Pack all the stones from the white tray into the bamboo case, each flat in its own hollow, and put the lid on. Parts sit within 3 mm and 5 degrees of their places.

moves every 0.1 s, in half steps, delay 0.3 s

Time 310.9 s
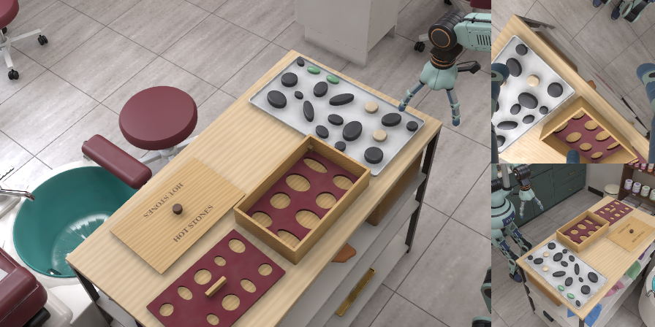C551 R600808541500600500458500409142t500418647i571541647m429541647e661722484

hold
R500492500
R498476502e500478500
R498462502e500456502
R496460502e498444502
R498474500500500500500e498456504
R502492498500500500500e498478502
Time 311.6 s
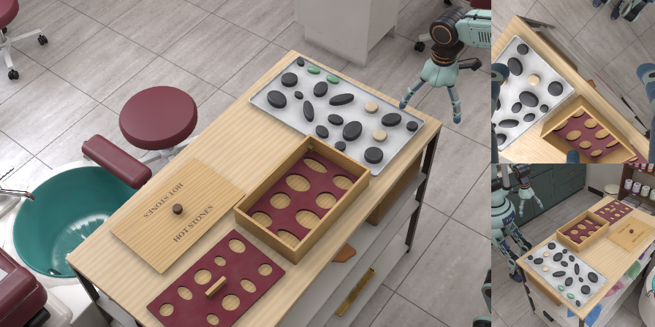C551 R600804541499600500458500409142t500418647i571541647m429541647e661720484

hold
hold
R502496500500500500500
hold
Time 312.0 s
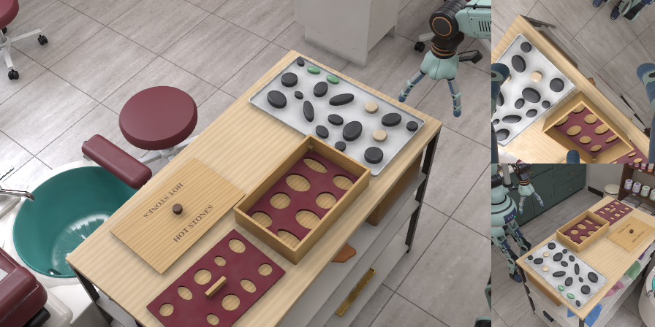C551 R600800541500600500458500409142t500418647i571541647m429541647e661711485

hold
B505502496
B516506489
B529510479
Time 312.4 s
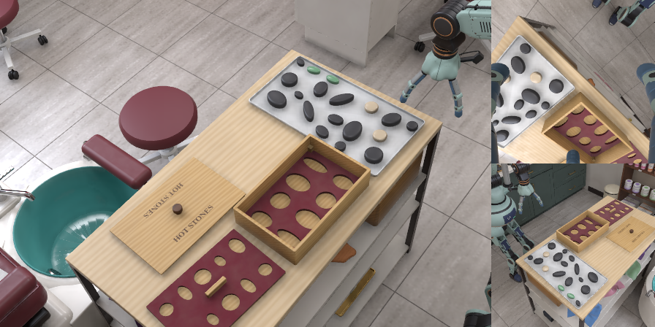C551 R600800541500600500458500409142t500418647i571541647m429541647e661712485

B541513471
B550516465
B555518461
B557518459
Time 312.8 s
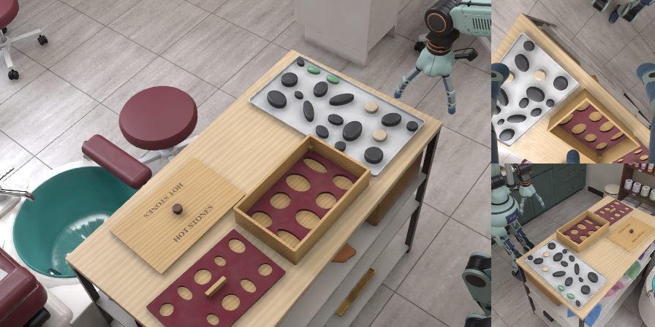C551 R595800545500600500454500411142t500418647i571541647m429541647e655712486

B556518460
B552517463
B543514469
B533511476
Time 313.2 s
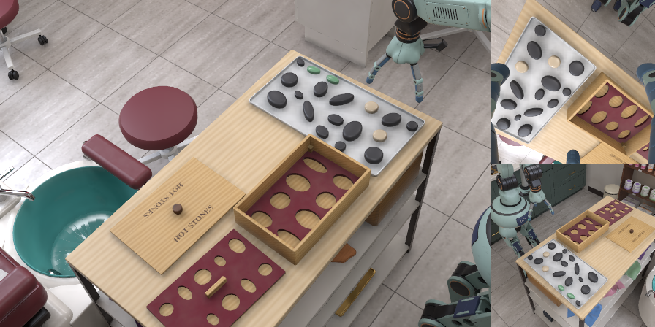C551 R579800559500600500443500417142t500418647i571541647m429541647e633712493

B521507485
B508503494
hold
hold
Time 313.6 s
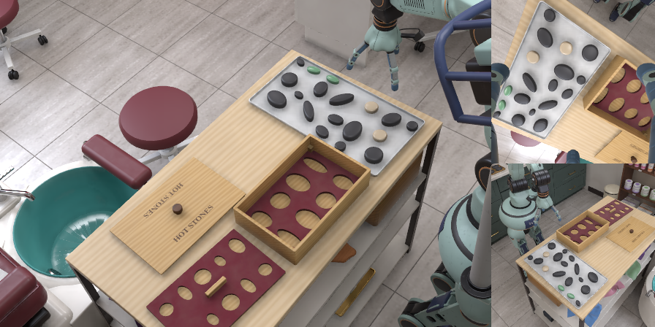C551 R568800570500600500436500423142t500418647i571541647m429541647e614712501

R502506496t500512500i490494500m510494500 B501500500
R496514496
R496520496t500510499i491495499m509495499
R502526492500498500500t500507499i491495499m509495499
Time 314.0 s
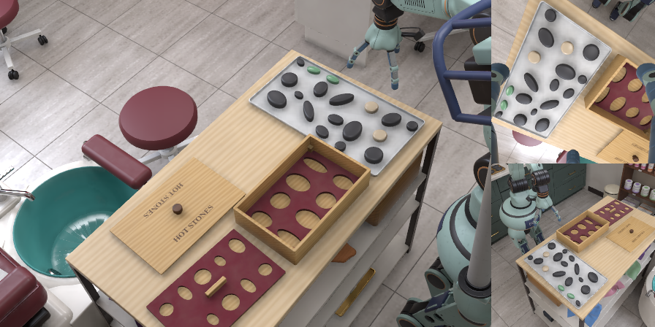C551 R569800570500600500436500423142t500419647i570541647m430541647e613712501

R505532486t500506500i490495500m510495500
R501538484t500505500i490494500m510494500
R499544484500498500500t500506500i489494500m511494500
R501550482t500507500i490494500m510494500
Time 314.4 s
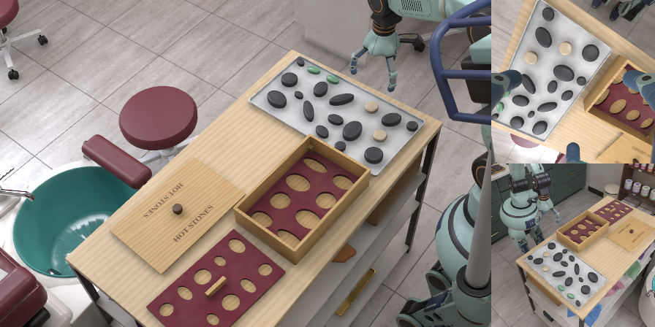C551 R568805569500600500437500423115t500433646i556533646m444533646e612712502

R503550482500498502500t500508500i490494500m510494500
R503550482500496502500t500508500i490494500m510494500
R503552482t500509500i491495500m509495500
R501552482500498500500t500509500i496497500m504497500
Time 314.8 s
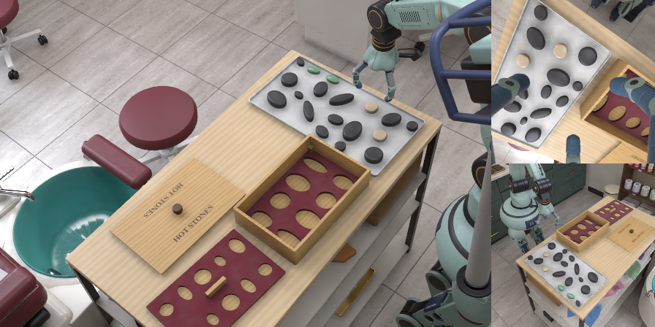C551 R568816565500600500438500422091t500441647i544525647m456525647e611712502

R501550482500498500500t500511500i497498500m503498500
R501550484500496500500t500501500i498499500m502499500
R503552484t500504499i491495498m509495498
R503552486500498500500t500502500i498499500m502499500
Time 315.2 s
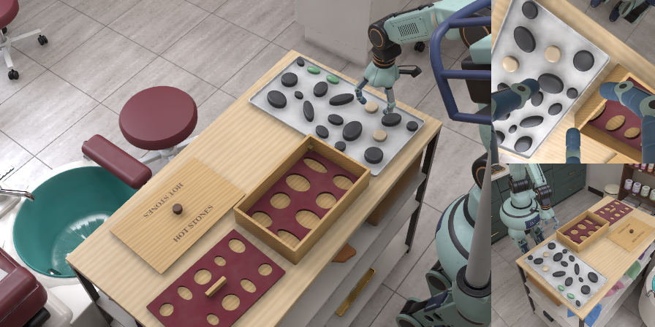C551 R569827561500600500439499420070t500452647i535520647m465520647e609713504

R501552488498498502500t500508499i493496498m507496498
R501554488498496502500t500504501i504502501m496502501
R502554490
R502552490500498500500i505503501m495503501
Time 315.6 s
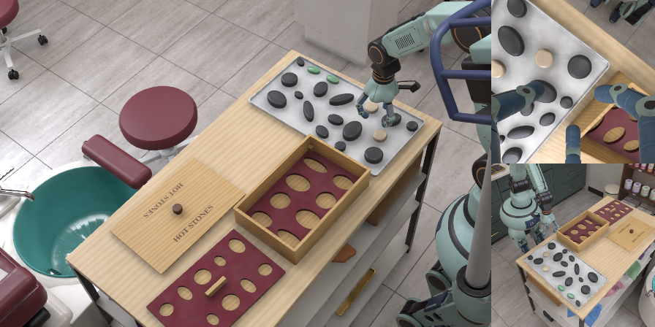C551 R569839558500600499441499419059t500457646i530517646m470517646e606715508

R500552490
R500554492502498500500
R500552494
R500548496500498502500
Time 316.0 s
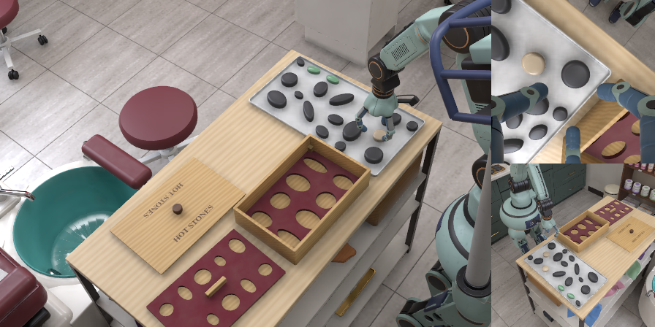C551 R569851556499600498443498418061t500461647i533519647m467519647e601719514

R500544496
R502538498
R500530498
R500522500
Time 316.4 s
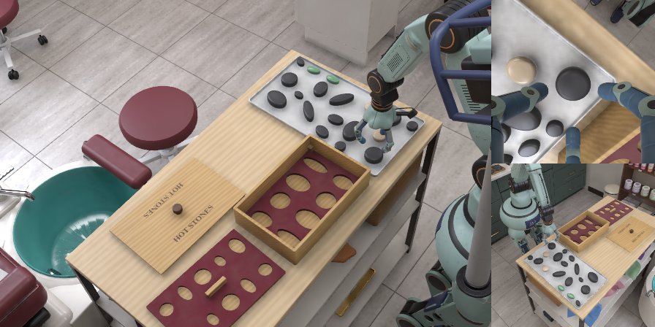C551 R569862555499600498444498417062t500461647i534519647m466519647e596724520

R500510500
hold
hold
R496524500500498498500
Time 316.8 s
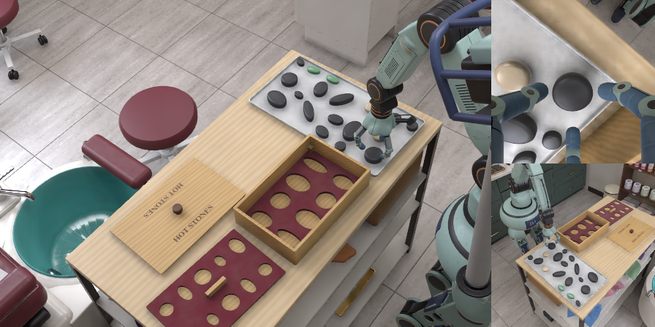C551 R569868555498600498444498417062t500461647i534519647m466519647e593728524

R494546500
R494542500
R498526502
R500512500
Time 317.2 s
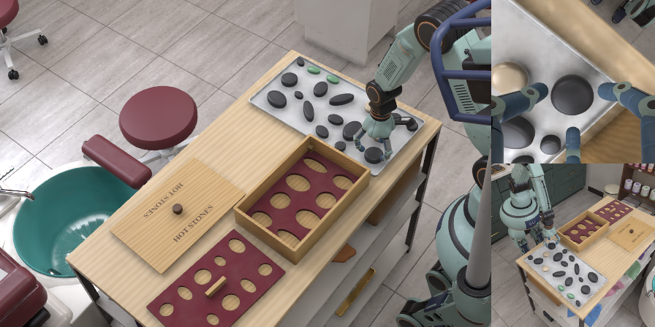C551 R569872554499600498445498417062t500461647i534519647m466519647e591729525

hold
hold
Rt500507500i494497500m506497500
hold
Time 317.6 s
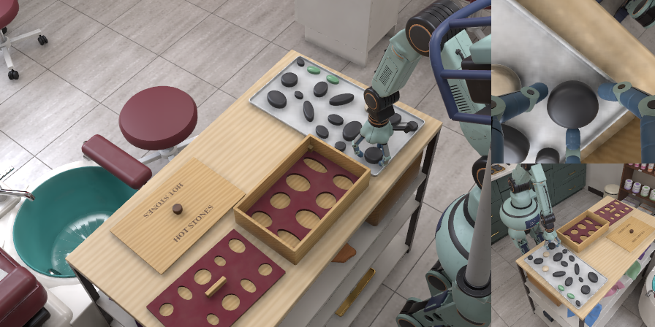C551 R568876555499600498445498417062t500461647i534519647m466519647e588734529

Ri495497500m505497500
Rt500506499i496497500m504497500
Rt500509497i494496499m506496499
Rt500511497
Rt500512496i493495498m507495498
Rt500513496i493494498m508494498
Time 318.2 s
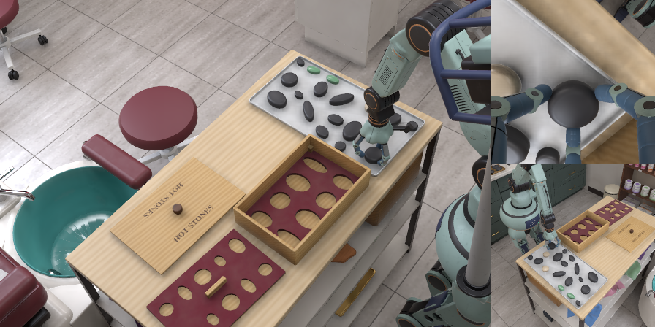C551 R568876555499600499445498417054t500465647i530518647m470518647e588734529

Rt500514496i493493498m507494498
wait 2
R500480500
R498454498500502500500
R487426487500512500500
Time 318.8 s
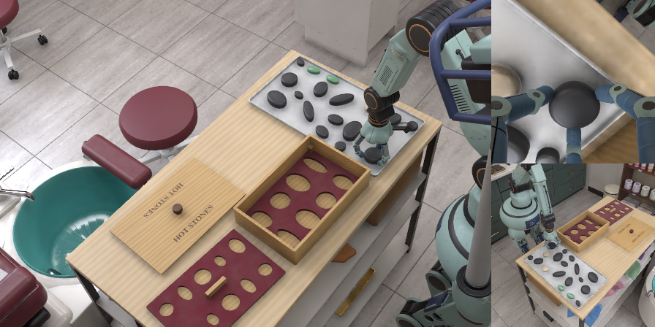C551 R568876555499600498445498417052t500468647i530518647m470518647e588734529

R473412475500522500500
R450420456500528500500
R431440437500532500500
R417464424498536500500
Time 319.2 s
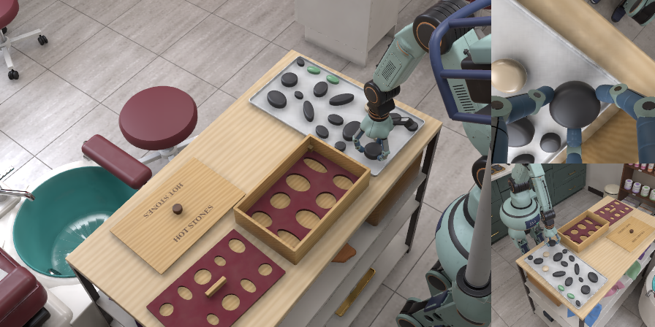C551 R567867554499600499441498419052t500468647i530519647m470519647e592728523

R412484420498538502500
R410502418500538502500
R412514416500538502500
R422534418498534502500
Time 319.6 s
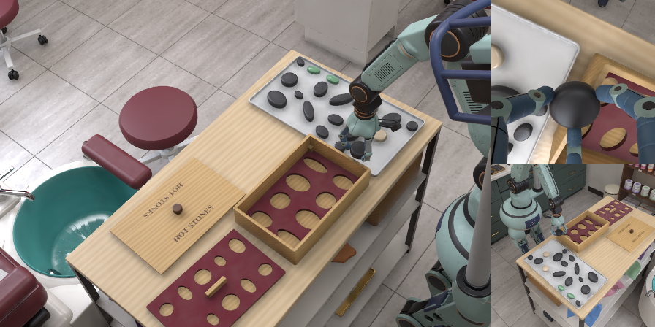C551 R553854541499600499424499435052t500468647i530519647m470519647e593721509

R433552427498530502500
R458562448498520502500
R483560473498510502500
R497538488
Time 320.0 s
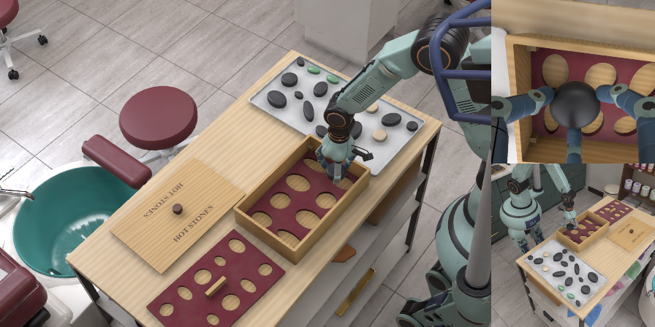C551 R535857523498600500409499459052t500468647i530519648m470519647e582724503

R500512496
hold
R500500500
R500504500
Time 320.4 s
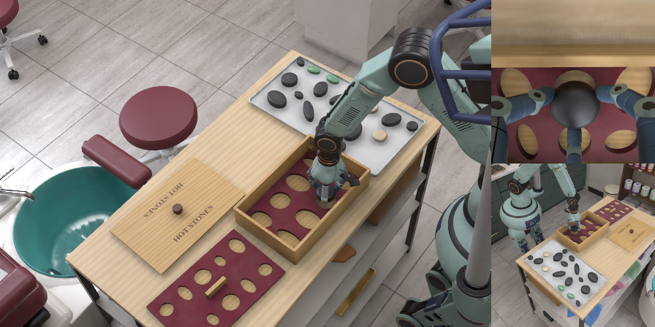C551 R529868515498600500405498469052t500468647i530519648m470519647e572731502

R500518500
R500530500
R500528500
R502518500
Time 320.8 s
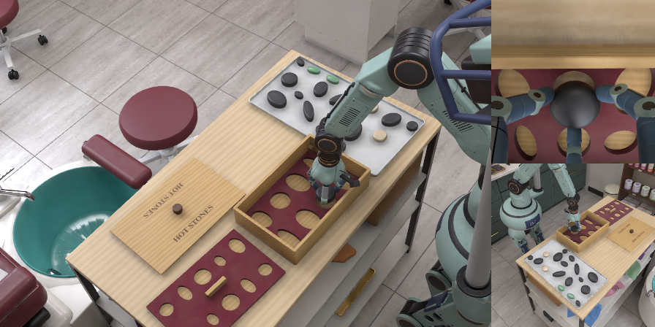C551 R529869515498600500405498468052t500468647i530519648m470519647e572731503

R502508498
R500502498
R500500500
hold
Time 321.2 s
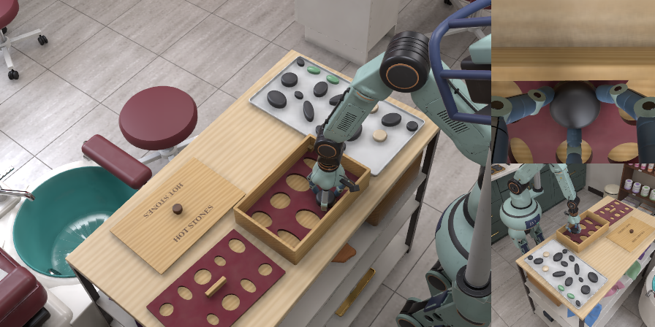C551 R529874515498600499405498468052t500468647i530519648m470519647e569735504

hold
Rt500498500i502501500m496503500
Rt500496500i504502500m494503500
Rt500495500i505503500m494503500
Ri503502500m497502500
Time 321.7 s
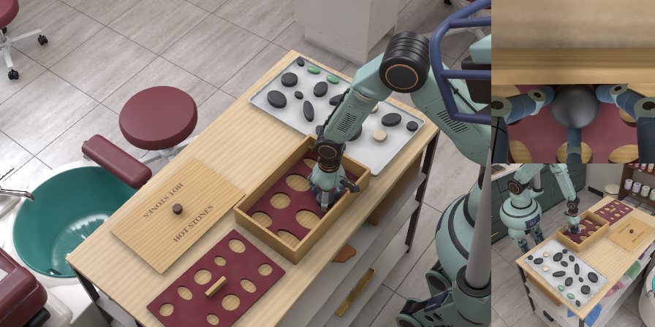C551 R529875515498600499405498468053t500468647i530519648m470519647e568735504

Rt500499500i501500500m500499500
Rt500501500i499498500
Ri499498499m501498499
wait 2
R498490502
R496478502
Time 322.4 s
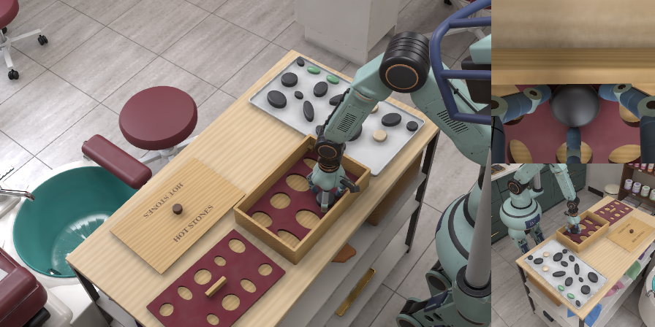C551 R529875515498600499405498468061t500464647i534520647m466520647e568735504

R496468502
R498468504
R498480504
hold
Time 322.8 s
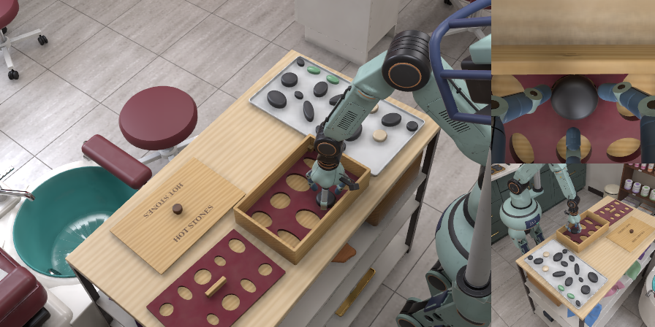C551 R529871516498600500405498468060t500464647i534520647m466520646e570734503

hold
R498480508t500501500i496498500m504497500
R499462522500504500500
R506456552500520500500i500499500m501499500
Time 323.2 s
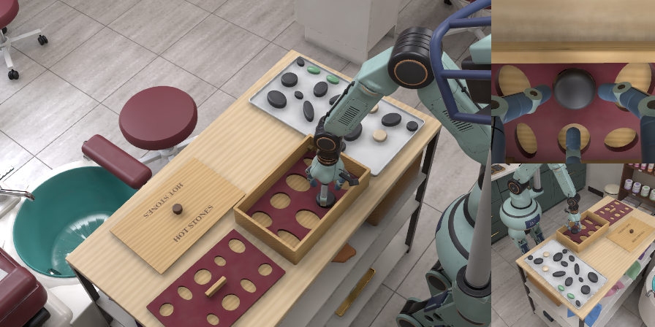C551 R528868516498600499405498468060t500464647i534520647m466520646e572731503

R512460583500536500500t500504499i496497499m504498499
R519472603500546500500t500500499i499499500m501499500
R523488611500550498500t500499500
R523498611500554498500
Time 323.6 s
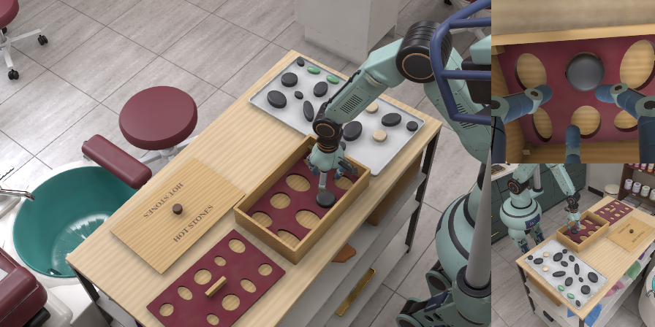C551 R529860524497600500402497478055t500465647i531518647m469518646e577728504

R523502609500556498500
R525502607502556498500
R525504605502558500500
R523504603502556500500
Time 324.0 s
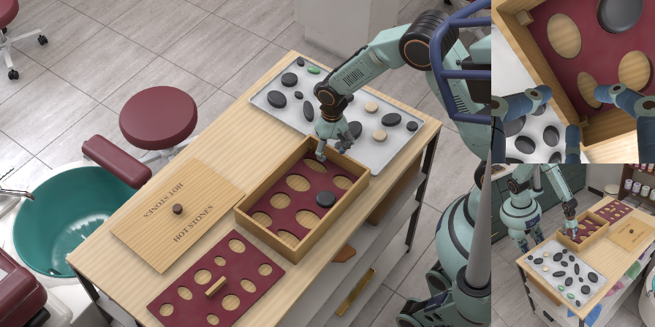C551 R534857548498600500402498518053t500465646i530517647m470517646e581729514

R523504605502556500500
R523504605502556500500
R525504607502556498500
R525506609502554498500
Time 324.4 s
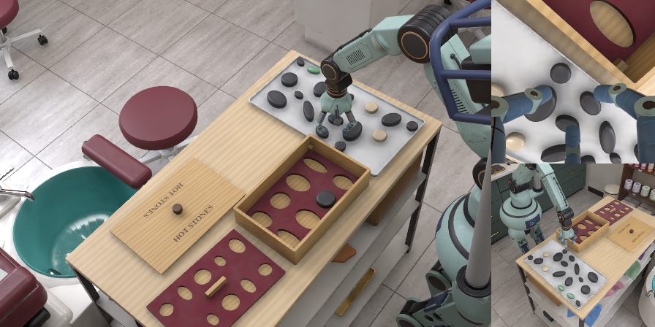C551 R539858572499600500418499558053t500465646i530517647m470517646e583735525

R523510611502554500500
R523518607502550500500
R523528599504544500500
R516538575504530500500
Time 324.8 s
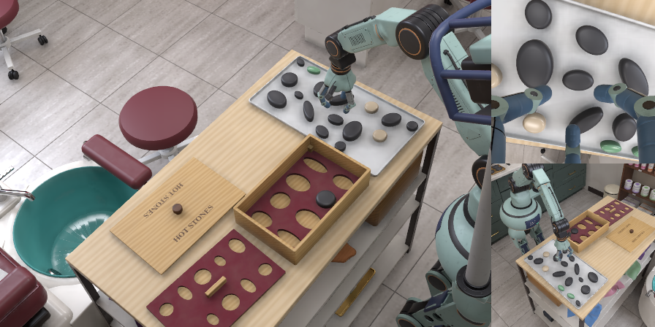C551 R545859596500600501450499586053t500465646i530517647m470517646e585744537

R510542547502514502500
R503528520
R502510506
hold
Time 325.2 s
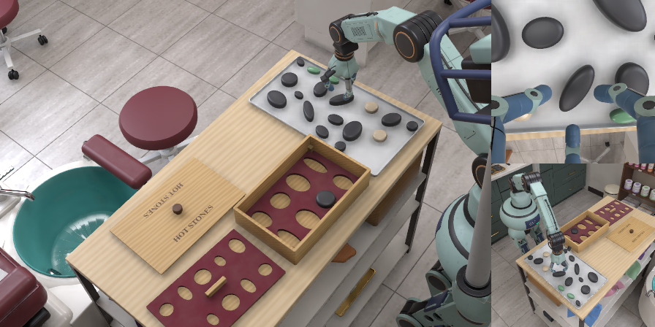C551 R549866615500600502476498597053t500465646i530517647m470517646e586757549

hold
R496522500
R492540500
R494540500
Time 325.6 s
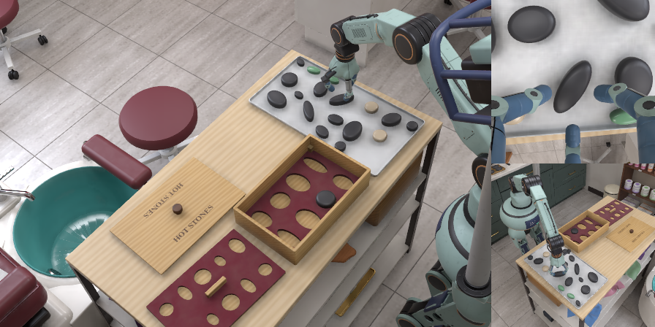C551 R550868617499600502477498597053t500465646i530517647m470517646e586761551

R498526500502502500500
hold
R500504498500500500500
hold
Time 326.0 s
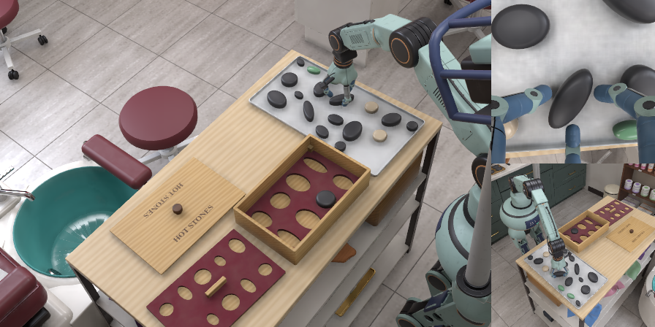C551 R548875617500600502477498597053t500465646i530517647m470517646e585765552

R500500500
Rt500506501i496498501m503499501
hold
Rt500507500m504498501
Ri495497499m505497500
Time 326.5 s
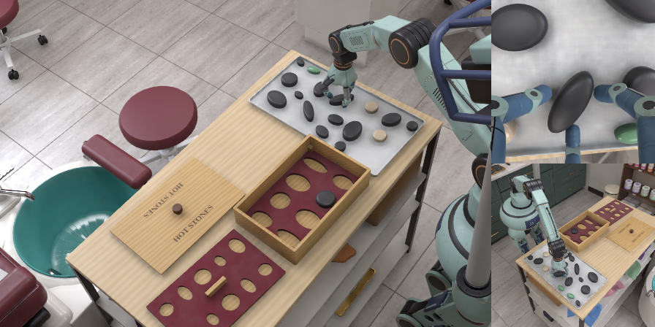C551 R548876616500600503477497597053t500465646i530517647m470517646e585766552

Rt500503499i495497499m505497499
Rt500505499i494496499m506496499
Rt500506498
Rt500508497i494495498
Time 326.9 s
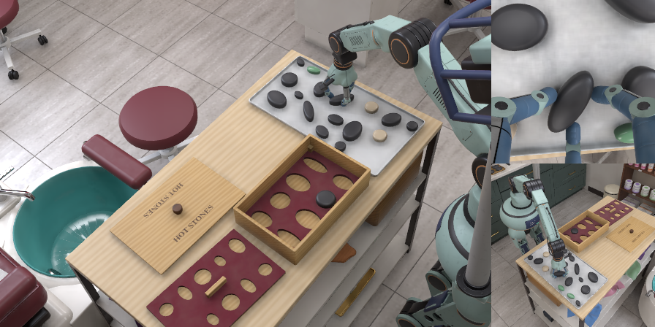C551 R548876617500600503477497597043t500471647i526515647m474516648e585766552

Rt500509497i494494498
Rt500510496
Rt500511496i495493498
hold
hold
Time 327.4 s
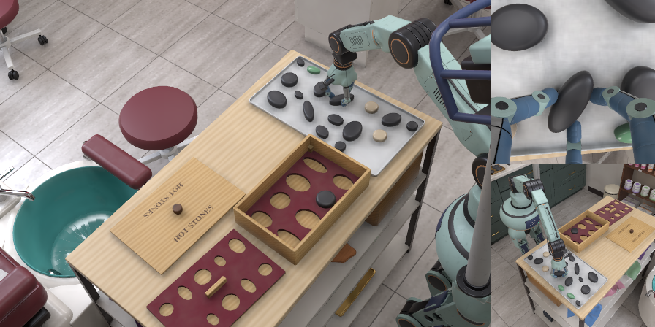C551 R548876616500600503477497597040t500473647i524515647m475516648e585766552

R500482500
R498466494
R491460470500508500500
R483460443502516502500
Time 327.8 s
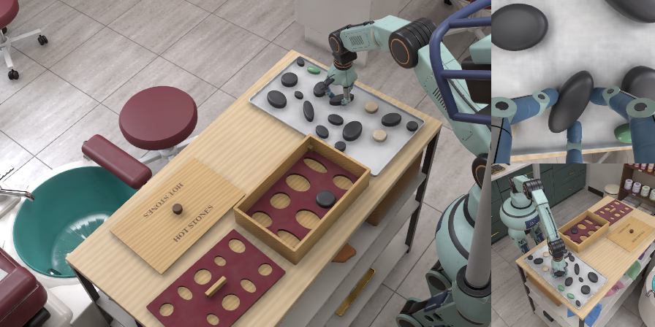C551 R548876616500600503477497597040t500473646i524515648m475516648e585766552

R474458419502526502500
R469460402502534502500
R465462396504538502500
R465462394504540504500
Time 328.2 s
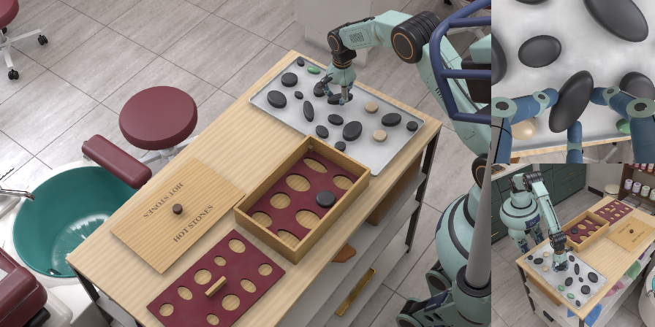C551 R546867608499600504486496599040t500473646i524515648m475517648e585757547

R467464394504542504500
R467464394504542502500
R465466394504542502500
R465468392504544502500
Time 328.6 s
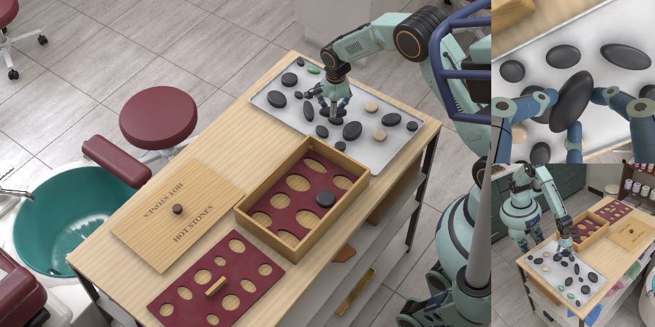C551 R538859585498600508515493599040t500473646i524515648m475517648e582741533

R465482392502542500500
R465500398502538500500
R470534422504534500500
R476562451504528500500
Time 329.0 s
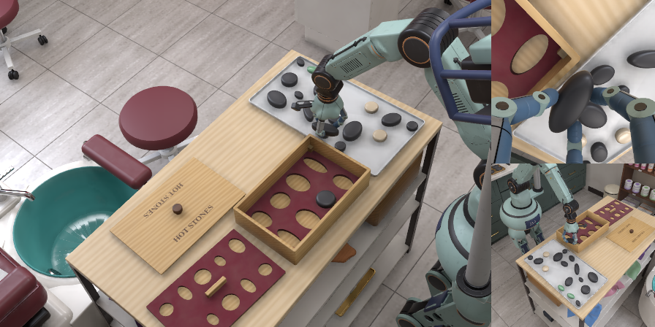C551 R531852561499599513546489588040t500473646i524515648m475517648e581731518

R487572479500518500500
R494560498500508502500
R500534502500504502500
hold
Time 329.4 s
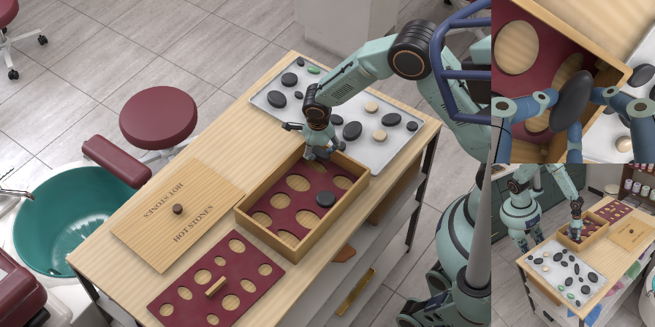C551 R525861547503599515565487575040t500473646i524515648m475517648e574733511

R500500500
hold
R500502502
R498514506502502498500
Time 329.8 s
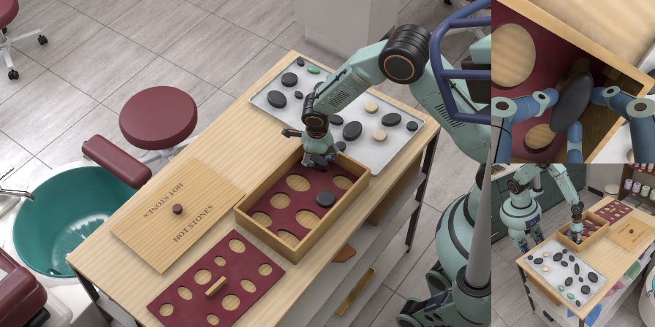C551 R524868547502599515567487573040t500473646i524515648m475517648e570738513

R496528510504504498500
R496528508
R498518504
R500508500500500500500
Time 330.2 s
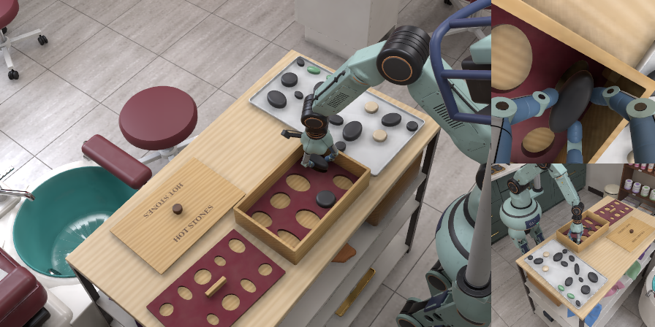C551 R524870548503599516568486572040t500473646i524515648m475517648e569739513

R500502500
hold
hold
Rt500494500i503501499m496499499
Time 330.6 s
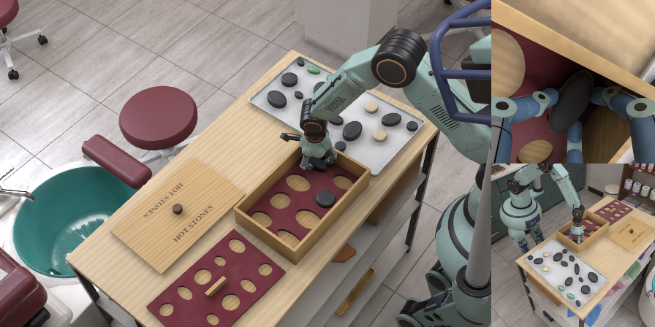C551 R524873549504599517568485571040t500473646i524515648m475517648e567742515

Rt500495499i504500499m495498499
Rm494497499
R500502500t500494499i502500499m496499499
Rt500496501i500501500m500501500
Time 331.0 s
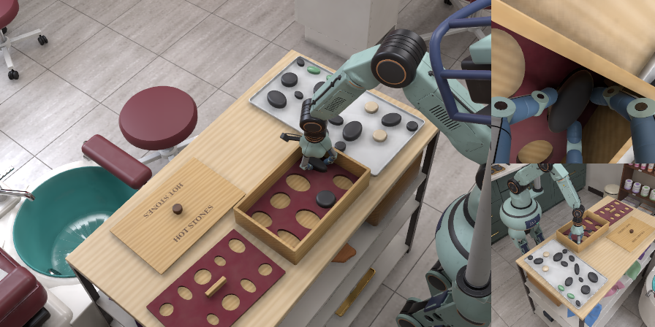C551 R524874549504599517568485571043t500471646i525515647m474516647e567742515

Rt500498501i499500500m502502500
Rt500499502i499500500
Rt500499502
Rt500499502
R500502500
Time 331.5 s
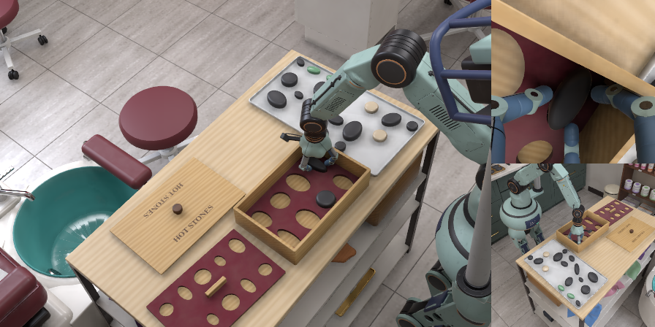C551 R524874549504599517568486572049t500467646i527515647m471516647e567742515

Rt500498501
Rt500497500
R500502500t500496499
R500492498t500496498
R500480494
R500470492t500501500
R500466494
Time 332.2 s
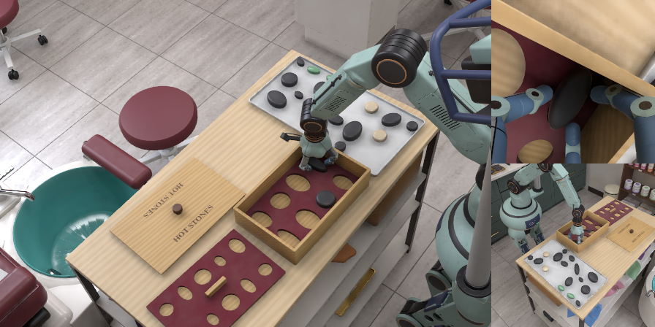C551 R524873549504599516568486572049t500465647i527515647m472516647e567742515

R500478496t500502501
hold
hold
Rt500501500
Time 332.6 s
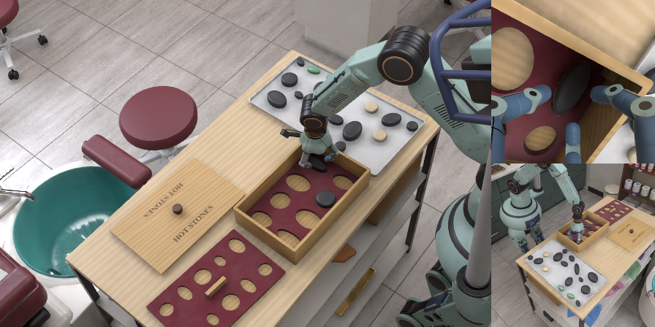C551 R524867547503599517568485571049t500465646i527515647m472516647e569738513

R500496502t500496500i507504500m495503500
R500478500
R504458500500498500500t500496500
R524444507498488498500
R545442520494478496500i501501500m499501500
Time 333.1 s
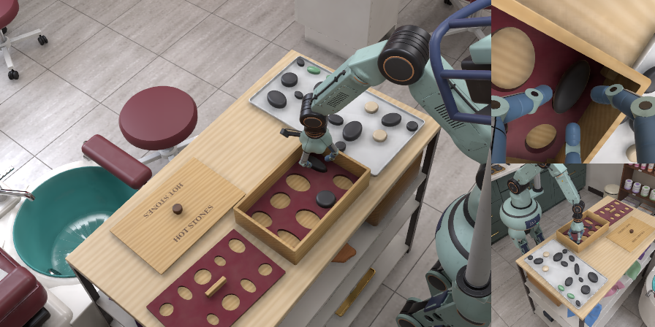C551 R524866547504599517568485572051t500465647i528516647m471516647e570738512

R570462541492468494500
R589486560492458492500
R595506571492454494500
R597516573490452494500
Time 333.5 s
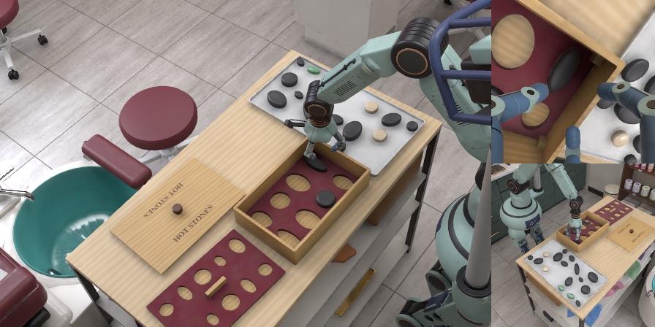C551 R529856549503599515562486577061t500461647i534519647m467519647e578730511

R595522573490452494500
R595524571490452494500
R597524573492450494500
R595524573492452496500
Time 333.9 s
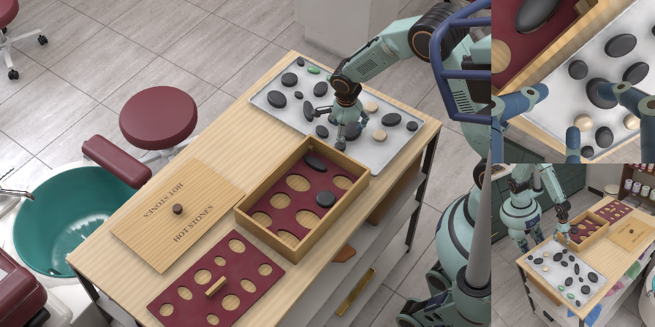C551 R549856563504599510532490594061t500461647i534519647m467519647e587728518

R593526570492456498500
R587530566492460498500
R570532553496472498500
R548532536498484498500
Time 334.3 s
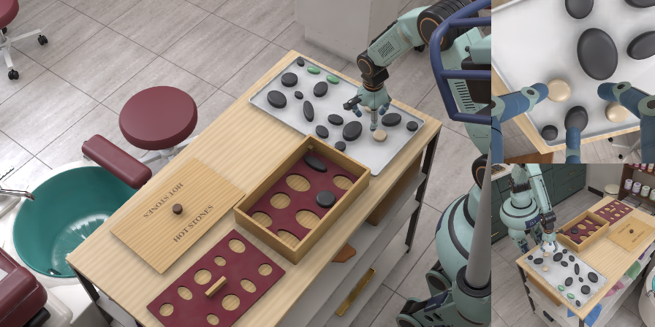C551 R570861579504600504495496600061t500461647i534519647m467519647e595731530

R525520517
hold
hold
hold
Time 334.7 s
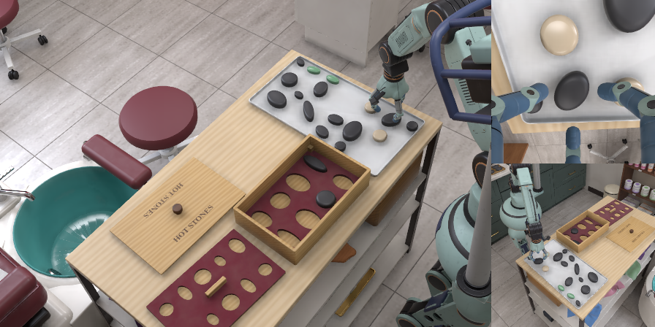C551 R586868591505600500474501596061t500461647i534519647m467519647e601737541

R496522502
R494544502502502500500
R496542502
R498526500500502502500
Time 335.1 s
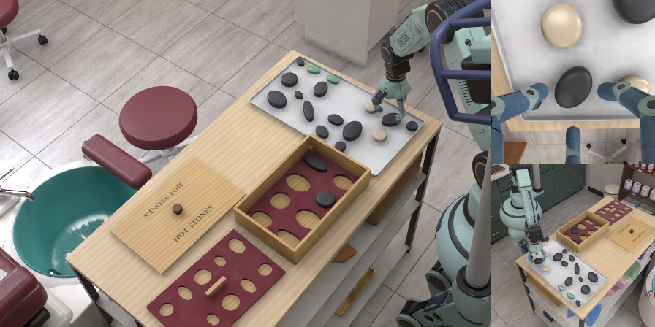C551 R587868591505600501473501596061t500461647i534519647m467519647e601738541

R500512500
hold
hold
hold
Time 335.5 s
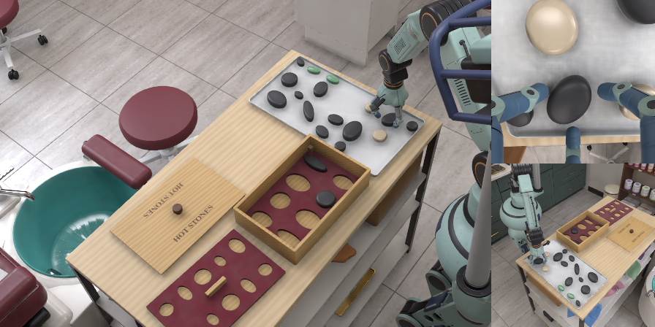C551 R586876592505600501474500597061t500461647i534519647m467519647e599743545

Rt500507500i496498500m504498500
hold
Rm504498500
Rt500503500i496498500m504498500
Rt500503500i496498500m504497500
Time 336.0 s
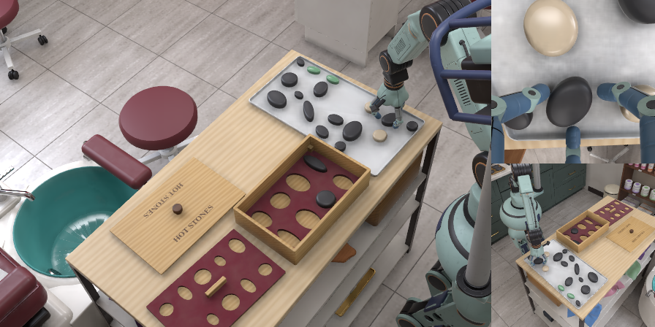C551 R586877592504600501475500597057t500464647i532518647m468518647e599743545

Ri496498501
Rt500503499m504497500
hold
Rt500504498i495497499
Ri495497499
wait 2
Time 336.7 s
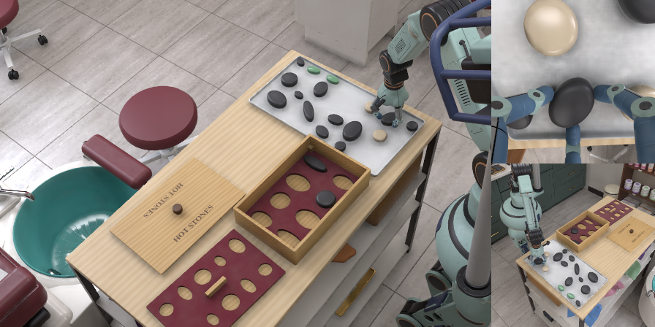C551 R586877592504600501475500597050t500468647i529517648m471517648e599743545

Rt500500501i493496498m507496498
hold
Rt500501501
Rt500503499
Rt500505498
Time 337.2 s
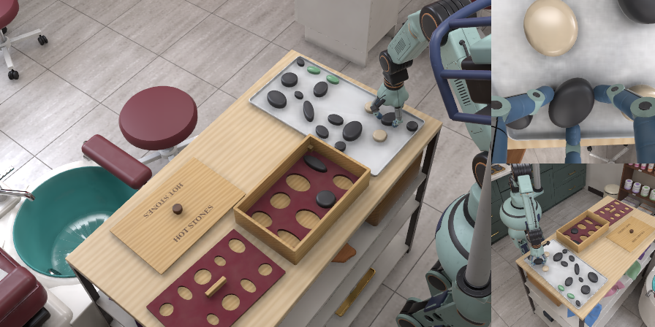C551 R586877592504600501475500597050t500467647i528517648m471517648e599743545

Rt500506497
hold
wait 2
R498482498
R494466494
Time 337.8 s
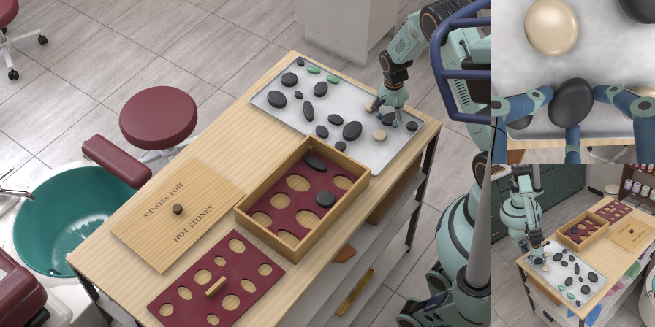C551 R586877592504600501475500597049t500467646i528516648m472516647e599743545

R479460475502508498500
R462460454502518498500
R447458433502526498500
R436458421504534498500
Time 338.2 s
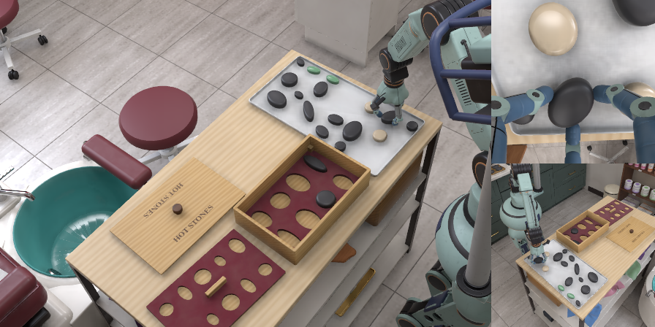C551 R586873591504600501475500597049t500467646i528516648m472516648e600740543

R432462415504538496500
R432464413502540496500
R430464413502542496500
R430464415502544496500
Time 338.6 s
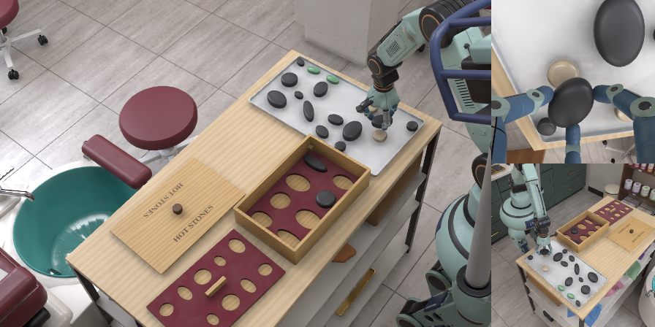C551 R575864578506600503494497600049t500467646i528516648m472516648e595732531

R430464413502544496500
R432468413500542496500t500501501
R432482413500542496500
R434500413500540496500t500503501
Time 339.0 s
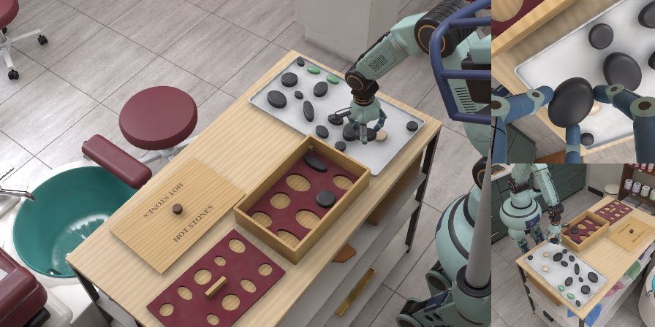C551 R559856558511599503525494597049t500467646i528516648m472516648e590726518

R451534426500536496500t500505500
R472562447498530496500t500509499i496496499
R493570472498518498500t500511497m504496499
R505560488500508500500
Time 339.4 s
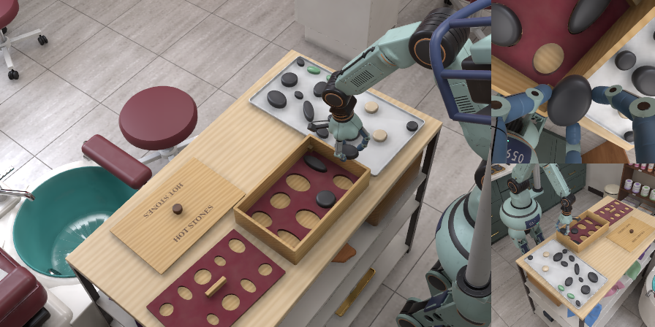C551 R545852539515599501553491584048t500465648i526516647m474516647e584725509

R506534496
Rt500501498
Rt500500498
Rt500500498
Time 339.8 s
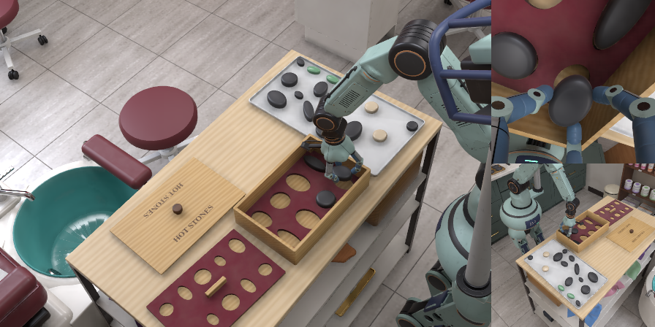C551 R542866531517598499565489575047t500467648i526517648m474517647e574733510

R500502500500502500500t500505497
R504516500504508502500t500509497i495497498m505497498
R508530500506514502500t500510498i494497498m506497498
R508526500506510502500
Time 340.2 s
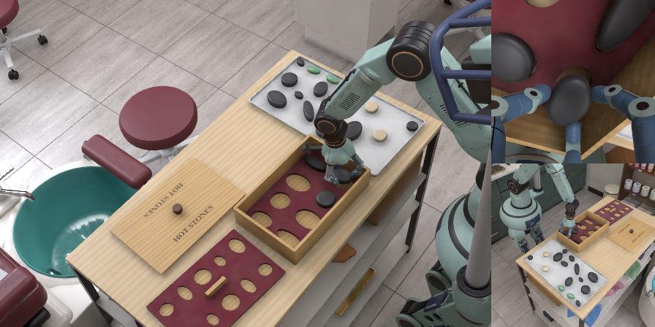C551 R542868531517599499565490575048t500464647i526515648m474515647e574733511

R502516502504504502500
R500508500
R500504500
hold
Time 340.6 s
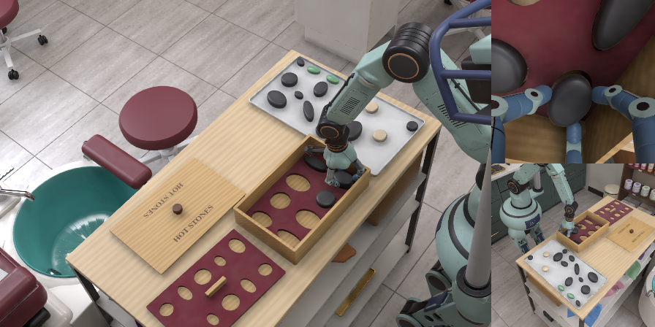C551 R543872531516599501571488570047t500466646i526516648m474516647e572736512

Rt500503501
Rt500505501
hold
Rt500495500i502501500m498501500
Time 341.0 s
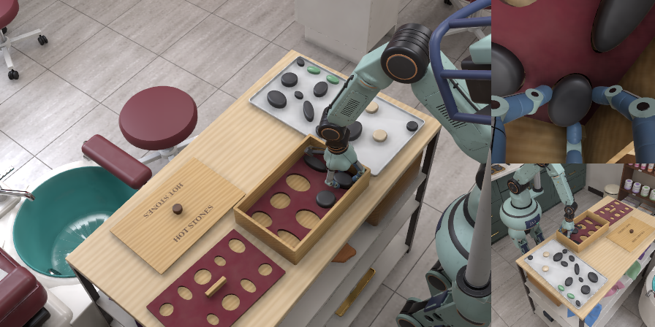C551 R543874531515599501571488569047t500466646i526516648m474516647e571736512

Rt500494499i504502500m496502500
Rt500495499i505503500m495503500
Rt500495499i502501500
Rt500494499i499500500
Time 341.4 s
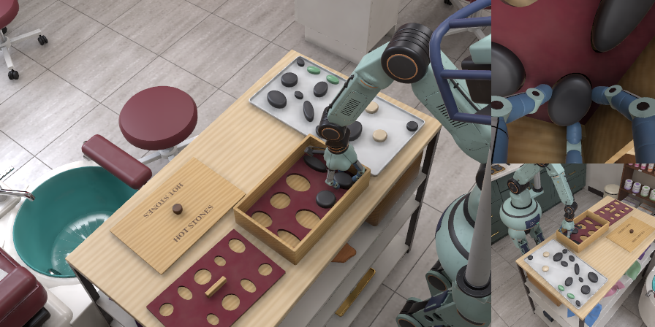C551 R543873531515599501571488569048t500465648i526516648m474516647e571736512

Rt500493499i498499500
Rt500498500i498499500m497501501
Rt500502501m497500501
Rm497499501
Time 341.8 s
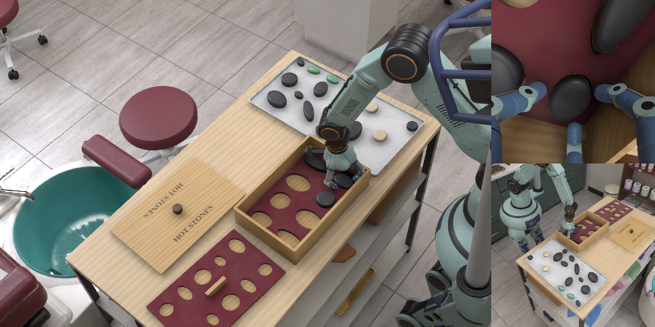C551 R543874531515599501571488569057t500458647i530518648m473518647e571736512

Rt500505501m498498501
Rt500506501m499497500
Rt500507501m500497500
Rt500508500m502498499
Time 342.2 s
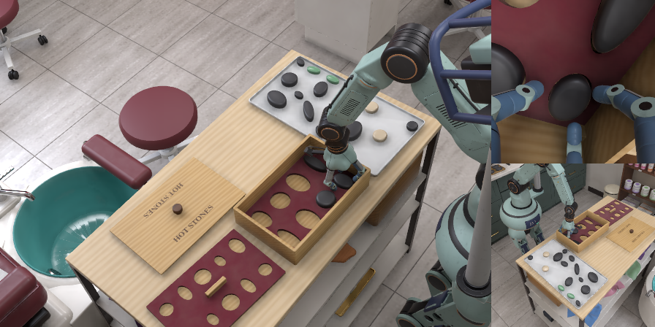C551 R543873531515599501571488569057t500456647i528517648m472518648e571736512

Rt500508498m502500498
R500492500t500503498m501502499
R496478500t500495499m499503500
R494468500m497503501
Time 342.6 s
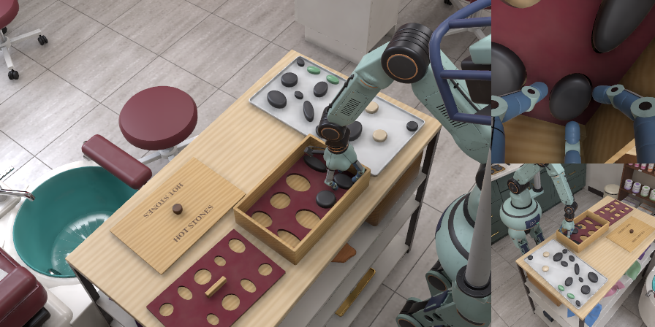C551 R543873531515599501571488569051t500462648i528517648m473515647e571736512

R494472500i501500499m497501500
R496486500
hold
Ri501500500
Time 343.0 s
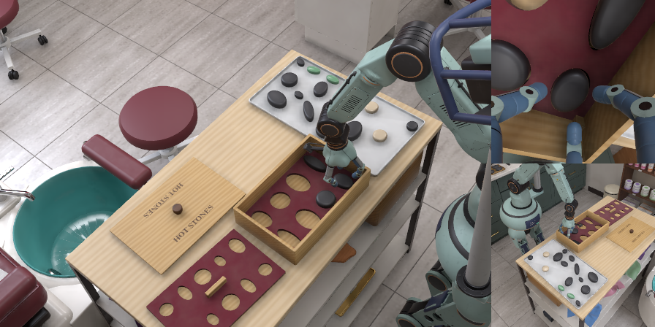C551 R543869531515599501571488569054t500459647i528517648m473517647e573734510

hold
R496498502
R492496502
hold
hold
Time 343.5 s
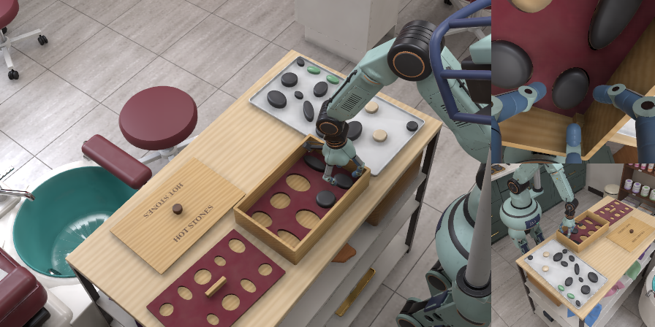C551 R542868531515599501571488569056t500459647i529517647m471517647e574733510

R500480500t500502500i501501500m499500500
R496458504500496500500t500505500
R489448516496480502500
R481448529494460502500t500505500
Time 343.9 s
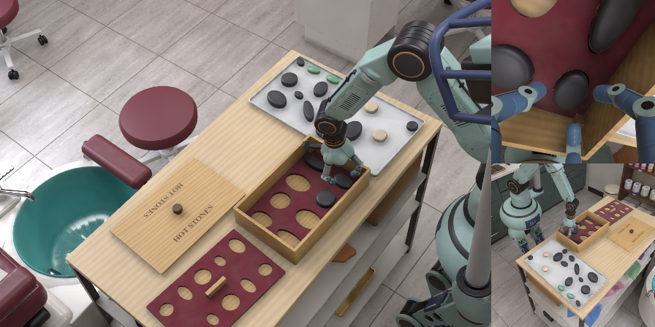C551 R541867531515599501571488569056t500459647i529517647m471517647e574733510

R478460547492448502500i496497499m504497499
R477478557492444504500i501500500m499500500
R479492559492442504500i501500500m499500500
R483498559494442504500m498501500
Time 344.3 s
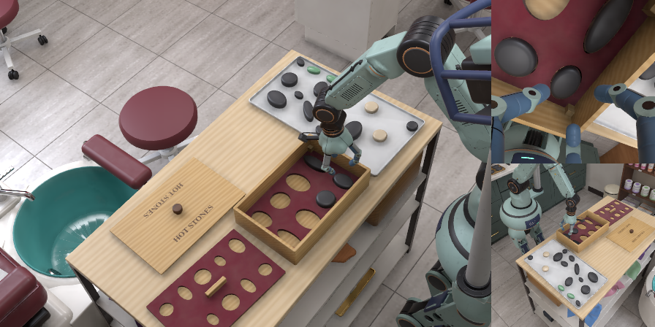C551 R539857535514599501559490580054t500464647i530518647m470517647e579728508

R483504559494442504500
R485508557494442504500
R485510555496442504500
R485510555496442504500
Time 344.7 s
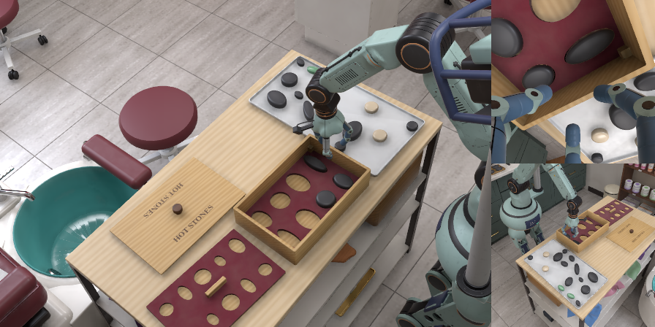C551 R534853547511599501520497598052t500465647i530517647m470517647e579731513

R487510553496442504500
R487512553496440504500
R487512553496442504500
R487512553498442506500
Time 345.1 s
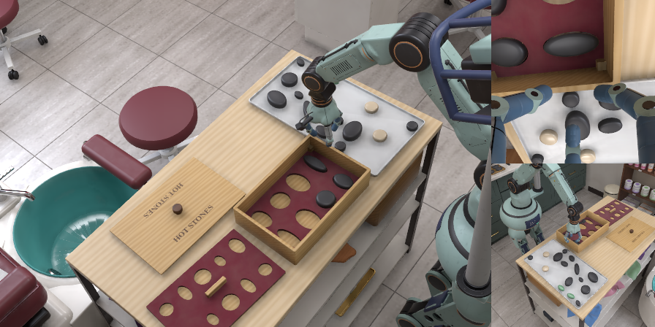C551 R531855560508600500476502597053t500466647i530517647m470517646e577736520

R485512553498442506500
R485512555498442504500
R485512557500440504500
R487512557500440504500
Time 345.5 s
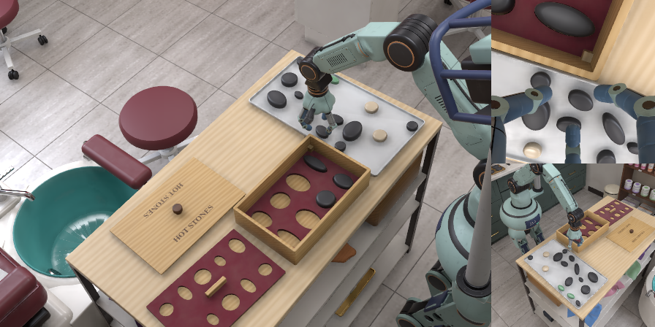C551 R528858572505600500436503577053t500466647i530517647m470517646e576742527

R485514557500442504500
R485516561500442506500
R483520563500442506500
R485522563502446504500
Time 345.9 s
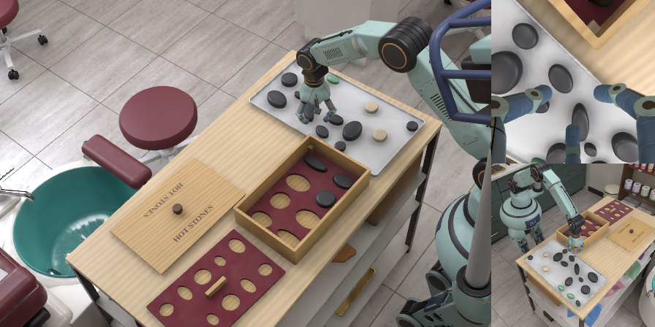C551 R525860584502600500409502541053t500466647i530517647m470517646e574750533

R485526555502460504500
R490528546502476502500
R495518526502490502500
R498506508
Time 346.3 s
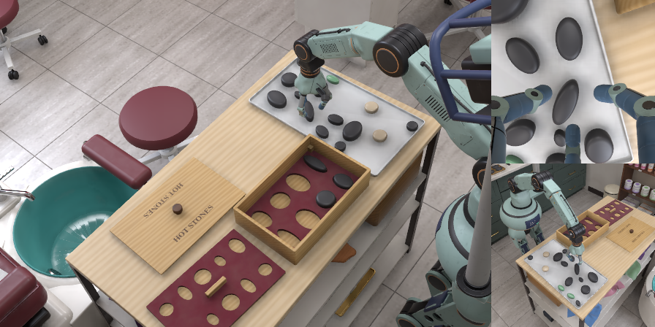C551 R521864598499600500400499499053t500466647i530517647m470517646e573761541

hold
R500500498500500500500
hold
R500504500
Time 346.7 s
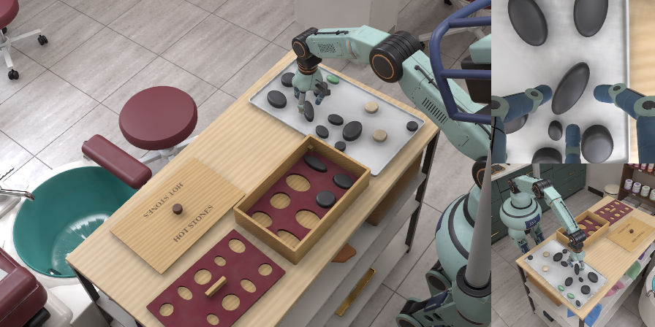C551 R520868604497600500401497488053t500466647i530517647m470517646e572769545

R500522500
R498538500500502498500
R498536500
R500524500500502500500
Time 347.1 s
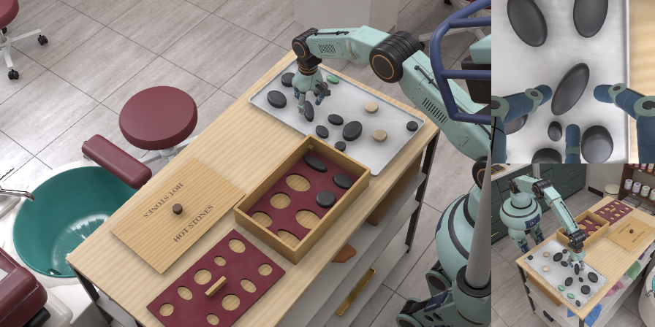C551 R520869604497600500401497488053t500466647i530517647m470517646e572769545

R500510500
R500504500
hold
hold
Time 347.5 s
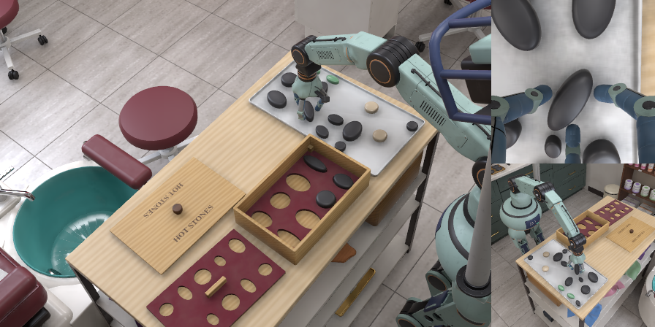C551 R520876604498600500401498490053t500466647i530517647m470517646e571774546

Rt500506500i496498501m503498501
hold
Rt500506500i496498500m504498501
Rt500504500i495497499m505498500
Rt500506499i495497499m505497499
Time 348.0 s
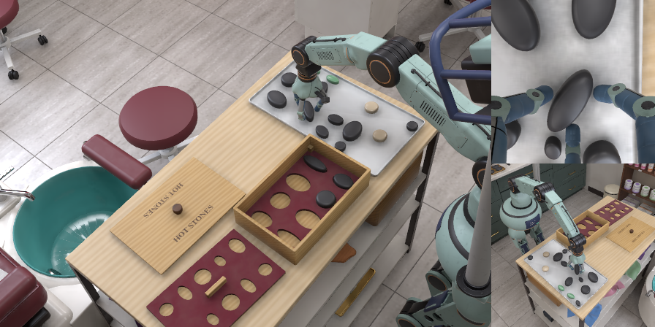C551 R519876604498600500401498490049t500469647i528516647m471516647e571774546

Rt500507499i495497499m506497499
Rt500508499i495496499m506496498
Rt500509498m506495498
Rt500509497i495494498m506493497
Rt500509496i495493498m505492498
Rt500508496m504491498
hold
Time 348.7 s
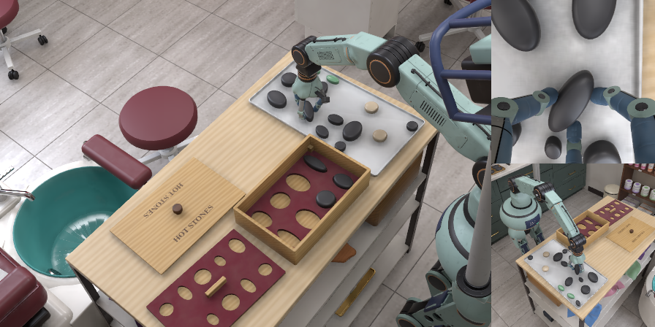C551 R520876604498600500401498490040t500473648i524515648m476516647e571774546

R500496500
R500480500
R500456500500498500500
R498424492500494502500
R497402478498490502500
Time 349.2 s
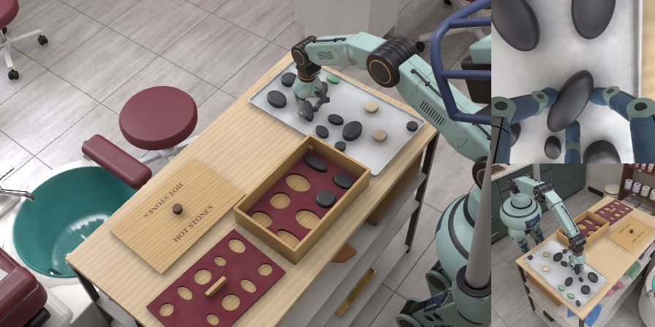C551 R519876604498600500401498490040t500472647i524514647m475514648e571774546

R492402452498484502500
R487420427496482500500
R484448405496482500500
R481478391496482502500
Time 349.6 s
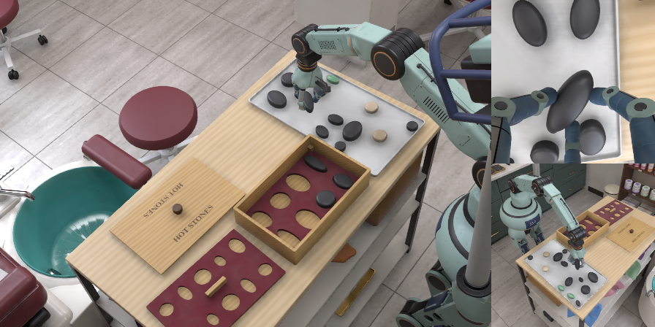C551 R519861602497600499401497485040t500472647i524514647m475514648e573763543

R479498385496480502500
R479512383496480500500
R481518385496480500500
R481516385496478502500
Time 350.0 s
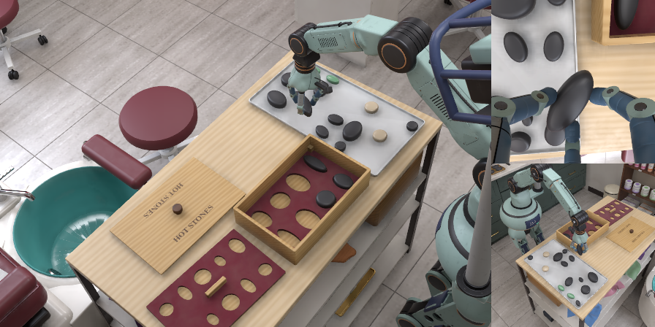C551 R516849582496600497404495472040t500472647i524514647m475514648e574747531

R481516385496478502500
R481518385494480500500
R481518385494480500500
R479518385496480502500
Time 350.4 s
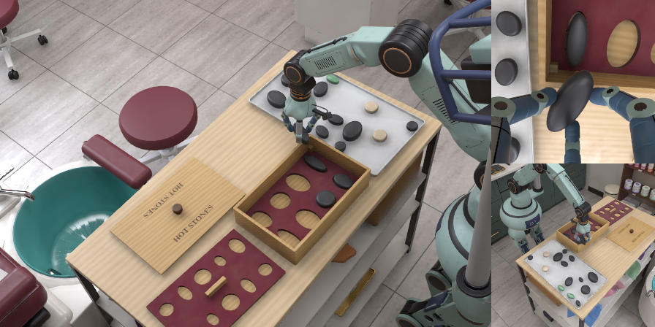C551 R511853556496600494410494457040t500472647i524514647m475513648e572740520

R481518385496480502500
R481518385494480500500
R481518385496480500500
R481518385496482500500
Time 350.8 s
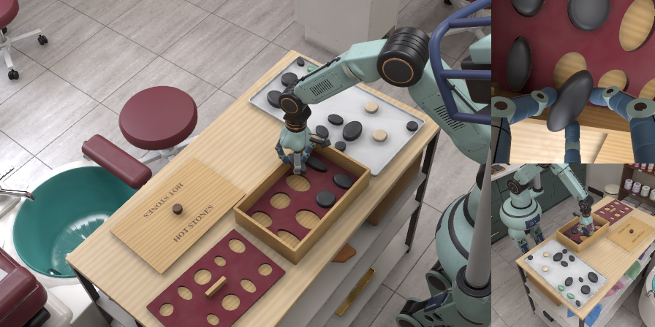C551 R507857531497600491418492444040t500472647i524514647m475513648e568738510

R481522387496484502500
R483526391496484502500
R486528413496488500500
R491528438
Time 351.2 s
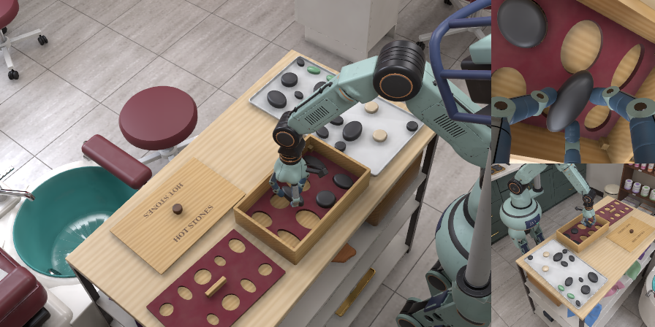C551 R503861505498599488427491432040t500472647i524514647m475513648e564738499

R496518468498498500500
hold
hold
hold
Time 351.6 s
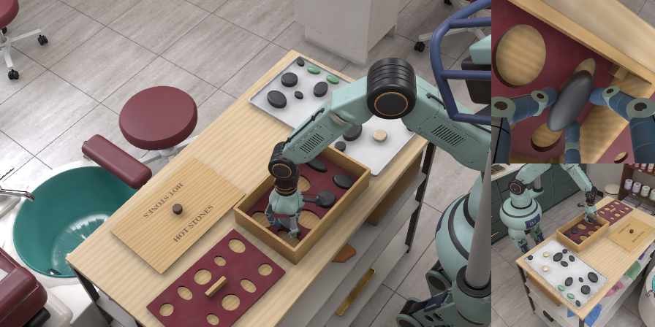C551 R500867486499599486433489427040t500472647i524514647m475513648e559742490

R500514494498498502500
R503528488498496504500
R502526490
R502516496
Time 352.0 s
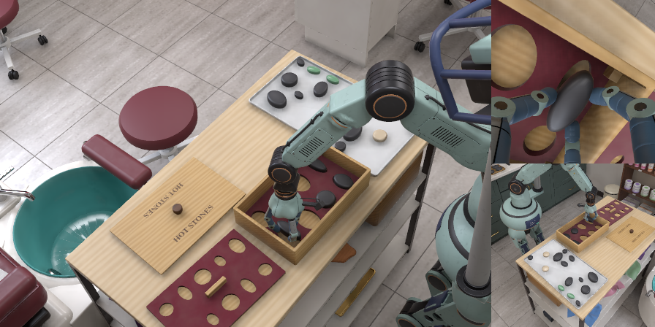C551 R500868485499599486433489426040t500472647i524514647m475513648e558742490

R502508498
hold
R500500500
hold
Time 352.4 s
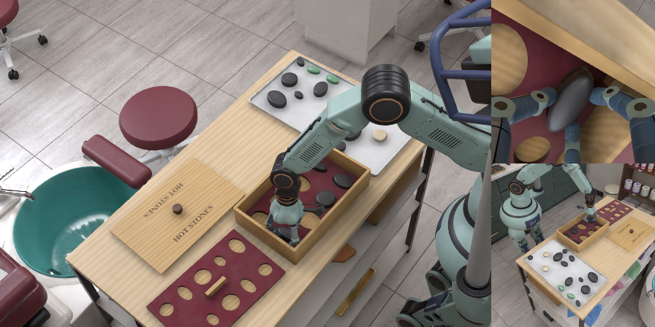C551 R500873483498599485435487425040t500472647i524514647m475513648e556745490

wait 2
Rt500494500i503502500m498503499
Rt500495499i504502500m498504499
Rt500495499m499505499
Rt500496500i502501500m499502500
Rt500498501i500500499m500499500
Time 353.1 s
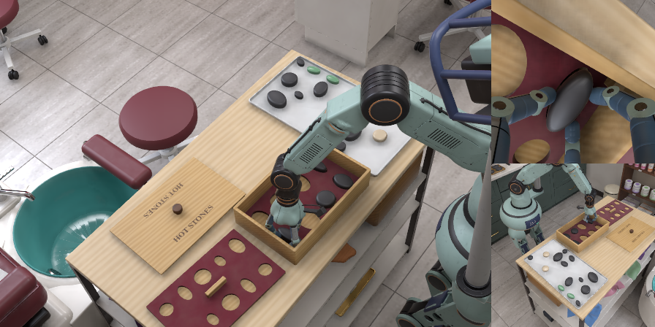C551 R500874483498599485435487425043t500469647i525515647m474514647e556745490

Rt500500501i499499499m500498500
hold
Rt500502500
Rt500503499m500499500
Rt500503499
Rt500501500
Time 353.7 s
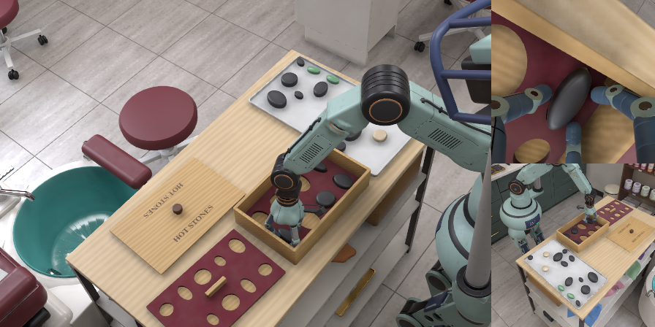C551 R500873483498599485435487425048t500466647i526515647m473516647e556745490

Rt500499500
hold
R500490502
R500478506t500499500
R500468508
R500466508
R498480504
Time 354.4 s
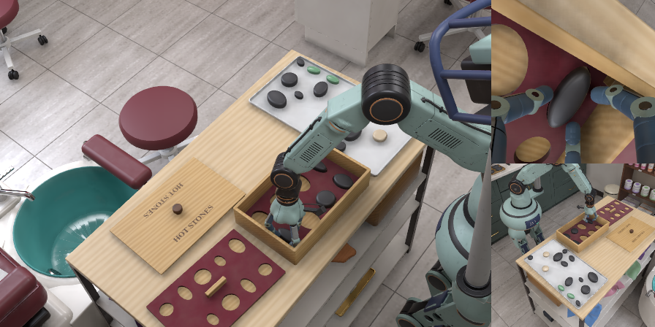C551 R500872483498599485435487425047t500467646i526515647m473515647e556744490

hold
R500500500
hold
R500496500t500495500i507504500m493504500
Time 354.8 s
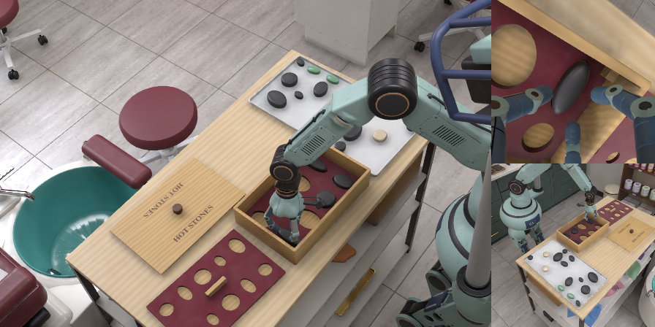C551 R500867484498599485435487425047t500466646i526515647m473515647e559741490

R500482502t500487500i514508500m486508500
R504470508
R516470533500508498500
R529476557500518496500
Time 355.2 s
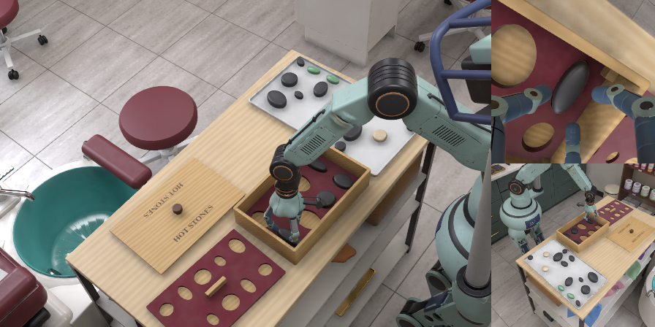C551 R500866484498599485435487425054t500463646i530517647m470517647e559741490

R542482582502530496500
R550486594504536496500
R555490599504540494500
R555492601504544494500
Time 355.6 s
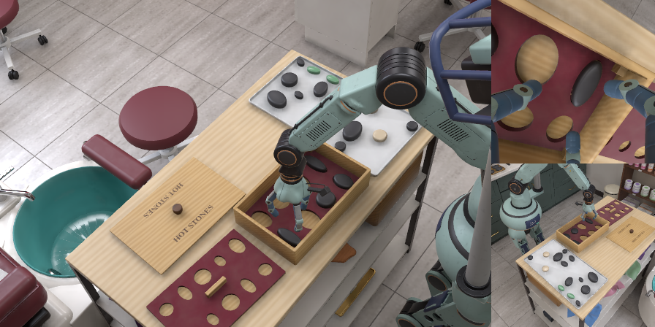C551 R504860493498599485428488432076t500454646i540523647m460523647e564736493

R553494601504546494500
R555494601504548496500
R555492601504548496500
R555492601504548496500
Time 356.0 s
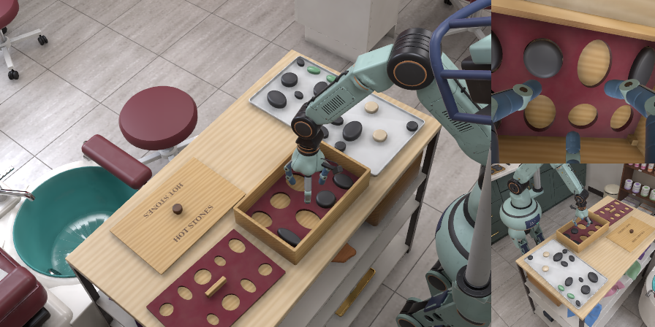C551 R516858516497599488410492458077t500453646i540523647m460523647e572732502

R555494603504550496500
R555494603504548496500
R555494603502548496500
R555494601502548496500
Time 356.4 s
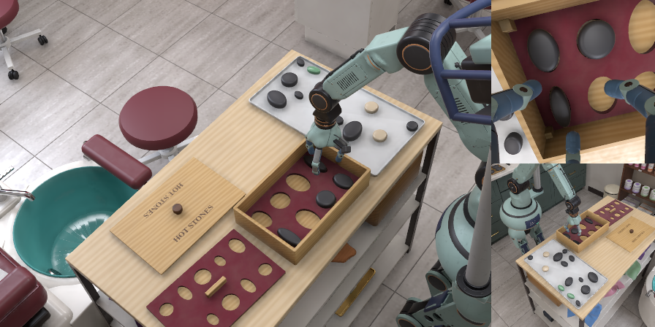C551 R529856538495600492400495494077t500453646i540523647m460523647e579729511

R553498601504544498500
R553508599504542498500
R550528592504540498500
R544546582504536500500
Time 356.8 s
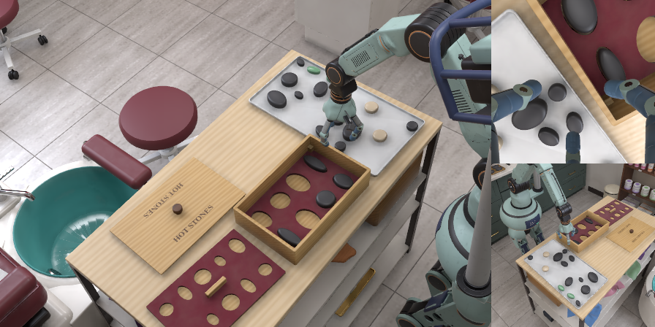C551 R541855561495600495405497530077t500453646i540523647m460523647e585730520

R530556553502522500500
R515556527502510500500
R504536508
hold
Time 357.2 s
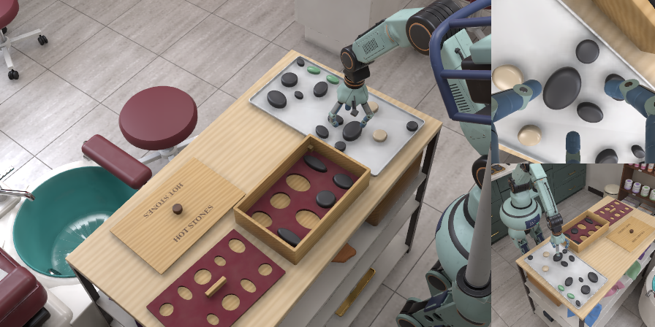C551 R551862580494600498417496556077t500453646i540523647m460523647e589735531

hold
hold
R500522498500502500500
R500540498
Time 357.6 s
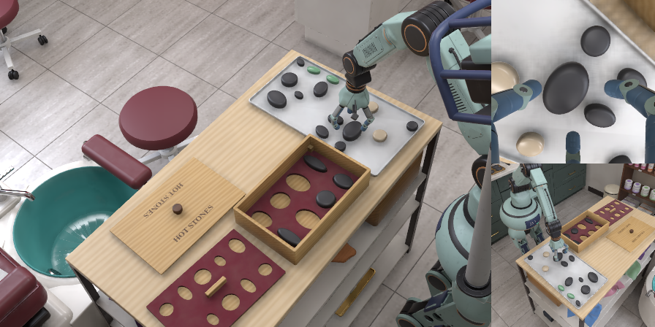C551 R552868582494600499418496558077t500453646i540523647m460523647e587740536

R500538498
R500524500
R500512500
hold
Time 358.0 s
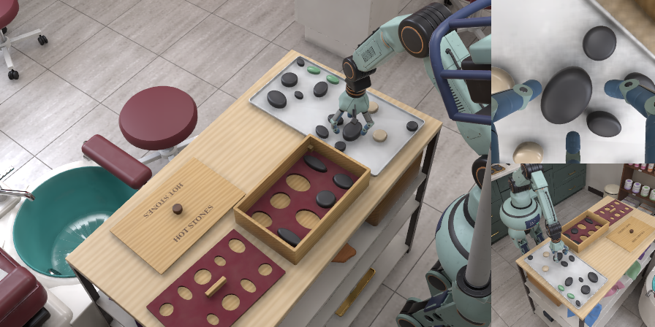C551 R552874581494600498419496558077t500453646i540523647m460523647e586743537

hold
Rt500507500i492495500m508495500
hold
Ri492495500m508496500
R500500500t500506500i492496500m508496500
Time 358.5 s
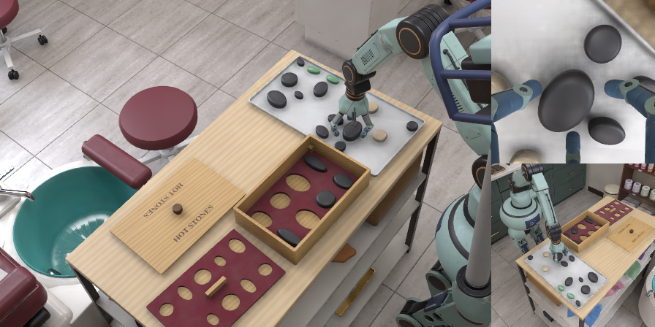C551 R552876582494600499419496558077t500454646i540523647m460523647e585745539

Rt500507500i493496500m507496500
Rt500508500i492496500m508496500
Rt500508499i492495499m508495499
R500502500t500509499i491494498
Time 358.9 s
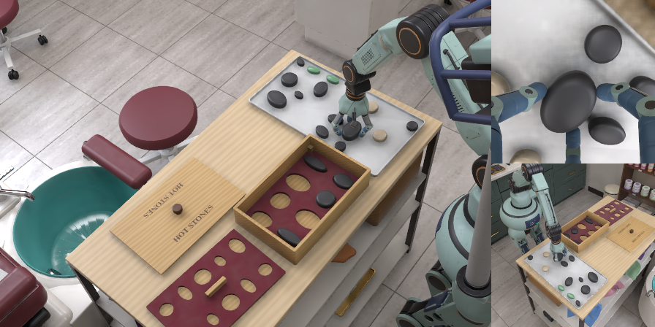C551 R553876581494600499419496558060t500460647i531518647m468519647e585745539

Rt500509498i490492497
Rt500509497i490491497
Rt500509496
hold
R500498500
R500482500
R500460498
R495432488500486500500
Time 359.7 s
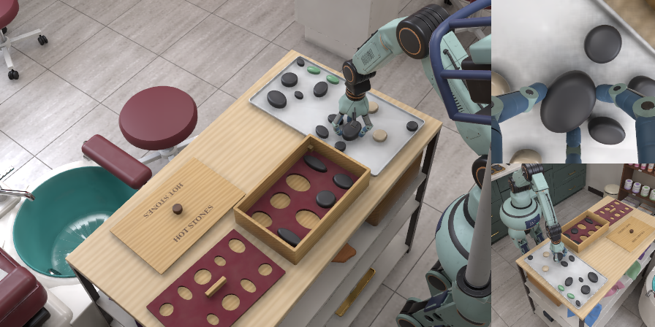C551 R552876581494600499419496558059t500460646i530518648m468519648e585745539

R485414473498472500500
R472420447498462500500
R462440422498456500500
R454466408496452500500
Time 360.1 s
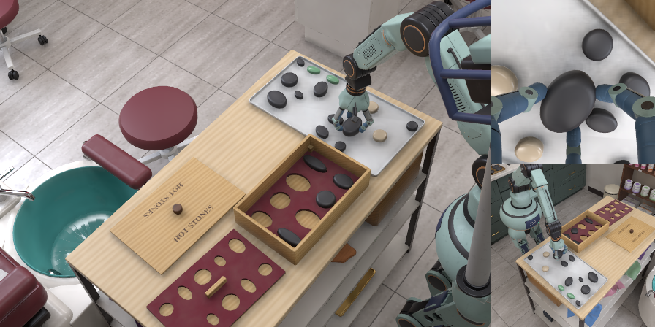C551 R552868580494600499417496555058t500460646i530518648m468519648e587739535

R451486402496450500500
R449500399496448500500
R449504399494448500500
R449506399494446500500
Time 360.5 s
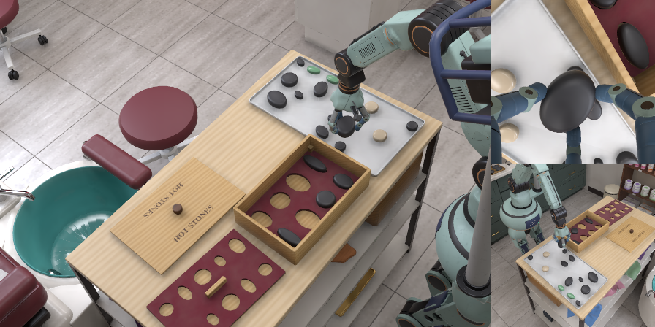C551 R544855565495600496403496526058t500460646i530518648m469519648e588730523

R449508399496446500500
R451508400496448500500
R451506400496448500500
R449508399496450500500
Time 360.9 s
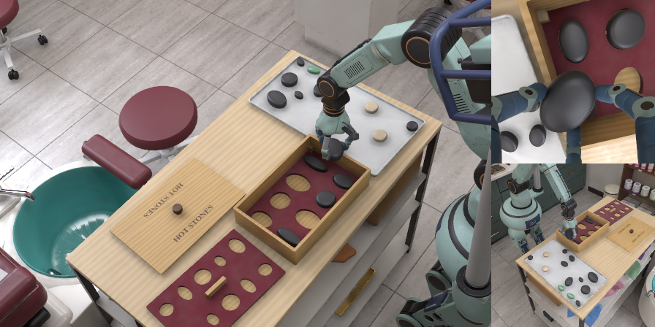C551 R533855542498600491401497485058t500460646i530518648m469519648e582729514

R451514402496454500500
R455522402496456500500
R458530408496462498500
R471538433498476500500
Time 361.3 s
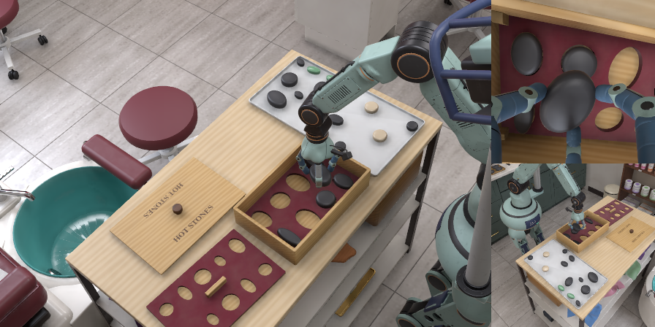C551 R522857520503599490414497449058t500460646i530518648m469519648e574731505

R486542459498488500500
R497526482
hold
hold
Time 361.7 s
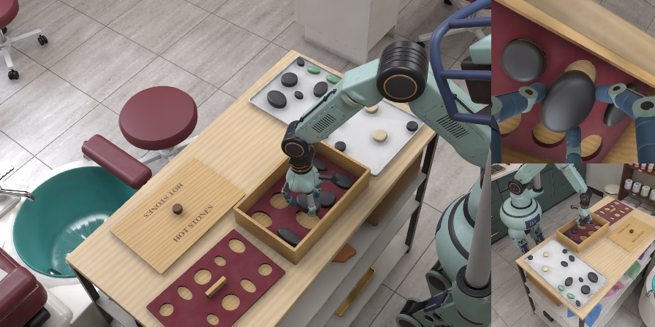C551 R513864501507599489432497427058t500460646i530518648m469519648e565737497

hold
R502516498498502504500
R504532496498502506500
R504528498498502504500
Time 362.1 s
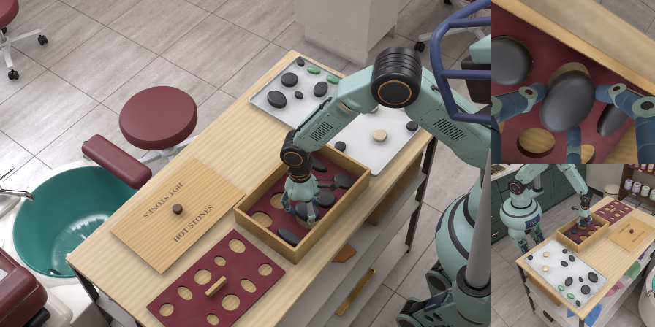C551 R513867499508599489433497426058t500460646i530518648m469519648e562739496

R502516500
R500508500
hold
hold
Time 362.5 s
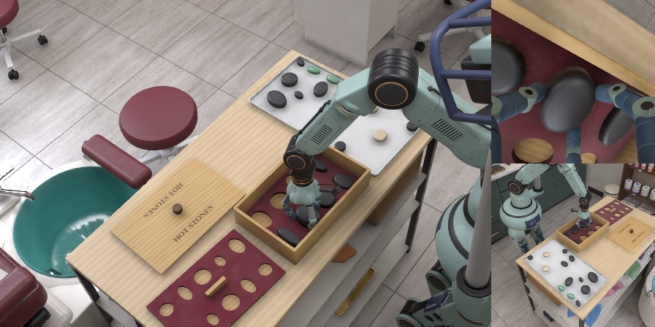C551 R513872498505599487432494427058t500460646i530518648m469519648e561741497

hold
Rt500491500i503502500m497502500
Rt500486500i504503500m495503500
Rt500485499i506503500m494503500
R500502500t500495500i503501500m498501500
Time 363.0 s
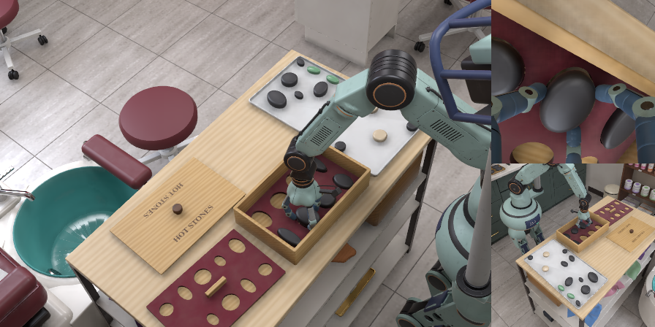C551 R513874498504599487432493427058t500460646i530518648m469519648e560742498

Rt500504500i500499499m500499499
Rt500507501m502498499
Rt500506501m502497499
Rm501499500
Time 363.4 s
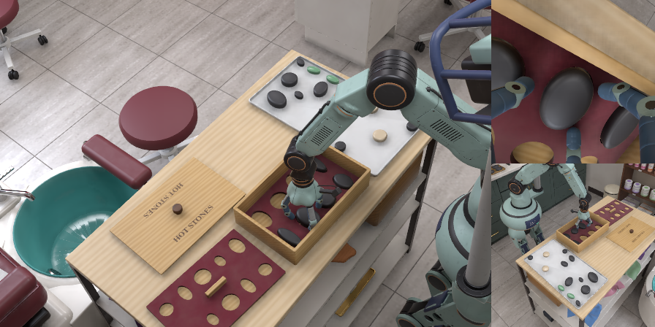C551 R513874498504599487432493427074t500445645i534520648m465521648e560742498

hold
Rm500501500
hold
hold
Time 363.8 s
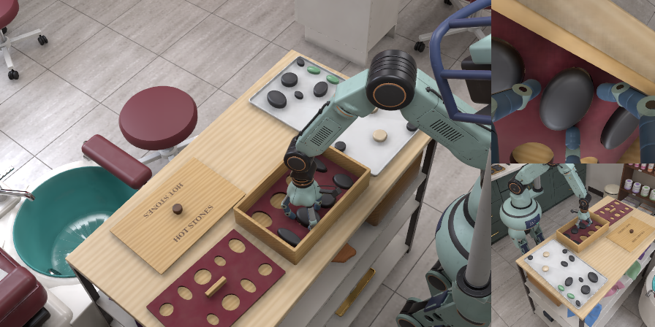C551 R513874498504599487432493427066t500453647i533519647m466519647e560742498

R500480500t500505500i501501500
R500458506
R499440528502508500500t500505500
R500432552502516498500t500501500i499499500m502498500
R504442580504522498500t500504499i494496498m506496498
R511462601506526498500t500503500i501500500m499500500
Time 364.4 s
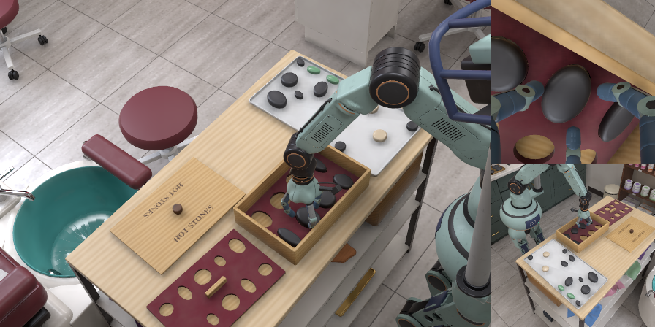C551 R513869499504599487432493427064t500457647i533519647m466520647e563739497

R515478611506530498500t500502500i502501500m498501500
R515490613506530498500
R515496613506530498500
R517498615506532498500
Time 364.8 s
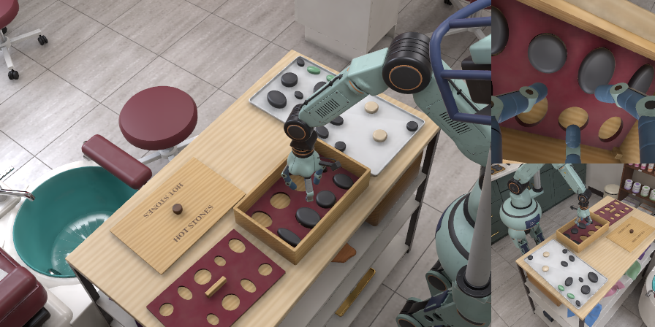C551 R514857515503599489421496438057t500461646i531518646m470518646e570733503

R517498613506532498500
R517498611508532498500
R517500613508534500500
R517498613508534500500
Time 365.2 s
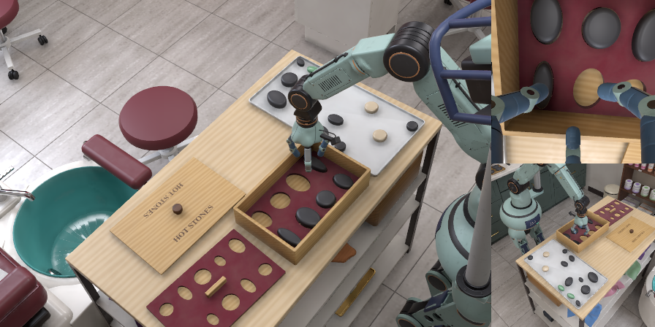C551 R518856540502600492409499459061t500461646i534519646m467519647e573736513

R517498613506534500500
R517498611506534500500
R517500611508532502500
R517500613508532502500
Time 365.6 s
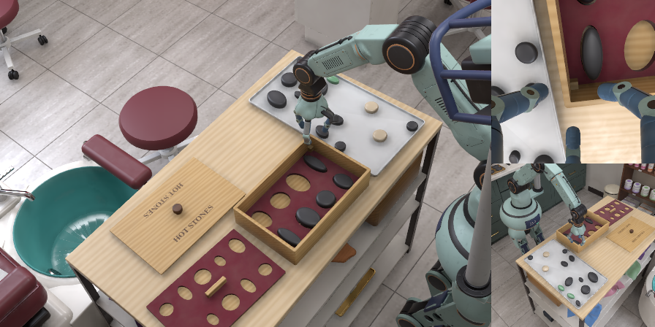C551 R522855565501600497401500483061t500461646i534519646m467519647e575741524

R517498615506532502500
R517500613506530502500
R517506611506530502500
R517516611506528502500
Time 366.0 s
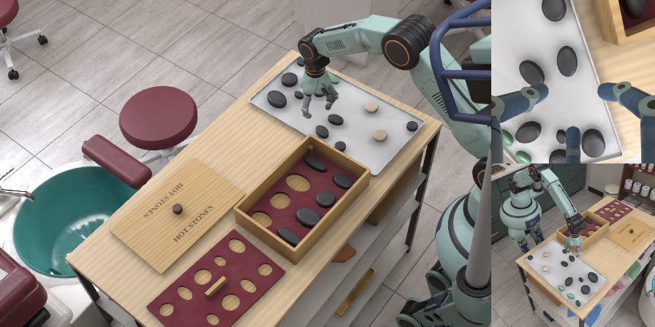C551 R525855590500600500400500509061t500461646i534519646m467519647e576749535

R515534603506526502500
R512550589506524502500
R507560558504516502500
R503558528
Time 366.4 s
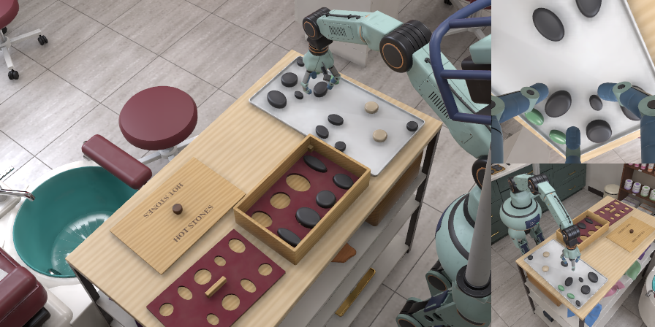C551 R529856615499600503405498531061t500461646i534519646m467519647e578764547

R500536510
hold
hold
hold
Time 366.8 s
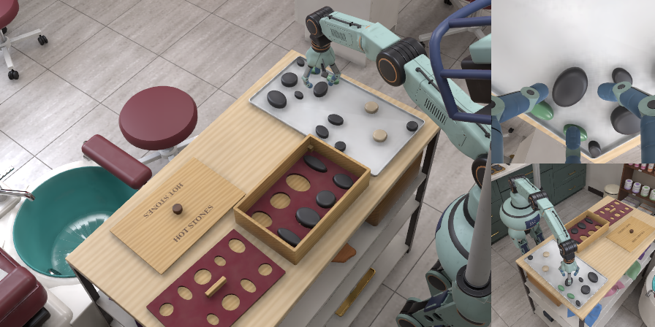C551 R531867629498600505410496543061t500461646i534519646m467519647e579785555

R498520500502504500500
R498540500
R500538500500502502500
R500524500
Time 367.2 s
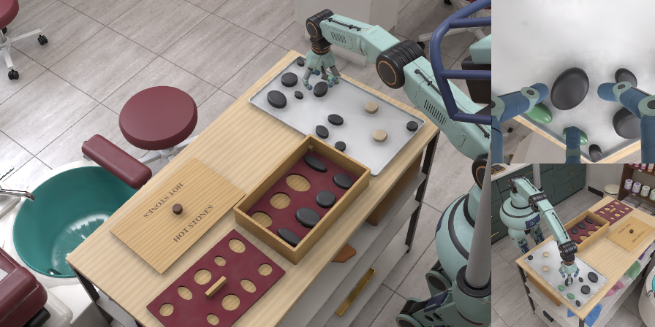C551 R531869629498600506410496542061t500461646i534519646m467519647e579786555

hold
hold
hold
R500500500
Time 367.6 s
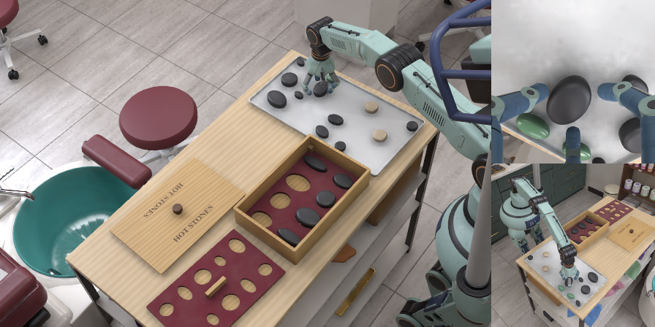C551 R531876629498600506411495545061t500461646i534519646m467519647e578789556

Rt500507500i496498500m504498500
Ri496498501m504498501
Rm504498501
Rt500503500i496498500m504497500
Rt500503500i495497500m505497500
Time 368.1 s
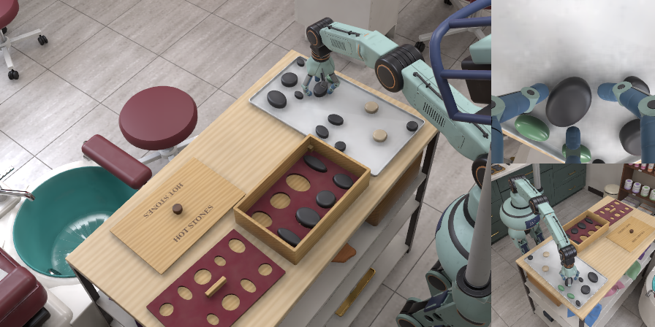C551 R531876629497600507411495544059t500463646i533519646m467519647e578790556

Ri495497500m505496499
Rt500504500i495497500
Rt500504499i494496499
R500502500i493496498m505497499
Rt500504498
Ri493496498
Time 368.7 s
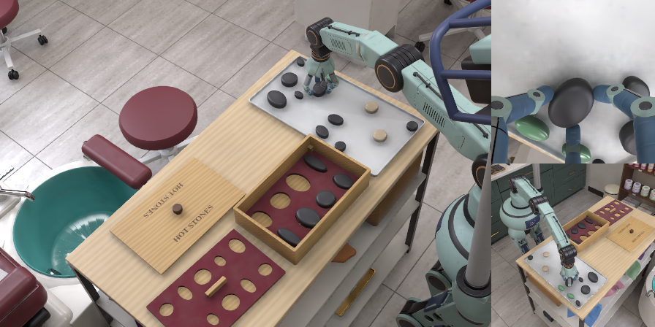C551 R531876629497600507411495544049t500468647i528516648m471517648e578790556

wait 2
R500480500
R498456496
R491434476502492500500
R480426449502482500500
R472436421502476500500
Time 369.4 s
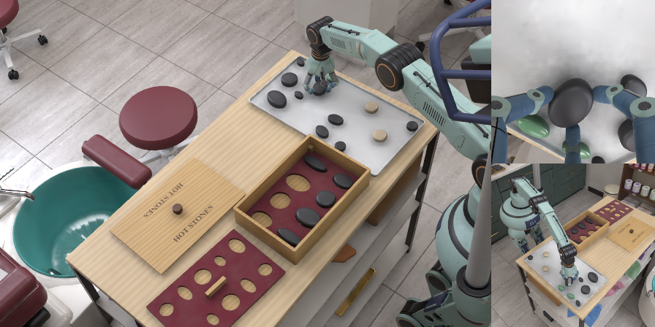C551 R531873629497600507411495544049t500468647i527516648m471517648e578789555

R467458402500472498500
R461474390500470498500
R461486388502470500500
R461492388502470502500
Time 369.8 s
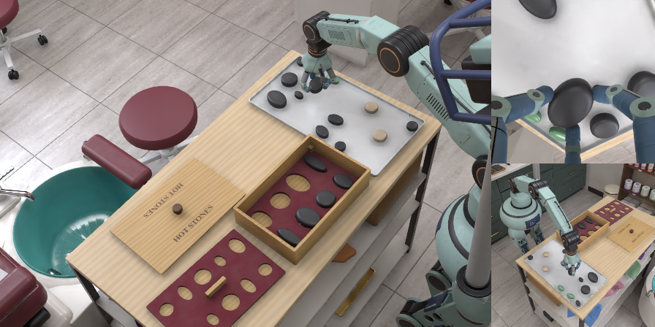C551 R526860616496600508405494531049t500468647i527516648m470517648e577768548

R461492388500468500500
R461492390500466500500
R461494390500466500500
R461494388500466502500
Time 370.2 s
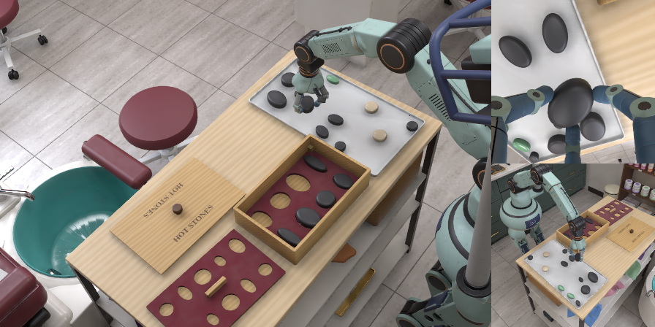C551 R517857591494599509401493508049t500468647i527516648m471517648e574752535

R461494386500466502500
R461494390502466502500
R461494390502466502500
R461494390500466502500
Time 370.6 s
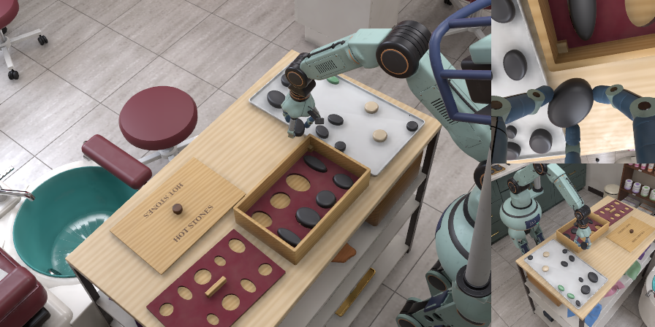C551 R509856566491599508402493482049t500468647i527516648m471517648e571743523

R461492390500468502500
R461494390500468502500
R461496388500468502500
R459500388500470502500
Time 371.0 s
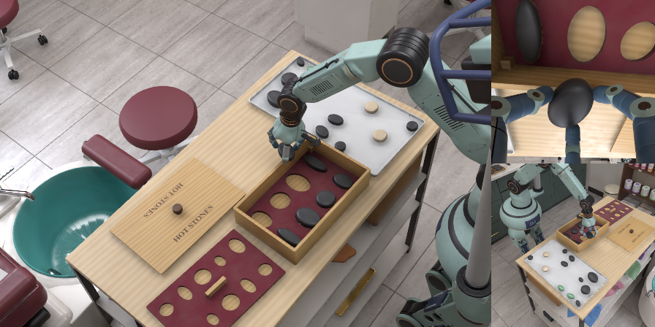C551 R500855542488599507410492457049t500468647i527516648m471517648e569738511

R459508392500470502500
R459528400498472502500
R458546412498476502500
R467558440500484502500
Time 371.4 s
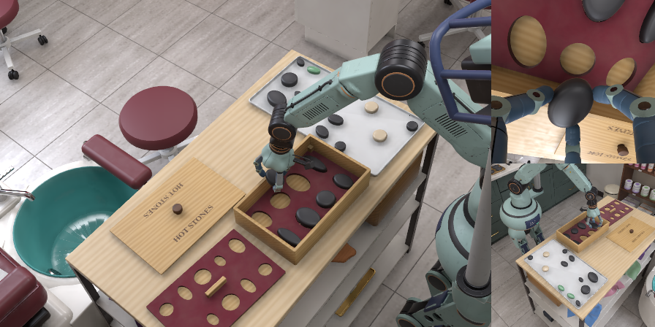C551 R491855517485599505423491437049t500468647i527516648m471517648e565737500

R479556471500492502500
R490534490
hold
hold
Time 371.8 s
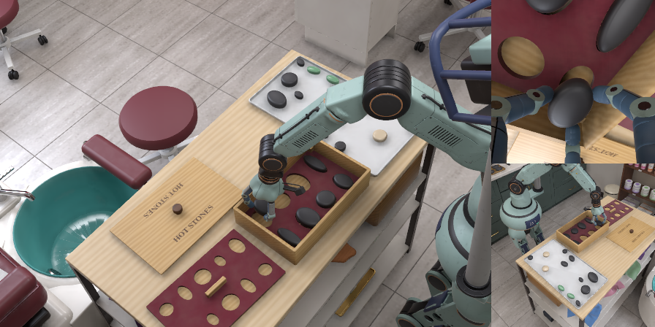C551 R483865501484599502434491426049t500468647i527516648m471517648e557744493

hold
R498516500498500502500
R496528500
R496526500
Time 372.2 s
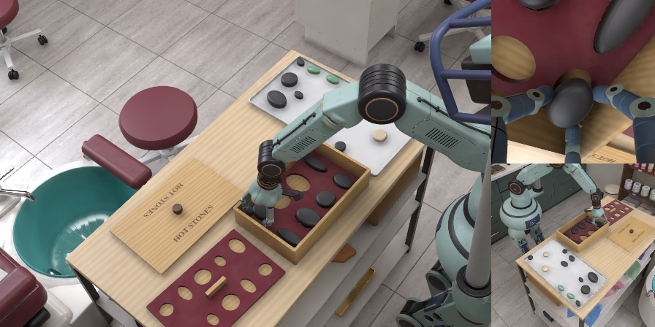C551 R482868500483599502434490425049t500467647i527516648m471517648e555747492

R498514500
R500508500
hold
R500500500
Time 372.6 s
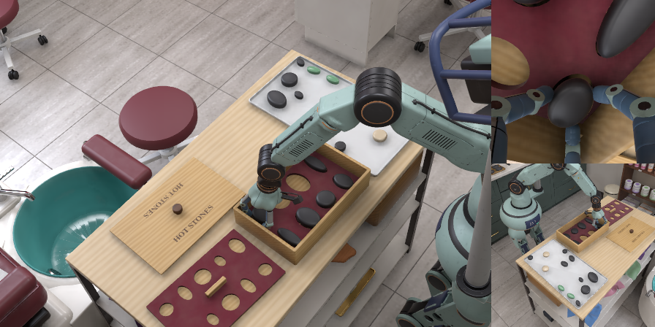C551 R481873500483598501434489425049t500467647i527516648m471517648e553750493

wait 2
R502500498
R502500498500498500500
R500498498
hold
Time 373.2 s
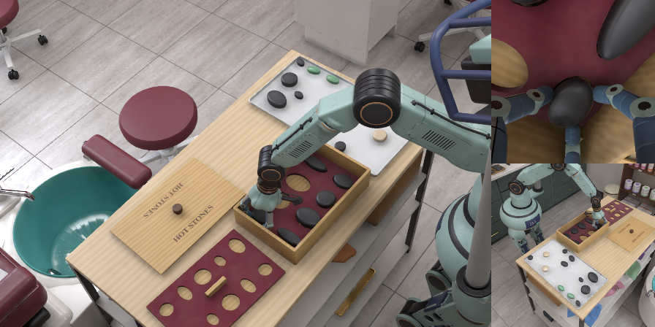C551 R481874500483598501434489425049t500467647i527516648m471517648e553751493

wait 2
Rt500493500i503501499m497502499
Rm498503499
Rt500493500i503501499m498503499
Rm499501499
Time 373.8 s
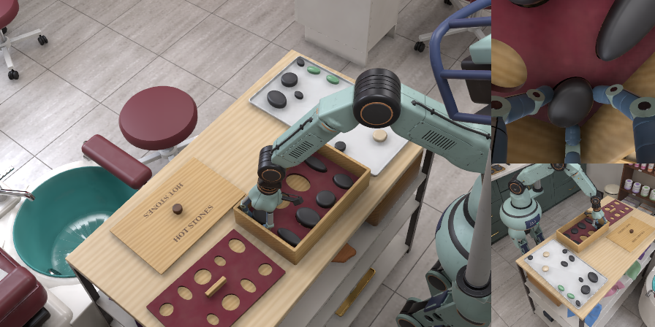C551 R481874500483598501435489425049t500467647i527516648m471517648e553750493

R500502500t500499500i500501500
Rt500501500i499500500m500499500
hold
Rt500502500
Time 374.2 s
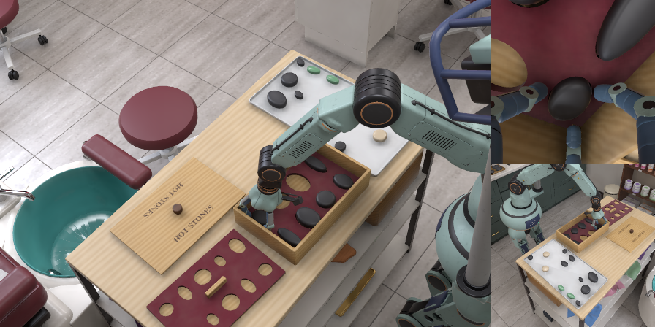C551 R481874500483598501435489425059t500459647i530517647m469519646e553750493

hold
Rt500502500
hold
Rt500500501
R500498500t500499500
R502488500t500497500
R506478500t500498500
R508470500
R506468500t500501500
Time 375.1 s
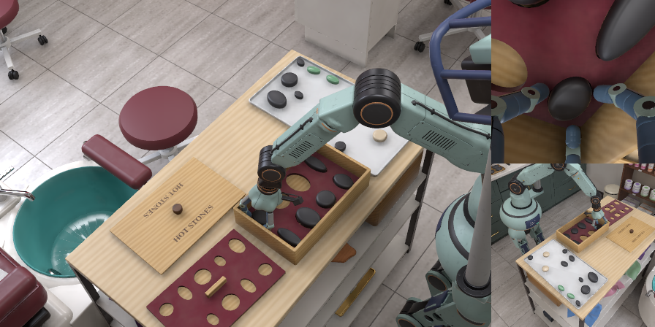C551 R481873500483598501435489425057t500461647i529517647m469518647e553750493

R504478500
hold
hold
hold
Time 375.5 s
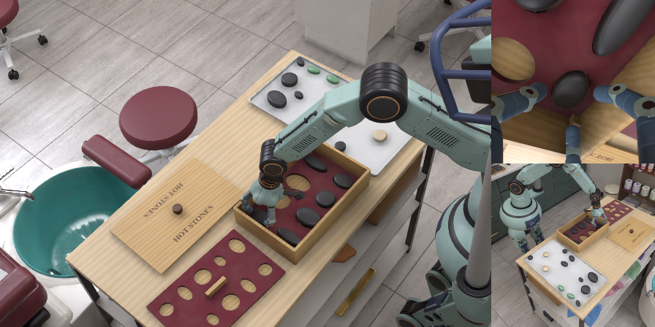C551 R483867500482598501435489425057t500460647i529517647m469518647e556746493

R500480502t500494500i510506500m492504500
R504458506500502502500
R513442525498516504500
R520436549498530504500i503502500
R522450577498540506500m499501500
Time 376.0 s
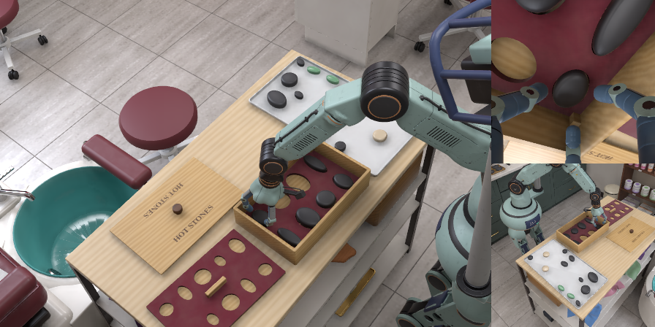C551 R483865500482598501435489425060t500459647i531518647m467519647e557744493

R521472599496548508500
R519492611496552508500
R517502613496554510500
R517508609493554512500
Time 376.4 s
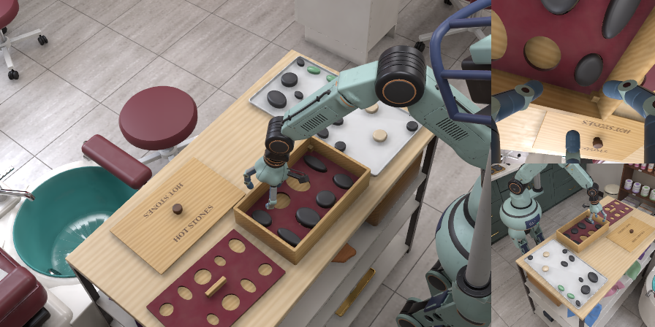C551 R487853510479598503422485440074t500455647i539523647m461522647e565736496

R517510607493554512500
R515510607493554512500
R515510603493554514500
R515510603493554516500
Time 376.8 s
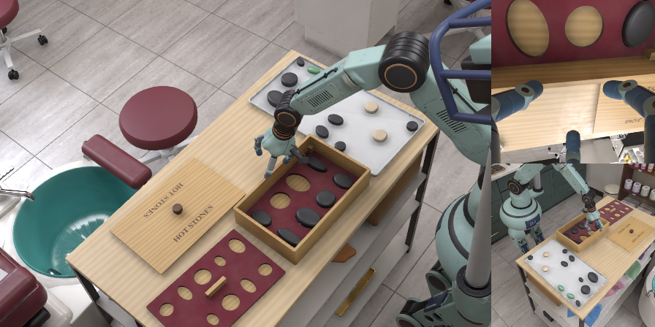C551 R491852535474596508406476476074t500455647i539523647m461522647e568736506

R515510603491554516500
R513510601489552516500
R515510601489552518500
R515510601489554520500
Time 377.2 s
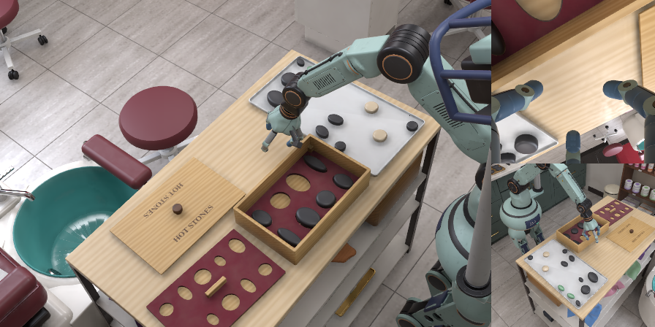C551 R494854558469594514407467518074t500455647i539523647m461522647e570740516

R515510601489552520500
R515510603487550519500
R515510605487552519500
R517510607487552521500
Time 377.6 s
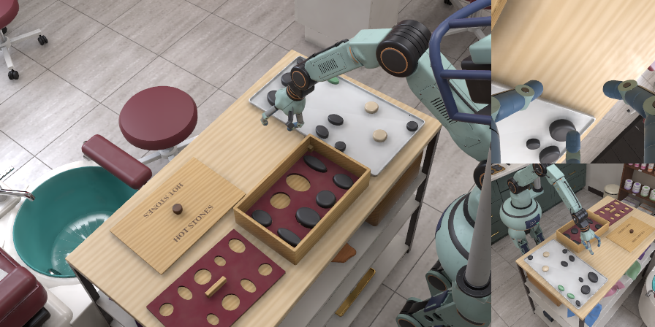C551 R497856581464591519427459556074t500455647i539523647m461522647e572745526

R517510609485550521500
R517512611485548521500
R515514613485546523500
R515516613487542523500
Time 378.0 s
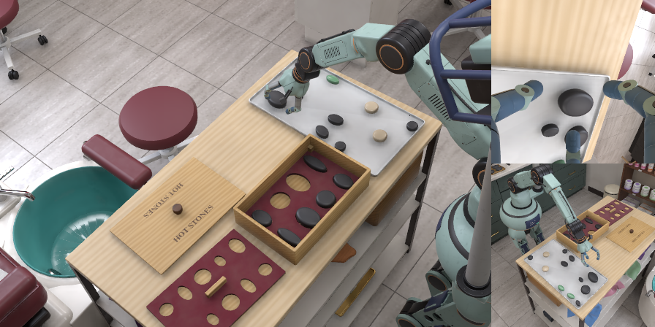C551 R500858604459588525461458582074t500455647i539523647m461522647e574754537

R515518605487536519500
R512524585491526514500
R507526560496516508500
R503516530
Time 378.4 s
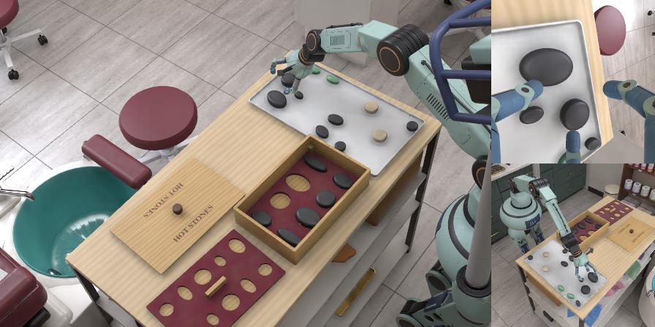C551 R504861629454584529499466594074t500455647i539523647m461522647e577768548

R500506508
R500500500502500502500
hold
hold
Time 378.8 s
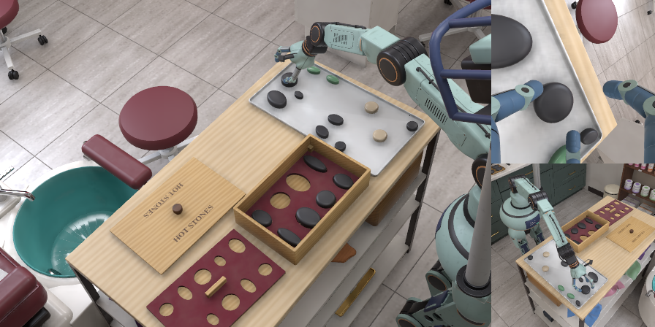C551 R506866643453583531514472595074t500455647i539523647m461522647e579783555

R492522504
R486540505502498500500
R488538505
R494522504
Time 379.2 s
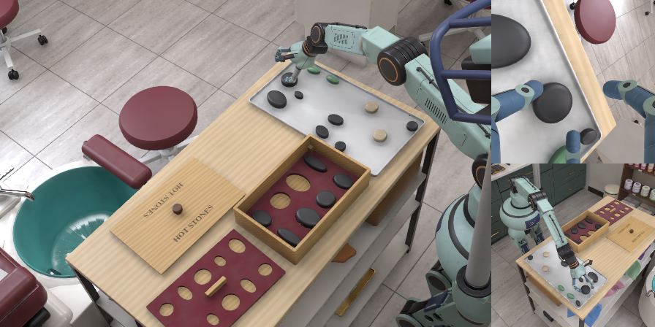C551 R506866643452582532514472595074t500455647i539523647m461522647e579783555

R498512500
hold
R500500500
hold
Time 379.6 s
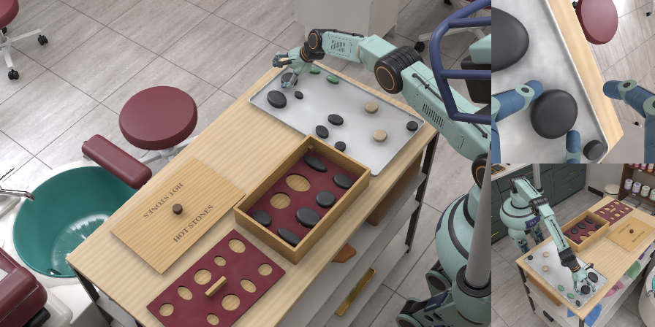C551 R503873644452582532514471595074t500455647i539523647m461523647e578792556

Rt500508500i502501500m507496500
hold
Rm507496500
Rt500504500m507495500
Rt500506499m507495499
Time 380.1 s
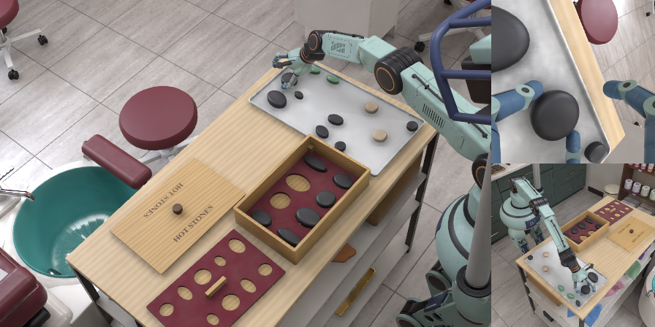C551 R503873644452582532514471595072t500456647i539523647m462522647e578792556

Rt500508498
Rt500510497
Rt500510497
Rt500510497
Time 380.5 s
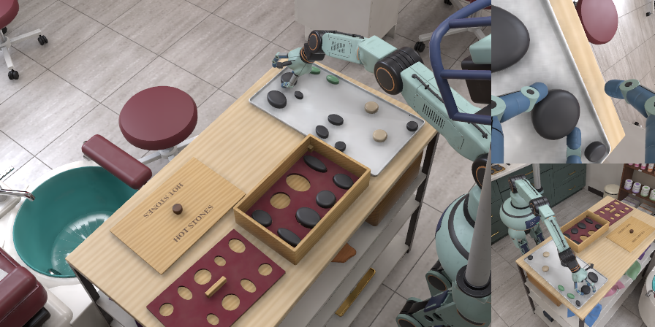C551 R503873644452582532514471595068t500460647i540524647m466521648e578792556

hold
hold
R500482498
R500464490
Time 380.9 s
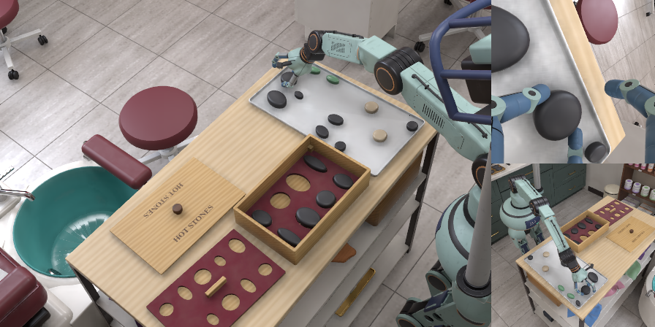C551 R503873644452582532514471595067t500463646i540524647m466523647e578792556

R498460464500496500500
R497466434500490498500
R496470410500486498500
R495472394500482498500
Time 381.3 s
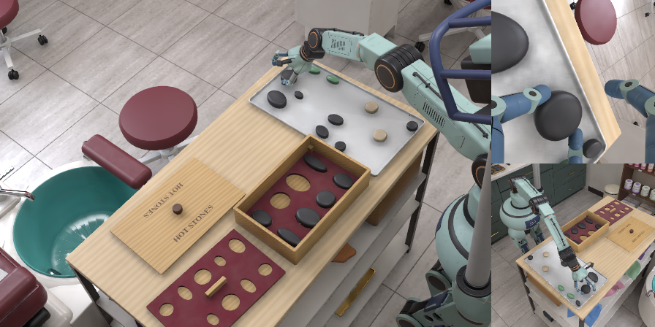C551 R503870643452582532514471595067t500464646i540524647m466523648e578788555

R495476386498478498500
R495478386498478498500
R493478386498476498500
R493478386498476498500
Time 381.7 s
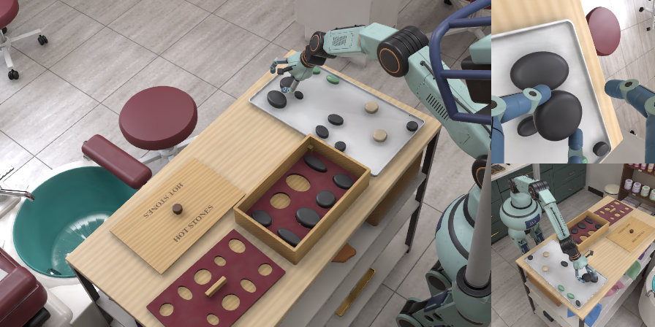C551 R502863624449582528504470595067t500464646i540524647m466524648e577766548

R493480388500476500500
R493480386500474500500
R493480386498474498500
R493480386498474498500
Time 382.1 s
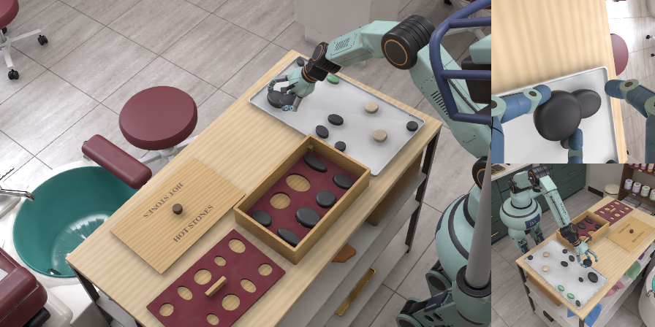C551 R501858599446582519488470595067t500464646i540524647m466524648e577751537

R493480386498474500500
R493478386500474500500
R493480388500474498500
R491480385498476498500
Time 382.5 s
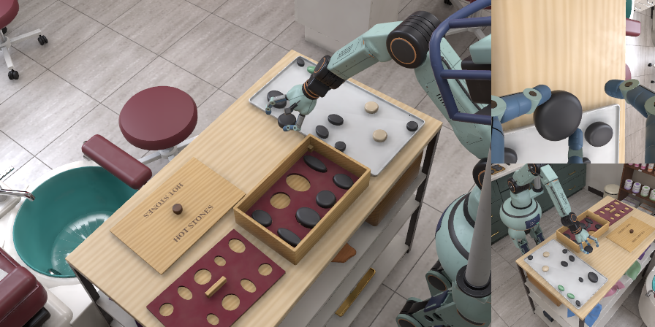C551 R499854574444582509470469590067t500464646i540524647m466524648e578740527

R491480385498476500500
R491484385500476500500
R491496387500476500500
R489514391500478500500
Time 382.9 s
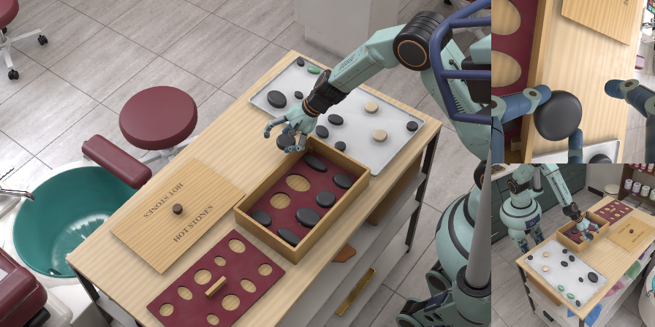C551 R498849548443582499454469583067t500464646i540524647m466524648e579732516

R488546411500480498500
R487572435498482498500
R488576465498488500500
R492564490
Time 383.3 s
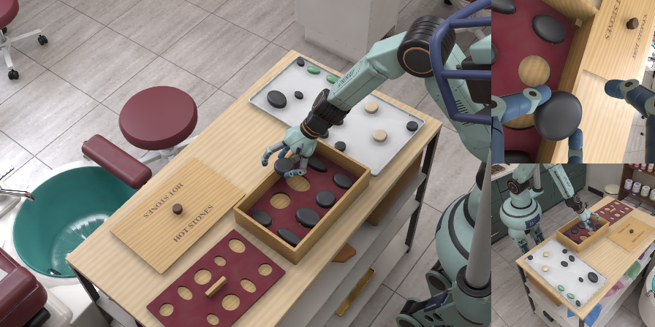C551 R496849523444582490440468574067t500464646i540524647m466524648e578728507

R498536500500498500500
hold
hold
hold
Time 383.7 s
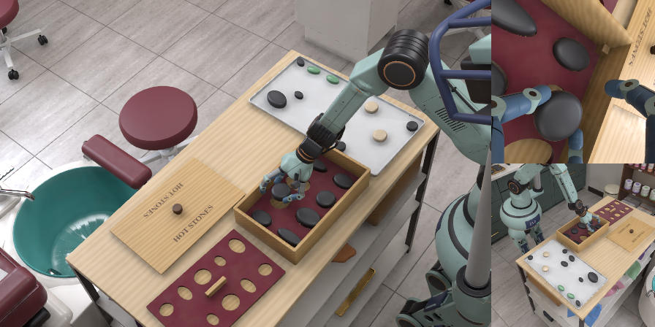C551 R493864514446583485434469568067t500464646i540524647m466524648e568738508

R496516500502500500500
R494528500
R494526500502500502500
R498516500
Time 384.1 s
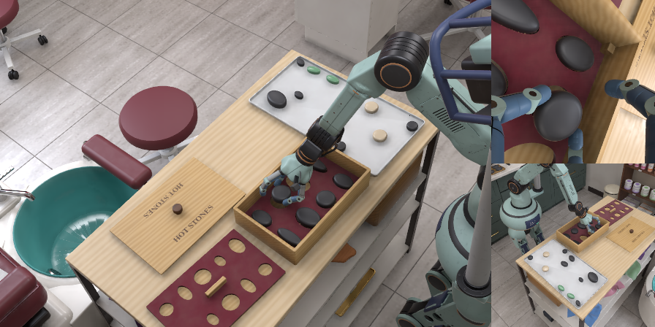C551 R493865514446583485433469568067t500464646i540524647m466524648e567739508

hold
R500502500
hold
hold
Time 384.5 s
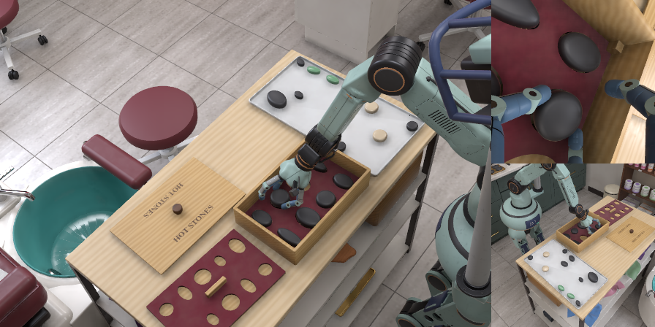C551 R492871514445582486434468568067t500464646i540524647m466524648e564743509

hold
Rt500488500i503502500m492505500
Rm491505500
Rt500487500m490506500
R502502500t500496500m495501499
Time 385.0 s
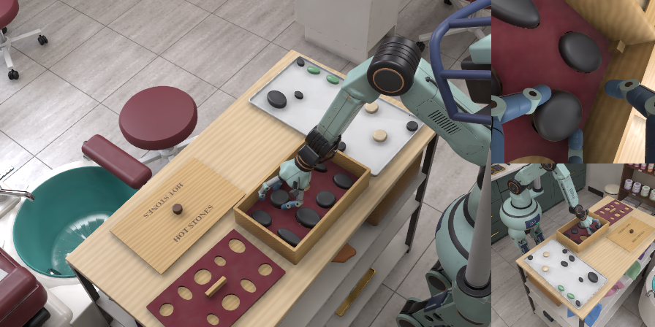C551 R492871514445582486434467568067t500464646i540524647m466524648e563743509

Rt500501501i501500500m500498499
Rt500504502m503497500
Rt500506502
R498502502t500508501m502499500
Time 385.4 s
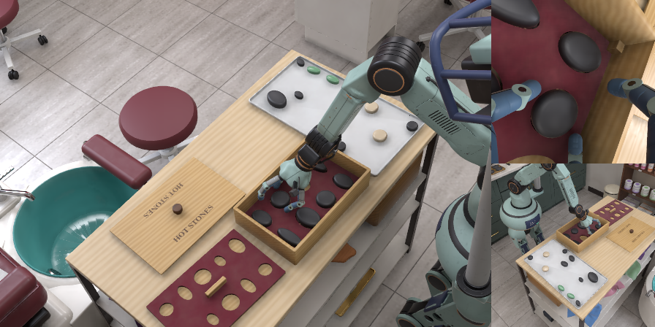C551 R492871514445582486434467568083t500453645i543525647m456528648e564743509

Rt500506500
Rt500501499
Rt500495498
Rt500493498
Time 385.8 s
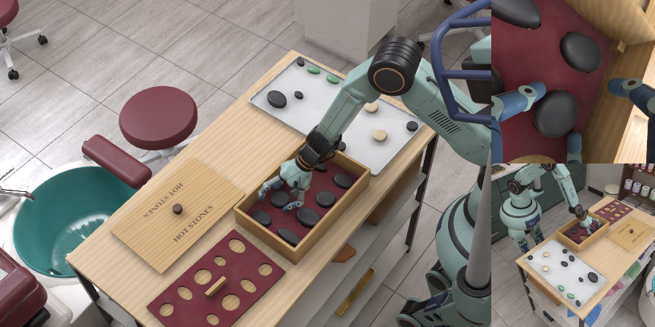C551 R492871514445582486434468568077t500459647i543525647m459526647e564743509

R500496500t500496500i495497500m503497499
R500480500
R502460502500502498500m502497500
R506434510498510496500
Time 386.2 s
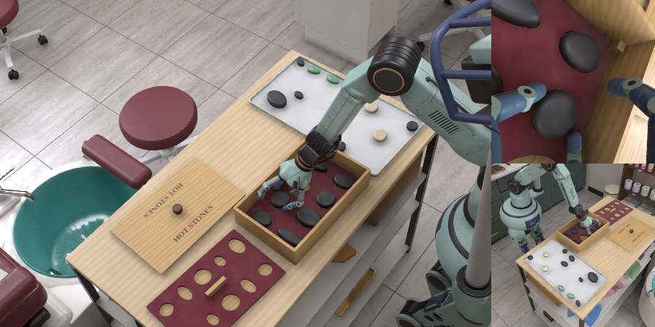C551 R492871514445582486434467568078t500457646i543525647m459525647e563743509

R509418524496520492500
R507426556494526490500
R502450586494530490500
R501476606495534488500
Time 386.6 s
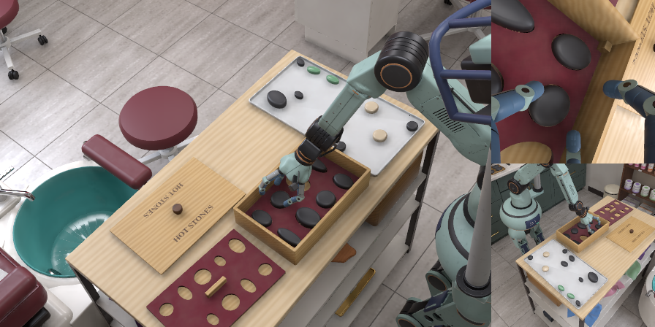C551 R492863515446583487436469570073t500456646i539522647m462522647e568737507

R499496612497536488500
R499510612497540488500
R499516612496540490500
R497516612498540490500
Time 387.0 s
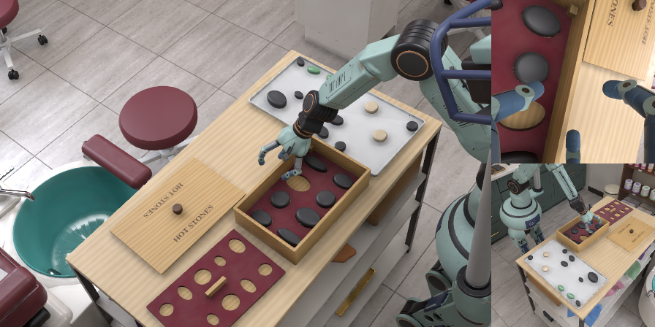C551 R494851532451587495450477584072t500456646i539522647m462522647e575732510

R497516612498542492500
R499516610500542494500
R499516610500542494500
R497516610502542496500
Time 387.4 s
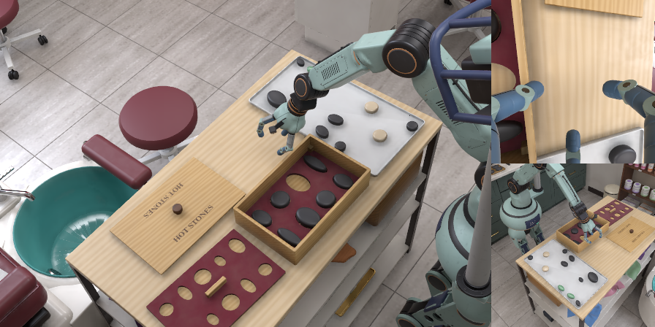C551 R494854558459591506475483595072t500456646i539522647m462522647e573739518

R497518610502540498500
R497518612502540498500
R497520612504538498500
R497522610506534500500
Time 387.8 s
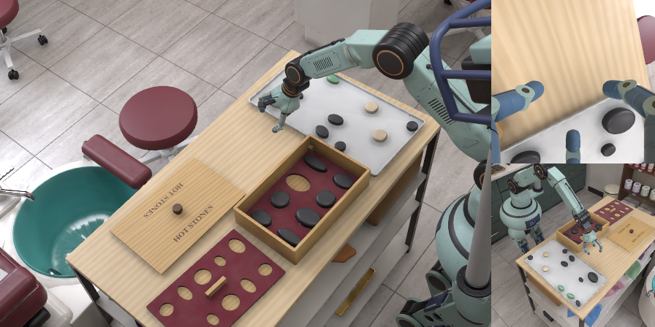C551 R494857583467593517505484599072t500456646i539522647m462522647e570749528

R497526602506530500500
R498530582504522500500
R497530556502512502500
R499518528
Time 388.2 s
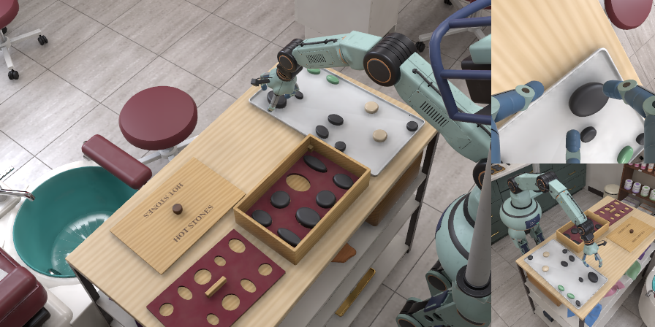C551 R494861608474593527532482593072t500456646i539522647m462522647e567766537

R500506508
hold
hold
hold
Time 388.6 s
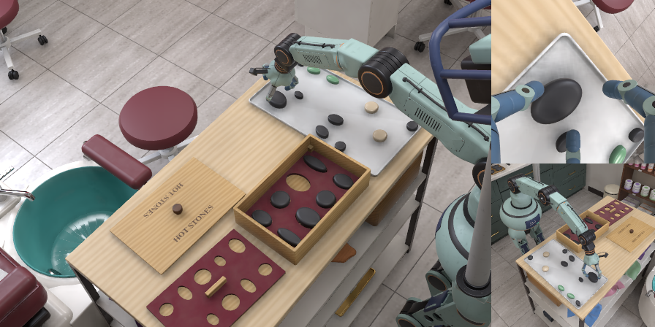C551 R494866621477592531543481588072t500456646i539522647m462522647e566781543

hold
R496522504502502500500
R494540506502504500500
R494538506
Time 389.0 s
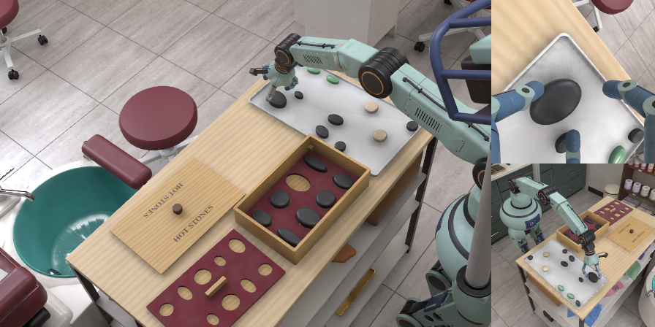C551 R494866621477592531542481588072t500456646i539522647m462522647e566781543

R498524504
R500514500
hold
hold
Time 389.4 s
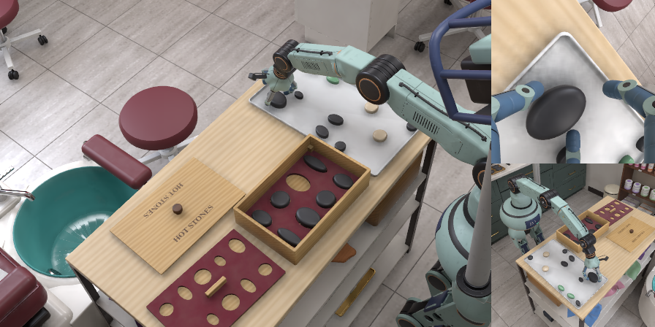C551 R493873623478592532544480588072t500456646i539522647m462522647e565787544

hold
Rt500506500m509495500
hold
Rt500505500m509495500
Rt500505500m510494499
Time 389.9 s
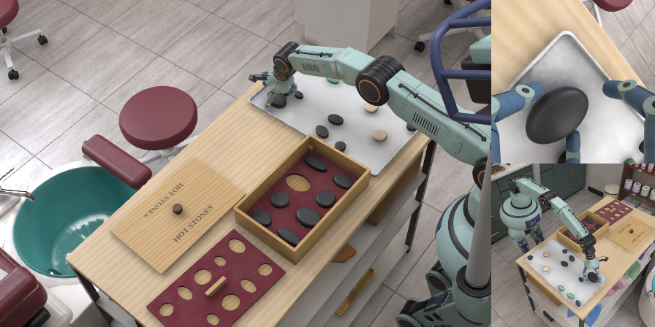C551 R493874623477592532544480588072t500456646i539522647m462522647e565788544

Rt500507500m511492497
Rt500510500m511490496
Rt500512499m510488496
Rt500514498m508486496
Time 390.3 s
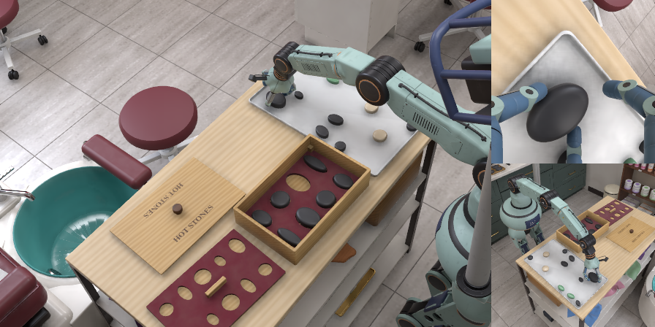C551 R493874622477592532544480588065t500460647i539522647m469520648e565788544

Rt500515496m507484496
hold
hold
R500482498
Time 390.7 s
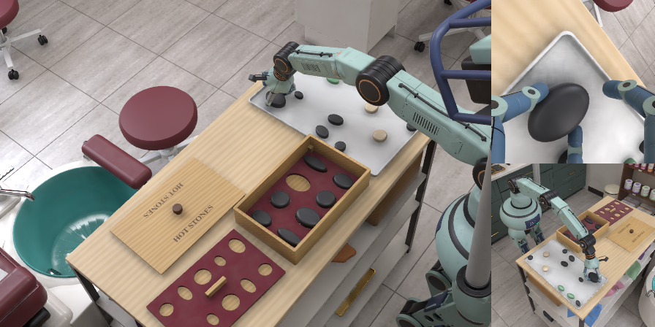C551 R493874622477592532544480588064t500461648i539522647m470520647e565788544

R502464492500498500500
R505456474500482500500
R512460453500466500500
R515464439500454500500
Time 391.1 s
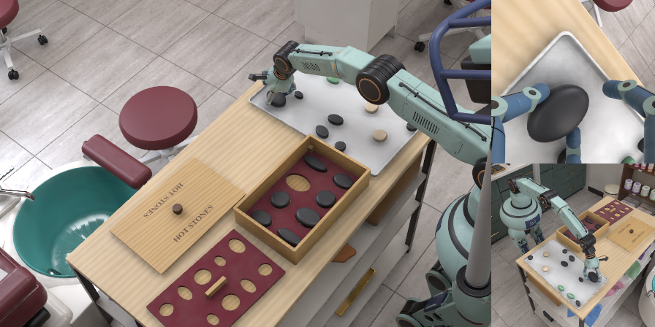C551 R493872622477592532544480588064t500462647i539522647m467520648e565787544

R515468435500446500500
R515472435498442500500
R515474439498440498500
R513476441498440498500
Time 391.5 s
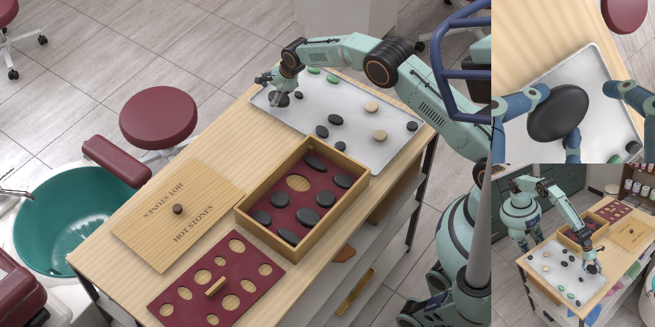C551 R495864611469592525518479596065t500463647i539522647m466519648e568769541

R513476441498440500500
R513478441498440500500
R513478443498440500500
R511478444498442500500
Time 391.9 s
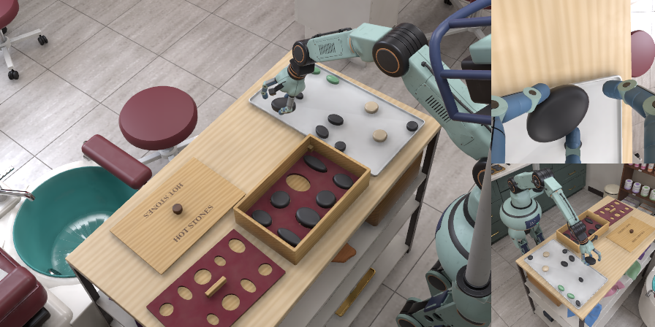C551 R498858597462592510475479594065t500463647i539522647m466519648e572757538

R511480446498442500500
R509480444498440498500
R509478444498440498500
R509478446498440500500
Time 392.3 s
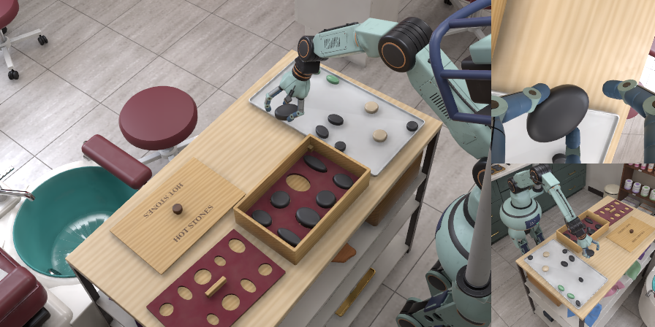C551 R500854584461592492437479574065t500463647i539522647m466519648e575751536

R508480448498442500500
R509480446498442500500
R509480444498440500500
R509480444500440498500
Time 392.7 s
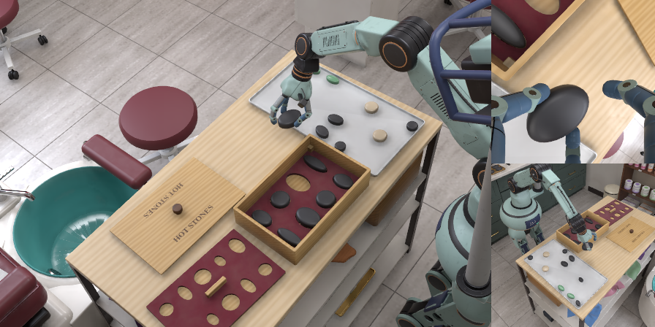C551 R502850571468592476410479539065t500463647i539522647m466519648e575749534

R509480446500442498500
R509480444498442500500
R509482442498442500500
R509488440500442498500
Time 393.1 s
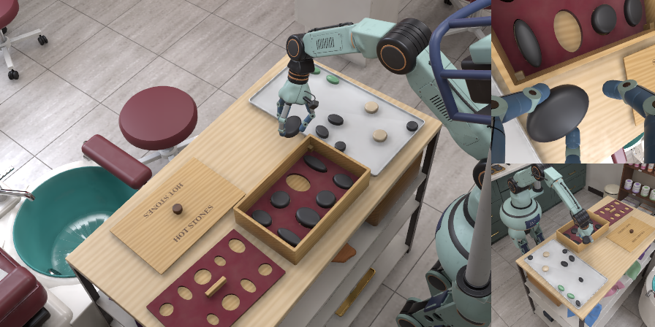C551 R505845559482592465402480496065t500463647i539522647m466519648e573748530

R509494438500442498500
R509504436500442500500
R509518438500442500500
R509536446500442498500
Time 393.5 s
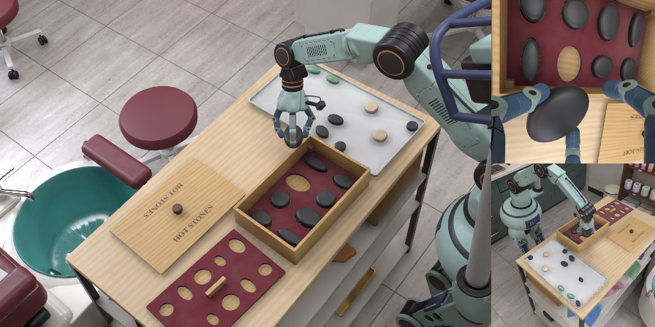C551 R507842546500592460414480454065t500463647i539522647m466519648e570747525

R508552456500442498500
R503566470498442500500
R501572480500446500500
R500570490500462500500
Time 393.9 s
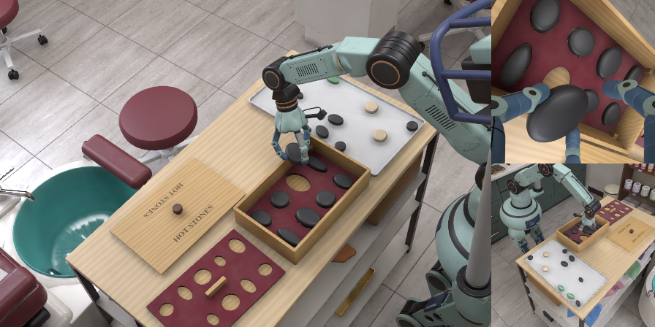C551 R510848533518592464442480421065t500463647i539522647m466519648e565747519

R500558496500482500500
R502534500
R502510500
R500500500502500502500
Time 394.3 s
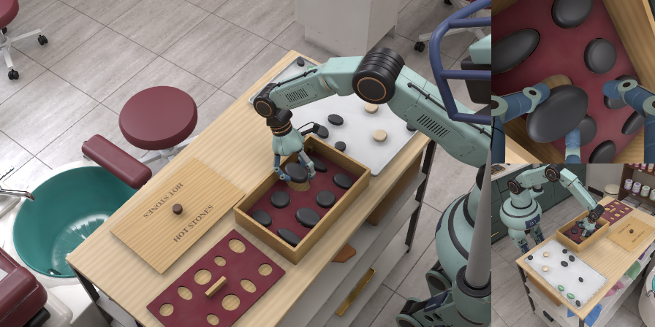C551 R510864530529591471471479406065t500463647i539522647m466519648e557757517

R500498500
hold
hold
hold
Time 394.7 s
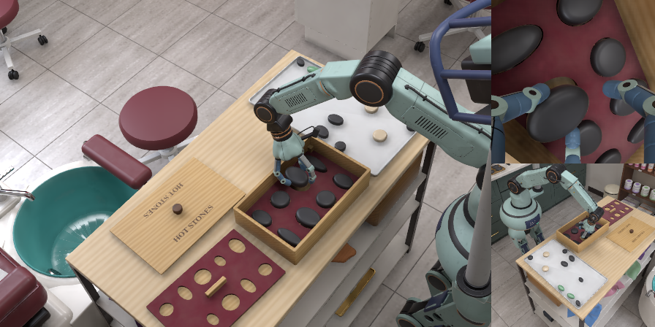C551 R510867530529592472473480406065t500463647i539522647m466519648e556759517

R504514502498494500500
R506530504498488500500
R504528504
R502516500500496500500
R502506500
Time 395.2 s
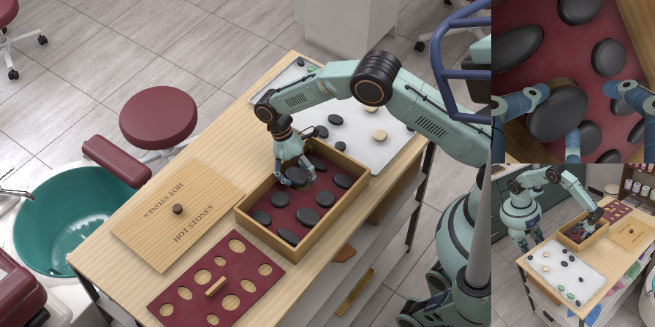C551 R511868530529591472474479406065t500463647i539522647m466519648e555760517

R500502500
R500500500
hold
hold
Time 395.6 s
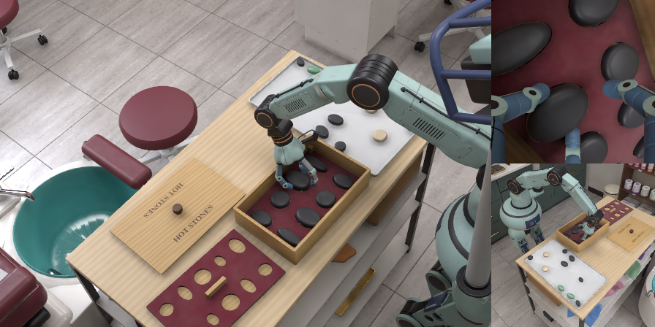C551 R512872530531591473479479405065t500463647i539522647m466519648e554763517

R500500500t500484499i505503500m490506500
Rm488507500
Rt500482500m487508501
Rt500482499m487508500
Rt500488499m489505500
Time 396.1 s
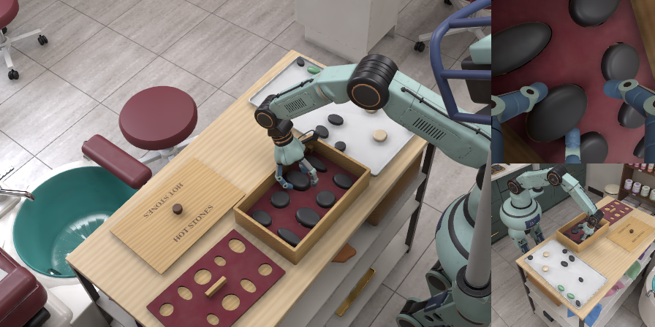C551 R512872530531591473479479405072t500457647i541523647m464520648e554763518

Rt500496500m492502500
hold
hold
hold
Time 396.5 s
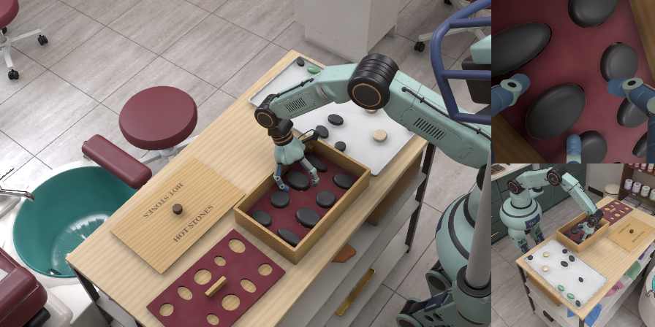C551 R512872530530591473479479405093t500439646i543525647m454527648e554762517

R498488498t500515500i490494500m507495498
R494470492500504500500
R479464471504514498500t500512500i490494500m508496499
R460468446510528496500t500512500i489494500m510494500
R445472427514540497500t500512500i489494500m510494500
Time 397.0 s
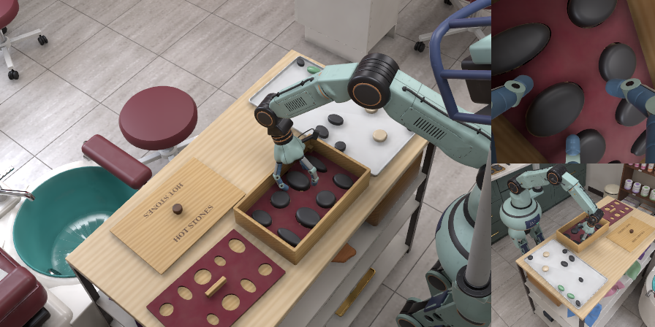C551 R511870530530592473478479405082t500448647i539522647m456525647e555761517

R438474417518550497500t500512500i489494500m510494500
R438476417518554497500t500512500i495497500m511494500
R440478419516556499500t500512500i495497500m511494500
R442480423516558499500t500505498i493496497m506497498
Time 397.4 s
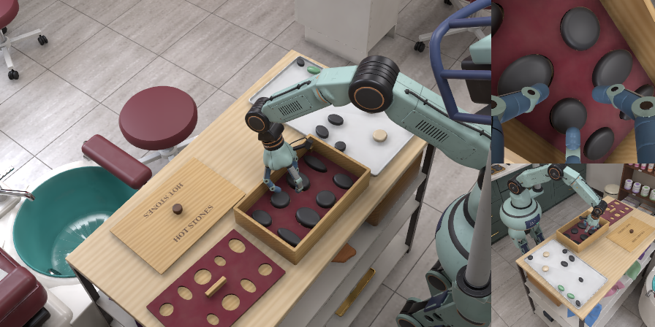C551 R502863518526593475456488411053t500464647i526515647m467519647e554757510

R443482425514558499500t500513494i481489491m516490492
R445482427512558499500t500503499i497498499m504498499
R447482427512558501500t500508498i493496497m509495497
R447482427512558501500t500496503i509505504m495503504
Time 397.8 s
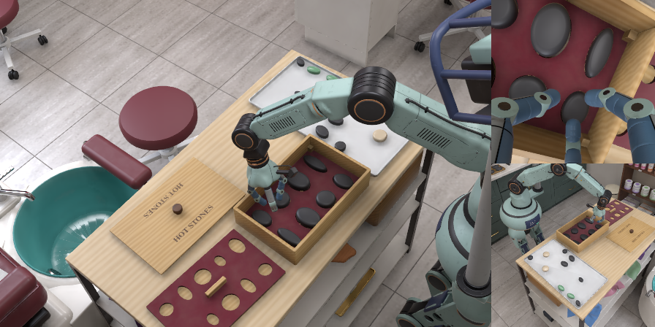C551 R488858500518596478422500437031t500476646i518510645m478513646e551755500

R445482427510558500500
R445484427508558502500i508505504
R445484427506558502500t500498501
R445482425506558502500
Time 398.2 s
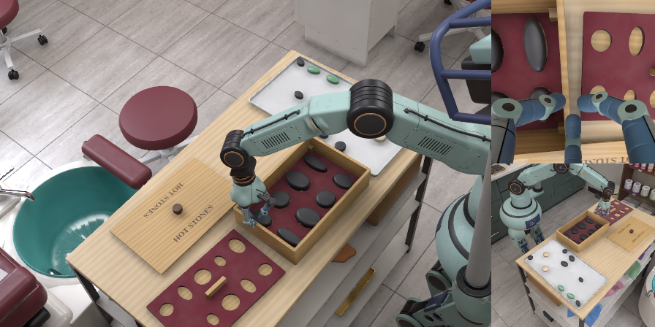C551 R476854484509598482403505477020t500481645i514508644m484509645e549756490

R444486423504560502500
R442498421504558504500
R440516421502558504500
R445546427500558506500
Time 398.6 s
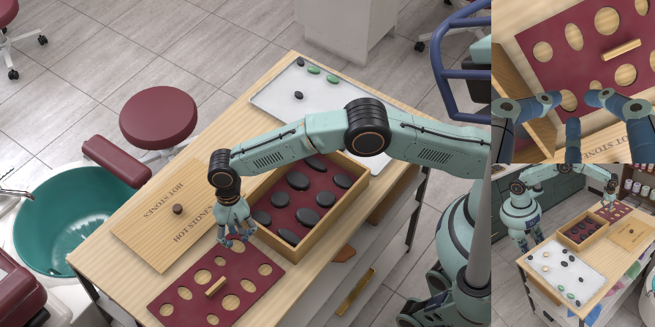C551 R464850468501599485402504521029t500477646i520512647m480511646e546761481

R457572442500554506500
R474576465500538504500
R487568485500518504500
R496538498500506502500
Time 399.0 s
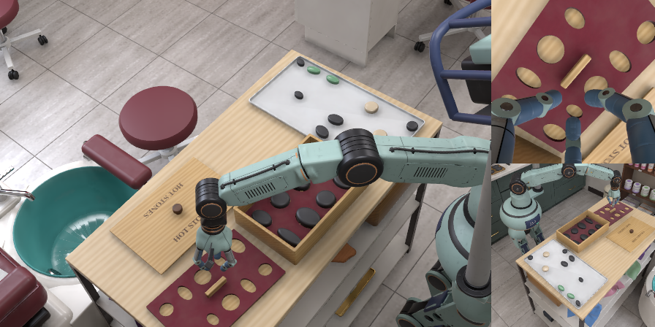C551 R451856452492599488420501561030t500477646i520512647m480511646e541774471

R500514500
hold
hold
R500520500
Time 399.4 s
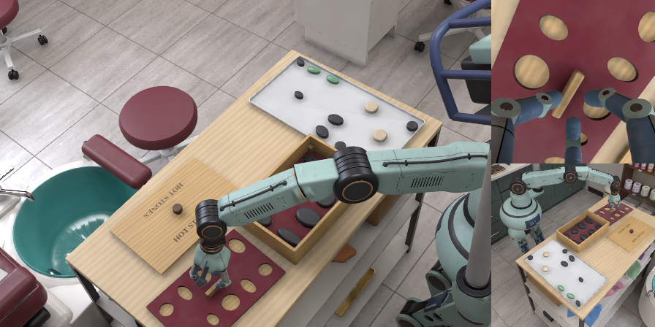C551 R448868448489599489429500571030t500477646i520512647m480511646e539785467

R500538500500500502500
R500538500
R500522500
R500512500
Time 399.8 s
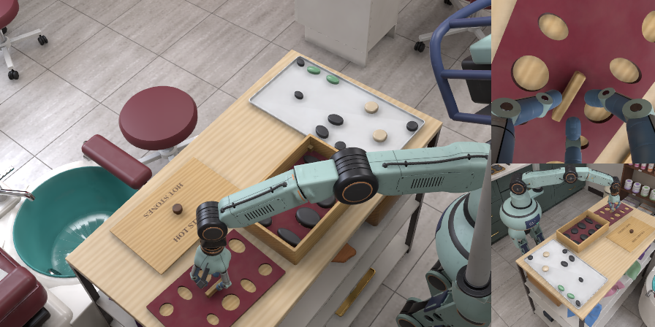C551 R449871448489599489429500571030t500477646i520512647m480511646e538786467

hold
hold
hold
Rt500505500i495497500m504498500
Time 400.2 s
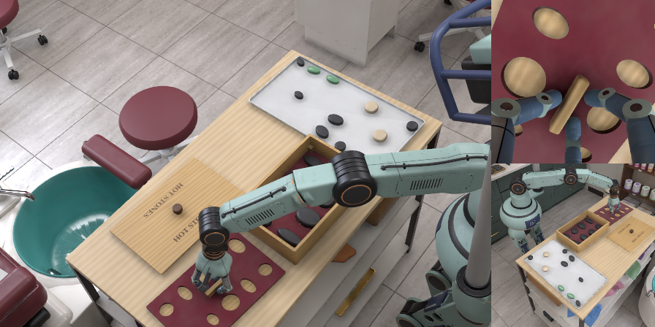C551 R448875448488599489429499571030t500477646i520512647m480511646e538789467

hold
Rt500505500i495497499m504498500
Rt500499500i495497499m504497500
Rt500499500i495497500m504497500
Rm504497500
Ri501500500m505497500
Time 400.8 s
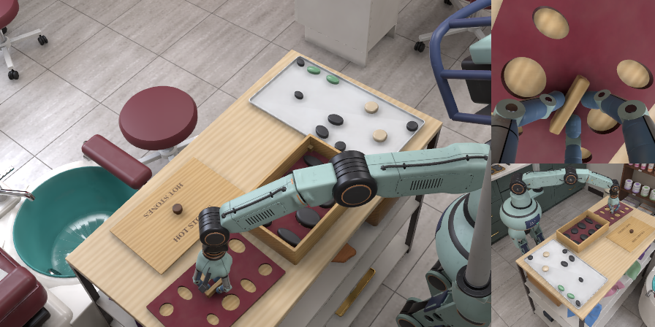C551 R449875448488599489429499571021t500481647i515509647m484510646e538789467

Rm505497500
Rm505497500
Rm506496499
Rm506496499
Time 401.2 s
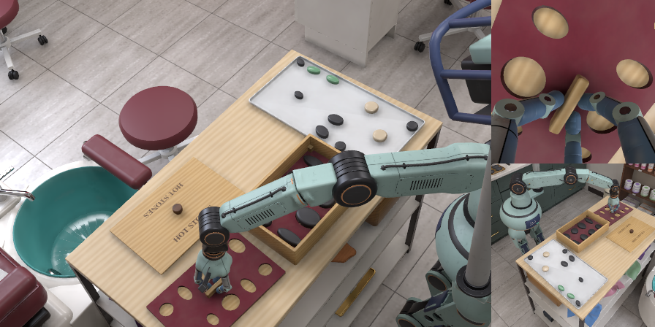C551 R448875448488599489429499571016t500480647i512507647m488507647e538789467

Rt500505498i495497497m506495496
Rt500514494i484491491m516489488
Rt500522489i475486483m524484479
Rt500524487i477486483m524483478
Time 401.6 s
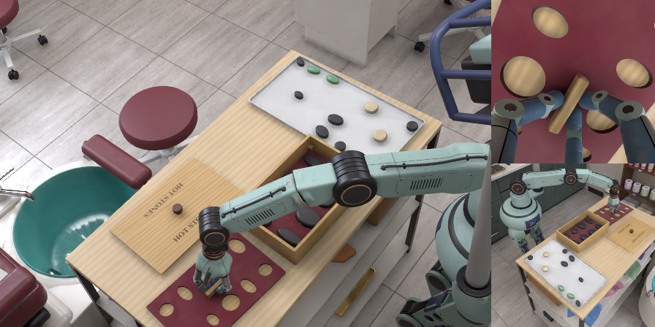C551 R448875448488599489429499571015t500480647i514508647m492506648e538789467

Ri478486482
Ri479486483
hold
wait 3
R500496500
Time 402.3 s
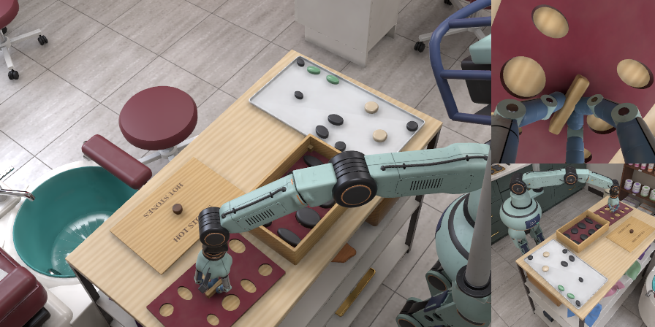C551 R449875448489599489429500571006t500482646i507505643m496505645e538789467

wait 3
R500478500
R500456500
R500434500
R500420500
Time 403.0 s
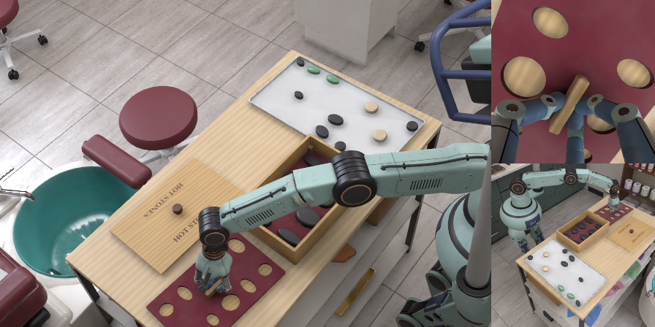C551 R448875448489599489429500571006t500482646i507505643m496505645e538789467

R500416500
R500420500
R500436500
R500454500
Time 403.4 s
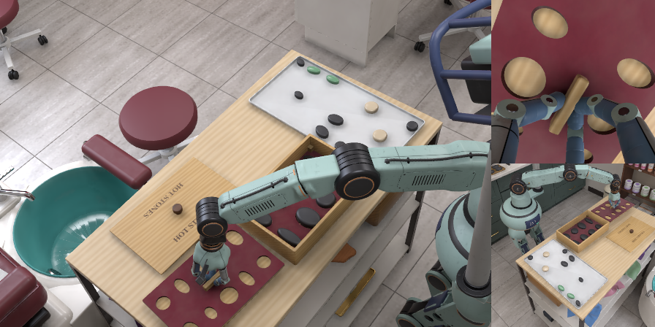C551 R448862448488599489429499571006t500482646i507505643m497505645e539781467

R500474500
hold
hold
hold
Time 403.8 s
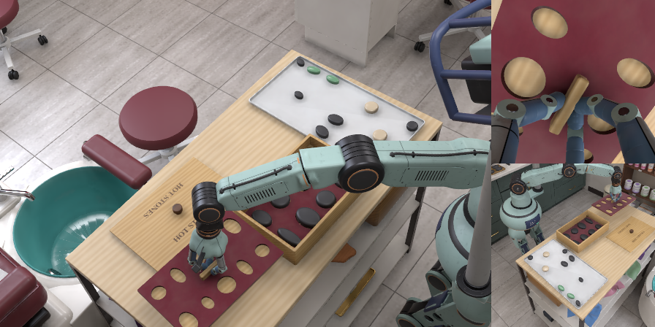C551 R448848448488599489429499571006t500482646i507505643m497505645e541775468

hold
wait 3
R513498515
R527498531498500500500
R540494546
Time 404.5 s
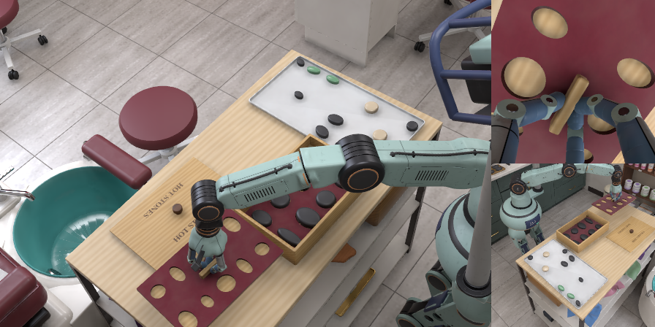C551 R448847448488599489429499571006t500482646i507505643m497505645e541775467

R551494556
R557494563500498498500
R561496565
R561496567
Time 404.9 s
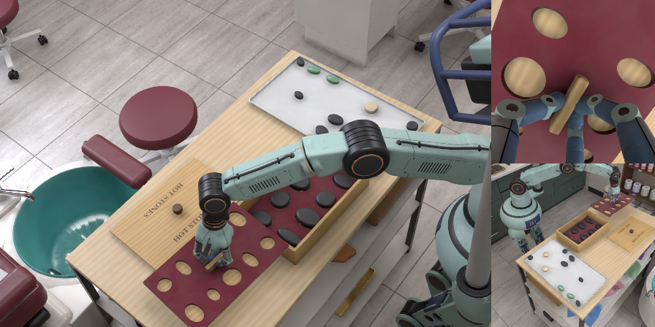C551 R454847454488599488429500571006t500482646i507505643m497505645e544764472

R561494567
R559494567500498498500
R559494569
R559494567
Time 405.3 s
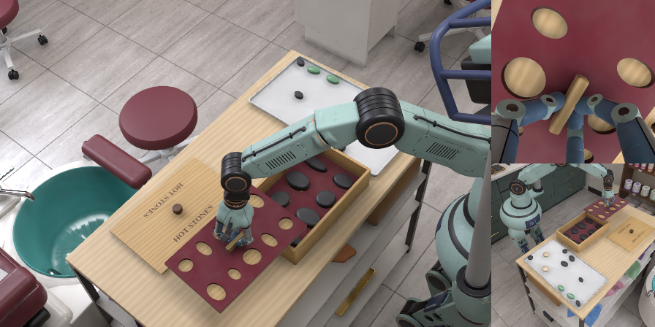C551 R467847468489599488429500570006t500482646i507505643m497505645e552749480

R561494567500498498500
R561496567
R559496567
R559496565
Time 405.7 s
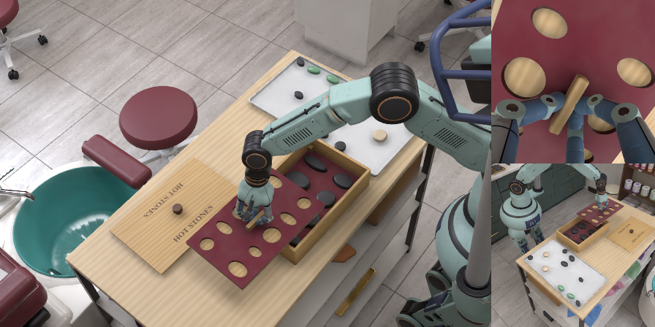C551 R480846483489599488428500569006t500482646i507505643m497505645e560739487

R559498567500498500500
R559502567
R559506565500498498500
R553514559
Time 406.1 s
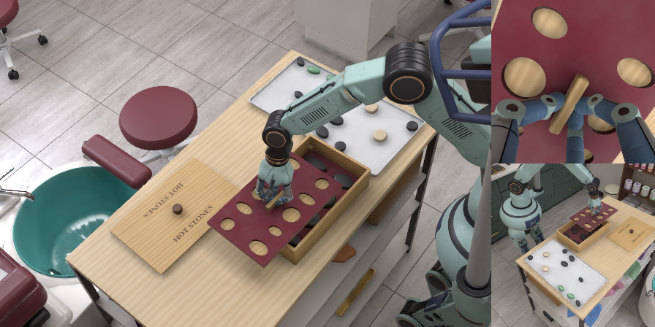C551 R493846498489599488427501569006t500482646i507505643m497505645e568732494

R546524552
R530528535
R517530519
R508518506
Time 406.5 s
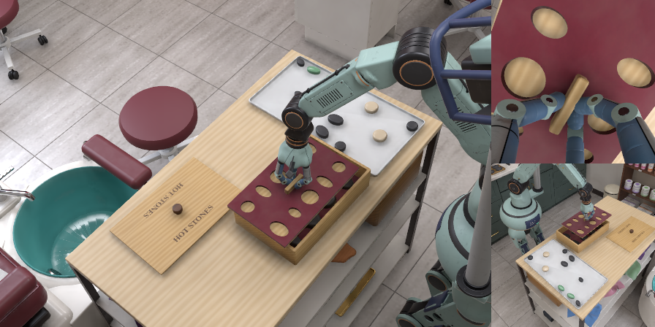C551 R506848512489599487426501568006t500482646i507505643m497505645e574729500

hold
hold
R500502500
R502506500500500498500
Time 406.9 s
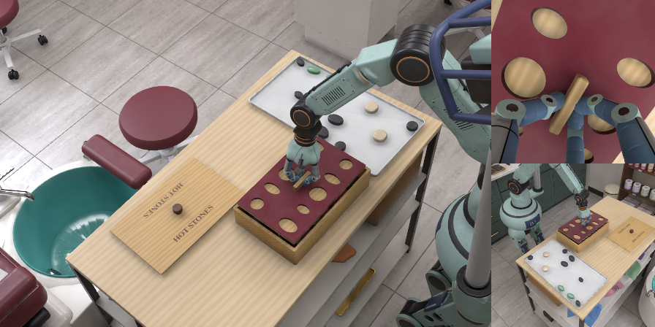C551 R511854517490599487426501568006t500482646i507505643m497505645e574730504

R502508500
R500508500
R500506500
R502504500
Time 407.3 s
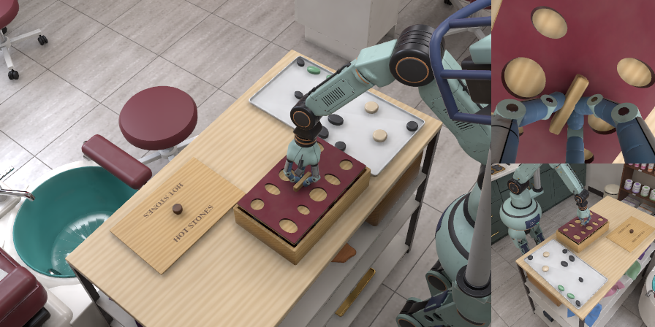C551 R511854517491599488426501568006t500482646i507505643m497505645e573731504

R502506500
R500508500
R500508500
R500506500
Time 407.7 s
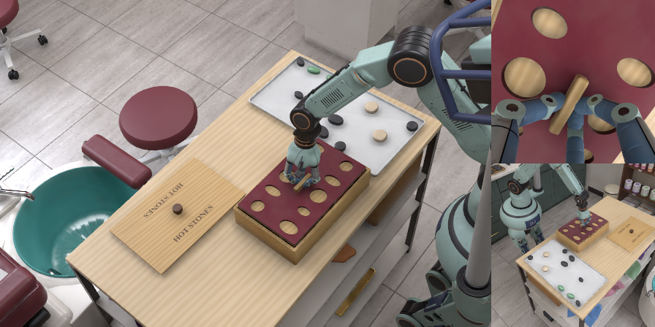C551 R511856517491599488426502568006t500482646i507505643m497505645e573732504

hold
hold
hold
R500510500
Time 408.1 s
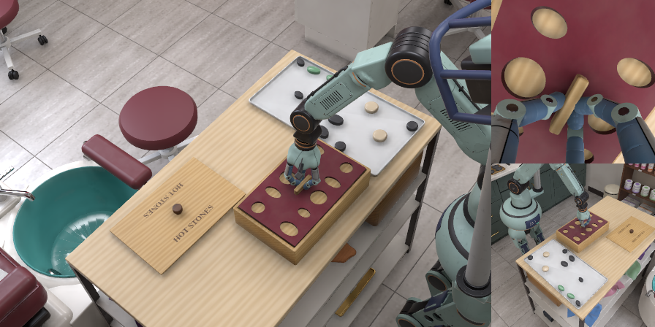C551 R511858517491599488426502568006t500482646i507505643m497505645e572733505

R500522500
R500528500
R500530500
R500524500
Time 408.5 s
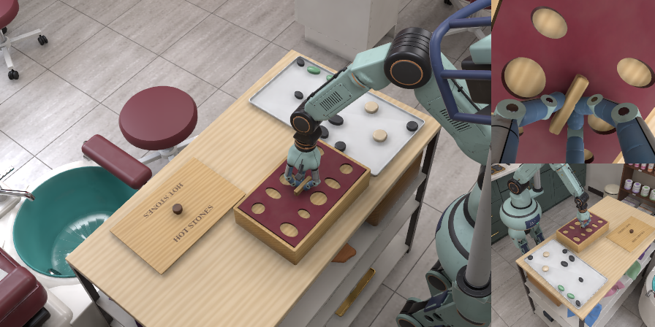C551 R511860517491599488426502568006t500482646i507505643m497505645e571733505

R502516500
R502506500
hold
hold
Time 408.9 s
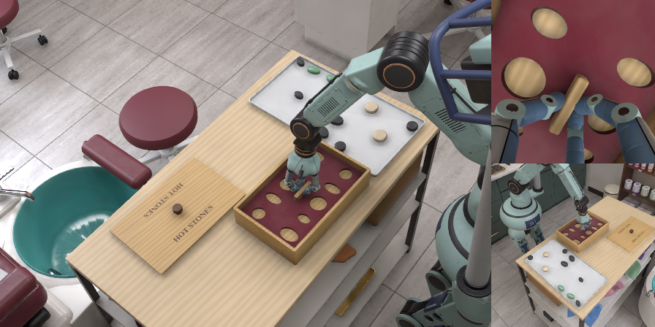C551 R511866517491599487426502568006t500482646i507505643m497505645e568737506

R500500500
R500502500
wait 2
R500498500
R500496500
R498496498500502500500
R498498498
hold
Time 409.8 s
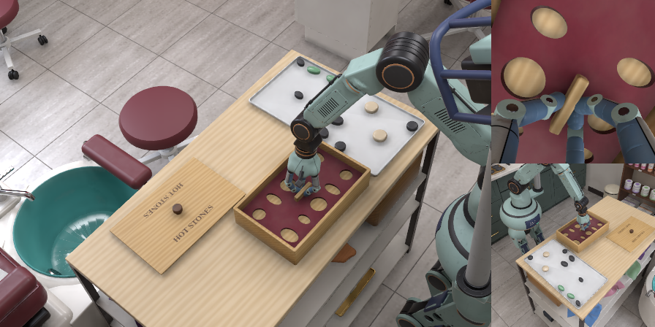C551 R511867517491599487426502568006t500482646i507505643m497505645e567737506

R500502500
hold
hold
R500502500t500517491i483489488m518487485
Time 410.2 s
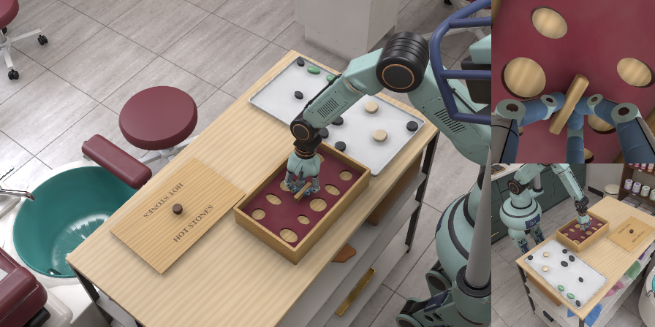C551 R511866517491599488427502568006t500482646i507505643m497505645e567737506

Rt500506498i494496497m507495496
Rt500499500i501500500m499500500
Rt500497500i503501500m497501500
Rt500495500i504502500m496502500
Rt500493500i508504501m486506500
Rt500495500i509504502m483506500
Rt500501500m488504501
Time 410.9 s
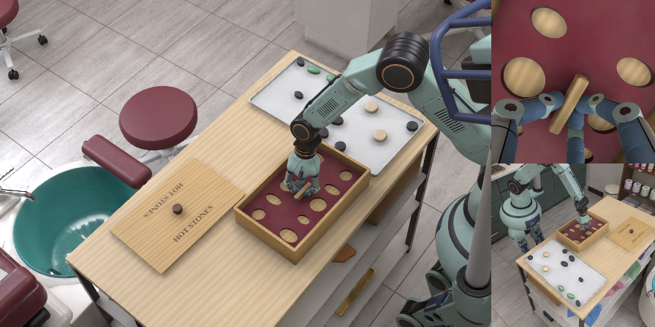C551 R511867517491599488427502568010t500480647i509506644m495507646e567737506

Ri504502501m495501501
hold
Ri502501501
Rm498500502
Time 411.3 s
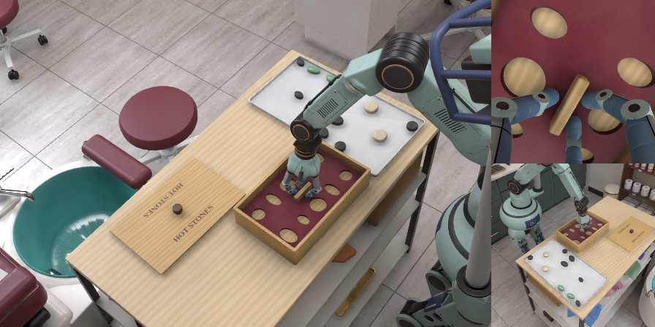C551 R511867517491599488427502568029t500474647i517510645m481511645e567737506

hold
R500498500t500494500i506503500m492504502
R500486502t500491500i508504500m488506501
R504470508500502500500t500493500m487507501
R513468531500512498500m495503499
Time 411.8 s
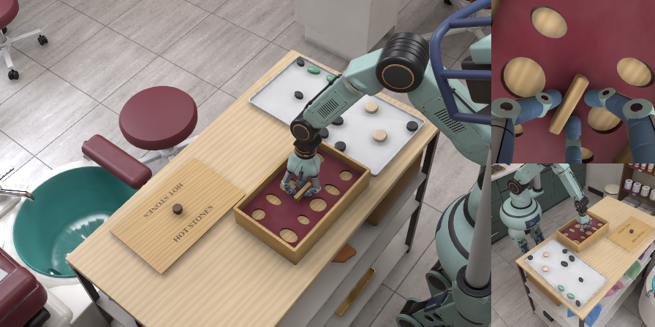C551 R511867517491599488427502568029t500477647i520512647m481511646e567737506

R523476555500522496500m501500499
R532482584500534494500
R539486600500546492500
R541490604502552490500
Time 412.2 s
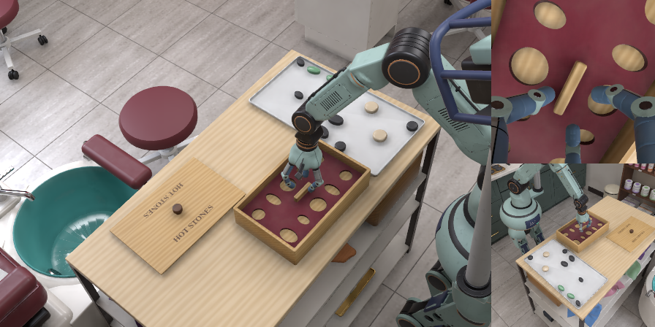C551 R513861522491599488431502573049t500469647i527515647m470517647e570735507

R543490604504556490500
R543492604504558490500
R541492602504558490500
R539494600504556492500
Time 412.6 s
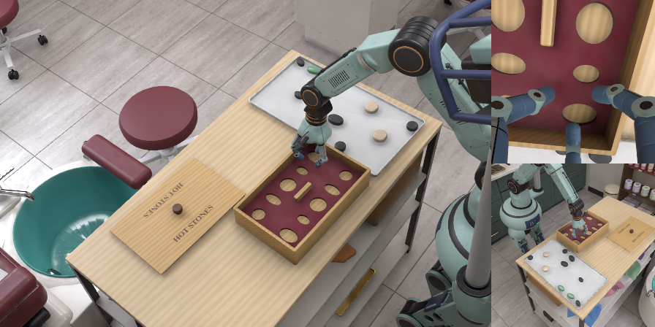C551 R521858543493599492461505592048t500469647i528516647m472516647e575734514

R541494602504556492500
R543498604506556492500
R541506606506554494500
R539526600506550496500
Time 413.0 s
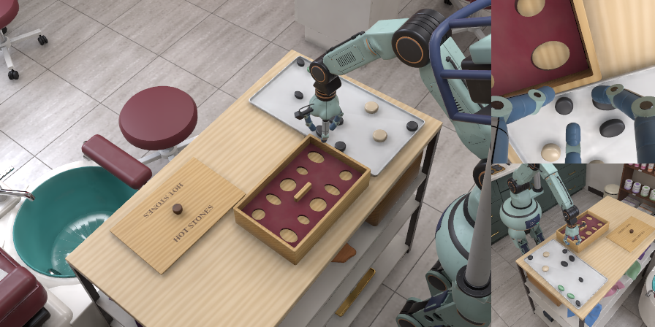C551 R531856566497600496504504600047t500469647i528516647m472516647e580736523

R536546588506546496500
R523556557506530496500
R511556529504514498500
R504536508
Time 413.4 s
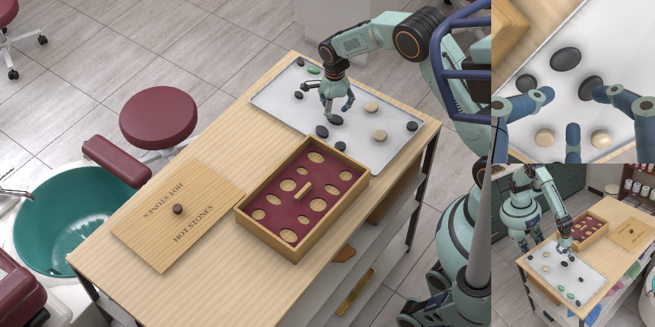C551 R540860588500600500543500590047t500469647i528516647m472516647e582743534

hold
hold
hold
R498522500502500500500
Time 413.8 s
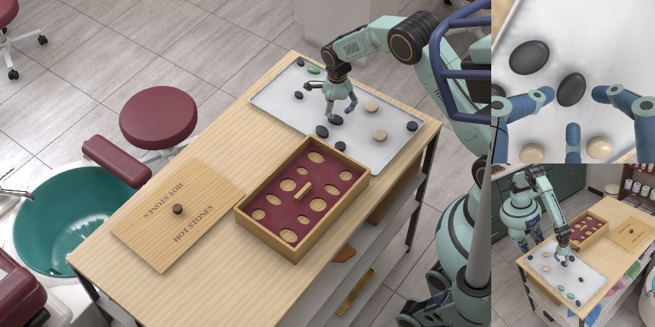C551 R543869595502600501553498585047t500469647i528516647m472516647e581751541

R498542502
R500540502
R500526500
hold
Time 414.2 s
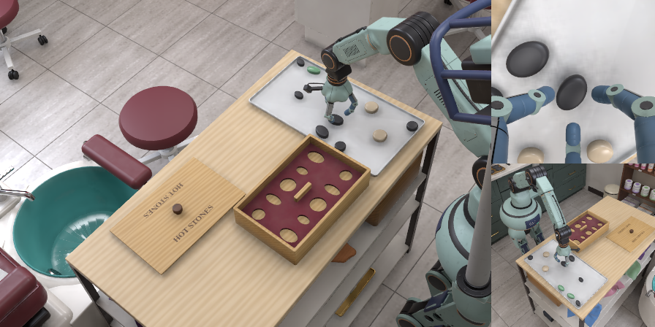C551 R543872594502600502553497585047t500469647i528516647m472516647e581752541

R500504500
hold
hold
Rt500503501i498499501m502499501
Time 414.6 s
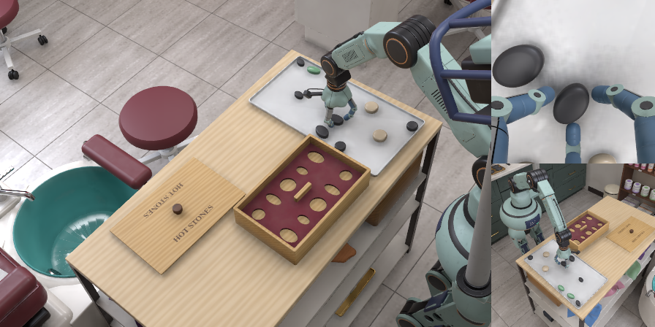C551 R542877595502600503553497585047t500469647i528516647m472516647e579755542

hold
Rt500504500
Rt500505499i497498500m503498500
Rt500504499i496498499
Rt500503499m503498499
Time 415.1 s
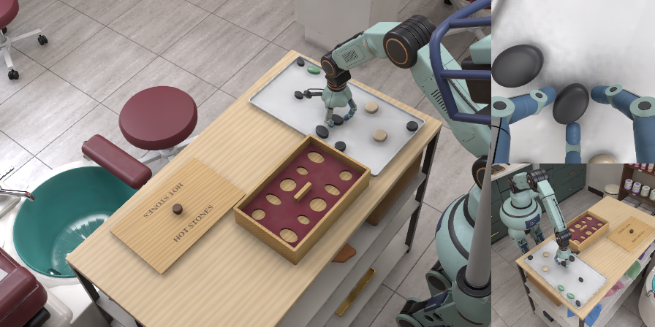C551 R542877595502600503553497585045t500471647i527515647m473516647e579755543

Rt500505499i496498499m504498499
Rt500506498
Rm504497499
Rt500506498
Rm503496499
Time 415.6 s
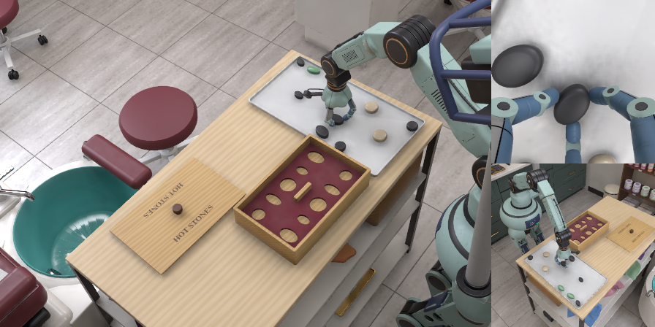C551 R542877595502600503553497585040t500474647i524514647m475515647e579755543

Ri496497499m503495499
R500496500
R500478498
R498454494500502500500
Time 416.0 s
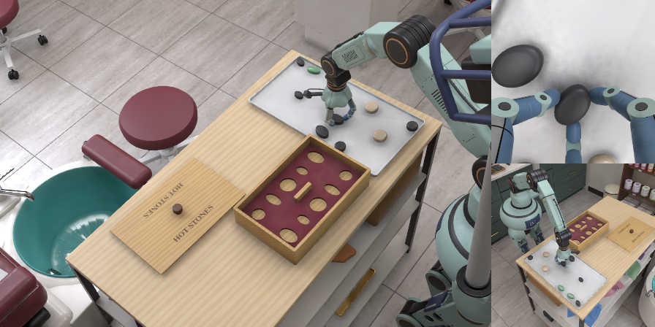C551 R542877595502600503553497585039t500475647i524515647m475515648e579755543

R489432475502504500500
R480422451502506500500
R470432422502510500500
R461450402504512500500
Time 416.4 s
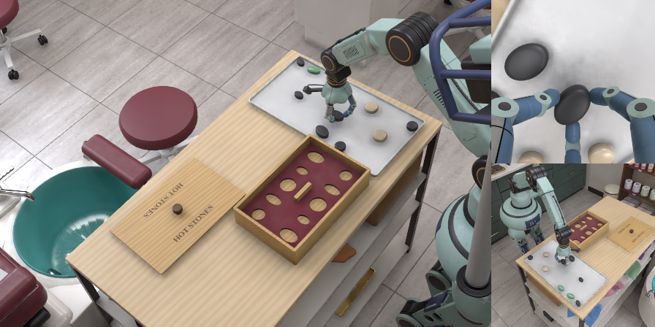C551 R542870594501600503554497584039t500475647i524515648m474515648e580752541

R455466390504512500500
R455478386504512500500
R455490390502510500500
R457502396502510500500
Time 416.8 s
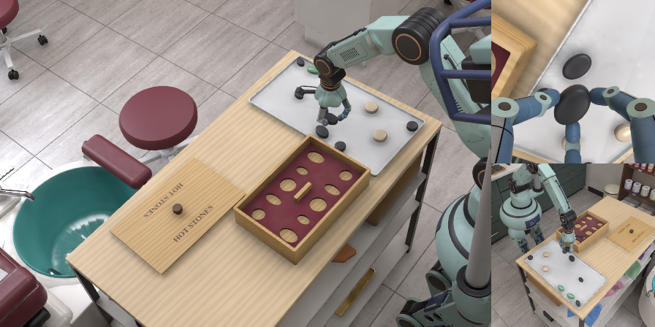C551 R535857575501600506560494580039t500475647i524515648m474515648e581739528

R470524424
R480536457500502500500
R489526483
hold
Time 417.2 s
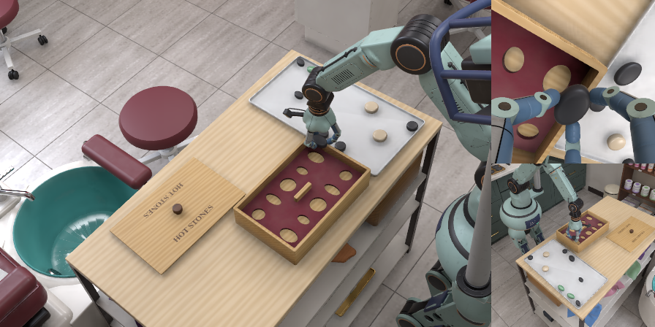C551 R525856552502600509566492575039t500475647i524515648m474514648e577733515

hold
hold
R502516506500500498500
R502530510502498494500
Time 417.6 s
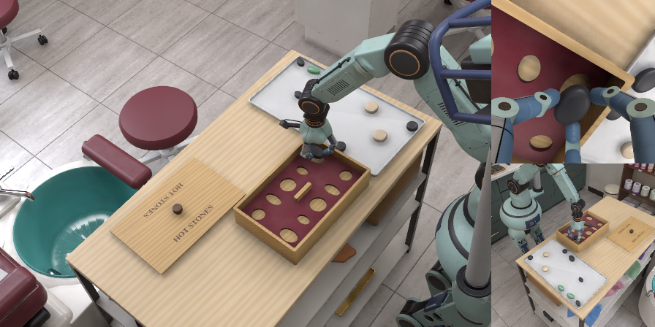C551 R523861548502600509566492574039t500475647i524515648m474514648e573735513

R500528508
R500516502
R502508500
hold
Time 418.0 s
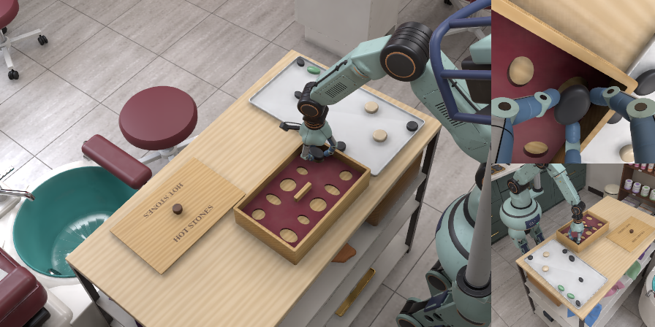C551 R524865550504599510565490575039t500475647i524515648m474514648e571738515

hold
hold
R498500500
R496500500500498500500
hold
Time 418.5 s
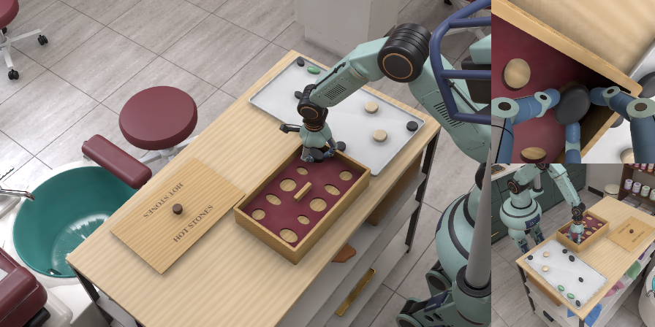C551 R524866550504599510565490575039t500475647i524515648m474514648e570739515

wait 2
Rt500498499i503499499m501500500
Rm501500500
Rt500498499i504498499m500499500
Rt500497499i503500499m500499500
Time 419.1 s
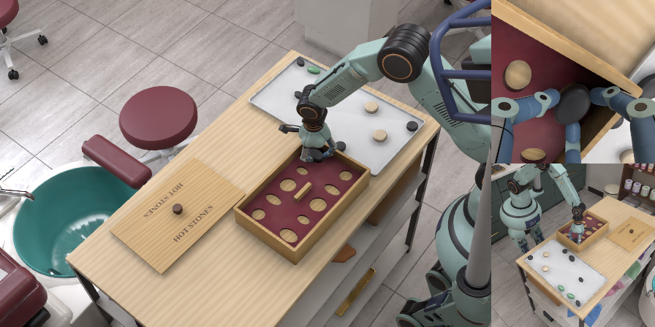C551 R523866550504599510565490576039t500475647i524515648m474514648e570739515

Rt500495501i500501500m499500500
Ri499502500m499501499
Ri498502501
Ri499501500
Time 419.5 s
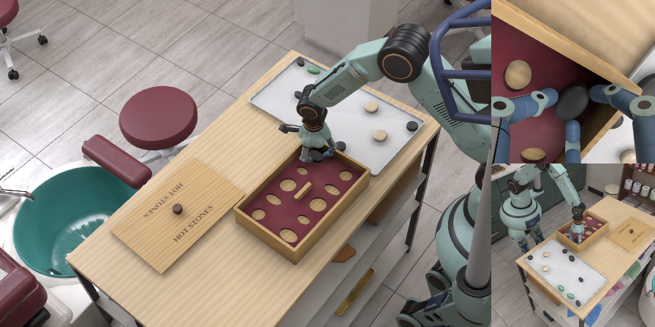C551 R523866550504599510565490576043t500472646i527513646m474514648e570739515

Rm499501500
Rm499501500
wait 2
R500482500t500497500i504502500m498502499
R504462500
R518448501500502500500m498501500
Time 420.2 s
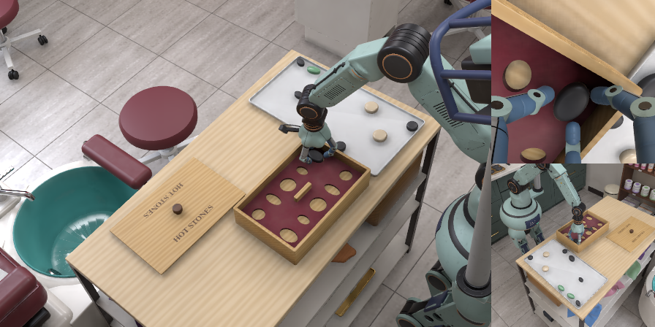C551 R523866550504599510565490576046t500468647i526515646m472516647e570739515

R538446506498504500500
R565462521498504500500
R586488538498506502500
R596510547498508502500
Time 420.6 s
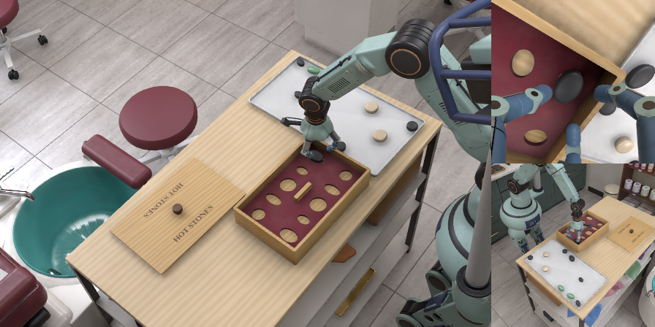C551 R526858550504599510565490575053t500465647i530517647m471517647e574735514

R598522551496508502500
R598528551496508502500
R596532549498508500500
R594534548498506500500
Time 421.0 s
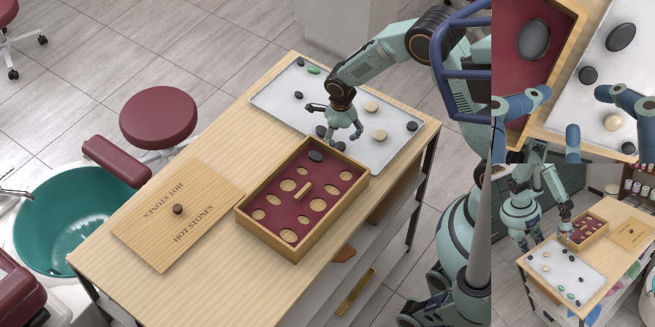C551 R545856558503600508569493572053t500465647i530517647m470517647e584728516

R590538546498506500500
R570538535500504500500
R547534524
R523520513
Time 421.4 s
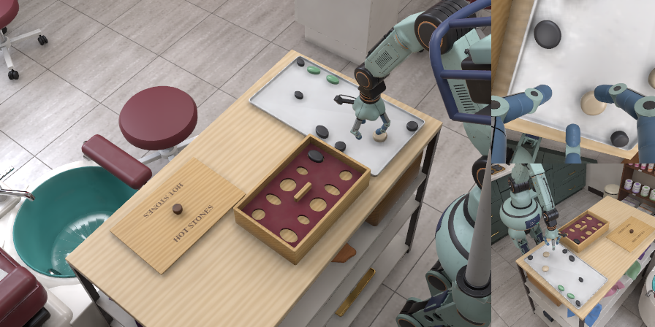C551 R566864569501600505573496568053t500465647i530517647m470517647e592729525

hold
hold
hold
hold
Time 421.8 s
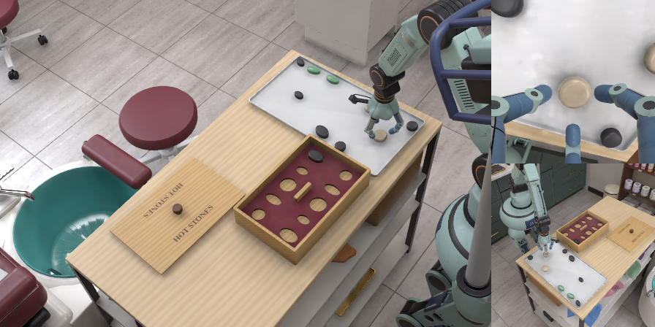C551 R575869574502600505574496567053t500465647i530517647m470517647e595732532

R500522502500502502500
R500542502
R500538502
R498524500
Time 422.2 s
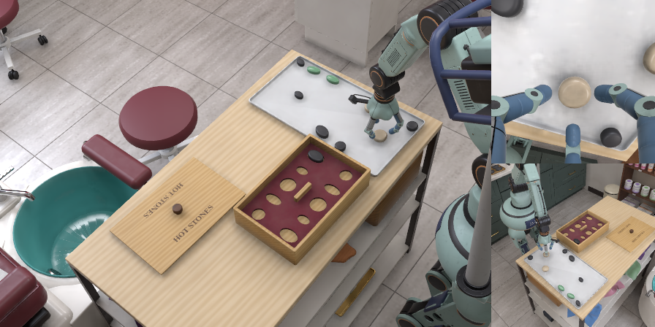C551 R575870574501600505574495567053t500465647i530517647m470517647e595732532

R500512498
R500504500
hold
hold
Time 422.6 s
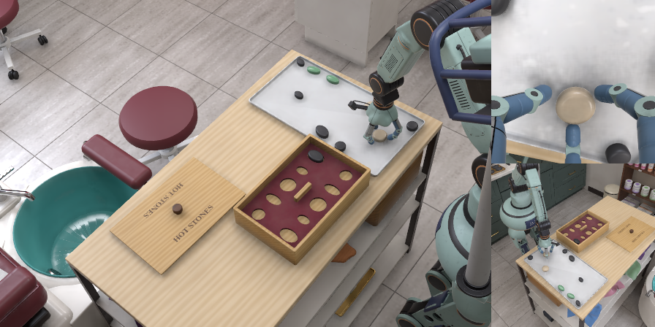C551 R574877574501600505574496567053t500465647i530517647m470517647e592737536

Rt500503501i498499501m503499500
hold
Rt500503500i498498500m503499500
Rt500505500i497498500m503498500
Rt500505500i496498500
Rt500505500m503498500
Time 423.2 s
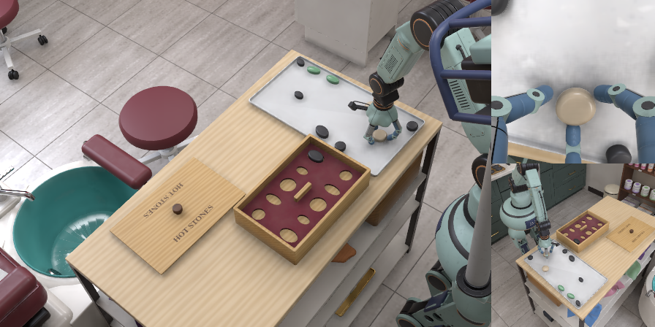C551 R574877574501600505574496567050t500467648i529517647m472517647e592738536

Rt500505499i496498499m503498500
Rt500505499i495498499
Rt500506499m504498499
Rt500507498m505498499
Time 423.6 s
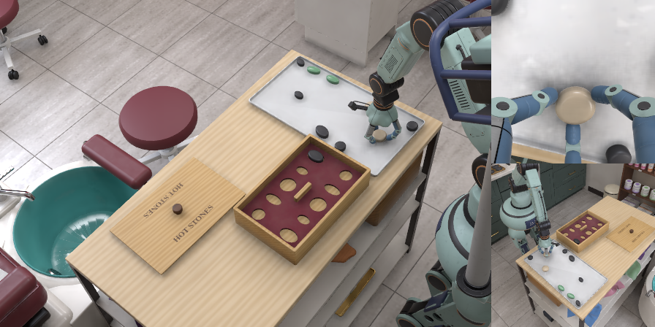C551 R574877574501600505574496567043t500473648i527515648m473515647e592738536

Rt500508498
Rt500508497i496497499
R500498500
R500480500
R496460496500498500500
R485436481500490500500
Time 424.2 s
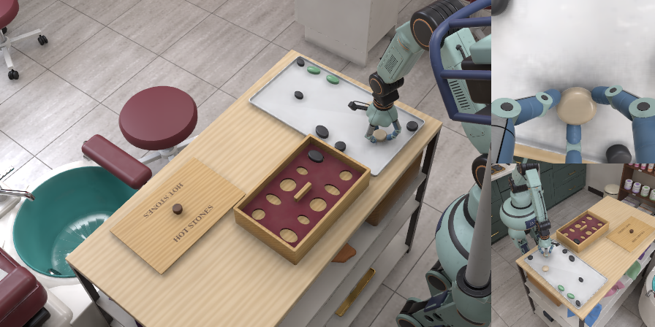C551 R574877574501600505574496567041t500476647i526516648m474516648e592738536

R468426460500480500500
R451434438500472500500
R438454423500470500500
R430472415498468500500
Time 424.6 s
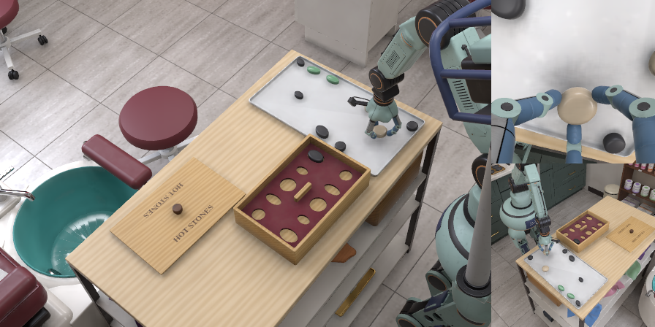C551 R573869572501600505572496569041t500477647i527517648m474517648e594732531

R428482411498464498500
R428486409498462500500
R426488410498464500500
R426492410498464500500
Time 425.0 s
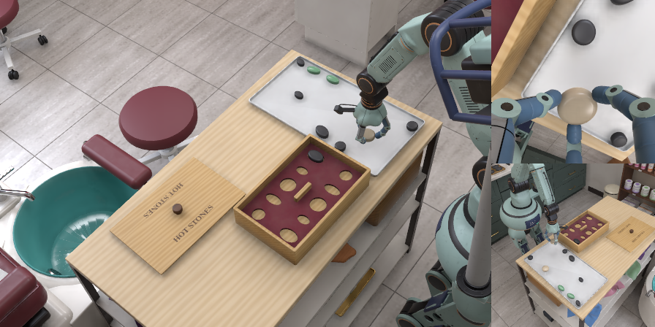C551 R560858556500600506555495583041t500477647i527517648m474517648e593724517

R426492408498464502500
R426492408498464502500
R428494409498466500500
R430504409498468500500
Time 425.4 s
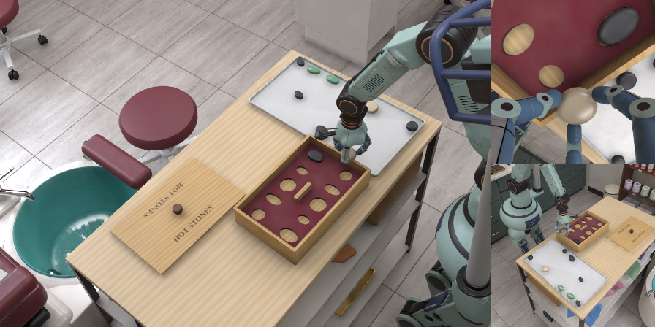C551 R544855537499600505529495595041t500477647i527517648m474517648e587722507

R436516413498472502500
R453530434500482502500
R474538459
R487528479498498502500
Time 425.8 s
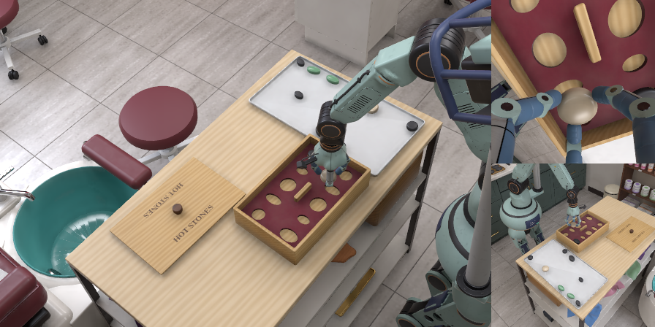C551 R529854516498600505504495600041t500477647i527517648m474517648e581724498

hold
hold
hold
R504516496502500500500
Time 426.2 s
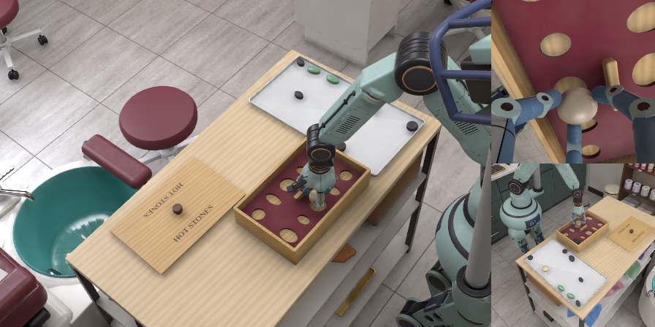C551 R522861506497600505495495600041t500477647i527517648m474517648e573728495

R508530492506498500500
R506526494
R502516498502500500500
hold
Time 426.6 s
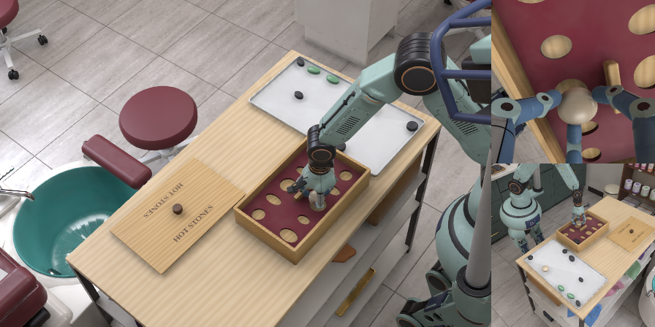C551 R522862506497600505495495600041t500477647i527517648m474517648e573729495

R500504500
hold
hold
hold
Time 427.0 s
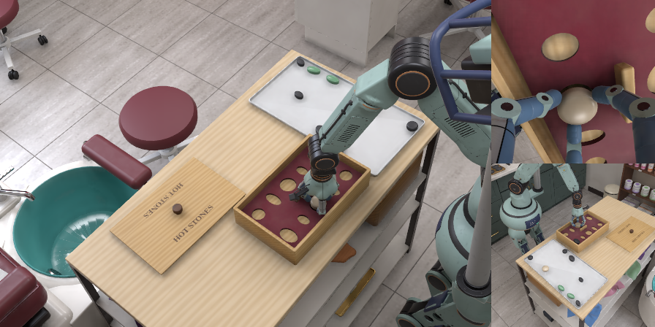C551 R523866505497600507495493600041t500477647i527517648m474517648e570731494

Rt500498499i503502500m497502500
hold
Rt500498499
Rt500496500i503501500m497501500
Rt500495501i502501499m498500499
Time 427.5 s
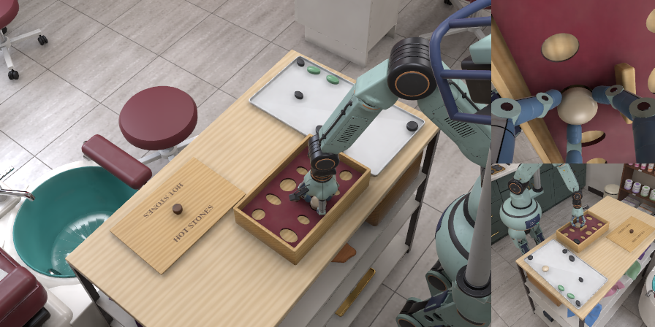C551 R523867505497600507495493600042t500477646i528517648m473517648e570731494

Rt500495501i502500499m498500499
Rt500497501i502500499m498500499
Rt500499500
hold
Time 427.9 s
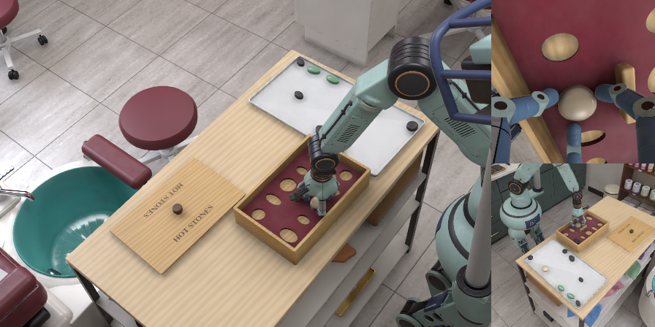C551 R523867505497600507495493600050t500472646i531519648m470518648e570731494

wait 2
R500482504i497499500m502499500
R500466510502498500500t500503499i493496498m507496498
R502466532500484498500t500499500i498499500m501499500
R505478556500468496500t500502499i495497499m505497499
R505484574500454496500t500497501i499499501m501500501
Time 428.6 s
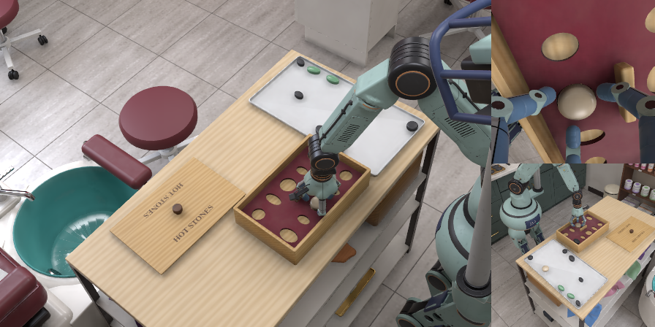C551 R523865505497600507495493600053t500470646i532519647m468518647e571730494

R506488582500444496500i499499500
R506492580500440496500
R506494578500440496500t500499500
R507494574500440496500
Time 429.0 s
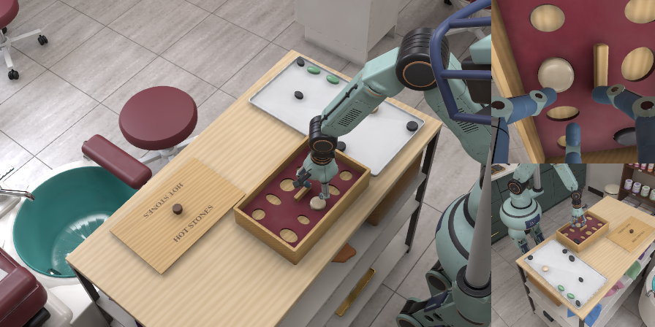C551 R524859516497600507473493596045t500471646i527516646m473516646e575728499

R507494572500438496500
R507494572500438498500
R507496572500440498500
R507496570500440498500
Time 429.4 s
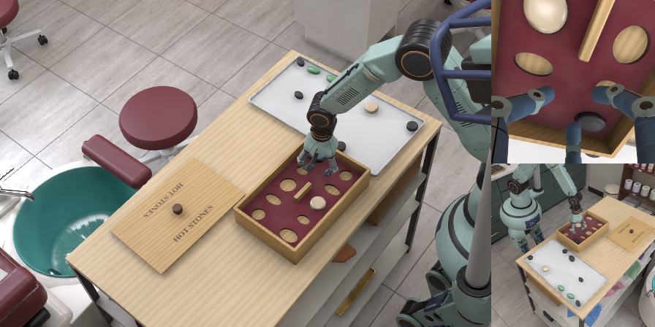C551 R525858533497600505433495574047t500468647i527516646m473516647e577729507

R507496570500440498500
R507496572500440498500
R507498574500438498500
R506504576500438498500
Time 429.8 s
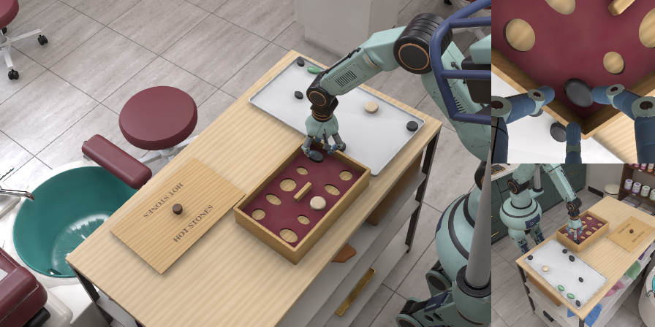C551 R527857549497600503407496537047t500468647i527516646m473516647e578732514

R506512578500440498500
R506526576500440500500
R507542570500444500500
R506554550500460500500
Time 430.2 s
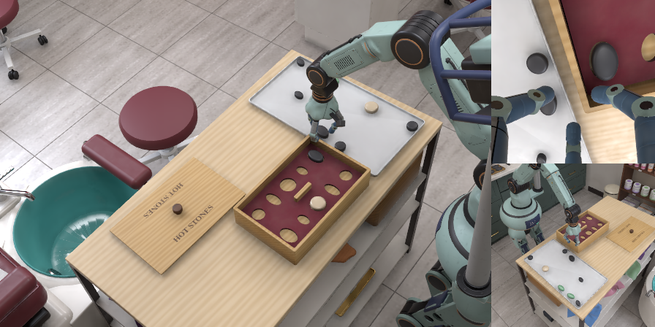C551 R528856565498600501400498491047t500468647i527516646m473516647e579737523

R503554526500480500500
R502534510
hold
R500500500502500502500
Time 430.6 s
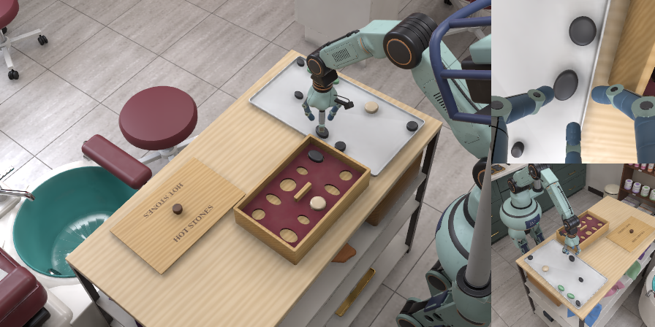C551 R529865580498600498412498453047t500468647i527516646m473516647e577747533

hold
R500500500500500500500
hold
hold
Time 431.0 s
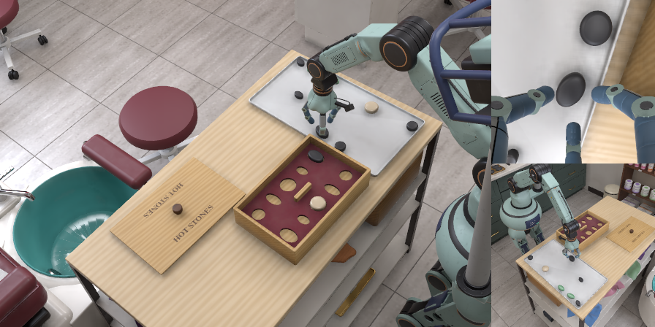C551 R530869581498600499413497451047t500468647i527516646m473516647e576750535

R500522498
R502542498500502500500
R502540500
R500524500
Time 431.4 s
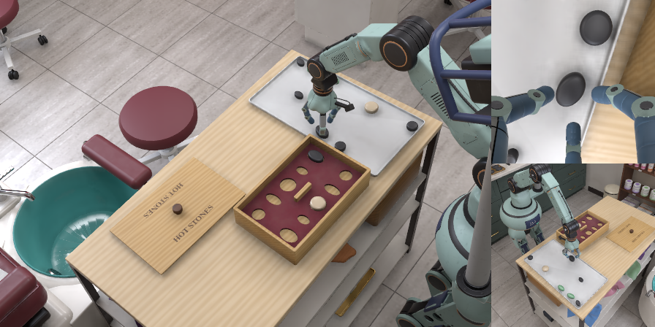C551 R530869582498600499413497451047t500468647i527516646m473516647e576750535

R500512500
R500504500
hold
hold
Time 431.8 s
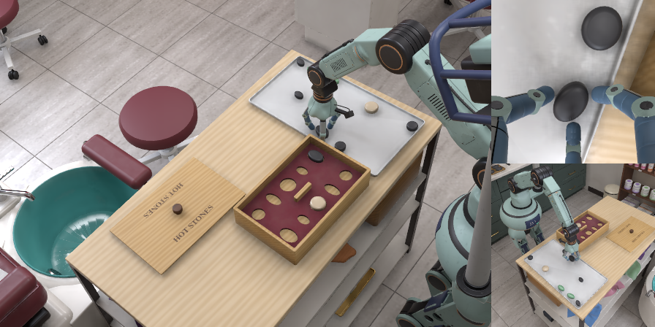C551 R530877581498600499413497451047t500468647i527516646m473516647e574754537

Rt500503501i498499501m502498501
hold
Rt500504500
Rt500505499i497499500m503498499
Ri497498500m504498499
Rt500505499i497498500
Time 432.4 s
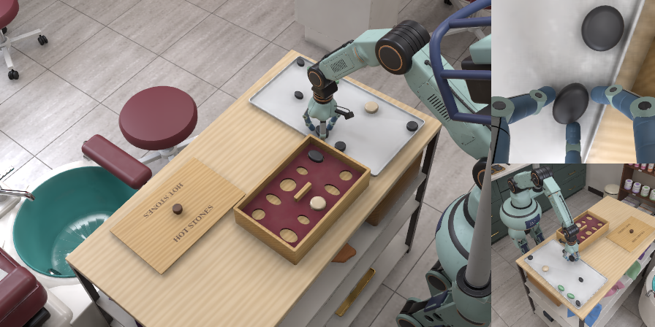C551 R530877581498600499413497451044t500470647i526515647m474515648e574754537

Rt500506499i497498500
Ri496497499
Rt500507498m503497499
Rm503496499
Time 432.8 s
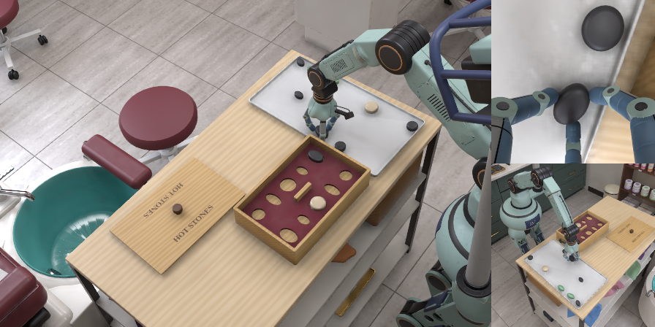C551 R530877581498600499413497451040t500473647i525514648m475515647e574754537

Rt500507497m503495498
Ri496496498m503494498
R500496500
R500478500
R498456496
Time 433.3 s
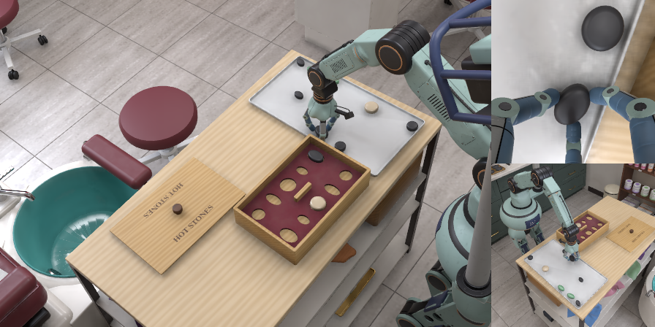C551 R530877581498600499413497451039t500475647i524515648m475515648e574754537

R495428482500496500500
R488412463500494500500
R479420433500492500500
R472444407498490500500
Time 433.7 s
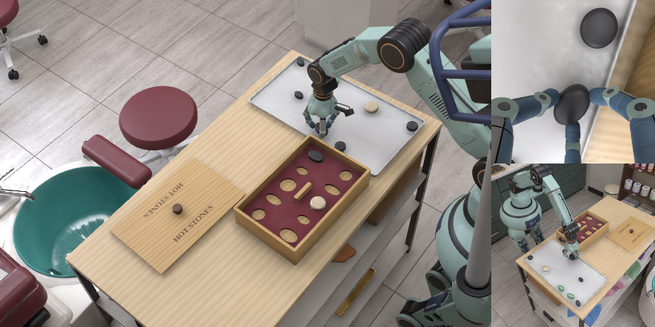C551 R530872581498600499413497451039t500475647i524515647m475514647e575751535

R467470392498490502500
R463488388498490502500
R463498386498488500500
R463502384496488500500
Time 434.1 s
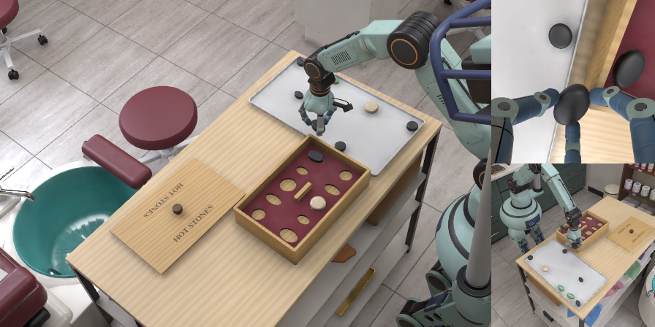C551 R526856567497600499416497446039t500475647i524514647m475514647e577738524

R465504384496490502500
R465504386498490502500
R465504386498488502500
R465504384498488502500
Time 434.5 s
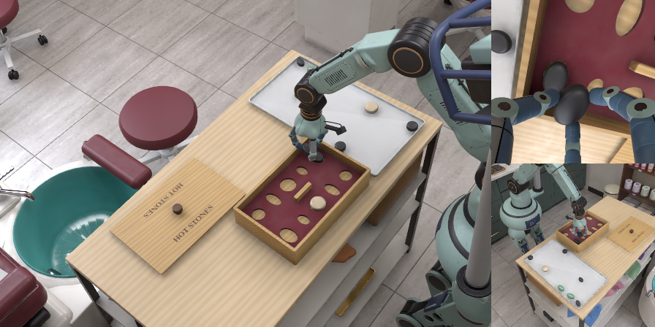C551 R517855542497600498421496439039t500475647i524515647m475514647e575733512

R465504386498490502500
R465504386496490502500
R465508386496490502500
R467512390498492502500
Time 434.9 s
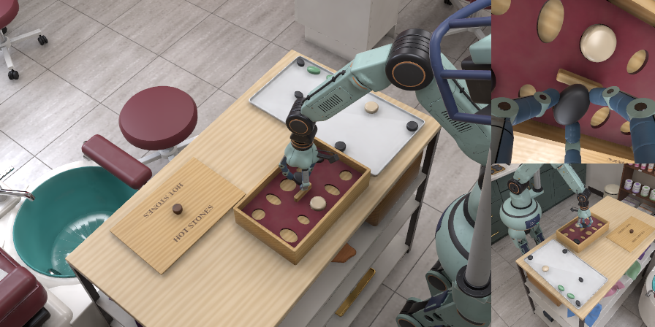C551 R510856516496600497426495433039t500475647i524515647m475514647e571732501

R472518411498494502500
R481522435
R492516468
R496504490
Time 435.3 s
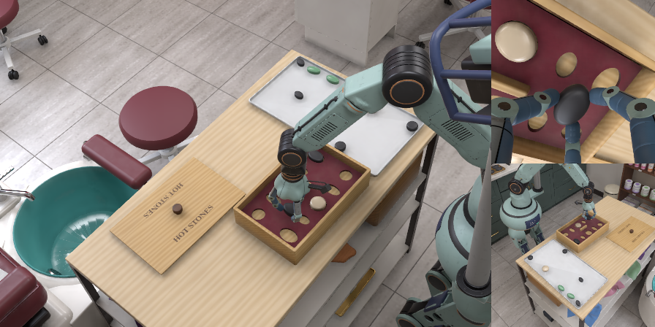C551 R502858491495600495431493428039t500475647i524515647m475514647e566734490

R500498500
hold
R500502500
R502516496498496500500
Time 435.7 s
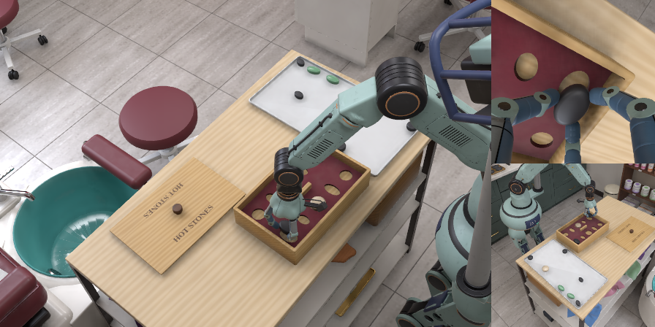C551 R499861482495600495432493427039t500475647i524515647m475514647e563736486

R504528494498494502500
R504526496
R502516498500498500500
R500508498
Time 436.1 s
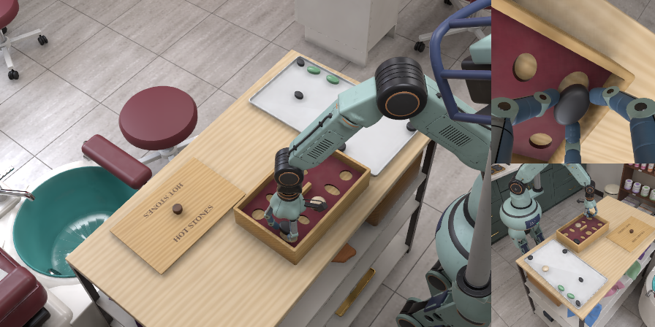C551 R500862482495600494433492426039t500475647i524515647m475514647e562737486

R500504500
hold
hold
hold
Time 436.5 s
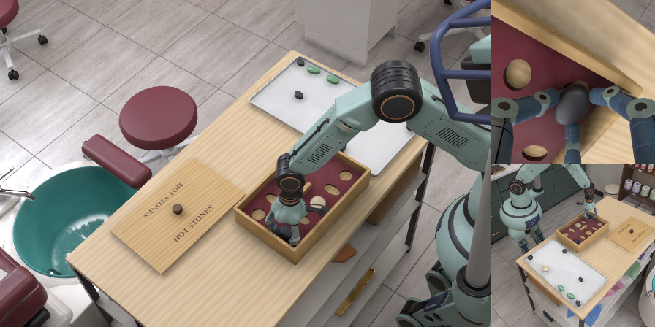C551 R500866481494600493434491425039t500475647i524515647m475514647e560739486

Rt500498499i503502500m498502499
Rm499502499
Rt500498499m499502499
Rt500496500i501500500
Rt500495500m499500500
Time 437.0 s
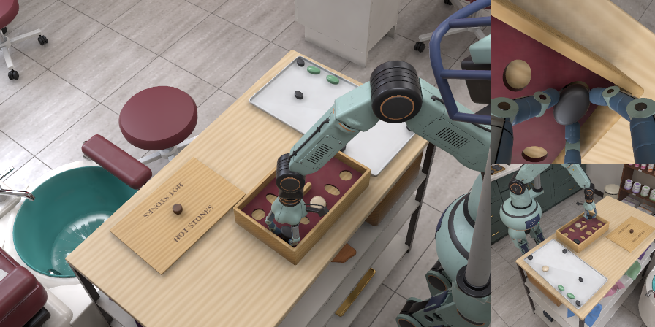C551 R500867481494600493434491425040t500474647i524515647m474514647e560739486

Ri500499499m500499500
Rt500498500
Rt500500501
hold
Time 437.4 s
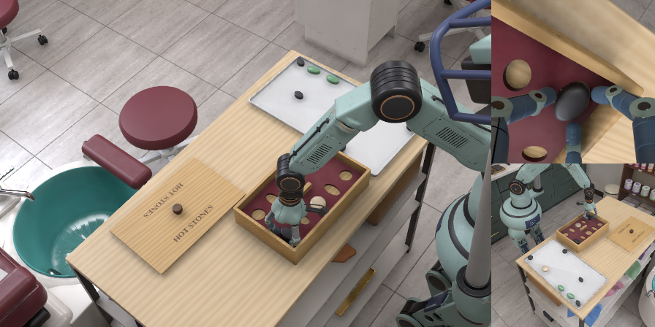C551 R500867481494600493434491425045t500470646i527516647m474516646e560739486

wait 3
R500482500t500503499i497498499m502499499
R502464506t500507498i493496498m507496498
R513454531t500501500i500500501m499500500
R527458559500502500500t500502500i497498500m502499500
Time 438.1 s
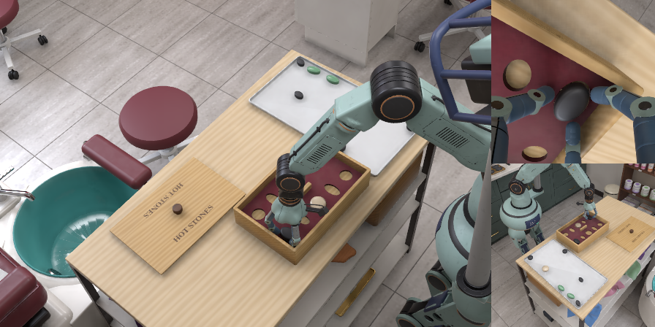C551 R500866481494600493434491425046t500468647i526515647m474515646e560739486

R538468582t500498501i503502501m497502502
R548482594502502498500
R551490599502504496500
R551494601
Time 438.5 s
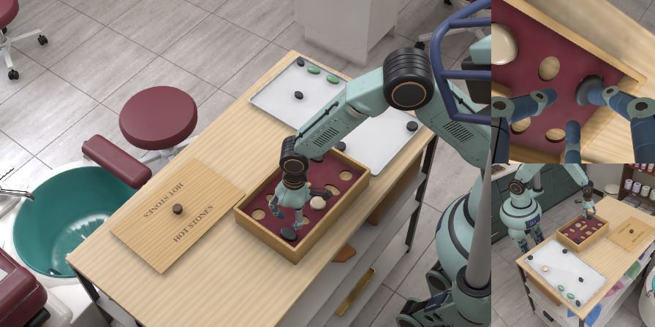C551 R504857491494600493434491426038t500472646i523513646m476514646e567733489

R553498601502504498500
R553500601504504498500
R553500601504504496500
R551500601
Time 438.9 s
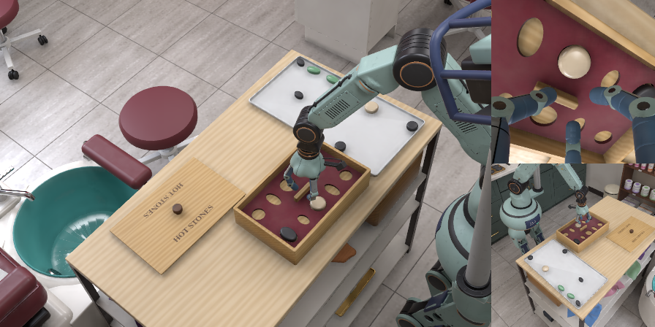C551 R516855513495600494432492427042t500471647i525515647m474515647e574729499

R551500601502504498500
R553500601502504498500
R553506601504504498500
R552516597
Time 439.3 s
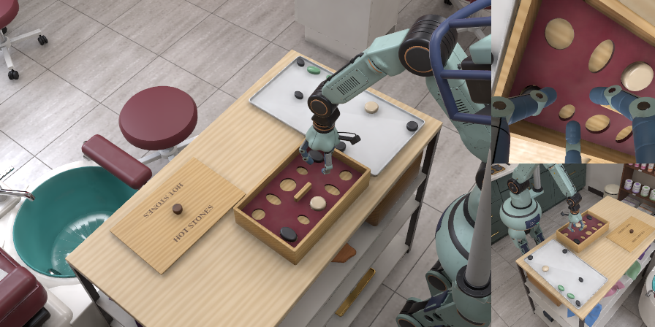C551 R527855535496600495430494429043t500471647i525515647m474515647e579728508

R548534590502502498500
R540550580502504498500
R526560551
R513556525
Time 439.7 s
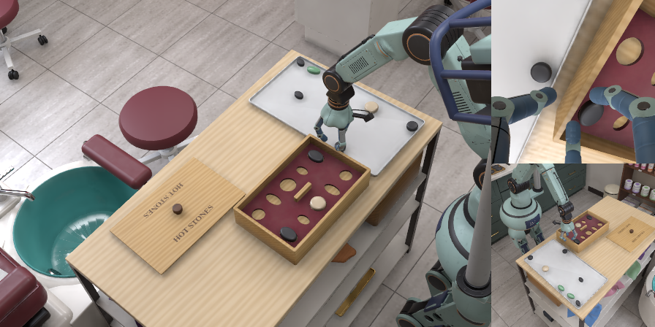C551 R539857557496600497428495430043t500471647i525515647m474515647e584730518

R506534508
hold
hold
hold
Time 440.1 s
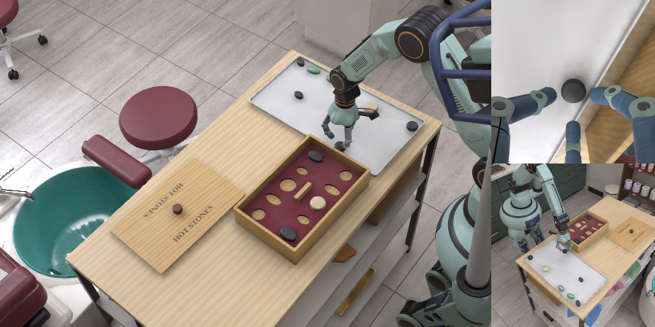C551 R544869566497600497427496432043t500471647i525515647m474515647e582738528

R498522498502500498500
R498542498
R498540498
R500526500
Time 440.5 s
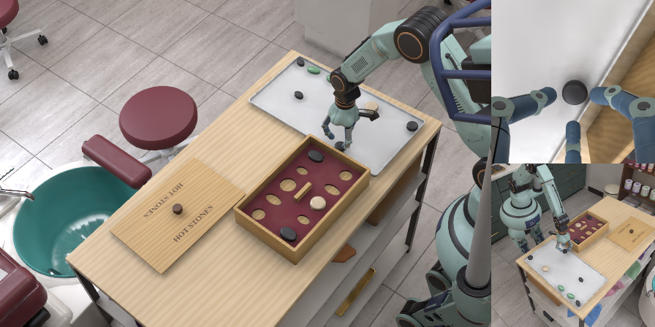C551 R544870567497600498427496431043t500471647i525515647m474515647e582738529

R500512500
hold
R500500500
hold
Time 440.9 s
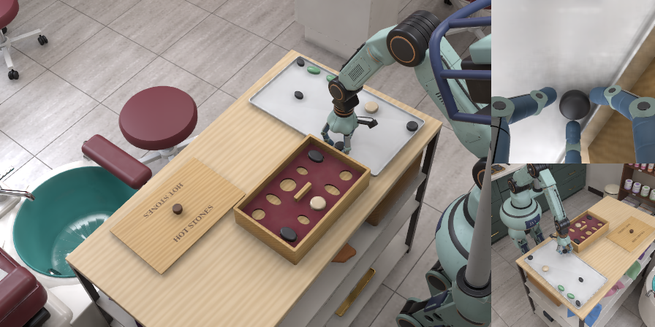C551 R544877566498600498427497431043t500471647i525515647m474515647e579743531

Rt500502501i498499501m502499501
hold
Rt500502501
Rt500503501i497498500m503498500
Rt500504500i497498499m504498499
Rt500504500i497498500m504498499
Rt500505499i497498499m504497498
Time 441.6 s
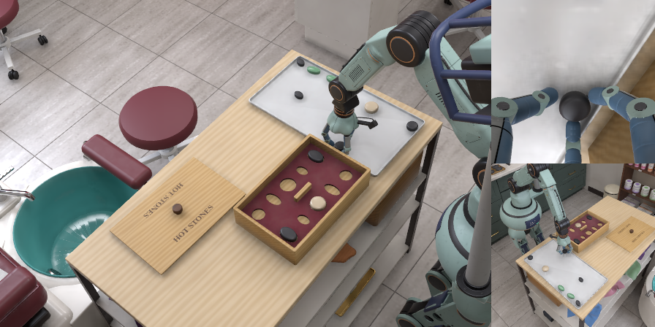C551 R544877566498600498427497431039t500473648i524514648m476514648e578744531

Rt500505499i496498499m505497498
Rt500506499i495498499
hold
Rt500507498
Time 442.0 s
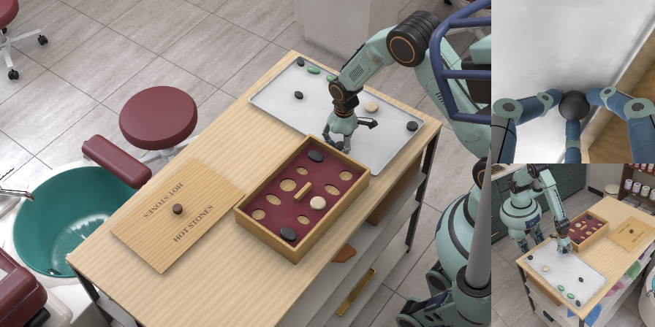C551 R544877566498600498427497431033t500477648i522512648m478512647e578744531

Rt500508497m504498499
hold
R500498500
R500480500
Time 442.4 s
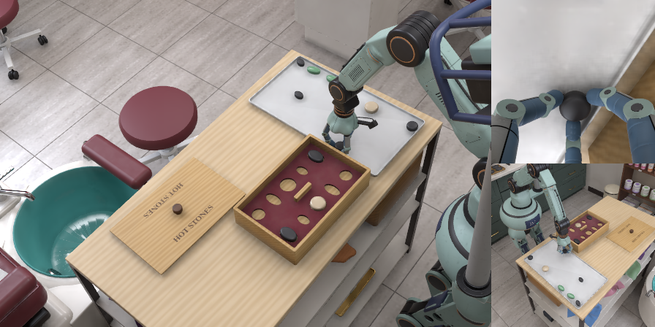C551 R544877566498600498427497431031t500479648i522513648m478513647e578744531

R498456498500502500500
R494426494500520500500
R487406485500540500500
R471406469500552500500
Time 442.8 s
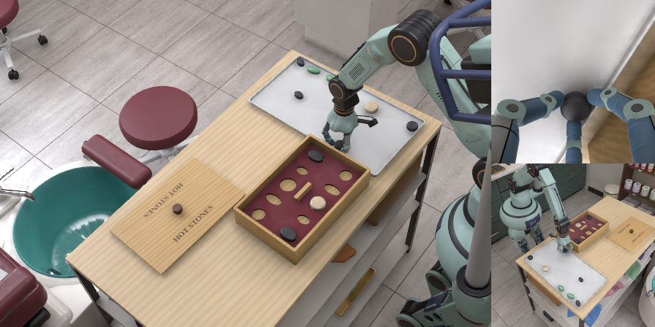C551 R544874566498600498427497432031t500480647i522514648m478514648e579742531

R456422454498556500500
R445446441498558500500
R439470435500558500500
R435490431500558500500
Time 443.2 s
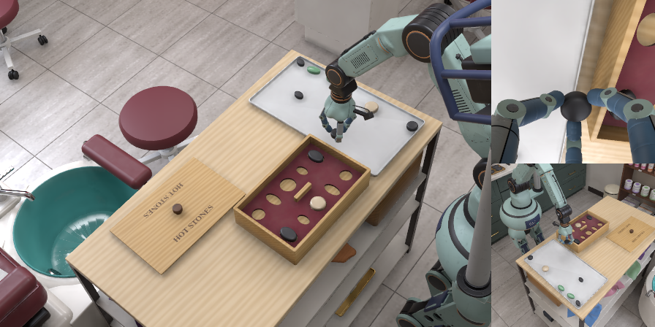C551 R539855561497600500410497458031t500480647i522514648m478514648e584731522

R435502431498558500500
R435508433498558500500
R437512435498558500500
R437512433500560502500
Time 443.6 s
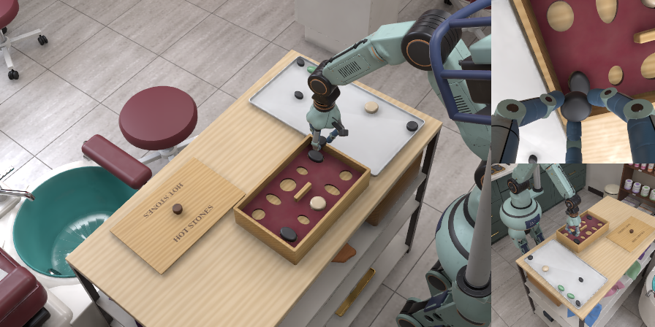C551 R526850547498600501400498500031t500480647i522514648m478514648e582728513

R437512433500558502500
R437510431500558502500
R435512429500558502500
R433512429500558502500
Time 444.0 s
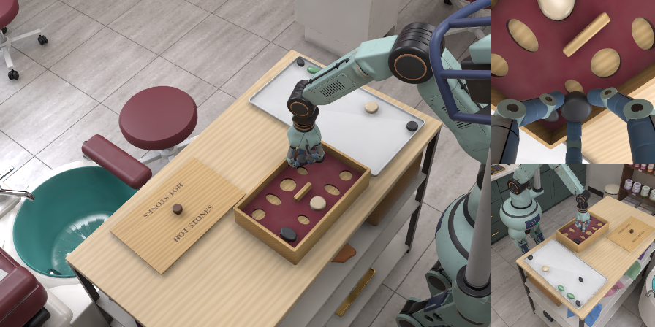C551 R512852532498600502410497543031t500480647i522514648m478514648e574732507

R429514427500558502500
R428518422500558502500
R429522425500554502500
R439526437498538502500
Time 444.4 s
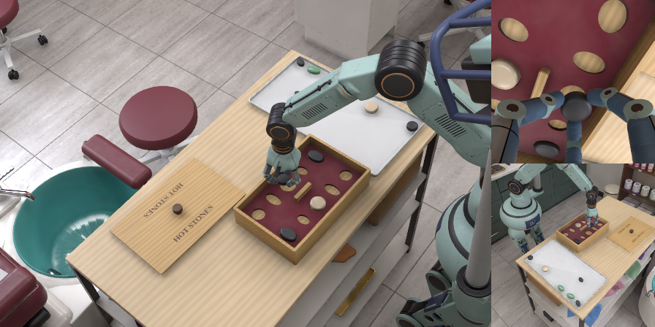C551 R497854516499600503437497578031t500480647i522514648m478514648e565737500

R454526456498520502500
R477516479500508500500
hold
R500500500500500502500
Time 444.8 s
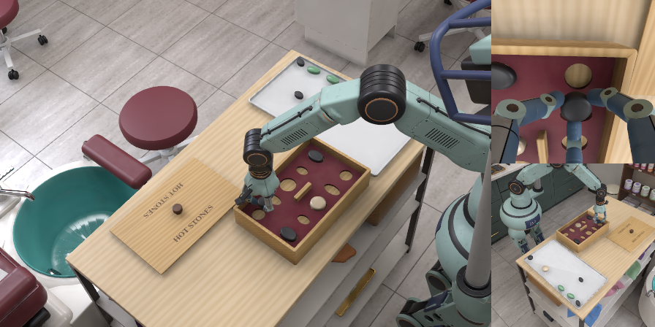C551 R483860501499600503467497594031t500480647i522514648m478514648e555747492

hold
hold
R496516500
R492530498500500502500
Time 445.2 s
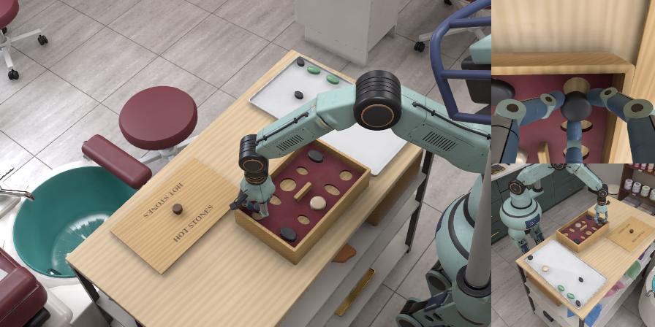C551 R481861500499600503469497595031t500480647i522514648m478514648e553750491

R494528498
R498516500
R500508500
hold
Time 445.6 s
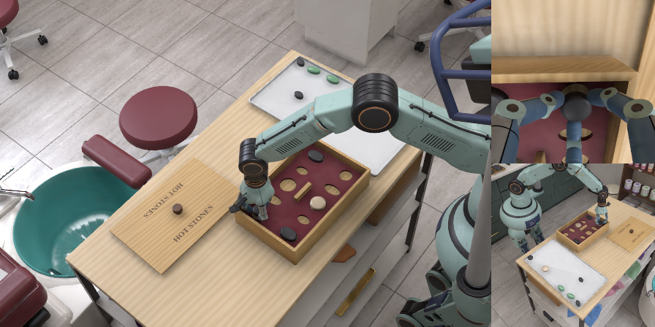C551 R480865499499600503469497595031t500480647i522514648m478514648e551752491

hold
R500500500
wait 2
Rt500498499i499500500m498501500
Ri499500500
Rt500498499i500499500
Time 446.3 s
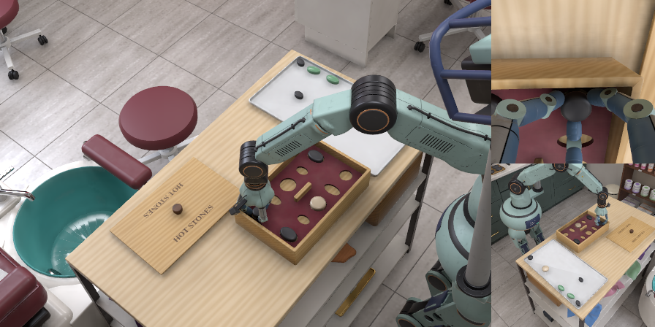C551 R480867499498600503469496595031t500480647i522514648m478514648e550753491

Rt500497499m498501499
Rt500496500
Rt500495501m499501500
Rt500497501i499500500
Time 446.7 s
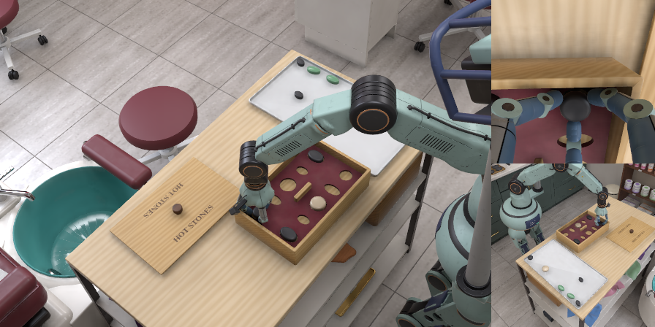C551 R480867499498600503469496595035t500478646i522514648m476515648e550753491

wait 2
Rt500503501i496497499m502497500
Ri496496498
Ri497495499m503497500
Rt500504500i496495498m503498499
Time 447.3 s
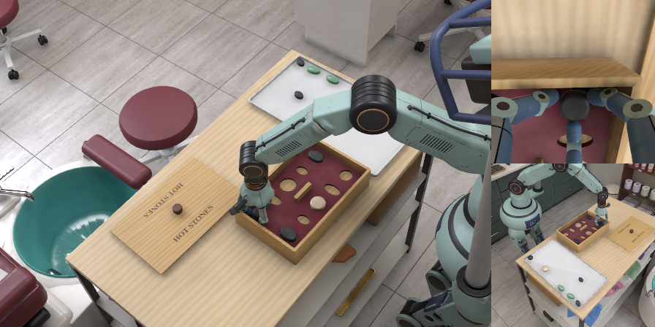C551 R480867499498600503469496595039t500473647i522514648m475516648e550753491

Rt500505499m504498499
Rt500505499i495498498m504498499
Rt500506498i494499498
Rt500507498i494500498
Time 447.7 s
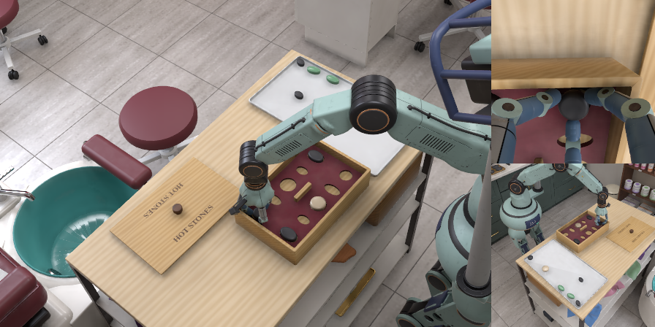C551 R480867499498600503469496595033t500477648i521510648m477513648e550753491

Rt500507497m504498499
Rt500508497
Rt500508497
hold
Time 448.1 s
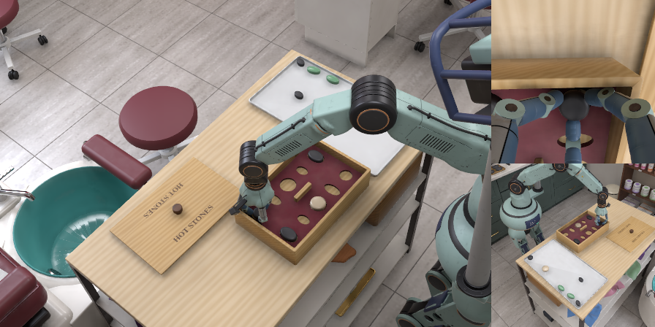C551 R480867499498600503469497595031t500479648i520512648m478513648e550753491

hold
hold
hold
R498502500
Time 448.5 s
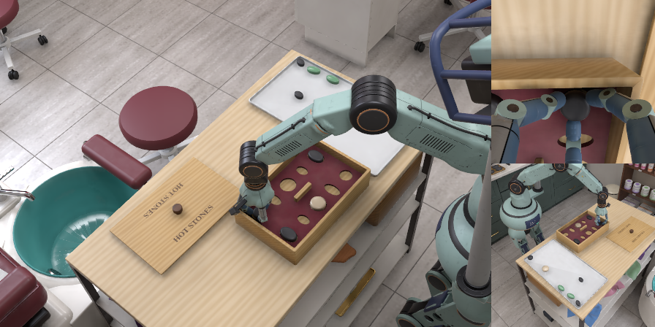C551 R480867499498600503469497595029t500482647i520513648m478514648e550753491

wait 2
Rt500498499i502501500m497502500
Ri503502500
Rt500498499
Rt500497500m498501500
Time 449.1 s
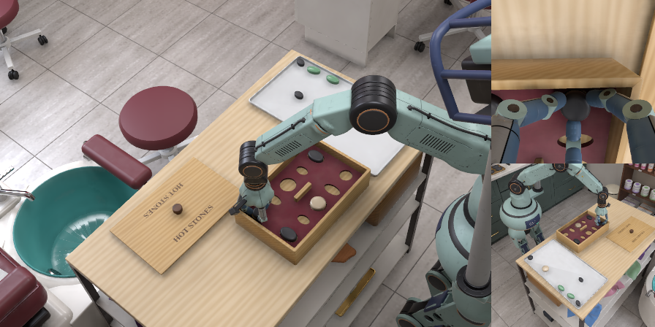C551 R480867499498600503469497595029t500482647i520514648m477514648e550754491

Rt500496500i499500500
Rt500497501i499499500
hold
hold
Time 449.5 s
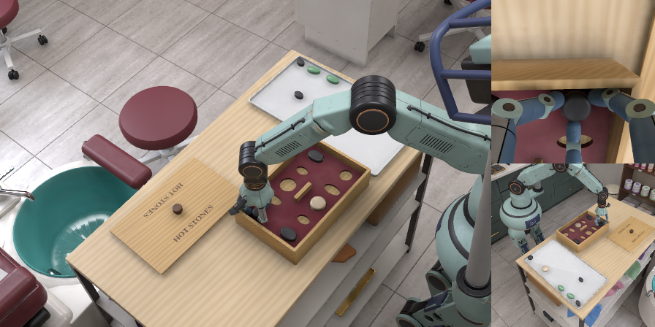C551 R479867499498600503469496595036t500480646i523515648m474515648e550754491

hold
Rt500502501i497496499m503498500
hold
Rt500503500i497497499
Rt500504500i497498499m503497499
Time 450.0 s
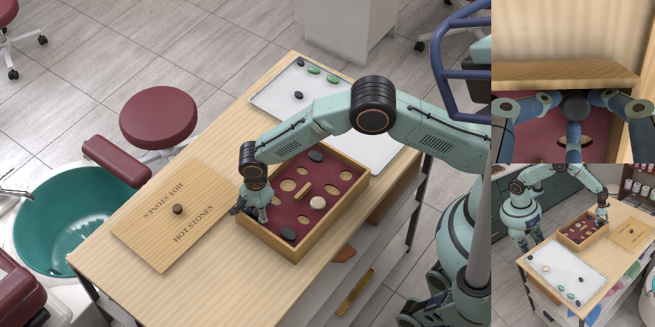C551 R479867499498600503469496595038t500477647i522515648m474516648e550754491

Rt500504500i496498499m504497499
Rt500504500i496497499
R500502500t500506498i496497498m504497498
Rt500508497i496497498
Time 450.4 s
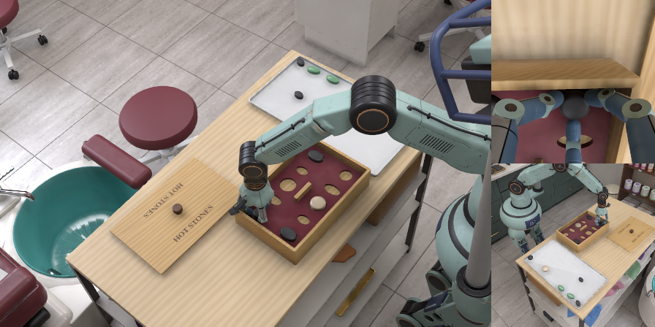C551 R479867499498600503469496595030t500480648i519511647m477514648e550754491

hold
Rt500508497i496498499m504497499
Rt500507497
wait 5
R498504500
hold
hold
Rt500498499i502501499m498501500
hold
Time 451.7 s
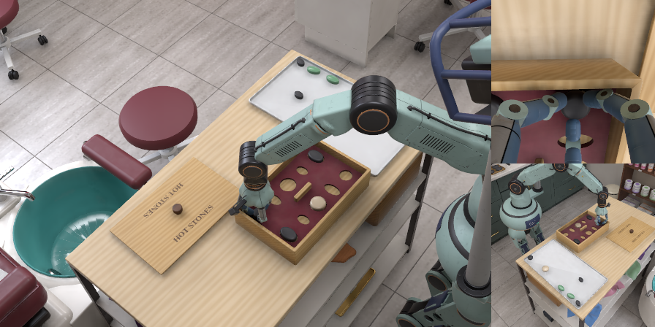C551 R479866499498600503469496595026t500484646i518511647m477513647e550754491

Rt500497500m498501500
Rt500497500i503502500m498501500
Rt500496500i504502501
Rt500496500
Rt500498501m501500500
Rt500500501m503499500
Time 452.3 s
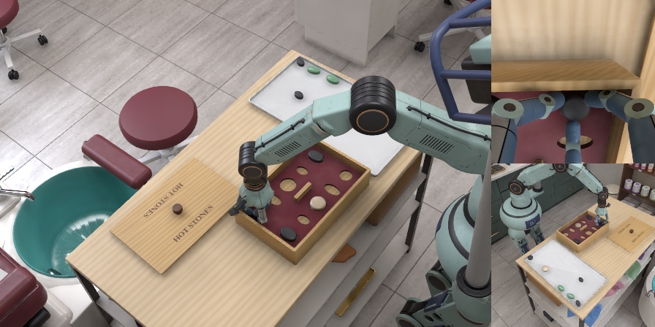C551 R479867499498600503469496595033t500480646i520512646m475515647e550754491

hold
hold
Rt500501499
Rt500502499m500500501
R500496502t500492500i503502500m497501499
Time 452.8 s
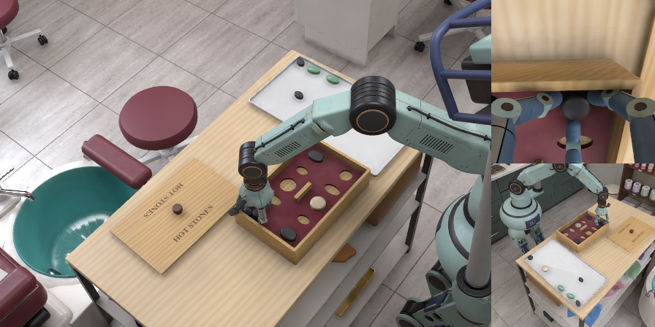C551 R479867499498600503469496595035t500478647i523513647m476514647e550754491

R502482502t500487501i507504500m492504499
R508470508m493504499
R527470527500494500500t500494500m496503500
R548476550500490498500m499501500
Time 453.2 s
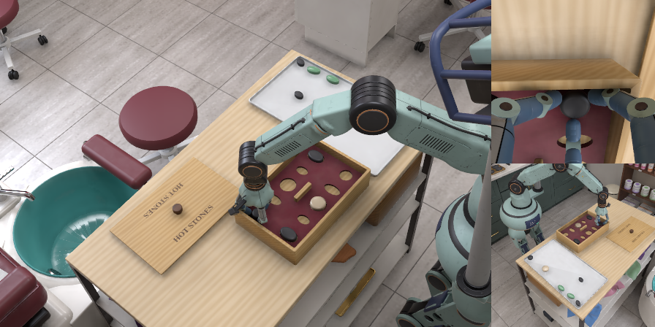C551 R479866499498600503469496595039t500474646i524514647m475514647e550754491

R565482571500486498500
R574488586500480498500
R578492590500478498500
R580494590502478498500
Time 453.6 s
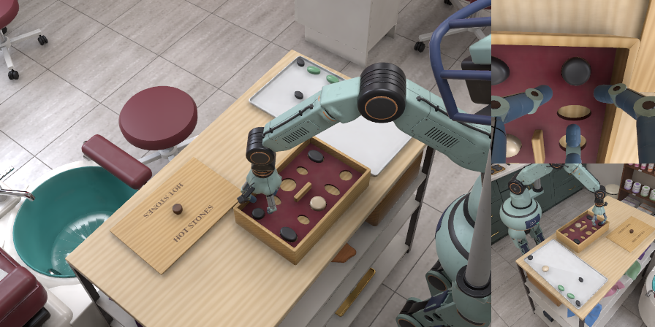C551 R487860507499600503464496593053t500466647i530517647m470517647e555747494

R578494588502476498500
R578494590500476498500
R578496590500476498500
R578496590500474498500
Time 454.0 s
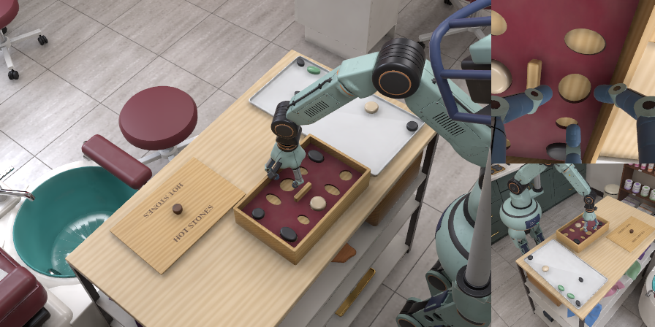C551 R504859527498600503449496586053t500466646i530517647m470517647e565739503

R580494590502474496500
R578494590502474496500
R578496590500474498500
R578496590500476498500
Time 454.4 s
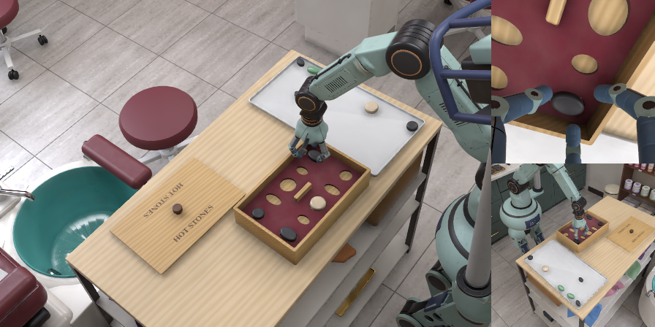C551 R522858547498600503433497574053t500466646i530517647m470517647e574734513

R578494590502476498500
R578494590502474498500
R578496590502474498500
R580498590500476496500
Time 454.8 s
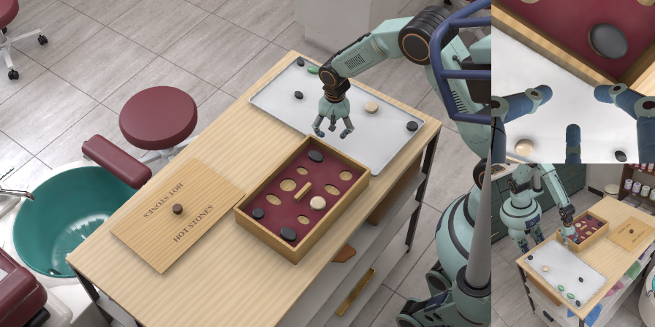C551 R539857566499600503420498560053t500466646i530517647m470517647e582733521

R580500588500478496500
R578508590502478498500
R572528583502480498500
R563548573500482498500
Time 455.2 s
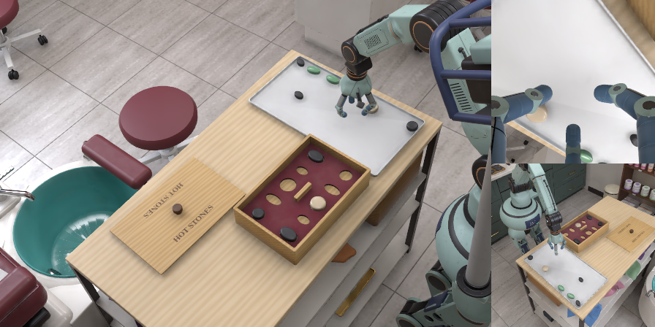C551 R557856586500600503410499544053t500466646i530517647m470517647e590734530

R542558548502488498500
R521558523502494500500
R508536506
R500512502
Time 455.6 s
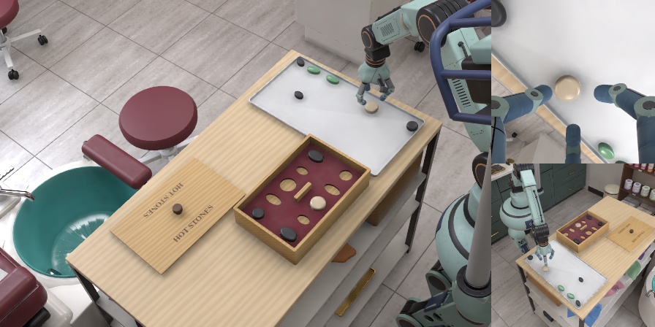C551 R572863603500600502405499530053t500466646i530517647m470517647e597741542

hold
hold
R500522498
R500540498500498498500
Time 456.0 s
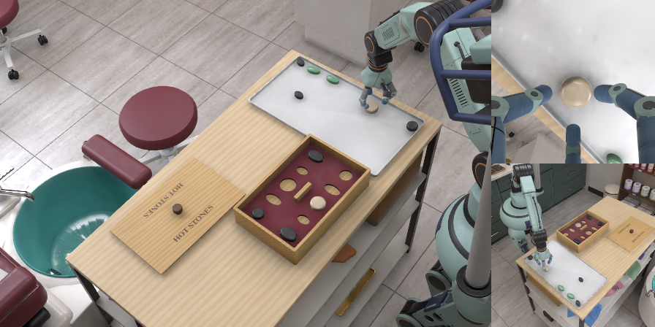C551 R573869605500600503404499529053t500466646i530517647m470517647e597746547

R498538498
R498524498
R500512498
hold
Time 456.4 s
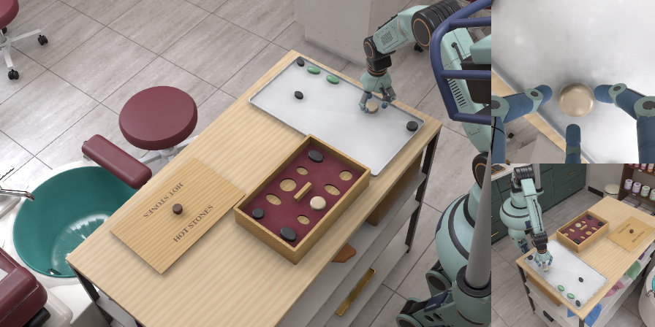C551 R573875605501600503404500528053t500466646i530517647m470517647e596748548

hold
Rt500502501i498498500m502498500
hold
Rt500503501i498499500m502498500
Rt500504500i497499500m503499500
Rt500505500m503499500
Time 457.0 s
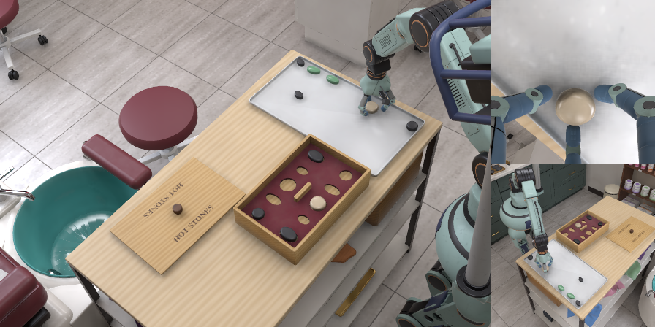C551 R573877605501600503404500528052t500466647i529517647m470517647e595750549

Rt500505499i497499500m503499500
Rt500505499i498499500
Rt500505499m503499500
Rt500504500
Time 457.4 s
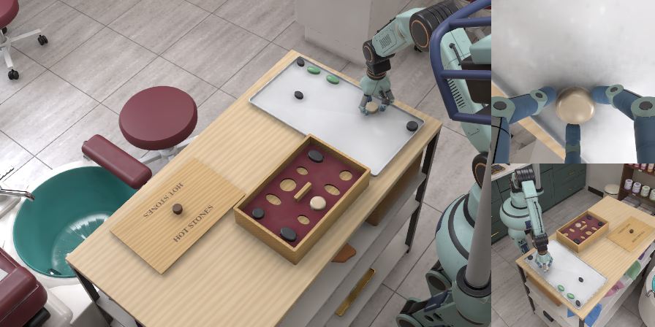C551 R573877605501600503404500528045t500471647i527516647m473516647e595750549

Rt500504500
Rt500505499i498498500m504498499
Rt500506498m504497498
R500498500
R498484500
R494468496
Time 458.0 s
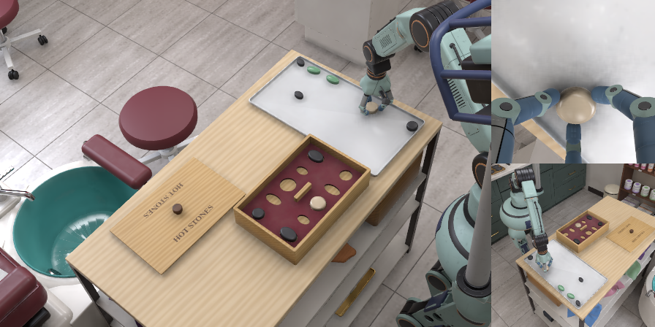C551 R573877605501600503404500528042t500475648i527516647m473516647e595750549

R479464475
R462466454
R445468433
R434468421500498500500
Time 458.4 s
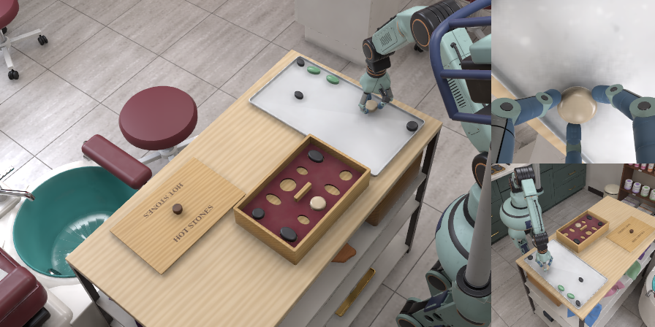C551 R573873604501600503404500528041t500476647i528516648m474516647e595748548

R430470417
R430472415500498500500
R430474415498498500500
R428474415498496502500
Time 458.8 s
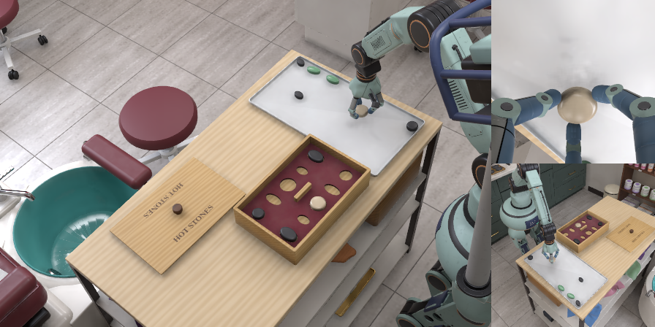C551 R561866591501600504404500527041t500476647i528516648m474516647e591740538

R428474415
R430476415498498500500t500497501i497499499m501499501
R432476419498498500500t500497501
R458484450m500500501
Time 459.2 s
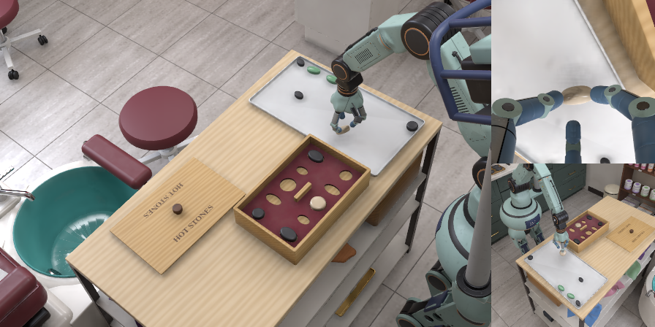C551 R546860572500600504403499525035t500480646i526514647m476514646e585734526

hold
R500500502
hold
hold
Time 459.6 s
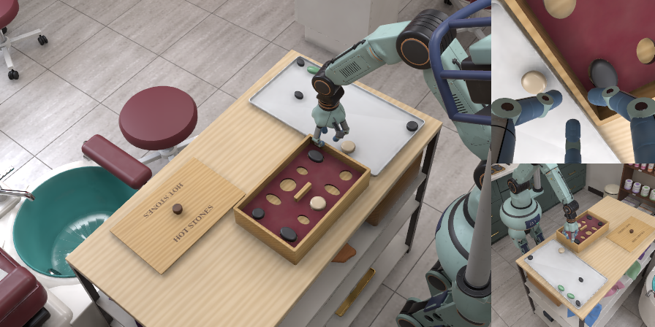C551 R532855556501600504403500524034t500478647i523514646m477513647e580731517

R508500504500492500500t500496500
R520500509498482500500t500488500i507504500m493504500
R529500515496470500500
R535502518496458500500
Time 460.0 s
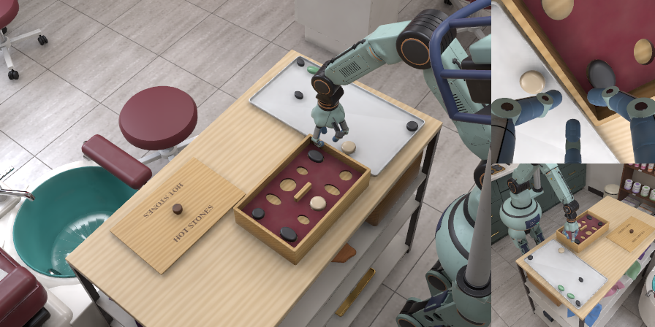C551 R532855556500600503403500524034t500477647i523513646m477513647e580731517

R539506520496452502500
R539510520496450502500
R537514518496448502500
R535522516496448502500
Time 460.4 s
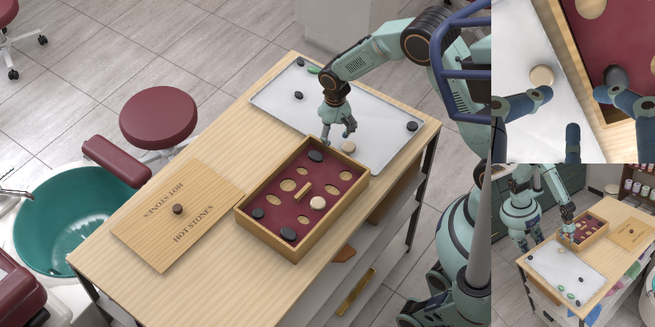C551 R538856559500600501400500502051t500466647i529517646m471517647e583731519

R531530515496450502500
R525538513498454502500
R516544509498468502500
R510544504500486500500
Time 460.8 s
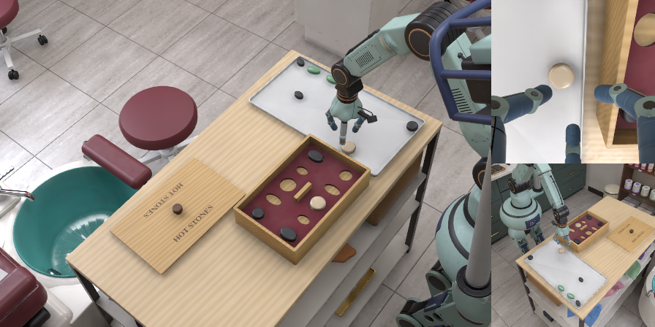C551 R546859563498600497407497464053t500466647i530517647m470517647e586731523

R506528502
R502508500500500500500
hold
hold
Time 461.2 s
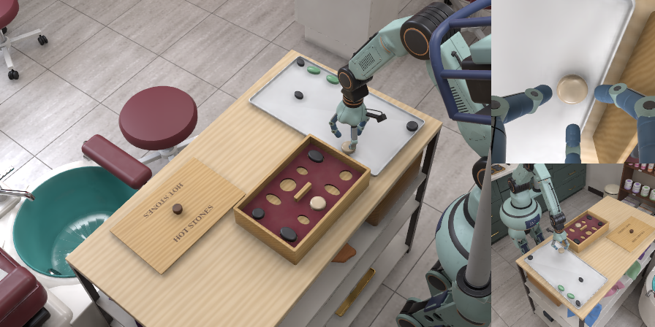C551 R550868565498600495418496443053t500466647i530517647m470517647e585736529

R500522500
R500542500
R498540502
R498526502
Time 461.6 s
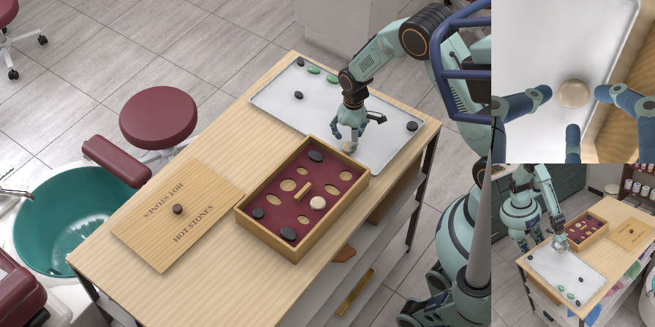C551 R551869565498600495418496443053t500466647i530517647m470517647e584737529

R502512498
hold
R500500500
hold
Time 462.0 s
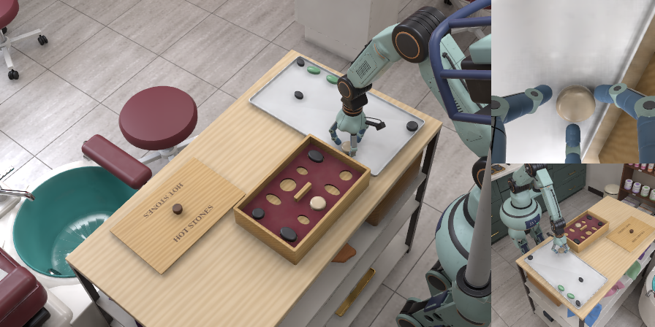C551 R550877565498600495418496443053t500466647i530517647m470517647e582742532

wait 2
Rt500502501i498499501m503499500
hold
Rt500503501i498498500m503498500
Rt500504500i497498500m503498500
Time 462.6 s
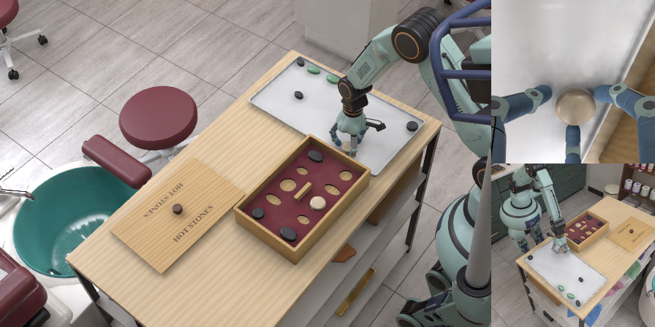C551 R551877565498600495418496443053t500466647i530517647m470517647e581742533

Rt500505500i496498500
Rt500505500m503498500
Rt500505499i496498499m503498500
Rt500505499i495498499
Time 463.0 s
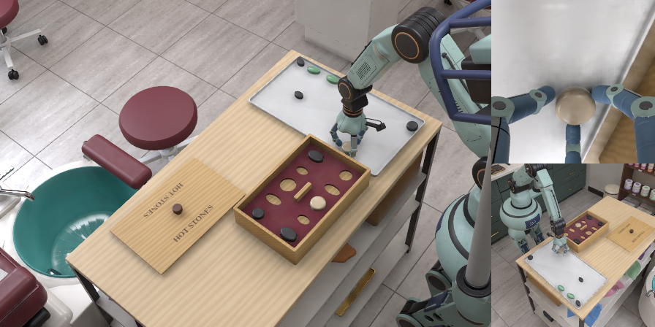C551 R551877565498600495418496443046t500470648i527516647m473515647e581742533

Rt500506498m504498499
Rt500507498m505498498
Rt500507498
Rt500507498
R500496500
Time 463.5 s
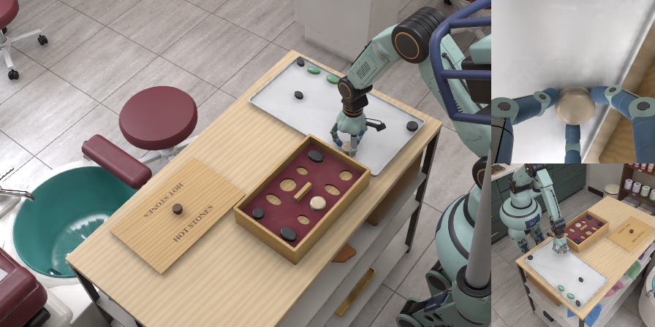C551 R551877565498600495418496443042t500474647i526515647m474515647e581742533

R500482500
R498462500500498500500
R490436494500486500500
R481418483500474500500
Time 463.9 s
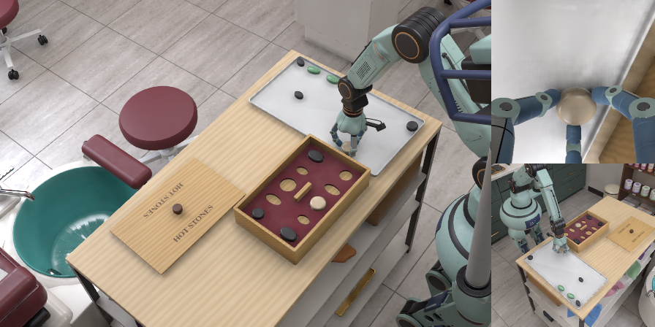C551 R551877565498600495418496443041t500476647i526516648m474516647e582742532

R462422466500464500500
R442436451500458500500
R429454441500454500500
R419470432500452500500
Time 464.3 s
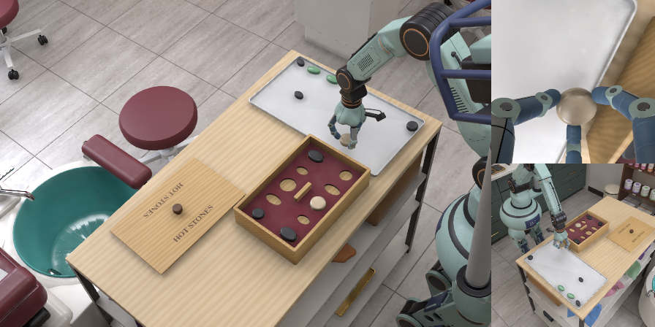C551 R548864563498600495424496435041t500476647i526517648m474516647e585734526

R417486430498452500500
R417494428498450500500
R417500428498452500500
R415504430500454500500
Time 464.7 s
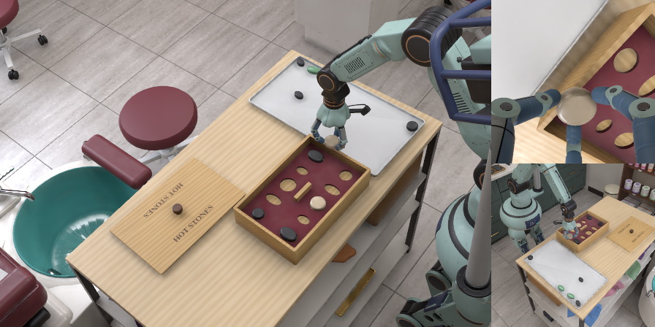C551 R534853550500600496451496413041t500476647i526517648m474516647e582730516

R417514434500456502500
R425522438498462502500
R444534457498478502500
R465538478500492502500
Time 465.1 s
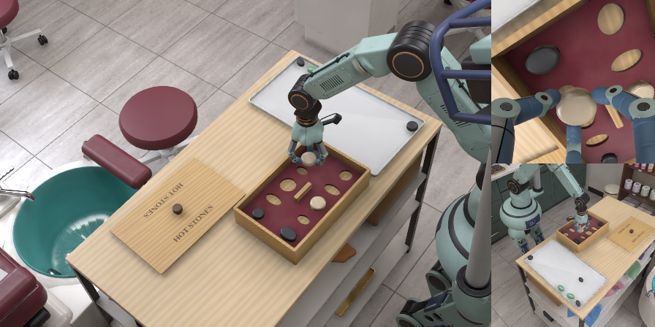C551 R515853535503600496486496401041t500476647i526517648m474516647e572734509

R482524491
R496508498
hold
hold
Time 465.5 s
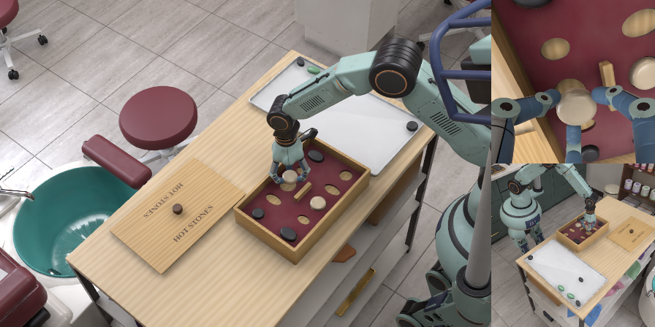C551 R502860525503600496505496400041t500476647i526517648m474516647e563742506

R498514506498498500500
R496530510496498498500
R496528508
R498518504
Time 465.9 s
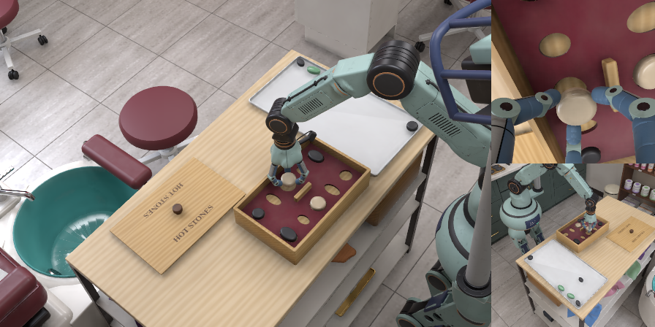C551 R502861525503600496505496400041t500476647i526517648m474516647e562742506

R500508500
hold
hold
R500500500
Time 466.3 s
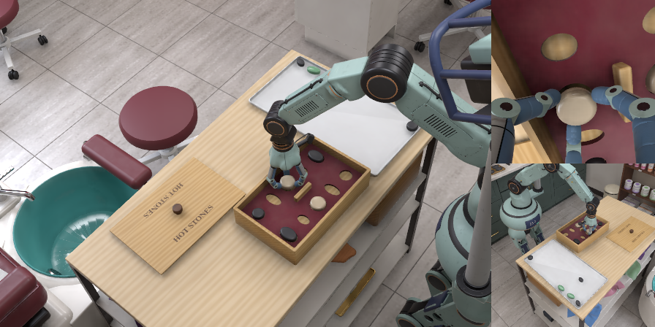C551 R501866526504600494506494400041t500476647i526517648m474516647e560747508

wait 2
Rt500498499i503502500m497502500
hold
Rt500498499
Rt500496500i501500500m499500500
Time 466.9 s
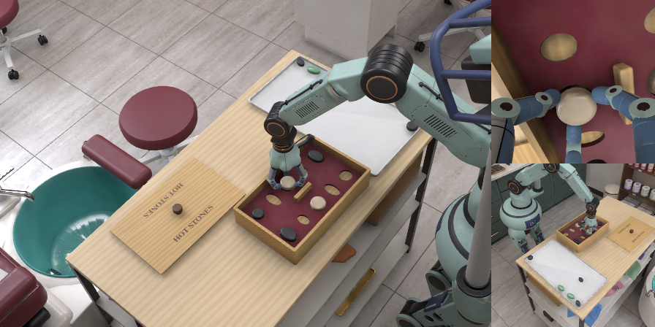C551 R501867526504600494506494400041t500476647i526517648m474516647e560747508

hold
Ri500499499
Ri501499499
Rt500501500
Ri500500499
hold
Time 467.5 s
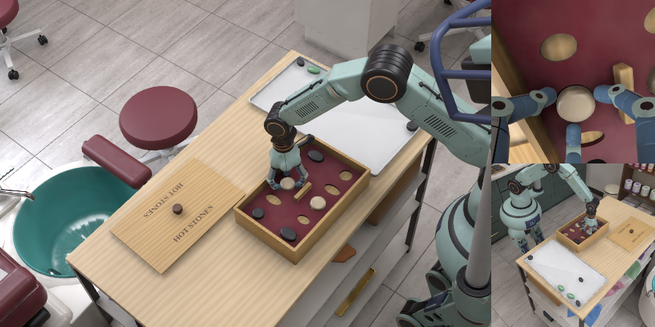C551 R501866526504600494506494400049t500471646i529517647m471518647e560747508

hold
R502490500
R504478498
R504468498
R502468496
R502480498
hold
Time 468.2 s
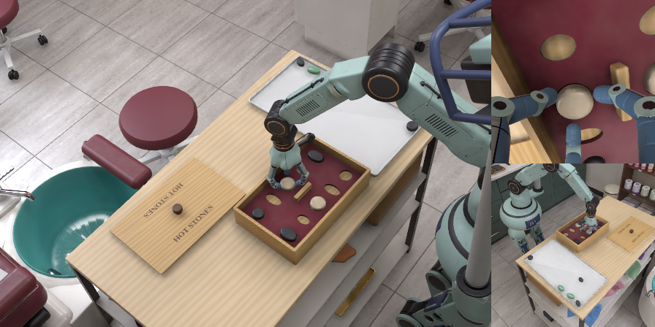C551 R502864526504600494505494400048t500472646i529517646m471518647e561745507

R500500500
hold
R500500502500502500500t500505500i496497500m506496499
R501498518500512500500t500511500i490494500m511493499
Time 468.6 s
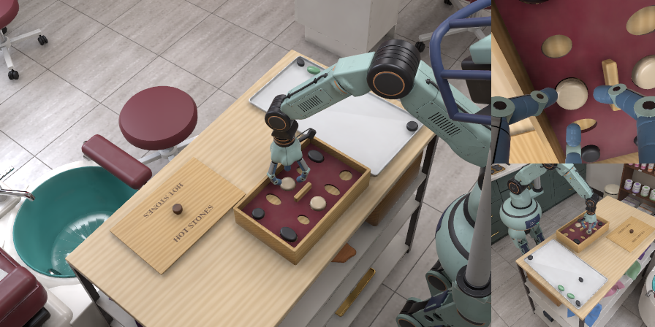C551 R502860526504600494506494400048t500472646i529517646m471518647e563742507

R502494538502524502500t500511500m511493499
R503492558504538504500t500504500i490494500m510494500
R505490572504552504500t500503500i496498500m504498500
R504490576504558504500i496498500m504498500
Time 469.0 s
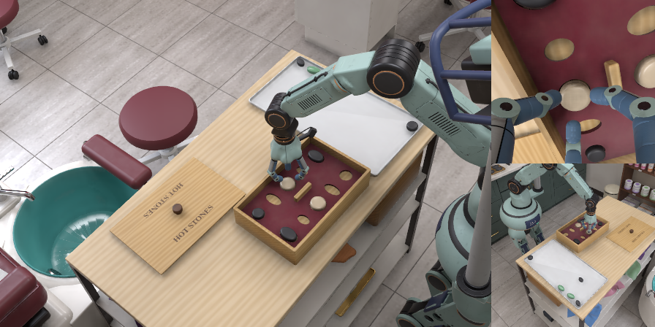C551 R502859528503600494499494400033t500479646i523514646m478513647e563743507

R505492574504558504500t500501500i499499500m501499500
R505492572504558504500t500503498i494496497m506496497
R505490570502558504500t500500501i497498500m501499500
R503490570502560506500t500503499i496498498m504498498
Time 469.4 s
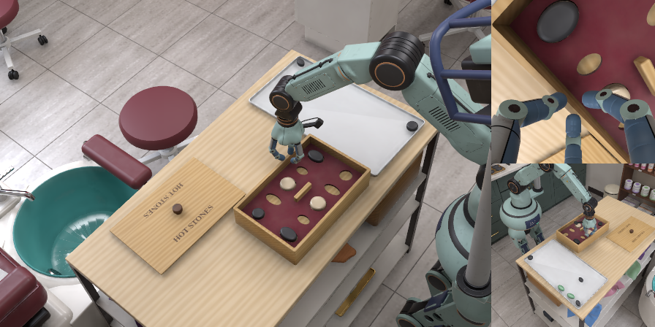C551 R503857544498600497461496408020t500484646i517510646m484509647e565743513

R503492566502560508500t500506498i493496497m507496497
R505492564500558508500t500499500i501500501m499500501
R505492566500558508500m497502502
R505492564500560508500t500496502
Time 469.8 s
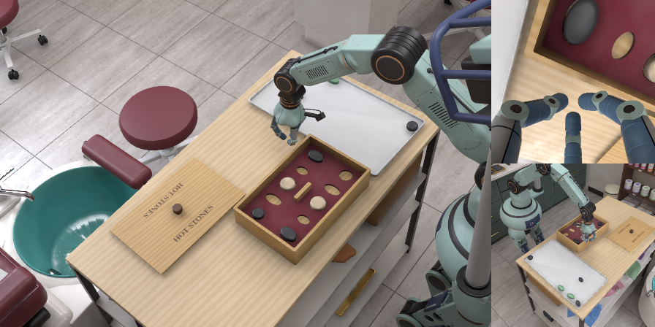C551 R504855560493600500425495435012t500486646i512507645m488507645e568745520

R503492564498560508500
R503492564498558508500
R505492564496558510500
R505492562496558510500
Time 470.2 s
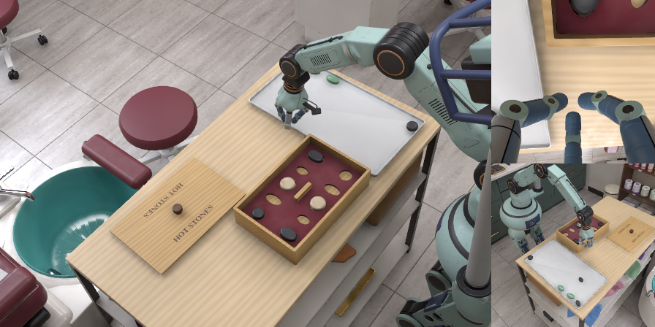C551 R505853574488599503404489475015t500484646i514507646m487508646e570746525

R505490564496560510500
R503492564493558512500
R503492566493558512500
R503494566493558512500
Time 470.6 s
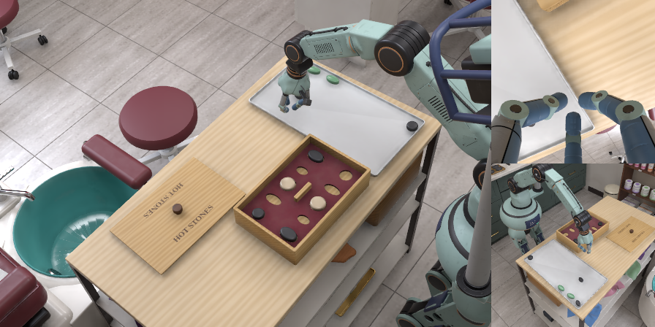C551 R505851588483598506403483519015t500484647i514508646m487508646e572750531

R505496566493558512500
R505500568491556514500
R503506570491556514500
R505518570489556514500
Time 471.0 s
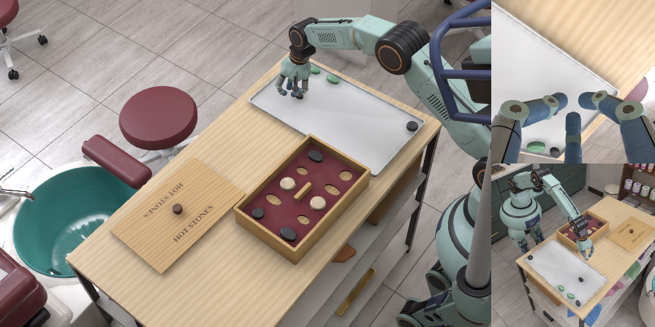C551 R506850603478597509423478560015t500484647i514508646m487508646e574755538

R505532566489558514500
R503550556489556516500
R504564546489552516500
R503568528492538510500
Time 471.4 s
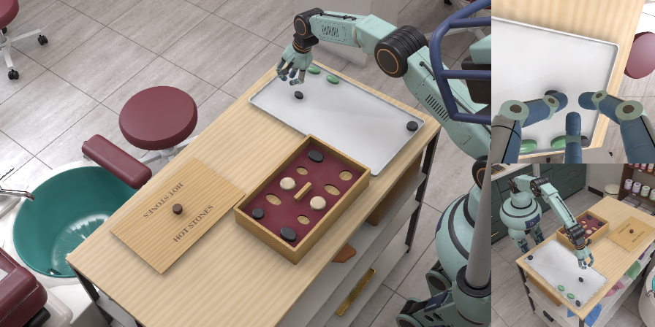C551 R507852618473596511459478588015t500484647i514508646m487508646e575765545

R499562512496520506500
R500538504
hold
hold
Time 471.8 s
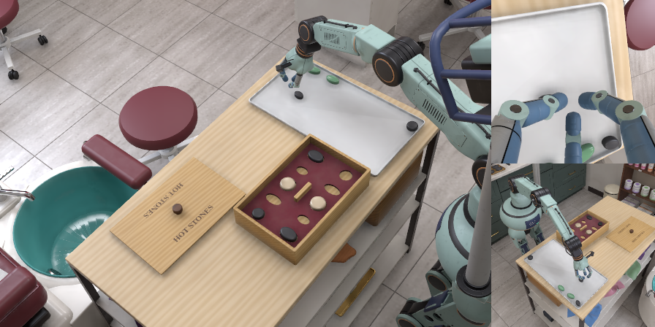C551 R507866627470594513492483598015t500484647i514508646m487508646e575779551

hold
R498522500
R498542500
R498540500
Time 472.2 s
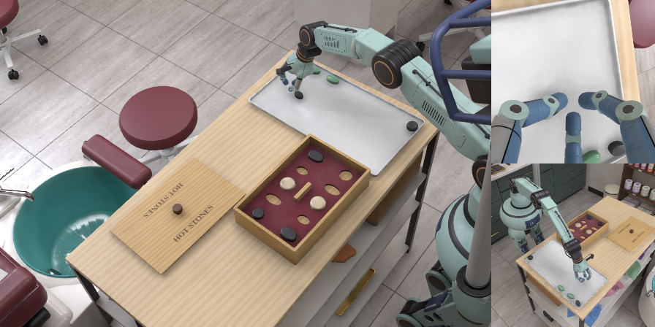C551 R507869627469594514494483598015t500484647i514508646m487508646e575782552

R502524498
R514512493498500494500
R529504487495500488500
R543500480493500484500
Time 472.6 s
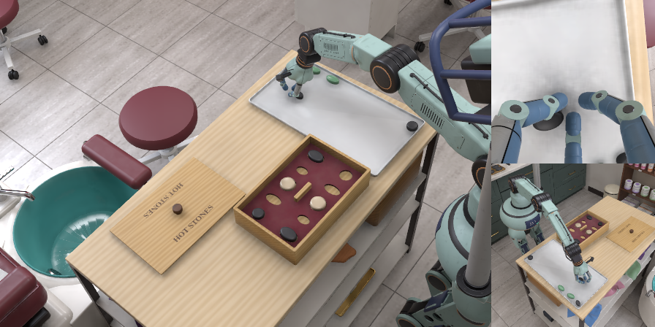C551 R507876627469594514494483598015t500484647i514508646m487508646e575787553

R553500476491500480500
R557500475489500477500
R555502475489500477500
R545500478491500480500
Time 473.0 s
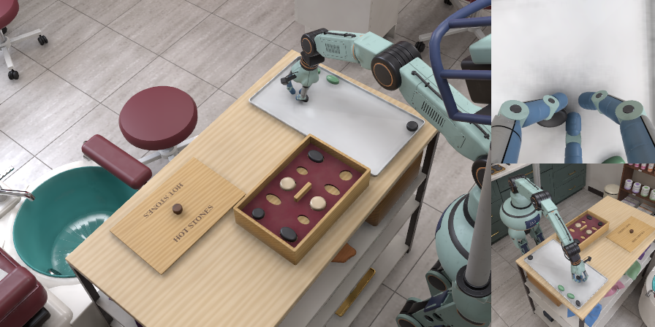C551 R515877624478597510492488599015t500484647i514508646m487508646e575784552

R535500484493500484500
R518502491
hold
hold
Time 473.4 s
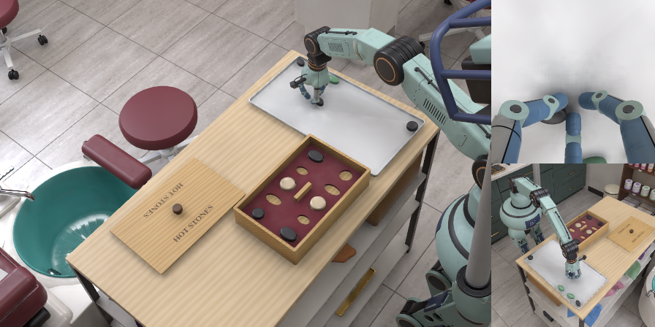C551 R526877618493600503491496600015t500484647i514508646m487508646e576779552

hold
R500482500t500491500i508505500m492504500
R500466500500502500500
R502466498500514498500i506504500
R504480496498528498500
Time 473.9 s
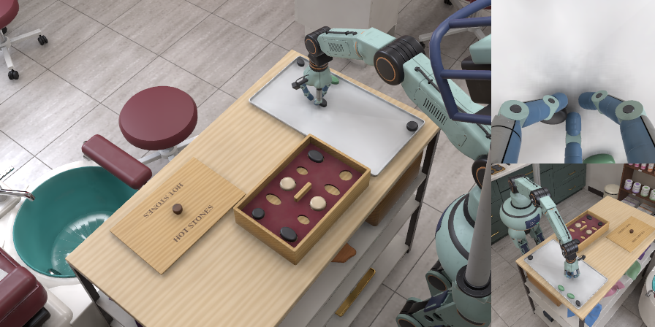C551 R528877618495600502491497600015t500484647i514508646m487508646e576779552

R504486498498542498500
R506490498498550498500
R504492498498554498500
R504494496498554498500
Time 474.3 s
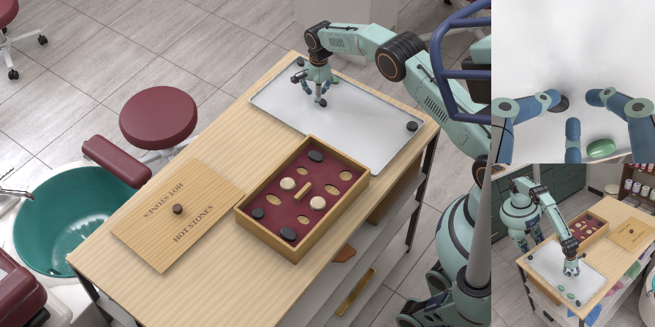C551 R528871617496600502502498600032t500476647i521512646m479512646e577775551

R506494496498554498500
R506494496500554496500
R506494496500554496500
R506494496500552498500
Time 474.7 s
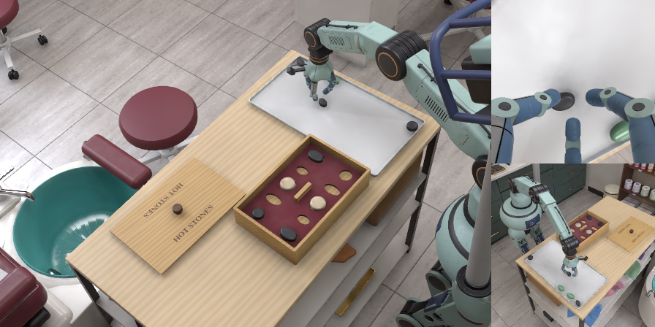C551 R529869617498600502541499591033t500475647i521512646m479512646e577774550

R506494496500550498500
R508496496500546498500
R512506495500530498500
R514512491500512498500
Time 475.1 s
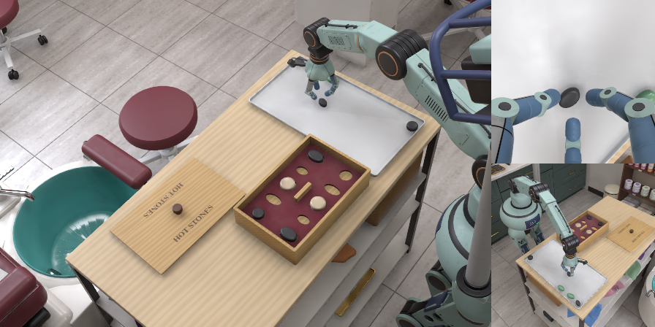C551 R531868616501600502574498567033t500475647i521512646m479512646e577772550

R510510492500504500500
hold
hold
hold
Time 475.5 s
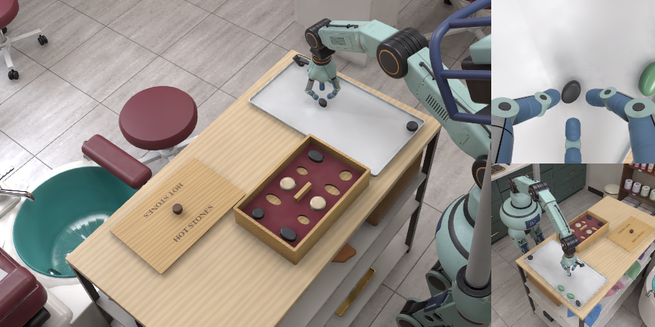C551 R533869614503600501588497548033t500475647i521512646m479512646e577770550

hold
R500522502500504500500
R498542502502506498500
R498540500
R500526500500502500500
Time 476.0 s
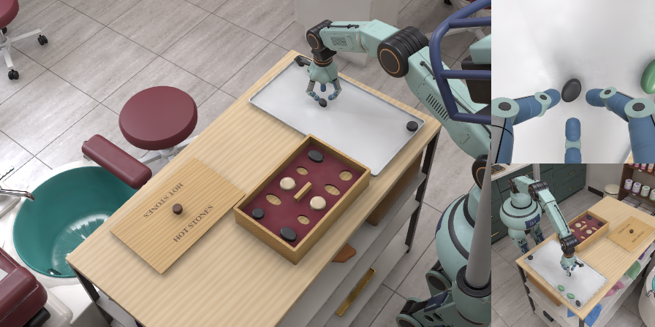C551 R534869614503600501588497548033t500475647i521512646m479512646e578770549

R502514500
hold
hold
Rt500502501i498499501m502499501
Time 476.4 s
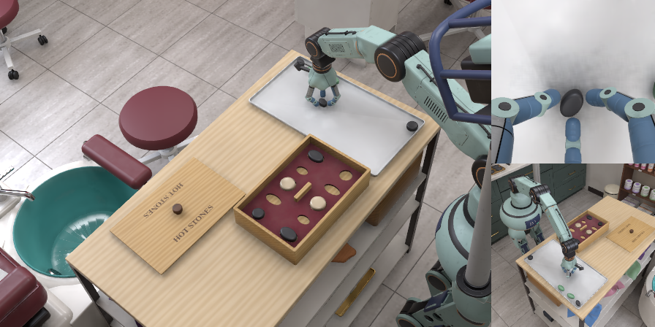C551 R534877614503600502589496545033t500475647i521512646m479512646e576775551

hold
Rt500503500
Rt500504499i498499500m502499500
Rt500505500i497498500m503499500
Rt500504500m503498500
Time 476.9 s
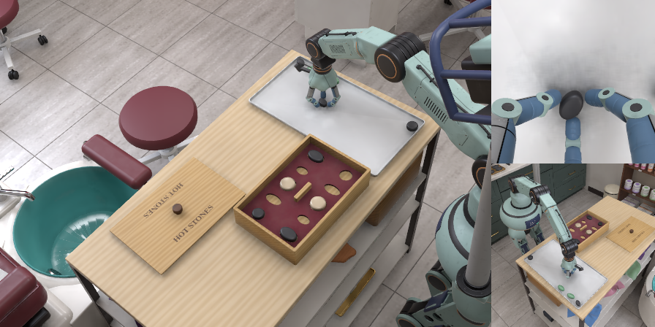C551 R534877614503600502589496545030t500477647i520512647m480511647e576775551

Rt500504499i497498499
Rt500506498i496498499m503497499
Rt500507497i495497498m504496498
Rt500508497
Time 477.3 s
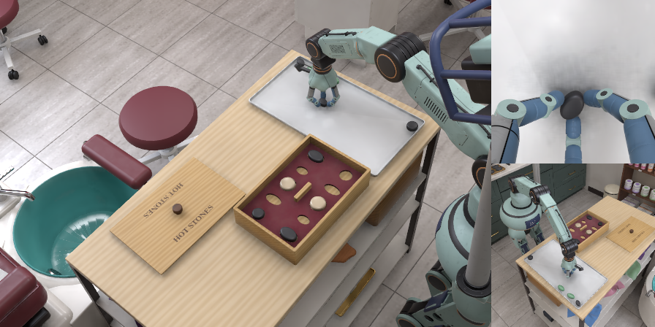C551 R534877614503600502589496545026t500480648i519511648m481511648e576775551

Rt500508496i496496498
hold
R500498500
R500482498
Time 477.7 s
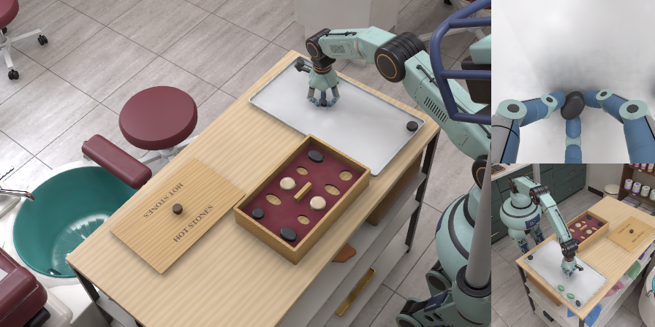C551 R534877614503600502589496545025t500482647i518511648m481511648e576775551

R498466492
R491462470500496500500
R487462445500494500500
R480462421500490500500
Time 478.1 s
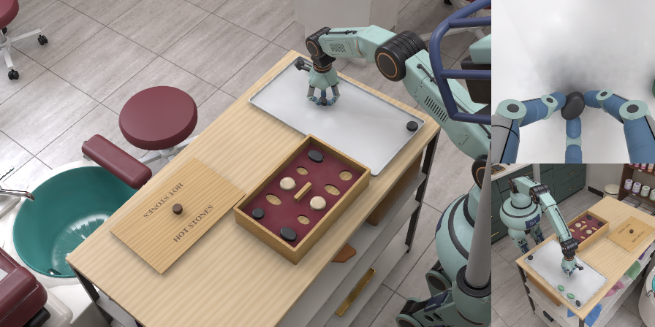C551 R534875614503600502589496545024t500482646i518511648m481512648e577774550

R477460403500486500500
R475462395498484500500
R473464393498484500500
R473466393498484500500
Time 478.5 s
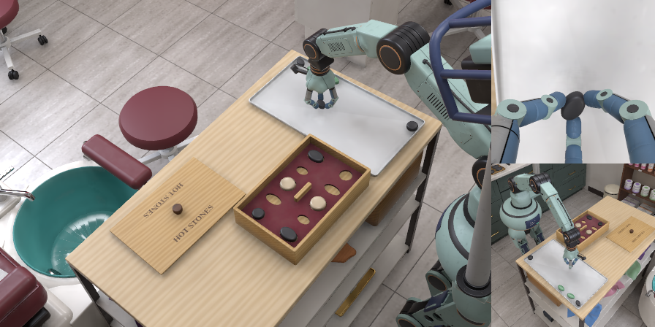C551 R530867600503600503586496550024t500482646i518511648m481512648e576761543

R475466393498484498500
R475466395498484498500
R473466393498484500500
R473470393498484500500
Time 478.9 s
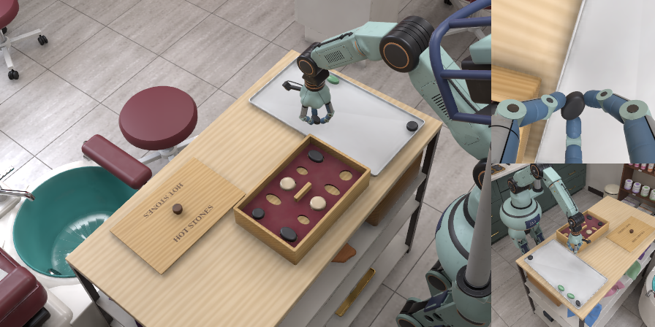C551 R524859577502600503580496560024t500482646i518511648m481512648e575746530

R473478393498484500500
R471500401498486500500
R472522413498490500500
R479542445498494500500
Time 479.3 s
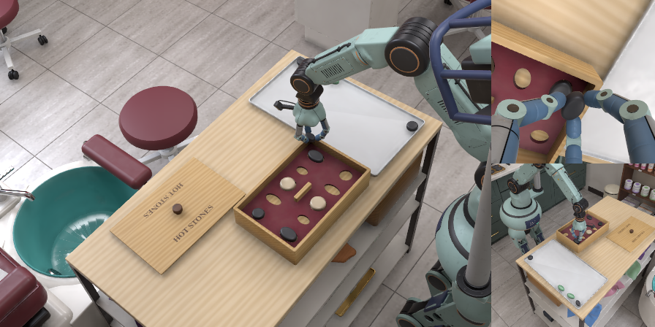C551 R519852553502600503571496570024t500482646i518511648m481512648e574736517

R487548475498496500500
R494532494
R498510500
hold
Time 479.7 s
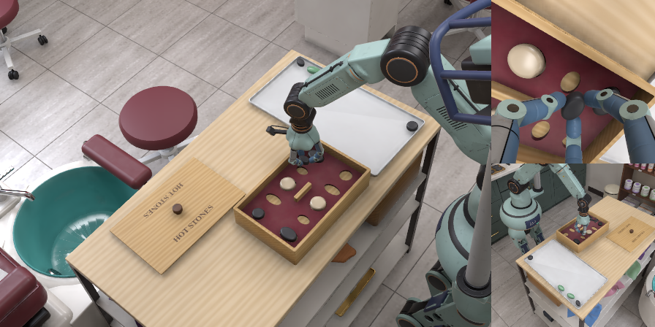C551 R514858537502600503566496575024t500482646i518511648m481512648e570736509

R500500500
R500504500
R498518502502500500500
R496530504
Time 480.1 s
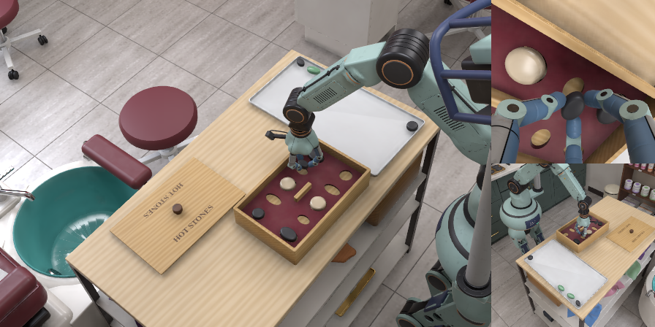C551 R513861537502600502566497575024t500482646i518511648m481512648e568738510

R496528502
R498518500
R500510500502498500500
R500504500
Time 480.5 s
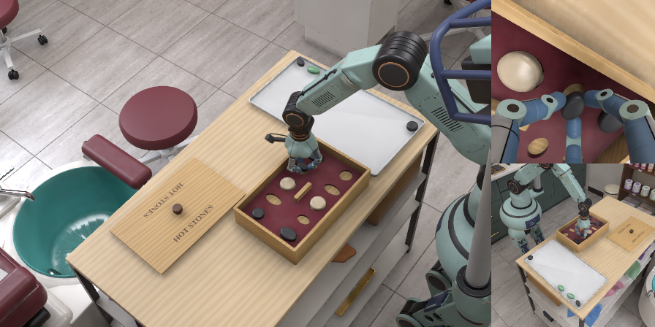C551 R512865537502600503566496575024t500482646i518511648m481512648e566740511

R500500500500500500500
R500500500
hold
hold
Rt500497500i502501500m498501500
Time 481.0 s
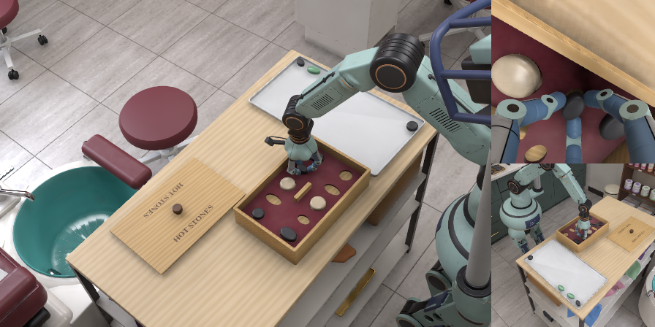C551 R512867537502600504566496575024t500482646i518511648m481512648e565742511

hold
Rt500498499
Ri502501500m498501500
Rt500501500i502501500m498501500
hold
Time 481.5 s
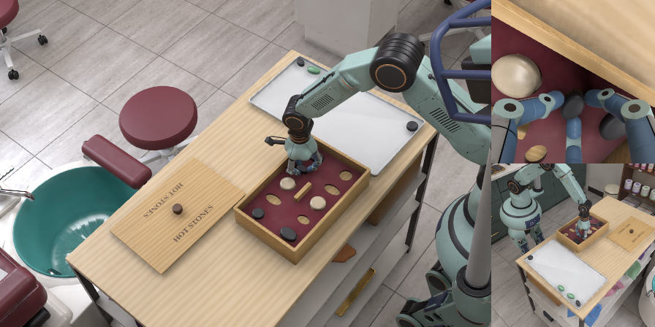C551 R512867537502600504566496575028t500480646i519512648m480512648e565742511

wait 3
R500480500t500499501i497497499m504497499
R504460506
R513454529502504498500t500499500
R521462557504508498500
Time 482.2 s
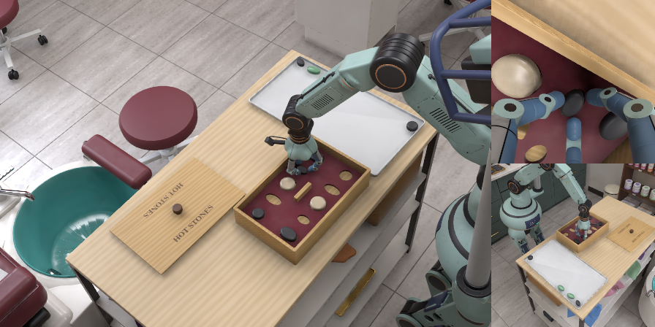C551 R512867537502600504566496575031t500480646i521513648m478513648e565742511

R528474585506512500500
R531486602508516498500
R533494610510516498500
R533500612510516500500
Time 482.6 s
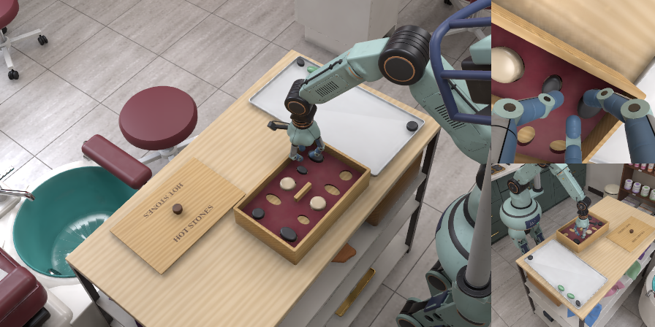C551 R516857546503600506569494572026t500479647i519511647m482511647e570737512

R533502612512518501500
R533502612512518501500
R533502610512520501500
R531502610512520501500
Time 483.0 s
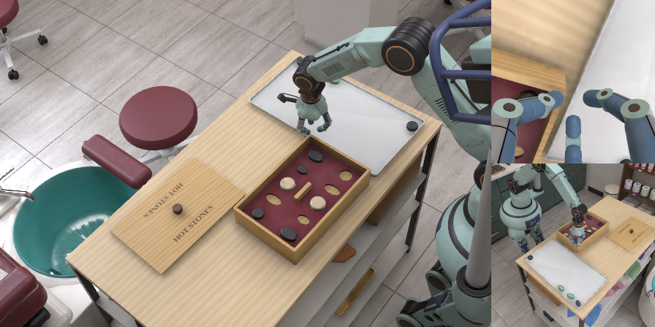C551 R523856571504599512577490562026t500479646i519511647m482511647e574740521

R531504612514518501500
R533504612514518503500
R533502612512518503500
R533502612512518503500
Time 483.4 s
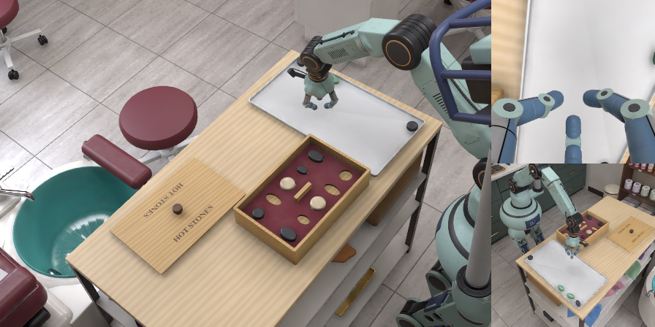C551 R530857595506598519586485549026t500479646i519511647m482511647e576746531

R531506612514516503500
R531508614514516503500
R531516610512516503500
R529526601510514502500
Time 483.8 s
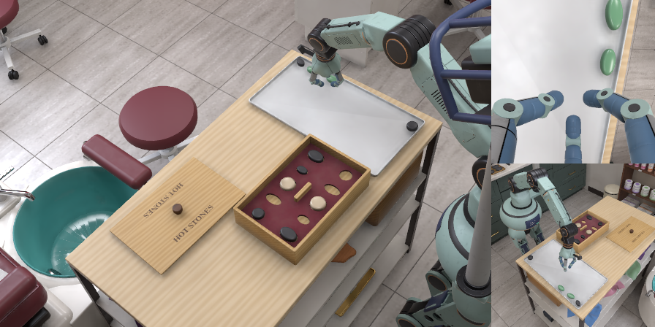C551 R538857620508596526592483536026t500479646i519511647m482511647e579755542

R520538575508508502500
R512544545
R503530520
hold
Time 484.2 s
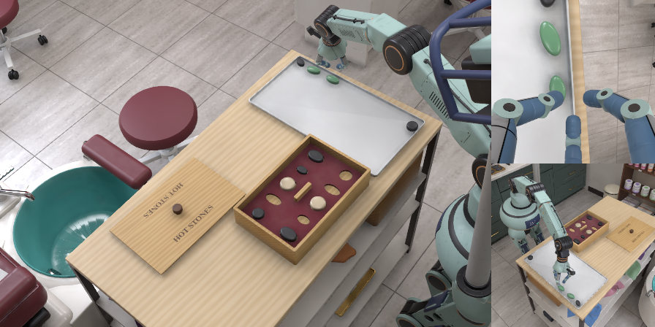C551 R545861643509594531596483524026t500479646i519511647m482511647e582771553

hold
R500500500
R500504500
R498522500
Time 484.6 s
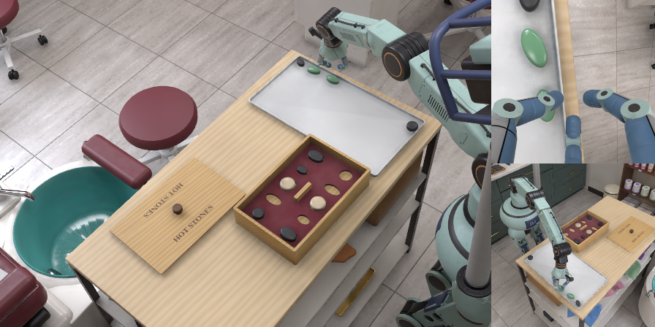C551 R546866647509594533596483524026t500479646i519511647m482511647e582780556

R498540500
R498540502
R498528498500500502500
R495514484494500504500
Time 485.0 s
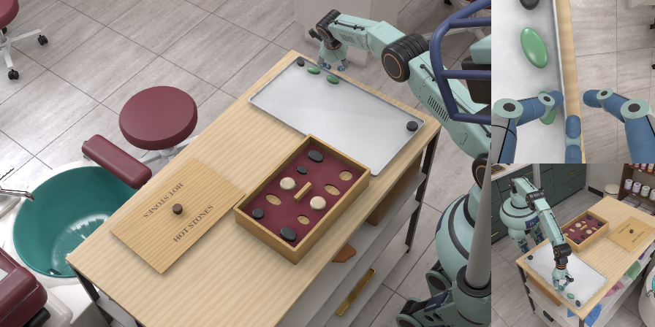C551 R546869647509594533596483524026t500479646i519511647m482511647e582781556

R492508468488500503500
R490510455484500503500
R486514447482500505500
R483512439478500505500
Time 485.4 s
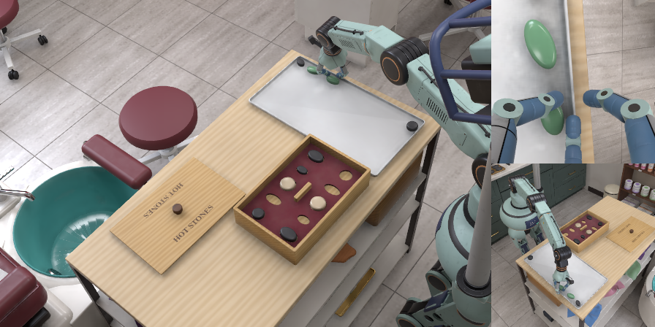C551 R545875645508595530596485524026t500479646i519511647m482511647e582785557

R483504435476500505500
R485500443478500505500
R490500455482500505500
R495500476490500504500
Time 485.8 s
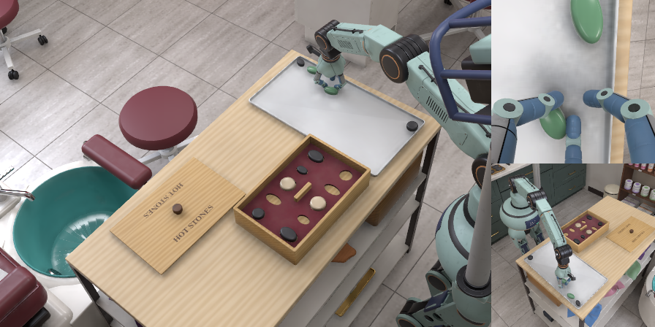C551 R541877632504599516596492526026t500480646i519511647m482511647e581781555

hold
hold
hold
R500480500t500492501i506503500m493503500
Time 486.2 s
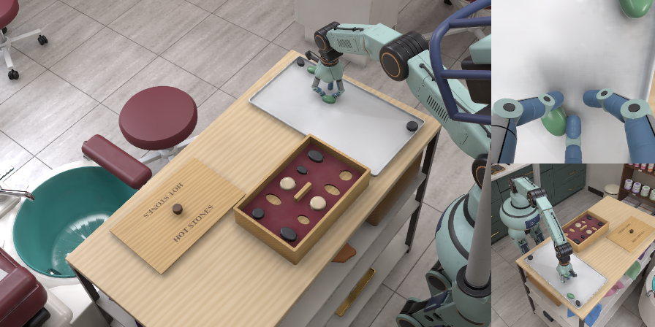C551 R539877624501600506596497526026t500479646i519511647m482511647e580778554

R500462498500498500500
R500466496498482500500t500494500i505503500
R498480494498464498500
R498486494498452498500
R498488492496444498500
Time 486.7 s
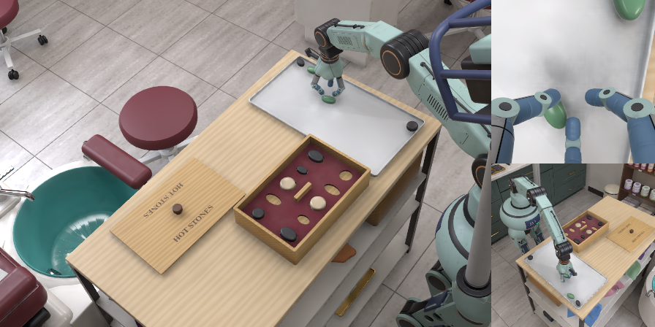C551 R539873624501600505596497527035t500474647i522512647m478512647e581775554

R500490492496442498500
R498490492498444498500
R498492490498446498500
R499496488498452498500
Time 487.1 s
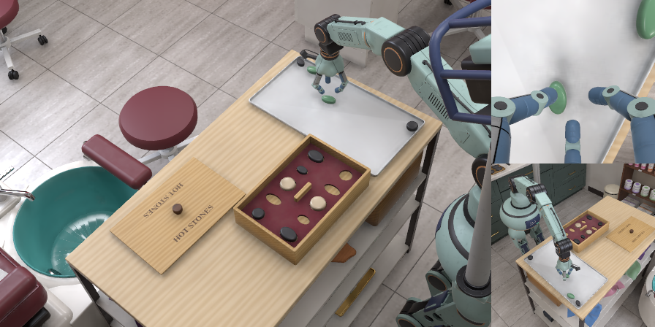C551 R539869622501600504581497558040t500472647i524514647m475514647e581772553

R499504484498468498500
R499510482498484500500
R499508488
hold
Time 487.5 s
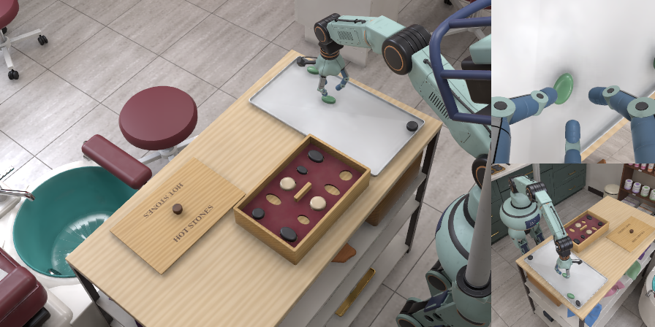C551 R539868620501600503552497586040t500472647i524514647m475514647e581770552

hold
hold
R500522500502498500500
R500542502502496498500
R500540502500496498500
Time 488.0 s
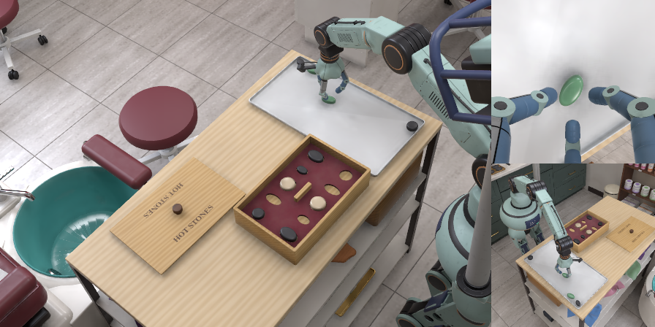C551 R539869618501600502545498589040t500472647i524514647m475514647e580769551

R500526500
R500512500
hold
hold
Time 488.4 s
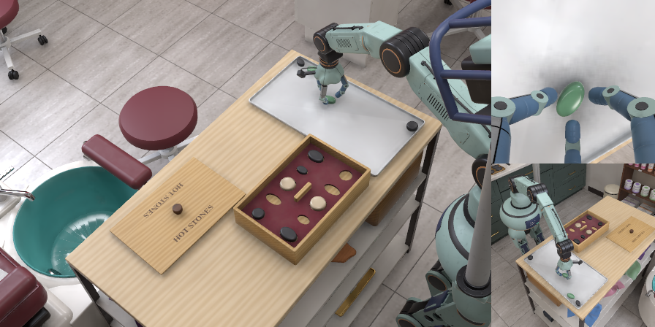C551 R539876618502600503543497590040t500472647i524514647m475514647e579773552

hold
Rt500503501i498499501m502499501
hold
Rt500504500
Rt500505499i497498500m503499500
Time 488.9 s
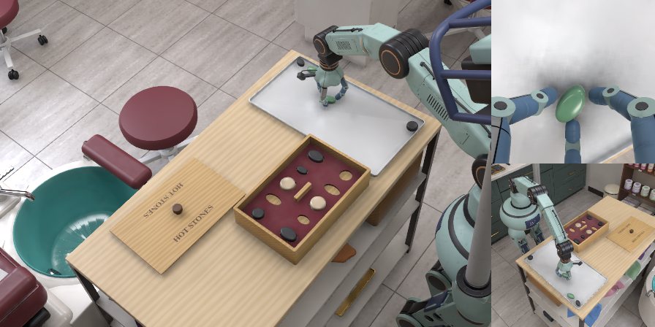C551 R539877618502600503543497590040t500472647i524514647m475514647e579774552

Ri496498499m504498499
hold
Rt500505499i496498499m504498499
Ri496498499
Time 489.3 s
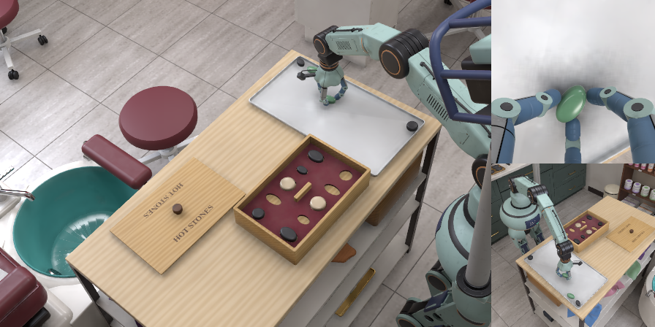C551 R539877618502600503543497590033t500477647i522512648m478513648e579774552

Rt500505499
Rt500506498i496497498
Ri496496498
Rt500506497
R500496500
R500480498
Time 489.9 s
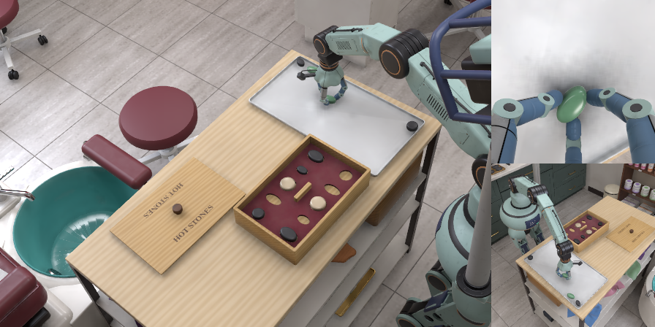C551 R539877618502600503543497590031t500478647i521513648m479513648e579774552

R500464494
R497452470500502500500
R495450442500504500500
R494456416500508500500
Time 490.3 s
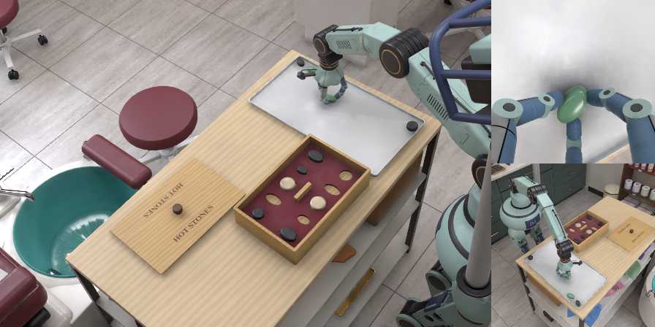C551 R539876618502600503543497590031t500479646i521513648m479514648e580773552

R493466398500508500500
R493474390498510500500
R493478390498510500500
R493482390498510500500
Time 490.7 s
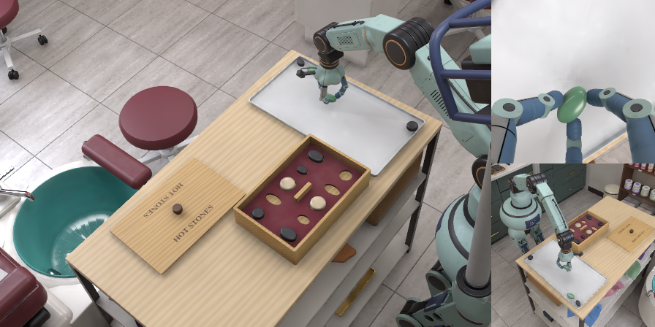C551 R538866606501600503546496589031t500479646i521513648m479514648e580758545

R491482385498510500500
R491484385498510500500
R491484387498510498500
R491484387498510498500
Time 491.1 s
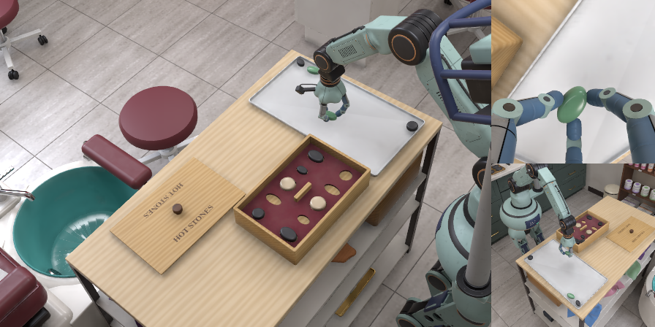C551 R536861582501600503552496585031t500479646i521513648m479514648e580742531

R491484387498510500500
R493484390498510500500
R493488390498510500500
R493498390498510500500
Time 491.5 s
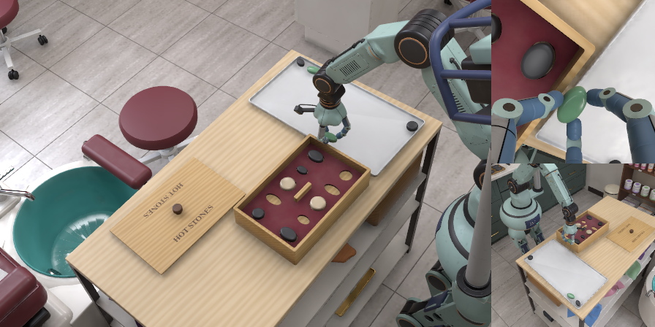C551 R534857556502600503559496581031t500479646i521513648m479514648e580732518

R495508394498508500500
R498524420
R500534450498502500500
R501524478
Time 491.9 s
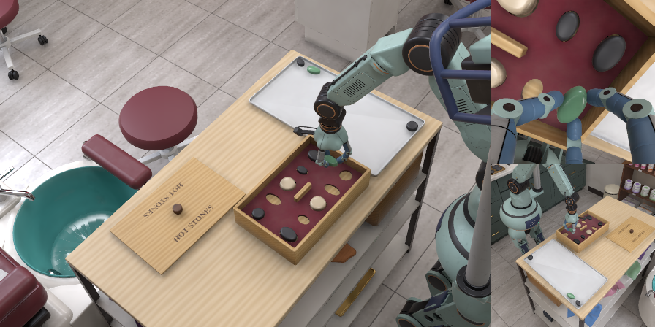C551 R533855532502600503565496576031t500479646i521513648m479514648e581726506

hold
hold
hold
R502518500
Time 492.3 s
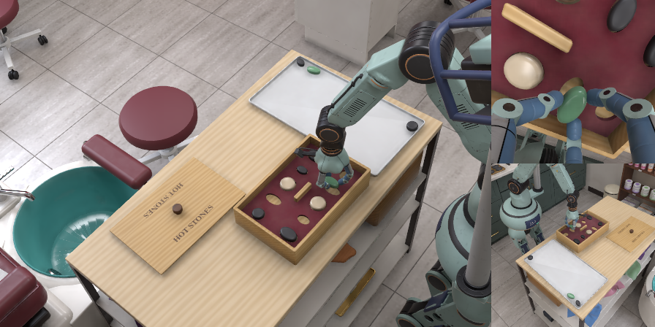C551 R533861519502600503567497575031t500479646i521513648m479514648e578727502

R506532498
R504530498
R502518500
R500508500
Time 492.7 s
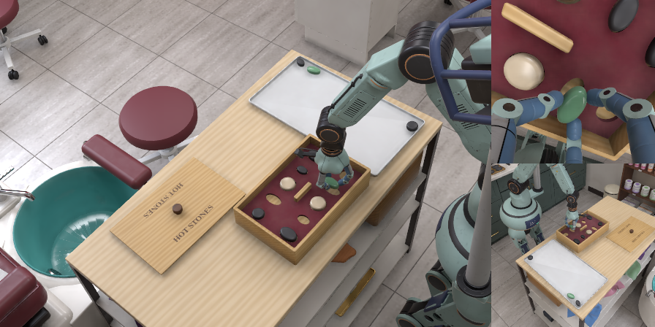C551 R533862519502600502567497575031t500479646i521513648m479514648e577728502

R500504500
hold
hold
Rt500500501
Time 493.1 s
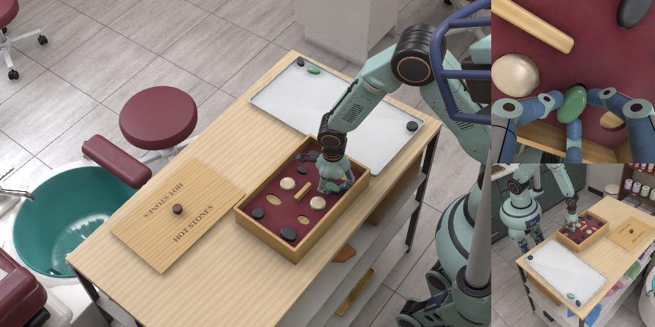C551 R534867519502600502567497575031t500479646i521513648m479514648e574730503

hold
Rt500497500i502501500m498501500
Ri503502500
Rt500498499i503503500m498502500
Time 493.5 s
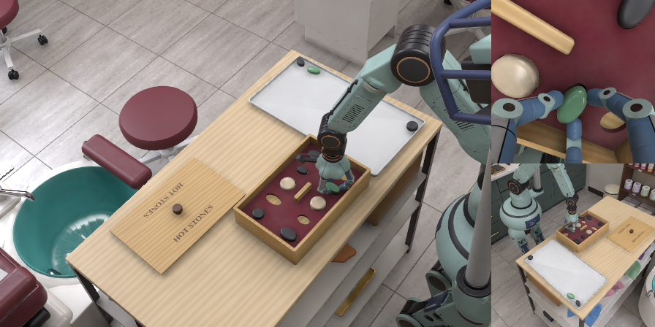C551 R533867519502600502567497575031t500479647i521513648m479514648e574730503

Ri502502500m498501500
Ri501500500
hold
Ri501500499m499500499
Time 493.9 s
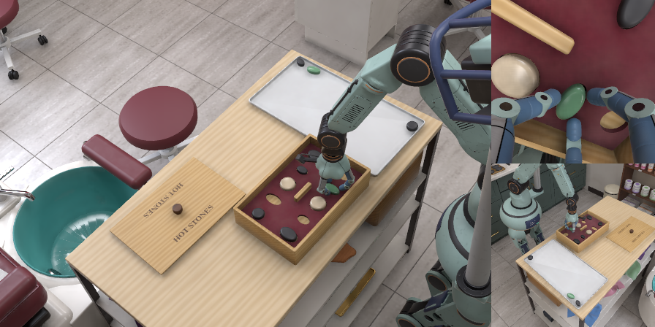C551 R533867519502600502566497575037t500475647i523514647m477515648e574730503

Rm499500499
hold
Rm500499499
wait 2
R500488502
R498476502
R496470502
R496468504
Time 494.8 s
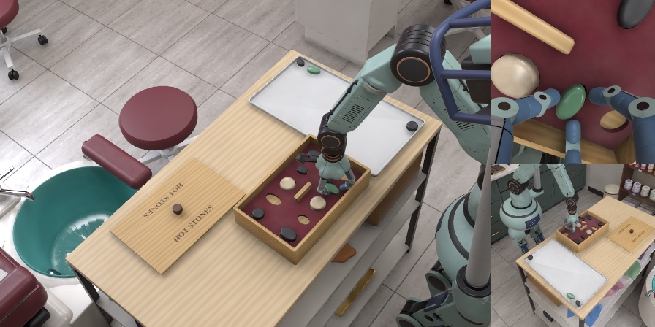C551 R534867519502600502566497575038t500475647i524514647m476514646e574730503

R496478502500500498500
hold
R500500500
hold
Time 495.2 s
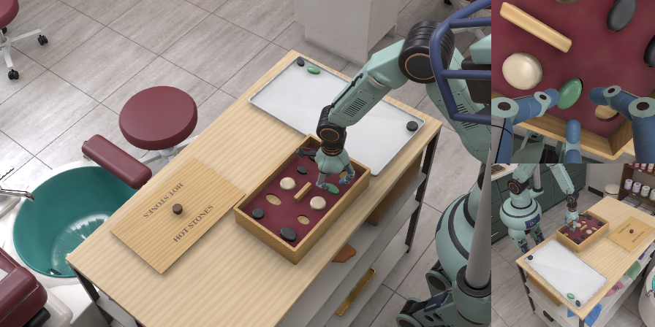C551 R533860520502600502567497575038t500475647i525514647m476514646e578727502

R502498502t500493500i503501500m496502500
R508488510
R519478523500498502500
R542480544502492504500i501501500
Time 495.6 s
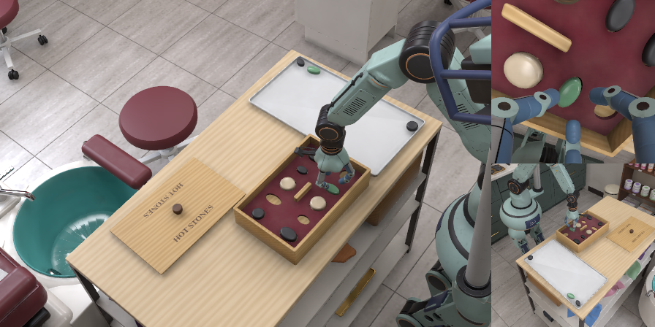C551 R533860520503600502566496575038t500475647i525514647m476514646e578727502

R563490565504486504500
R577500574504482504500
R581506576506480506500
R581510576508480508500
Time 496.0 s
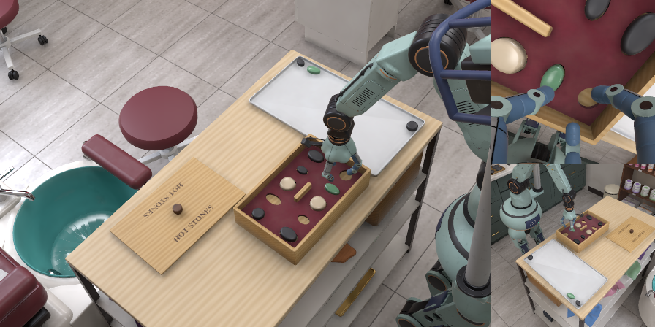C551 R539856527501600503563497577047t500468647i527516647m472516646e583724503

R585512576508478506500
R585512576508476506500
R583512576510476506500
R583514576510476504500
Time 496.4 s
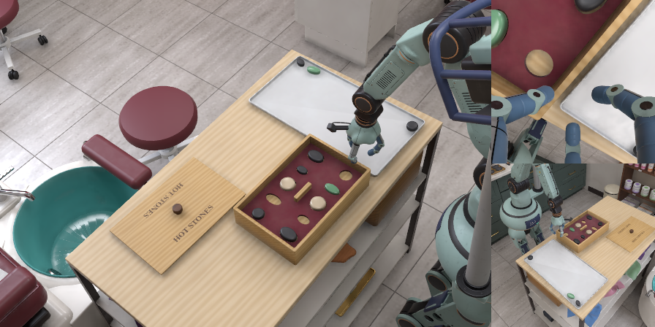C551 R557858544494600507551497586048t500468647i527516647m472516646e592721510

R583514574510476504500
R585516576510476504500
R585516574510478504500
R583520574510480504500
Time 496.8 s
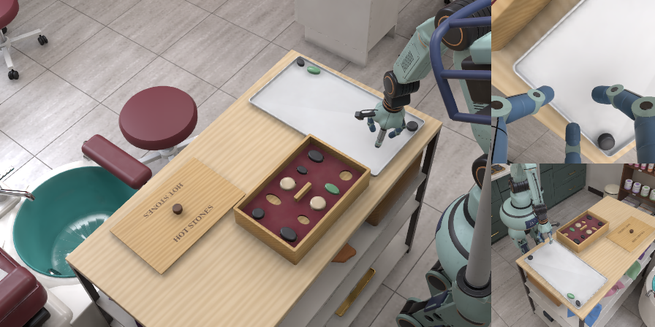C551 R575861561487599511535494594048t500468647i527516647m472516646e600721518

R577522568508482502500
R559526555506486502500
R540526538504492500500
R521516519
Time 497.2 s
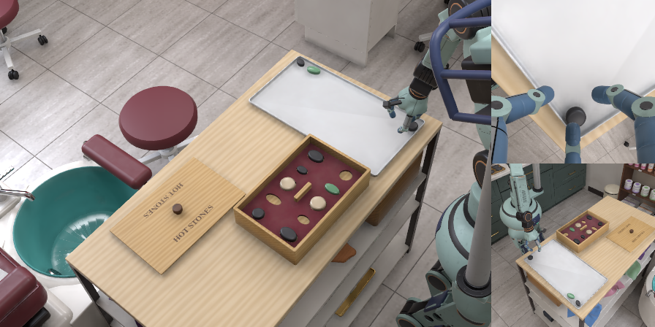C551 R593864577481597514521490597048t500468647i527516647m472516646e610725529

hold
hold
hold
R496522504
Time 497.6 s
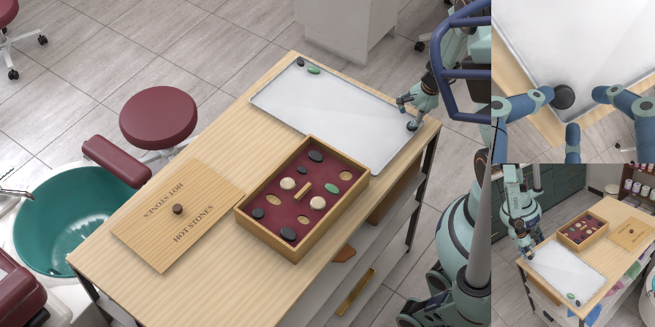C551 R600869584480597515516488598048t500468647i527516647m472516646e615730538

R492544506502500502500
R494542504
R500526500500500500500
R500510500
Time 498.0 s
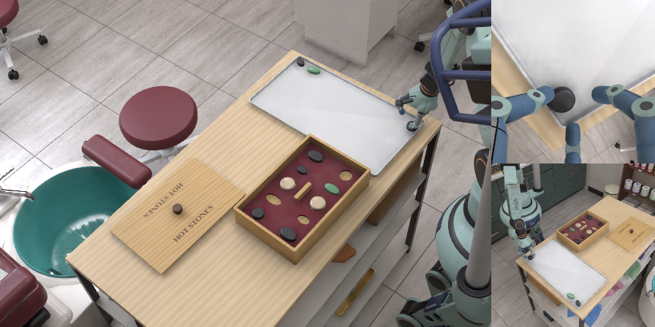C551 R600872585480597516516487598048t500468647i527516647m472516646e614731539

R500502500
R500500500
hold
Rt500505500m503499501
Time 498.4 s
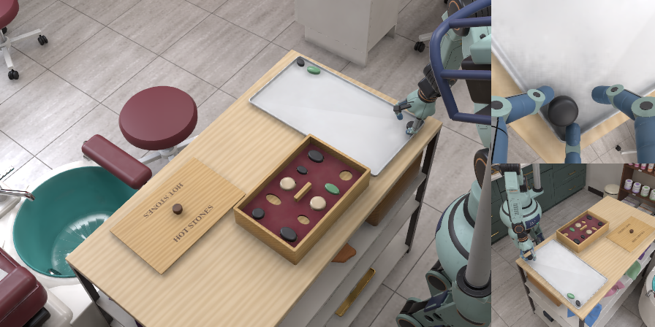C551 R599877585479596516516487598048t500468647i527516647m472516646e613736544

hold
Rt500506500
Rm503498500
Rt500505500
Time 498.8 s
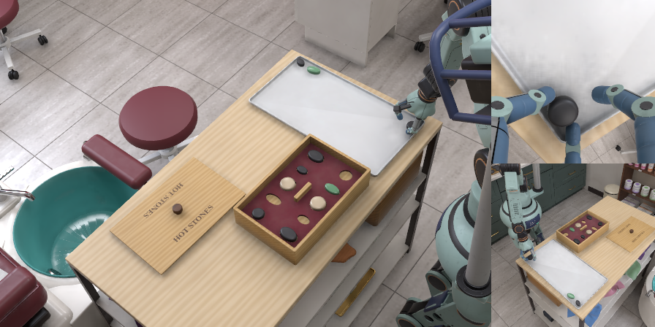C551 R599877585479596516516487598045t500470647i527516647m473516647e613736544

Rt500506499m503497500
Rt500507499
Rt500507498
hold
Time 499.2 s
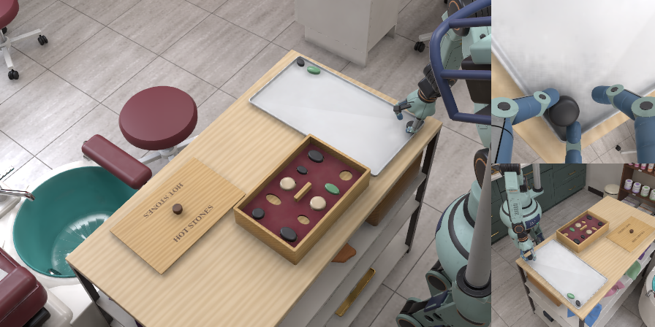C551 R599877585479596516516487598042t500474647i527516647m474516648e613736544

Rt500504497
hold
hold
hold
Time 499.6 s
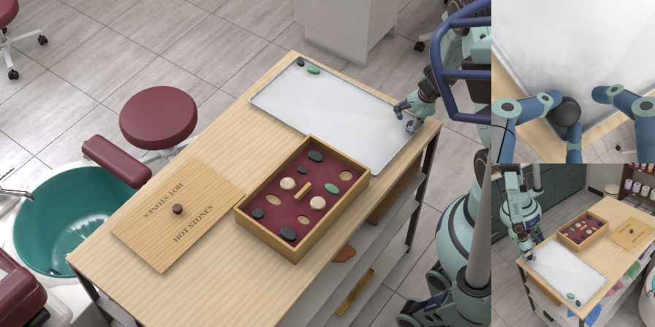C551 R599877585479596516516487598041t500477647i527516647m474517649e613736544

R498482500
R494466496500498500500
R477462477500484500500
R456466458502468498500
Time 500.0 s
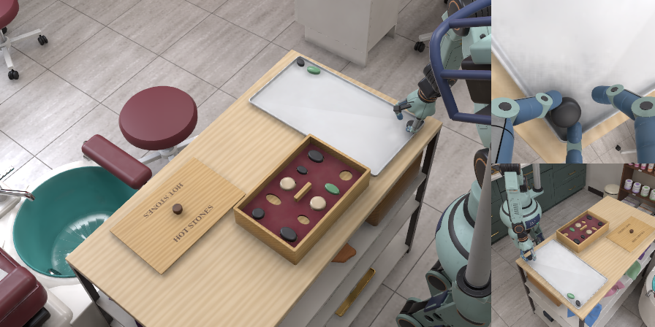C551 R599876585479597516516487598041t500477645i527516647m474517649e613736544

R443470445502454498500
R437474439502444498500
R437476439502440500500
R439480441502442500500
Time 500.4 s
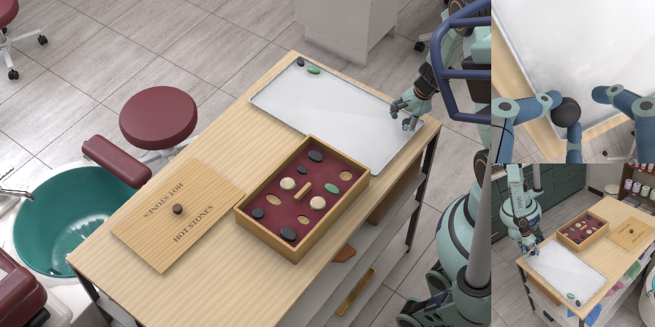C551 R592868578478597514499485599041t500477645i527516647m474517649e611729536

R441482443502442500500
R441480445502440500500
R442480447502440500500
R444480447502440500500
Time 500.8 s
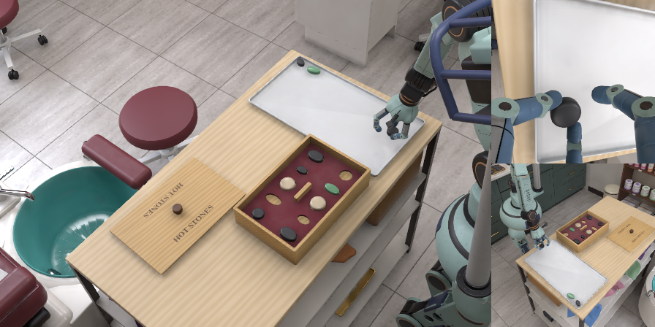C551 R579863565475597506456483588041t500477645i527516647m474517649e606725528

R443482445500440500500
R441482445502440502500
R439482443502440502500
R437482439502442502500
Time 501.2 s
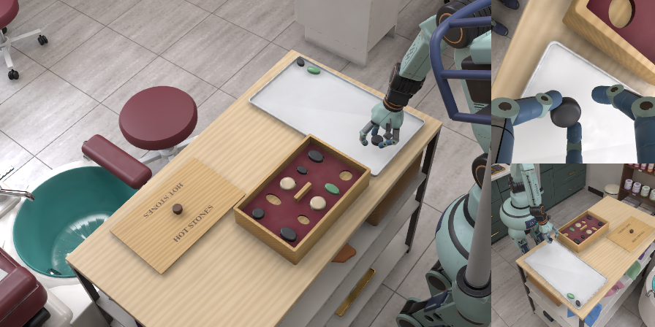C551 R566859552475597496421482559041t500477645i527516647m474517649e602722521

R433488435502444502500
R433498433500446504500
R450516448500462502500
R472532465500482502500
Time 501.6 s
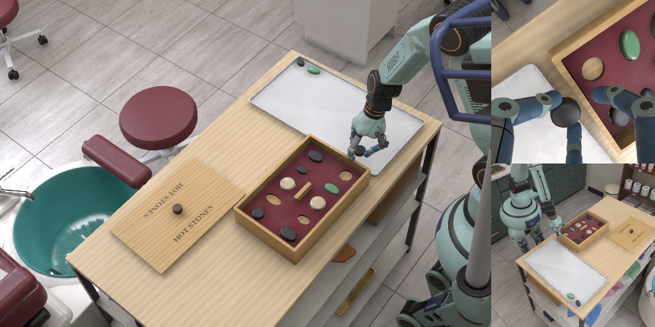C551 R552855539478597487404481518041t500477645i527516647m474517649e597721514

R487524483
hold
hold
R506516500498500500500
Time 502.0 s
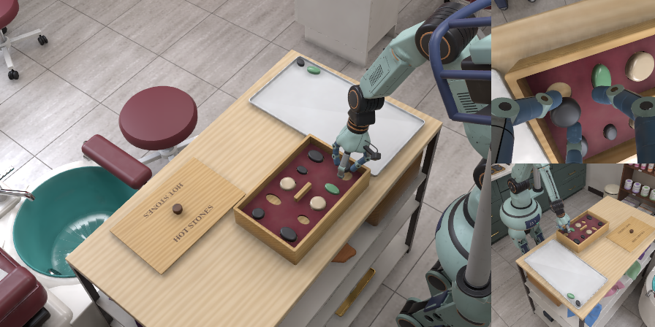C551 R543860528481597483402480495041t500477645i527516647m474517649e589724512

R510530500496500500500
R508528500
R504518500
hold
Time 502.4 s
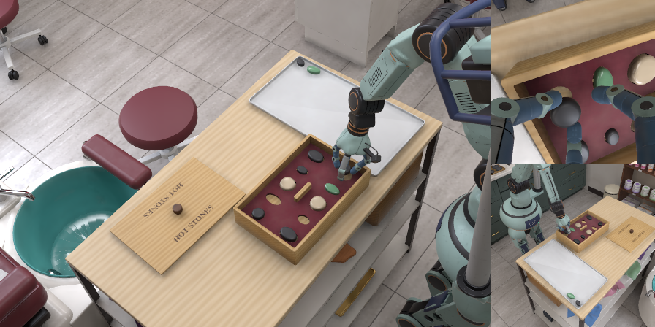C551 R544862528481596482402479495041t500477645i527516647m474517649e588725513

R500502500
hold
hold
hold
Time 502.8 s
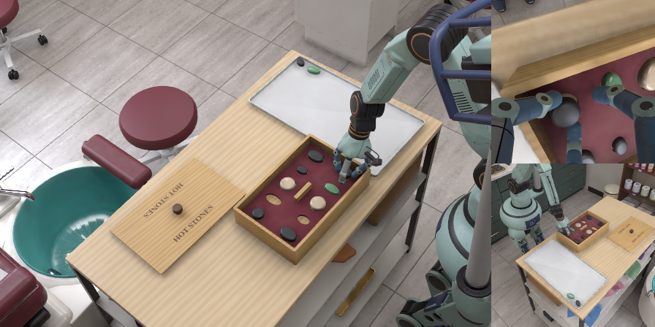C551 R544866528480596481402479495041t500477645i527516647m474517649e585728516

Rt500495500m496499499
Rt500496499m495498499
Rt500496499m495498499
Rt500497500m497500499
Rt500499501m500502499
Rm502502499
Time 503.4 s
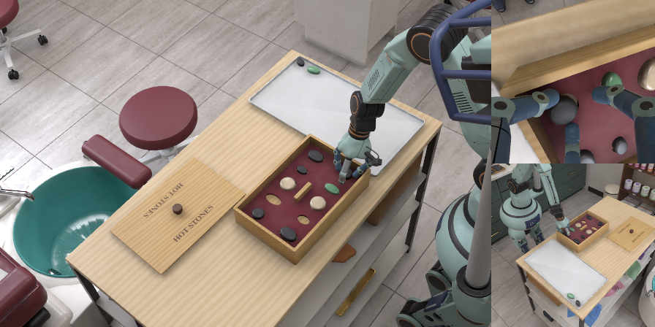C551 R544866528480596481402479495045t500474645i527516647m470515648e585728516

Rt500500501
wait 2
Rt500503501m503499501
hold
Rt500503500
Rm504498500
Rm504497500
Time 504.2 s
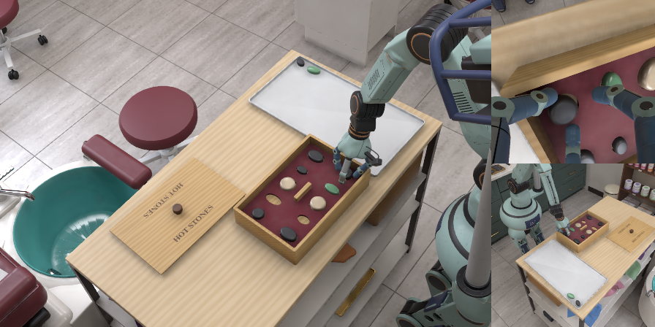C551 R544866528480596481402479495046t500472646i527516647m471517647e585728516

Rm504497500
Rm504497500
Rm505497499
hold
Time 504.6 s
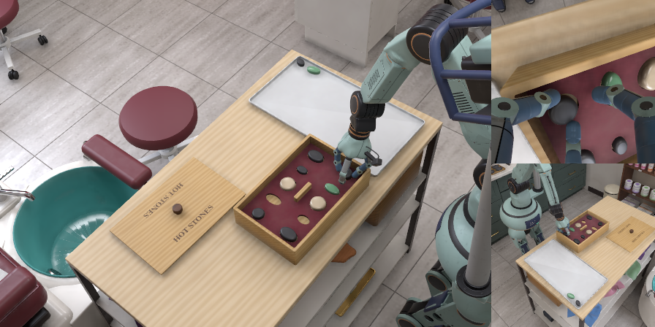C551 R544866528480596481402479495041t500475646i527516647m475515648e585728516

hold
R500502498
R498502498t500501501
hold
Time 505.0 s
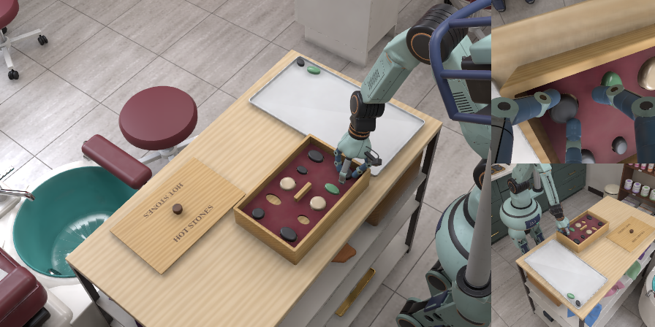C551 R544866528480596481402479495039t500475646i527516647m478514648e585727516

R496502498
Rt500502499
hold
Rt500501498
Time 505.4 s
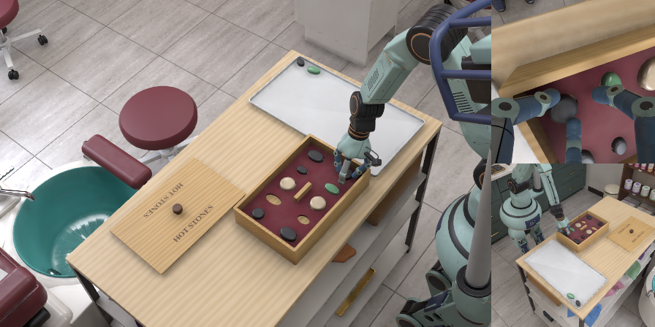C551 R544866528480596481402479495039t500475647i527516647m478514647e585728516

R500500500
Rt500497498m498501500
Rt500496499m496502500
Rt500493501
Rt500496502m498501500
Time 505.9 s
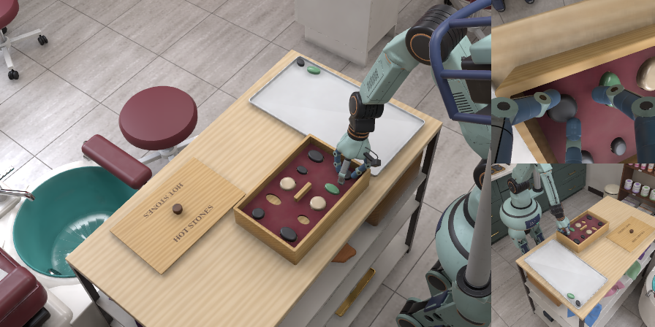C551 R544866528480596481402479495038t500475646i527516647m479513647e585728516

hold
Rt500500501
hold
hold
hold
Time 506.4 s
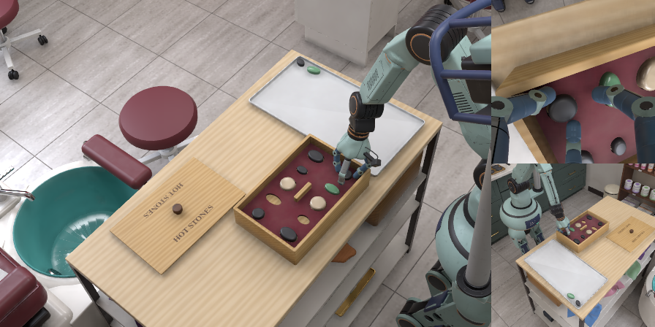C551 R544866528480596481402479495044t500470647i527516647m475515647e585728516

Rm500499500
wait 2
R498480502t500513500i490494500m512493499
R496460508500502500500
R488456533502514500500t500512499i489494500m506497499
R483464565504528498500i495497500m504498500
R480478593504540498500i495497500m502499500
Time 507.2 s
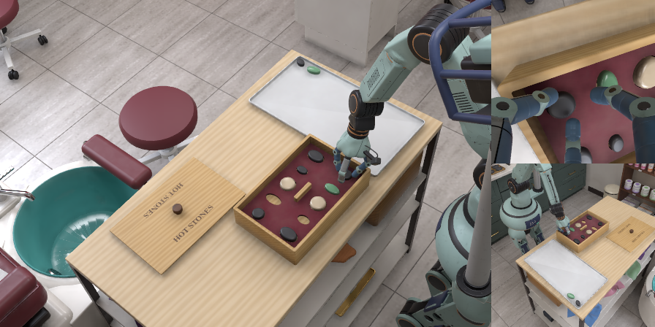C551 R543863528480596481402479496033t500476647i523514647m480511647e586727515

R481492611506548498500t500502499i497498498m503498498
R482502617506552498500t500506498i493496496m507496496
R482504617508556502500t500501500i498498499m502498499
R483508615508558504500t500503499i495497499m505497499
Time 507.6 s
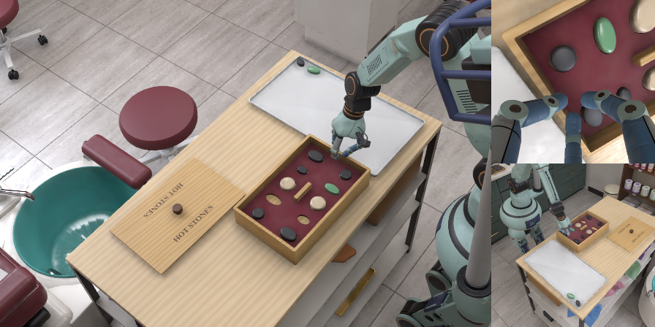C551 R540856544478597489404480518017t500484646i515509647m486508647e590725516

R483508615508558506500t500504498i493496497m507496497
R483508613508558508500t500498501i502501502m497502502
R485508611506560510500t500496502
R485508609505558514500
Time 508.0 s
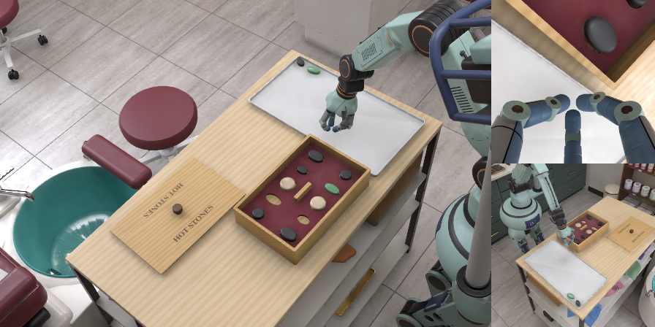C551 R536857571475597503420478555006t500488645i510506645m491505644e588731524

R483508611505558516500
R483508613505558518500i501501500
R483510613505556520500
R483510613505556522500
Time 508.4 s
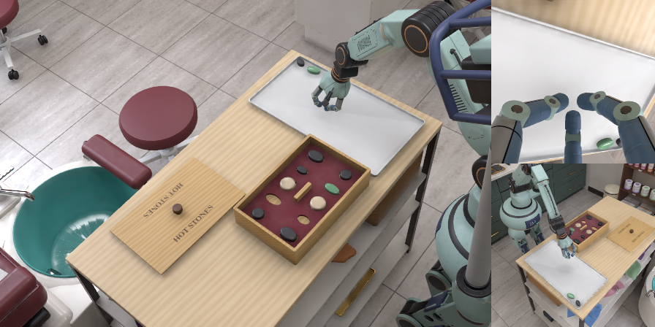C551 R532858596471594518453470583012t500485646i512507647m488507646e587738533

R483510615505556524500
R482510617503552526500
R483510615503548526500
R483512615503544526500
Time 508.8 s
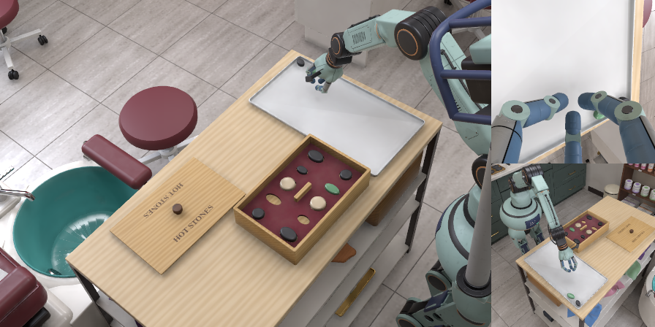C551 R529860622469589533497465594013t500485647i513508646m488507647e585749542

R481516611503540524500
R486524591503528518500
R489528566503516512500
R494518532
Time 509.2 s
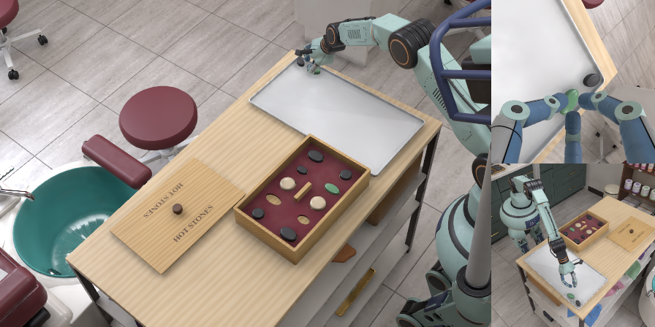C551 R525862647466583544536468588013t500485647i513508646m488507647e584766552

R498506508502502502500
hold
hold
hold
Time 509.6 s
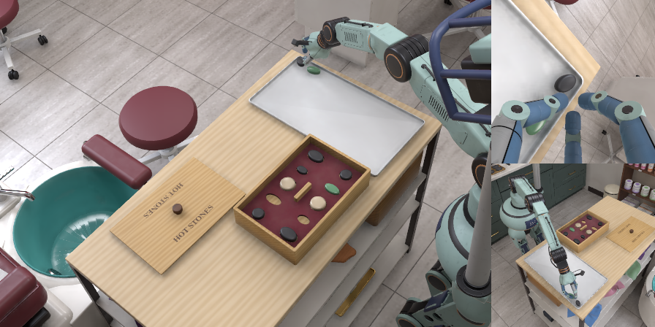C551 R524866659466580549548470583014t500485647i513508646m488507647e584784558

hold
R498500500
R498500502
hold
hold
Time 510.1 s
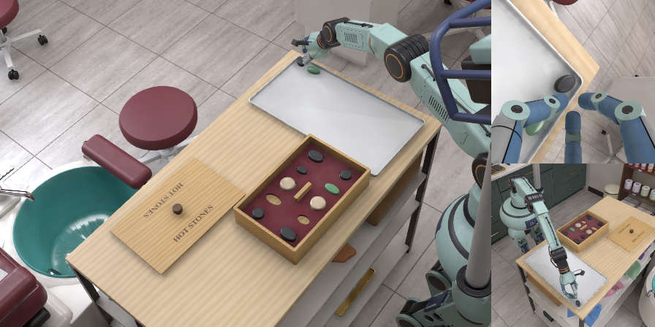C551 R523866659466580549548470582014t500485647i513508646m488507647e584784558

hold
R500522500
R502542500
R502540500
R502524498
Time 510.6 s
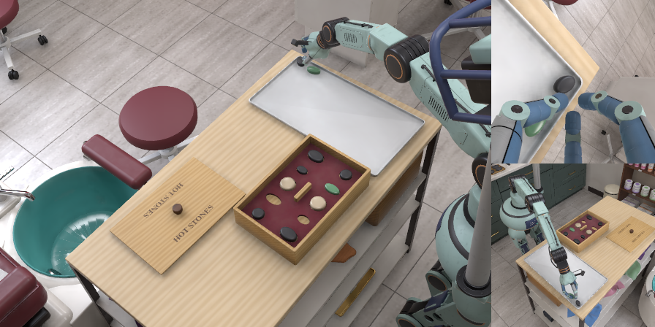C551 R523866659466580549548470582014t500485647i513508646m488507647e584784558

R509514486494500496500
R517508475486500491500
R521508469484500489500
R526514465483500487500
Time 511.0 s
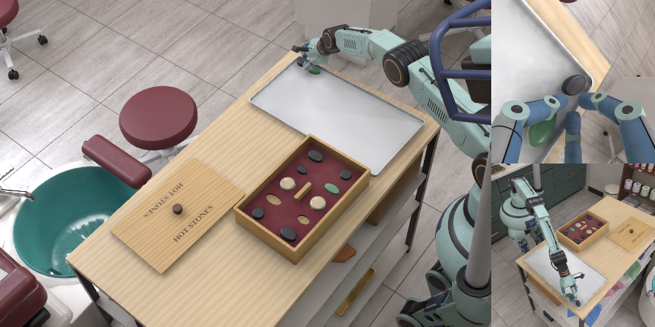C551 R524874659466580549548470582014t500485647i513508646m488507647e584789559

R530512457477500485500
R534506452475500483500
R537500448473500481500
R537498448473500481500
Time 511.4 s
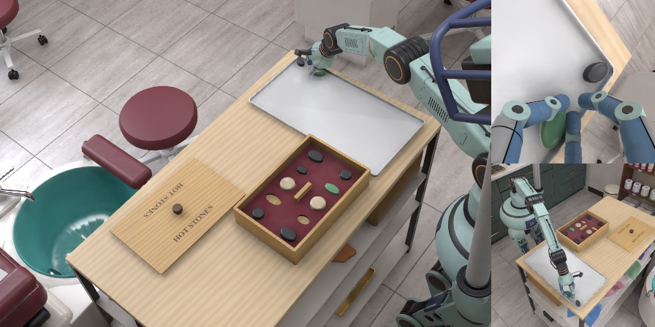C551 R528876652472587540546475585013t500486646i513508646m488507647e584785558

R537500448473500481500
R536500450473500481500
R530500459477500483500
R523500469483500487500
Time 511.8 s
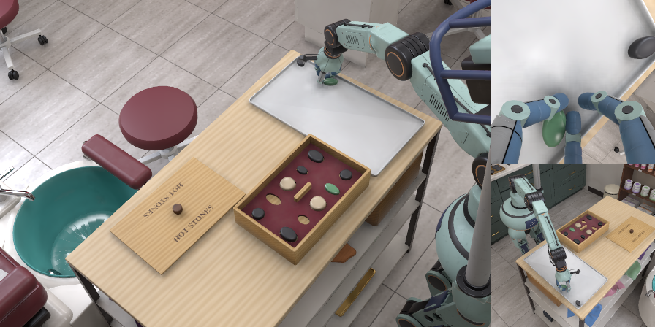C551 R536877641484596522543486589013t500485647i513508646m488507647e584781558

R513500481490500494500
R504498494496500498500
hold
hold
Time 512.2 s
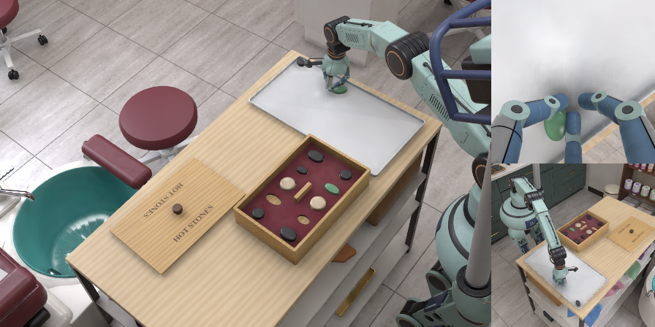C551 R543877631496600506542496591013t500485647i513508646m488507647e584781558

R500482500t500494500i505503500m494503500
R500466498500498500500t500487500i511506500m488507500
R504466496500486498500t500488500
R508476496500472496500i507504500
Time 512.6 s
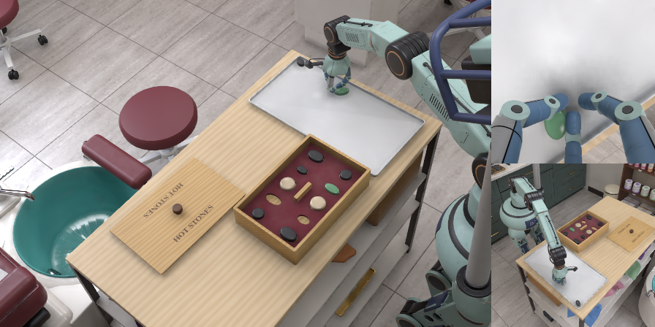C551 R544877630497600504542497591013t500485647i513508646m488507647e584781558

R510480494498460496500
R510484492498452496500
R512488493500450496500
R512492491500454496500
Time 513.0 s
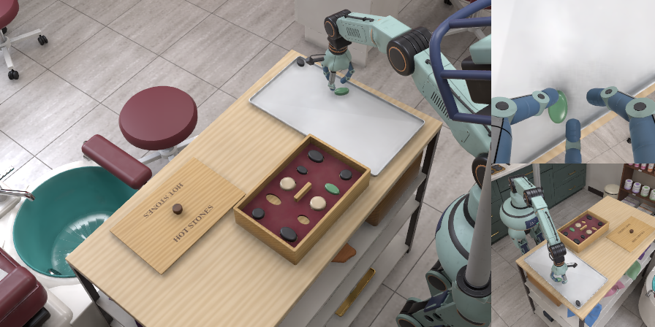C551 R545871630498600504532497595038t500473647i523513646m477513647e585776557

R515502489498472498500
R516510491498488498500
R510510494
hold
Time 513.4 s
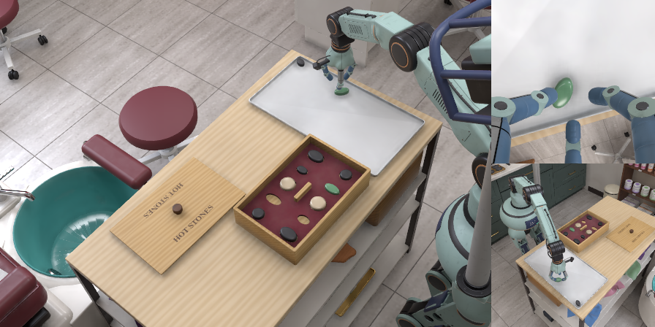C551 R547868628499600503496496600040t500472647i524514646m476514647e586771556

R500500498500500500500
hold
hold
R500520502500498500500
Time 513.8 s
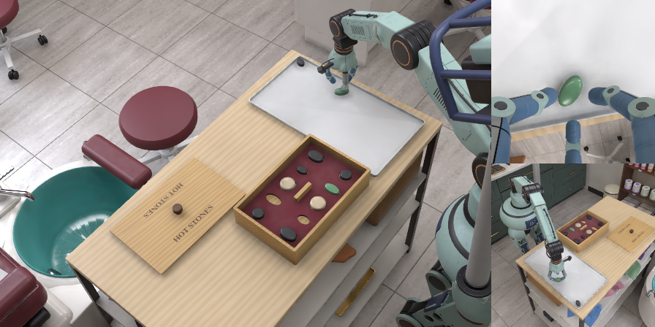C551 R550869626500600503490497599040t500472647i524514646m476514647e587770555

R500540502
R500540502
R500526500
R500514498
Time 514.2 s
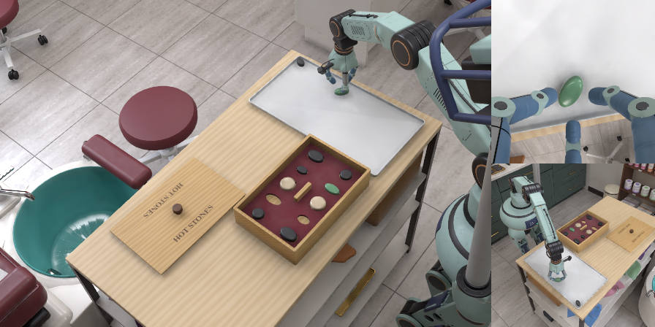C551 R550871626500600503490497599040t500472647i524514646m476514647e586771556

hold
hold
hold
hold
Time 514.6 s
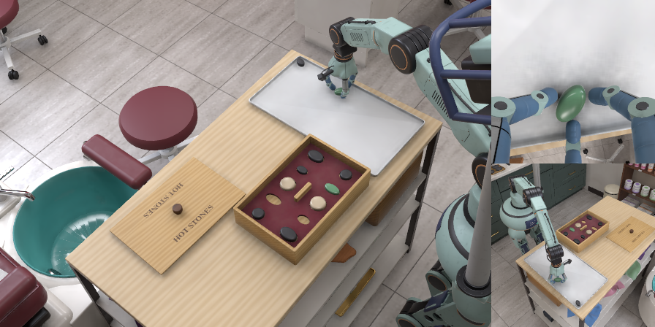C551 R550877626500600503489497599040t500472647i524514646m476514647e586775557

hold
R502498502
hold
R500500500
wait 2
Rt500503501i498499501m502499501
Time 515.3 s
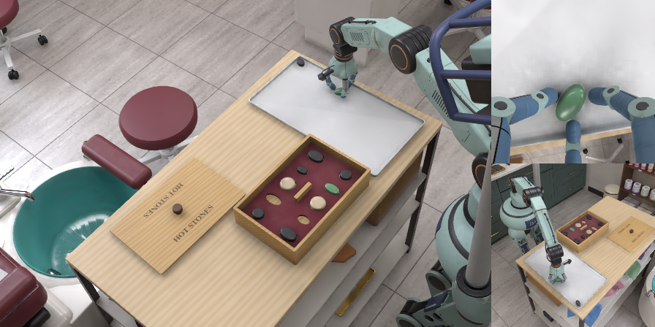C551 R550877627500600503489497599040t500472647i524514646m476514647e586775557

hold
Rt500503500
Rt500505499i498499500m503498500
Ri497499500m503498500
Ri497499500m503498500
Rt500504499i497498500m503498499
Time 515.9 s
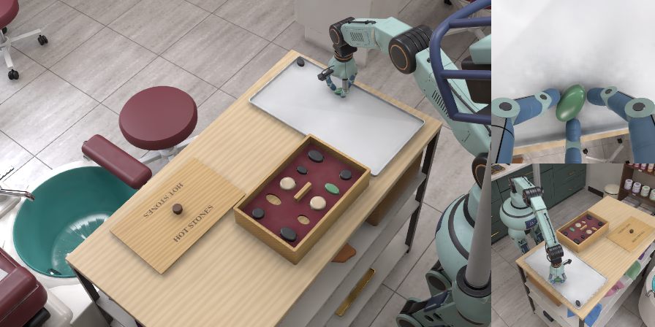C551 R550877627500600503489497599035t500475647i523513647m477513648e586775557

Rm504497499
Rt500505499i497497499
Ri496496498m504497498
Rt500505499
Rt500506498i496496498m504496498
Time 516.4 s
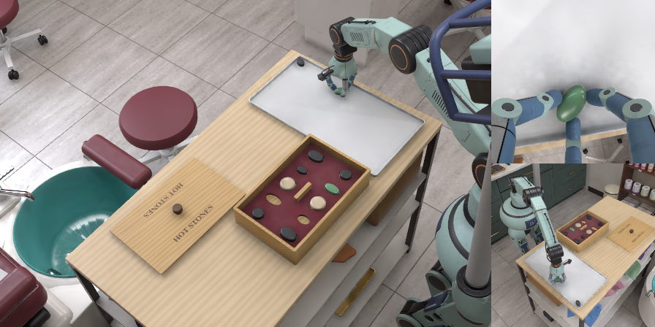C551 R550877627500600503489497599032t500478647i521513648m479512648e586775557

R500496500
R500480500
R498458496
R489436475500506500500
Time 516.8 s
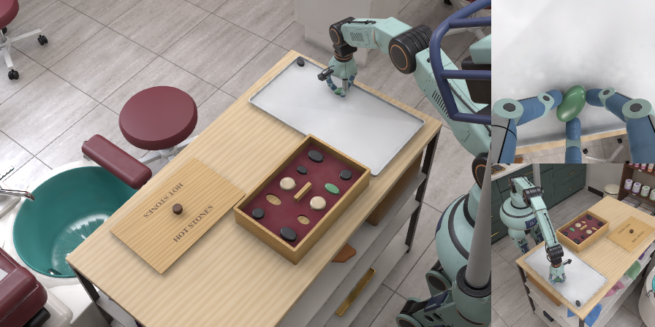C551 R550877627500600503489497599031t500478647i521512648m479512648e586775557

R474426451500512500500
R461438426500518500500
R452458408500520500500
R449474397500520500500
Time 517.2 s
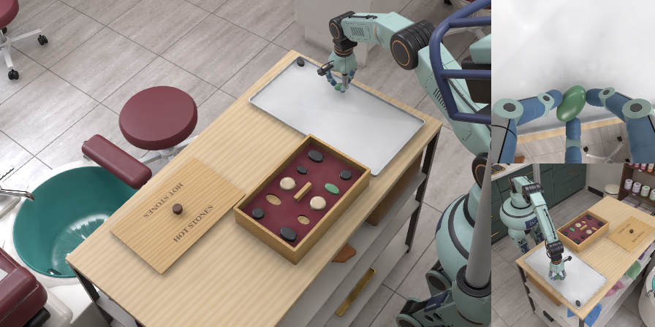C551 R549869624500600503491497600031t500478647i521512648m479512648e586768554

R449486395498522500500
R447492393498522500500
R447492395498522500500
R447492395498524500500
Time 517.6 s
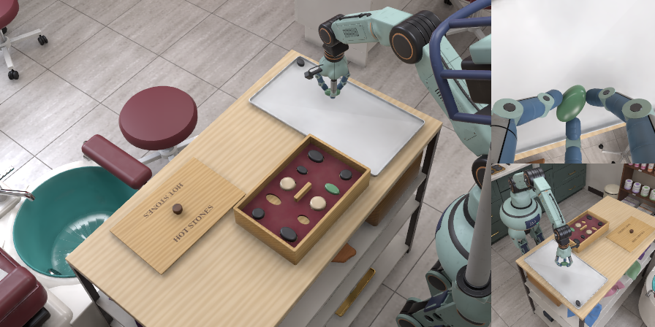C551 R539858605500600504505496600031t500478647i521512648m479512648e582752542

R447492393498524500500
R447492393498524500500
R449494393498524500500
R447494393500524500500
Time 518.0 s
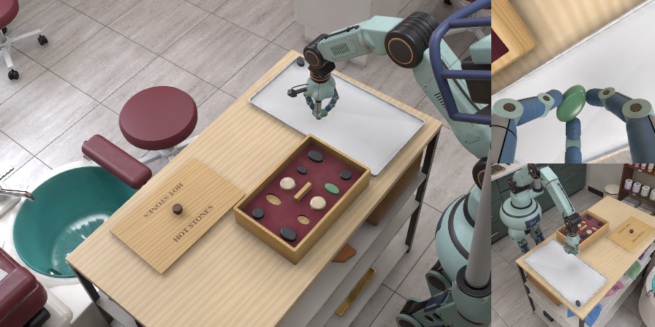C551 R527857582500600504523496597031t500478647i521512648m479512648e577744530

R447492395500524500500
R447492395498524500500
R447494393498522500500
R447496395498520500500
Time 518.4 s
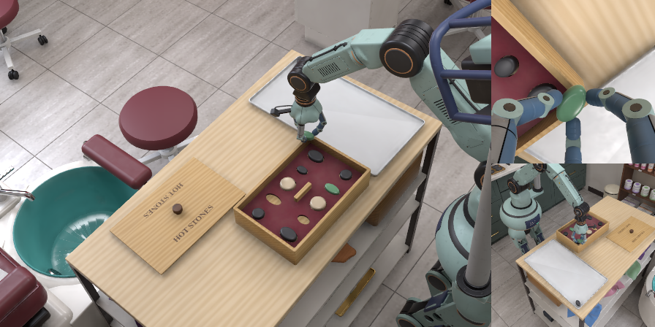C551 R516855558501600504541496591031t500478647i521512648m479512648e572740518

R447496395498520500500
R447504397498520502500
R448516403500518502500
R459532428500512500500
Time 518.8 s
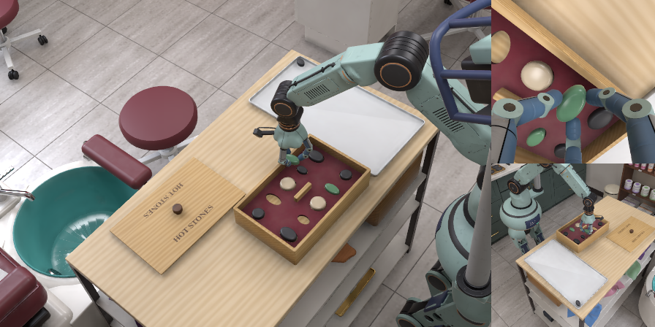C551 R504854535502600503556496583031t500478647i521512648m479512648e566739508

R472540459498506500500
R485528481
hold
hold
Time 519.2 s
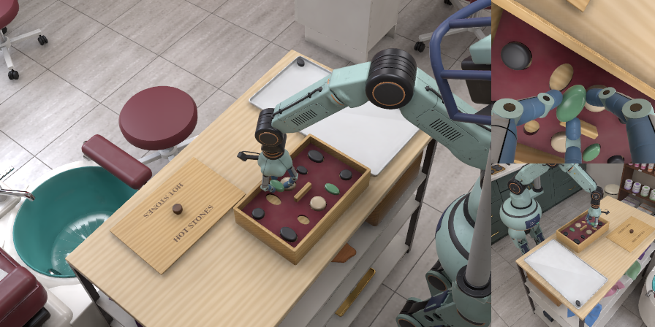C551 R493857515502600503566496575031t500478647i521512648m479512648e559743499

hold
R500516504500498502500
R498532506
R498528504502498500500
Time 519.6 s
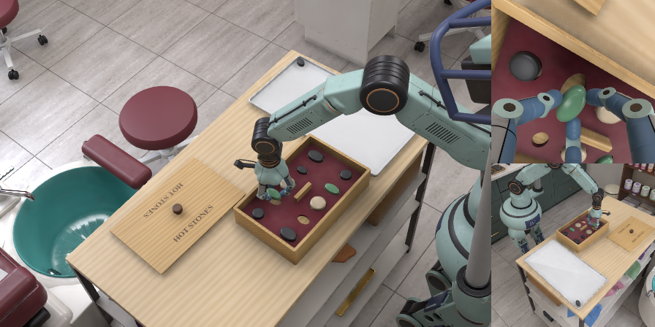C551 R491861512502600502566497575031t500478647i521512648m479512648e557746498

R500518502
R500508500
R500504500
hold
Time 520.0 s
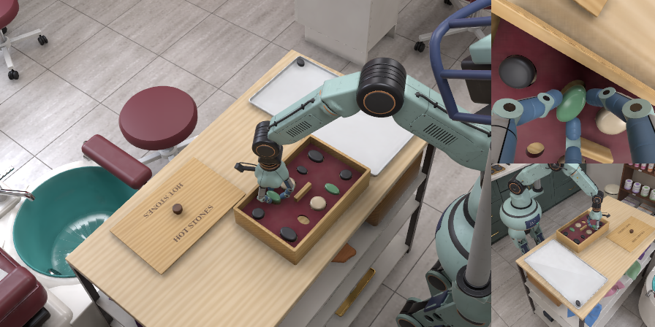C551 R491866513502600502566497575031t500478647i521512648m479512648e555748498

hold
Rt500497499i502501500m498501500
Rt500498499m497502500
Rt500498499
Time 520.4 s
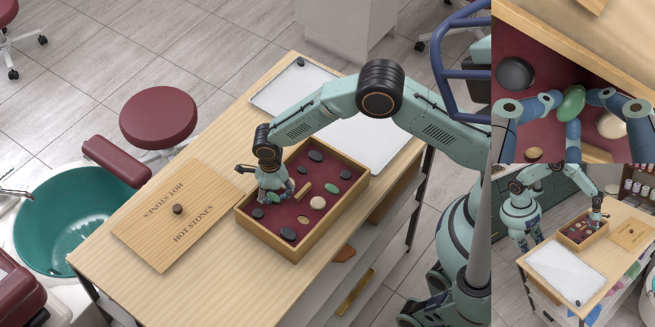C551 R491867513501600503565497576031t500478647i521512648m479512648e555749498

Rt500496500i502501500
Ri502501500m500499500
Rt500498500m500500499
Ri501501499
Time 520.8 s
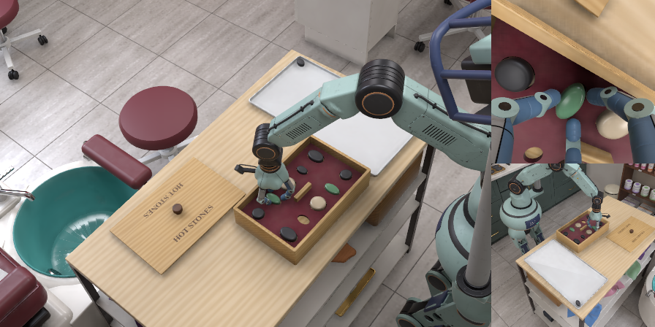C551 R491867513501600503565497576036t500475646i522513648m477514648e555749498

Rt500501500m499501499
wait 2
R502480502t500506500i495496500m505497500
R504460506t500512500i490493500m510494500
R509456530504500502500i490494500m510494500
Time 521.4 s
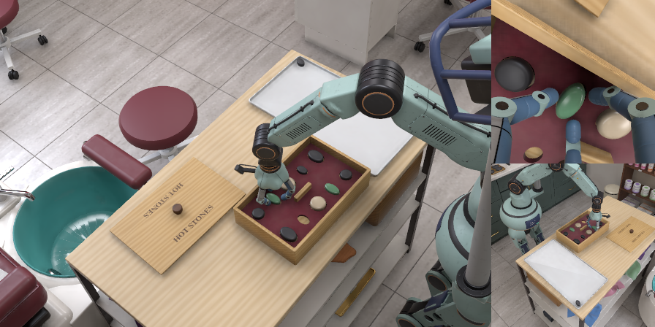C551 R491867513501600503565497576039t500473647i524514647m476514646e555749498

R513462559508498504500t500505500i495497500m505497500
R516474587510498504500i498499499
R519488605514498507500t500504498i494497497m505497497
R519498615516498507500t500501500i499500500m501500500
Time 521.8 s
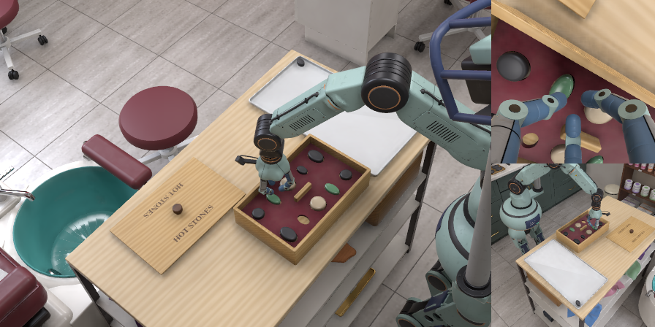C551 R492859518500600505565496576018t500484647i516509647m484509647e558745499

R519502613516498507500t500503499i496498499m504498499
R519506613518498507500t500505498i494496497m506496497
R519506613520498509500t500499501i501500501m500500501
R517506615520496509500
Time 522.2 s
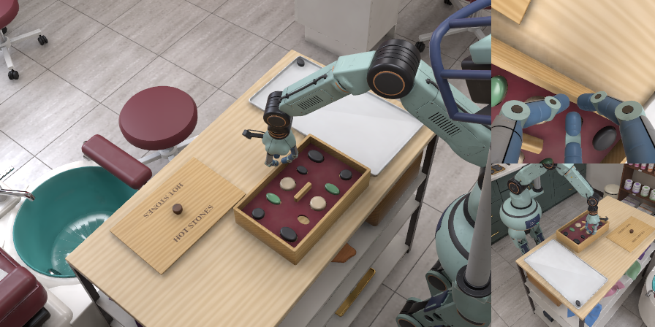C551 R496857542495599515564492576013t500486646i513507646m487508646e563742507

R519506615520496509500
R519506615522498509500
R517506613522498509500t500499500
R517506613520498509500
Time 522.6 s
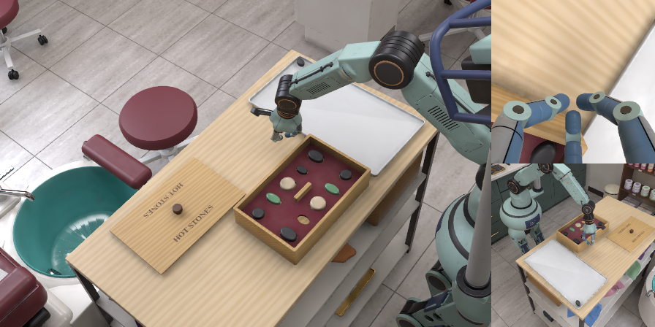C551 R500858567489596527563486576012t500486647i512507646m488507646e566744516

R517506613520498509500
R517506613522496509500
R517506613522496509500
R517506613520498509500
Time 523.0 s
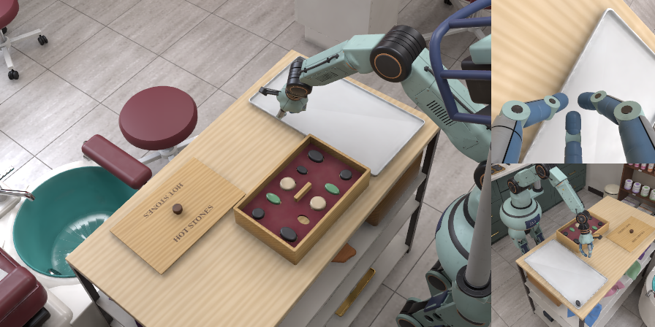C551 R504859593482590541563479574014t500485647i513507647m487507647e568748525

R517506615520498509500
R517506617520498509500
R517506617520498509500
R517506617520498509500
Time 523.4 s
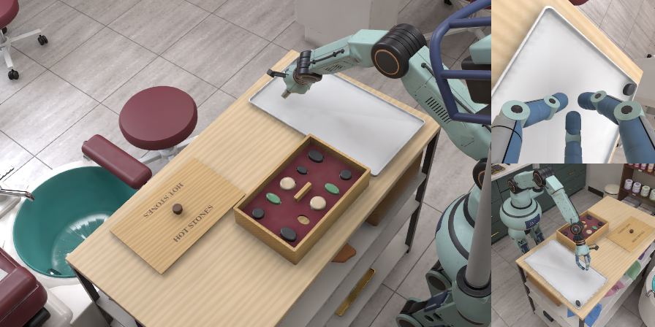C551 R508860618476582553563472572014t500485647i513507647m487507647e571755535

R517508617518498509500
R515510617518498507500
R515512611516498507500
R512520591512498505500
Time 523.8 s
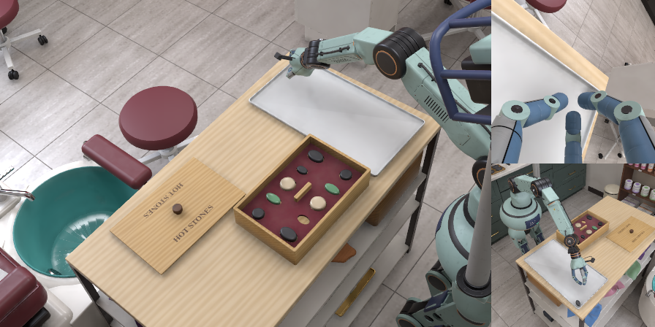C551 R512861643471572563564466569014t500485647i513507647m487508647e574767545

R509522568508500502500
R502516536506500502500
R499506512
R498500502
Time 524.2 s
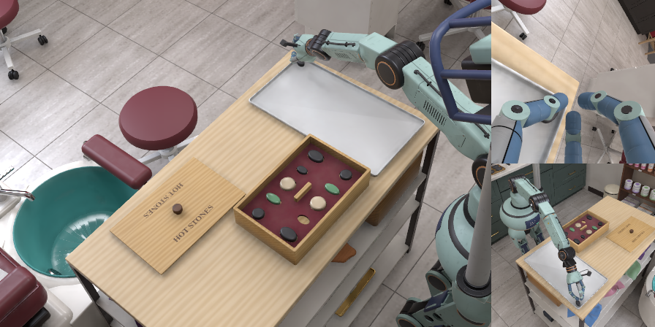C551 R515865665468566568564462567014t500485647i513507647m487507647e578786555

hold
hold
hold
R500522502
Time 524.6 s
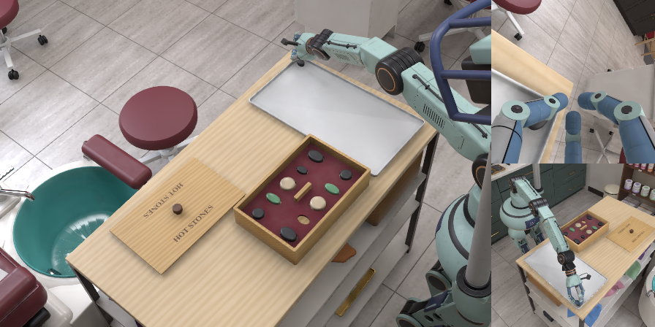C551 R515866668467564569565462566014t500485647i513507647m487507647e579793556

R502542502
R502542502
R502526498498500500500
R509516484492500496500
R515510469484500493500
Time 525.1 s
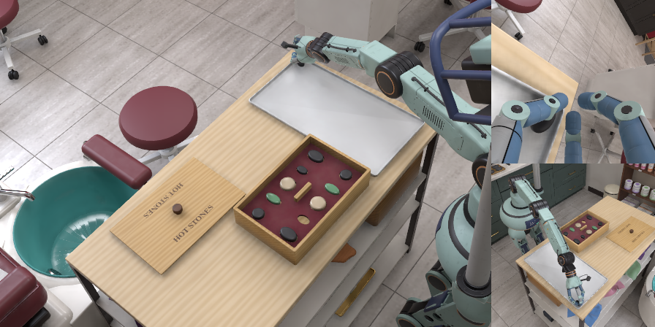C551 R515870668467564569565462566014t500485647i513507647m487507647e579798557

R520508457478500491500
R524510449475500487500
R527508441471500485500
R529506435467500484500m498497500
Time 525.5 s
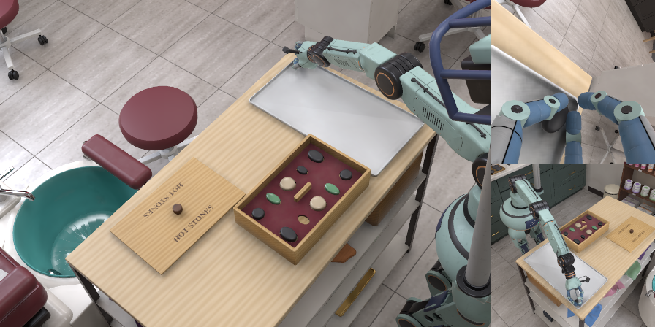C551 R517875665469569565564464568014t500485647i513507647m488508647e579796557

R531506433465500484500m497496500
R533506431465500484500m496496500
R531506431465500482500
R531504433465500482500m495495501
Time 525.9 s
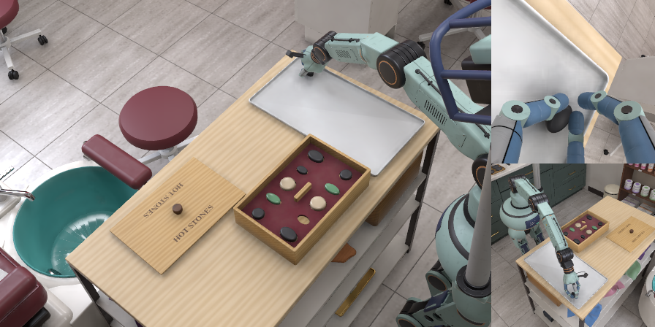C551 R523876652476583550561472575013t500485646i513507647m489510646e579785555

R531504433465500484500m496495501
R529500437467502484500m500500501
R527500445471500485500m502502500
R520500457476500489500
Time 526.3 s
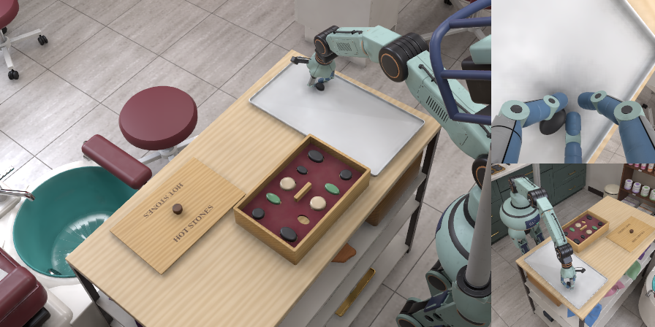C551 R530877636487595527558485580015t500484647i513507647m486507646e580778554

R511500476486500493500
hold
hold
hold
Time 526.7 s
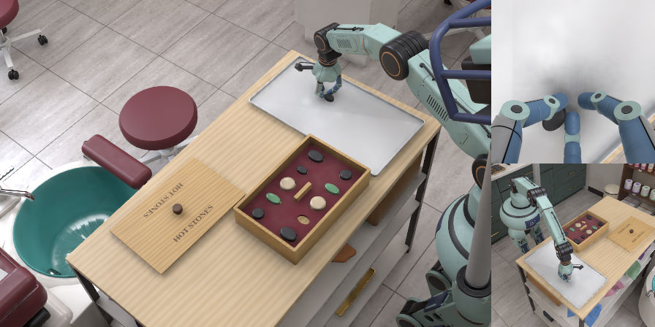C551 R536877624497600507557496582014t500485647i513507647m486507647e580777554

R500484500t500491500i508505500m492505500
R502466498
R509458488498498496500
R513458479496498492500t500497500
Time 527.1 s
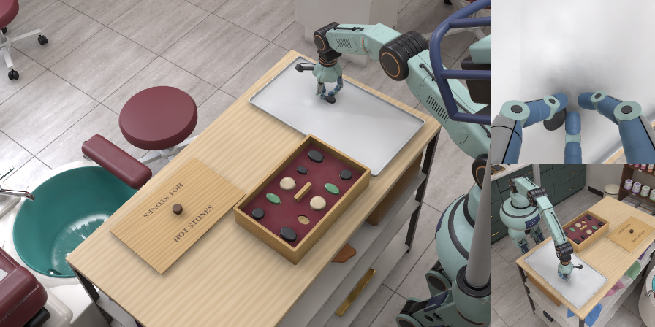C551 R536877623498600505557497582014t500485647i513507647m487507647e580777554

R515478477
R513502479498498498500
R509508486
hold
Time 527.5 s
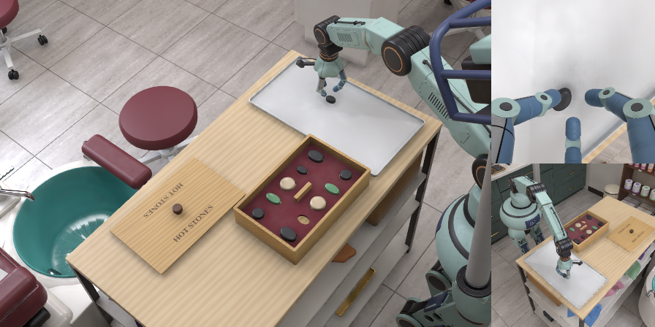C551 R538869620501600504556497583032t500476647i521512647m479512647e581770552

hold
hold
R500522502500508498500
R502542502500512498500
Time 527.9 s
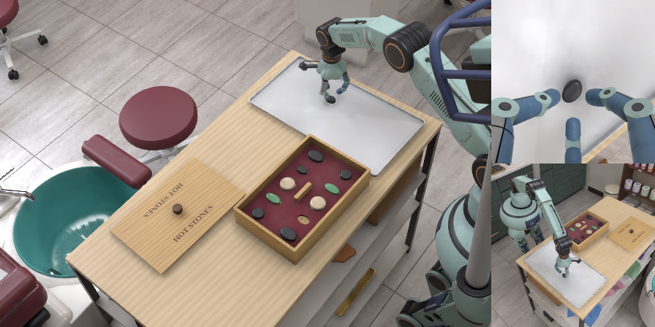C551 R540869617501600503555497583033t500475647i521512647m479512647e581767551

R502542502500508500500
R500526502500504500500
R500514500500502500500
hold
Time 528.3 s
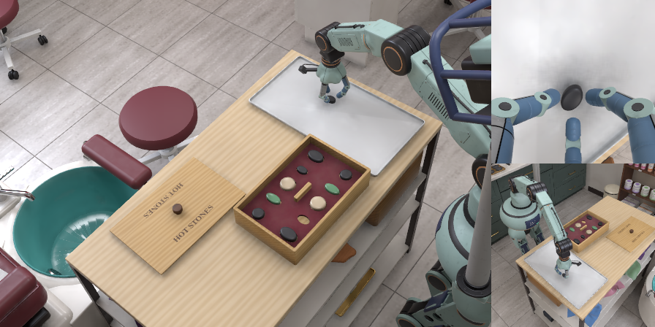C551 R540875618503600502560496580033t500475647i521512647m479512647e580771552

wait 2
Rt500503501i498499501m502499501
hold
Rt500503500
Rt500505499i497498499m503498499
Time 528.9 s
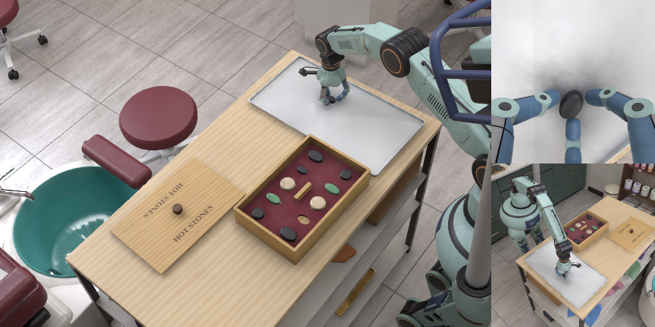C551 R540877618502600502561497579033t500475647i521512647m479512647e580773552

Rt500505499i496498499m504498499
hold
Rt500505498m503498499
Rt500506498i496498499m504497499
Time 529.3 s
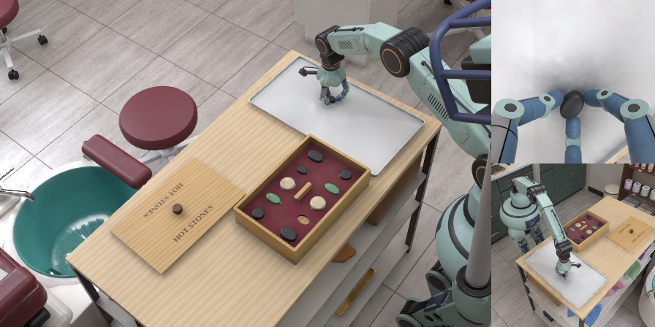C551 R540877618502600503561496579027t500480647i519511647m481511648e580773552

Rt500507497m504496498
Ri496496498
Rm503495498
Rt500506498i497495498
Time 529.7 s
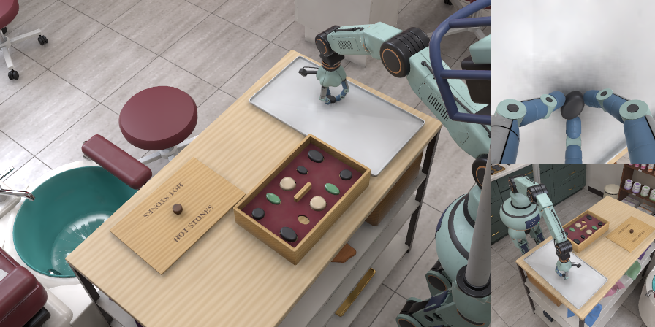C551 R540877618502600503561496579025t500481647i518511648m481511648e580773552

R500498500
R500480500
R498458494
R493436474
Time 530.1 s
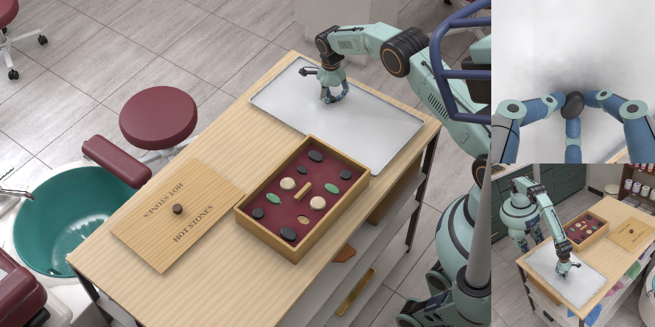C551 R540877618502600503561496579025t500482647i518511648m481511648e580773552

R486428449500502500500
R480438423
R477458401
R473474391498502500500
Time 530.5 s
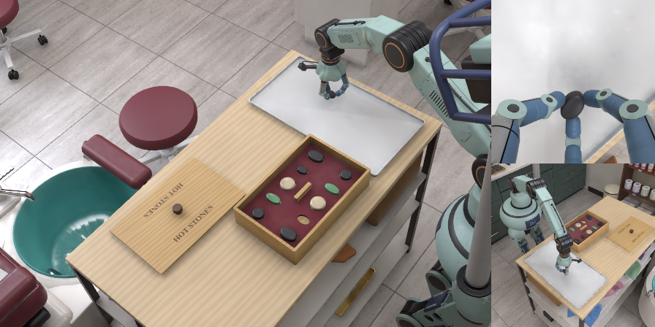C551 R539867614502600503561496579025t500482647i518511648m481511648e581766550

R471484389498504500500
R471490387
R471492385498502500500
R471492387498502500500
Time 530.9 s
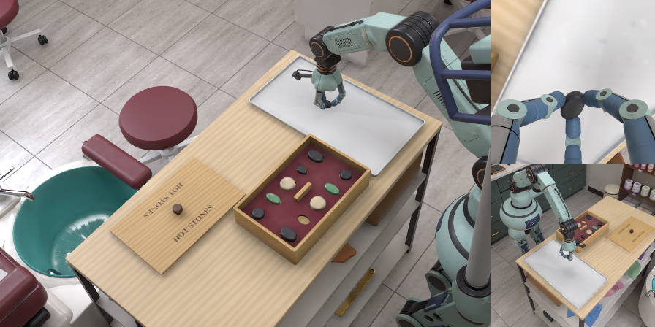C551 R534858592502600503562496578025t500482647i518511648m481511648e579749537

R471492387498502500500
R471492389498504500500
R471492389
R471492387498502500500
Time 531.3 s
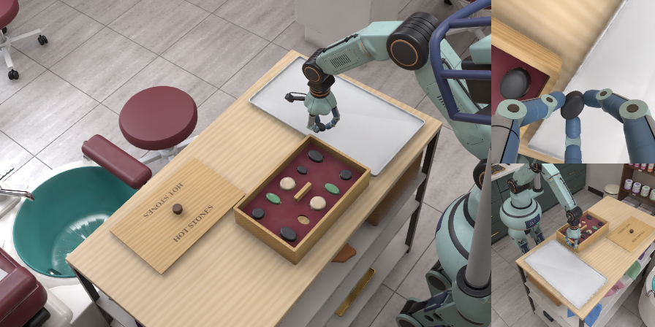C551 R527857567502600503564496577025t500482647i518511648m481511648e577739524

R471492385500502500500
R471492387500502500500
R471492387498502500500
R471494387498504500500
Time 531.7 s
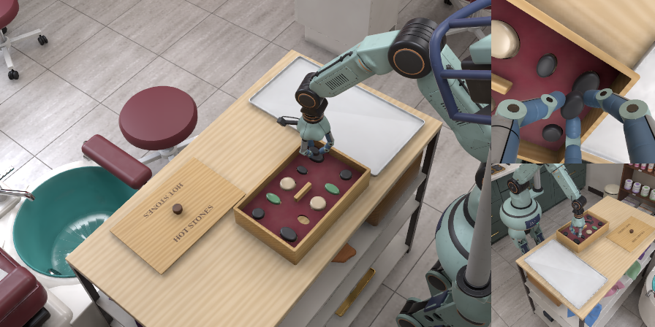C551 R521855542502600503565496576025t500482647i518511648m481511648e575733512

R471498387
R473506389498502500500
R477516393
R486530419
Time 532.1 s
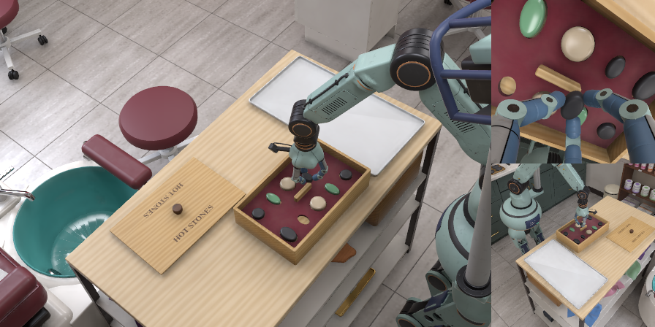C551 R515853517502600503567496574025t500482647i518511648m481511648e573730500

R494538450
R499528476
hold
hold
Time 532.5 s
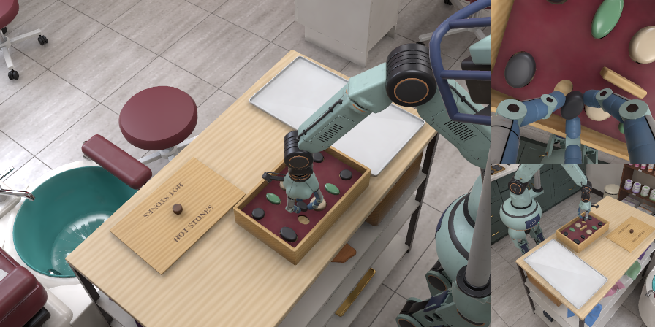C551 R510858496502600503567496574025t500481647i518511648m481511648e568732491

hold
R502518500
R506532498500496500500
R506528500
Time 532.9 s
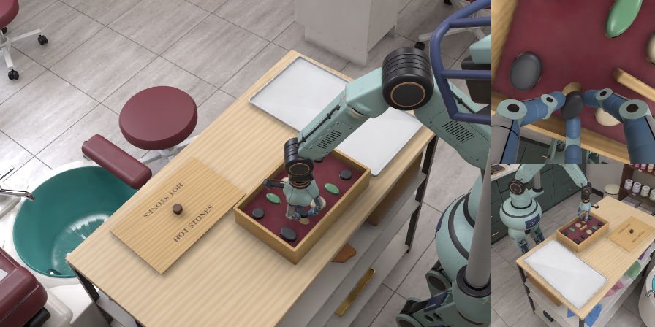C551 R510861494502600503567497574025t500481647i518511648m481511648e566733490

R502518500
R500510500
R500504500
hold
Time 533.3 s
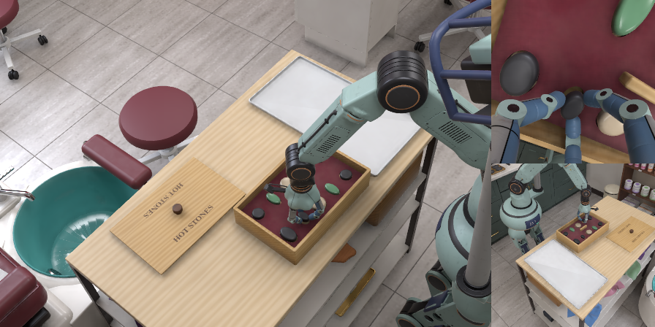C551 R511866494502600503566497575025t500482647i518511648m481511648e564736490

R500500500
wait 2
Rt500498499i502501499m498501499
hold
Rt500498499
Rt500497499i503502500m497502500
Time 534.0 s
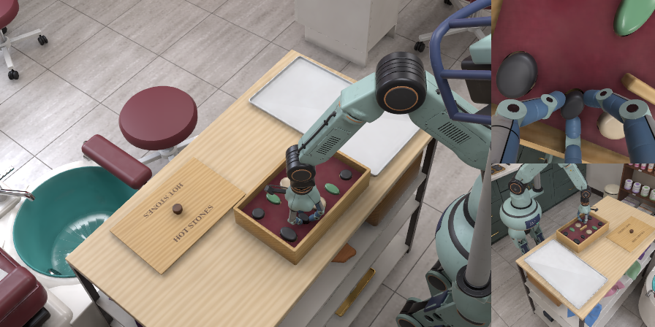C551 R511867494502600503566497575025t500482647i518511648m481511648e563736490

Rt500496500m497502500
Rt500496500m497502500
Rt500498501m498501500
Ri501500500
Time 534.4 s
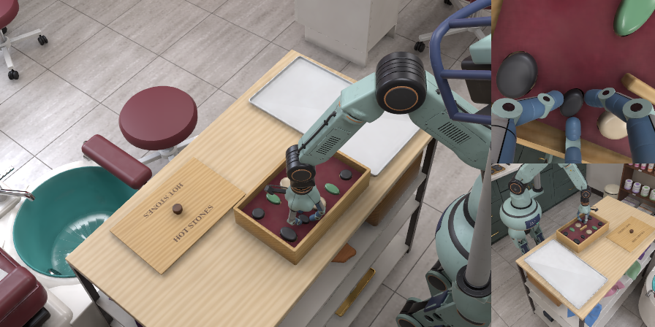C551 R511867494502600503566497575030t500479646i520512647m479512647e563736490

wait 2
R500480500
R500456500
R498436504
R494430506
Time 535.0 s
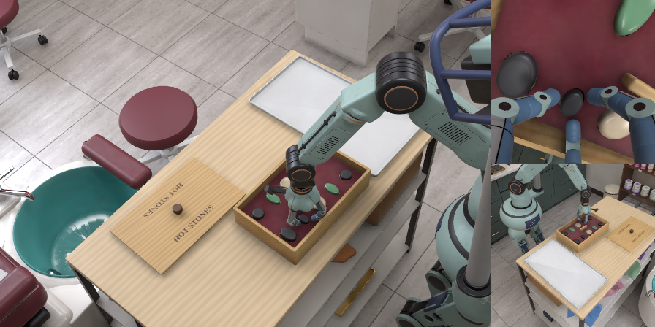C551 R511867494502600503566497575036t500475647i523513647m476514647e563736490

R494452504
hold
hold
hold
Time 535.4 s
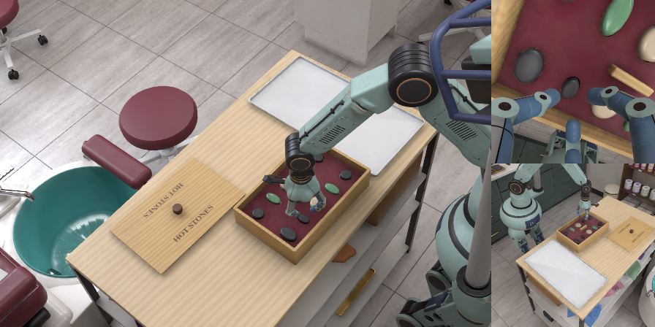C551 R511854495502600503566497575037t500475647i523513647m476514647e570730489

hold
B500502500
B500505500
B500509500
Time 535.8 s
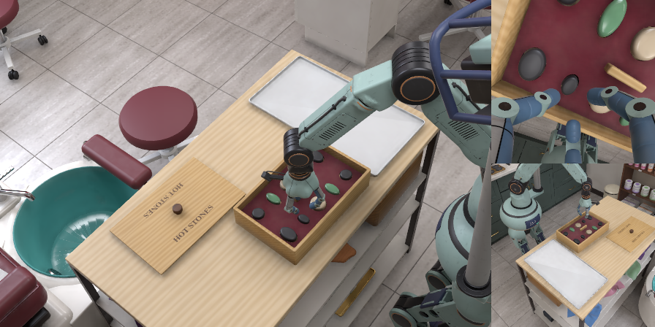C551 R510852495502600503566497575037t500475647i523513647m476514647e571729489

B500512500
B500516500
B500519500
B500522500
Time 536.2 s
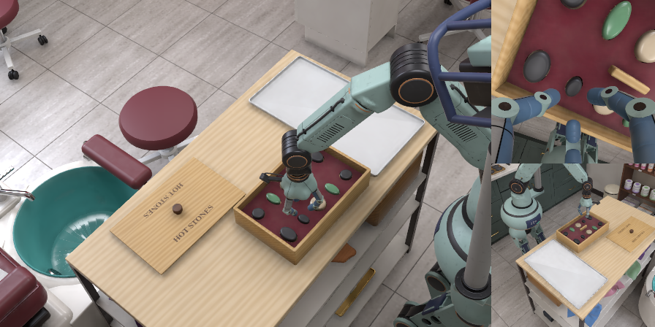C551 R509852493502600502566497575037t500475647i523513647m476514647e569729488

B501525500
R500500500 B501528500
B500530501
B500532501
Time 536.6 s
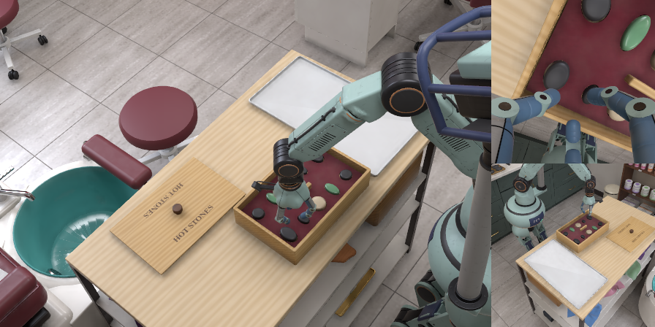C551 R503852486502600502566497575037t500475647i523513647m476514647e564729482

B500534500
B500535500
B501537500
B501538500
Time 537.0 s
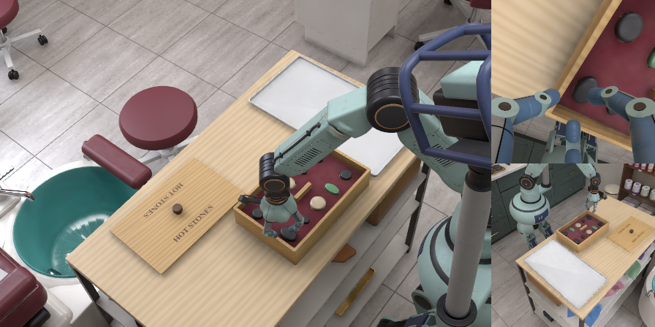C551 R494852476502600503566497575037t500475647i523513647m476514647e556729471

B500538500
B500538500
B501538500
B501537501
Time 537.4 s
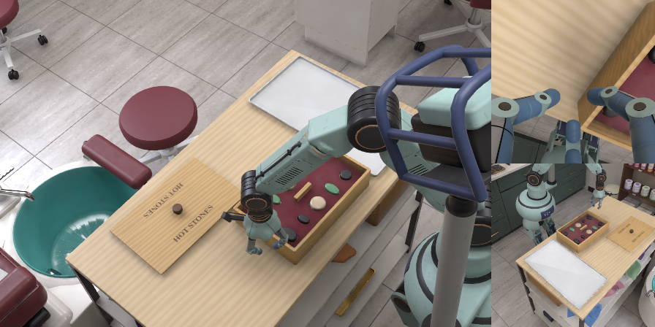C551 R483852463502600503566497575037t500475647i523513647m476514647e545729459

B500537501
B500535500
B500534500
B500532500
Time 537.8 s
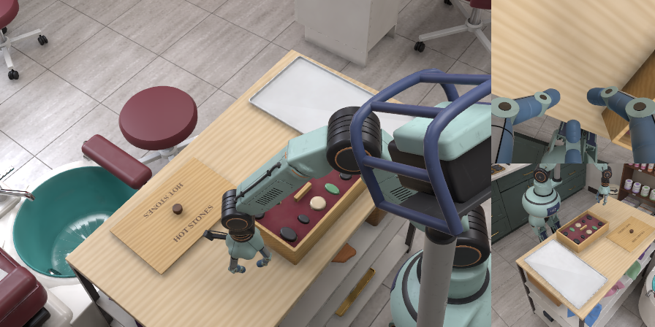C551 R472852450502600503566497575037t500475647i523513647m476514647e534729446

B501530500
B501527500
B500524500
B500521500
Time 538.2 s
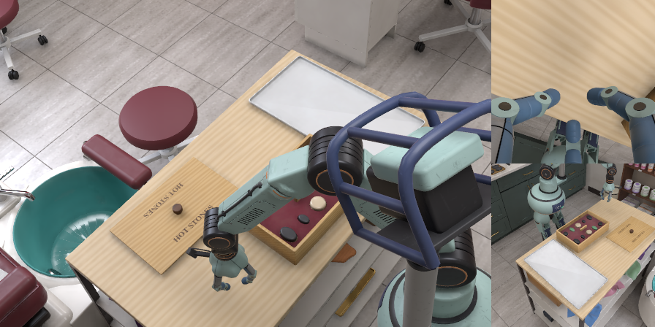C551 R463852439502600503566497575037t500475647i523513647m476514647e525729435

B500519500
B500515500
B500512500
B500508500
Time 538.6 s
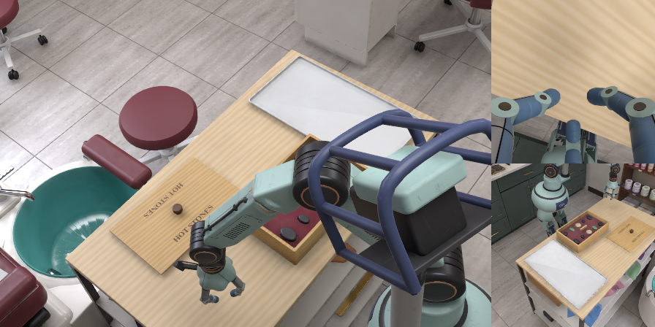C551 R457852431502600503566497575037t500475647i523513647m476514647e517729426

B500505500
hold
hold
hold
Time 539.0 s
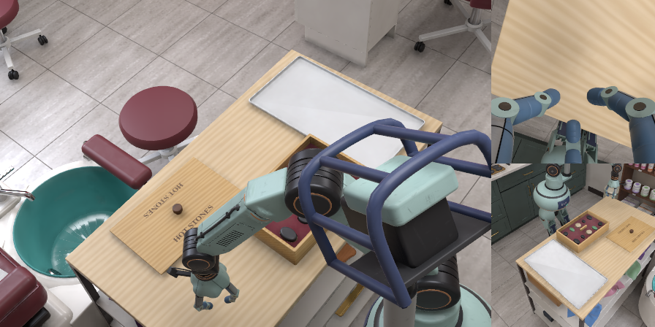C551 R453852427502600503566497575037t500475647i523513647m476514647e514729422

R491502522500498500500t500497500i501501500
R482506545502494502500
R471510573502488502500
R462512594504484502500
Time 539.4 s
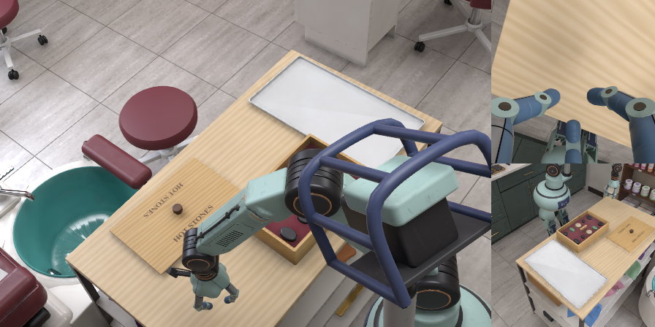C551 R453852428502600503566497575037t500475647i523513647m476514647e514729422

R457516606506482504500
R455516610506480504500
R455514610506478504500
R455514612508478504500
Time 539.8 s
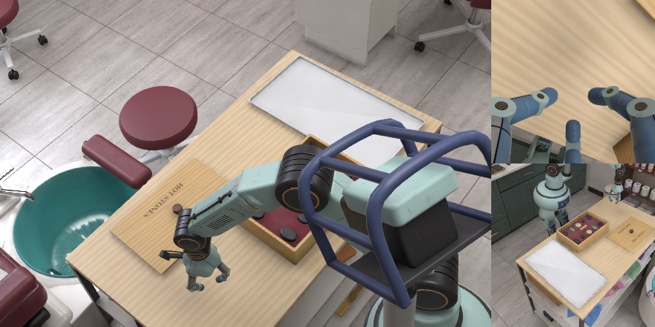C551 R446855445500600505558496581039t500472647i524514647m476514647e510734428

R455516612508478504500
R455516612508476504500
R455516612508478504500
R453516610508480504500
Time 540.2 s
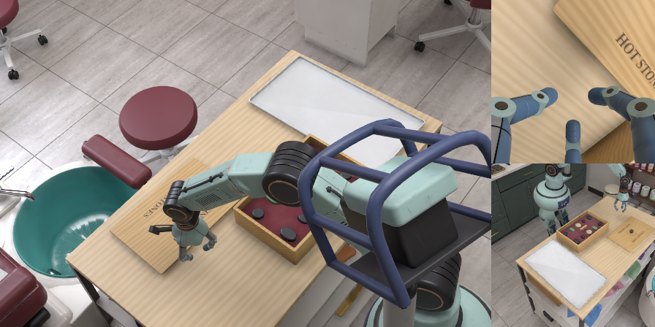C551 R436858470497600508544494589039t500472647i524514647m476514647e504744439

R453518610508480504500
R457522606508482504500
R466528584506488502500
R475528559504494502500
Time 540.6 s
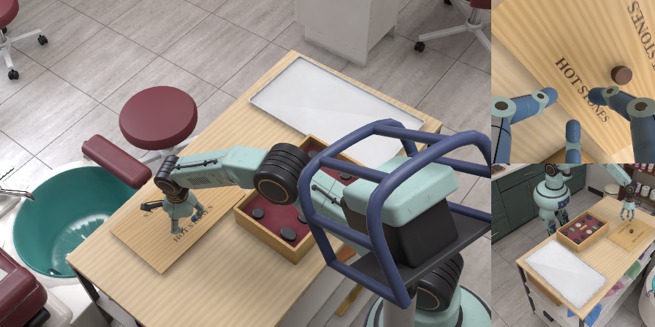C551 R426861495493599512529491595039t500472647i524514647m476514647e500758450

R485518531
R496506510502498502500
hold
hold
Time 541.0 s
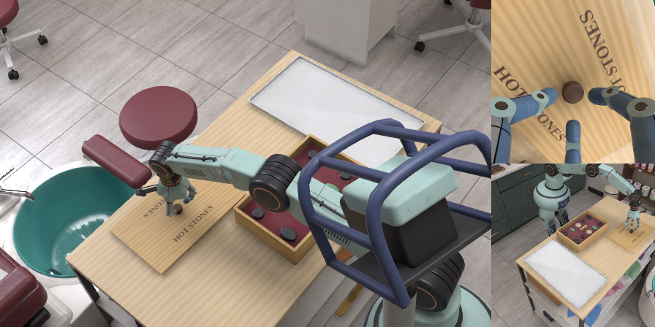C551 R420867511491599514522488597039t500472647i524514647m476514647e496778459

hold
hold
R498500500
hold
R498502498
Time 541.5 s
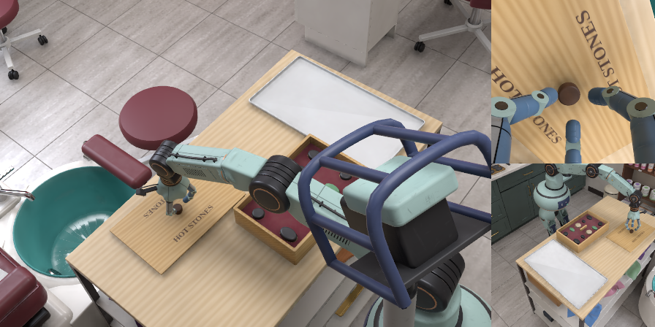C551 R419867511490598514521488597039t500472647i524514647m476514647e496780459

hold
R500500500
hold
R500510500
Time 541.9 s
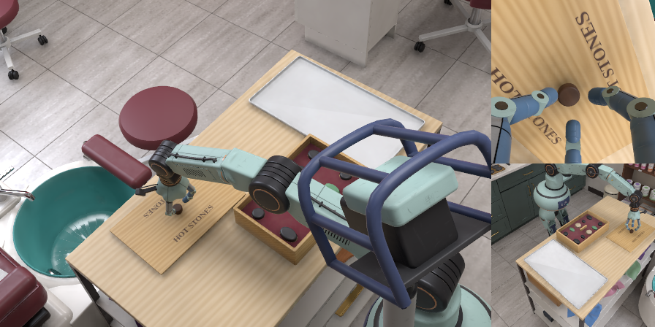C551 R419867511490598514521488597039t500472647i524514647m476514647e496780459

R500532500
R500540500502502500500
R500530500
R500518498500500500500
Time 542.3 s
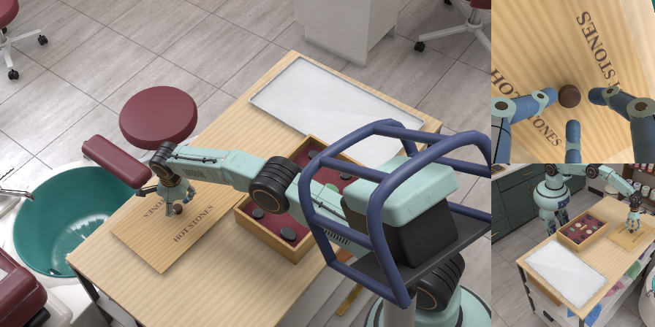C551 R419869511490598514521488597039t500472647i524514647m476514647e496781459

hold
hold
hold
Rt500506500i495497500m505497500
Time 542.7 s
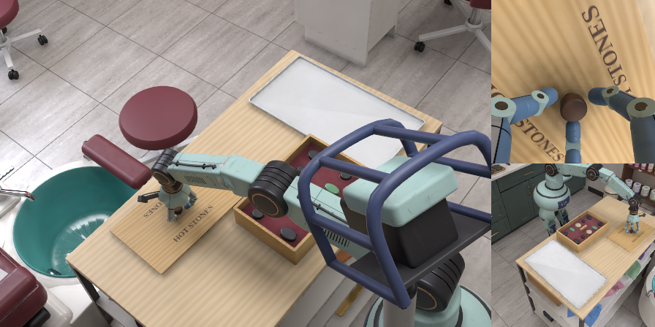C551 R419875511491598515522487597039t500472647i524514647m476514647e495785459

hold
Rt500506500i495497500m505497500
Rt500506500i495497500m505497500
Rt500506500i495497500m505497500
Rt500502499i498499499m502499499
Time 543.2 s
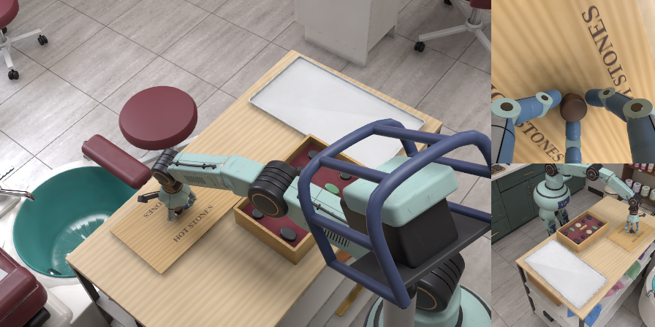C551 R419875511490598515522487597030t500477647i520512647m480512647e495785459

Rt500510495i488493493m513493493
Rt500519490i477487485m523486485
Rt500524486i471483479m529483479
Rt500523487i472484480m528483480
Ri472484481
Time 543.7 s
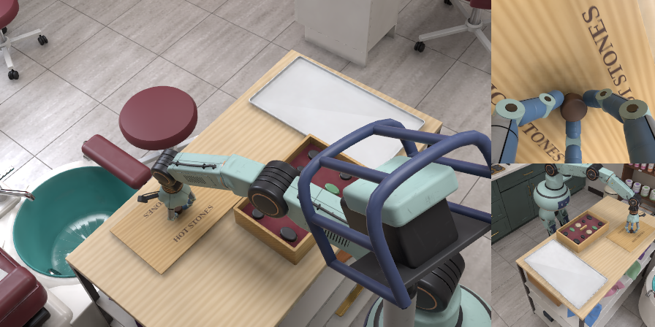C551 R419875511490598515522487597025t500480647i517510647m482511647e495785459

Rm528483481
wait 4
R502498502
hold
hold
hold
R500476500
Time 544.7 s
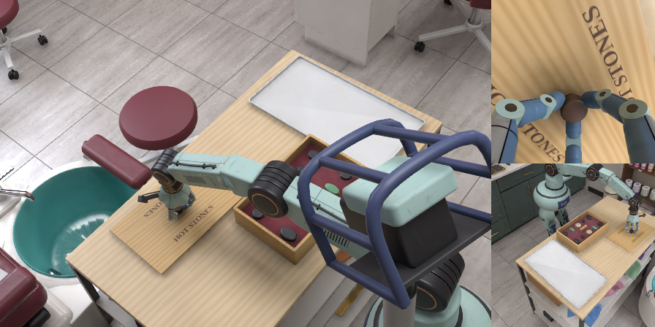C551 R419875511491598515522488597022t500481646i517509646m483510646e495785459

R500454500
R500430500
R502416498
R500410500
R500416500
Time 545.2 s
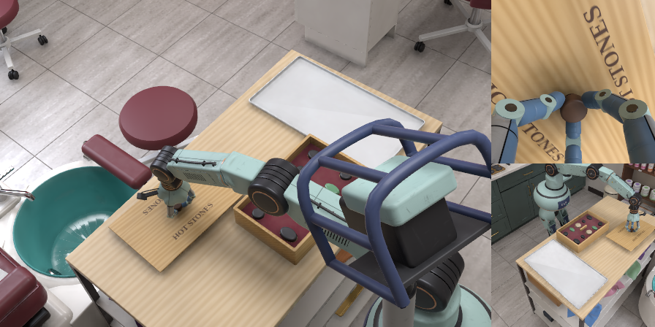C551 R419870512490598515522487597022t500481646i516510646m483510646e495782459

R500434500
R500450500
R500472498
hold
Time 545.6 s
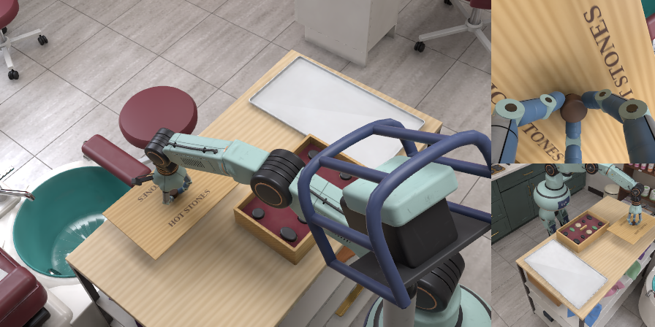C551 R419852511490598515522487597022t500481646i516509646m483510646e497772458

hold
hold
hold
hold
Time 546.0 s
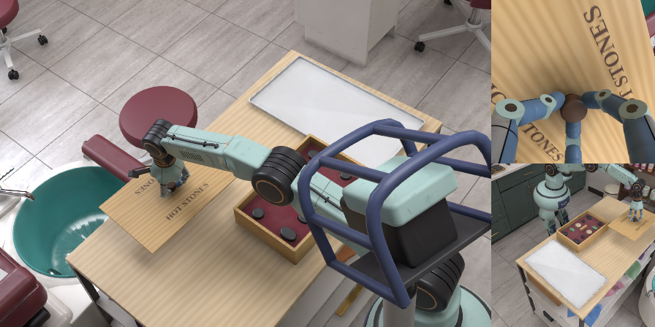C551 R419846511490598515522487597022t500481646i516509646m483510646e498770457

R502498500
hold
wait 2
R500506498
R500518498
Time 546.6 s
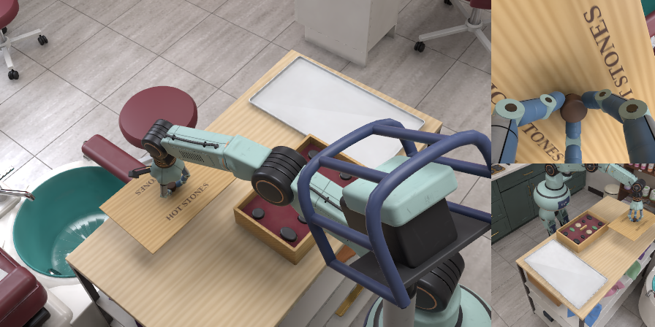C551 R419846511491598515522487597022t500481646i516509646m483510646e498770457

R500530500
R500534500
R502540500
R502542500i472485481m528482480
R502544498
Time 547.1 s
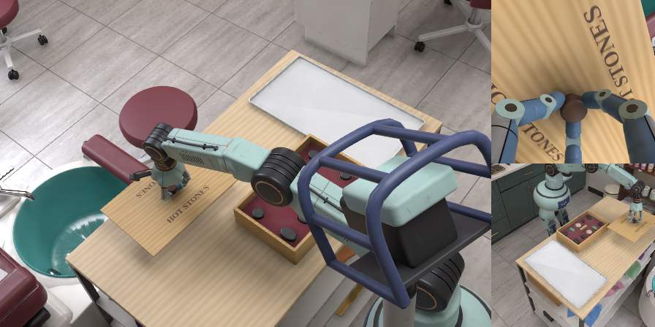C551 R419850511490598515522487597022t500481646i516509646m483510646e498772458

R500544498
R500542500
R500542500
R502538500
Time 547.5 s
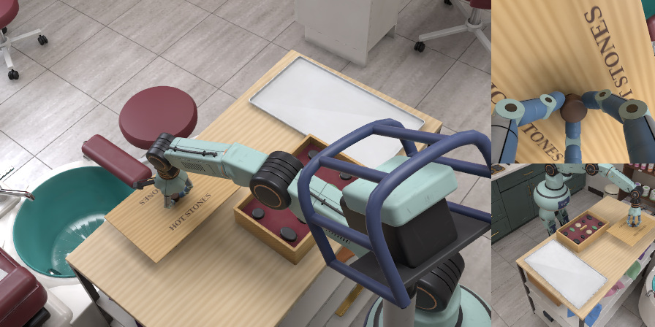C551 R419860511491598515522488597022t500481646i516510646m482510646e497776458

R502532498
R500522500
R500516500
hold
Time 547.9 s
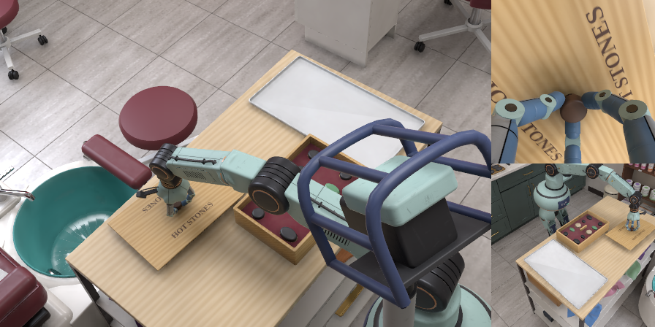C551 R419871511491598515522488597022t500481646i516510646m482510646e495782459

hold
hold
hold
R500500500t500517491i479488487m523487486
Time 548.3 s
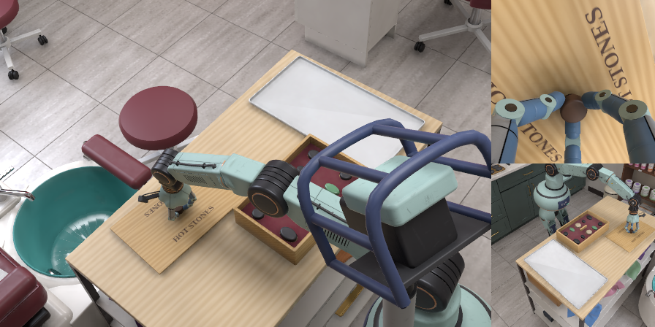C551 R419875511491598515522488597022t500481646i516510646m482510646e495784459

Rt500506498i492496497m508495497
Rt500499500i501500500m499500500
Rt500497500i503502500m497501500
Rt500496499i504502499m496502499
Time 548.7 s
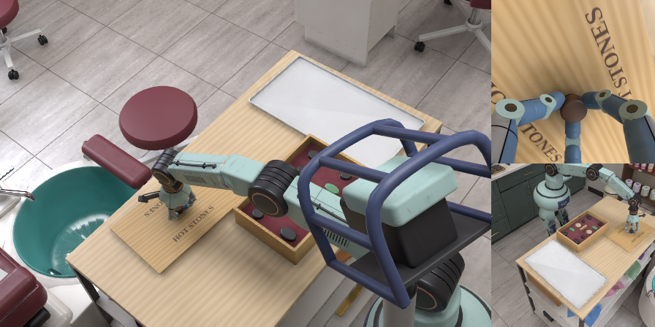C551 R419875511491598515522487597023t500481646i516510646m482510646e495784459

Rt500493500i506503500m495503500
Rt500495500
Rm498502500
Rm500501500
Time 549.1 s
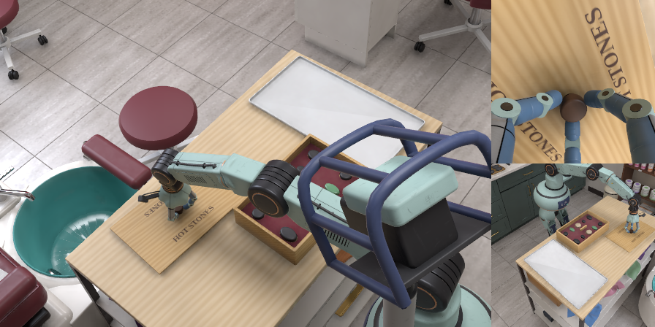C551 R419875511490598515522487597031t500477646i519512646m479511646e495784459

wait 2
R500494500498494498500
R500486498496484496500
R500478498492474494500
R500472500490470494500
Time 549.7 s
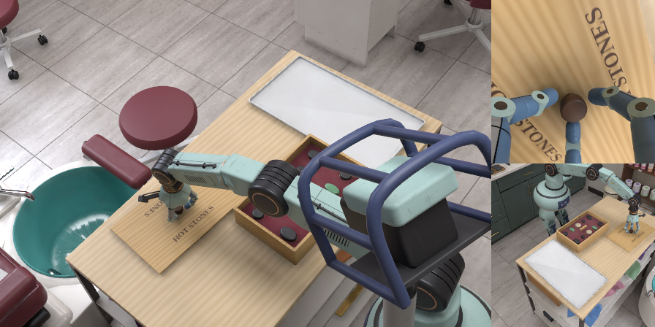C551 R419875511490598515522487597039t500473646i524514647m476514647e495784459

R500474498492478494500
R500476496494488496500
R500484496498494498500
hold
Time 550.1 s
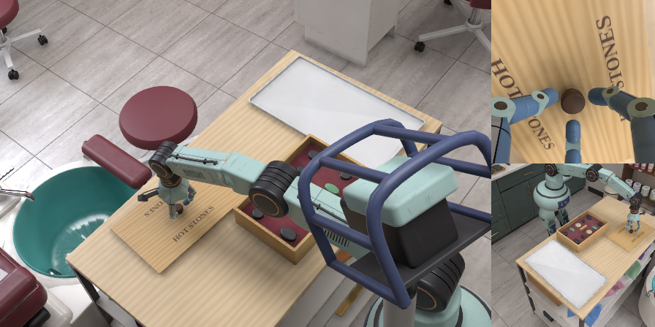C551 R419870511492599509504492600039t500473646i524514647m476514647e495787461

hold
hold
R500522504
R500542508
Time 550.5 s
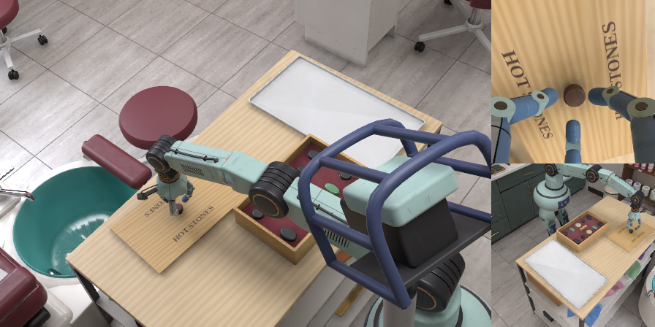C551 R419867510494600506498494600039t500473646i524514647m476514647e495788461

R500542506
R498526504500500502500
R500512502
hold
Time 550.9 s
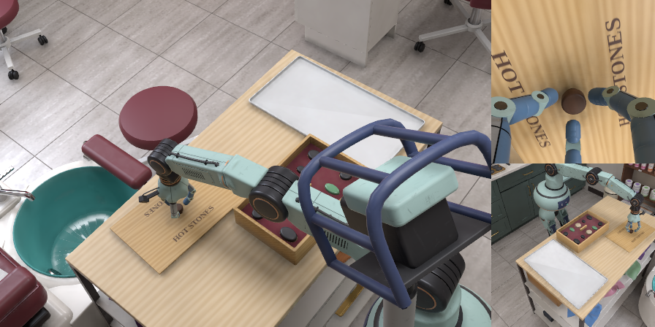C551 R419873511494600506498494600039t500473646i524514647m476514647e495792461

hold
hold
Rt500504500i496497500m504498500
hold
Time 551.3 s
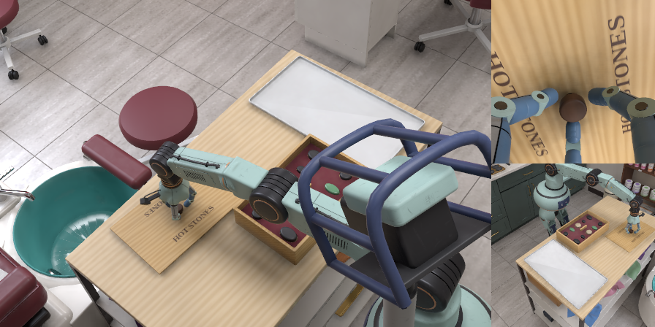C551 R419875512493600506498494600039t500473646i524514647m476514647e495795462

Rt500504500i495497500m504498500
Rt500504500i495498500m504497500
Rt500504500i495498500m504497500
Rt500504500i495497500m504497500
Rt500504498i494496497m506497497
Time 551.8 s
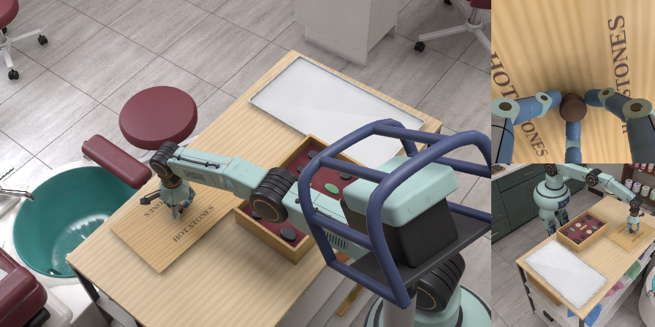C551 R419875512493600506498494600030t500477646i519511647m480512647e495794462

Rt500512494i483490490m517491491
Rt500520489i474485482m526485483
Rt500522488i472484480m528484481
Rm527484481
Rt500521489
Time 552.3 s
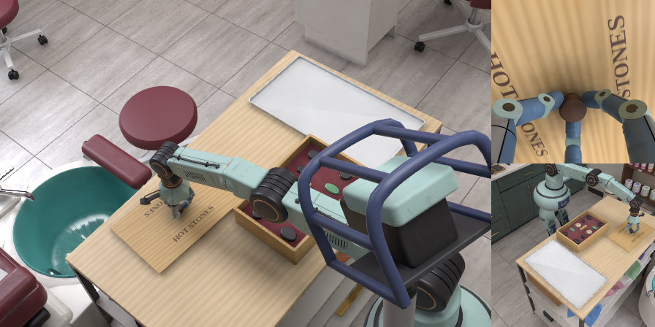C551 R419875512493600506498494600023t500480646i516510646m483510646e495795462

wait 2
R500478500
R500454500
R498428500
R500412498
R502408498
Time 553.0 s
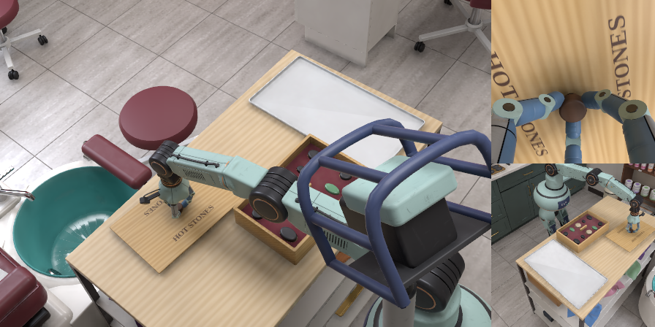C551 R419873512493600506498494600022t500480645i516510646m483510646e495794462

R506416494
R512434493
R514452493
R510474494
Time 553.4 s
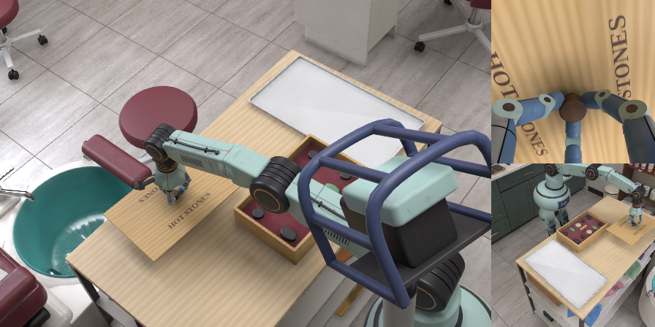C551 R420855511493600506498494600022t500480645i516510646m483510646e496783461

hold
hold
hold
R518496501
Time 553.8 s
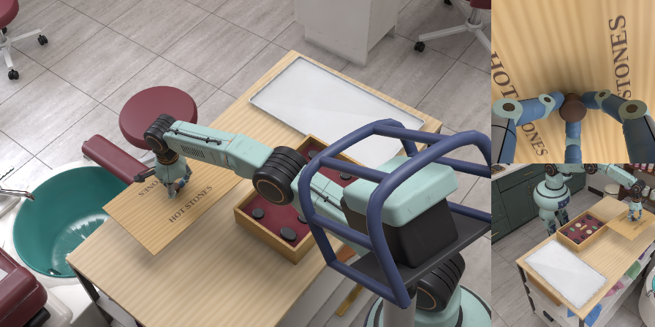C551 R422847510493600506498494600022t500480645i516510646m483510646e498773459

R540494502
R560492505
R574494505
R582494504498498502500
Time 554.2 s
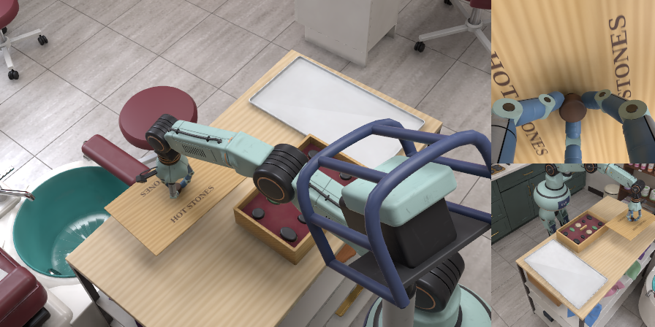C551 R424847510493600506498494600022t500480645i516510646m483510646e499770459

R588492504
R590492506
R590494506500498500500
R590494504
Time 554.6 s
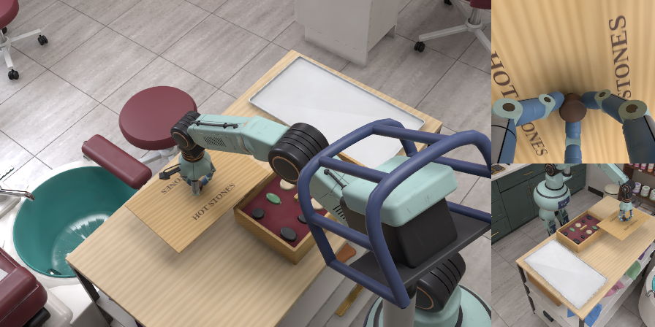C551 R441846511492600506498494600022t500480645i516510646m483510646e508754459

R588494504498498500500i474483481
R588494506
R590494506500498500500
R588494506500498500500
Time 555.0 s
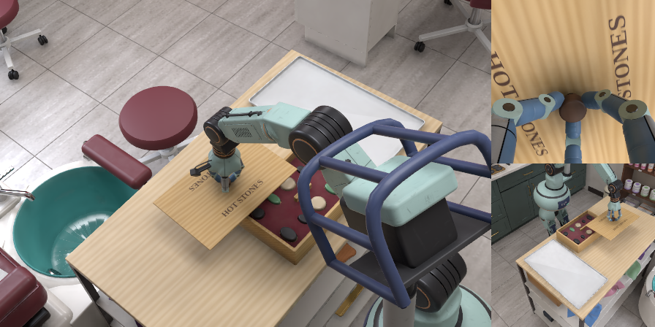C551 R460846512491599506496494600022t500480645i516509646m483510646e520741458

R588494504
R588494506498498500500
R590496506
R590502506
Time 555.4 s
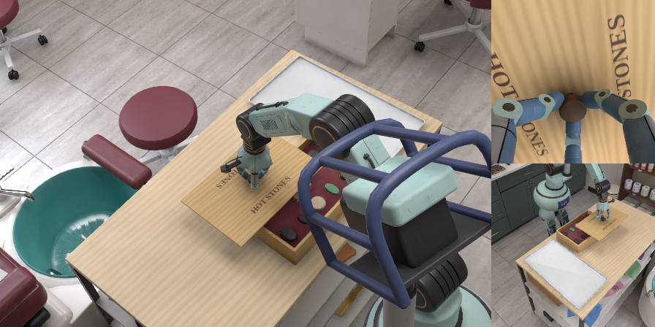C551 R480845513490599505495494600022t500480645i516509646m483510646e530732458

R586506504500498500500
R580514504
R568522505500500500500
R544528504
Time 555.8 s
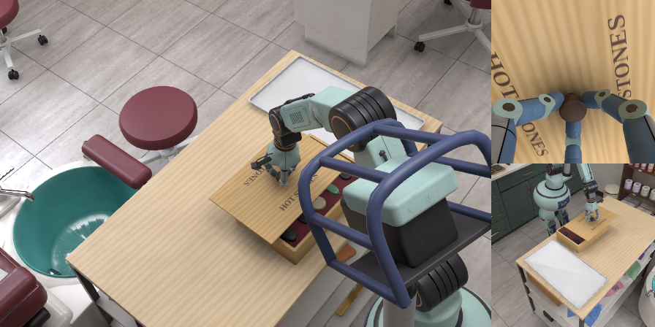C551 R499846515489599504494495600022t500480645i516509646m483510646e539727457

R524528501
R510516498
hold
hold
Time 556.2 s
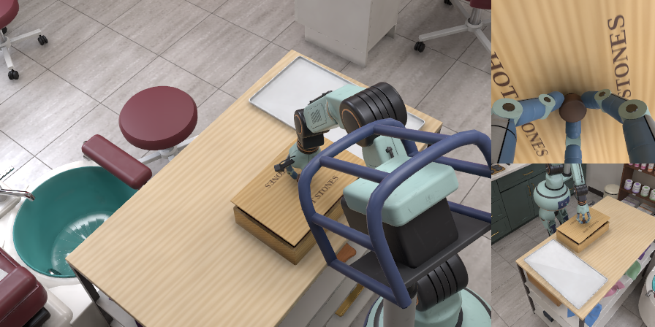C551 R512852516489599504494495600022t500480645i516509646m483510646e544726459

hold
hold
hold
R498500500500500498500i473484481m526483482
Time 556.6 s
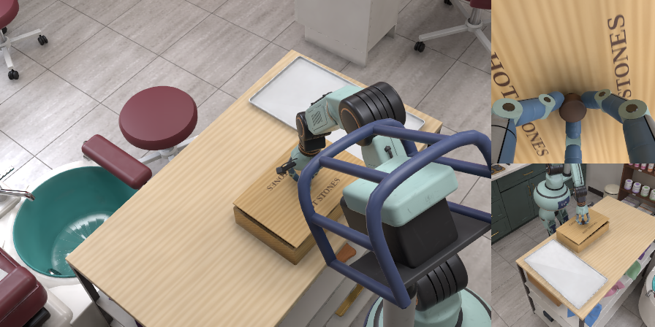C551 R513853515489599504494495600022t500480645i516509646m483510646e544727460

R496502502500502496500
R496504502500502494500
R496504500500502494500
R498504500
hold
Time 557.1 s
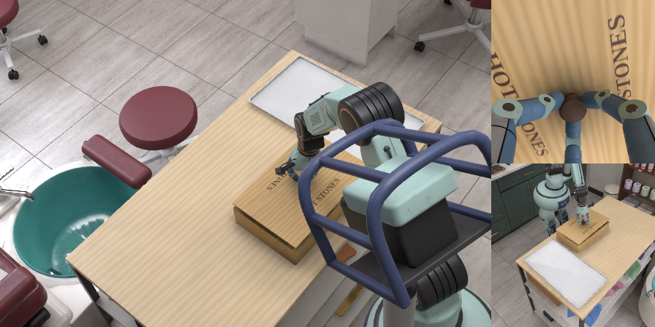C551 R512854516491599504494495600022t500480645i516509646m483510646e543727461

hold
hold
hold
R500496498502498498500
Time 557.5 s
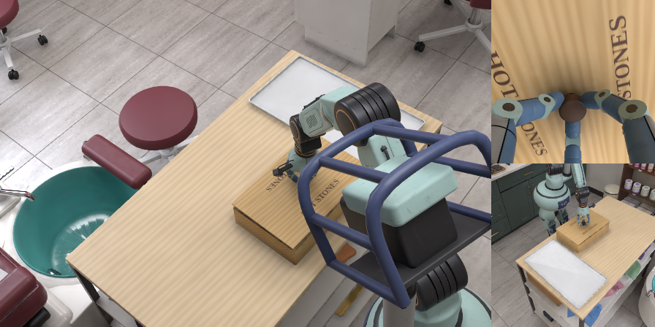C551 R512855516493600504495495600022t500480645i516509646m483509646e542728462

hold
hold
R500496500500498500500
hold
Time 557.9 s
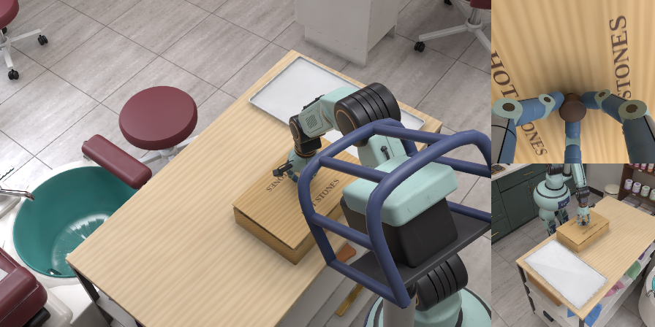C551 R512855516494600505494494600022t500480645i516509646m483509646e542728461

R500498500
hold
hold
hold
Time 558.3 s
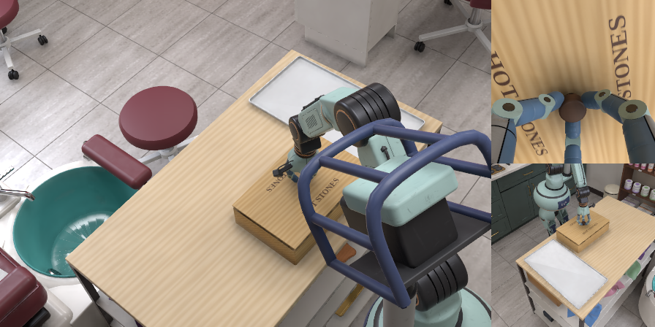C551 R512855516494600505493494600022t500480646i516509646m483509646e542728461

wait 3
R500498502
Ri474483481
R500500500
R500504500500500498500
R500506500
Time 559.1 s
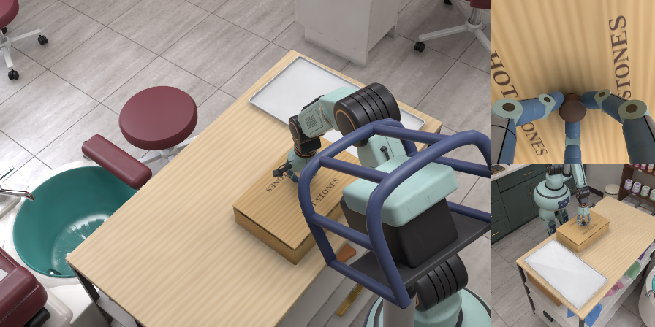C551 R512855516494600505493494600022t500480646i516509646m483509646e542728461

R500504500
R502502498
R502500498
hold
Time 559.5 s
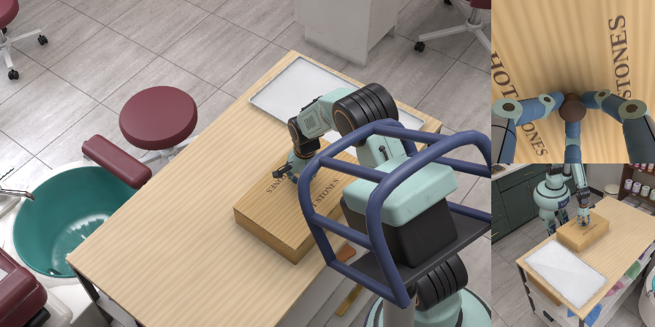C551 R512857516495600505493495600022t500480646i516509646m483509646e541729462

hold
R500500500
R500502500
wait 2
R500502500
hold
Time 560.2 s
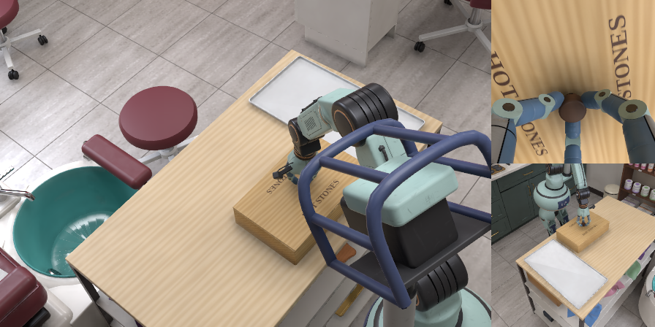C551 R512857516495600505493494600022t500480646i516509646m483509646e541730463

hold
R500498500
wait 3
R500498500t500513494i484489490m517490490
Rt500502499i497498499m503498499
Rt500498500i501501500m499501500
Rt500497500i503502500m497502500
hold
hold
Ri503501500m498501500
Rt500499500i502501500
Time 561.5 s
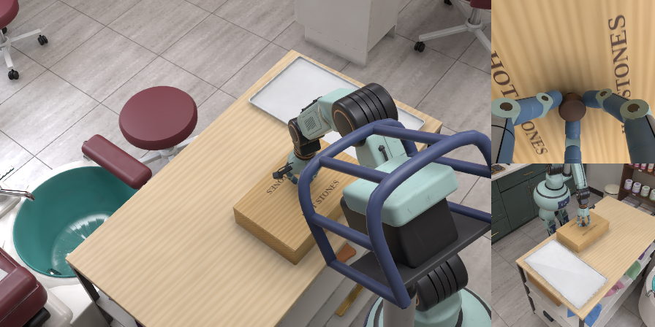C551 R512857516495600505493494600028t500477646i518510646m481511646e541730463

Ri502501500
Rm499501500
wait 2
R500486500
R500470498
R504446492t500499500
R509424484
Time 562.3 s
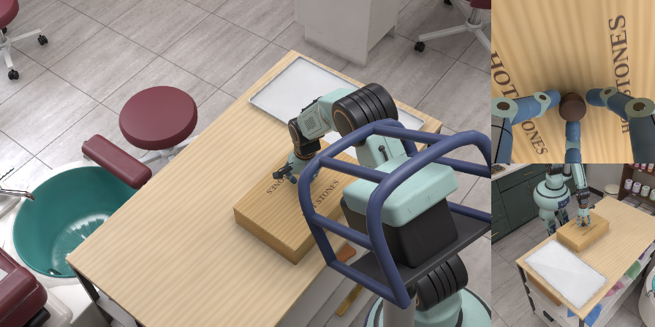C551 R512857516495600505493494600034t500475646i522512646m478513646e541730463

R515416473
R522420463
R522434465
R517454473498500500500
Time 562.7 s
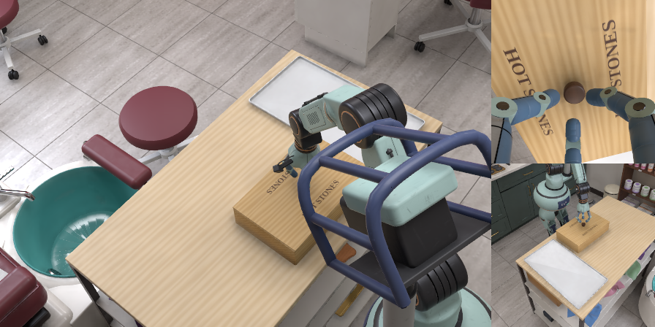C551 R513846514495600506493494600034t500475646i522512646m478513646e545723456

R509476484
hold
hold
hold
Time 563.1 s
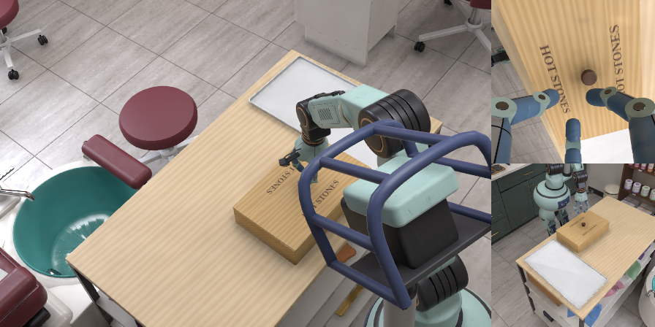C551 R517832507495600505493494600034t500474646i522512646m478513646e552715443

hold
hold
hold
hold
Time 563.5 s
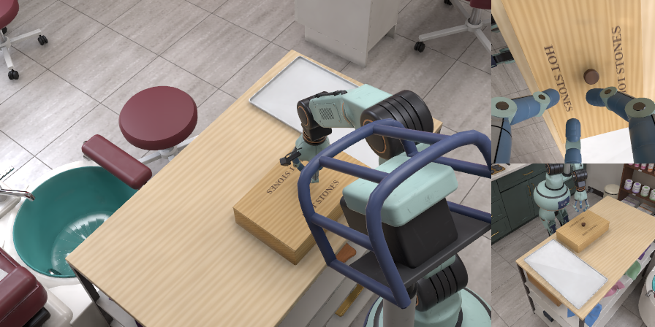C551 R517831506495600505493495600034t500474646i522512646m478513646e552715443

hold
hold
hold
hold
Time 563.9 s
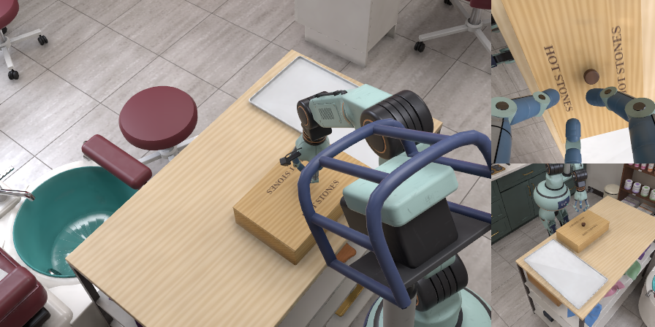C551 R517831506495600505493495600034t500474646i522512646m478513646e552715443

hold
hold
hold
hold
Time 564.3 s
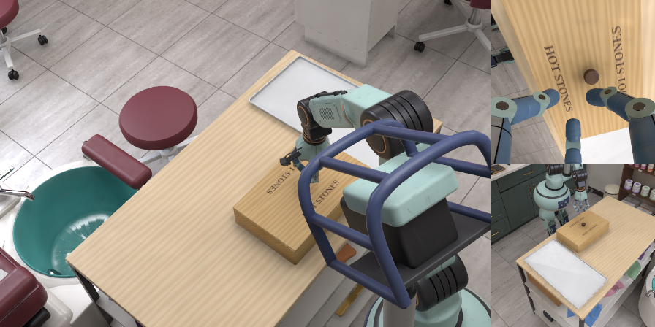C551 R517831506495600505493495600034t500474646i522512646m478513646e552715443

done
